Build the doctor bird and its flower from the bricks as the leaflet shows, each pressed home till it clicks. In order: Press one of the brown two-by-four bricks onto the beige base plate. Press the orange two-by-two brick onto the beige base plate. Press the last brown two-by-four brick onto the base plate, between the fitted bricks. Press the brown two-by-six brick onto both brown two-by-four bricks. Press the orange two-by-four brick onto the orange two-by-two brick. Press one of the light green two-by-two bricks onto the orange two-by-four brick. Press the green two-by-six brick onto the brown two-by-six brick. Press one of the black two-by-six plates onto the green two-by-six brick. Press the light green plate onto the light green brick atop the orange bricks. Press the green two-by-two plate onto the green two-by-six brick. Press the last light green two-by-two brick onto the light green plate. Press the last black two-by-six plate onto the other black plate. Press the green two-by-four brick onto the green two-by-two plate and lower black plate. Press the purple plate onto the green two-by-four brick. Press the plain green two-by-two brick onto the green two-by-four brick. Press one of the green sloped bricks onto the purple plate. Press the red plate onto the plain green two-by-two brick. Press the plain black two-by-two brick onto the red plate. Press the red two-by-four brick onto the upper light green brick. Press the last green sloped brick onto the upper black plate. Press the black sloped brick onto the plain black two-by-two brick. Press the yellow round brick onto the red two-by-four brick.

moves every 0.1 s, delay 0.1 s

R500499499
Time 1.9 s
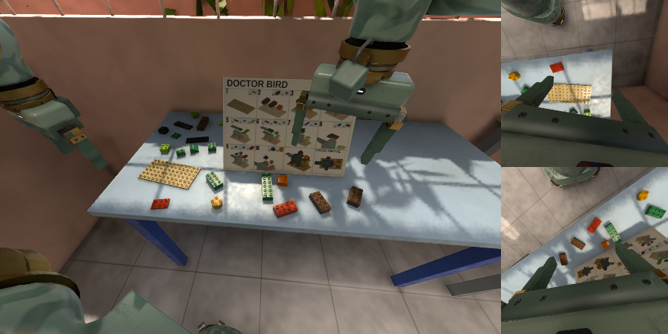C546 R536550307500600500409500542110e587499256 L406565320500600500409500542110e366540267

hold
L500500499
R500500500 L501501499500500499500
L502503499
L503505499499499498500
L504506498499499498500e500508501
L505507498499499497500e501510502
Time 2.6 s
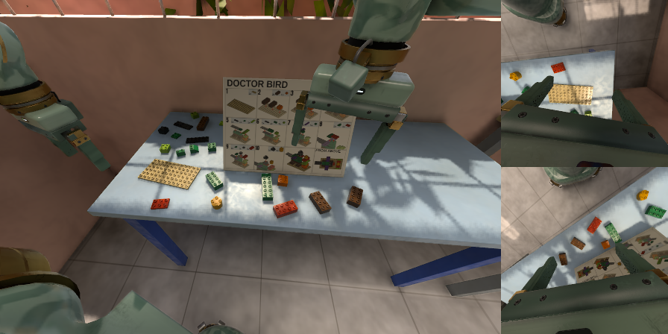C546 R536550307500600500409500542110e587499256 L407567320502600499409502541110e366541267

L507508499499499497500e500510503
L508510499498499496500e500509502
Re500500500 L510511498498499496500e502511502
L512512498498499496500e503514504
L514512499498500495500e504514506
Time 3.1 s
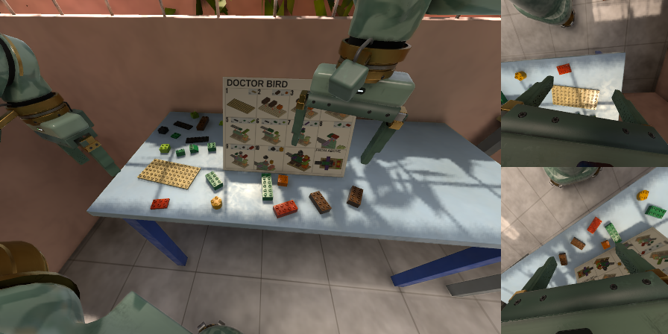C546 R536550307500600500409500542110e587499256 L411572319508600496408509539110e366547268

L516513499498500494500e504516505
L518513499498501494500e504517505
L521513499498501494500e505517507
L524513500498502494500e507515511
L526512499498502494500e508515512
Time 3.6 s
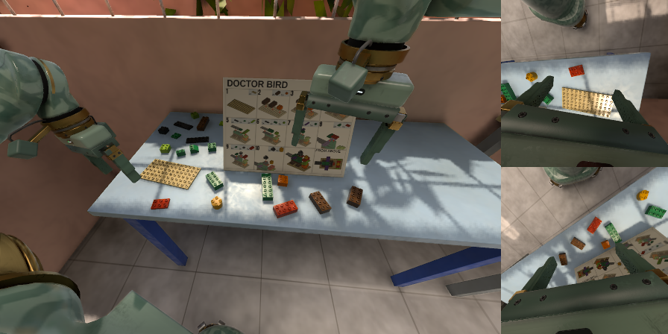C546 R536550307500600500409500542110e587499256 L420580319518598492410519539110e369555271

L528511499498503494500e509516513
L530510499498504494500e510515515
L532509499499505495500e511514517
L533507498499505495500e512513518
L534505498499506496500e513511520
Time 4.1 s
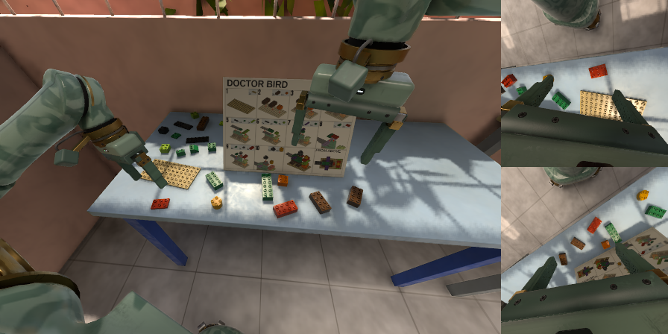C546 R536550307500600500409500542110e587499256 L436586318526596487415529544110e373562279

L534504497499506496500e515509521
L534503496500507497500e515507521
L534502495501507497500
L533501495501508498500
L530500494501508499500e516497523
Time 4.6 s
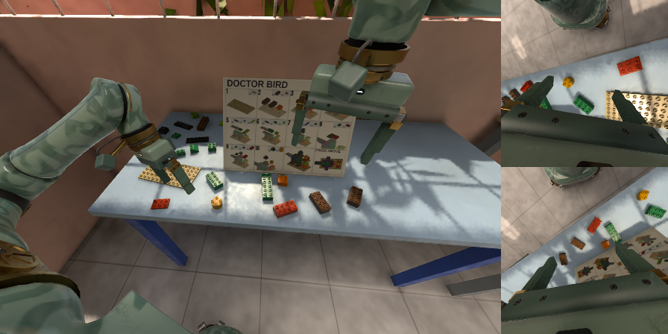C546 R536550307500600500409500542110e587499256 L454588317529594483423534554110e381566290

L528499494502507500500e514493522
L525499493503507501500e514491521
L523499493503507502500e514490520
L520500494503507502500e514487519
L517500494503506503500e512485517
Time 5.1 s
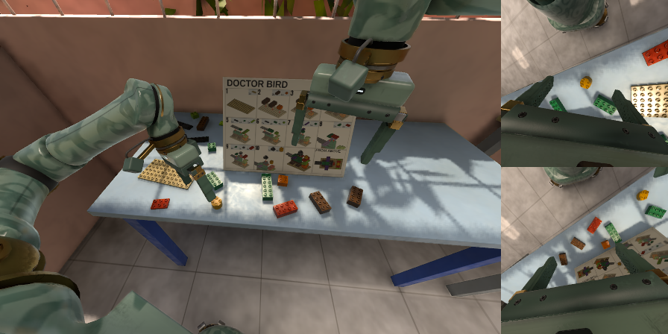C546 R536550307500600500409500542110e586499256 L468588314524596483430529565110e390562302

L513500495504505504500e511484516
L510500496504505504500e510482514
L508500497504504504500e509482512
L505500497504504505500e509481511
L503501498504503505500e507481509
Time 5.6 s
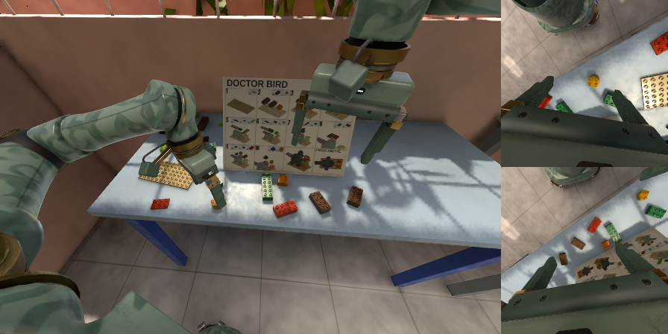C546 R536550307500600500409500542110e586499256 L474589312515598488434519573110e396554310

L501501499504502505500e505481507
L499500500504502504500e504482505
L498500501504502504500e503483504
L497501502504501504500e502484503
L497500501503500504500e503486503
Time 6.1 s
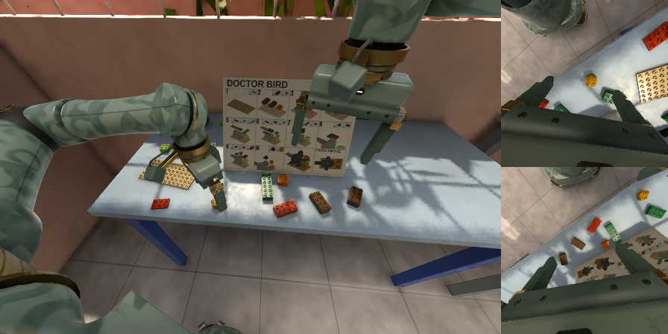C546 R536550307500600500409500542110e587499256 L474590312507600494436508577110e399544314

L497500501503500503500e503488502
L497500502503500503500
L497500501502500503500e500490501
L497500500501500502500e500491500
L498499501501500501500e500493500
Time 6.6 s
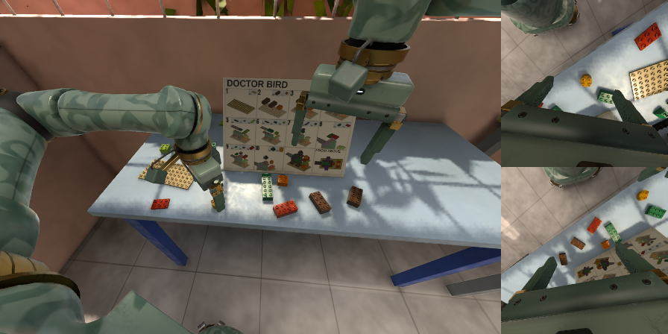C546 R536550307500600500409500542110e587499256 L473590313501600499436501577110e400538315

L498500501501500501500
hold
L500499499
hold
hold
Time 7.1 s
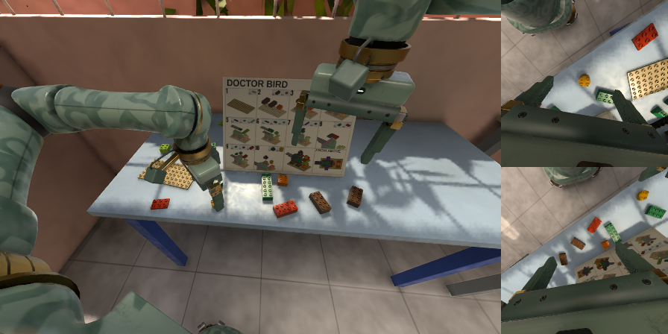C546 R536550307500600500409500542110e587499256 L472590313500600500436500577110e400536315

hold
R499495498e499495498 L499495499e499496498
R499486498501500500500e496486494 L499487499e499487496
R499478497e494478492 L499479498e499480494
R499476498e492476492 L500476498501500500500e500476494
R500479500e492478494 L501478500e500477494
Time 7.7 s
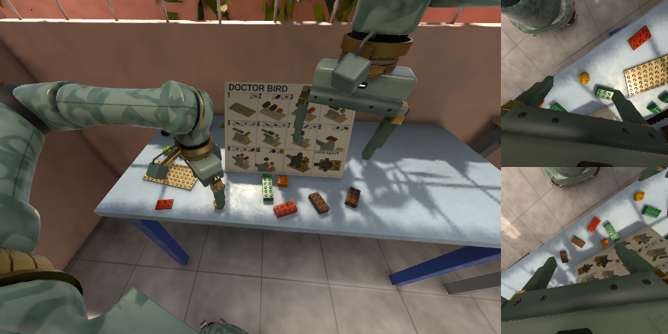C546 R537549309500600501409500542110e586499256 L473589315500600500436500577110e401536316

R501487501e494484496 L500486500500500500500e500482495
R501495502499500500500 L500495501499500500500e500491497
R501500501
hold
hold
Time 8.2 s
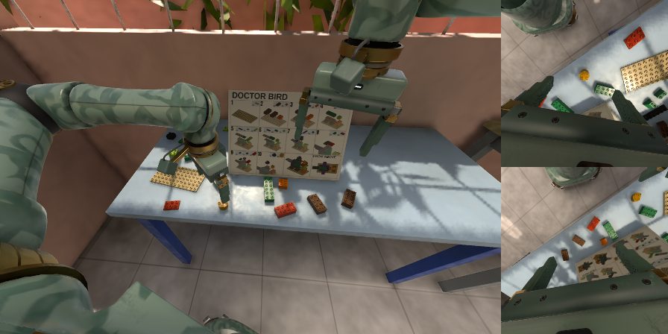C546 R539551313500600500409500542110e585499258 L475591319500600500436500577110e403535318

hold
R501499495501501500500 L506499499500501500472
R505500490501503500500 L515499500500502500500
R511505482500507500500 L529499501500504500500
R515512474500510500500 L542499502500506500500
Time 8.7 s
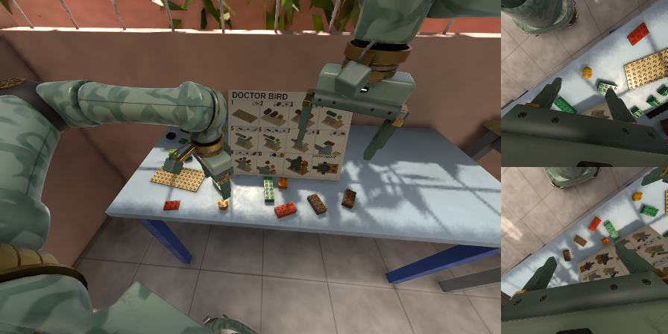C546 R540551310500600501411500545110e587498256 L479590319500600500438500578082e406535319

R520523465500513501500 L553499502500507500500
R524531458500515501500 L560499503500508499500
R524534457500516500500 L564499503500509499500
R522533461499515500500 L564499503501509499500
R518529467499512500500 L564499503501509499500
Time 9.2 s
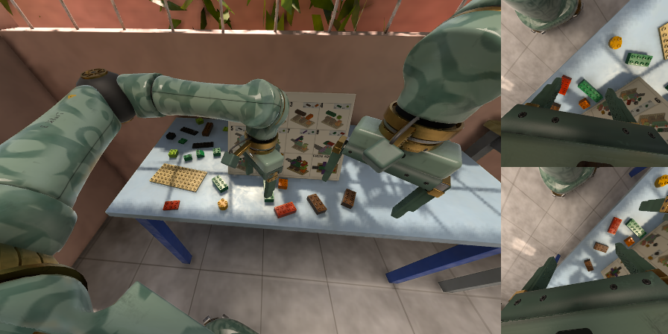C546 R551566290500600501425499566110e605505246 L509590320500600499449501586082e434534328

R514523474499509500500 L564500503501509499500
R509514483500506500500 L564500503501509499500
R505508489500504500500 L562502504501508499500
R502504495 L554509503500507499500
R500501498 L545519502500506499500
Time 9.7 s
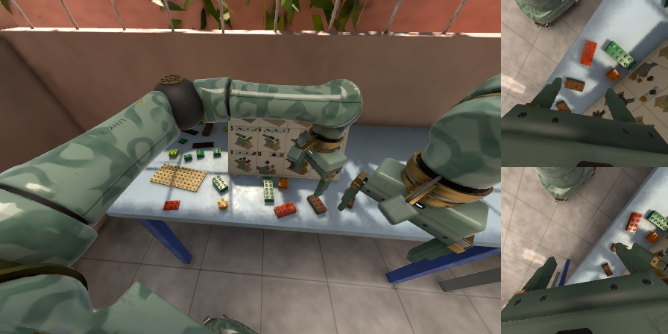C546 R556575280500600501435499576110e614511238 L542592322500600498463501593082e467536324

L532530502501505499500
L521536502
L511534501501501499500
L504528501501501499500
L500520501
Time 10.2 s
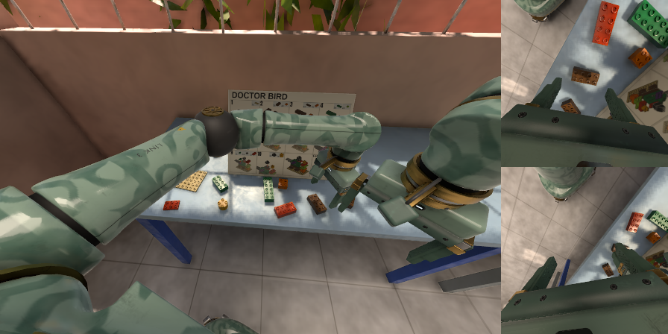C546 R556575280500600501434499576110e614511238 L555608322500600498469502595082e483547317

L499512500
L499505500
hold
hold
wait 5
L499504499
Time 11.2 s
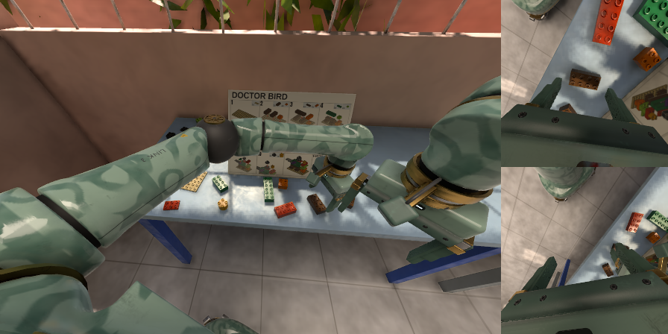C546 R556575280500600501434499575110e614511238 L554613322500600499469501595082e483551316

L499510499500499500500
L500516500
L500517500
L500515500
L500511499
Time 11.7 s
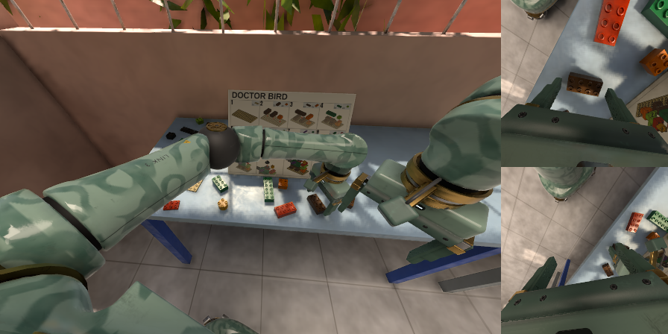C546 R556575280500600501434499575110e614511238 L554619322500600499468501595082e483554315

L500506499500500499500
L500502499500500499460
L499500500500500500460
L500500500500500500460
L500500500500500500490
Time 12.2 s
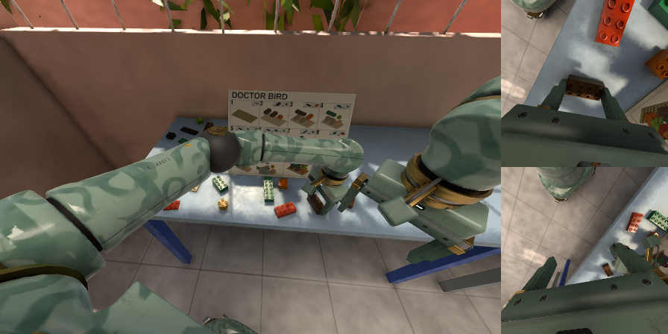C546 R556575280500600501434499575110e614511238 L554622322501600499468501595062e483556315

L500498499500500500490
L499490499500500500490
L496481500
L488477503500501500500
L477477506500503500500
L461485509499505500500
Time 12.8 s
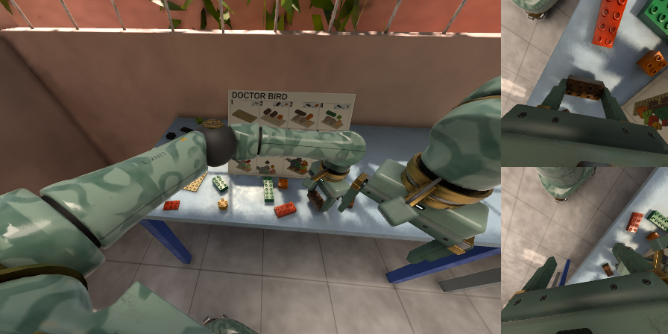C546 R556575280500600501434499575110e614511238 L552616323501600499469501595062e480553317

L448493513499506501500
L439499515500507501500
L436500516500508501500
L434500516499508501500e436505507
L434500516499507501500
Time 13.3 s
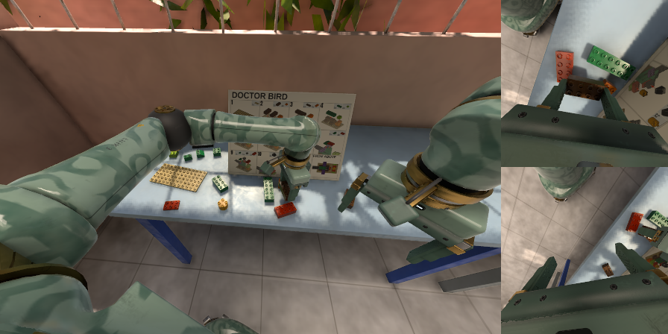C546 R556575280500600501434499575110e614511238 L526611330501600500480501598062e454551327

L434501516500507501500
L434500515500508501500
L434500515500508501500
L434500516499508500500
L434500516499508500500
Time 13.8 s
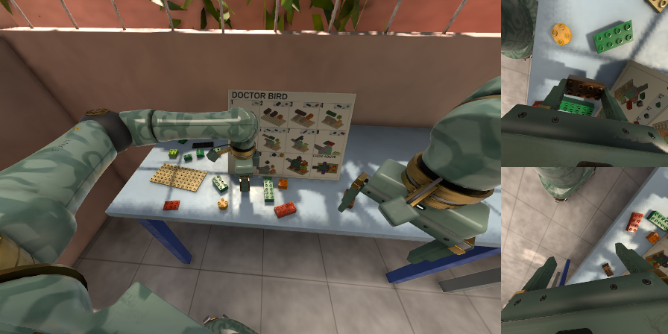C546 R556575280500600501434499575110e614511238 L491611339501600500494500600062e421552324

L434500516500508501500
L435500516500507501500
L436500516500507501500
L435500516500508500500
L435500516501508500500
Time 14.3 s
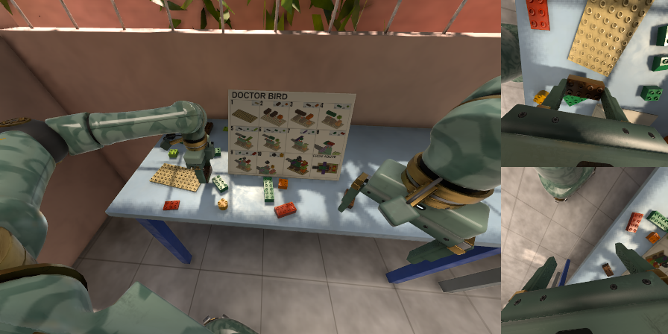C546 R556575280500600501434499575110e614511238 L457611348500600499508501600062e395549312

L436500516501507500500
L439500515500507501500
L448500513500506501500
L458501510500505501500
L471507507500504500500
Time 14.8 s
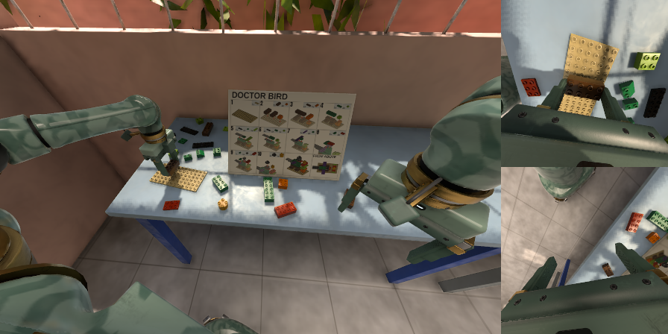C546 R556575280500600501434499575110e614511238 L424611356500600499521500598062e382545299

L482513504
L492513502501501501500
L498510500
L500505499
L500502499
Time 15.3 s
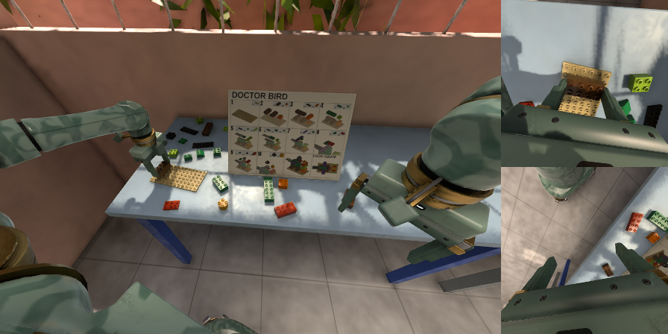C546 R556575280500600501434499575110e614511238 L415616358499600500525500597062e380545297

hold
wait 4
L500501500
L500502500
L500503500
L500505500501500500500
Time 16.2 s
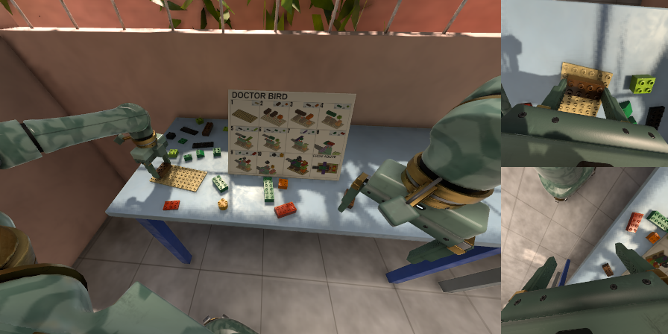C546 R556575280500600501434499575110e614511238 L415618358499600500525500597062e381546298

L500510500
L500515500
L500517500
hold
L500509499
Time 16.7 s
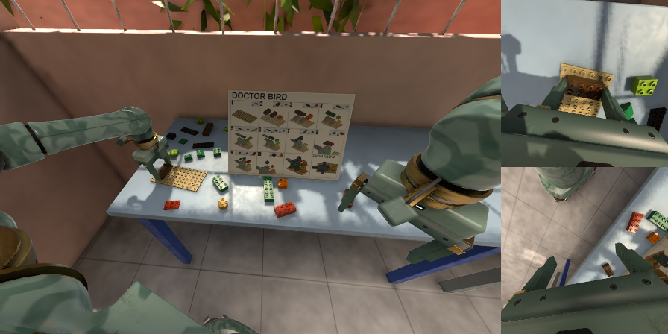C546 R556575280500600501434499575110e614511239 L415619359499600501525500597062e381547299

L500502499
L500501500
L500500500
hold
hold
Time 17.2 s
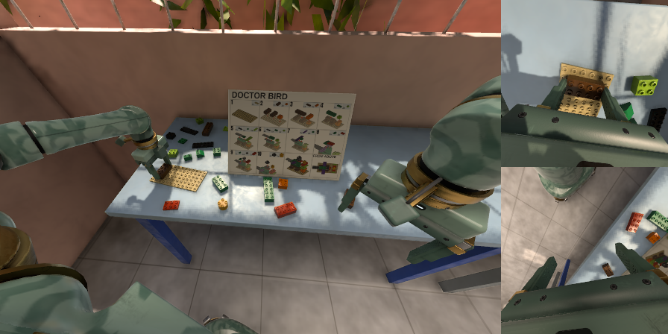C546 R556575280500600501434499575110e614511238 L415619358500600500525500597062e381546298

L500500499500500500513
hold
hold
L500500500
L500498500
L500491500
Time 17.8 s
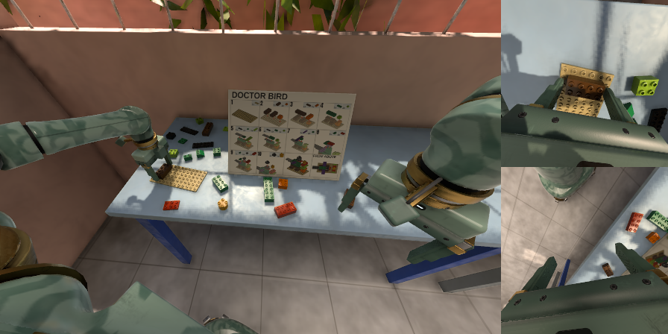C546 R556575280500600501434499575110e614511238 L415619358500600500525500597075e381546298

L501483499
L508474499
L517469498
L530476496499499500500
L542486494499499500466
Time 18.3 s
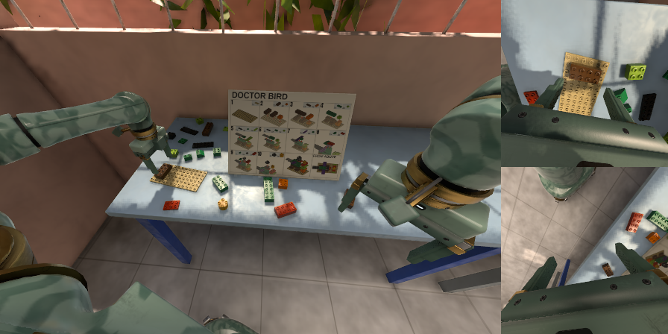C546 R556575280500600501434499575110e614511238 L420608358500600500525500597075e381545298

L553494493500499500500e519503522
L558498492500499500500
L561498492500499500500
L562499492
L562500492500499500500
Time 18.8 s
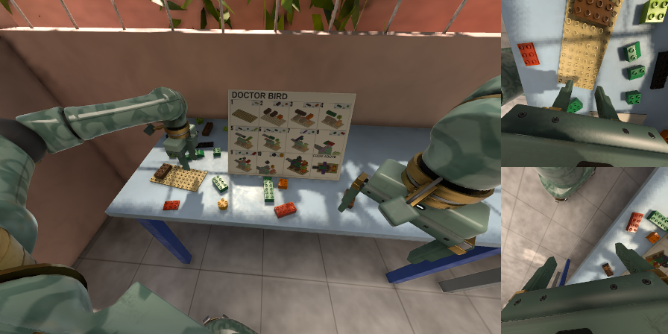C546 R556575280500600501434499575110e614511238 L450606354500600500523500597041e391547309

L561500492
L561499492500499499500
L561499492500499499500
L561499492500498499500
L561499492
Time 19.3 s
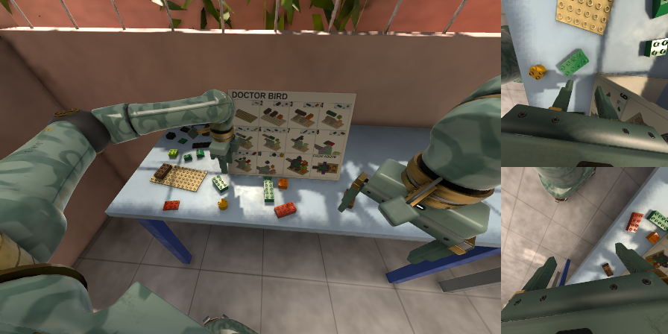C546 R556575280500600501434499575110e614511238 L483606350500600499521501598041e413550322

L561500492
L561499492500499500500
L559499492
L555499493501499499500
L546500494
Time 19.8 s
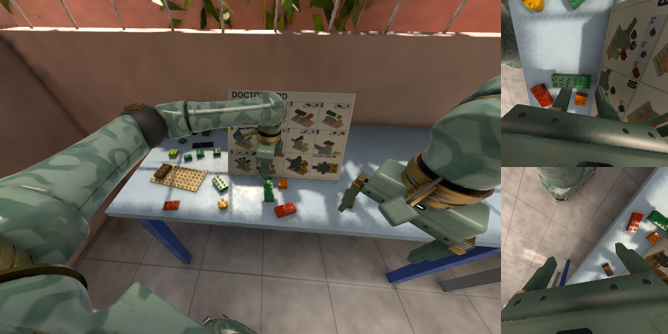C546 R556575280500600501434499575110e614511238 L515606345500600498519502598041e443550328

L535502495
L523508497
L514514498
L506514499
L501509500500499500500
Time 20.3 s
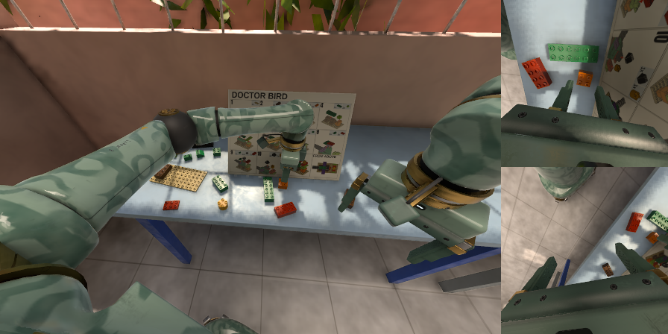C546 R556575280500600501434499575110e614511238 L529610343500600498518501598041e459552325

L499504500
hold
hold
hold
L500505500
L500511500
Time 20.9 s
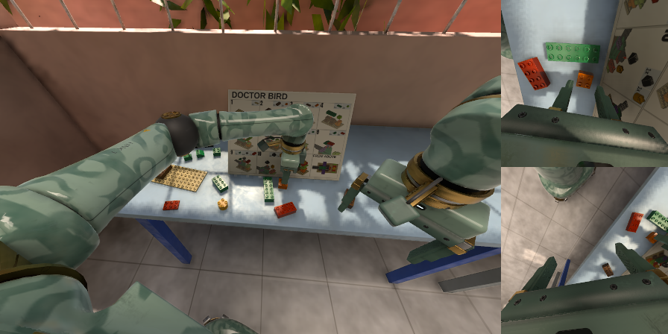C546 R556575280500600501434499575110e614511238 L529612343500600498517501598041e460553325

L499516500
L499517500
L500515499
L500511499
L500506499
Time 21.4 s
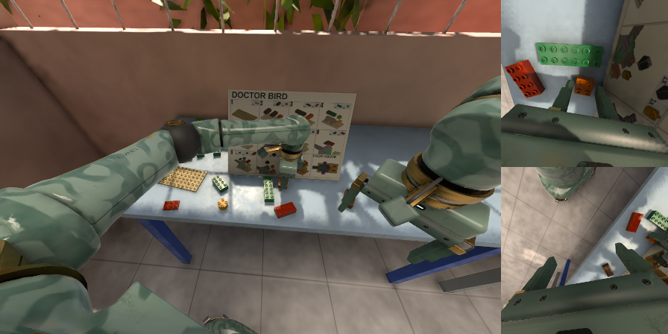C546 R556575280500600501434499576110e614511237 L529620343500600498517502598041e461558324

L500502500501500499460
hold
hold
hold
R500500500500501500460 L499499499
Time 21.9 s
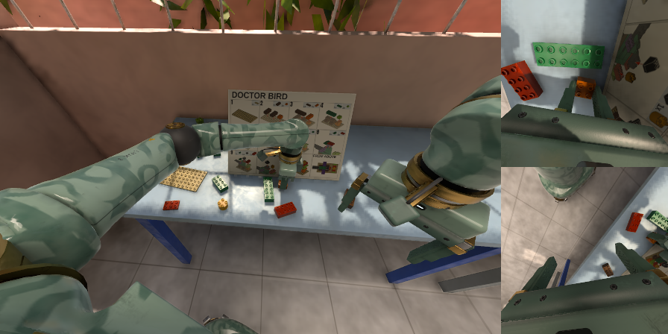C546 R556575280500600501434499575110e614511238 L529622343501600499517501598030e460559324

R502500502499504500460 L499491499
R503499505499509499460 L497482500
R506499510500519499480 L489477501
R509499515500528500500 L477477502499501500500
R512500520500536500500 L463484502
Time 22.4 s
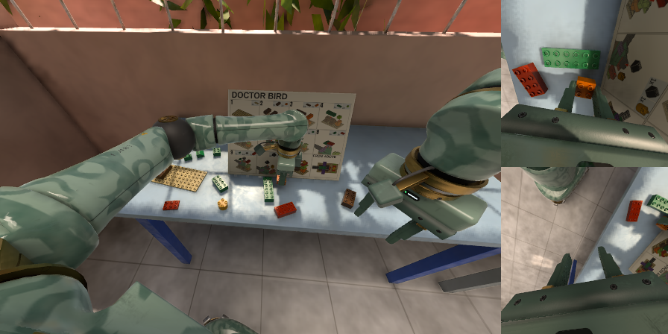C546 R558575283500600500451500587050e614511238 L526615344501600500518500598030e457556325

R513500523500541500500 L450493503500502501500
R513500524500544499500 L440498504
R514499525500544499500 L436500504499502500500
R514499525501544499500 L434500504
R514500525501544500500 L434500504499502501500
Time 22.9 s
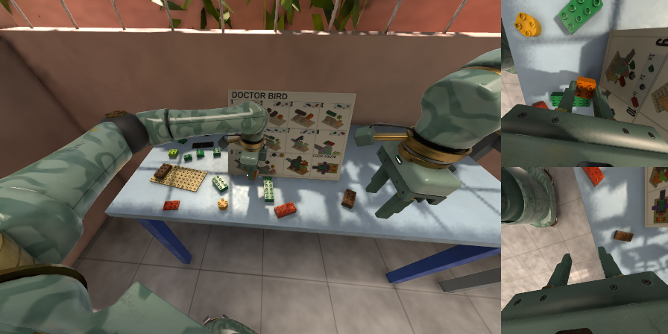C546 R566575296500600499525501597050e613514242 L498611346502600500521500598030e431553326

R515500525501544500500 L434500504
R515500524500544500500 L434500504500502501500
R514499524500544499500 L435500504
R514500525501544499500 L439500504499501500500
R514504525501544499500 L448500503499501500500
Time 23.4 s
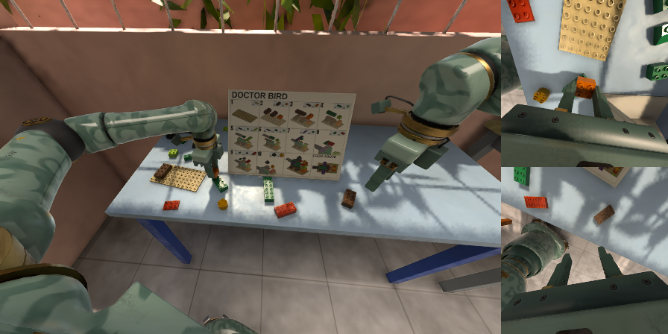C546 R574575309500600499588500548050e610517247 L463611349501600500523500597030e402551316

R515511524500544499500 L459502502
R514522524500544499500 L472508502500501501500
R514533523501542499500 L483514501
R512542520501536500500 L492514500
R510546516501529500500 L497510500501500500500
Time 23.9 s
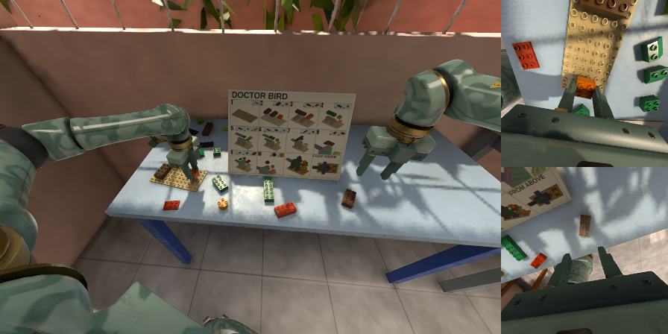C546 R582586322500600499596499471050e606525254 L447615350500600499525501597030e390550307

R506545511501520499500
R504541507501513499500
R502534503
R500527500501502500500
R499518499
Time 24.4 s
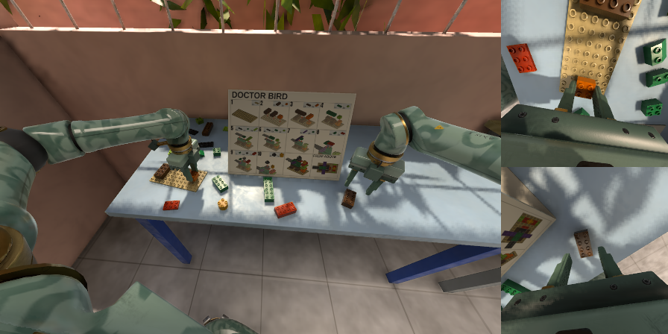C546 R585608326500600499584499446050e603539258 L446617350500600500525500597030e390550307

R500510499
R500504500
R500501500
hold
hold
hold
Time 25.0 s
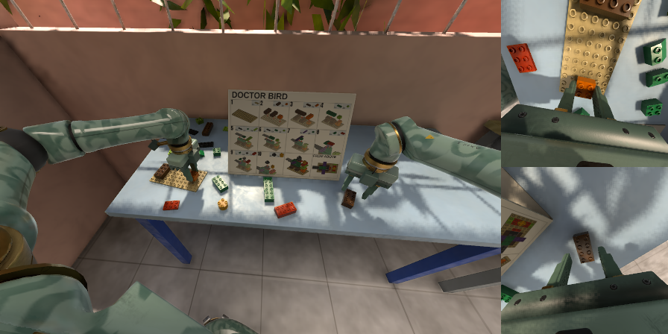C546 R585612326500600500584500445050e603542258 L446617350500600500525500597030e390550307

hold
hold
R500498499
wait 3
R500505499 L500502499
R500510499 L500504499
R500515499500499500500 L500505499
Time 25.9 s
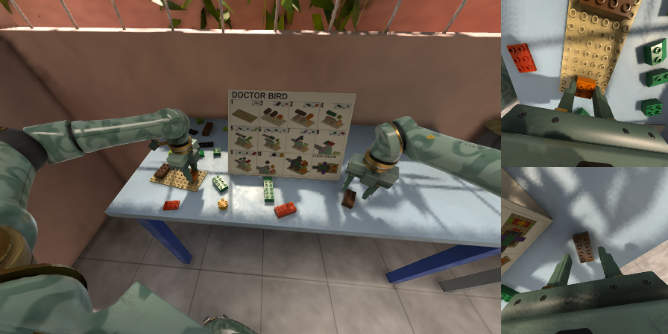C546 R585612326500600500584500445050e603542258 L446617350500600500525500597030e390551307

R500517499 L500505500
R500515499 L500510499
R499510500 L500515499
R499506500 L500515499
R500503501 L500516499
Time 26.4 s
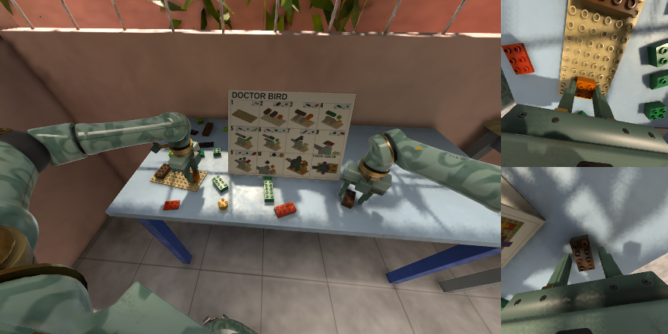C546 R584620326500600500584500446050e602547259 L446620351500600500525500597030e390552308

R500502502 L500509499
L500503499
L500501499
hold
hold
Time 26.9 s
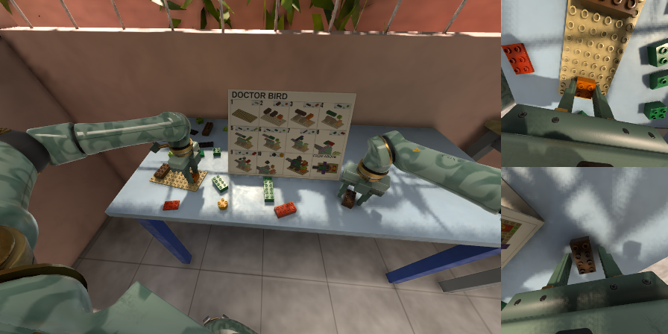C546 R584621326500600500584500446050e602547259 L446619350500600500525500597030e390551307

hold
R500499499
R500498499500500500460 L500501499500500500513
R500498500500500500460
R500499500500500500462
hold
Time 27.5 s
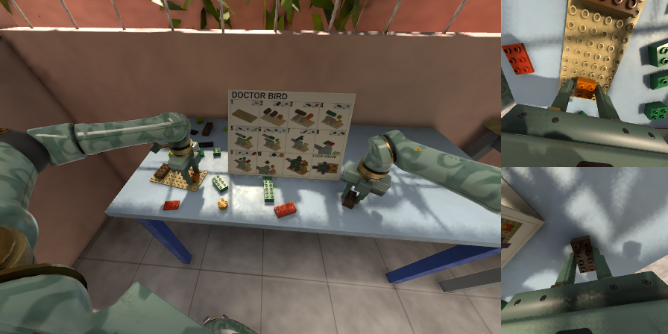C546 R585620326500600500584500446030e602547259 L446620350500600500525500597043e390552307

R500498499 L500498500
R500491499 L500492500
R499482499 L500483501
R495472498500495500500 L500472505500498500500
R490466496500489500500 L499465511500496500500
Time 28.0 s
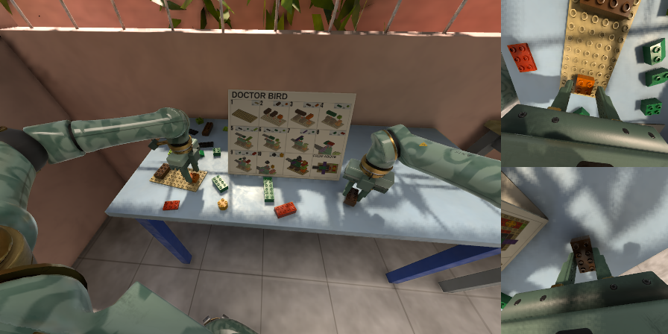C546 R584615326500600500585500447030e603545258 L446615350500600500525500597043e390550307

R481471494500479500500 L498469523500493500500
R472481491500470500500 L497478535499490500500
R465491489499462500500 L498488545499487500500
R461497487499458500500 L497495548500486500500e527498520
R458499486500456501500 L497498543501488500500
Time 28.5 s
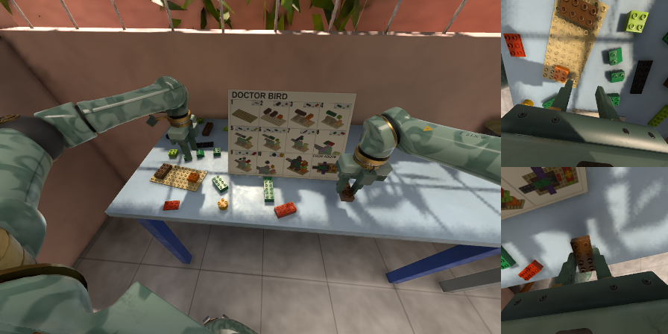C546 R571605322501600500600499495030e603536258 L446603367501600498508502600043e396548313

R458499485500455501500 L497499535501490501500
R458499485500455501500 L498500524501493501500
R458500486500456500500 L499500514501496500500
R458499485500456500500 L500500506501498500500
R458499485500455500500
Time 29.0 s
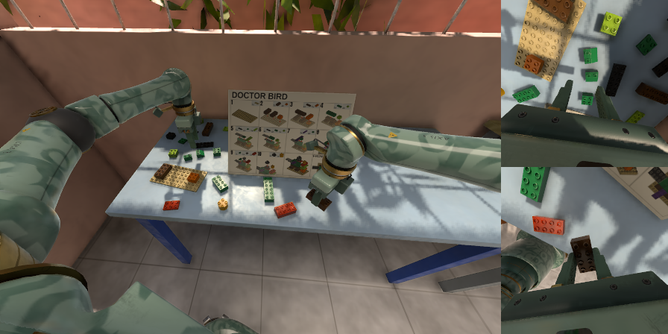C546 R549605315501600500571499570030e597533263 L445604381501600498494502600043e407548320

R459499485500455501500 L500500500
R459500485499455501500 L500500500501500500500
R458499485500455500500
R458499484500456500500
R460499485500457501500
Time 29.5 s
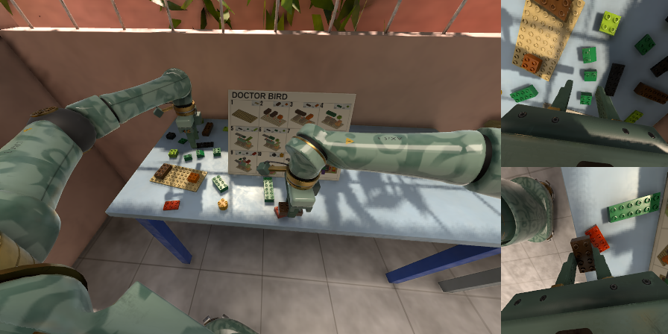C546 R526605308501600500496500600030e586530269 L445604381500600499493501600043e408548320

R463500486500459501500
R468500487500465500500 L500499499
R474499490500472500500
R483499493500481501500
R490499496500489501500
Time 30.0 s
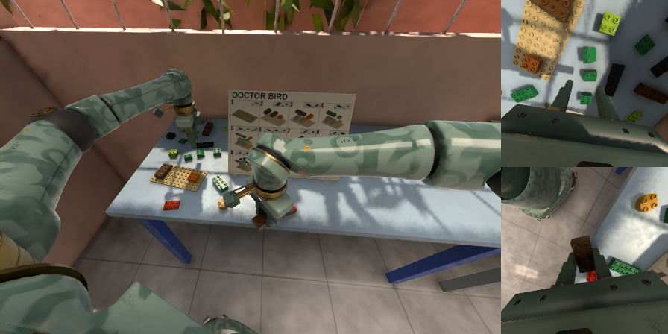C546 R509605302500600500437500578030e573528274 L445604381500600499493501600043e408548320

R496500498500495500500
R498500499
hold
hold
hold
B501500501
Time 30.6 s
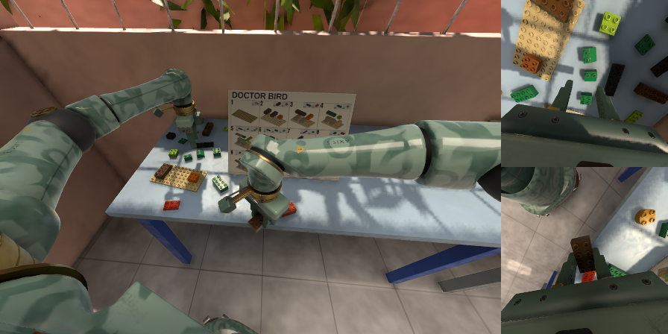C546 R508605301500600500432500573030e571528274 L445604381500600499493501600043e408548320

B502501502
B504501504
B505501506
B507502508
B509502510
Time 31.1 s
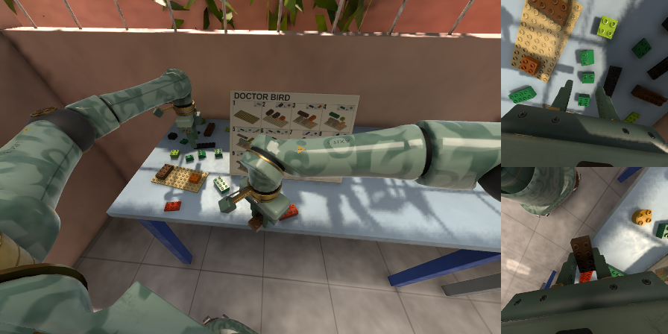C546 R508605301500600500432500573030e571528274 L445604381500600499493501600043e408548320

R500499500 B510502511
B511503513
B513504514
B515504516
B516504517
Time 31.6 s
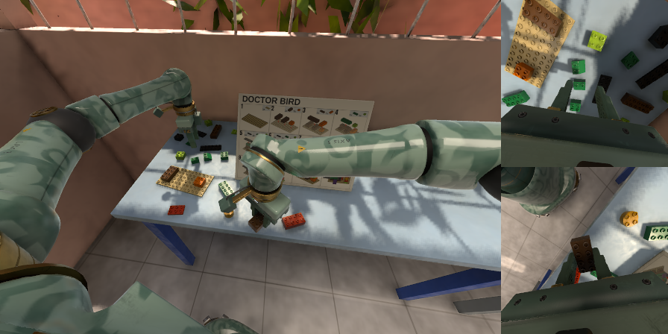C546 R508605301500600500432500573030e571528273 L445604381501600500493501600043e408548320

B516504518
B517505519
B519505521
B520505522
B521505523
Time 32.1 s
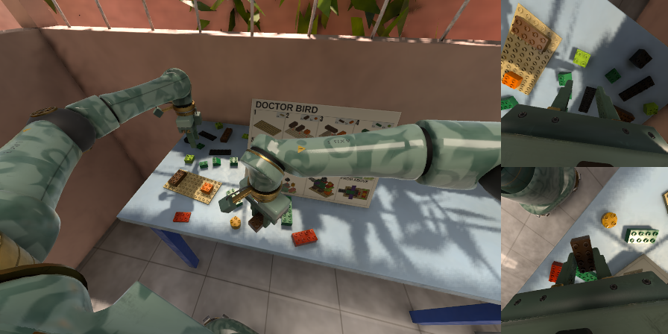C546 R508605301500600500432500573030e571528273 L445604381501600499493501600043e409548319

B521506523
B522506524
B522506525
B523506525
B523506525
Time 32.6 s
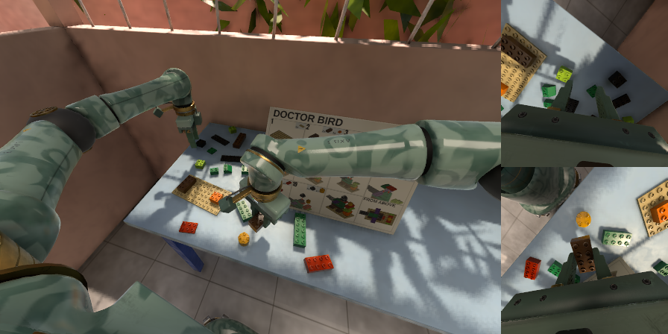C546 R508605301500600500432500573030e571528272 L445604381500600499493501600043e409548319

B523506526
B523507526
B523507526
B523506526
B523506525
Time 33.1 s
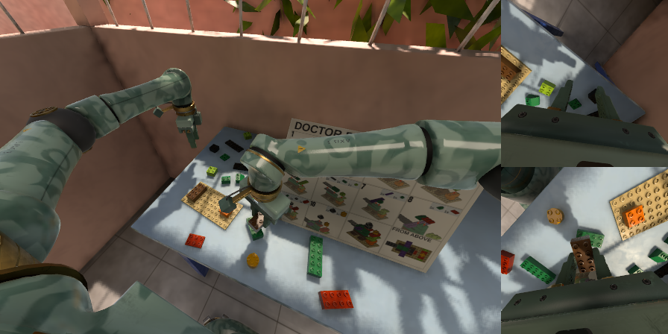C546 R508605301500600500432500573030e571528272 L445604381501600499493501600043e409548319

L500499499 B523506525
B522506524
B521506524
B521506523
B520505522
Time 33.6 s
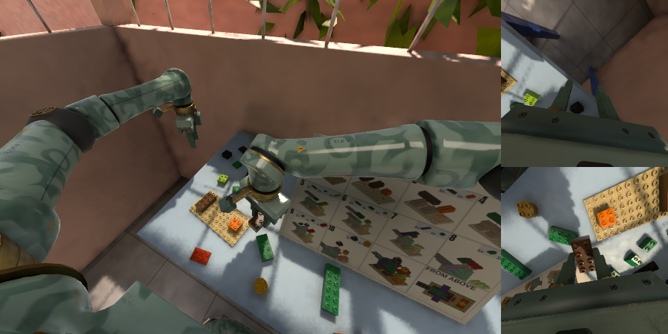C546 R508605301500600500432500573030e571528273 L445604381500600499493501600043e408548319

B519505521
B518505520
B517504519
B516504518
B515504516
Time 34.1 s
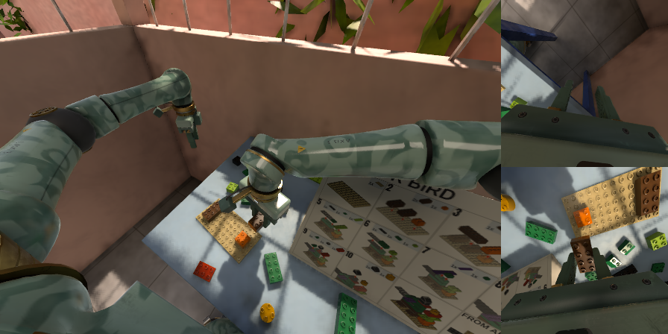C546 R508605301500600500432500573030e571528273 L445604381501600499493501600043e408548319

B513504514
B512503513
B511502512
B509502510
B507502508
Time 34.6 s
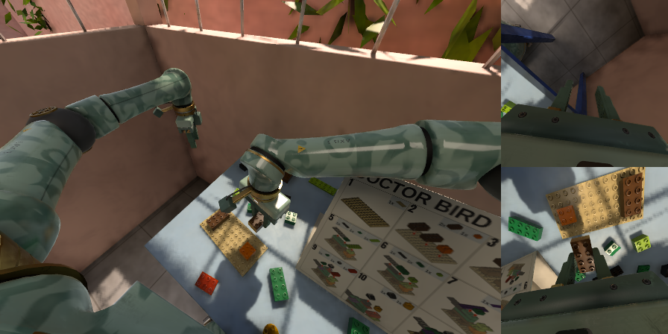C546 R508605301500600500432500573030e571528274 L445604381500600499493501600043e408548319

B506502507
B505501505
B503501503
hold
hold
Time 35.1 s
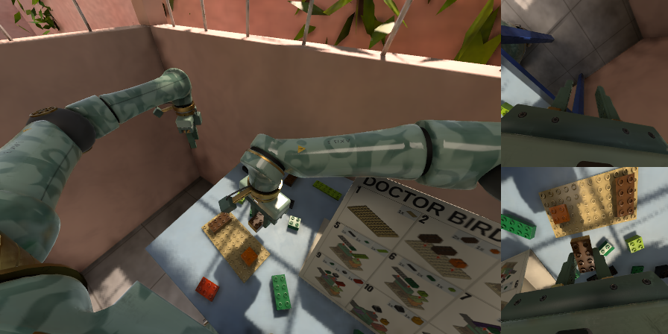C546 R508605301500600500432500573030e571528274 L445604381500600499493501600043e408548319

hold
hold
R494499497
R485499494
R473500489
R464501486
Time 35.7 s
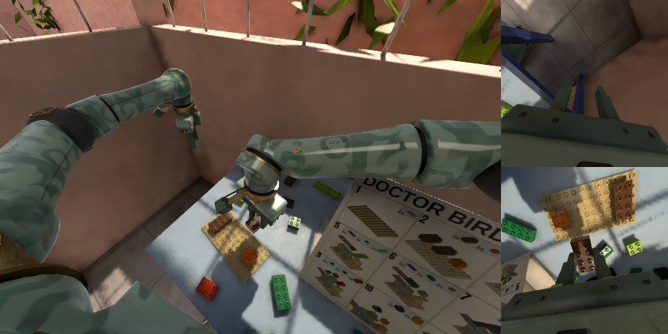C546 R505605300500600500432500574030e569528275 L445604381500600499493501600043e408548320

R464507486
R470514488
R482521492
R491524496
R497519499
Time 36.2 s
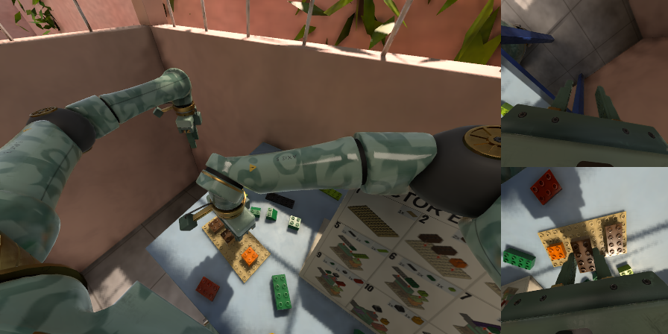C546 R489611294501600500432500573030e555533277 L445604381500600499493501600043e408548320

R499512499
R500505499
hold
hold
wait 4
R502501500
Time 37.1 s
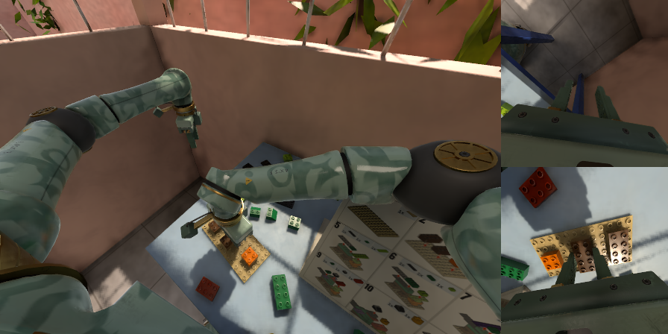C546 R488617294500600500432500573030e554536277 L445604381500600499493501600043e408548320

R503503500
R502503500
R501503500
R500503499
R500504499
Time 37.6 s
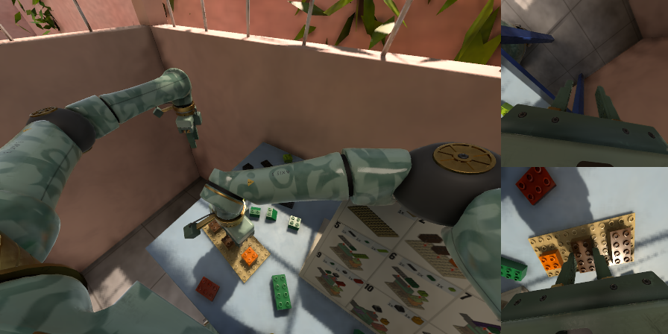C546 R489618295500600500432500573030e554537277 L445604381500600499493501600043e408548320

R500509499
R500515499
R500516499
hold
R500509499
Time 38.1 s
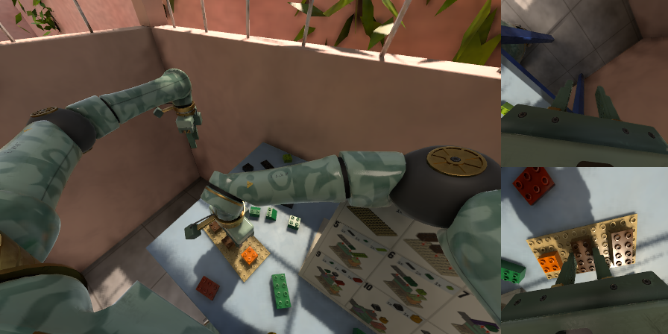C546 R489620295500600500432500573030e554539278 L445604382500600500493500600043e408548320

R500502499
R500500499
hold
hold
hold
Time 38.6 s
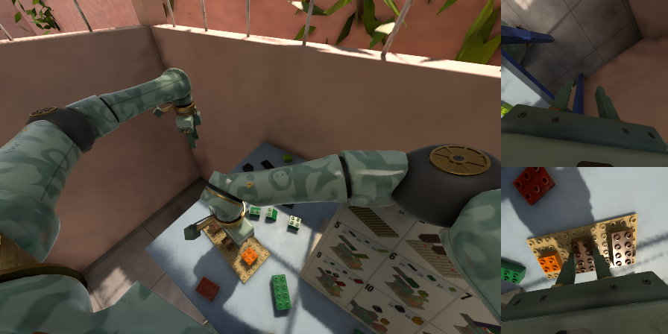C546 R489619294500600500432500573030e554538277 L445604381500600499493501600043e408548320

R500500500500500500513
hold
hold
R500500499
R500498499 L501499499500500500506
R500491499 L506499498500498500500
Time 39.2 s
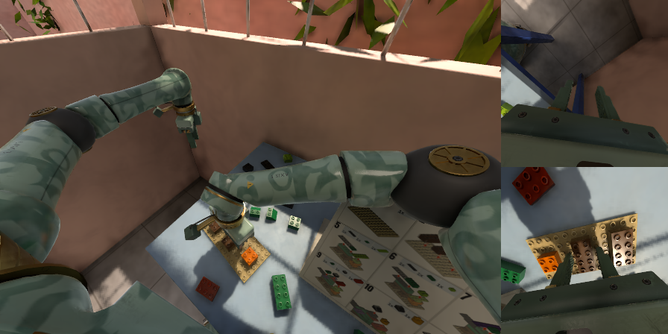C546 R489620294500600500432500573043e554538277 L445604381500600499493501600043e408548320

R501481499 L514500495500496500500
R507471497 L527500492500494500500
R515464494 L539499488500491500500
R529469488500499500500 L551498485500487500500
R540479483 L558499483500485500500
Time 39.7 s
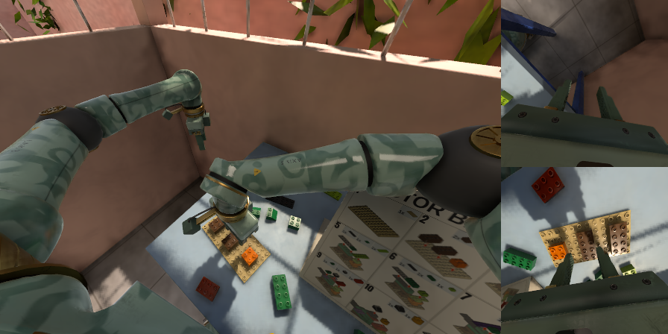C546 R492608293500600500432500573043e559530277 L455604378500600499484501599049e412548321

R549490479500499500500e549490488 L561500482500485500500
R552497478500498500500e550495485 L561500482500485500500
R546500480 L561498482500484499500
R538500483499499499500 L561499482500484499500
R526500488 L561499482500484500500
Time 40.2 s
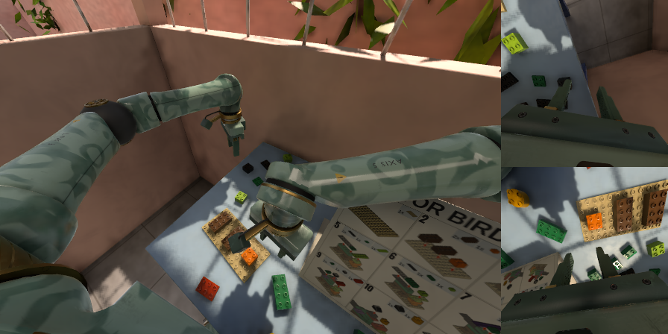C546 R515602283499600501430499572043e583524270 L487604369500600499458501591049e429547327

R516501492 L561499482500485500500
L560499482500485500500
R502500499 L560499482500485499500
L557500483501485499500
L552500485501486499500
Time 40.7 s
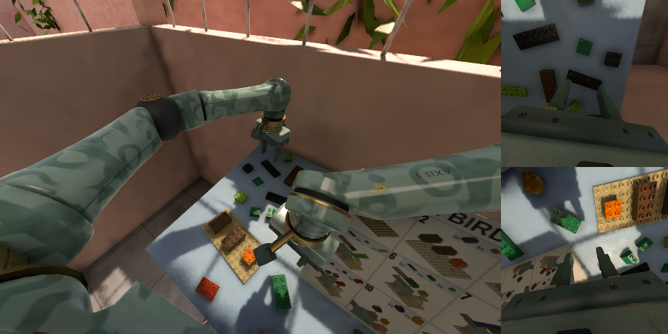C546 R523603279500600500430500571043e589523266 L520604359500600499434501575049e456545327

L543502487500489500500
L532507490500492500500
L520514494501495499500
L510519498
L503517499
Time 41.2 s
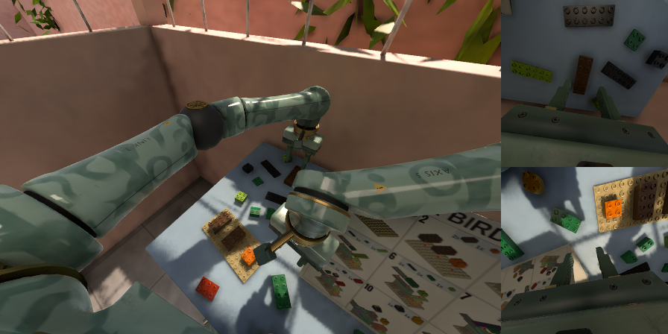C546 R523603279500600500430500571043e589523266 L540607353500600499421501561049e476546320

L501511499500500500500
L500505499
hold
hold
L499505501
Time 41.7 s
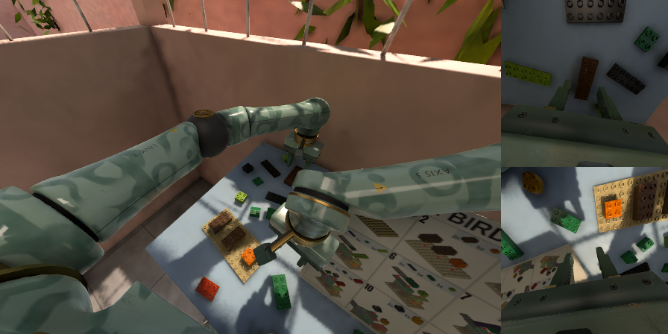C546 R523603279500600500430500571043e589523266 L541613353500600499421501561049e478550319

L499511501500499500500
L499516500
L499517500
L500515500
L500510500
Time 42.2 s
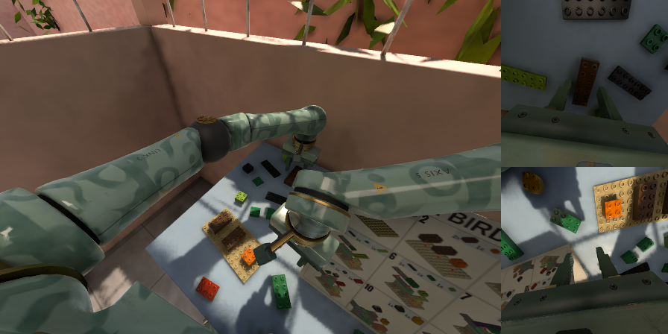C546 R523603279500600500430500571043e589523266 L541619353500600499420501560049e479553318

L500506499
L500502499500500500460
L500500499500500500460
L500499500500500500460
L499499500500500500490
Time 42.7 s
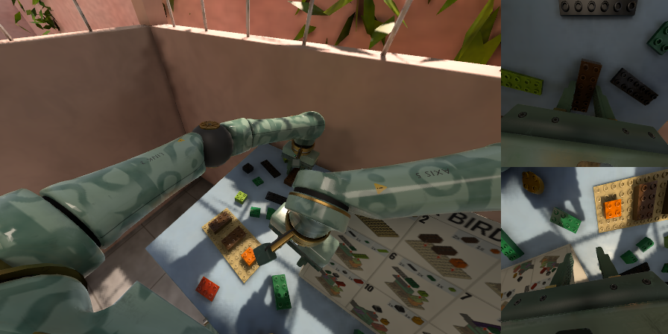C546 R523603279500600500430500571043e589523266 L541623353500600499420501560030e480555317

L499498500500500500490
L500491499500500500490e497492502
L499483498500501500500
L493476494500505500500
L487473488500511500500
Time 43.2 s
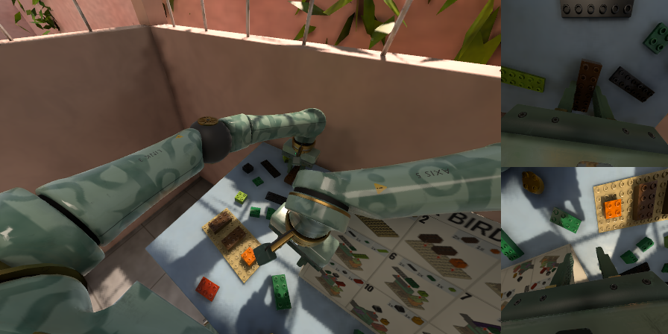C546 R523603279500600500430500571043e589523266 L541619353500600499421501561030e479552318

L476479479500520500500
L467488470500527500500
L459495463499533500500
L455499459499538501500
L454500457499539501500
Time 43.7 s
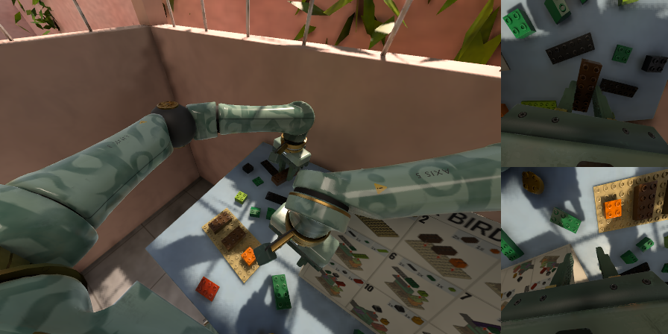C546 R523603279500600500430500571043e589523266 L528610341502600500450500586030e457549327

L454500457499539501500
L454500457499540501500
L453500457499540502500
L454500458499539501500
L456500459499537501500
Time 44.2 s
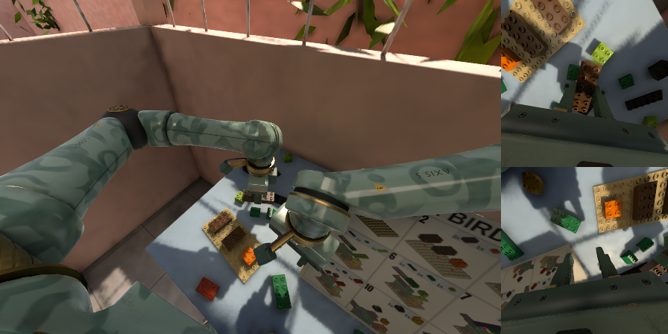C546 R523603279500600500430500571043e589523266 L504609320501600500519499598030e432551327

L461500464500533501500
L467501470500528501500
L476503477499521501500
L484505484499514501500
L492507492500507501500
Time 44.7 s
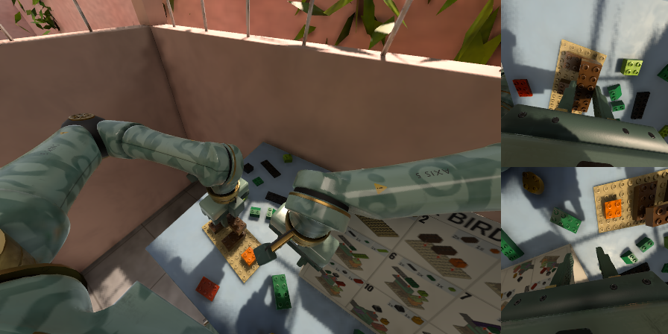C546 R523603279500600500430500571043e589523266 L485610303501600500567499574030e415553322

L497507497
L499505499
hold
hold
hold
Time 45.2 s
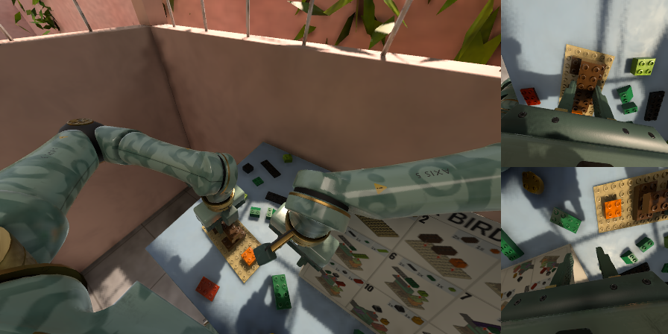C546 R523603279500600500430500571043e589523266 L483613301500600500572500570030e414555321

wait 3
L501501498
L501502497
L500504497
L500505499
L500510500
L500514500
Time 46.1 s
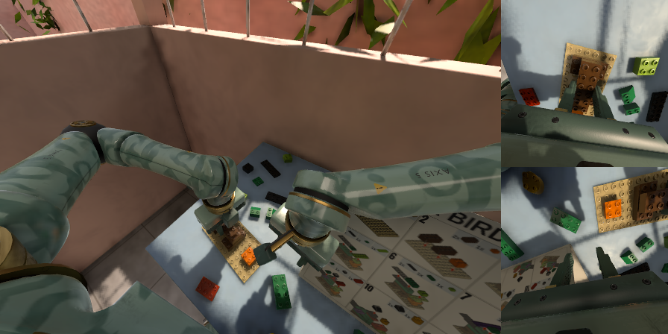C546 R523603279500600500430500571043e589523266 L483614300500600500572500570030e414556321

L500515500
hold
L500508500
L500502500
L500500500
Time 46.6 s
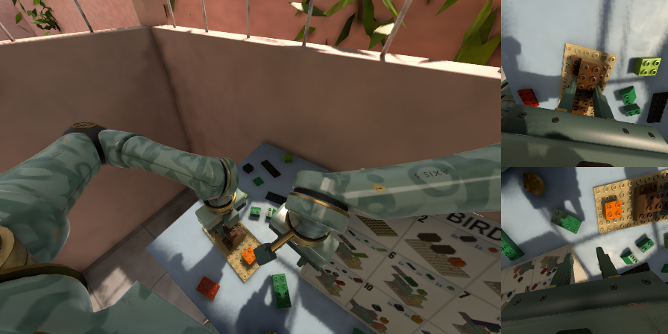C546 R523603280500600500430500571043e589523267 L483615301500600500572500570030e414557321

hold
hold
hold
hold
Re496487499
Re490474498
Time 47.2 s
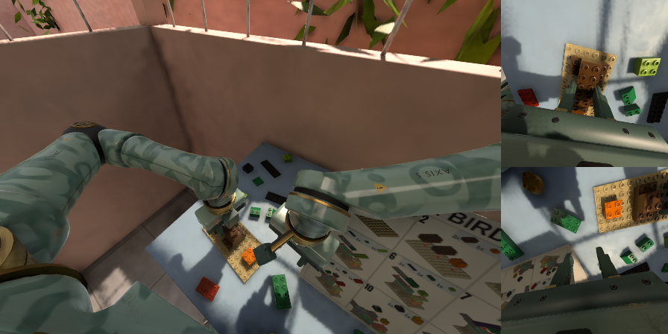C546 R523603279500600500430500571043e589523266 L483615300500600500572500570030e414557321

Re484470498
Re485470497 L500500499500500499500
Re487480498
hold
hold
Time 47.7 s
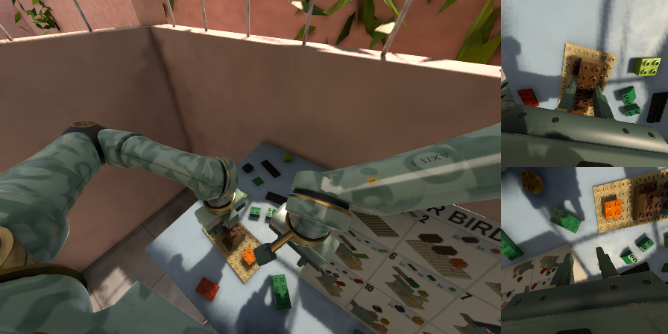C546 R523603279500600500430500571043e582510265 L483615300500600500572500570030e414557321

hold
hold
L500500500500500500513
hold
hold
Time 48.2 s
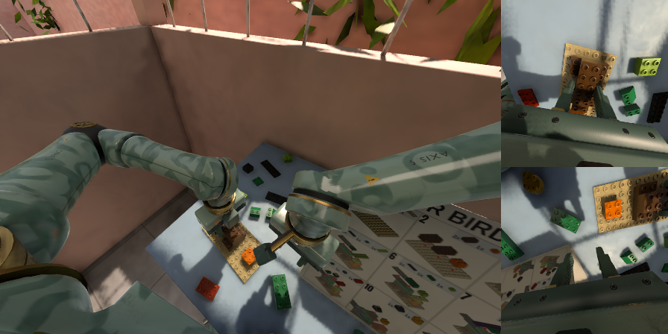C546 R523603279500600500430500571043e582509265 L483615300500600500572500569043e414557321

hold
R500500503500501500506
R501500512500503500500
R501500525500507500500
R503499543501512500500
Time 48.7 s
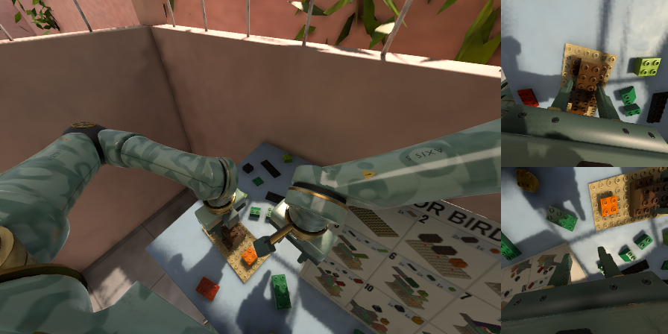C546 R524603283500600500432500574049e582510265 L483615300500600500572500570043e414557321

R506499558501518500500
R510500565500522500500
R514500565500524500500 L500497499
R519499559501525500500 L500490499
R524499551501525500500 L500481501
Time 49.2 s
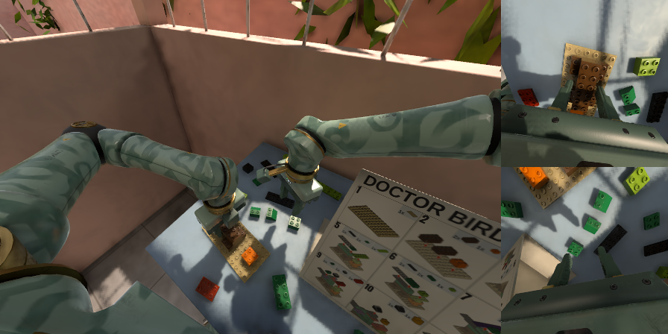C546 R529603314500600499463501593049e578517269 L483614300500600500572500570043e414556321

R529499542501525500500 L503472506499498500500
R533500533501525500500 L506469514499495500500
R538500525501525500500 L511474525500492500500
R542499516501525500500 L516483535500488500500
R547500507501525500500 L520492544500485500500
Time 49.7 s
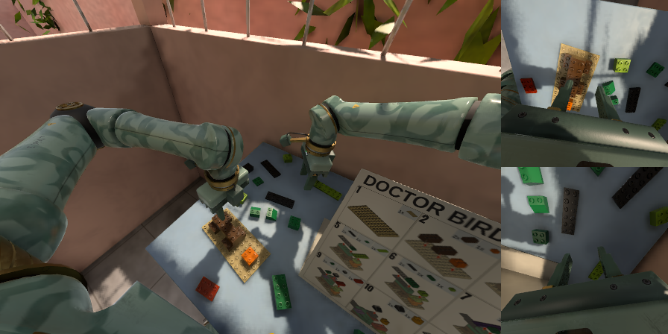C546 R547602332500600500508500600049e577524272 L487601308501600500566500576043e415547323

R551500499500525500500 L522497549500483500500
R556500490500525499500 L522500549500483500500
R559499482500524499500 L520501545501485500500
R560499475500523500500e539490473 L516503537501488500500
R557500472500521500500 L512506528501491499500
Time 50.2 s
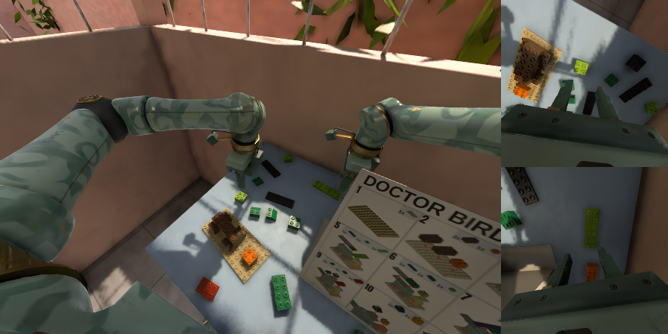C546 R575603327500600500551500586049e593523264 L497600332500600498542501591043e425545326

R548504472500517500500 L508508518501494499500
R535509477500512500500e526506479 L504507510501496500500
R522517485499507500500e518516487
R511520492e508515496 L500501501
R504516497500501499500e502509500
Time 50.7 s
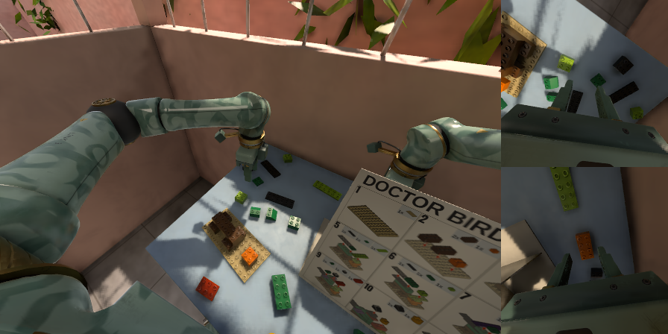C546 R595608316499600500570500571049e608524251 L500603340500600499534501594043e429547327

R500509499e500505501
hold
hold
hold
R500499500
R500501500
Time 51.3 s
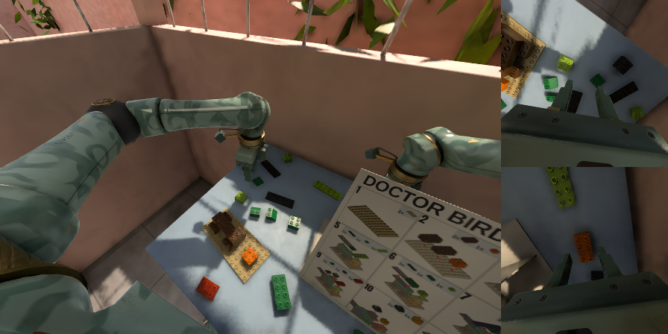C546 R595612316500600500570500571049e609527251 L500604340501600499534501594043e429547327

R500506500
R500512500
R500516499
R500516499500501500500
R500512500
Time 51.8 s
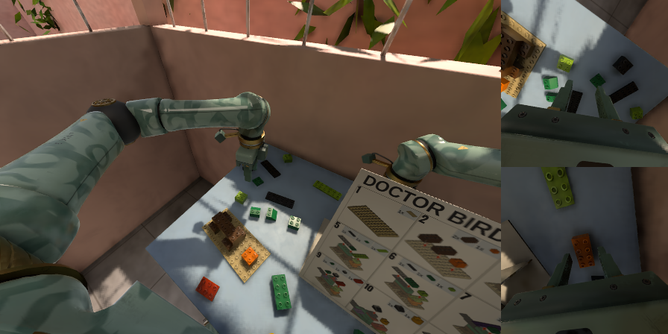C546 R595617316500600500571500571049e609530252 L500604340501600499534501594043e429547327

R500508500
R499504499
R499502499500500500460
R500501499500500500460
R500500500500500500460
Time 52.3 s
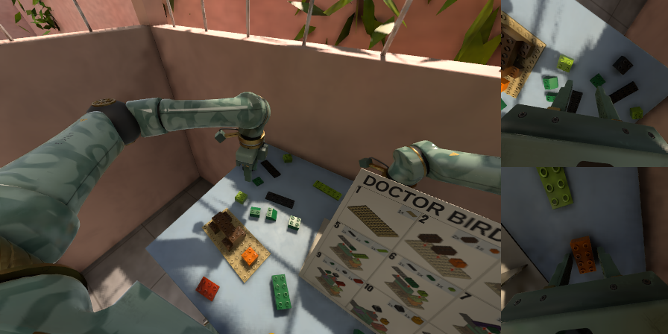C546 R595621316500600500571500570032e608532253 L500604340501600499534501594043e429547327

R500499500500500500490
R500496500500500500490 L499499501
R499487499500499500490 L497499506500497500500
R495479501500498500500 L494499515500493500500
R485473506500495500500 L490499526500488500500
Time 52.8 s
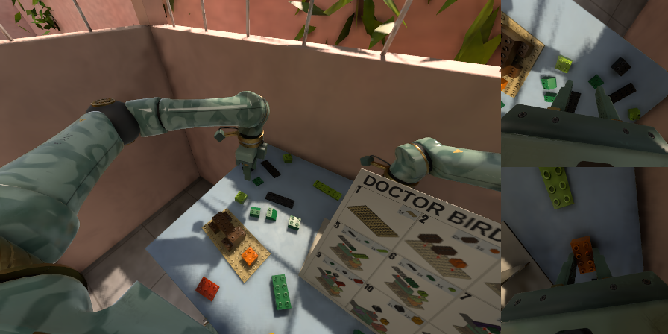C546 R595617316500600500570500571030e608531253 L500604342500600499531501595043e429547327

R471474511500490500500 L487500533501486500500
R455483516500484500500 L487500534501485500500
R444492517500480500500 L488499529500487500500
R437497515500477500500 L492499520500491500500
R436498510500476500500 L495499511501495500500
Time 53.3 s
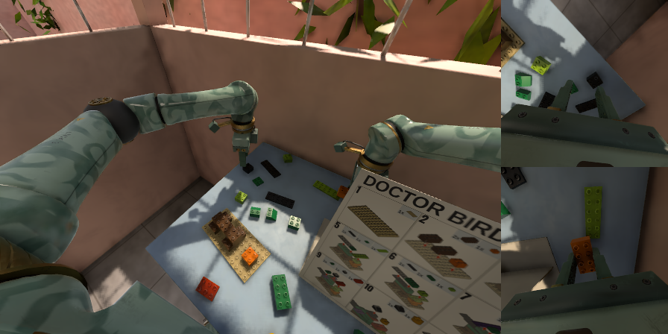C546 R574609323500600500550500587030e600526260 L494604357500600498508502600043e429547327

R437499503500475500500 L498499504
R439500497501475501500
R441500491501475501500
R444499485500475500500
R447499478500475500500
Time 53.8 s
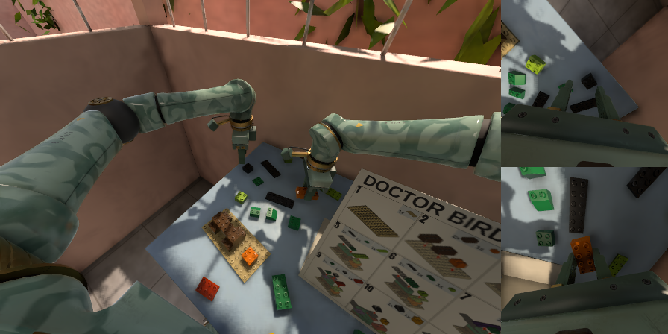C546 R542609323500600501506499600030e583526270 L493604359500600499505501600043e429547327

R449499472500475500500
R451499465500475501500
R454499459500476501500
R457500453500476500500
R460500449500476500500e479488502
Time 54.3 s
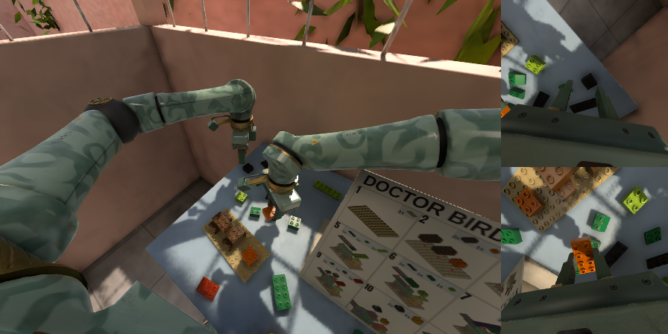C546 R516609306500600501461499592030e573523273 L493604359500600499505501600043e429547327

R466499450499479500500e479491502
R474500456499483500500
R482502466499487500500
R489504477500492500500 L500500500
R494507488
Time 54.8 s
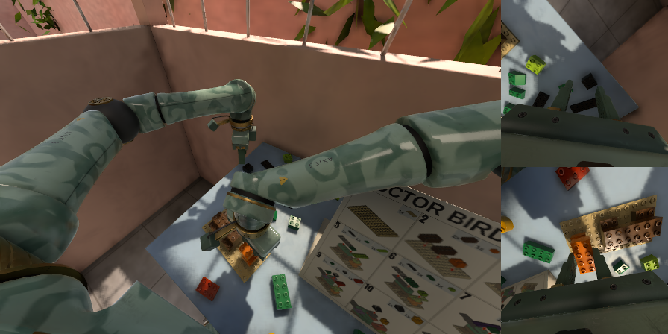C546 R501609285501600501433500575030e563519274 L493604359500600499505501600043e429547327

R498507496500499501500
R500504499
hold
hold
hold
hold
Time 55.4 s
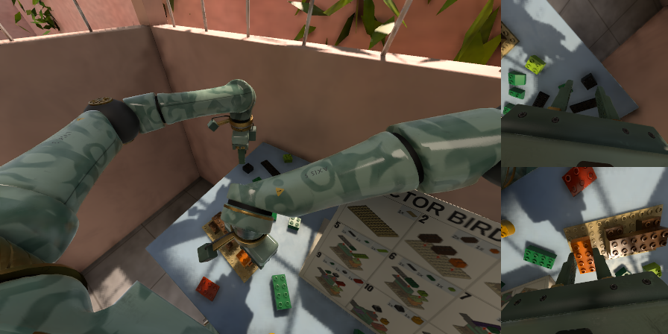C546 R500612283500600501432499573030e562521275 L493604359500600499505501600043e429547327

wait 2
R500502499
R500505498
R500505498
R500505499
R500510499
R500515499
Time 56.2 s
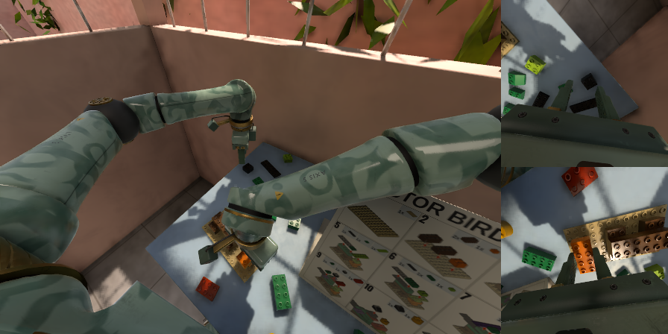C546 R500614283500600501432499573030e561522275 L493604359500600499505501600043e429547327

R500515499
R500515499500500500500
R500509499
R500502499
R500501499
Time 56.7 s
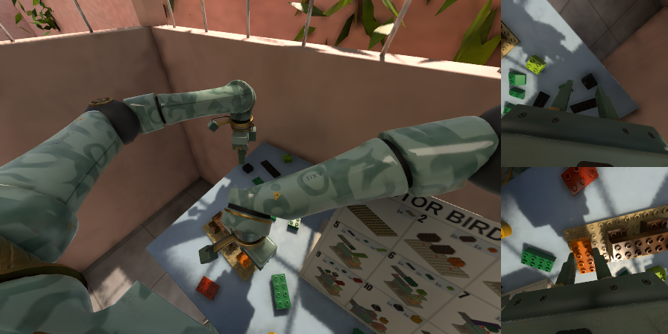C546 R500615283500600501432500573030e561523276 L493604360500600499505501600043e429547327

hold
hold
hold
R500501499500500500513
hold
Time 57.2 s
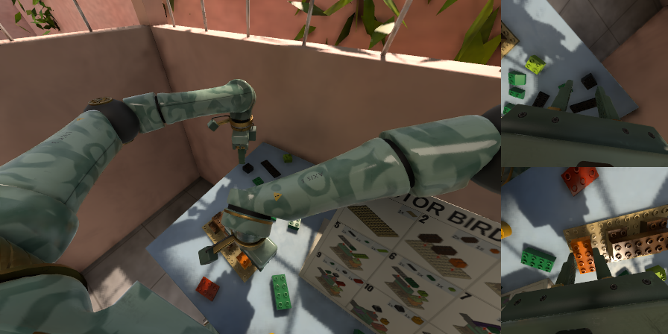C546 R500615282500600501432500573030e561522275 L493604359500600499505501600043e429547327

R500500500
hold
R500498500 L500499500500501500506
R500490499 L500499503500504501500
R501480499 L500500507500510502500
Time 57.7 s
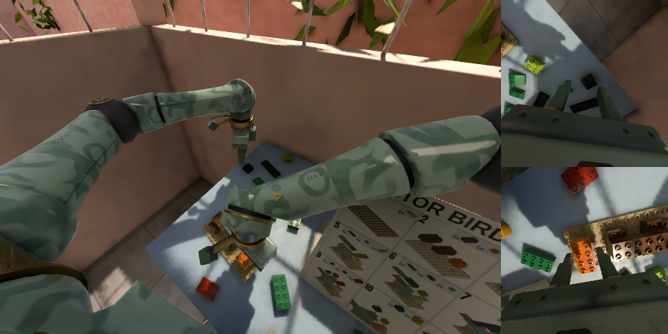C546 R500614282500600501432500573043e561522275 L493604360500600499506501600049e429547327

R505465499500501500500 L499500515501519505500
R512454499500504500500 L499500523502528507500
R526456497500507500500 L499499531504536509500
R538465495499510500500 L500499536506541510500
R542477495499511500500 L500500537508543509500
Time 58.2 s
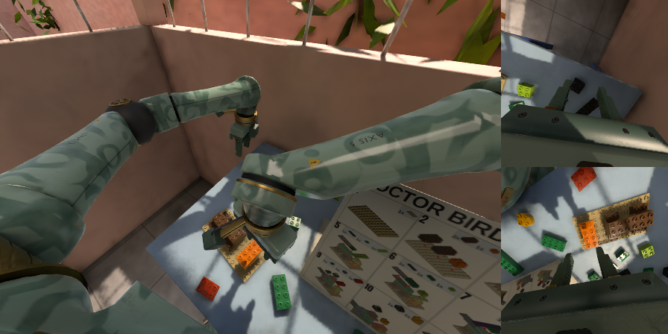C546 R508595281500600501437499578043e570511270 L492604371490599505551501586049e437548328

R539488495500511499500 L500503536509541507500
R529496496500508499500 L500511531509535506500
R518499498499505499500 L501516525508528504500
R508500499499503500500 L501515518506520502500
R502500499500501500500 L500510511504512501500
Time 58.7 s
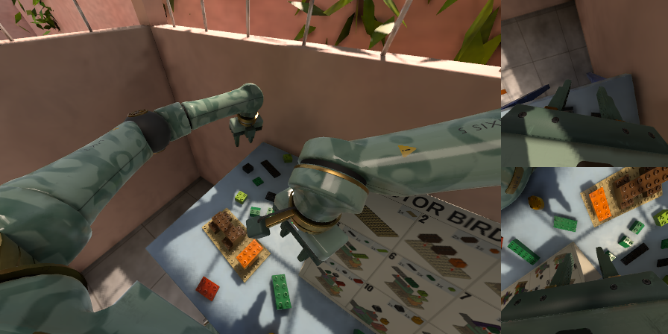C546 R523590280500600500449500586043e585506262 L492609387488596525592501540049e443553327

L500505505502506500500
L501501501501502500500
hold
R500499500
B500500499
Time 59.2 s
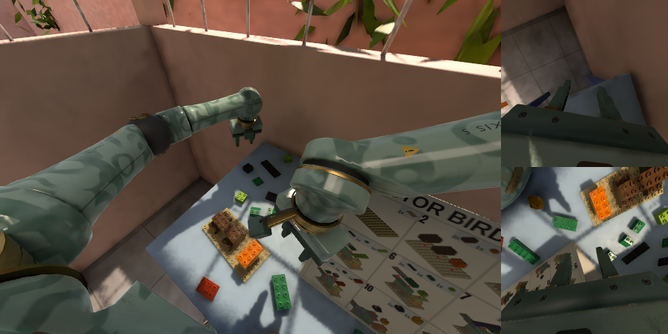C546 R523590279500600500450500586043e586506261 L493612389490595528595501532049e444555327

B497496489
B491489472
B485482455
L502497497 B481478445
B481478444
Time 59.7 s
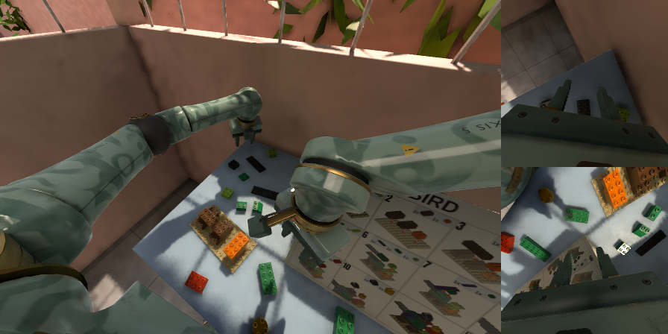C546 R523590280500600500450500586043e584506265 L493612389490596528595500532049e440555327

B485482453
B491489470
hold
hold
hold
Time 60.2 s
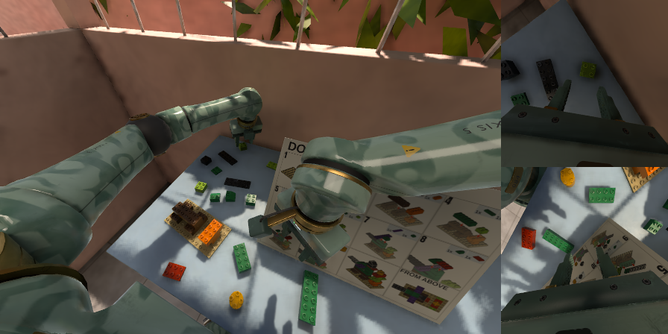C546 R523590280500600501450499586043e586506261 L492612389490595528595501533049e444555327

hold
hold
hold
hold
L499499507
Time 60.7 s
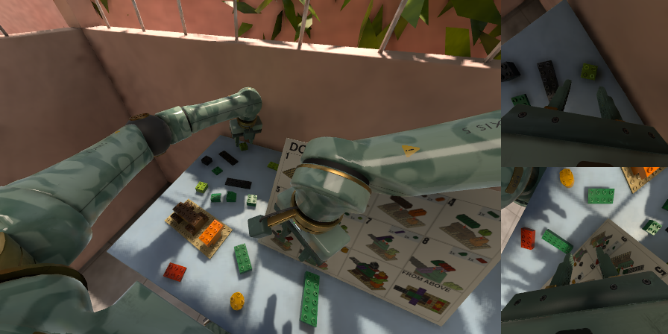C546 R523590280500600500450500586043e586506261 L492612389490595528595500532049e444555327

L498499513
L498502516
L498504514
L498503508
hold
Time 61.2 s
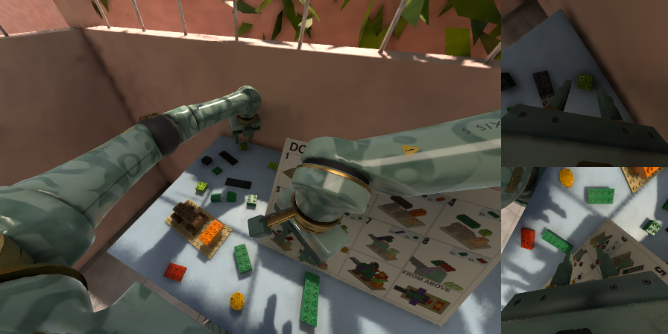C546 R523590280500600500450500586043e586506261 L491613395490596528595501532049e449555327

hold
hold
L500504500500499500500
L500510500
L501515500501499500500
L500516500501499500500
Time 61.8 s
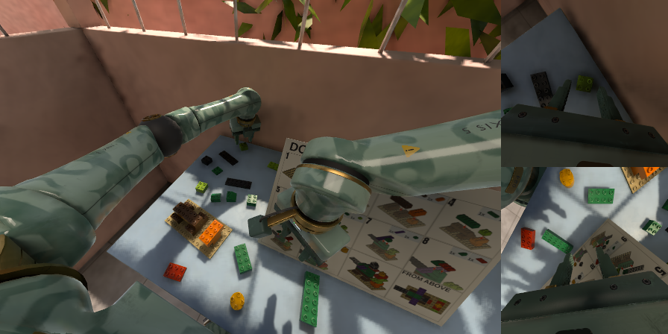C546 R523590280500600500450500586043e586506261 L491615396490596528594501533049e450556326

L501514500
L500510500
L500506499
L500502499500500499460
L500500499500500499460
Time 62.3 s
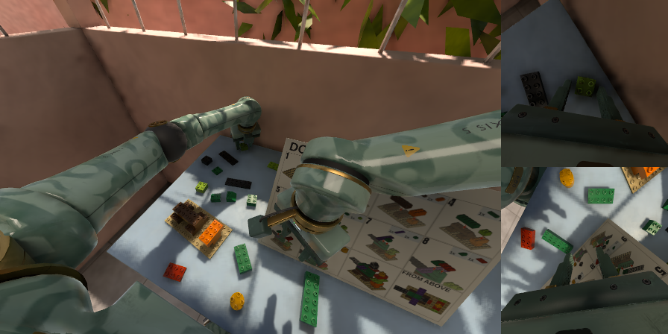C546 R523590280500600500450500586043e586506261 L491622396489595528594500534049e452559325

L499499500500500500469
hold
R500500499500501500506 L500498500
R501499498500505500500 L500490499
R502499497500511500500 L500480498500499500500
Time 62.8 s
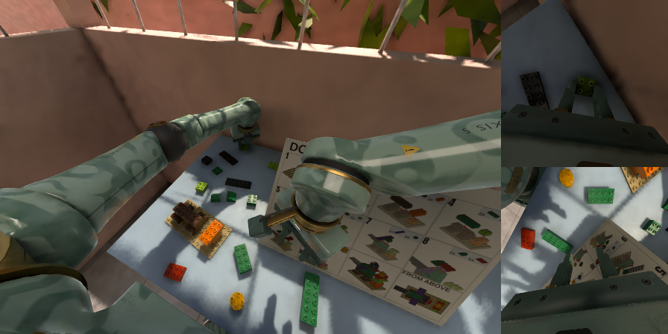C546 R523590280500600500450500587049e586506261 L491622396490595528594500534030e452559325

R503499494500521500500 L498469492500495500500
R504500491500531500500 L496464482500489500500
R506500489500540500500 L493469468500479500500e476486504
R507500488500545500500 L490479454499471500500
R508499488500547500500 L487489443499464500500
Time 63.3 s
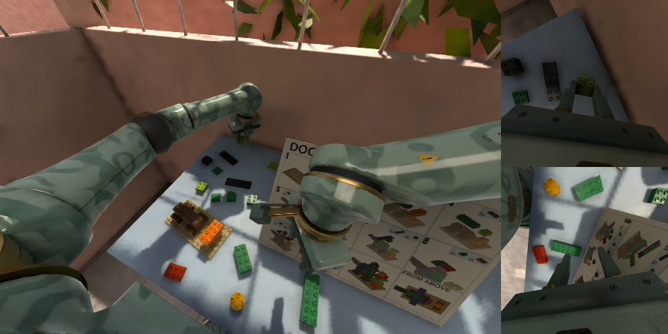C546 R525590276500600500493500600049e589506260 L490608389486595527587499549030e444553327

R508499487500547500500 L486496436499459500500
R508500487500547500500 L486500433498457500500
R508500487500548500500 L486500432498457500500
R507499487500548500500 L486500431498457501500
R507499487500548500500e508502495 L487500431498456501500e494486500
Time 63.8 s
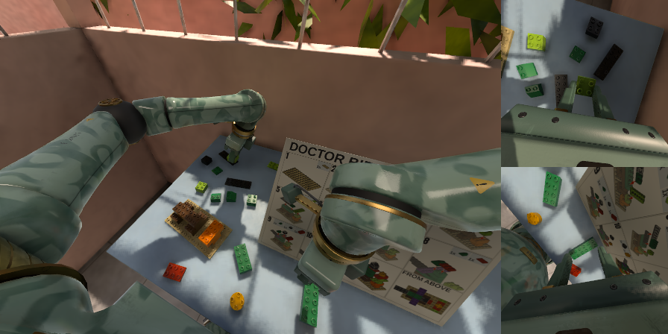C546 R529590270500600501571500570049e595508257 L484604357473595512534498594030e431546327

R507500487500547500500e508502495 L488500431498456500500e485479497
R507502488500546500500e508505496 L488500432498456499500e483478496
R506509489500542500500 L488499432498457500500e481484495
R506518491499535500500 L489500433498458500500
R504528493499526500500 L491500441499462500500
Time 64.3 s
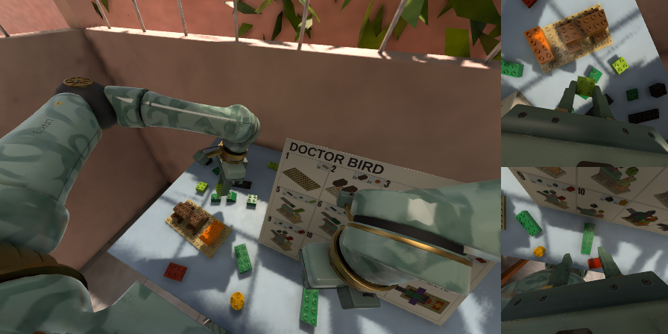C546 R533592264500600501600500494049e600512255 L478604322473595488458499591030e423537326

R502536495500518500500 L493500450499467500500
R501535497500509500500 L495501462499476500500
R500529499500503500500 L496504474499483500500
R500520499 L498506486499491500500
R500512499 L499507494
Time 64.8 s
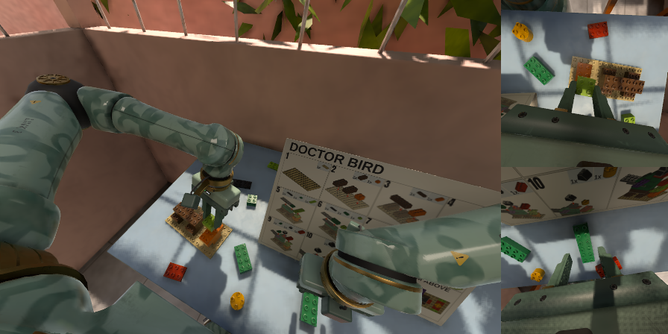C546 R534609261500600500594500465049e600524260 L475605299482595476419499558030e415536324

R500505500 L500505498
L500502499500499500500
hold
L500499500500500500500
hold
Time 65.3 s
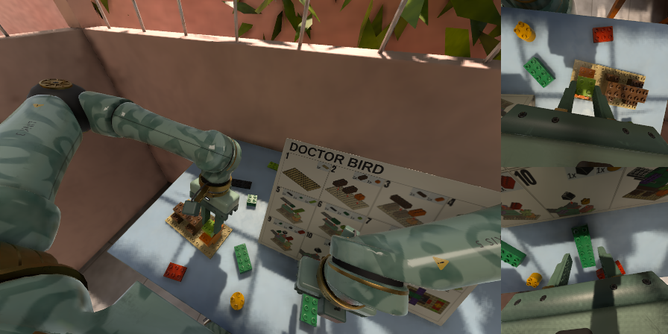C546 R534612261500600500594500466049e599527260 L474607297483595475417500555030e415537324

hold
hold
R500505499 L499502499
R501511499 L499504499
R501516499 L499505499
R500517500500501500500 L499506499
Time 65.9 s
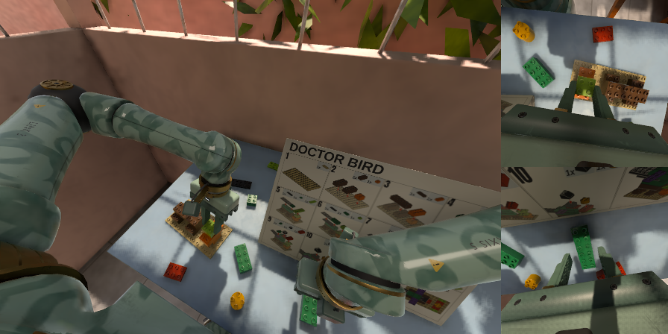C546 R534614261500600500594500466049e599528261 L474608297483595475417500556030e415538324

R500514500 L499510499
R500510499e496505503 L499515498
R500506500 L498518498
R499503501
R500499500 L500500501500500500500
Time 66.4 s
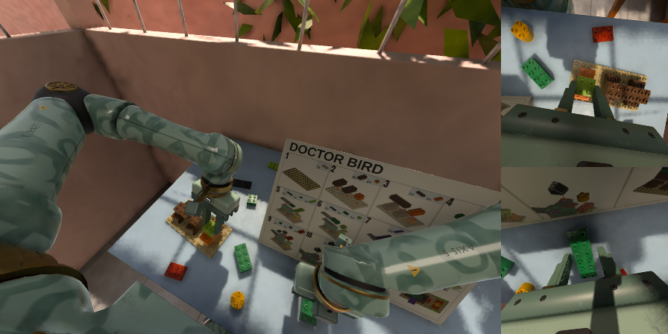C546 R535621262500600500594500465049e598533263 L474609298482595473417500556030e416538324

hold
L500496501499500501500
hold
L501497500499500500500
hold
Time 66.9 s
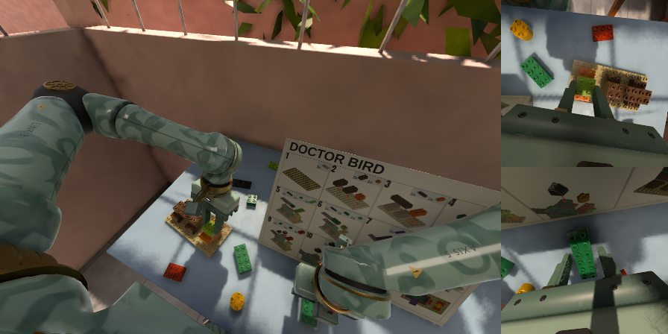C546 R534621261500600500594500465049e598532262 L474609298482595473417500556030e415538323

hold
hold
R500501500
R500501500500500500460 L499499500500500500513
R500501500500500500460
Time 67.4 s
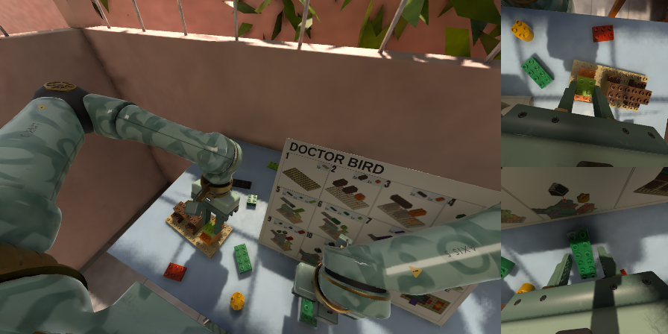C546 R535621261500600500594500465046e598533262 L474609298482595473417500556030e415538324

R500500499500500500469
L500500499
R500498500 L500499499
R500490500 L500493499
R499480500500499500500 L500485500
R495465503500496500500 L500481502501499499500
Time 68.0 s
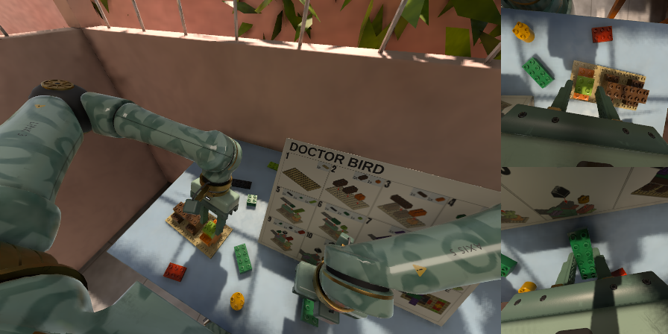C546 R535618261500600500594500465030e599532262 L474607298482595473417500556043e415537323

R490454509500491500500 L499482506501497499500
R479456520500481499500 L497488517503494498500
R468466529499471499500 L495496528506490497500
R459480537499464500500 L492500541508486496500
R456490541500461501500 L491501551510483495500
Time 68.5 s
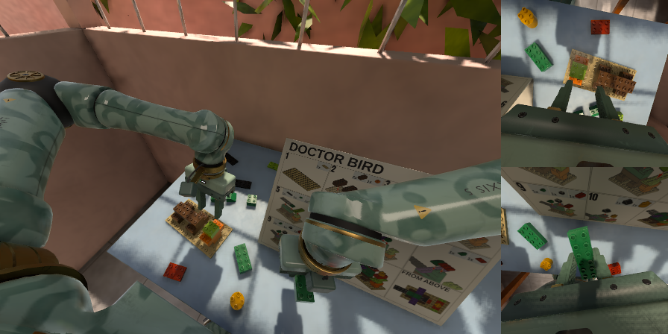C546 R524599271501600500600499498030e592517263 L473601307489597477411500546043e410533321

R460497538501464501500 L491501555512481495500
R467499531501470501500 L491501553513481496500
R478500521501479501500 L492500545511484498500
R487500512501487500500 L493501535509488499500
R494500506501494500500 L496503524506492499500
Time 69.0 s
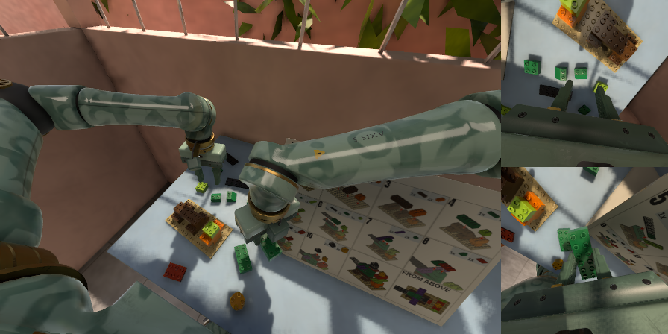C546 R508597287501600500587499549030e573516271 L468602333499600494401500516043e401535316

L497505514504495499500
L499503506
L500501502
hold
hold
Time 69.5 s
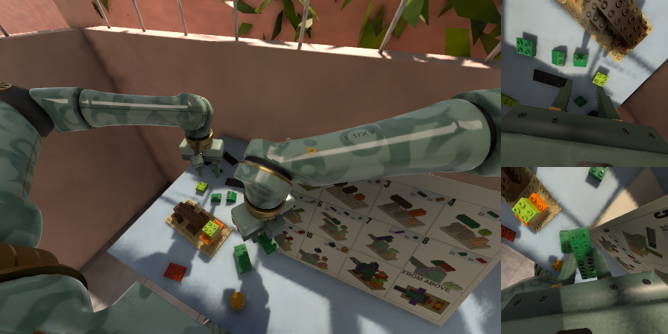C546 R507597288501600500586499551030e571516272 L467603339500600499401501510043e400536316

hold
R500500499
hold
L501500498
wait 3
B501501504
B504502515
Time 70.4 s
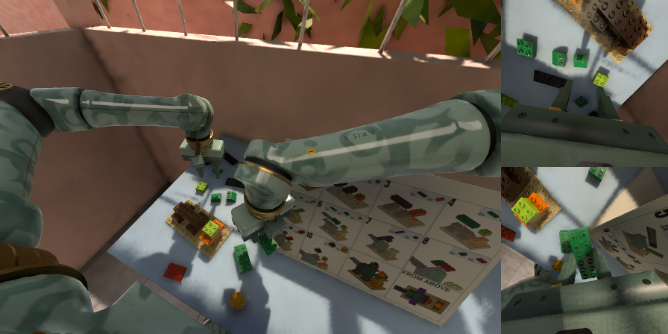C546 R507597288501600500586499551030e571516272 L467603339500600499401501510043e400536316

B509505531
B513508546
B516510558
B518511566
B520512571
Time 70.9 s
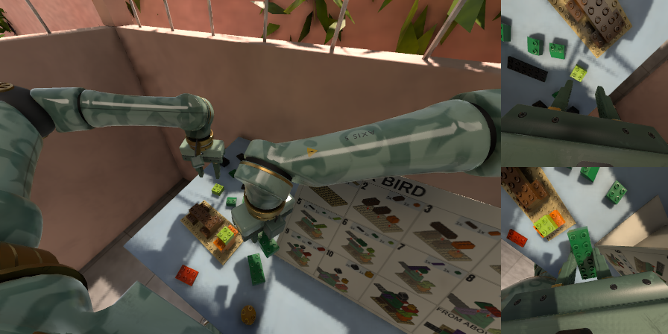C546 R507597288501600500586499551030e571516272 L467603338500600499401500510043e400536316

B520512571
B518511566
B515509557
B512507544
B509505529
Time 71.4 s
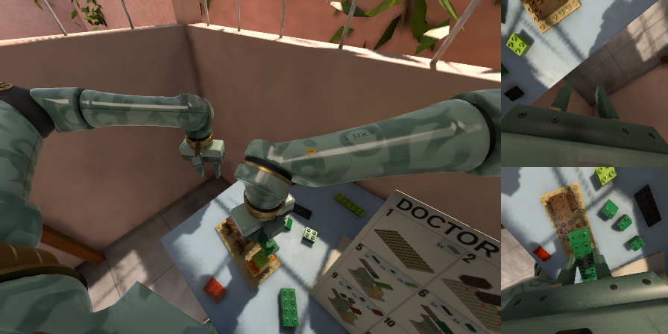C546 R507597288501600500586499551030e571516271 L467603338501600499401501510043e400536315

B504502514
hold
hold
hold
hold
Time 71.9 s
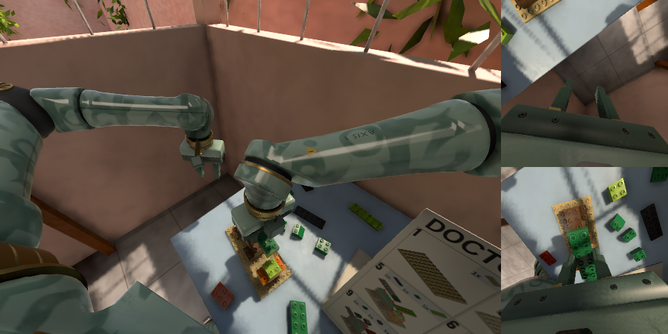C546 R507597288501600500586499551030e571516272 L467603339501600499401501510043e400536316

hold
hold
R496499503
R491501508
R487506513
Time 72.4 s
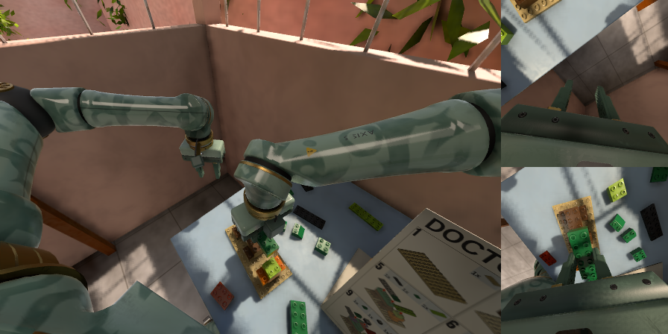C546 R506597289501600500586499551030e570516272 L467603339500600499401501510043e400536316

R486513514
R489518510
R494520505
R499516502
R500510500
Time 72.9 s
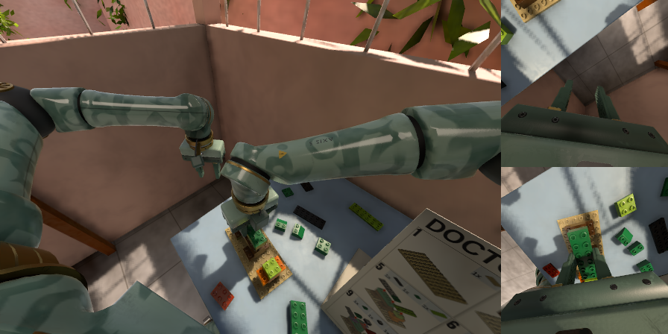C546 R501605294501600500586499551030e564522275 L467603339500600499401501510043e400536316

R500505499
hold
hold
R500499500
R500499500500501500500
hold
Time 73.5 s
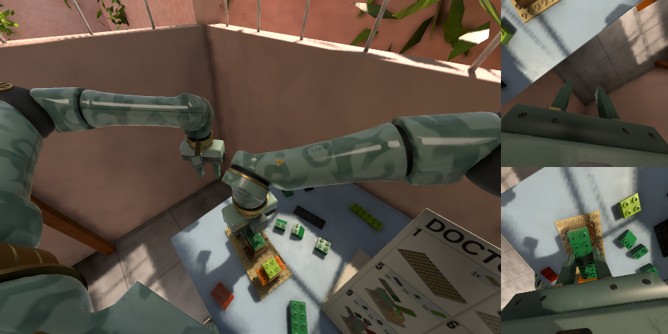C546 R501608295501600500586499551030e563524275 L467603339500600499401501510043e400536316

hold
R499501499500500501500
R499502498
R499503498500500501500
R499504499
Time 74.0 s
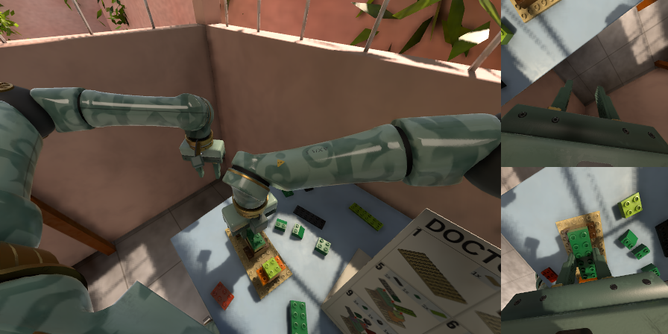C546 R500608294500600500586500551030e564525275 L467603339500600499401501510043e400536316

R500510500
R500514500
R500516500
hold
R500508500
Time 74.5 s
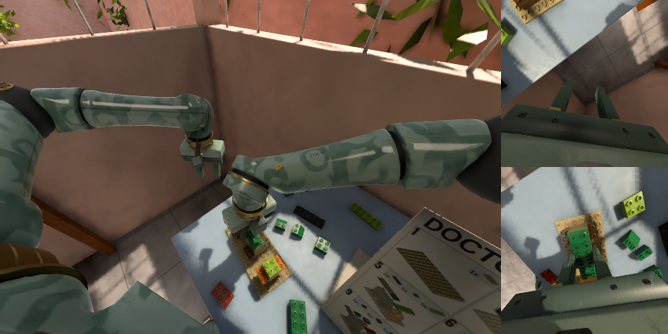C546 R500610295500600500586500551030e563526276 L467603339500600499401501510043e400536317

R500501500
R500500500
hold
hold
hold
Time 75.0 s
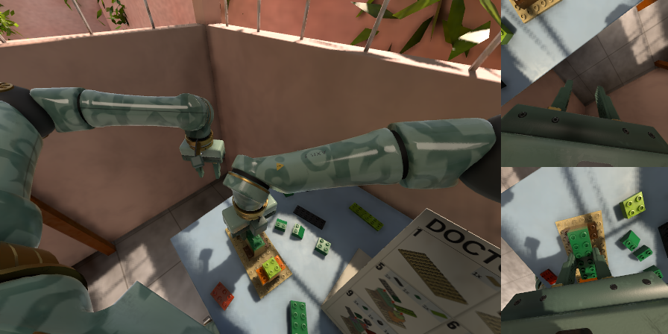C546 R500610295500600500586500551030e564526276 L467603338500600499401501510043e400536316

R500500499500500500513
hold
hold
hold
R500498500
R500491500
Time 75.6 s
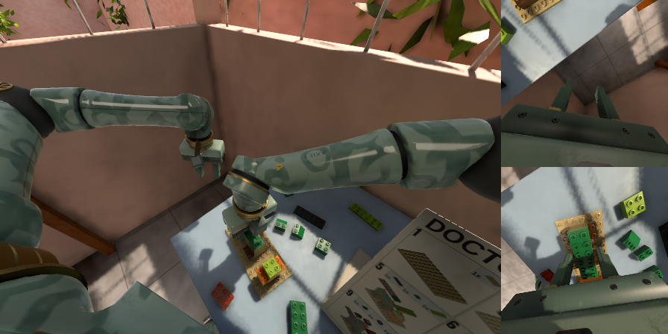C546 R500610294500600500586500551043e563526276 L467603339500600499401501510043e400536316

R501484500
R504481500
R509482501 L501500499500501500506
R521488503500499499500 L506500497500505500500
R534495507500499499506 L514499495500510500500
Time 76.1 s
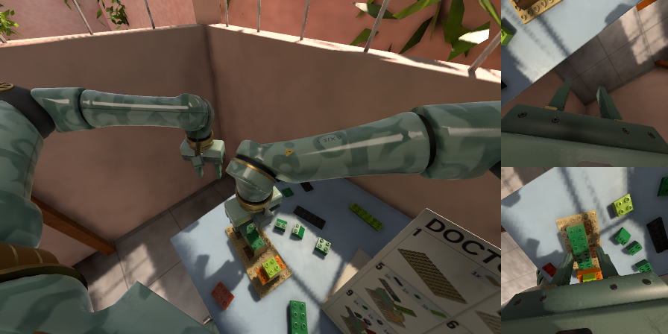C546 R503602295500600500586500551043e566521274 L468604338500600499401501512049e400536316

R547499510 L527499491500519500500
R556500511500499500500 L539499486500529500500
R561500512 L550499482500537500500
R562500512500498500500 L557499480501542499500
R562500512 L560500479500545499500
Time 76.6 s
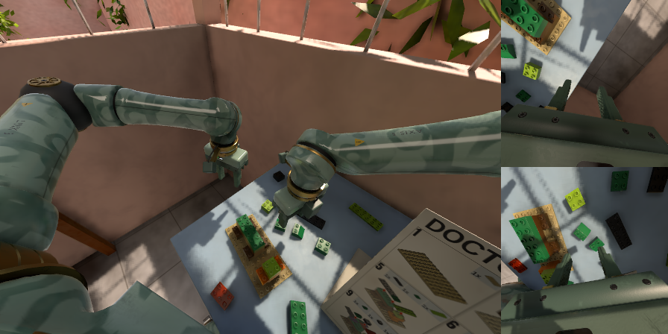C546 R530601300500600500585500552049e585519267 L487603332500600499418501557049e413536323

R562500512500499499500 L561499479500545499500
R562499512500499499500 L561499478500545499500
R562499512 L561499478500545499500
R561500512500499499500 L561499479501545499500
R560500512500498499500 L560499480501544499500
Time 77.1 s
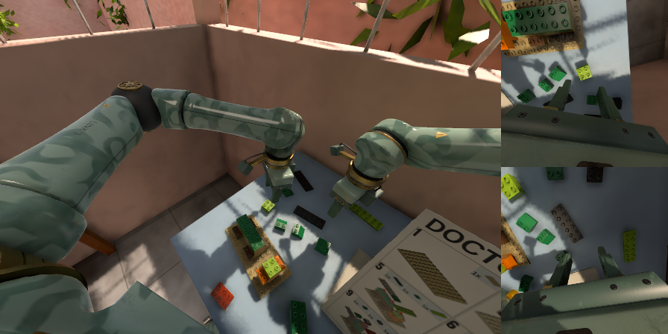C546 R563601306500600500584500554049e603519255 L519603320500600498487502599049e445540328

R555500511 L556499481500542499500
R549501510 L550501483500538499500
R538509508500499499500 L540506486501530499500
R527517505 L530513490501522499500
R515523503 L518519495500513499500
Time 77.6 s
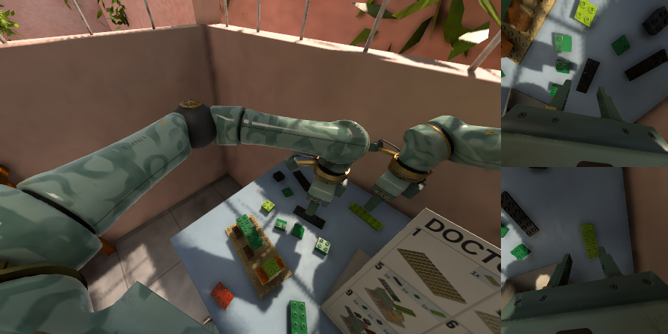C546 R589604311500600500583500556049e611522248 L545605311500600498552502585049e472546322

R506523501 L508523498500506499500
R501518500501500500500 L501519500
R499511500 L500512500
hold
R499501500 L499501500
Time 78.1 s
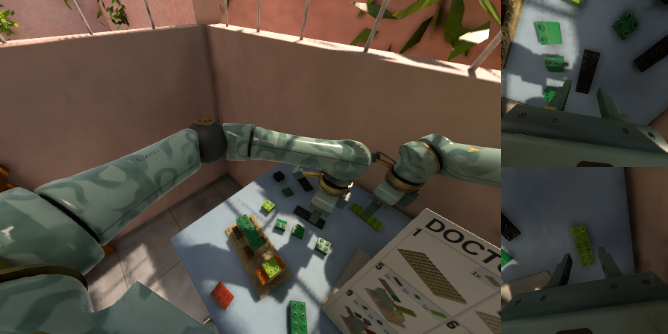C546 R592614312500600500583500556049e611528249 L549614309500600498559501581049e477553319

hold
hold
R500499499
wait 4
L500505501
L500510501
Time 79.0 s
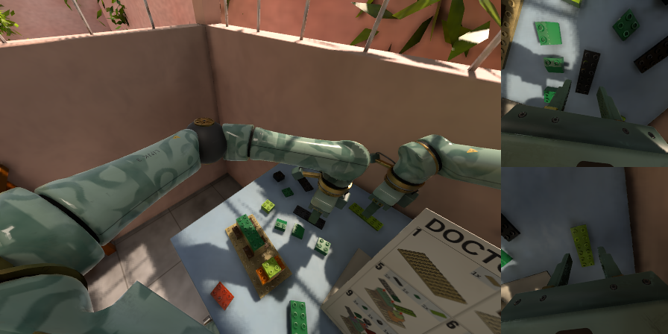C546 R592614312500600500583500556049e611529249 L548614310501600498559501581049e477554319

L500515500501500500500
L500516500
L500514500
L499510500
L499505499
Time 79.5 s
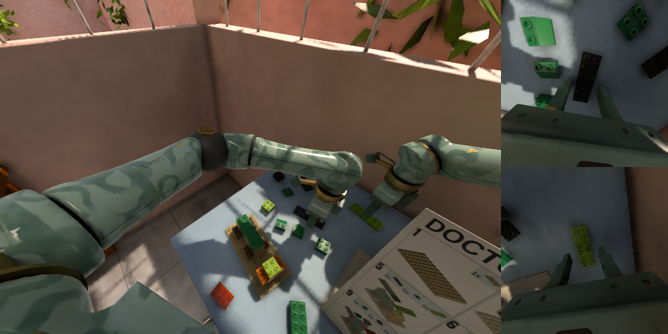C546 R592614312500600500583500556049e611529249 L548622310500600499559501581049e477558318

L500502499500500500460
L500500500500500500460
L500500500500500500460
L500500500500500500490
L500498499500500500490
L499491499500500500490
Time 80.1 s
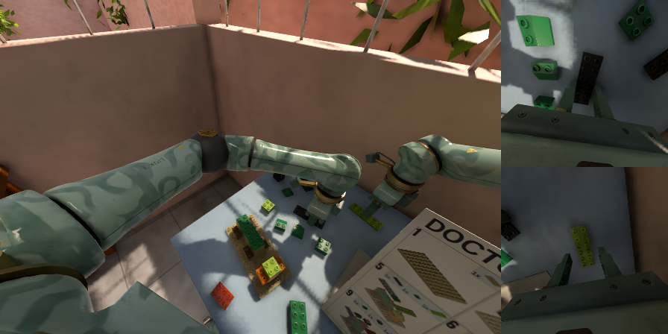C546 R592614312500600500583500556049e611529249 L548623310500600499559501581030e477559317

L498481500
L494467499500501500500
L488457497500503500500
L474459493500506500500
L461468491500508500500
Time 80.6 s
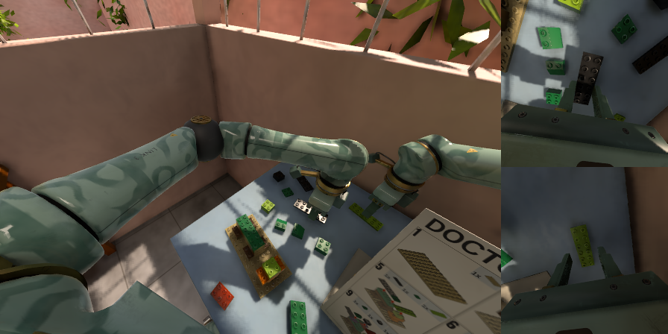C546 R592614312500600500583500556049e611529249 L546611310501600499561500580030e474551321

L448481489499511501500
L440491487499513501500
L437498485499513501500
L438499485500513501500e447503504
L445500487500512502500
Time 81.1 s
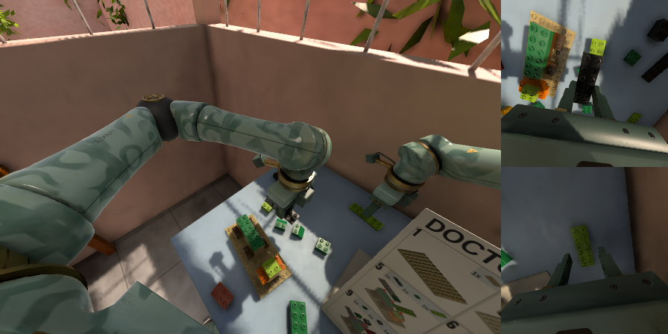C546 R592614312500600500583500556049e611529249 L520601304502600499575499566030e451545328

L453501489499510502500
L465502492499508501500
L476504494500505500500
L487507496500503501500
L495508498
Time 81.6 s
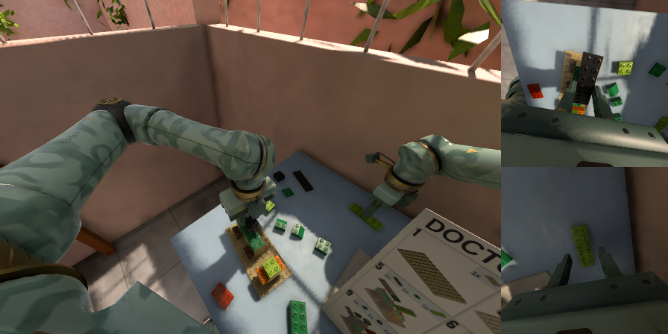C546 R592614312500600500583500556049e612529249 L498602300502600499585499553030e431547327

L499505500
hold
hold
hold
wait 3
R499504499 L500501499
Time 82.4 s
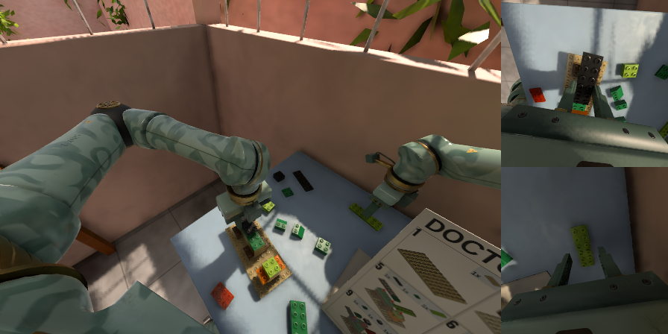C546 R592614312500600500583500556049e611529249 L497604299500600499585500552030e430549327

R499510499 L501503498
R500515499 L501505498
R500516499 L500506499
R500513499 L500510499501499499500
R500509500 L499514500
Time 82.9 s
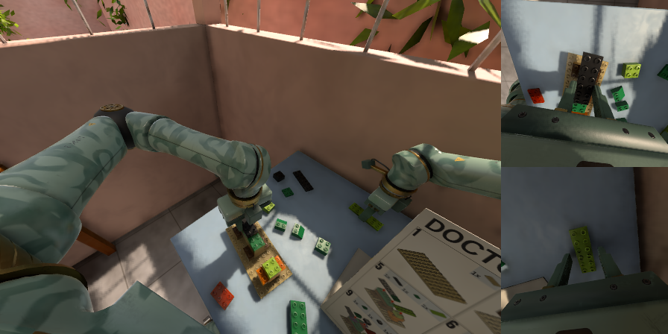C546 R592620311500600500583500556049e611532250 L497606299501600499585500552030e431550327

R500506500 L499515500500500500500
R500504500
L499508500
R500500501 L499502500
L499500500
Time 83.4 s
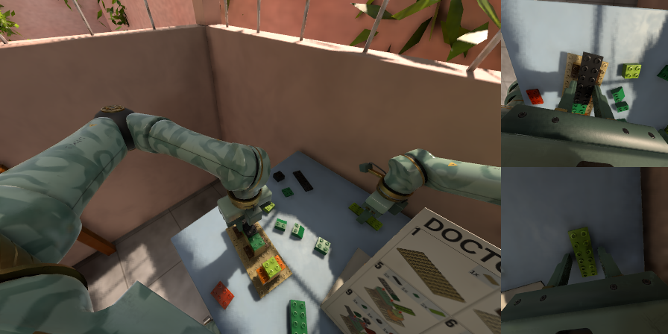C546 R592623311500600500583500556049e611534251 L497607299501600500585499552030e430551327

hold
L500500499
hold
R500500500500500500460 L500500499500500500513
R500500499500500500460
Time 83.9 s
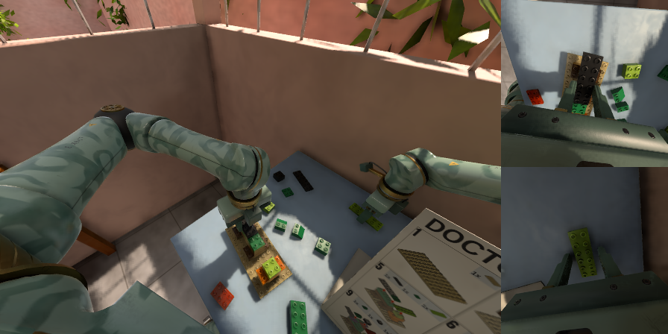C546 R592622311500600500583500556049e611534251 L497607299501600500585499552030e431550327

R499499499500500500460
hold
R500498500 L500498500
R500492500 L500492500
R499482500 L500486500
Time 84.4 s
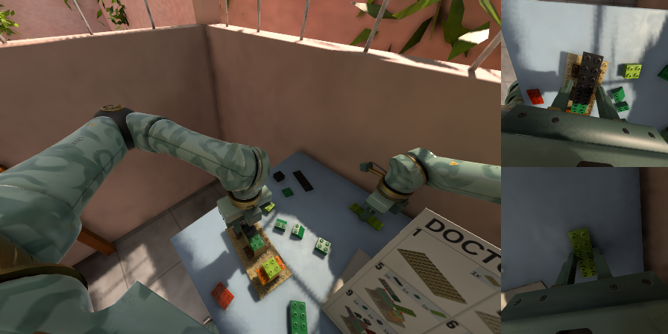C546 R592622311500600500583500556030e611534250 L497607299501600500585500552043e431550327

R495468499500497500500 L501482501500499500500
R488458498500494500500e498471496 L502481505499498500500
R475460495500488500500 L506487514499494500500
R462469492499483500500 L511494524500490500500
R451481489499477500500 L518499535500486500500e508502501
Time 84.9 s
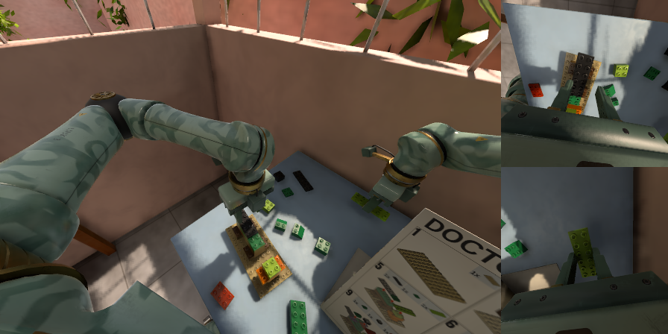C546 R584605310501600501575499566030e611523249 L499599303501600499582500558043e431544328

R444490486499472500500 L522500543500483500500
R441496482500470501500 L523500546500482500500
R441499479500470501500 L522500545501482500500
R443500476500470501500 L519505538501485499500
R444500473500470501500 L515510529501488499500
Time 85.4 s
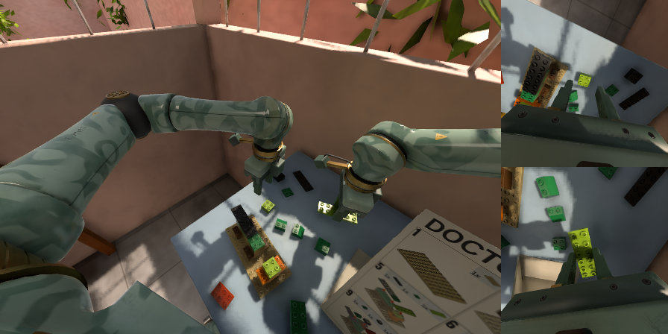C546 R555601302501600500532499595030e602517255 L510599326500600498561501580043e437544328

R446500470500470500500 L510511520501492499500
R447499468499471500500 L506508512501495500500
R449499466499471501500 L502504505
R451500464500471501500
R458500466500475501500
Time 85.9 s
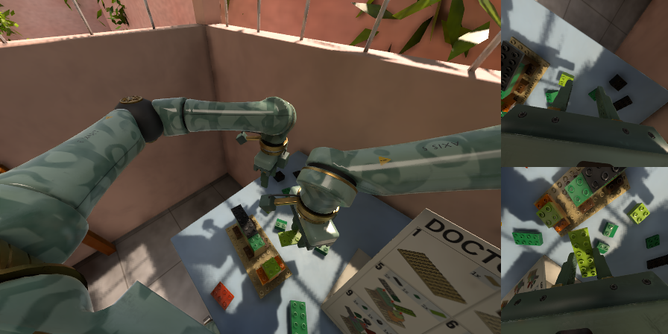C546 R527601286501600500478500598030e589514264 L514604333500600499552501586043e442547328

R466500470500479500500 L500500499
R476502478500485500500
R484504485499490501500
R492506492499495501500
R497507496
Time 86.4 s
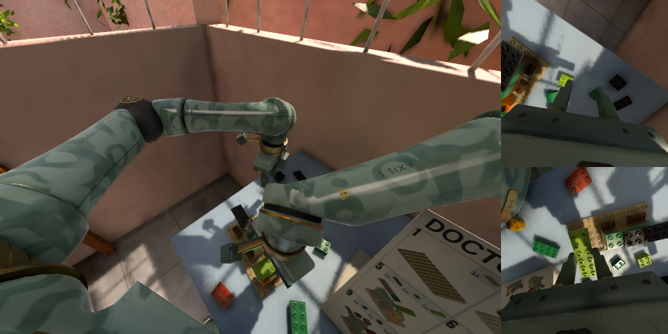C546 R512602274500600500450500587030e577514269 L514604333501600499552500586043e442547328

R499505499
hold
hold
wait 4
R500502499
R500504498
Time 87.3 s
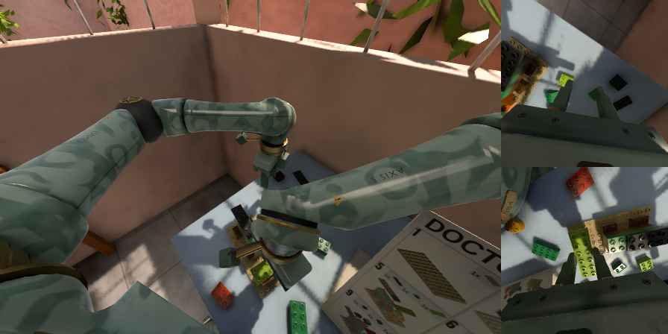C546 R512604274500600500450500586030e576516270 L514604333501600499552500586043e442547328

R500505498
R500505499
R500509500
R500515500
R500515500
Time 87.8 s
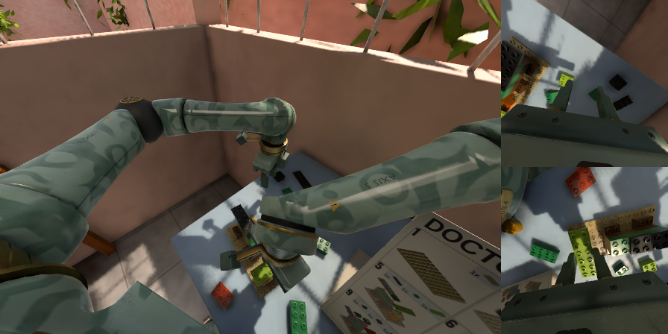C546 R512607274500600500450500586030e575517271 L514604333501600499552500586043e442547328

hold
R501509500500500500500
R501502499
R500500499
hold
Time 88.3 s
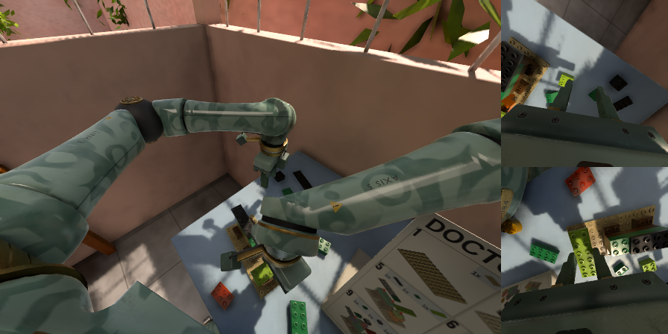C546 R512607273500600500450500586030e575517271 L514604333501600499552501586043e442547328

hold
R500500500
R500500500500499500513
hold
hold
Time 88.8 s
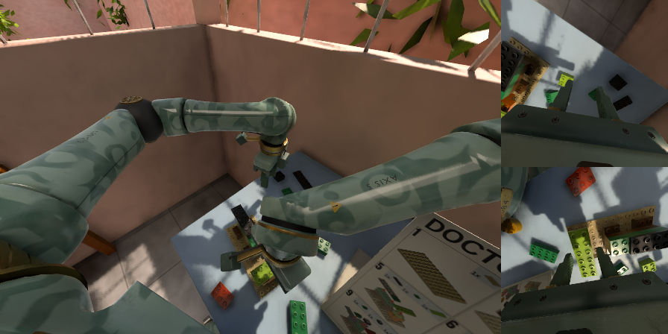C546 R512607274500600500449500586043e575517271 L514604333501600499552500586043e442547328

hold
R500498499 L501499500500500500506
R500492499 L504499500500504500500
R500484500 L509499500500509500500
R502470500500501500500 L517500502500517500500
R506458498500503500500 L526500503500524500500
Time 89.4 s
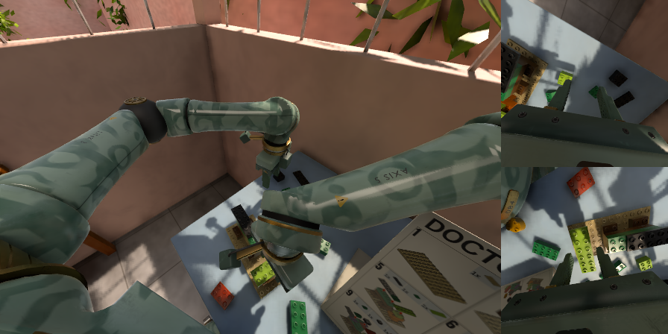C546 R512602274500600500449500586043e576515270 L517604334501600499559501580049e444547328

R515453497500507500500 L530500503500529500500
R525454496500511500500e530471472 L530501503500530499500
R538460494500516500500e539476465 L525508503501525499500
R548469492499520499500e545483460 L518516502501518500500
R553480491499522499500 L511521501501510500500
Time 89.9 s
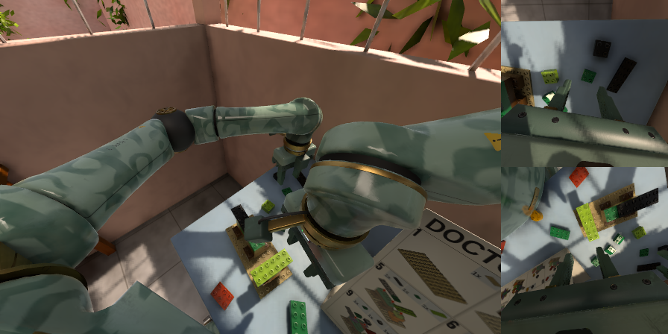C546 R525579271499600501467499594043e589501257 L531606335500600498590501544049e459552326

R552490490499522499500 L505521500500505499500
R544496492500519499500 L501516500
R535499494500515499500 L500510500
R524500496500511499500
R514500497500507499500
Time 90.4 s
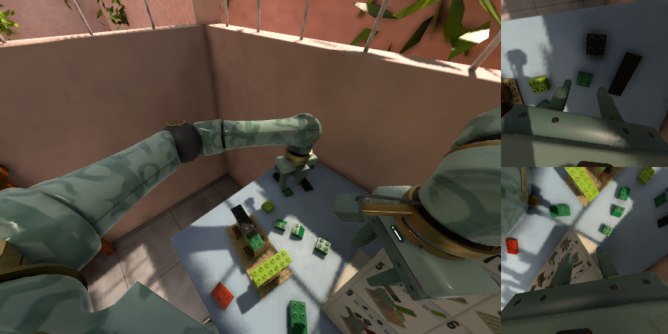C546 R548575267500600501499499600043e609500237 L533615335501600498593500538049e462558324

R506500498
R502500499
hold
hold
L499505500
L499510499501500500500
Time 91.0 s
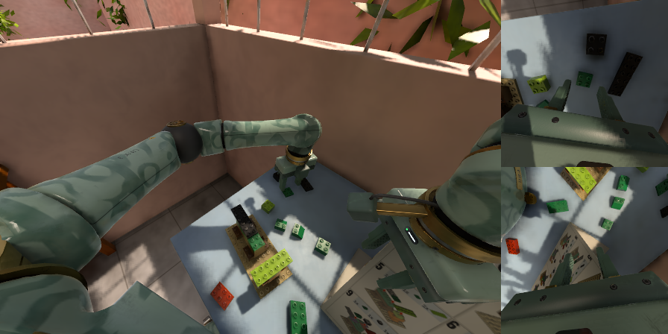C546 R550575267501600501503499600043e611501234 L533615335501600498593500538049e462558324

L499515499
L500516499
L500514500
L500509500
L500505499
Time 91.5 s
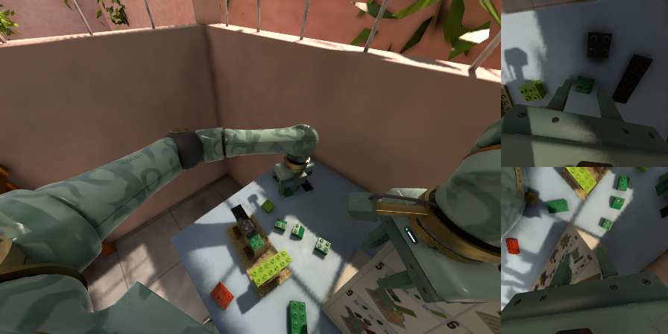C546 R550575267501600501503499600043e611501234 L532622335500600499593500538049e462562322

L500502499500500500460
L500501500500500500460
L500500500500500500460
L500500500500500500490
L500498500500500500490
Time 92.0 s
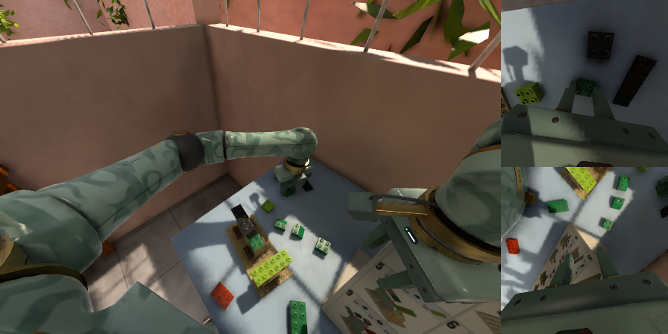C546 R550575267501600501503499600043e611501234 L532623335500600499593500538030e462563322

L500492499500500500490
L499483499
L499469495500499500500
L499459489
L497460477500498501500
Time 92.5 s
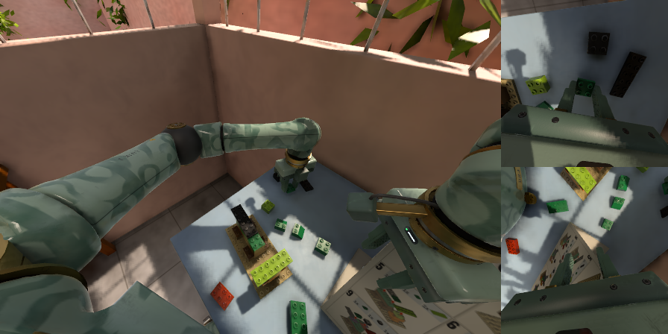C546 R550575267501600501503499600043e611501234 L533614334501600499592499539030e461559323

L495468465500497501500
L490479454500496501500
L484489447499496500500
L478496445499496500500
L473499448499495501500
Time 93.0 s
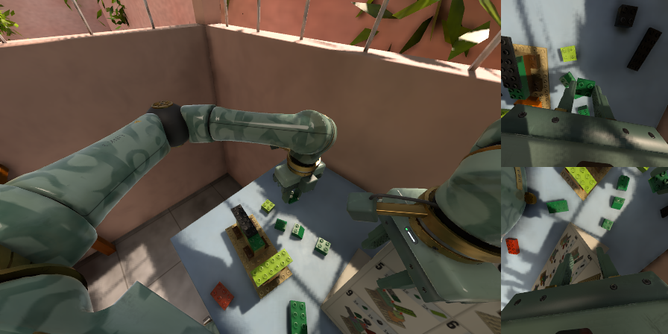C546 R550575267501600501503499600043e611501234 L528601313502600500590499544030e457548327

L467500452499495501500e485495502
L463500456499495501500e483497502
L464500463499496501500
L468501471499497501500
L475503480
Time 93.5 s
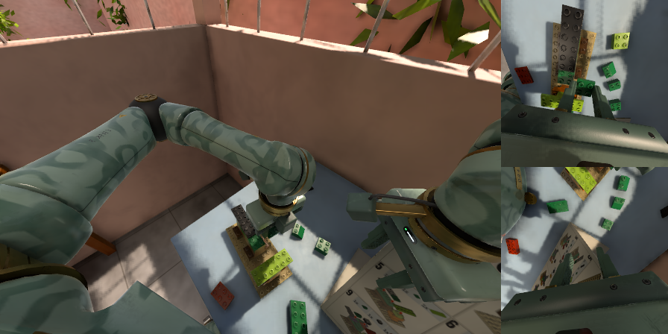C546 R550576267501600501503499600043e611501234 L511601291501600500586499551030e450546328

L482505487499498500500
L490507493
L497507497
hold
hold
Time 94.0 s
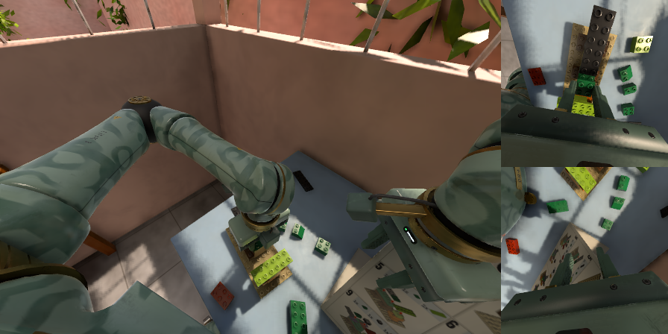C546 R550576267501600501503499600043e611501234 L505604286501600499585500553030e445547328

hold
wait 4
L498502502
L497503503
L498503503
L499503501
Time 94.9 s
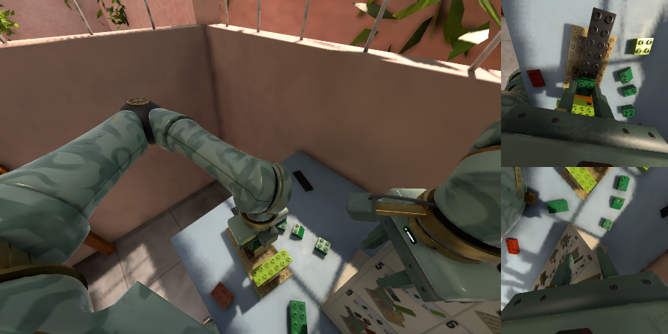C546 R550576267501600501503499600043e611501234 L504605287501600499585499553030e444548328

L500503500
L500504500
L500509499
L500515499
L500515499
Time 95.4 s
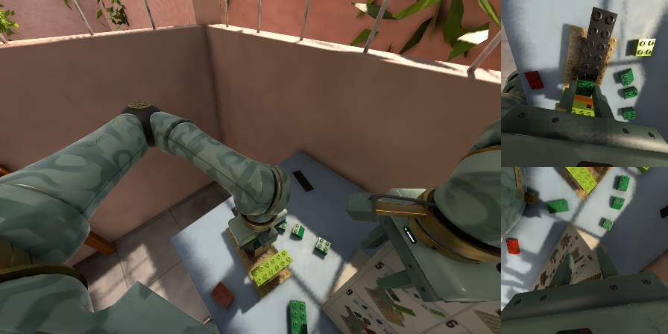C546 R550576267501600501503499600043e611501234 L504607288501600499585499553030e444549328

hold
L499509500
L499502499
L499501499
hold
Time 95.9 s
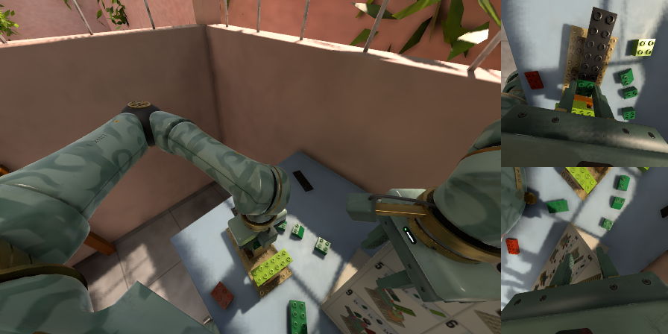C546 R550576267501600501503499600043e611501234 L504607288501600500585499553030e444549328

hold
hold
L500501499499500500513
hold
hold
hold
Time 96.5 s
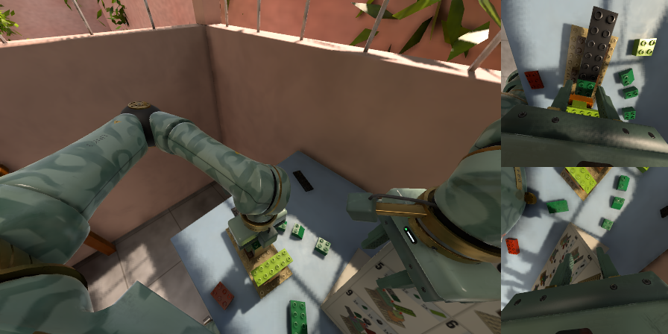C546 R550576267501600501503499600043e611501234 L504607287501600499585500553043e444549328

L500498500
L500491500
L499481500
L498468501e499475502
R499499500500501500506 L495456505500498501500e495466501
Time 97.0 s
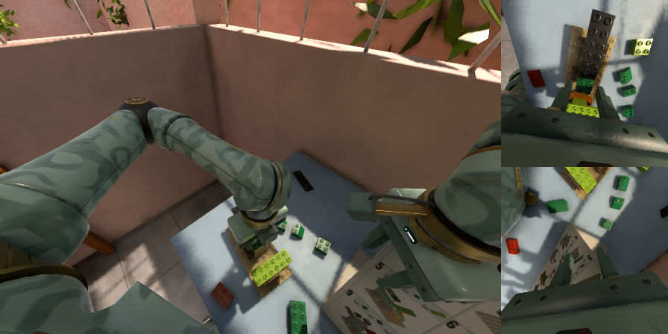C546 R550576267501600501503499600043e611501234 L504603288501600499585500553043e444546328

R496499505500502500500 L488451512500494501500
R492500511499504500500 L480452521500490500500
R484500522499509500500 L470461531500485500500
R477500532500513500500 L462471538500482500500
R471500542500517500500 L459483541500480501500
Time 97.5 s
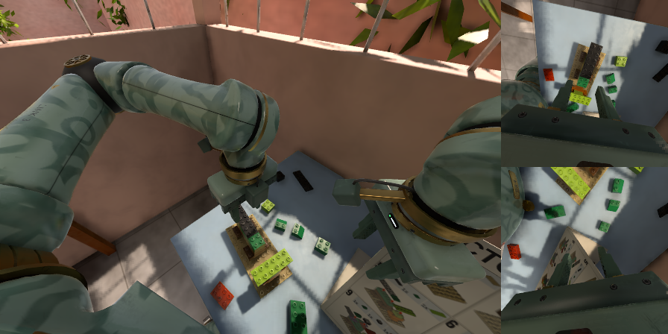C546 R547575272501600500511500599049e607501239 L496580296502600499577499564043e430528327

R466500548501520500500e462500537 L461492540500481501500
R464503551501521500500 L467498535500484501500
R464509552501521500500 L473500528500487500500
R465520551501520501500 L481500519500491500500
R467531549501519501500 L488500512500494501500
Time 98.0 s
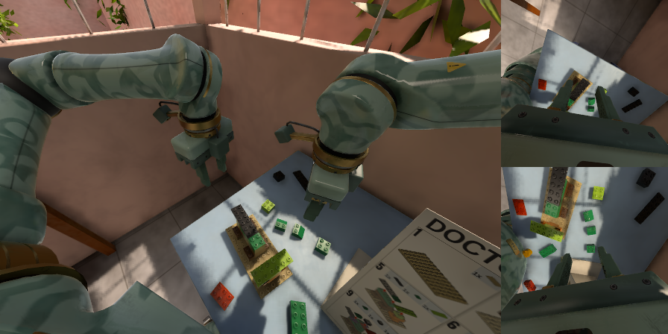C546 R530577297501600499544500590049e588503259 L478575315502600499554500584043e406528318

R471541543501517500500
R476546535502515500500
R483546525502510500500 L500499500
R489543516501506500500
R494536508501503500500
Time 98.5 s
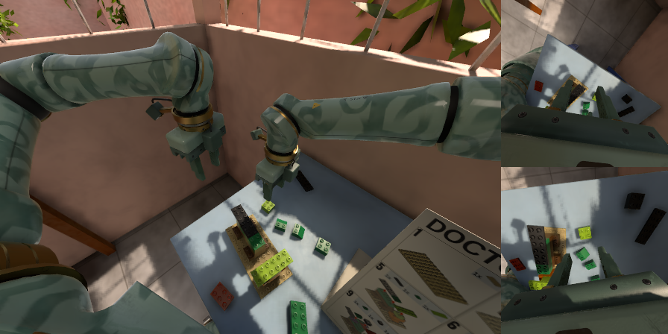C546 R517598318501600499568500574049e568520273 L475575319501600499550501587043e403528317

R498528503 L500500499
R501519500
R501511499
R500505499
hold
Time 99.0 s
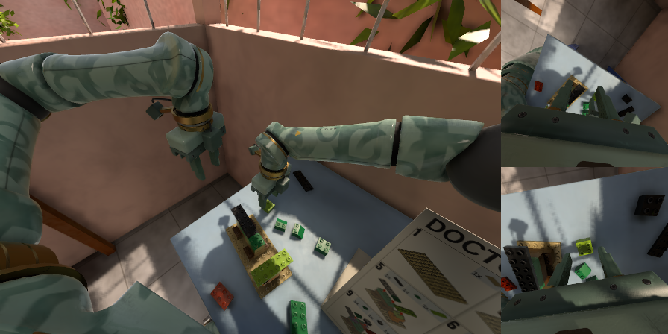C546 R515611320501600500569500572049e565529276 L475575319501600499550501587043e403528317

hold
hold
R501505500
R501510500501501501500
R501515500
R501516500
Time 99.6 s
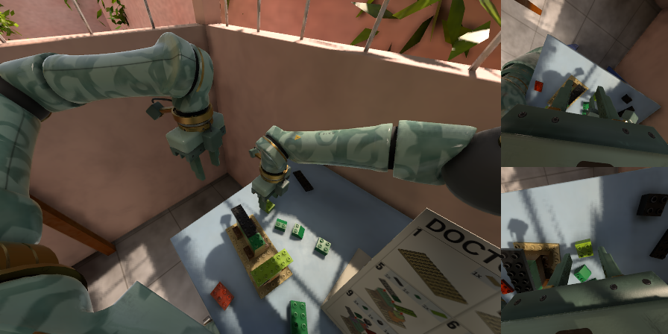C546 R515614320500600501570499572049e565531276 L475575319501600499550501587043e403528317

R500514500
R500511500
R500506500
R500502499500500500460
R499500499500500500460
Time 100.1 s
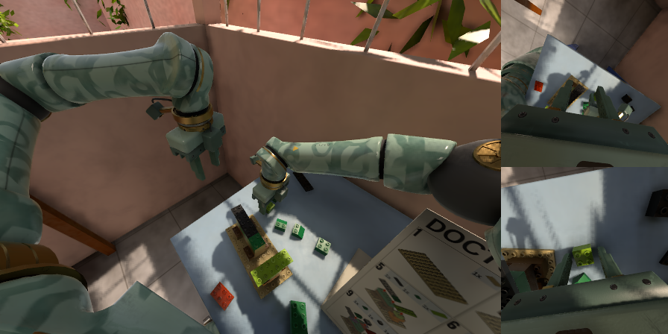C546 R516621320500600501570499571049e565536276 L475575319501600499550501587043e403528317

R499500499500500500466
hold
R500499500
R500492500
R500482499
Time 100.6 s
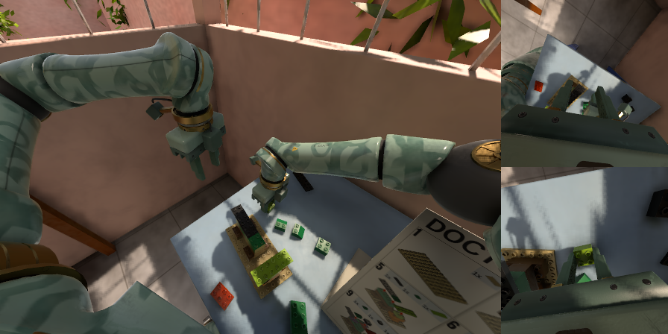C546 R515620320500600501570500571030e564536276 L475575319501600499550501587043e403528317

R500468495
R500458490500501500500
R500458479500504500500
R499466466499506500500 L501499500500500500506
R498477454499507500500 L506499501501501500500
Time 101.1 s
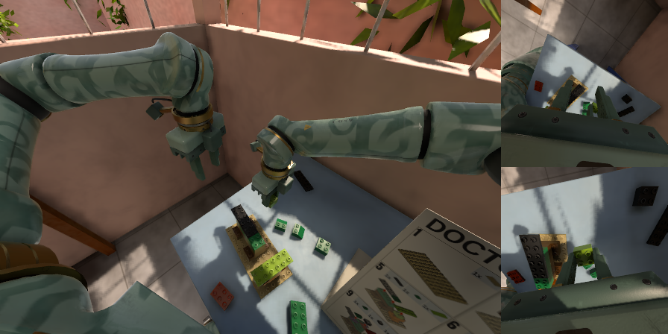C546 R515603314500600502573499569030e569524274 L475575319501600499550501587046e403528317

R497486445499509500500 L514499504501504500500
R498494441499510500500 L527500508500507500500
R498498442499510500500 L539500513500510500500
R498500448499508500500 L551500517500513500500
R498500457499507500500 L558499519501516499500
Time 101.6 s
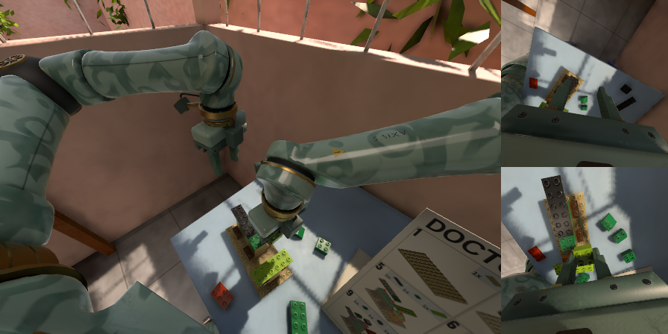C546 R513597286500600501583499556030e577514269 L488575323500600499560501580049e414528322

R499503469499505500500 L561499519501517499500
R499505479499503500500 L562500520501516499500
R499507489499502500500 L562505520501516500500
R499507495 L561511520501516500500
L561522520501516499500
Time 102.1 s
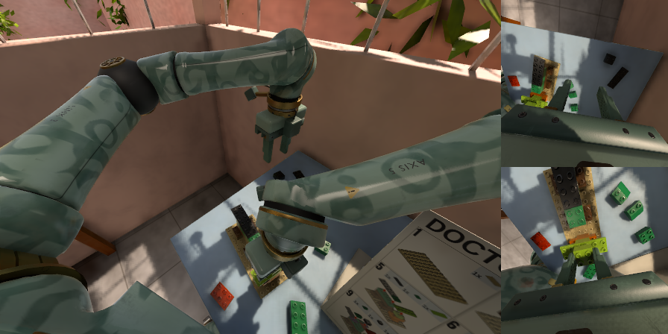C546 R513600274500600500586500550030e578514269 L520577333500600498581501559049e446530328

R500501499 L559533519501516499500
R500500500 L552543517501514499500
L544548515501512499500
L531549511501509499500
L520545507502506499500
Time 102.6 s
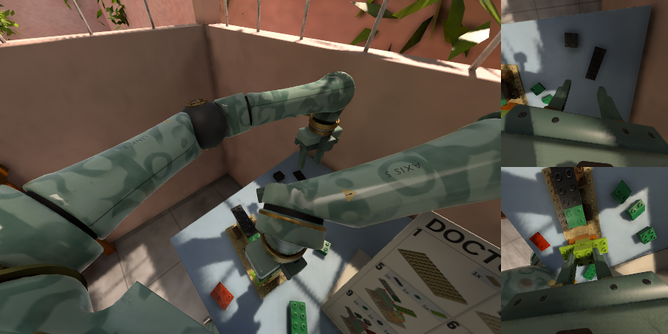C546 R513601274500600500586500550030e577515269 L547598342499600497593502537049e477545320

L510538504
L504529502
L501520501501500499500
L500512500
hold
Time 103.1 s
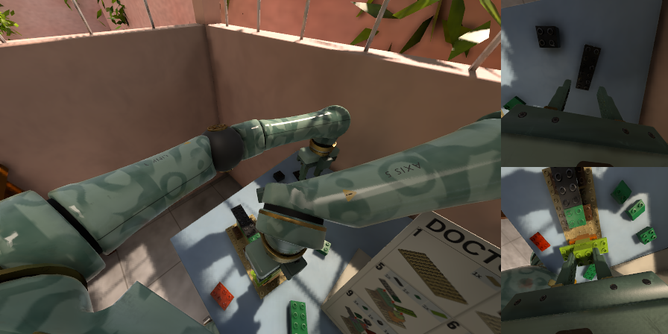C546 R513601274500600500586500550030e578515269 L550614343500600498594501534049e485554314

L500501500
hold
L500500499
hold
hold
R499502499 L499504499
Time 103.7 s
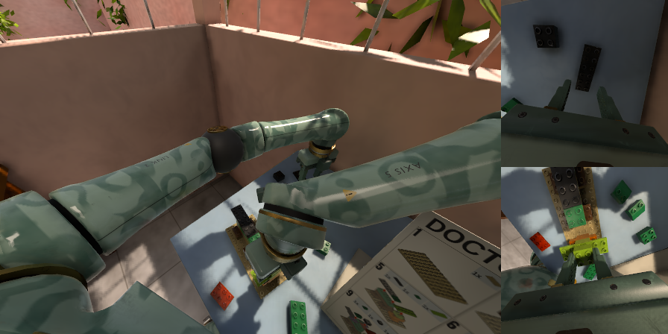C546 R513601274500600500586500550030e578515269 L550615343500600498594501534049e485555314

R499504499 L499509499
R499505499501500500500 L500514499
R500505500 L500515500
R500510499 L500513499
R500515500 L500510500
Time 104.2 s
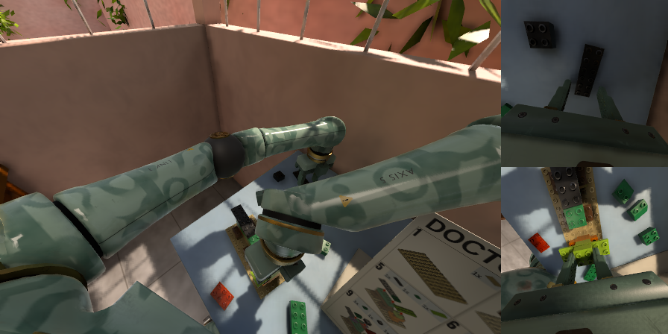C546 R512603274500600501586499550030e577516270 L550622343500600498594501534049e486558313

R500515500 L500506500
L500503500
R500509500
R501502499
R500501499 L500499501
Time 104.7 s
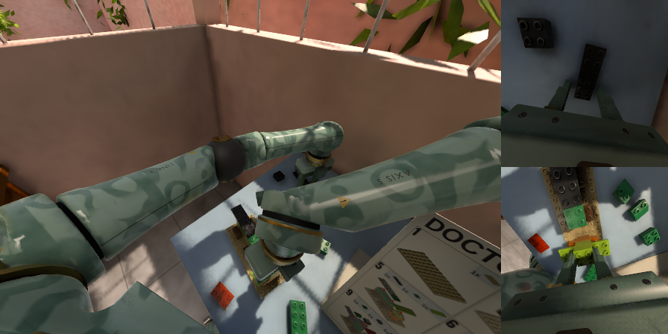C546 R512603274500600501586499550030e577517270 L550624343500600498594501534049e487559312

hold
hold
R500501500
R500501500499500500513 L500500499500500500460
L500500499500500500460
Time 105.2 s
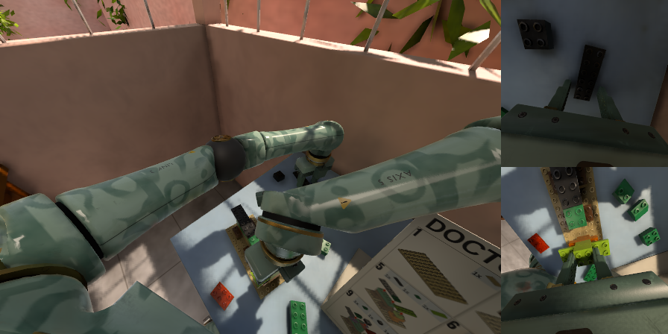C546 R512603273500600501586499550030e577517270 L550624343500600498594501534049e486559312

R500501499500500500500 L500500500500500500460
hold
R500498500e498496499 L499498499
R500490500 L499490499
R501481500 L499479499
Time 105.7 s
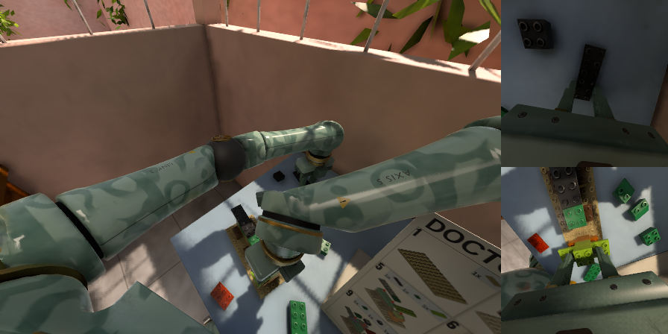C546 R512603274500600501586499550043e577517270 L550624343500600498594501534030e486559312

R507471499500503500500 L495465496
R516465500500506500500 L489455492500499500500
R530471500500510500500 L478457484500498500500
R541481499500514500500 L466466476499496500500e455484524
R543493499499515499500 L455480468499495501500
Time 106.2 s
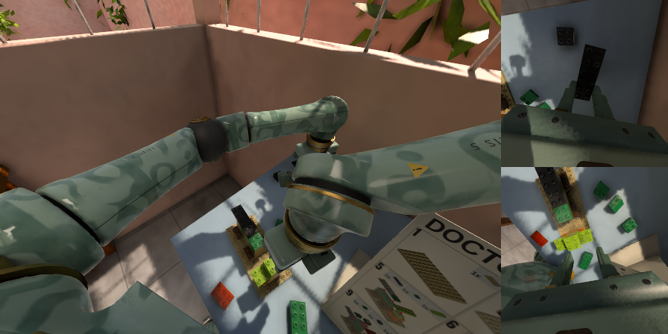C546 R522589274500600501591500541043e586508263 L544604339501600500593499536030e477553319

R538501500499514499500 L448490463498495501500
R527507500499510499500 L444497460498495501500
R517508499500506500500 L444499460498494501500
R508505500500503499500 L445500460499494501500
L446500461499494501500
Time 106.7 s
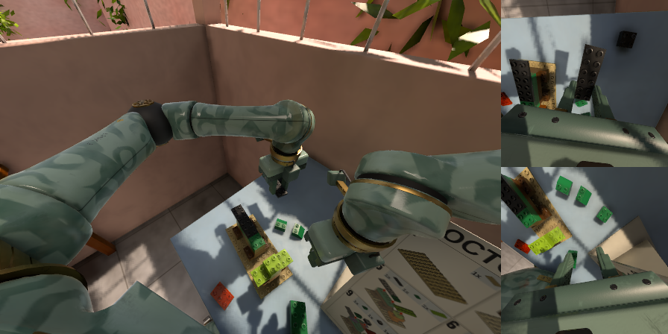C546 R537590273500600500597500523043e600509253 L517600320502600500589498545030e448548328

L451500465498495501500
R500500499500500500500 L459500470498496501500
L469502477499497501500
L479504484
L488507491499499501500
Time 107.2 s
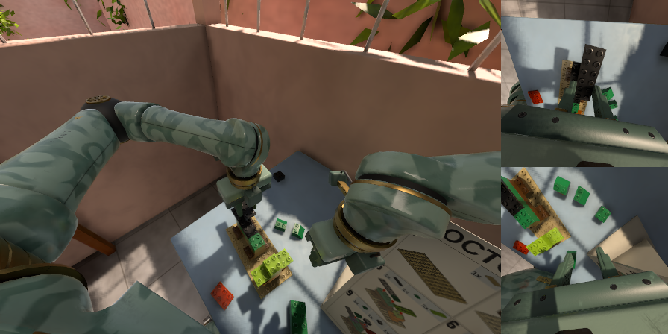C546 R537590273500600500597500522043e601509253 L496600305501600500586499552030e428546327

L495508496
L499505499
hold
L500500499
hold
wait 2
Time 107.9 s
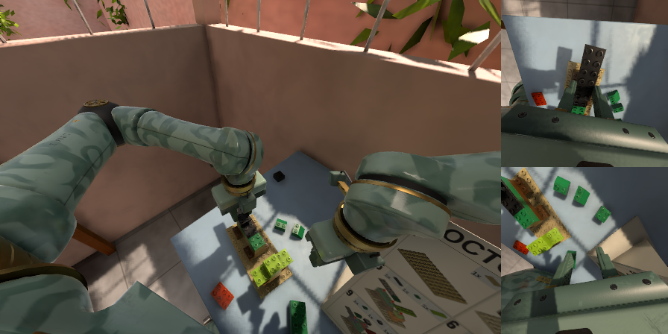C546 R537590273500600500597500522043e601509253 L494603303501600499585500552030e426547326

hold
L500502500501499500500
L501504499
L501505499
L500505500e500508499
L499510500
L499515499
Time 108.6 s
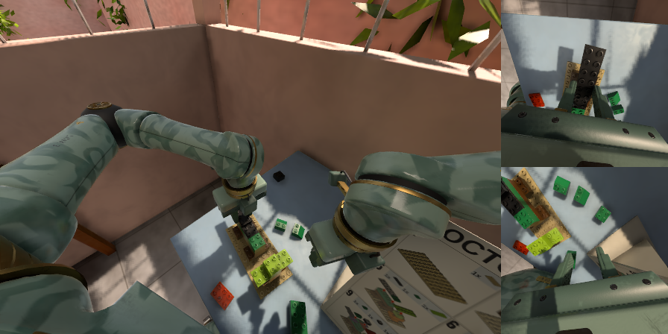C546 R537590273500600500597500522043e601509253 L495604303501600500585500553030e426549326

L499516499
L499515499
L499509499
L499502499
L499501499
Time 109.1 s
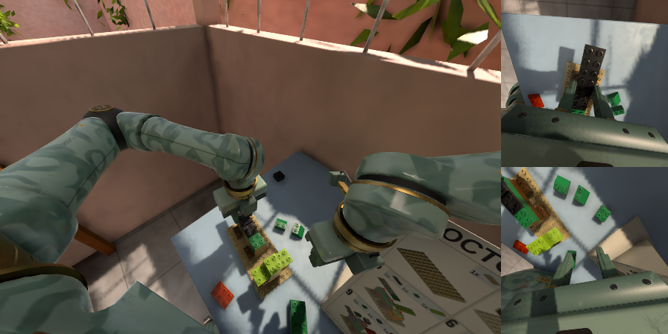C546 R537590273500600500597500522043e601509253 L495605304501600500585499553030e426550326

hold
hold
hold
L500501500500500500513
hold
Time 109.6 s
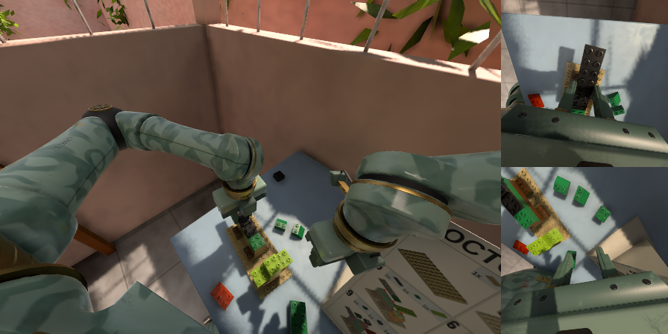C546 R537590273500600500597500522043e601509253 L494605303501600500585499553030e426550326

hold
hold
R499498500 L500498499
R499491500500502500500 L500490499
R500483499500504500500 L500481499500501500500
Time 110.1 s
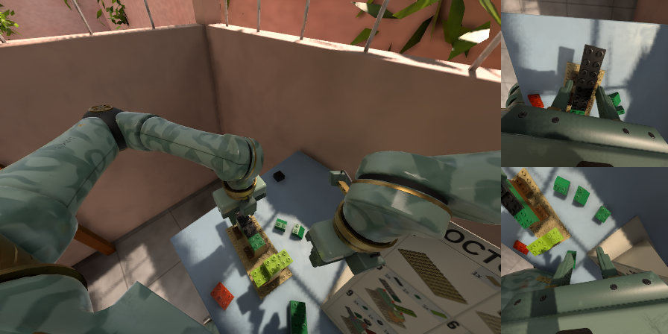C546 R537590273500600500597500522043e601509253 L494605303501600500585500553043e426550326

R500473499500506500500 L500474496500507500500
R500468499500507500500 L501473492499515500500
R500473499500506500500 L503480488499524500500
R500483499500505500500e498489493 L504489484500531501506
R500492500 L504496484500532501500
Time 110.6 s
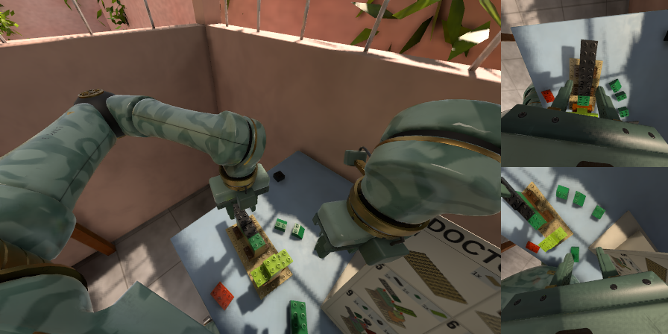C546 R537577273500600500599500512043e602502248 L495594300501600499594499534043e428543327

L503499486500529500500
L501500490500521500500
L501500494500512500500
L501500497500505500500
hold
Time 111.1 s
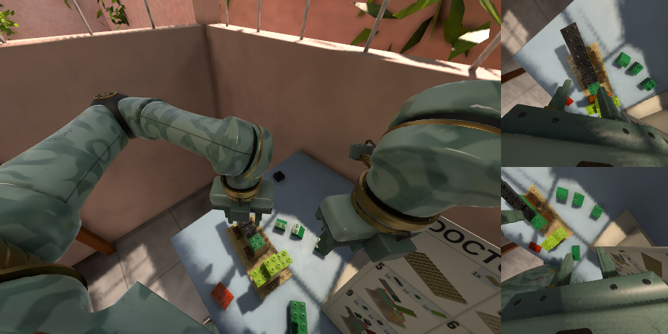C546 R537575273500600500599500510043e601501247 L497593294500600499600500491049e433544328

hold
hold
hold
B499497500
B495490500
B490479499
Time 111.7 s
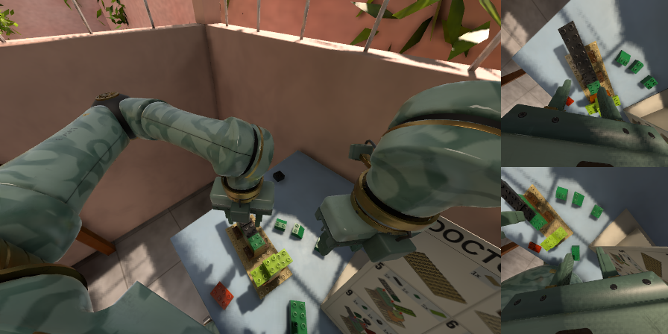C546 R537575273500600500599500510043e601501247 L497593294500600499599499489049e433544328

R501499497 L501499498500500500500 B485469499
B482461499
B480457499
B480456499
L500499499 B481459499
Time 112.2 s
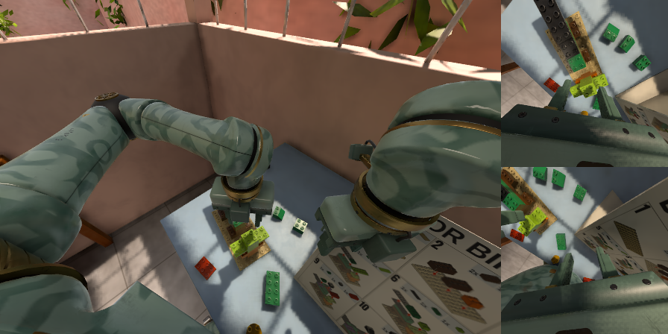C546 R537575273500600500599500510043e599501249 L497593294501600499599499489049e431545330

B483464499
L499500500 B487473499
B492483500
hold
hold
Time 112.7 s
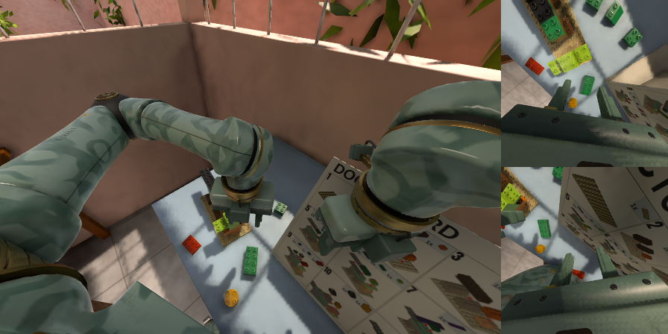C546 R537575273500600501599500510043e601501247 L497593294500600499599500490049e433545329

hold
hold
hold
hold
hold
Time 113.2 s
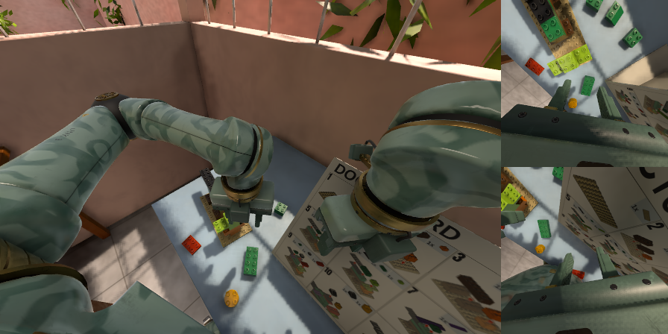C546 R537575273500600500599500510043e601501247 L497593294500600499599499489049e433545328

L501500494
L504501486
L506506476
L508513470
L507524474
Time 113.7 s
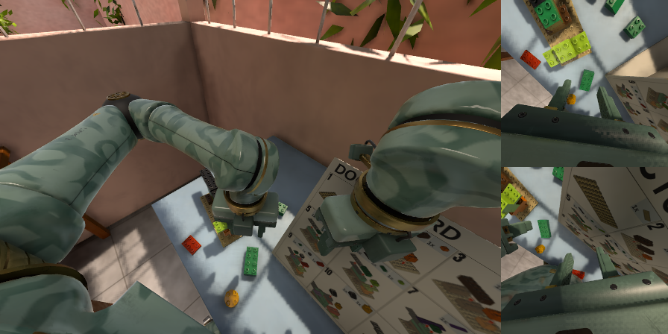C546 R537575273500600500599500510043e601501247 L499595287500600499599500490049e438545328

L505531481
L502531490
L500526496
L500518499e496521495
L500511500
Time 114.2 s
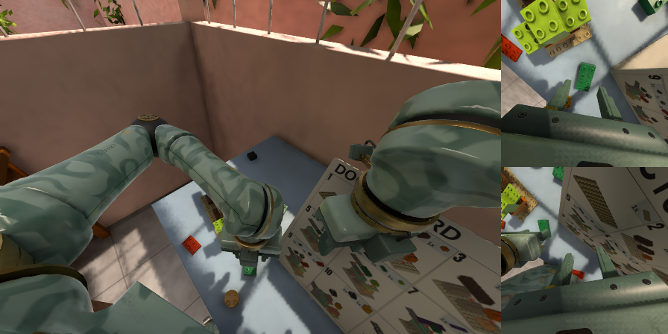C546 R537575273500600500599500510043e601501247 L500610280500600499599500490049e445556327

L500505500
hold
hold
hold
L500505500
L500511499
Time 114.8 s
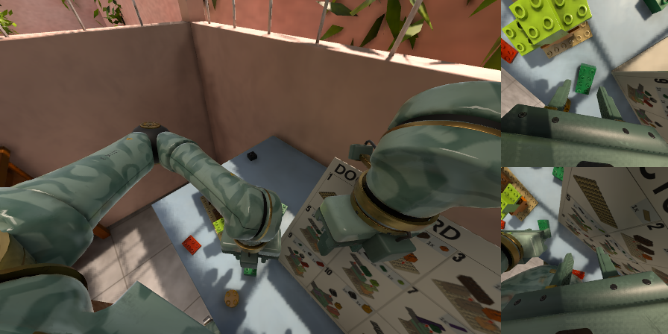C546 R537575273500600500599500510043e601501247 L500612280500600499599500490049e444560326

L500516499
L500517500
L500515500
L500511499
L500506499
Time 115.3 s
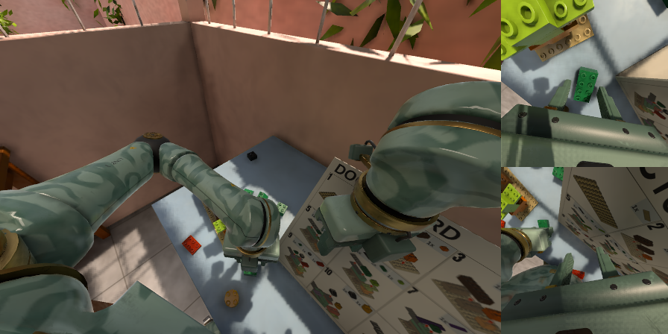C546 R537575273500600500599500510043e601501247 L500620280500600499599500490049e443566324

L500503500500500500460
L500501500500500500460
L500500499500500500463
hold
R501498499500500500506 L500498500
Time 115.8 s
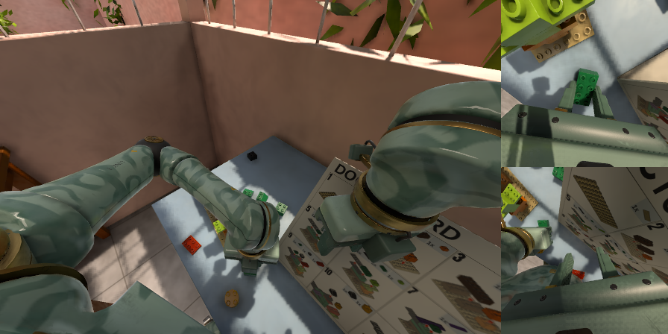C546 R537575273500600500599500510043e601501247 L501622280500600499599500490030e443568323

R506491499 L499490500
R514480500500499500500 L499480500
R529465500500497500500 L498465503500499500500
R542455500500496500500 L496453507500496500500e498460511
R553455500500496499500 L489450518500490500500e482457509
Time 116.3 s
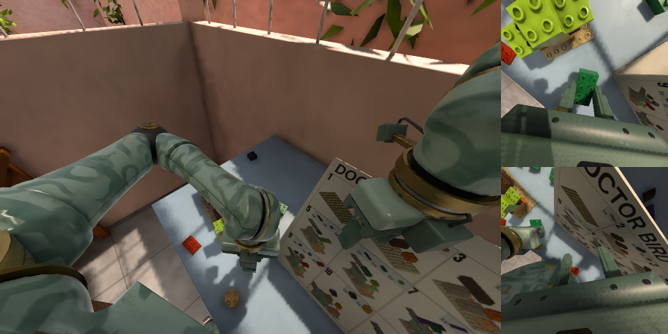C546 R546565273500600500599500513049e606498239 L500611281501600499600499491030e443560325

R560463500500495499500 L481454529500485501500
R564475501499495499500 L474465542499479501500
R565486501499495499500 L470477550500475500500
R565494501500495499500 L468488552500474500500
R564500500500494499500e516518473 L469496549500475501500
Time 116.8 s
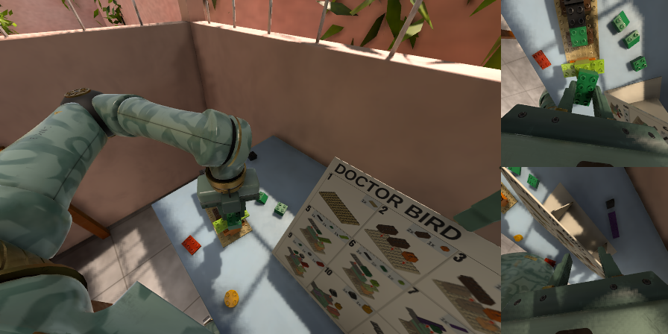C546 R578550273499600500598501522049e617498215 L488592301501600499597499525030e423542326

R561508500500495499500e514520479 L475503541501479501500
R556518500500496499500e513524486 L481509531501484501500
R546531500500496498500e512526490 L487516520501490500500
R535541500 L493521510500495500500
R521547500500498499500 L497518504500498500500
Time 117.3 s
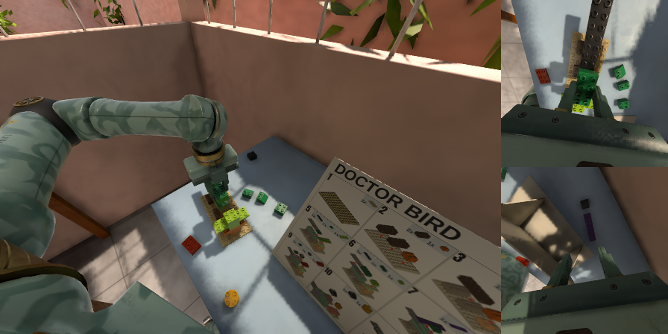C546 R606560273500600501595500530049e625510204 L478596318501600499586500552030e406543319

R511550500 L499512501
R504551500
R500550499
R500550499
R500549499
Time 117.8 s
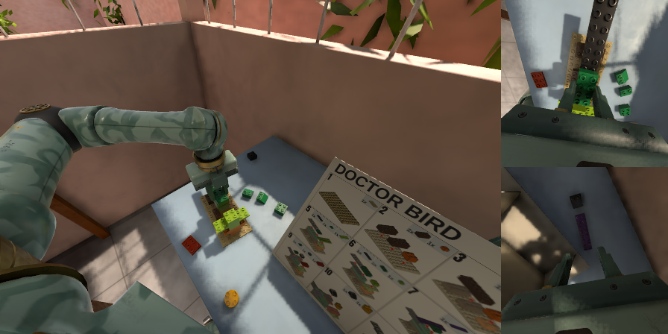C546 R610586273500600500595500531049e628522203 L477601318501600499585500553030e405546319

R500547500 L500500500
R499543500e501513508
R499536500
R499528499
R500519499
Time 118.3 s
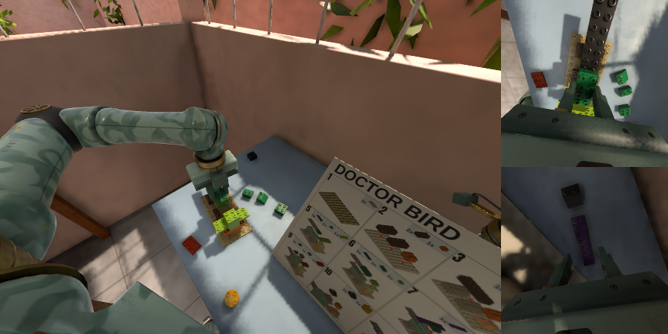C546 R610609273500600500595500531049e629530207 L477601319501600499585500553030e405546319

R500511500
R500505500
hold
hold
hold
L498501501
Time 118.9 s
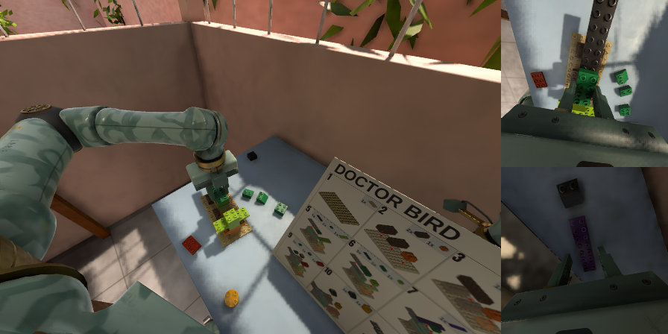C546 R610614273500600500595500531049e630533209 L477601319501600499585500553030e405546319

L497502503500499500500
R500504499 L498503503
R500510499 L499503501
R500514499 L499503500
R500515500 L499504500
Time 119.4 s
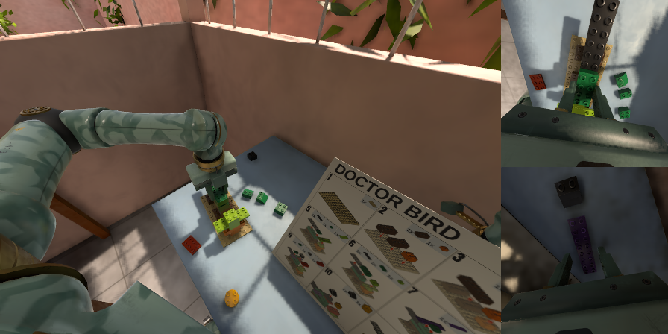C546 R610617273500600500595500531049e630534209 L477603320501600499585500553030e404547318

R500513500 L500509500
R500510499 L500514499
R500506500 L500516499
L500514499500500500500
R499501501 L500508499
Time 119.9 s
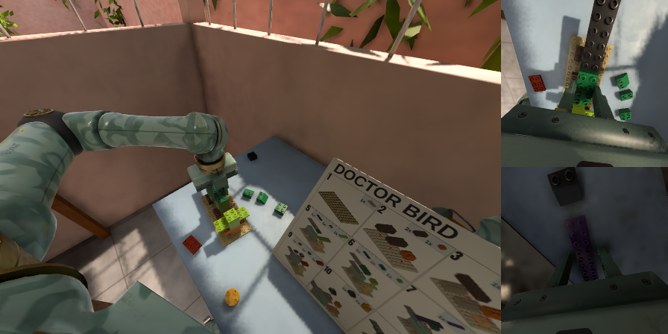C546 R610622273500600501595499531049e630537211 L477604321500600500585500553030e405548319

L500501499
R500499501 L500500499
hold
hold
hold
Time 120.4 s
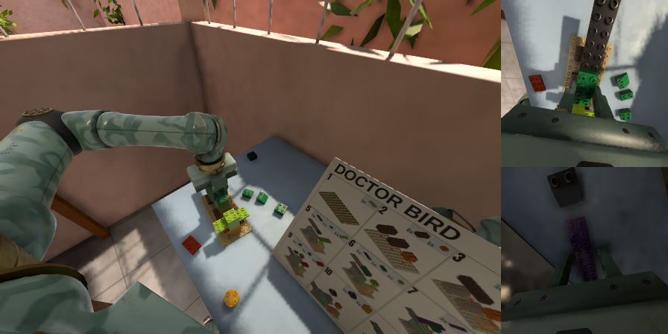C546 R610622273500600501595499531049e630537211 L477604320500600500585500553030e405548318

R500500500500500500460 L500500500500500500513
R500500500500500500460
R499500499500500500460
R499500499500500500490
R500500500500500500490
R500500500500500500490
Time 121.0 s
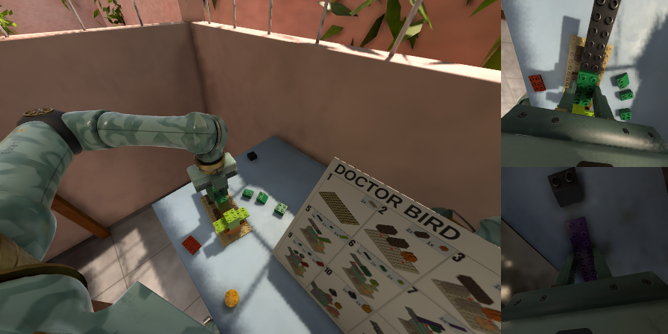C546 R610622273500600501595499531030e630537211 L477604320500600500585500553030e405548318

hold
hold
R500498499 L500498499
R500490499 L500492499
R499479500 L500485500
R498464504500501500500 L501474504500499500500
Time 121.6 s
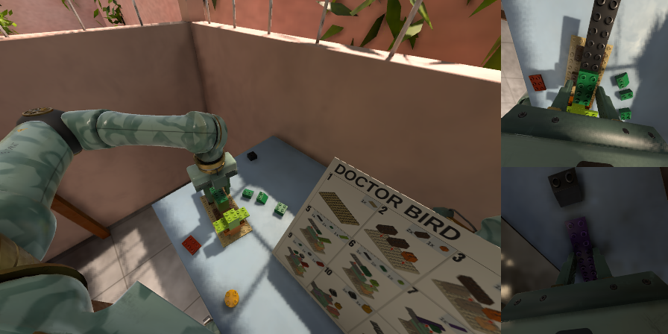C546 R610621273500600501595499531030e630536210 L477603320500600500585500553043e405547318

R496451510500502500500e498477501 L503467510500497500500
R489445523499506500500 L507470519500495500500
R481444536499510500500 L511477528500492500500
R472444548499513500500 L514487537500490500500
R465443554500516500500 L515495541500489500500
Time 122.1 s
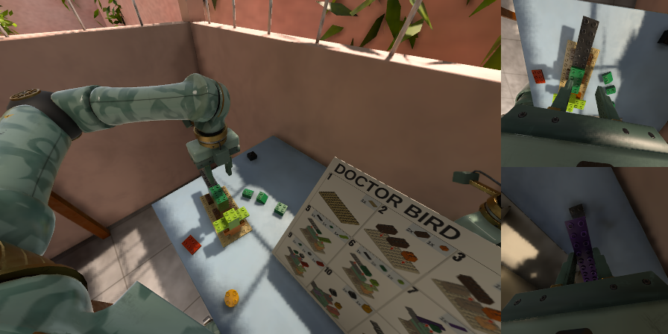C546 R606596282500600500597500523031e627525216 L480589327500600499581500559043e408539321

R460443553501517500500 L514501537500490500500
R457444548501518500490 L511505530501492500500
R455444541500518500490 L507507519501495500500
R453445536500517500490 L504507511501497499500
R450452530501517500500 L502504505
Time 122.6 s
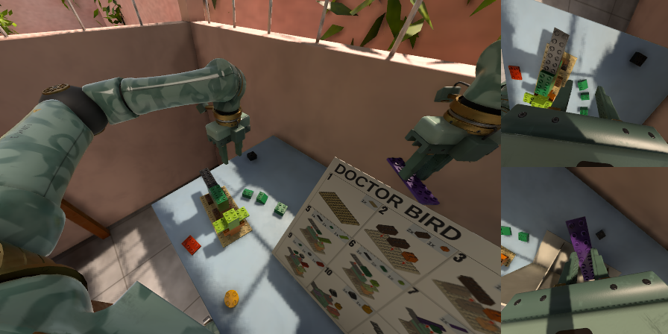C546 R585566309500600499600500491024e611510241 L486589344500600499570501571043e417540324

R447462525501518500500
R445475519501518500500
R443487514500517500500
R441495508500517500500
R438501502501518500500
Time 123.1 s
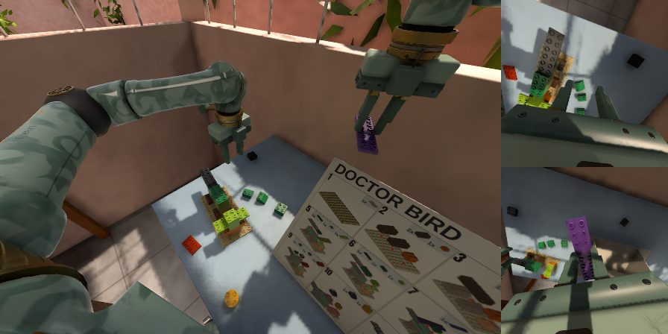C546 R557548322501600500592499460024e588501257 L487590346501600499569500572043e418541325

R436509496501518500500
R436519491500517501500
R441532488500515501500 L500500500
R449542487500512501500
R463548489501509501500
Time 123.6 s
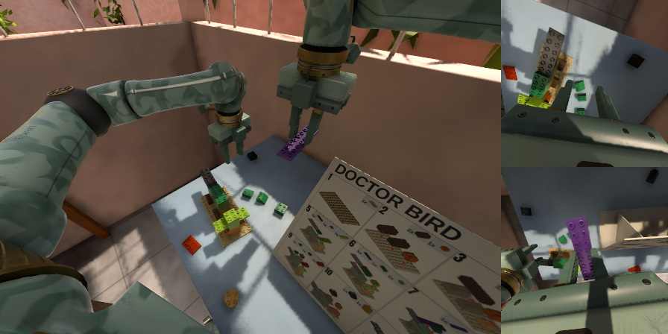C546 R524556320501600500575499434024e572505267 L487591346501600499569500572043e418541325

R476550492501506501500
R488549495500503500500
R495546497500501500500
R499539499
R501530499
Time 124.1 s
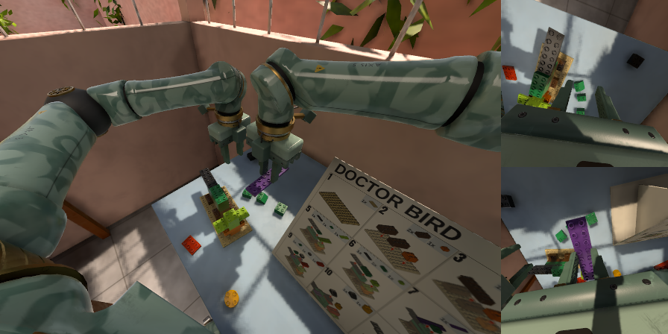C546 R512582317501600500568499427024e569519273 L487591346501600499569500572043e418541324

R501520499
R500512500
R500505500
hold
hold
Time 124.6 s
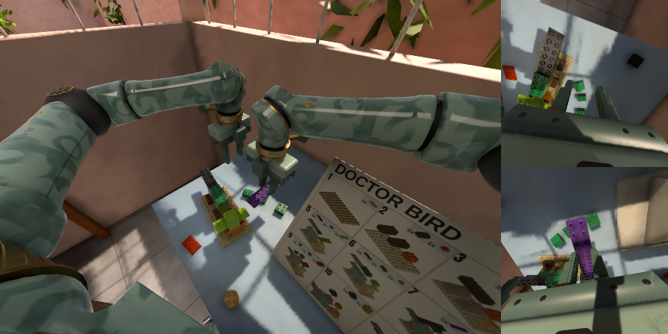C546 R512592317501600500568500427024e569525274 L487591346501600499569500572043e418541324

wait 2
B499502499
B498507496
B495515492
B492524488
B490531484
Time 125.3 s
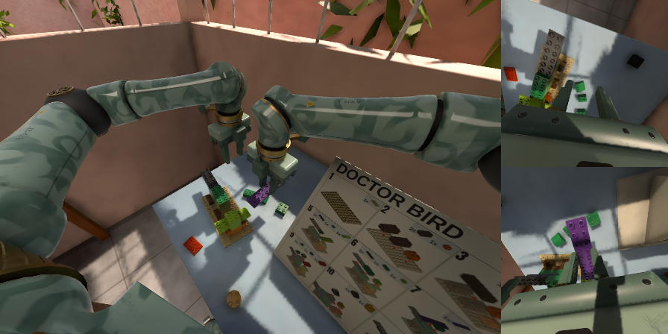C546 R512592317500600500568500427024e569525274 L486591346501600499569500572043e417541325

B489537481
B487542478
B486546476
B485548475
B485549475
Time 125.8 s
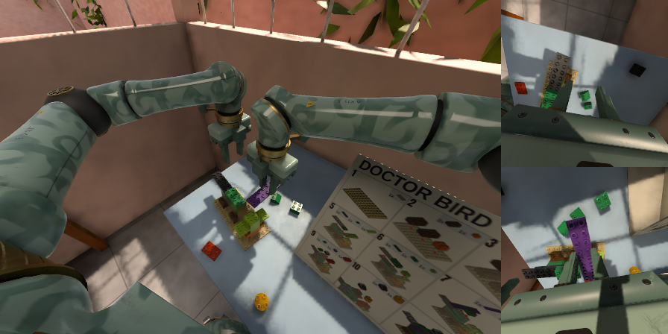C546 R512592317500600500568500427024e569525274 L487591346501600499569500572043e418541325

B485548475
B486545476
B487542478
B488537481
B490531484
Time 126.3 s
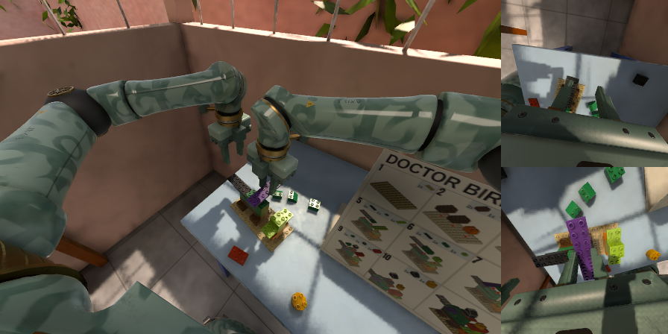C546 R512592317501600500568500427024e569525274 L487591346501600499569500572043e418541325

B493523488
B495515492
B498507496
hold
hold
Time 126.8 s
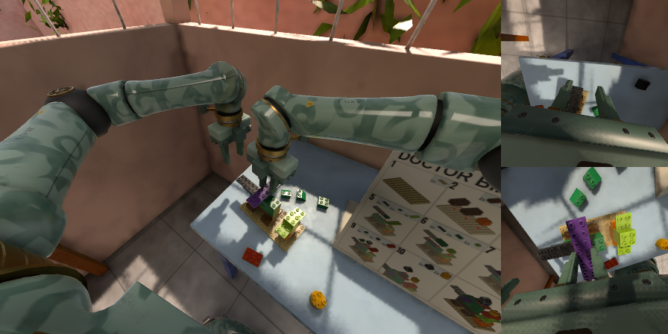C546 R513592317501600500568500427024e569525274 L487591346501600499569500572043e418541324

hold
hold
R497505499
R495510498
R496512498
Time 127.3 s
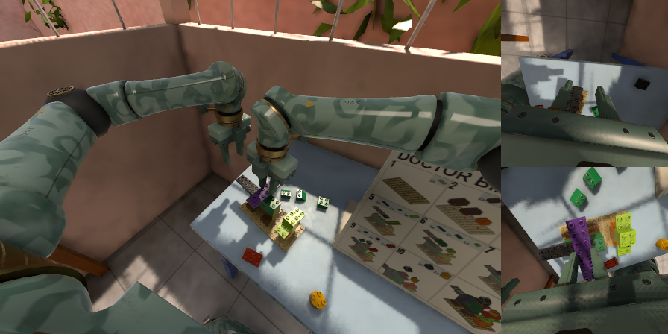C546 R512593317501600500568500427024e569526275 L487591346501600499569500572043e418541325

R498509499
R500505499
hold
hold
hold
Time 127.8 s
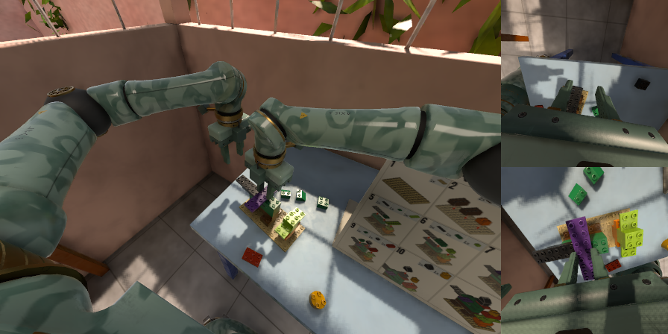C546 R511597316501600500568500427024e568528275 L487591346501600499569500572043e418541324

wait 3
R500499501
R501500502501499501500
R501501502
R500504500
R499510500
R500514500
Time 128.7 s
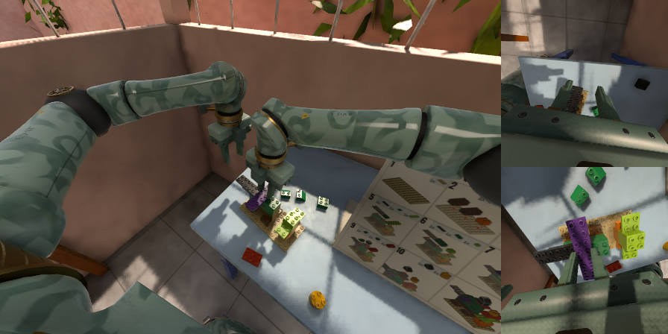C546 R511598317500600501569501427024e569529275 L487591346501600499569500572043e418541325

R500514500
hold
R500508499
R500501499
R500500499
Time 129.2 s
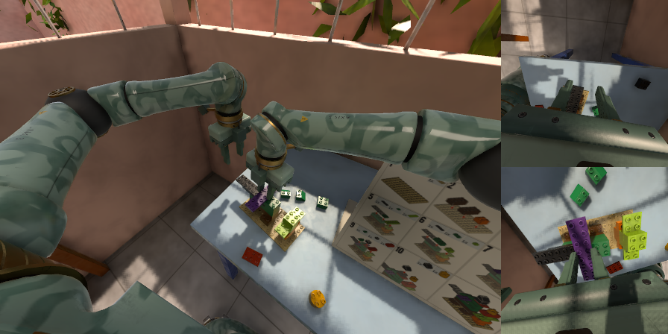C546 R511599318499600501569501427024e569530276 L487591346501600499569500572043e418541325

hold
hold
hold
R500500499500500500513
hold
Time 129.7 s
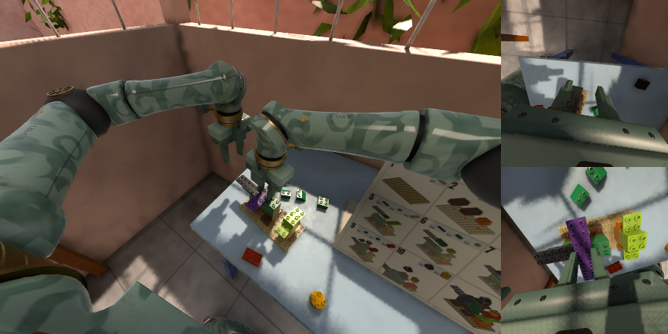C546 R511598317500600501569501427024e569529275 L487591346501600499569500572043e418541324

hold
R500499500
R500498500
R500491500
R501483499500500499500
R505474495
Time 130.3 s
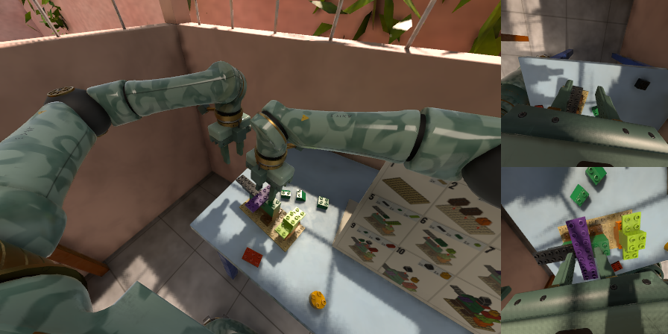C546 R511597317500600501569501427037e569529275 L487591346501600499569500572043e418541324

R511469490499499499500 L501500499500500500506
R521473483499498500500 L506499497500499500500
R530482476499498500500 L513499495500498500500
R540492469500497500500 L526499492500496500500
R545499465500497500500 L538500488500494500500
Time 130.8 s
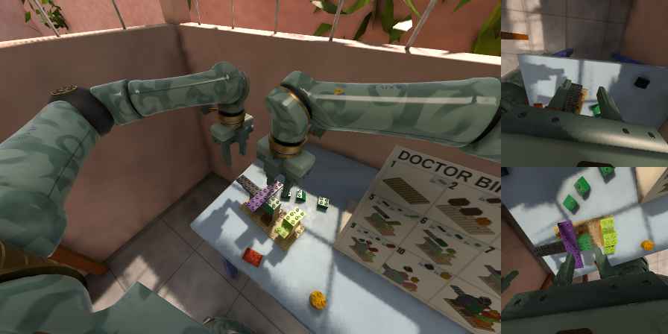C546 R520585311500600500570500429037e579519270 L489591345501600499568500573049e420540325

R548508463499497500500 L548500484500492500500
R548517463499497500500 L555499482500491500500
R546527464499496500500 L559499482500491500500
R543532465499497500500 L560499481500491500500
R535530471499497499500 L559499481501490499500
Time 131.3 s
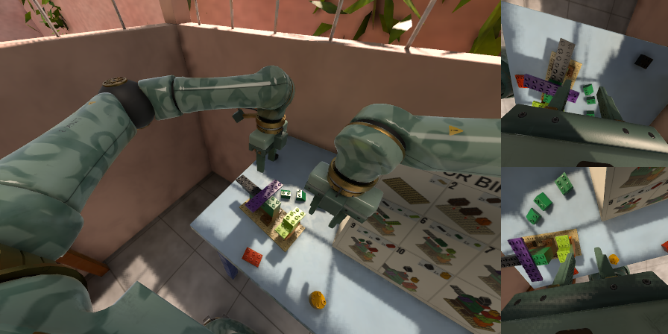C546 R544591292500600501574501433037e604521255 L515591337501600498557501582049e444538328

R527525477500498499500 L559499481501490499500
R518517484 L558500482500491499500
R512510490500499500500 L556502483500491500500
R505504495 L548510485501492499500
R501501498 L539519487501494499500
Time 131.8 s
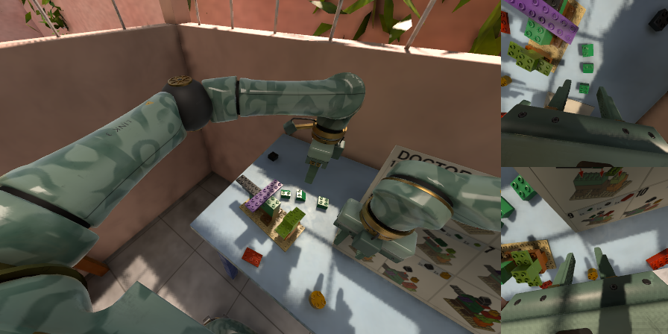C546 R557602281500600501577500436037e615527244 L546591327500600498542502591049e474536322

L527530491500496499500
L518536495500497499500
L509534498
L502527500
L499519500
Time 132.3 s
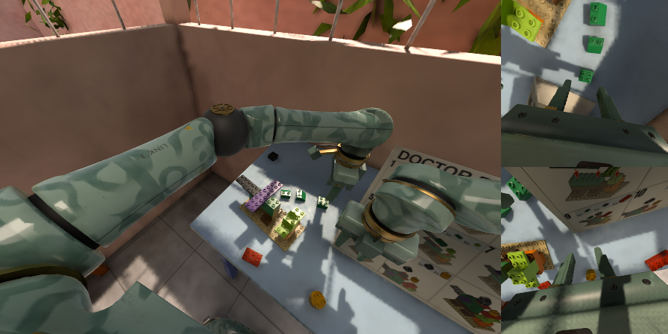C546 R557603280500600500577500436037e615527244 L559606322500600498535502594049e488545313

L499511500
L500505500
hold
hold
hold
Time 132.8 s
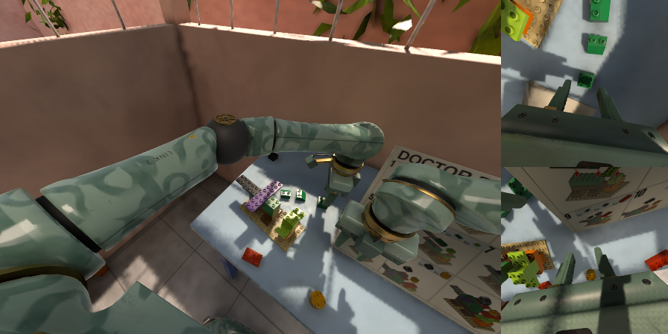C546 R557603281500600500577500436037e615527244 L559612322501600498535501594049e488549313

L500505501
L500511501
L500516501
L500517501
L500515500
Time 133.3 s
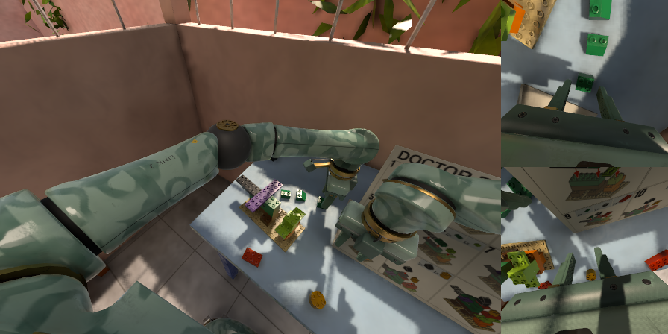C546 R557603280500600500577500436037e615527244 L560617323500600498535502594049e489551312

L500511499
L500506499
L500503500501500500460
L500501500500500500460
L500500499500500500460
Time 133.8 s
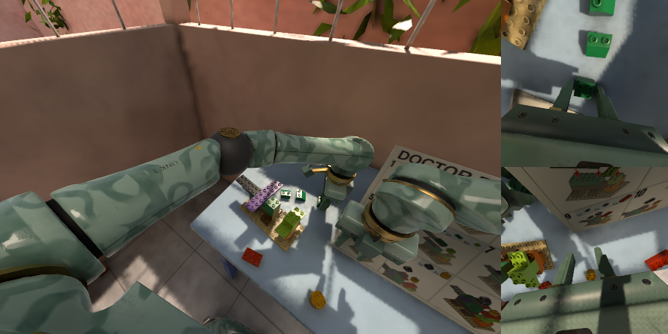C546 R557603280500600500577500436037e615527244 L560622323500600499535501594030e489554311

hold
L499498500
L499492500
L499482500
L497468498500501500500
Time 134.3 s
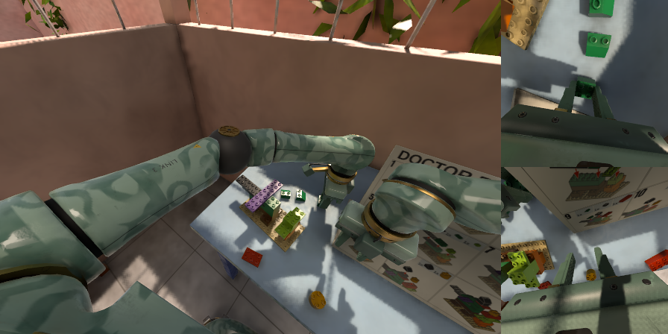C546 R557603280500600500577500436037e615527244 L559620323500600499535501594030e489554311

L493456497500502500500
L482453495500505500500
L471457492499508500500e470471520
L458466488499512501500
L448476484499515501500
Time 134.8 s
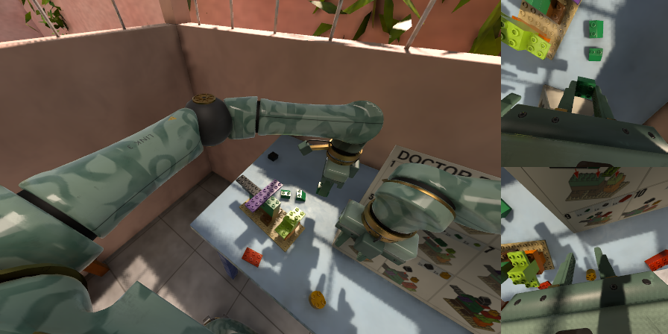C546 R557603281500600500577500436037e615527244 L551598321502600499544500590030e480542319

L443488483499516501500
L444495483499516501500
L451499485499514501500
L459500487500512501500
L470503490500509501500
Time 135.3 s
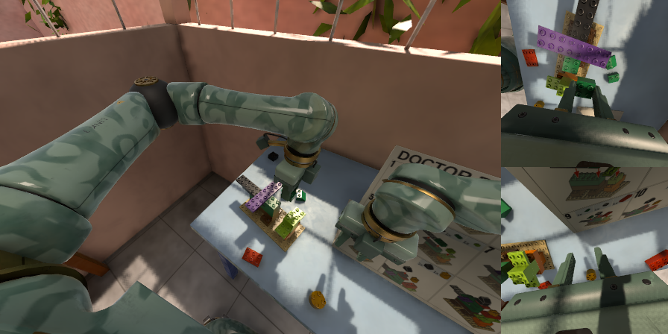C546 R557603281500600500577500436037e616527244 L524593313502600499566499575030e455537328

L480505494500506501500
L489507497
L496507498
hold
L500501499
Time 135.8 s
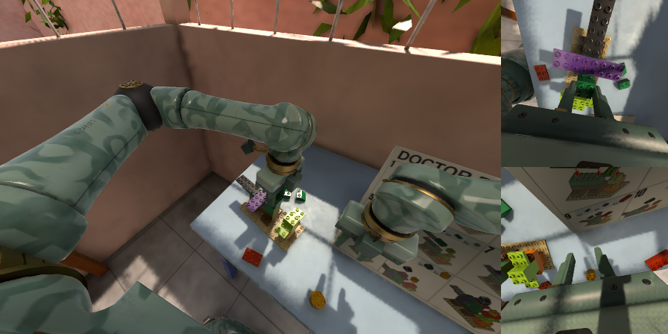C546 R557603281500600500577500436037e615527244 L517596311501600499571500570030e446539328

hold
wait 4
L499501501
L498502502
L498502502
L498502501
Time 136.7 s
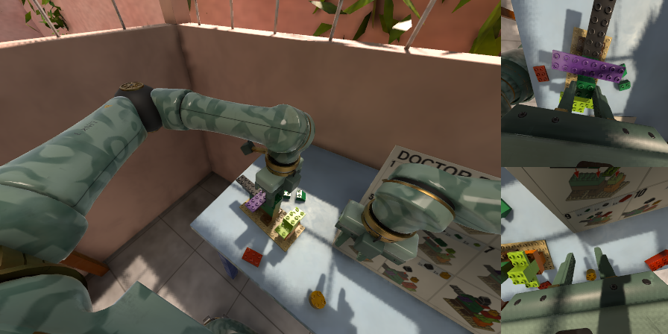C546 R557603281500600500577500436037e615527244 L516597312501600499571500570030e446540328

L499503500
L500504500
L500509500
L500515500
L500515500
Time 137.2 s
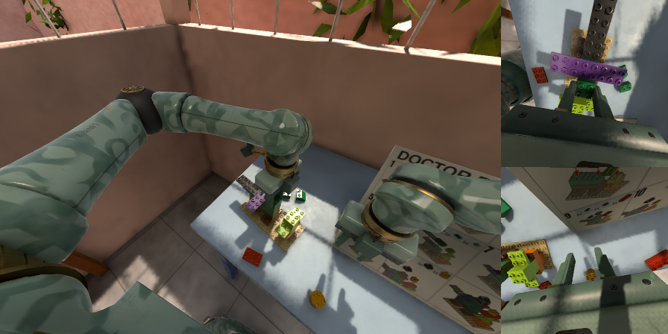C546 R557603281500600501577500436037e616528244 L516599312501600499571500570030e446542329

hold
L500509500
L500502500
L500501499
hold
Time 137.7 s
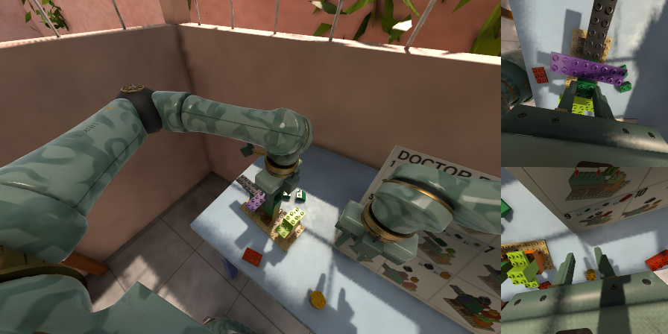C546 R557603281500600500577500436037e615527244 L516599312501600499571500570030e446541328

hold
hold
L500501500500500500513
hold
hold
hold
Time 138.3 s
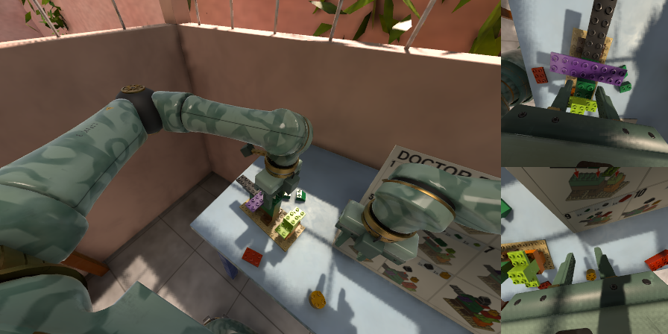C546 R557603281500600500577500436037e615527244 L516599312501600499571500570043e446541328

L499498499
L499492499
R499499500500501500512 L500483499
R496494504500504500500 L499470496500501500500
R490490510500508500500 L497459491499504500500
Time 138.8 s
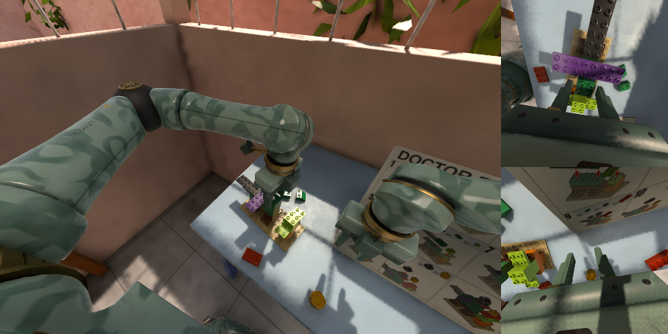C546 R557603281500600500576500436043e615527244 L516596312501600499571500570043e446539328

R482492520500515500500 L493458482499509500500e499474498
R475496531500523500500 L490465471500515500500
R473499542500530500500 L487476459500521500500
R475499549500535500500 L484485450500525501500
R481500553500537500500 L482493447500526501500
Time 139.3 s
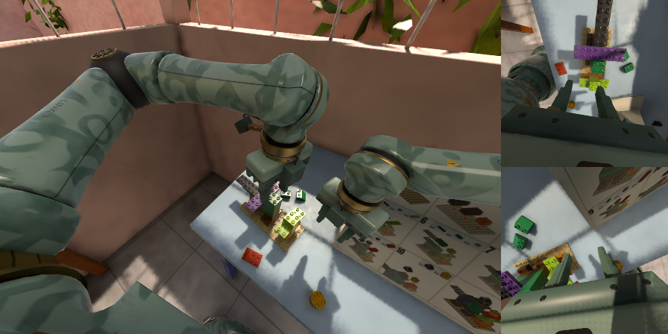C546 R548599294501600500551500414049e606528255 L512577300502600499585499553043e445526327

R487500555501536500500 L483498449499525500500
R495500553501533500500 L486500457499522500500
R501502548501529500500 L489500466499518500500e516501498
R505509538502523500500 L493500476499512501500e513501499
R505518528502517500500 L495500485499507500500e508502499
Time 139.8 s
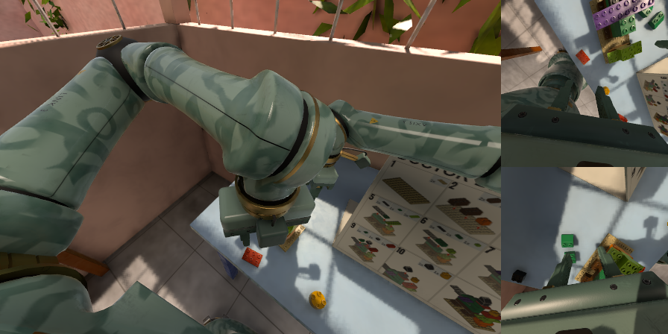C546 R542600321500600499492499400049e589533268 L505575276502600499599499515043e452523326

R504523517501509500500 L498500492
R502523508501504500500 L499500497500501500500
R502518502
R501511500
hold
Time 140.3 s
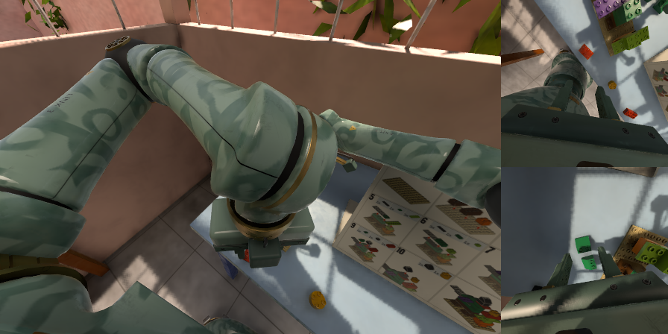C546 R544610330500600500475500403049e583541271 L503575272501600499600499508043e454523326

R500501499
hold
hold
R501505501
R501510501
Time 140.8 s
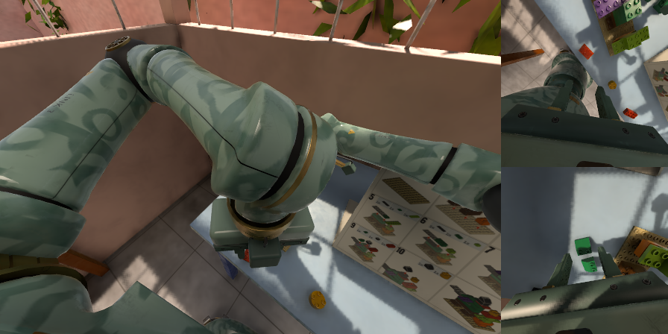C546 R544611330500600500475500403049e583542271 L503575272501600498600499508043e454523326

R500515500
R500517500
R500515500500500499500
R500510500
R500505499
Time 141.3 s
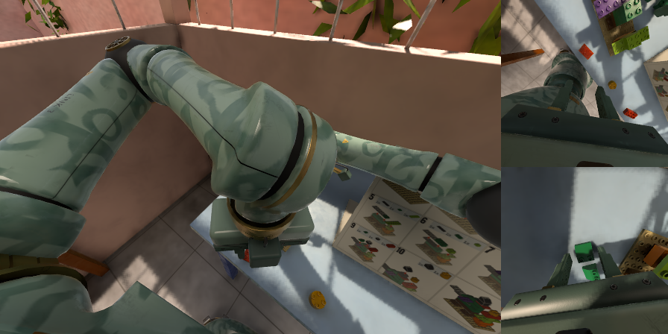C546 R544619330501600500475500403049e582546271 L503575272501600498600499508043e454523326

R500502499500500500460
R500501499500500500460
R500500500500500500466
hold
R500498500
R500491499
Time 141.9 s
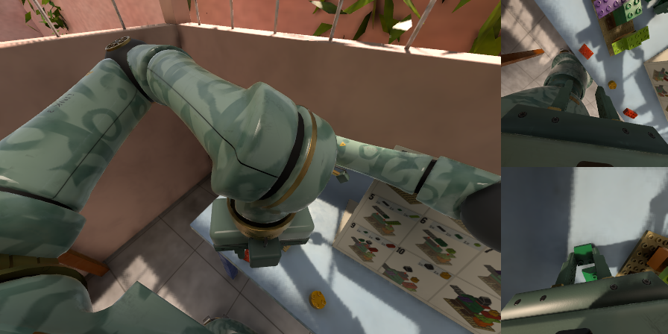C546 R545621330501600500475500403030e582547271 L503575272501600498600499508043e454523326

R500481499
R498466500500497500500
R496454501500494500500
R491450502500486500500
R486454503500476500500
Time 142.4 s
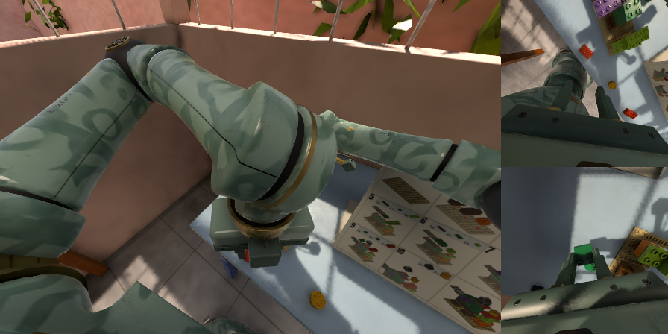C546 R544607330501600500479501402030e583539271 L503575272501600498600499508043e454523326

R481465504500466500500
R478476504499460500500
R476487503500456500500
R476495501500455500500
R477499498500454500500
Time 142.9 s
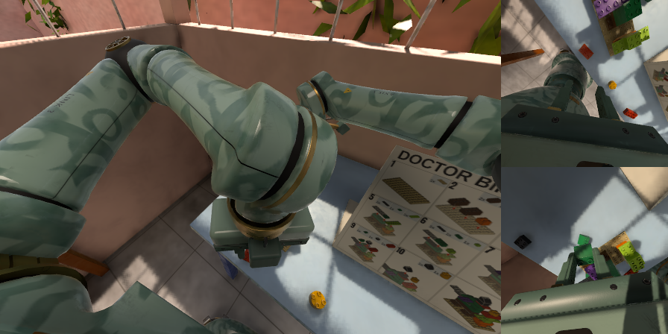C546 R534591332501600500540500408030e574528273 L503575272501600498600499508043e454523326

R478500496501454500500
R479500493501454500500
R480499491500455500500
R480499488500455500500
R480500486500455500500
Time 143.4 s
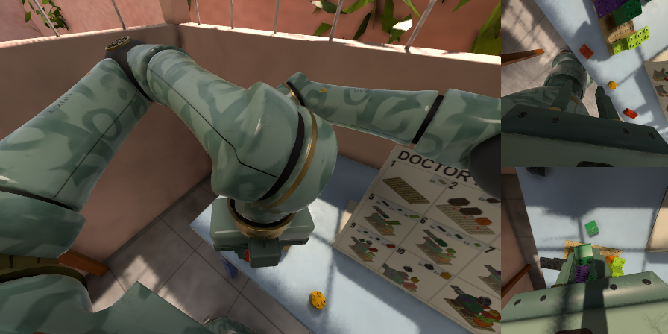C546 R522591330501600501595499469030e568526275 L503575272501600498600499508043e454523326

R482500484500455500500
R483499483500456500500
R485499483500461501500
R488500484499467501500
R492502487499476500500
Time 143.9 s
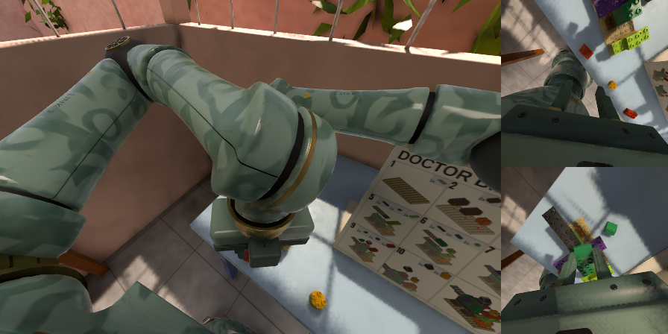C546 R513591322500600501589499546030e566524275 L503575272501600498600499508043e454523326

R495504491500484500500
R497506495500491500500
R499507498
hold
R500501500500500500500
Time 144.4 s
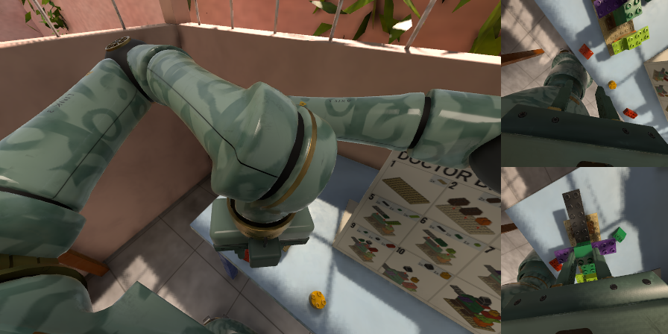C546 R510594318500600500573500568030e566524275 L503575272501600498600499508043e454523326

hold
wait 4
R502501497
R504502495
R504503495
R502503497
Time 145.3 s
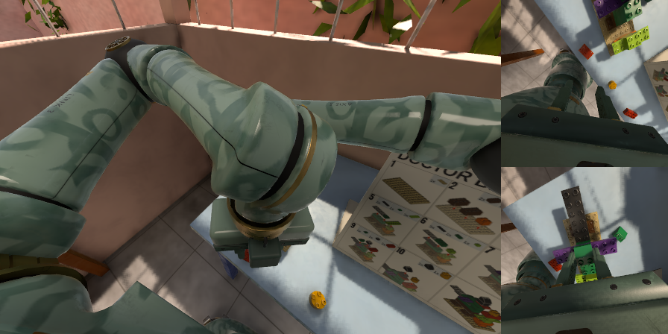C546 R511595317500600500573500569030e567525275 L503575272501600498600499508043e454523326

R501503499
R501504499
R501509499
R501516499499500499500
R501516499
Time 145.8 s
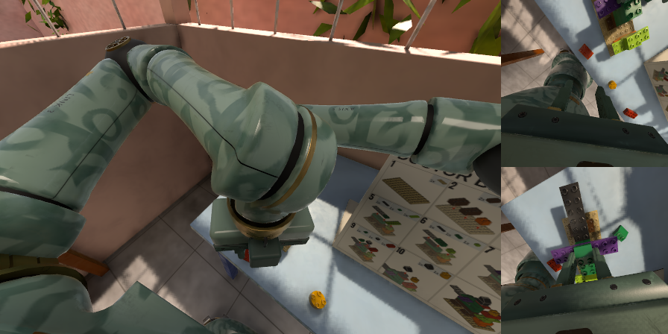C546 R512597317500600501573500568030e569526275 L504575272501600499600499508043e455523326

hold
R501509499
R501502499
R501501499
hold
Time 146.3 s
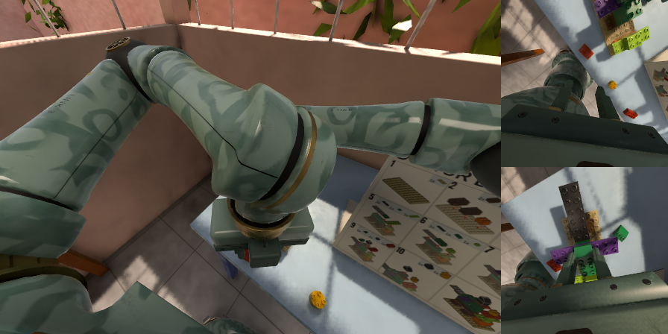C546 R512597317500600500573500568030e568526275 L503575272501600498600499508043e454523326

hold
hold
R500501499500500500513
hold
hold
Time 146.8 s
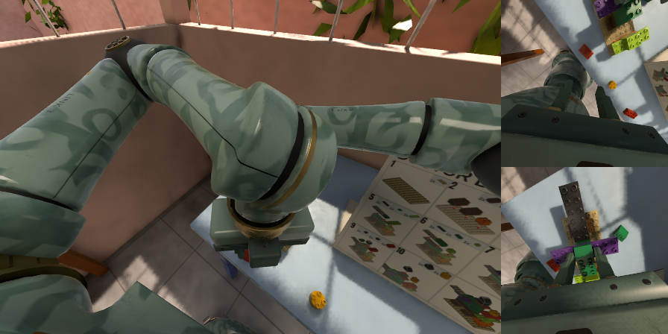C546 R512597317500600500573500569043e568526275 L503575272501600498600499508043e454523326

hold
R500498499
R500491500
R501483499 L500500500500499500506
R505474496 L499500501500495500500
R511470491500499500500 L499500503500489500500
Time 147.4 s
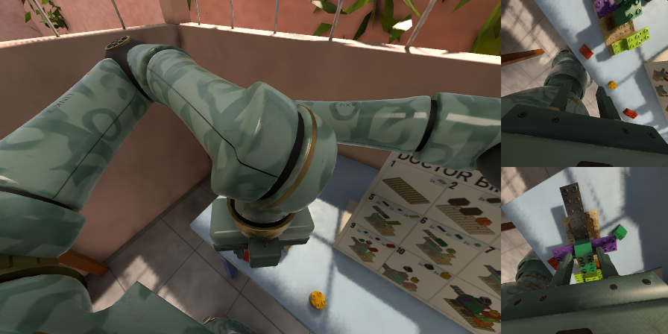C546 R512593317500600500573500569043e568524274 L503575272501600498600499509049e454523326

R520473483 L498503507500479500500
R529482476499499499500 L497508512500470500500
R539491470499498499500 L496520515500461500500e483505503
R544497466500498500500 L496532516500457500500e486515504
R547500463500498500500 L496542515500460500500
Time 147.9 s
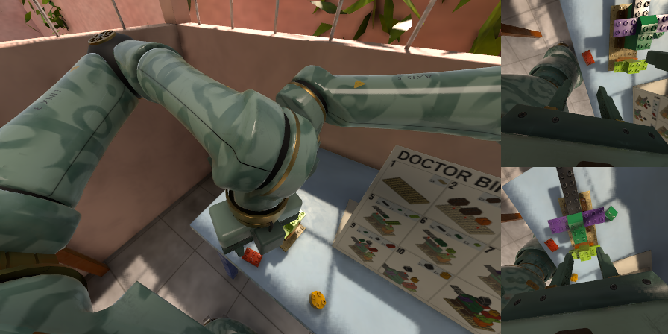C546 R524582307501600500571499570043e583515267 L502579277502600499586499551049e448522326

R547501462499498500500 L497547513500466500500
R545503464499498500500 L497548509500475500500
R543507466499498500500 L498545506500483500500
R536513471 L499538503501491500500
R528518477499499499500 L499530500
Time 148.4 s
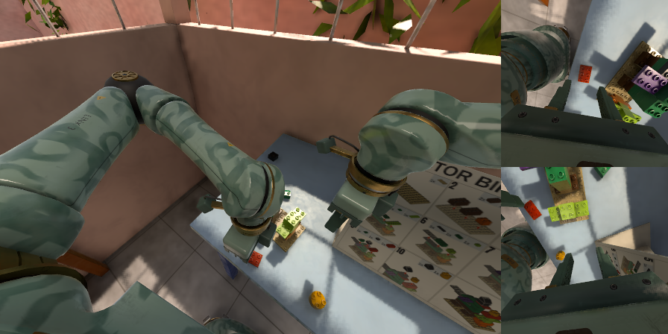C546 R548583288500600501569500573043e607514249 L501604284501600498546501589049e444537328

R519516485499499499500 L499520499
R511510490 L500511500
R505504495 L500505500500500500500
hold
hold
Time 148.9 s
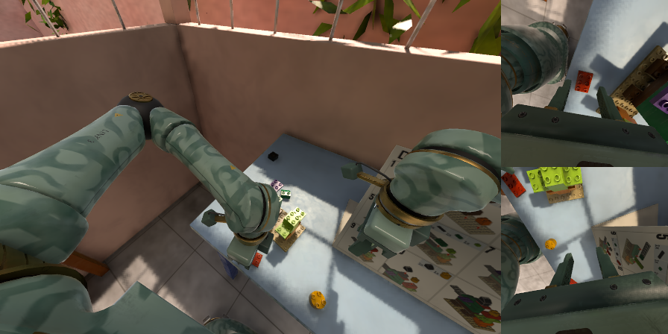C546 R557590280500600500568500574043e614518241 L501614284501600499543500590049e445545328

hold
R500500499 L500504500
L499509500e498512499
L499514499
L500515500
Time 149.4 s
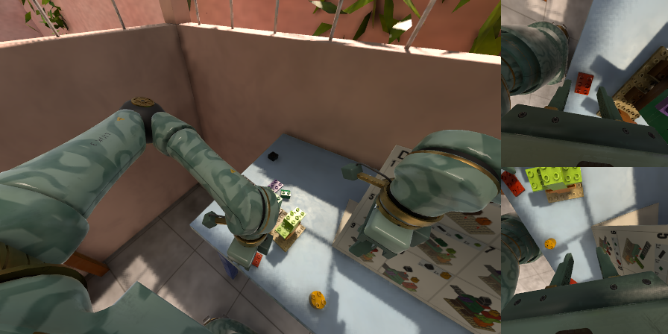C546 R557590280500600500568500573043e614518241 L500617284501600499543500590049e444547328

L500513499
L499510499
L500506500
L500502500500500500460
L500500499500500500460
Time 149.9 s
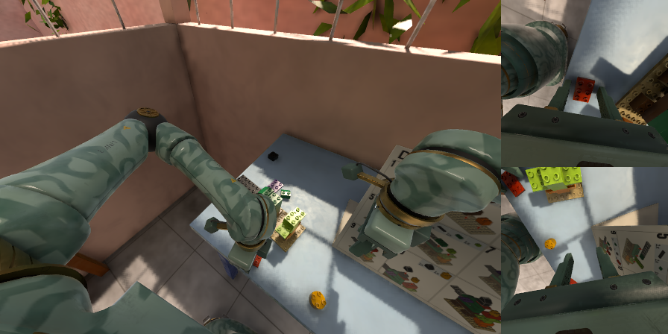C546 R557590280500600500568500573043e615517241 L500622284500600499543500590043e444552327

L500500499500500500469
hold
L500498500
L500492500
L500483500
L501468502500501500500
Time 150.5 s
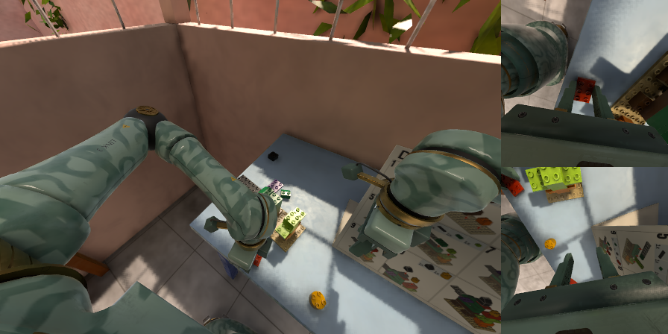C546 R557590280500600500568500573043e614518241 L500620284501600499543501590030e444551327

L503456505500502500500
L509451513500505500500
L515451522500509500500
L523458534500513500500e500478498
L527467541500515500500
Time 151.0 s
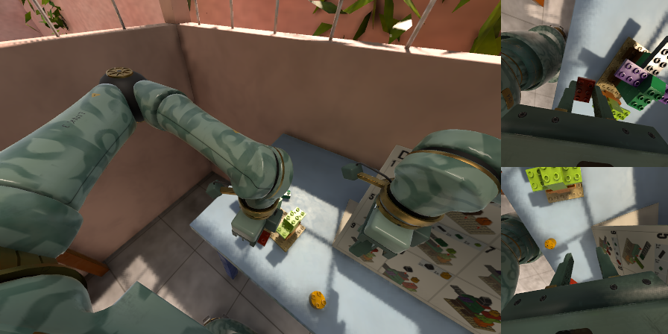C546 R557590280500600500568500573043e614518241 L505597291501600499552500585030e443534328

L526480540500515500500
L523490534501513500500
L517498525501510500500
L511503517501507499500
L506507509
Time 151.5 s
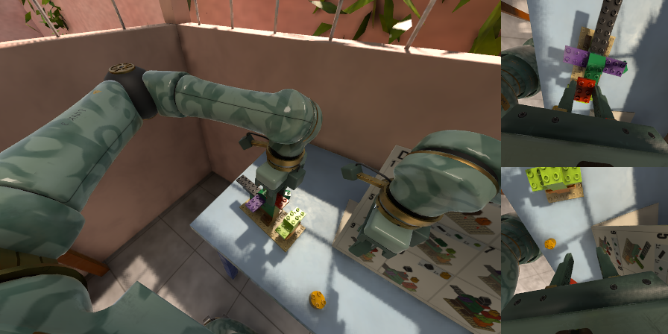C546 R557590280500600500568500573043e614518241 L517590309501600498570501571030e447532328

L502508503
hold
hold
hold
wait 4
L498501501500500501500
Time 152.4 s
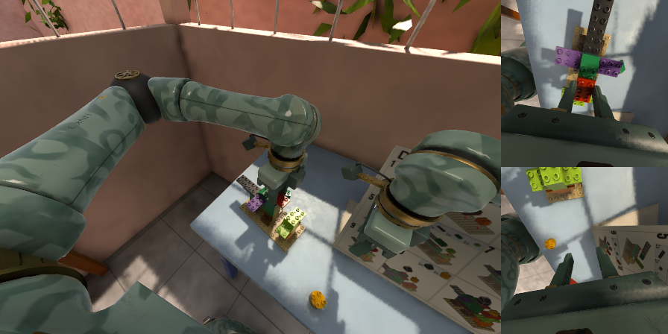C546 R557590280500600500568500573043e614518241 L518593310501600499571500570030e447535328

L497503502
L497503502
L498503501
L500503500
L500504500
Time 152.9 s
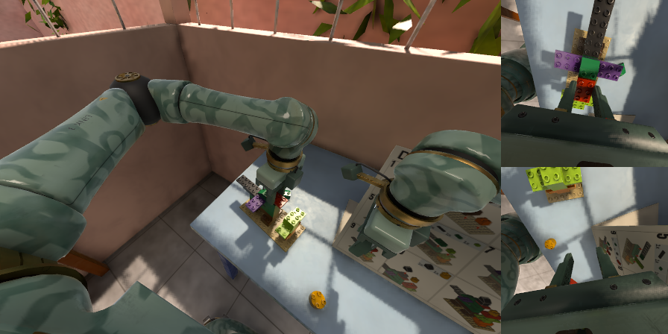C546 R557590280500600500568500573043e615518241 L517594311500600499571500570030e447536328

L500509500
L500515500
L500515500
hold
L500509500
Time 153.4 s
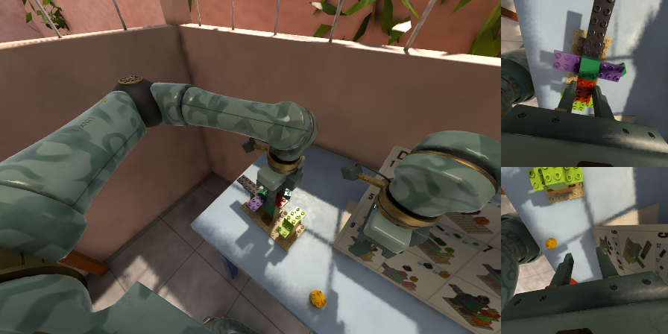C546 R557590281500600500568500573043e615518242 L517596312500600499572500570030e447538329

L499502500
L500501500
hold
hold
hold
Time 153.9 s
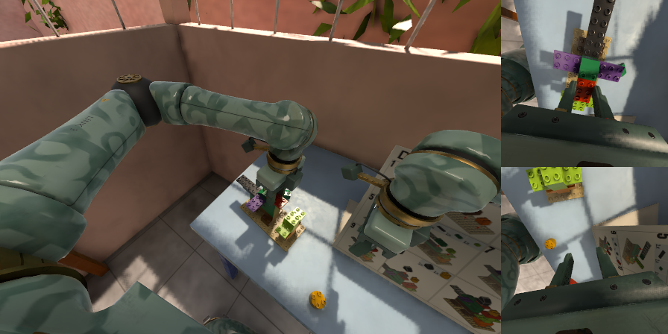C546 R557590280500600500568500573043e615518241 L517595311500600499571501570030e447537328

L500500499500500500513
hold
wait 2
L499499499
L499492500
L499483501
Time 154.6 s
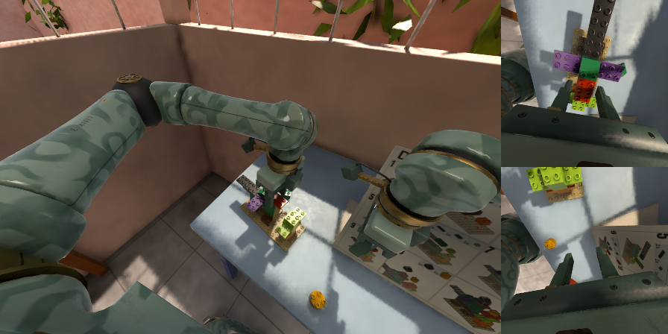C546 R557590280500600500568500573043e614518241 L517595311500600499571501570043e447537328

L496473505500499499500
L490468511500498499500
L480473522500496500500
L473483532500495500506
L466493540500494500500
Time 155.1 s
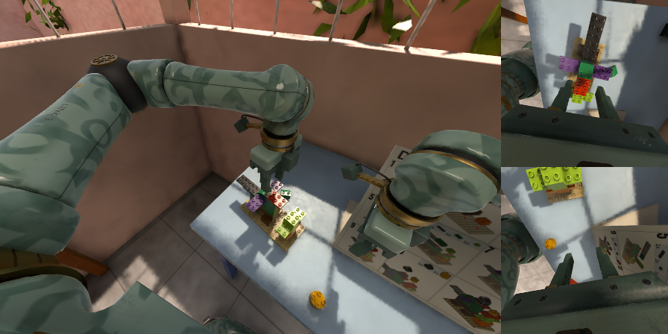C546 R557590280500600500568500573043e614518241 L512583316501600499569500572043e441529328

L462498544500493500500
L459499546500493501500
L459499547500493501500
L460500547501492501500
L460502547501492500500
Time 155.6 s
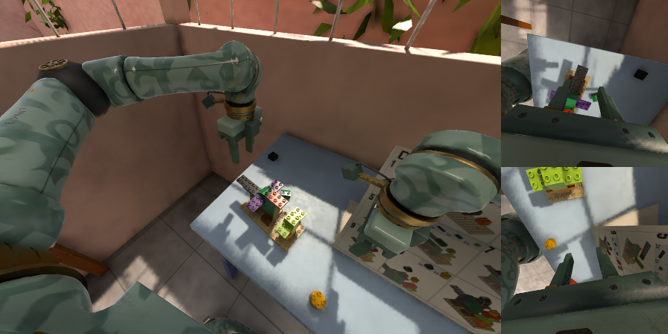C546 R557590280500600500568500573043e615518241 L493581340501600498560501580049e422531325

L460508546501493500500
L459517546501493500500
L460529547501493500500
L460539547500493501500
L461543545500493501500
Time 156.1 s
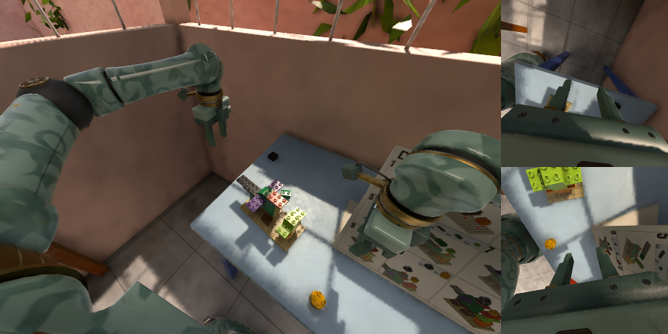C546 R557590280500600500568500573043e615518241 L471588365501600499549500587049e413537323

L464541543501493500500
L469535536502494500500
L475528528502495501500
L484518520
L492511512501499500500
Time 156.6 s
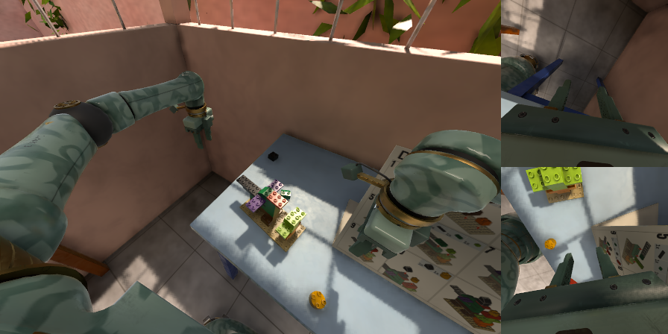C546 R557590280500600500568500573043e615518241 L452608385501600498538501593049e416547323

L497505506501499500500
hold
hold
hold
hold
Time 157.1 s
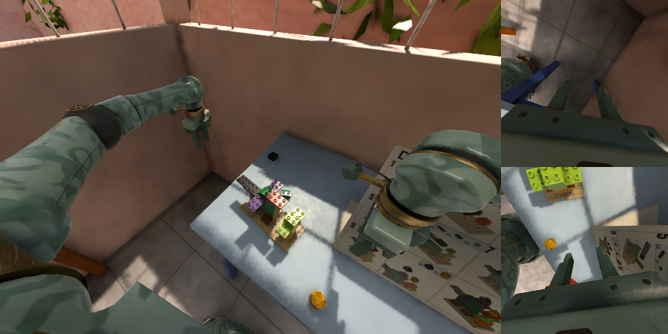C546 R557590280500600500568500573043e614518241 L450611388500600499537501593049e419549324

B500500499
B499500491
B497500477
B494501460
B492501446
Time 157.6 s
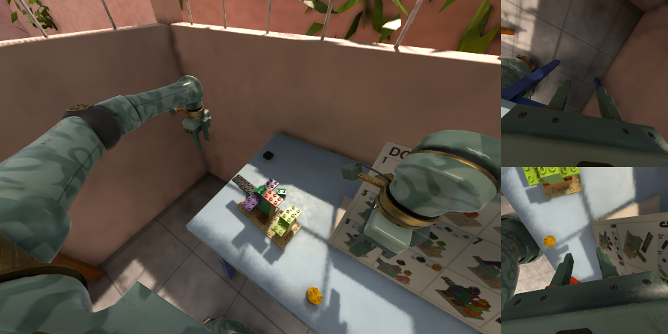C546 R557590280500600500568500573043e614518243 L450611388500600499537501593049e417549323

B491501436
B491501431
B491501430
B491501434
B492501442
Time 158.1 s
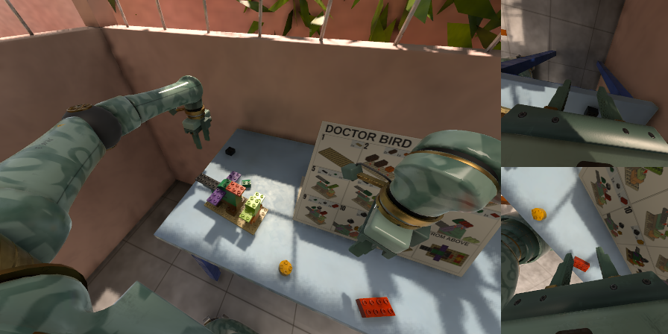C546 R557590280500600500568500573043e614518245 L450611388500600499537501593049e416549323

B493501454
B496500469
B498500486
hold
hold
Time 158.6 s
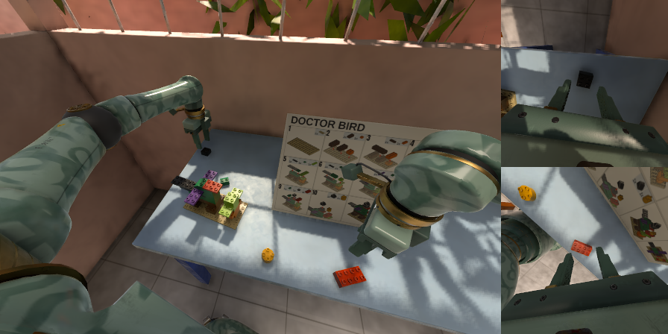C546 R557590280500600500568500573043e614518241 L450611388500600499537501593049e419549324

hold
hold
L501501499
L501504499
L501508499500501500500
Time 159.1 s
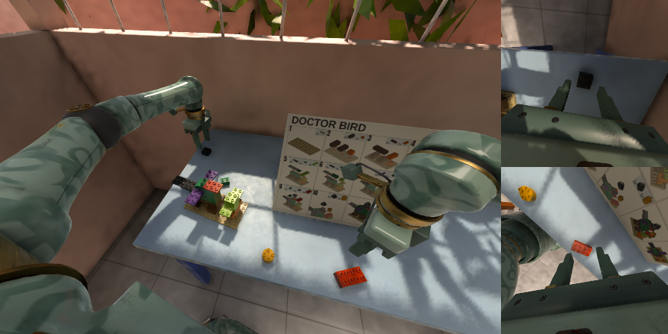C546 R557590280500600500568500573043e615518241 L450612388500600499537501593049e419549324

L501511499
L501514499
L501516499
L500515499
L500512500
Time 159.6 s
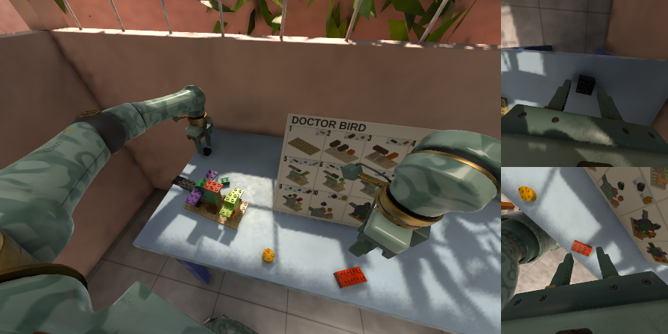C546 R557590280500600500568500573043e615518241 L451619388500600499537501593049e420552324

L500507500
L500503499500500500460
L500500499500500500460
L500500499500500500460
L500499500501500500490
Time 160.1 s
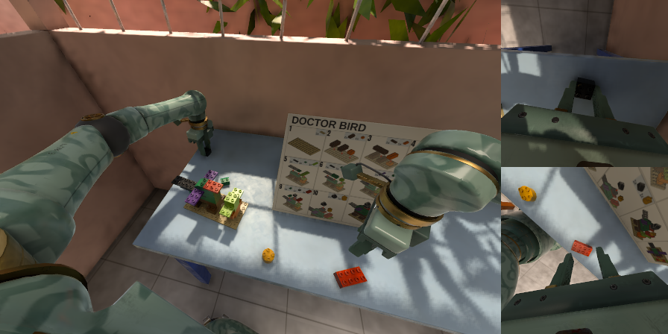C546 R557590280500600500568500573043e615518241 L451622388500600499537501593030e421554324

R500500499500501500538 L500498500501500500490
R501500497500505500500 L499492500500500500490
R502499494500510500500 L499482499
R505499488500519500500 L501468497
R507502483500528500500 L502456493
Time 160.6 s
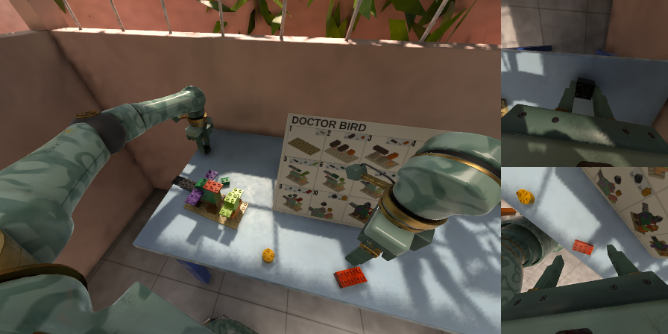C546 R557590279500600500575500566081e615518240 L451617388500600499537501593030e420552324

R508510482500532500500 L505449484
R507518483500530500500 L508450473
R505528486500523500500 L511456460e474477490
R503536490500516500500 L514464450e474479488
R501535495500508500500 L516476444
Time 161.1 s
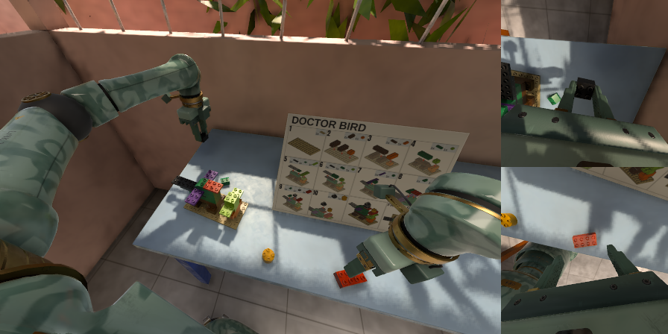C546 R561600271500600500598500522081e620525235 L455592375500600501537499593030e409542321

R501528498 L517487442
R500518499 L518494441
R500511500 L518498440
L517500441
R500501500 L517500443
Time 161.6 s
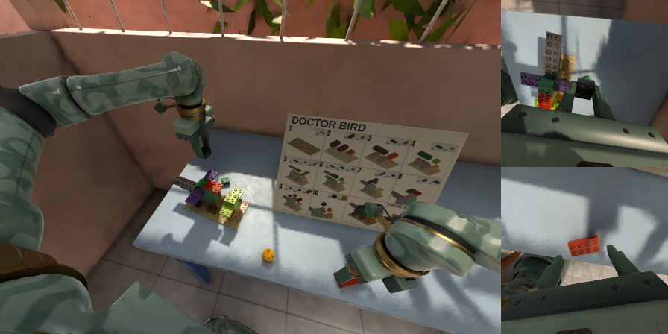C546 R561612270500600500598500518081e621533237 L464587345500600501537499593030e399537315

L514500450
L512501459
L509503471
L506505480
L503507489
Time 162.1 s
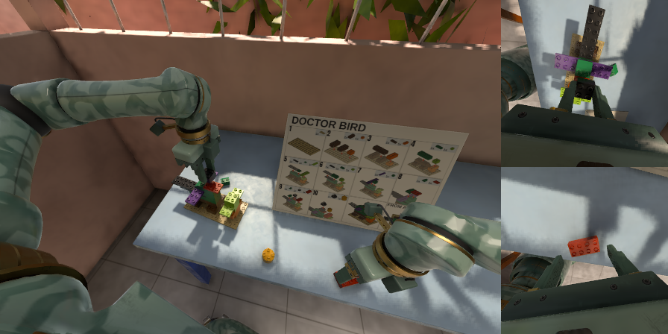C546 R561612270500600500598500518081e621534237 L471587324500600500537500593030e399535315

L501507495
hold
hold
hold
L500500500
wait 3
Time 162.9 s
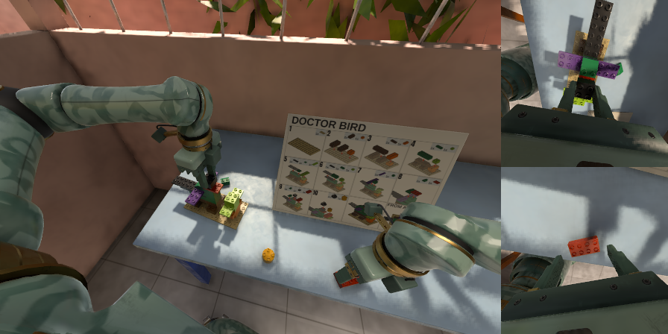C546 R561612270500600500598500518081e621534237 L471590322500600500537500593030e399537316

R500505500 L501502500
R499511500 L501504501
R499516500 L500505502
R500517500501500499500 L500506501
R500515500 L500510499
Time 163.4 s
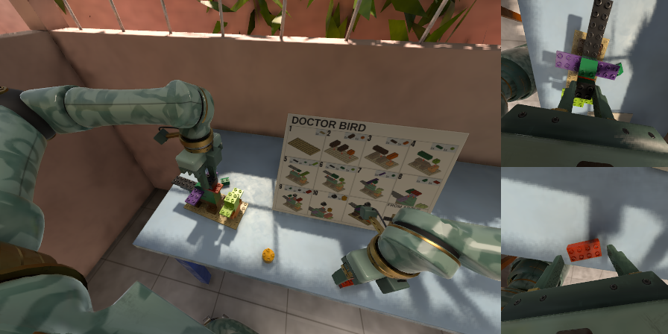C546 R561617270500600500598500518081e620536238 L472591323500600500537500593030e400537316

R500511500 L500516499
R500507501 L500519500
hold
R500498502 L500501502
hold
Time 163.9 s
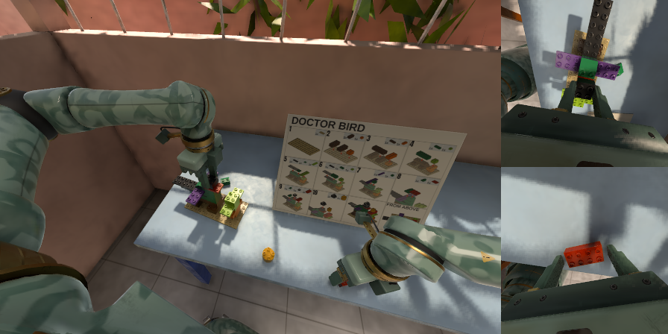C546 R561621271501600501598499518081e620540240 L472592324500600499538501593030e400538317

hold
hold
hold
L500500499
L500498499
R500500499 L499498498
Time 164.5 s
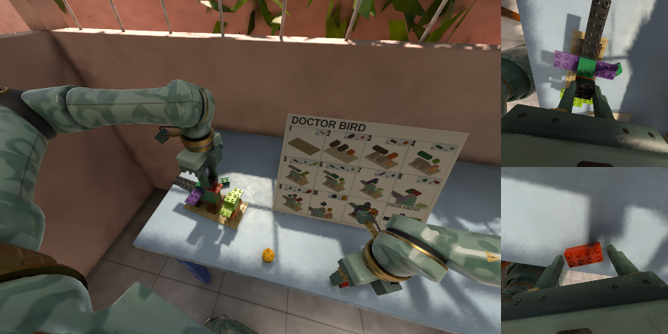C546 R561620270501600501598499518081e620539238 L472591324500600500537500593030e400537316

L499497498
L499498498501500501500
hold
L500500500500500500500
hold
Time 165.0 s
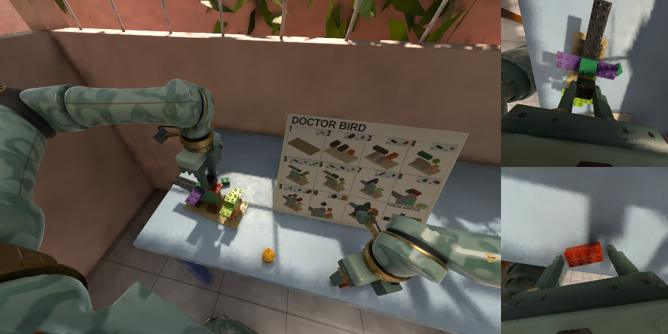C546 R561620270501600501598499518081e620539238 L471591323500600501537500593030e400537316

hold
hold
L500500499
L500500498
L500502498
L500504499
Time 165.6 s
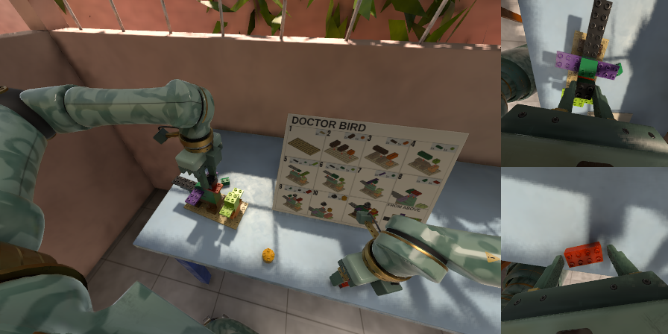C546 R561620270501600500598499518081e620539238 L471591323500600500537500593030e400537316

L500504500
L500504500
L500503500
L500501500
L500499500
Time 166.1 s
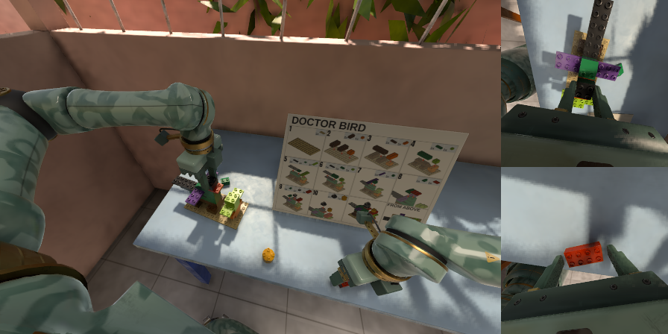C546 R561620270501600501598499518081e620539238 L472592323500600500537500593030e400538316

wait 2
L499507499
L499513499
L499515499
L499515499500500501500
L499509499
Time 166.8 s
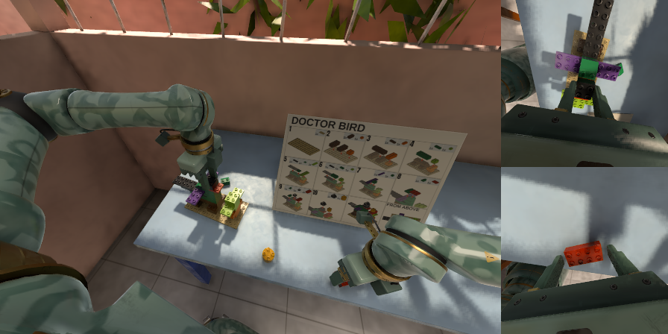C546 R561621271501600501598499518081e620539239 L472593324501600500538499593030e400539317

L499502499
L499500499
hold
hold
hold
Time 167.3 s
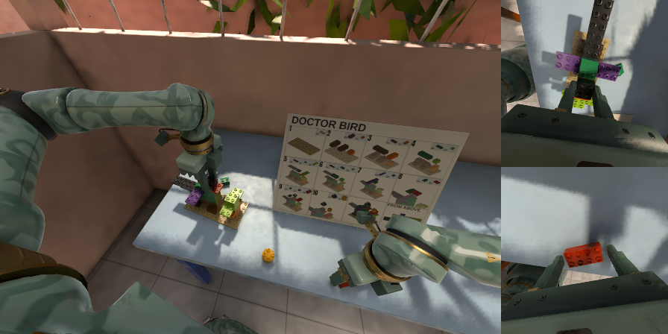C546 R561620270501600500598499518081e620539238 L471592323500600500537500593030e400538316

R500501500
R499502500500500500460 L499500500500500500513
R499501499500500500460
R500500499500500500460 L500500500
R500500500500500500490
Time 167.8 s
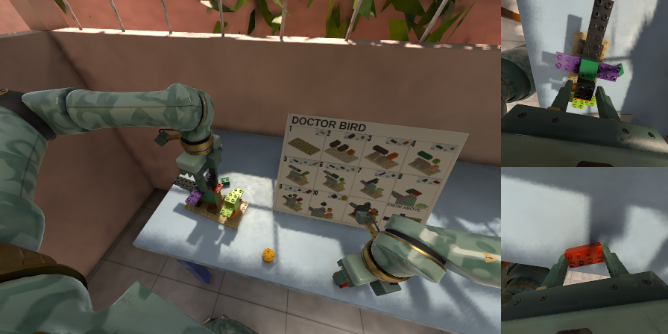C546 R561621270501600500598499518062e620539239 L471593323500600500537500593043e400538316

R500499500500500500490 L500498499
R500492500500500500490 L500490499
R500483500 L501480499500501500500
R498469501 L504469495500504500500
R496458503 L506463491500507500500
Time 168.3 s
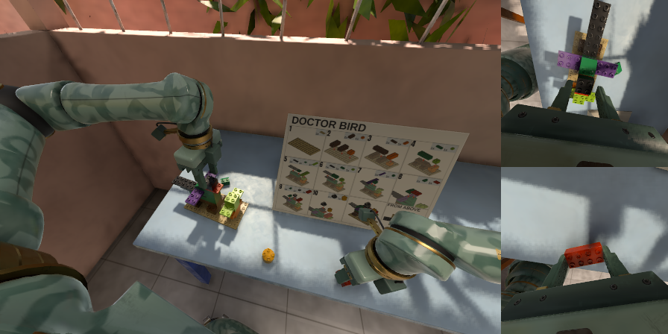C546 R561616271501600501598499518062e620537238 L472587322500600500539500592043e400536316

R489453510500498500500 L507469490499508500500
R481455518499497500500 L506480492499507500500
R472463529499497500500 L504491496
R465473536500496500500
R460483540500495501500
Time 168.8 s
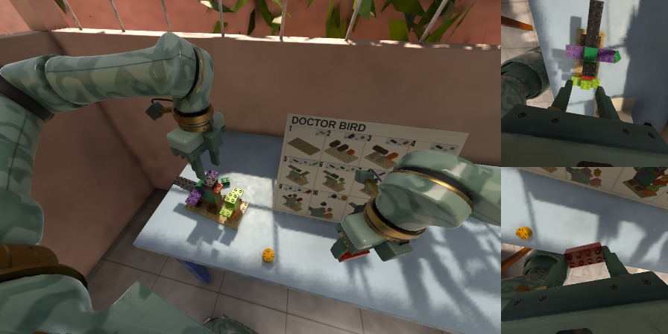C546 R552594280501600500598499522062e615525244 L475575319500600499548500588043e403529317

R459492541500495501500
R460498540501495500500
R463500538501495500500
R469500532501496500500
R475501525501497501500
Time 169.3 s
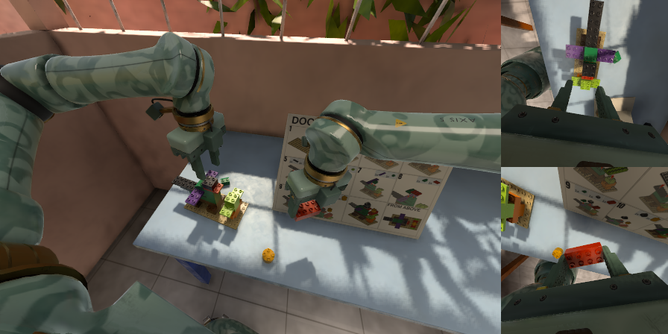C546 R532591301501600499595499531062e594523264 L475575319500600499548500588043e403529317

R484501517
R491501510501499500500
R496500504
hold
R500500500
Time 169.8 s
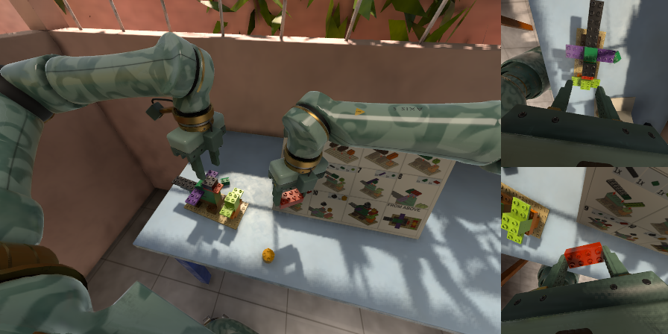C546 R525591308501600500594499533062e584524269 L475575319501600499548500588043e403529317

hold
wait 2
B500499503
B501494510
B503488521
B505481532
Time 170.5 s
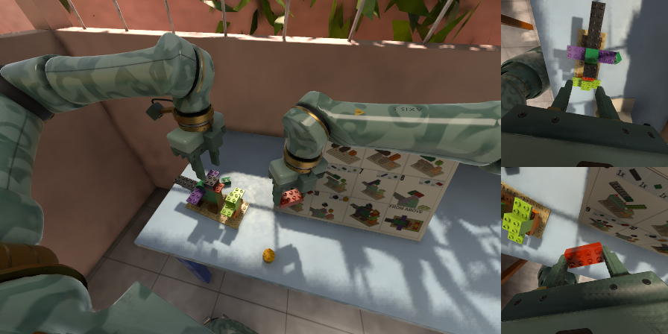C546 R526591308501600500594499533062e585524268 L475575319501600499548500588043e404529318

B507476543
B509470553
B511466561
B512462568
B513459573
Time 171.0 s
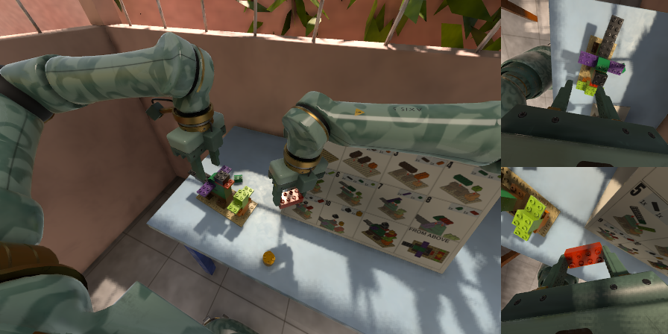C546 R525591308501600500594499533062e584524267 L475575319501600499548500588043e404529320

B514456577
B514455580
B515454581
B515455580
B514456577
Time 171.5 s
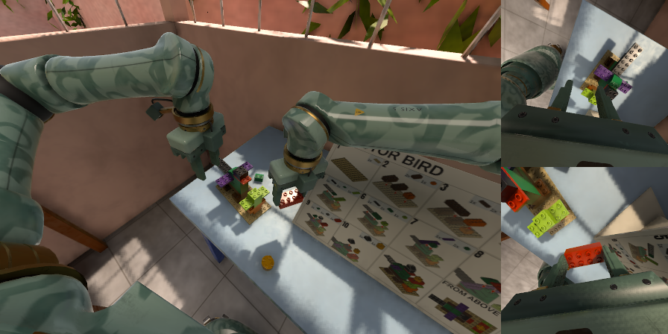C546 R525591308501600500594499533062e584524267 L475575319501600499548500588043e404529320

B513459573
B512462568
B510466561
L499500500 B508470552
B507476542
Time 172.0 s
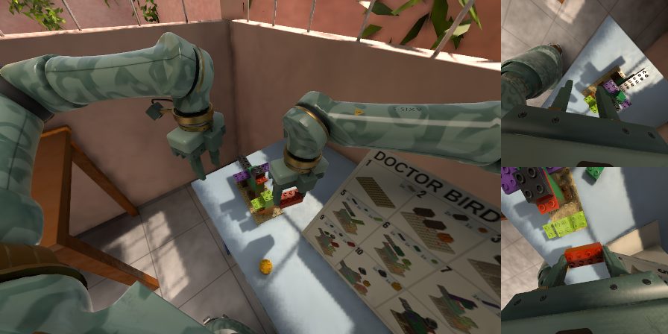C546 R525591308501600500594499533062e584524267 L475575319501600499548500588043e404529319

B505482532
B503488521
B502494510
hold
hold
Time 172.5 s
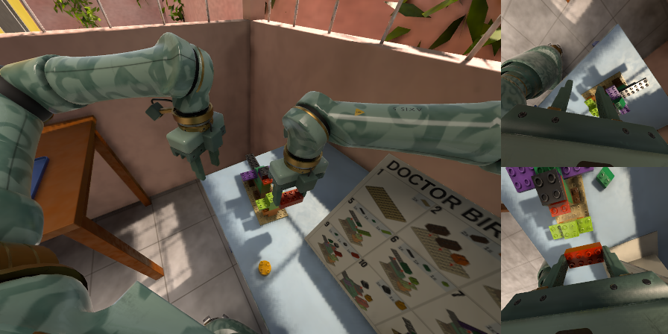C546 R525591308501600500594499533062e584524269 L475575319501600499548500588043e403529317

hold
hold
hold
hold
R496499503
R491499508
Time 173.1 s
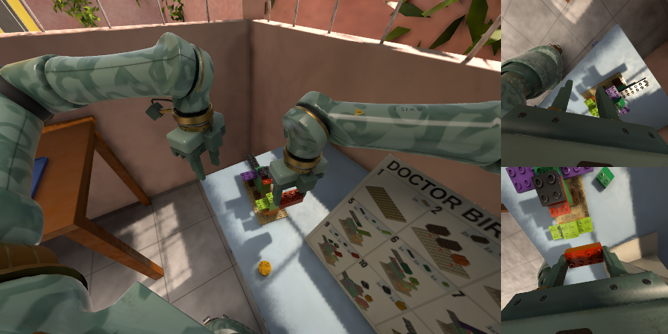C546 R525591308501600500594499533062e584524269 L475575319501600499548500588043e403529317

R485500514
R482502517
R484506514
R490510509
R495511504
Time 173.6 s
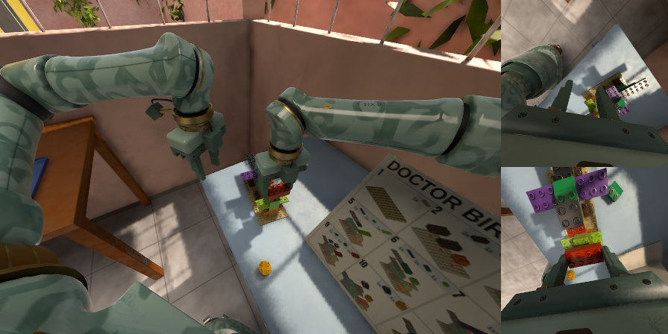C546 R518593315501600500594499533062e575525273 L475575319501600499548500588043e403529317

R499509501
hold
hold
hold
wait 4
R499501500501501500500
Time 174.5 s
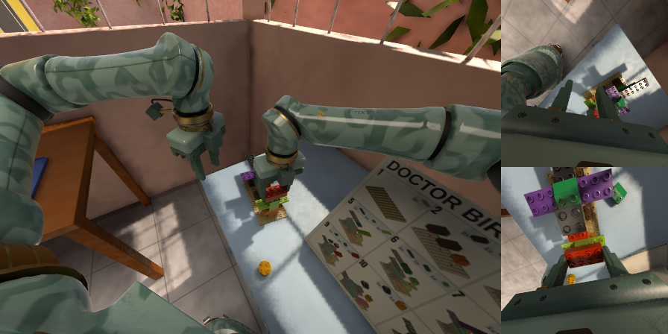C546 R517596316501600500594499533062e574528274 L475575319501600499548500588043e403529317

R498503499
R498504499
R499505499
R500510499
R500516499
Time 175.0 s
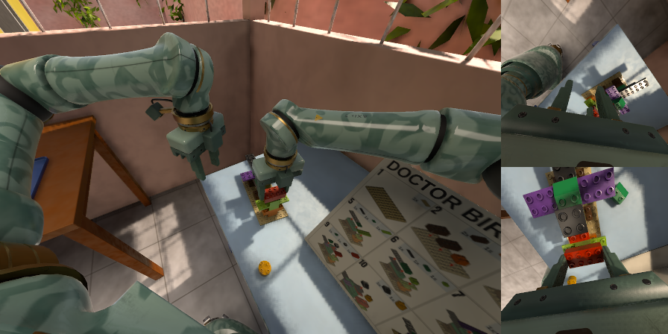C546 R517597316501600501595499532062e573529274 L475575319501600499548500588043e403529317

R500518499
R500519499
R500512499
R500506499
R500504499
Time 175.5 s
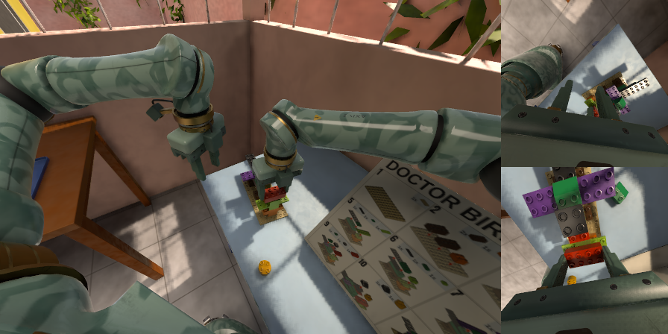C546 R517597317501600500595499532062e573529274 L475576319500600499548500588043e403529318

hold
hold
hold
R500500499
R500497499
R500496500501500500500
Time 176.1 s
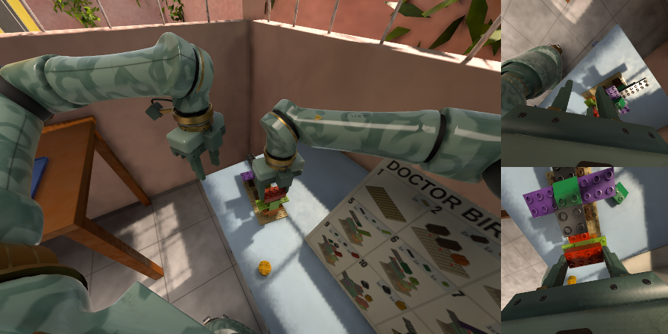C546 R517597316501600501595499532062e573529274 L475575319501600499548500588043e403529317

hold
R500498499
hold
hold
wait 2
R500501500500499500500
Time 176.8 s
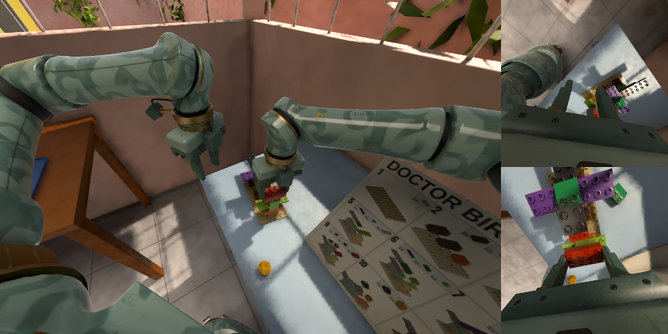C546 R517596316501600502595499532062e574528274 L475575319501600499548500588043e403529317

R501502499
R501504499
R500504499
R500504500
R500505500
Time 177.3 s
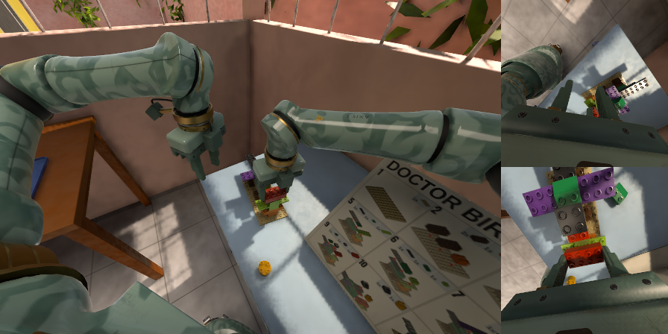C546 R517597316501600502594499533062e574529274 L475575319501600499548500588043e403529317

R500504500
R500502500
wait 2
R500499499
R500497500
R499496500
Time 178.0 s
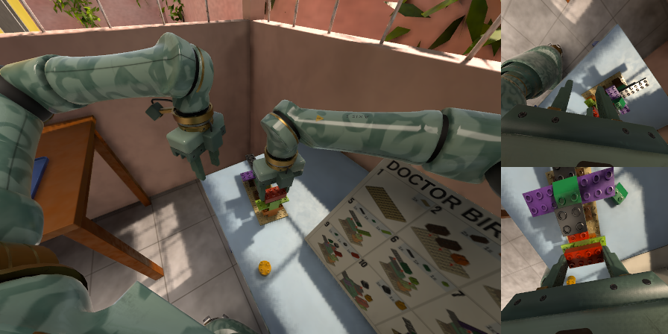C546 R517597316501600502594499533062e574529274 L475575319501600499548500588043e403529317

hold
hold
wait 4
R500500500
R500501500
R500503500
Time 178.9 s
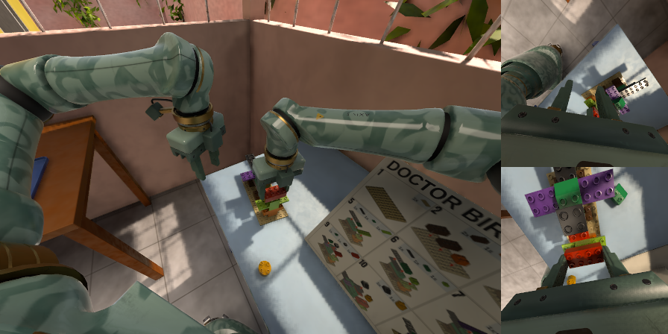C546 R517597316501600502594499533062e574528274 L475575319501600499548500588043e403529317

R500504499
R499504499
R499505499
R500504499
R500502499
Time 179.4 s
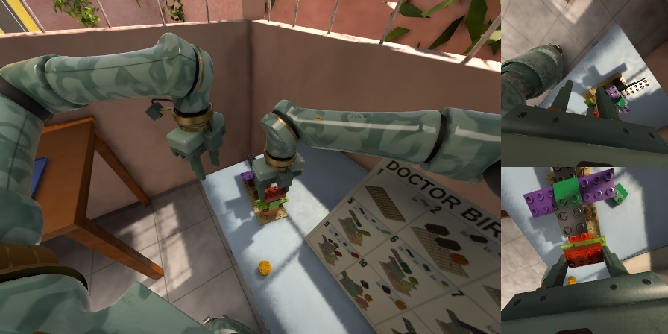C546 R517597317501600502594499533062e573529274 L475575319501600499548500588043e403529317

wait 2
R500499499
R500497499
hold
R500497499
hold
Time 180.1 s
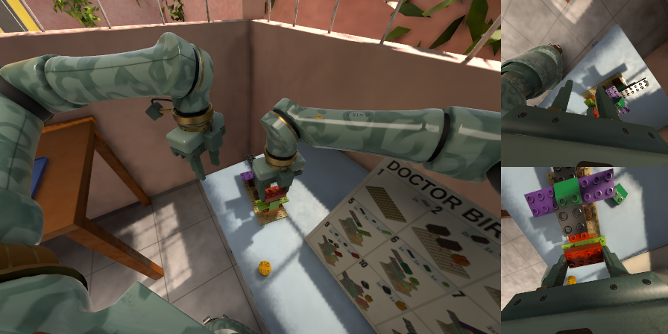C546 R517597316501600502594499533062e574528274 L475575319501600499548500588043e403529317

hold
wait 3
R500501499
R500502499
R500503499
R500504500
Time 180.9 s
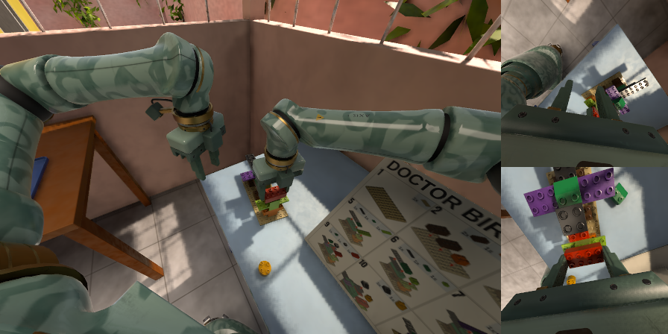C546 R517597316501600502594499533062e574528274 L475575319501600499548500588043e403529317

R499504500
R499504499
R500503499
R500501499
hold
hold
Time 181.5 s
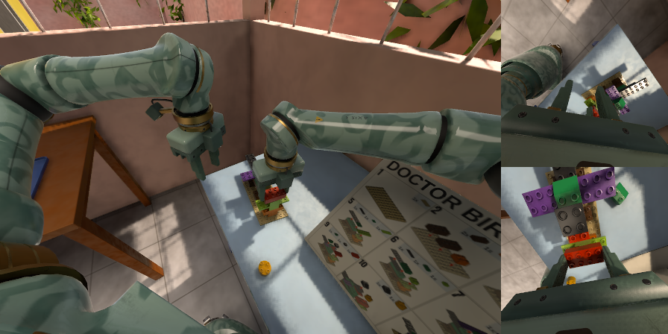C546 R517598316501600502594499533062e574529274 L475576319501600499548500588043e403529317

R500508499
R499514499
R500515499
hold
R500509499
R500502499
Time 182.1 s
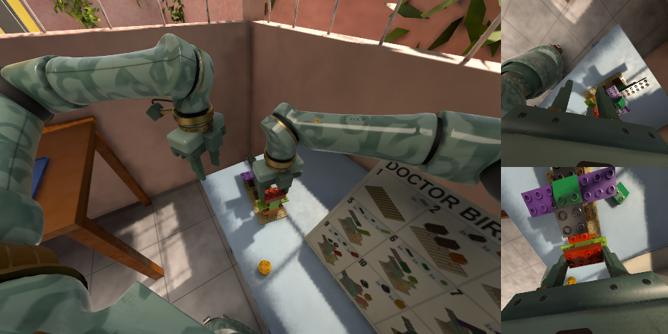C546 R517599317501600502594499533062e574530275 L475576319501600499548500588043e403529318

R500501499
hold
hold
hold
R499501499500500500513
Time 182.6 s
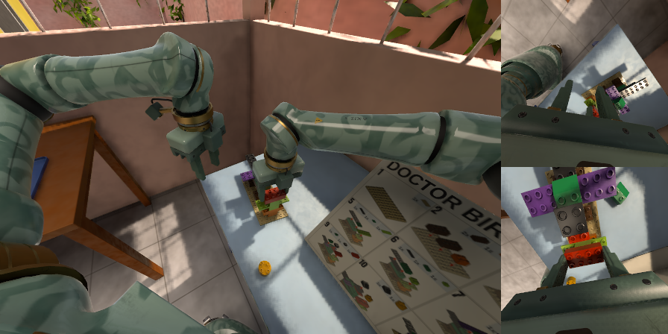C546 R517598316501600502594499533062e574529274 L475575319501600499548500588043e403529317

hold
hold
R500499500
R500498500
R500491500
R501481500
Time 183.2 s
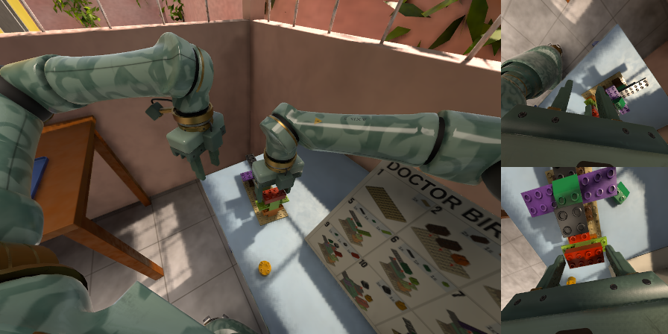C546 R517598316501600502594499533075e574529274 L475575319501600499548500588043e403529317

R504466501500501501500
R509454504 L501498500500499500506
R521452509 L506490502500495501500
R534457515499501500474 L514482506501490501500
R548468519499502500500 L527478513501481503500
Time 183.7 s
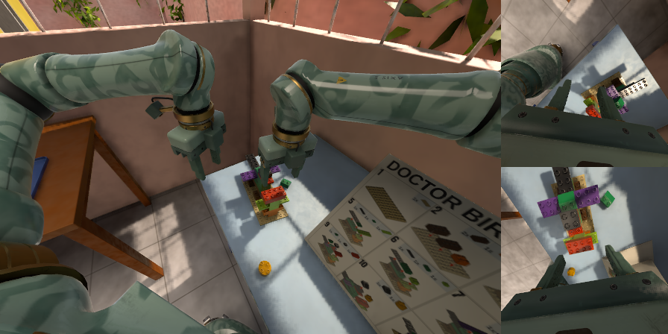C546 R521580318500600502595500532075e576519271 L476574319500600499545501589049e405528318

R557479520500502500500 L539478519501471504500
R562489517500503500500 L550485524501463505500
R562496512500503499500 L556494526501458506500
R560499508500502499500 L559499527500456506500
R559500504500502499500 L559500526500456506500
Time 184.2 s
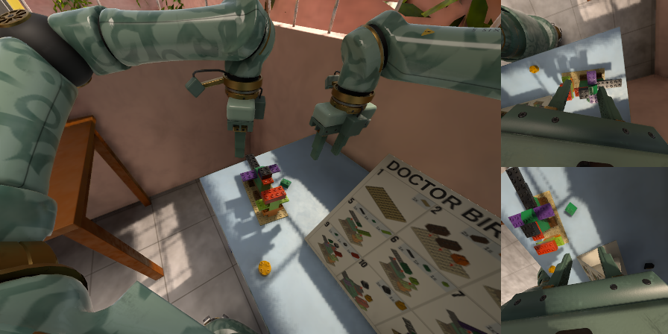C546 R550570327499600501596500528049e588514264 L497566330492600497492502600049e430514323

R558500498500503499500 L557501525499457505500
R556499493500503500500 L555503524499460504500
R554499487500503500500 L547513520499467502500e560521494
R553500483500503499500 L536524515499474501500e544538499
R552500478500503499500 L522538509499483501500e527543502
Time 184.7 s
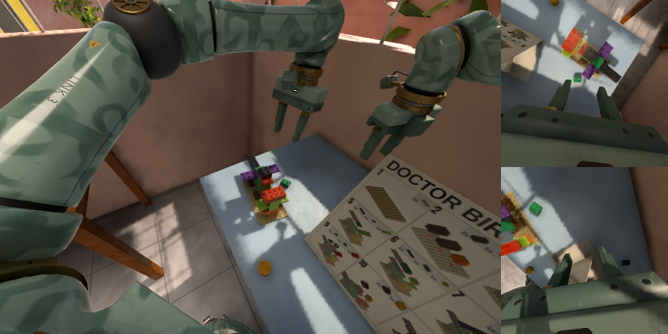C546 R581570325499600501597500523049e601514255 L526568342488598485427501569049e467513320

R550502473 L512548505499490500500e514540504
R550508468500502500500 L505552502e503534505
R549518463499503500500 L501553500
R547530459499503500500 L499551500
R543540456500502499500 L500547500
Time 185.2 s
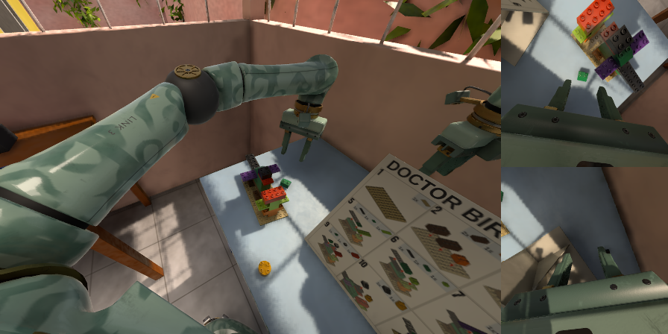C546 R608574309500600501598500519049e617516237 L533592345489598481416501555049e475533321

R537546458500502499500 L500539500
R530548463499502500500 L500531499
R521546473 L499521499
R513542481500501500500 L499512500
R506535490 L499505500
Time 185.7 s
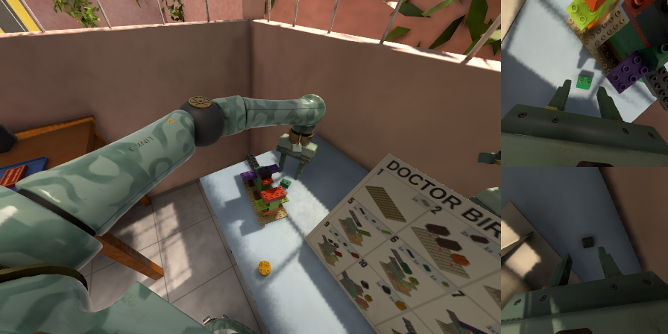C546 R626598289500600500599500515049e627528219 L532612344489598481416501555049e476544321

R501527496
R500518499
R500510500
R500504500
hold
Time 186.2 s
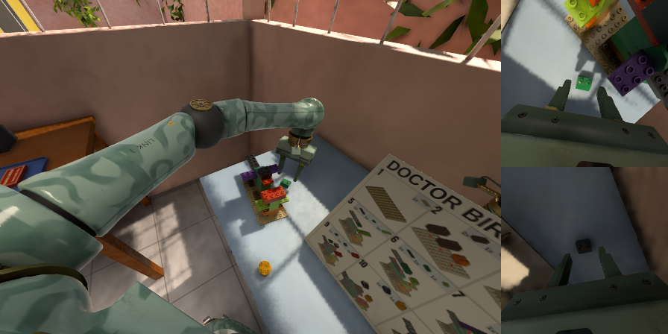C546 R627611287500600500599500515049e628535218 L532613344489598482416501555049e476545321

hold
hold
L500504500
L499509500
L499514500500499500500
L499515500
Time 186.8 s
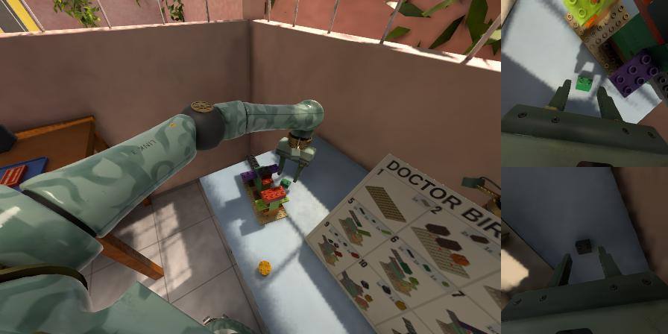C546 R627612287500600500599500515049e628535218 L532615345489598482416501555049e476546320

L500513499
L500510499
L500505500
L500502500500500500460
L500500499500500500460
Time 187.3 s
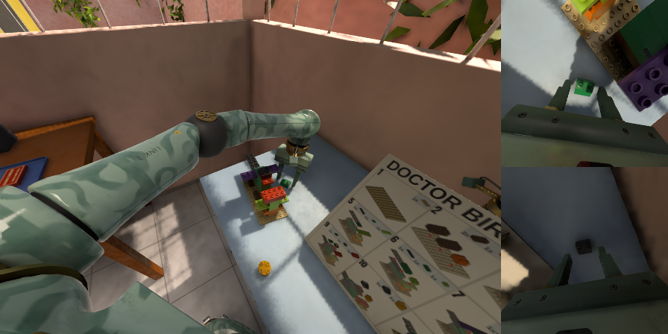C546 R627612287500600500599500515049e628535218 L532621345489598481416501554049e477550319

L500500499500500500460
L499500500500500500490
L499498500500500500490
L499492500500500500490
L500483500
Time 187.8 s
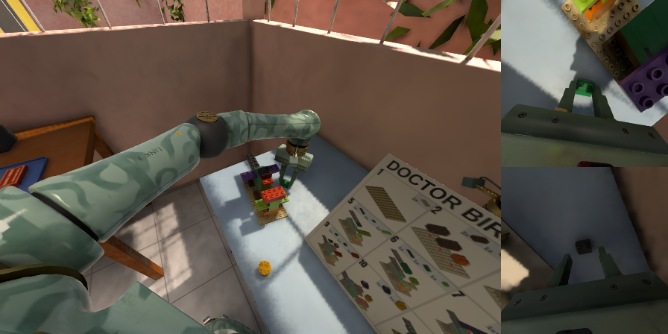C546 R627612287500600500599500515049e628535218 L532621345489598481416501554030e477550319

L498469503500498500500
L496457510500495500500
L490456521500489500500
L484462529500482500500
L476473531500474500500
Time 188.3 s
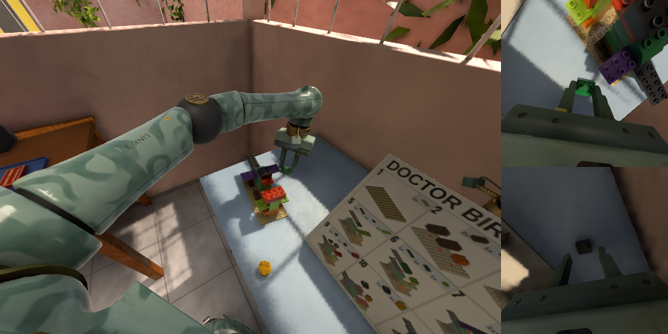C546 R627612287500600500599500515049e628535218 L530605349491598481412501547030e475542321

L470482527500469500500
L465491512500467500500
L465497494500467500500
L468499479500471500500
L472500471499477500500
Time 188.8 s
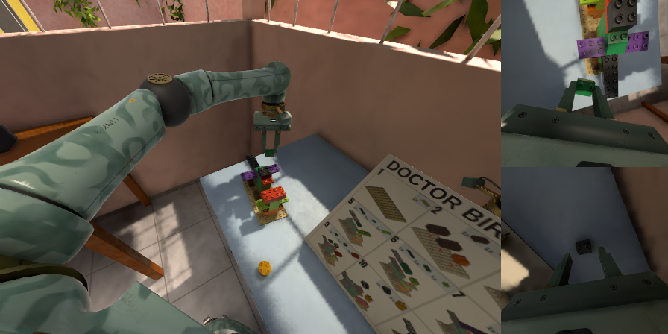C546 R627612287500600500599500515049e628535218 L515597359502598479400500494030e456535327

L480502472499483500500
L486505478499489500500
L493506487499495500500
L497506495
L500504499500500500500
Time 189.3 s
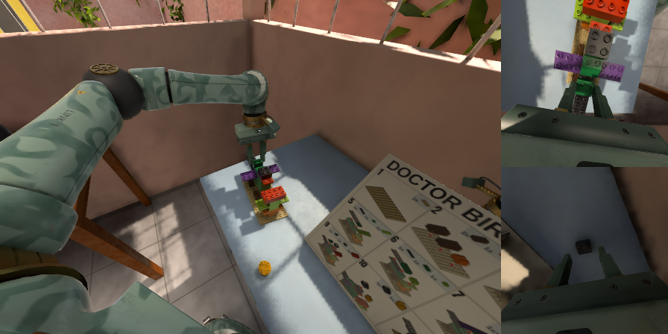C546 R628612287500600500599500515049e628535218 L505598348508598480406500466030e437533328

hold
L500500499
L499500499500500500500
hold
hold
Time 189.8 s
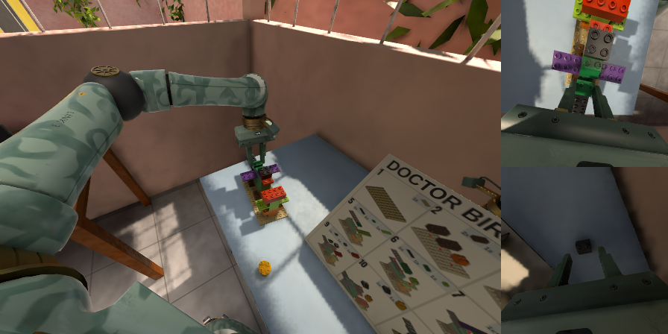C546 R627612287500600500599500515049e628535218 L505599348508598480406500466030e437533328

hold
L500500497
R499500500 L501502495
R499504500500501500500 L500503496
R499510500 L500503498
R499515500500501499500 L500503498
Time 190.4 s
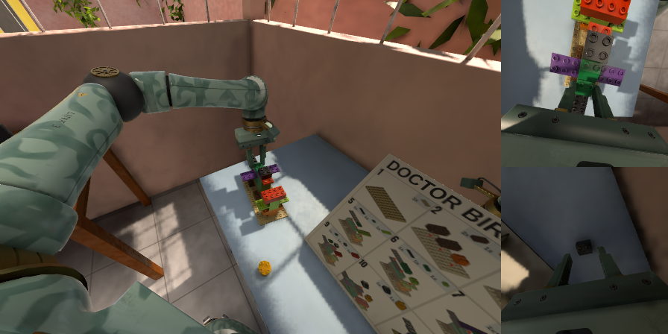C546 R627613287500600500599500514049e628535218 L505600346507598480406500466030e437534328

R499516501500501499500 L500504498
R500514500 L500509498
R500510500 L500516498
R500506500 L500516497500500500500
R500503500
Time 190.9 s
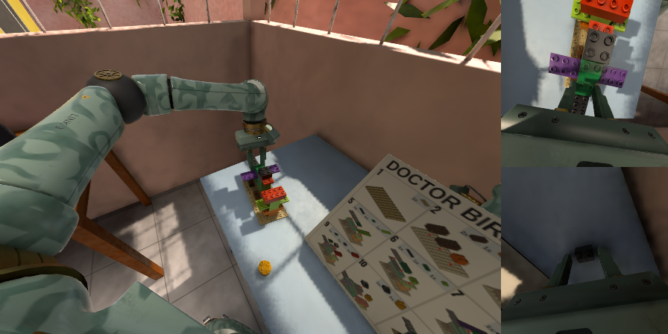C546 R627620288501600500599499513049e628539221 L506602347508598480406500466030e437535329

L500509498
L500502499
L500501499
hold
hold
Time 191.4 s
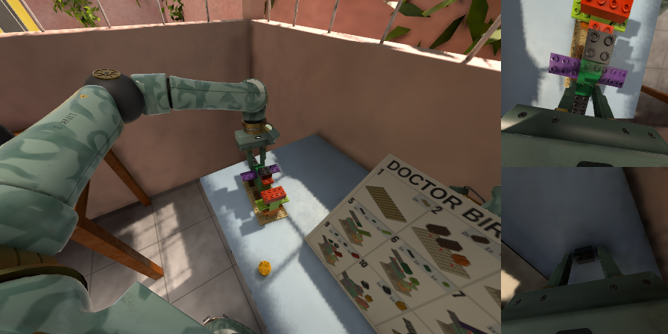C546 R627621287501600500599499513049e628539220 L506602346508598480406500466030e437535328

L500500499
L500502499
L500508498
L500515498
L500518498
hold
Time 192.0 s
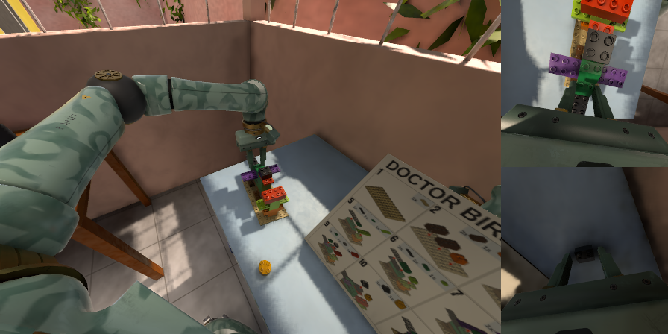C546 R627621287501600500599499513049e628539221 L506602347508598480406501466030e437535329

L500511499
L499503499
L499501499
hold
L500500499
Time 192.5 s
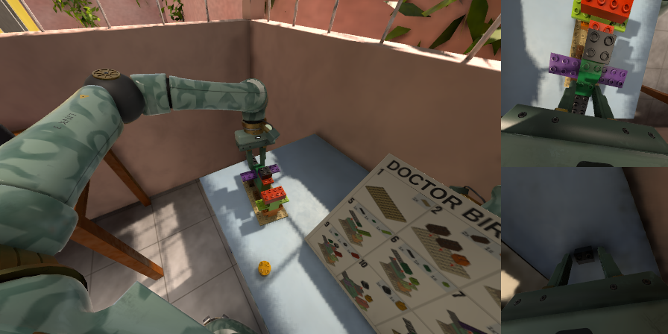C546 R627621287501600500599499513049e627539220 L505602346508598480406500466030e436535328

hold
R500500500500500500460 L500500500500500500513
R500500500500500500460
R500500500500500500460
R499500499500500500490
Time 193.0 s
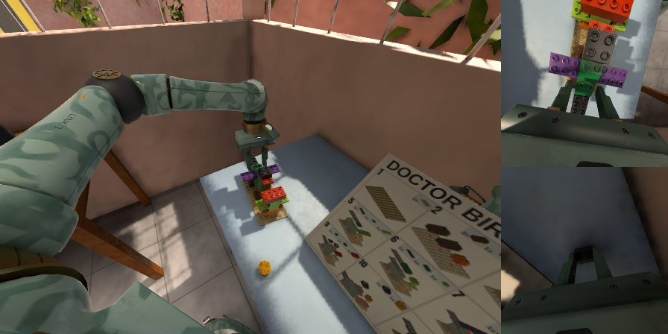C546 R627621287501600500599499513030e627539220 L506602346508598480406500466043e437535328

R499498499500500500490 L500498499
R500490499500500500490 L500491499
R500480500 L500481499
R497464503 L499469494501504500500
R494452509 L499461486501511501500
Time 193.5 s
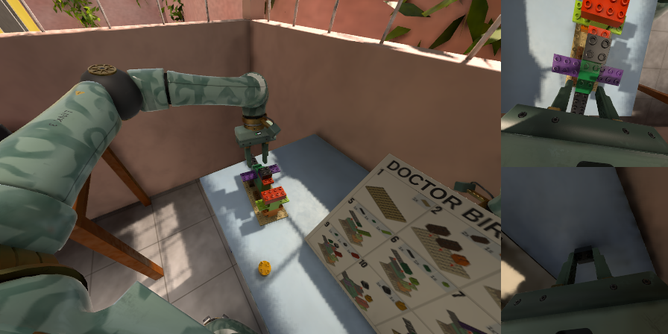C546 R627615287501600500599499513030e628537219 L506597346508598480406501466043e436533328

R486445521500499500500 L500466474502521501500
R477445533500498500500 L501477463503531501506
R468450544499498500500 L501489453503539500500
R461458550500498500500 L501496447504544500500
R455471549500497500500 L501499445504546499500
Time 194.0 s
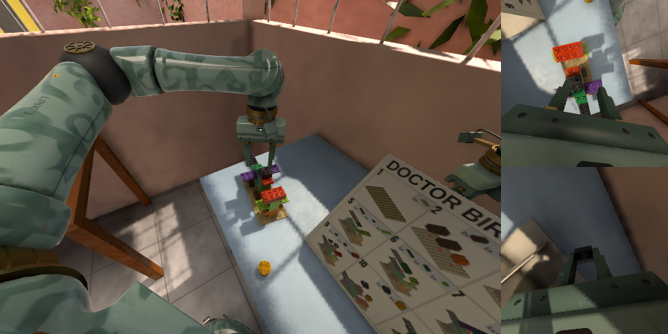C546 R616588304500600500599500515030e623525229 L506584328498599485401501517049e436525327

R453483545501497500500 L503500445504546498500
R451493541501497500500 L503500444503547498500
R450498537501497500500 L503501444502547497500
R448500532501497500500 L504506444501546496500e524514502
R447501527501497500500 L504512445501545496500e529521502
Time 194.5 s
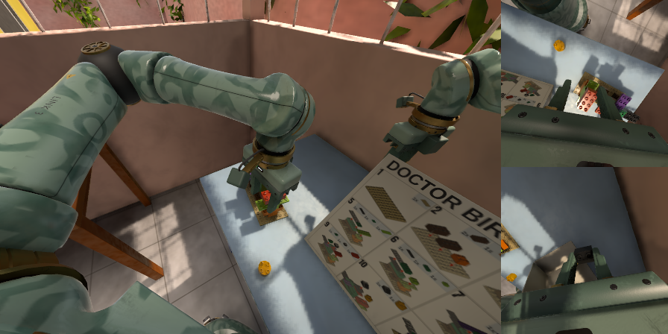C546 R591581326500600500598500521030e605522254 L508584299495600496448501585049e442525327

R446501523501497500500 L504524451501540496500e530529501
R444500518 L503535459500533497500e527538500
R441500513500498500500 L502542470499524498500e520544498
R440500509500497500500 L501542480499516498500e512543496
R438499504501497500500 L500536489e503536496
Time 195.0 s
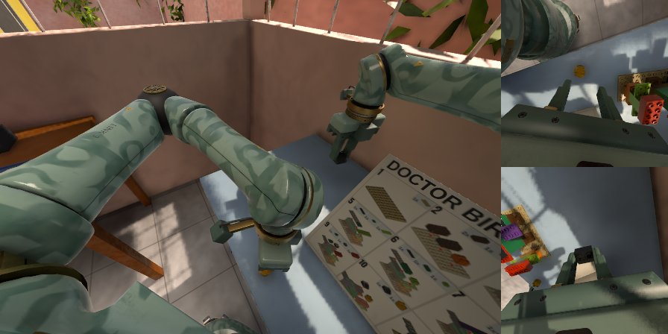C546 R561581337501600500597499525030e586523268 L509600278499600499505501600049e456541327

R437499500501497500500 L500529495500502499500e499528496
R435499495500497500500 L500519499
R435500491500497501500 L499512499
R440500488500497501500 L500505500500500500500
R449500487
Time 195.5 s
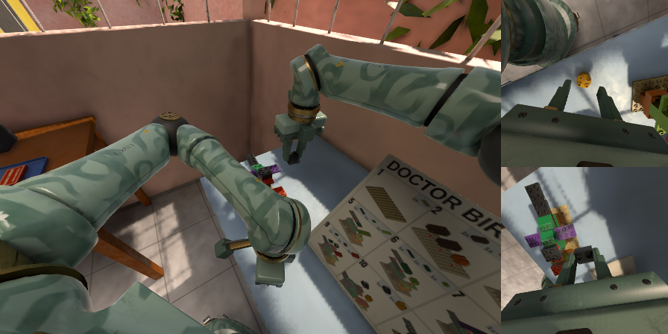C546 R528582336501600500595499530030e567523274 L509612276500600499509501600049e457554326

R461501489500499500500
R473504491
R486506495500499500500
R495507498
R500505499
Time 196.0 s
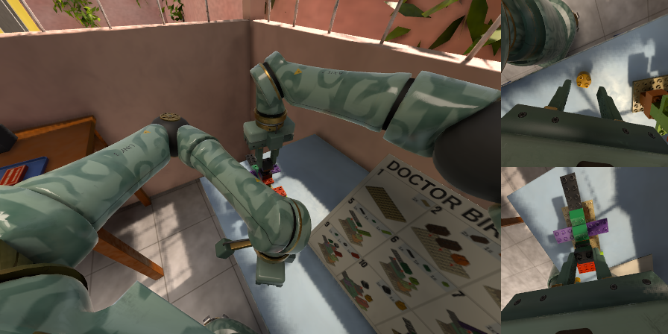C546 R512584332501600500595499533030e557524276 L510612276500600499509501600049e457555326

R500502499
hold
hold
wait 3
R500501499 L499505499
R499504499 L499511498
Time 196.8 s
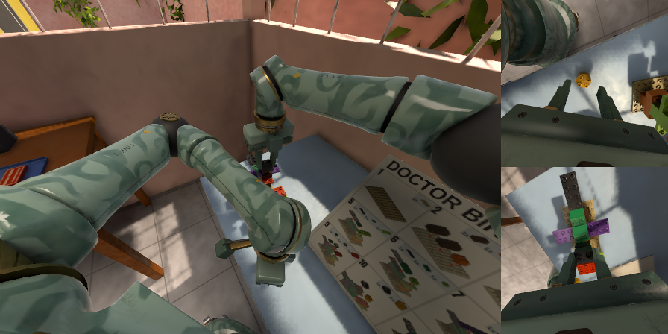C546 R512585332501600500595499533030e557525276 L510612276500600499509501600049e457555326

R499505499 L499516498
R499505500 L499517499
R500510500 L500514500
R500516500501500500500 L500510500
R500516500 L500506500
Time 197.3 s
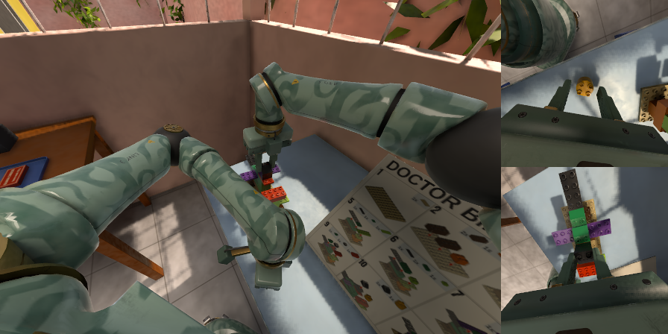C546 R512587332501600501595499533030e557527277 L509620276500600500509500600049e456561325

L500504501
R500509500
R500502500
R500501500
hold
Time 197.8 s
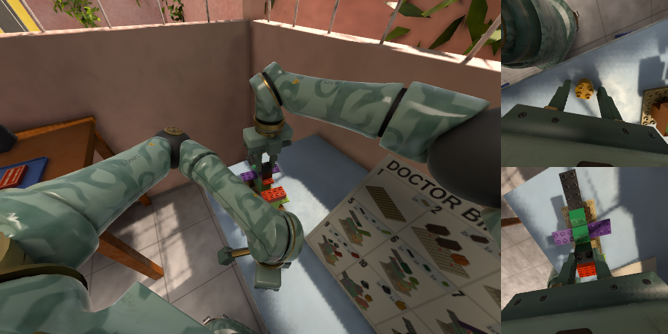C546 R512587332501600501595499533030e557526276 L509622276500600499509501600049e455562324

hold
hold
R500501499500500500513 L500500499500500500460
L500500499500500500460
L500500500500500500460
R500499500 L500499500500500500490
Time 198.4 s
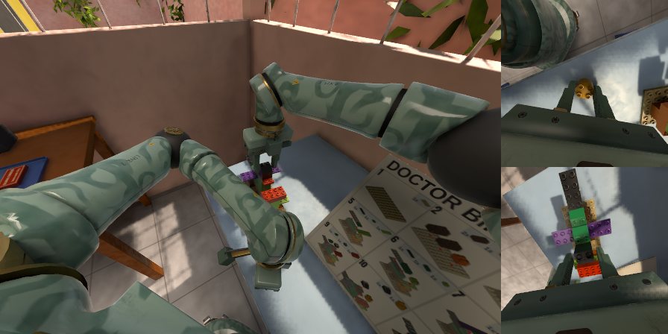C546 R512588332501600501595499533043e557526276 L509622276500600499509501600030e456562324

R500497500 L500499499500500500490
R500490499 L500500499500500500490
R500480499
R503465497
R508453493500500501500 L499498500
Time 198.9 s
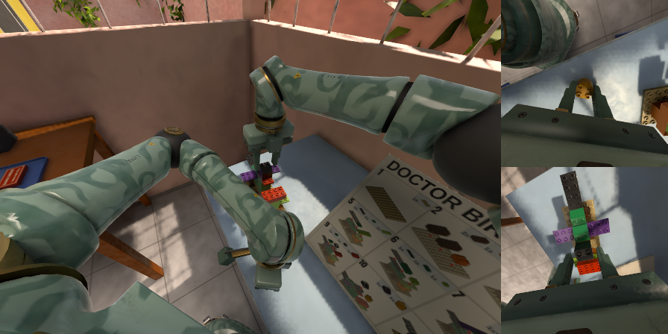C546 R512583332501600501595499533043e557524276 L509622276500600499509501600029e456562324

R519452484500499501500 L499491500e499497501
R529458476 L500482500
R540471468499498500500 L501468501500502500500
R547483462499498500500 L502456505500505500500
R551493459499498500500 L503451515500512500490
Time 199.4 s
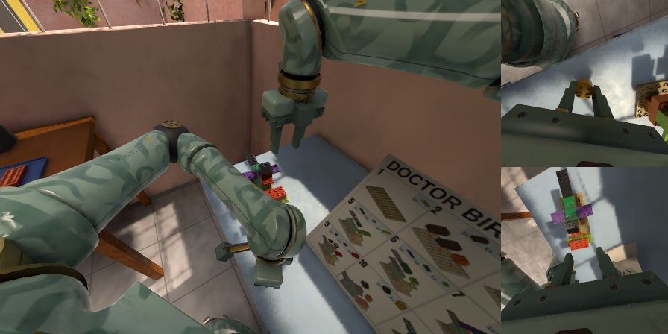C546 R523562322500600501594500534043e573509269 L509614276501600499510501599030e456557325

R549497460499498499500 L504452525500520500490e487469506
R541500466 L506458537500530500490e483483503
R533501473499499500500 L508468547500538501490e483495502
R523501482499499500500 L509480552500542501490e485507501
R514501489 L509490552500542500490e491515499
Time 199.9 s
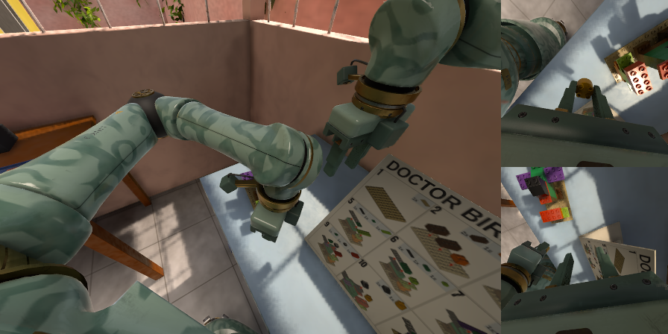C546 R546560303500600501593500537043e599507253 L512591292501600499551500586029e450543328

R506500495 L508496546500537500500e495517499
L506500539501531500500
L504503528501523500500
R500500499 L503505519501515500500
L502507510501508500500
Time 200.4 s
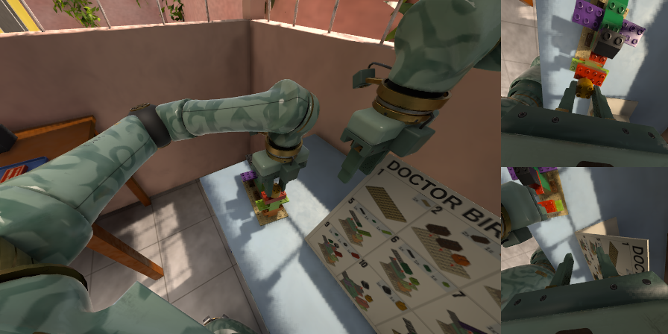C546 R550560300500600500593500537043e602507250 L516589313500600498591501541029e447550327

L501508503
L500505500
hold
hold
hold
hold
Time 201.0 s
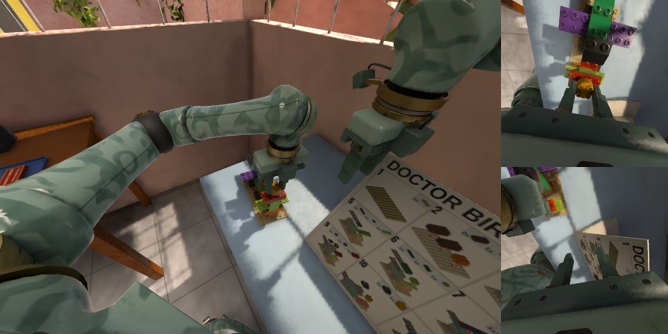C546 R550560300500600500593500537043e602507250 L516592316500600499594500535029e447554327

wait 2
L499502500
L499504500501500499500
L500505499
L500506499
L500511499
L500515500
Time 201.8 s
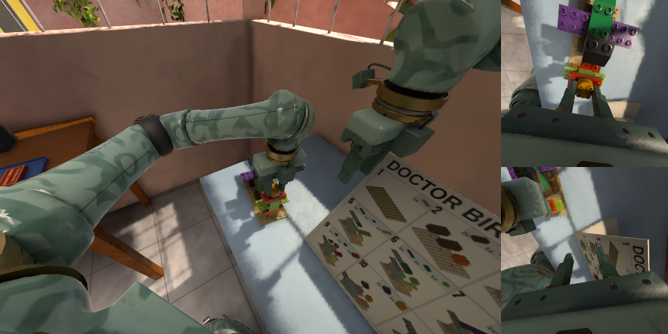C546 R550560300500600500593500537043e602507250 L516594316501600500594499535029e447556327

L500516500
hold
L499509500
L499502499
L499501499e501503499
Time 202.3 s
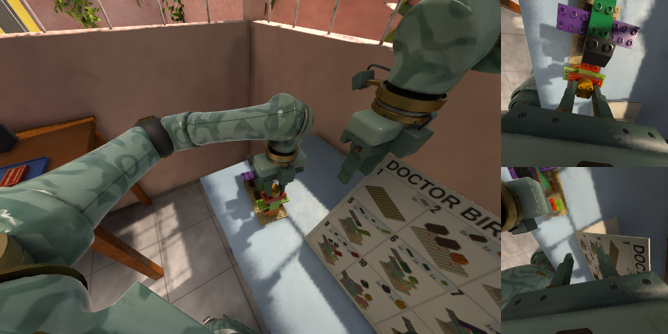C546 R550560301500600500593500537043e602507251 L516595317501600500594499535029e447556327

hold
hold
hold
L500500500500500500514
hold
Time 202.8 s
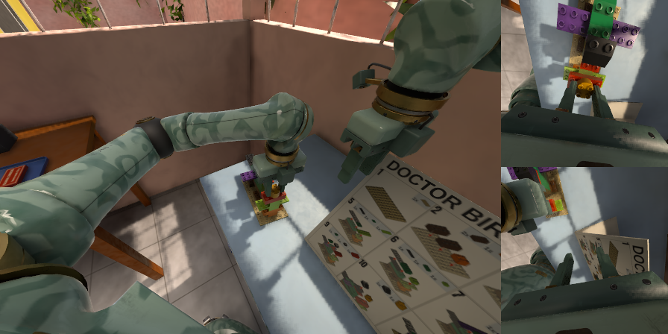C546 R550560300500600500593500537043e602507250 L516595316501600500594499535029e447557326

hold
L500500499
L500499499
L500493499
L499485498500501501500
L498478493500503501500
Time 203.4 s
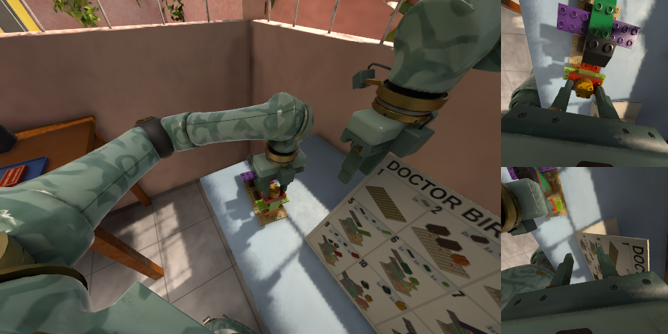C546 R550560300500600500593500537043e602507250 L516594316501600500594499535043e447556326

L497475486499507500500
L494480475499513500500
L491488465500518500537
L490498457500521500500e506502499
L490505454499523500500e509510498
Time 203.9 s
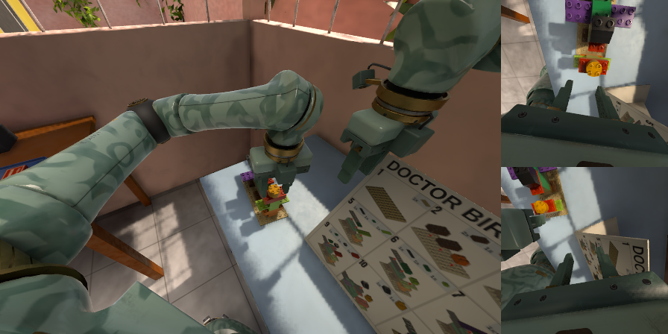C546 R550560300500600500593500537043e602507250 L514584306501600499598499517045e448547328

L490512459499521500500e510515497
L492517468499516501500
L495514478499511500500
L497509486500507500500
L498504493500503500500
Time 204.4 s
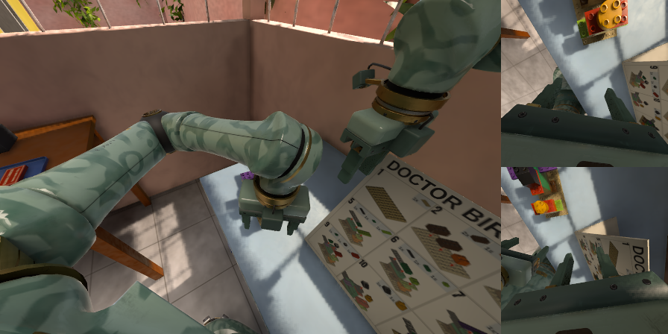C546 R550560300500600500593500537043e602507250 L510589288501600498599499485080e452554326

hold
hold
hold
hold
L500500500
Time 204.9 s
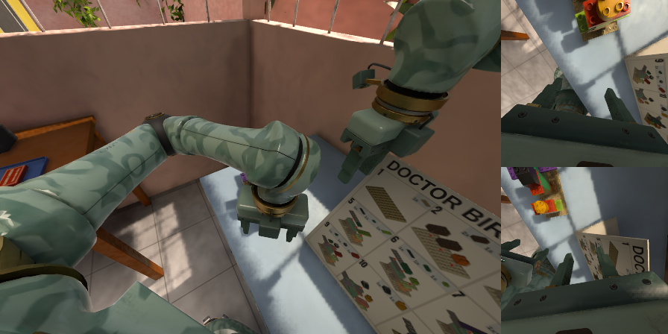C546 R550560300500600500593500537043e602507250 L509590286501600498598499482080e452555326

hold
hold
hold
hold
hold
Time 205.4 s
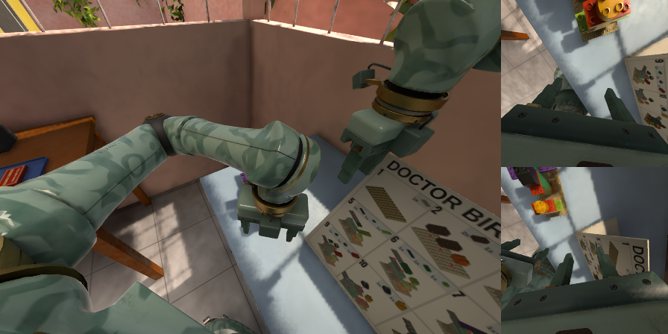C546 R550560300500600500593500537043e602507250 L509590286501600498598499482080e452555326

done
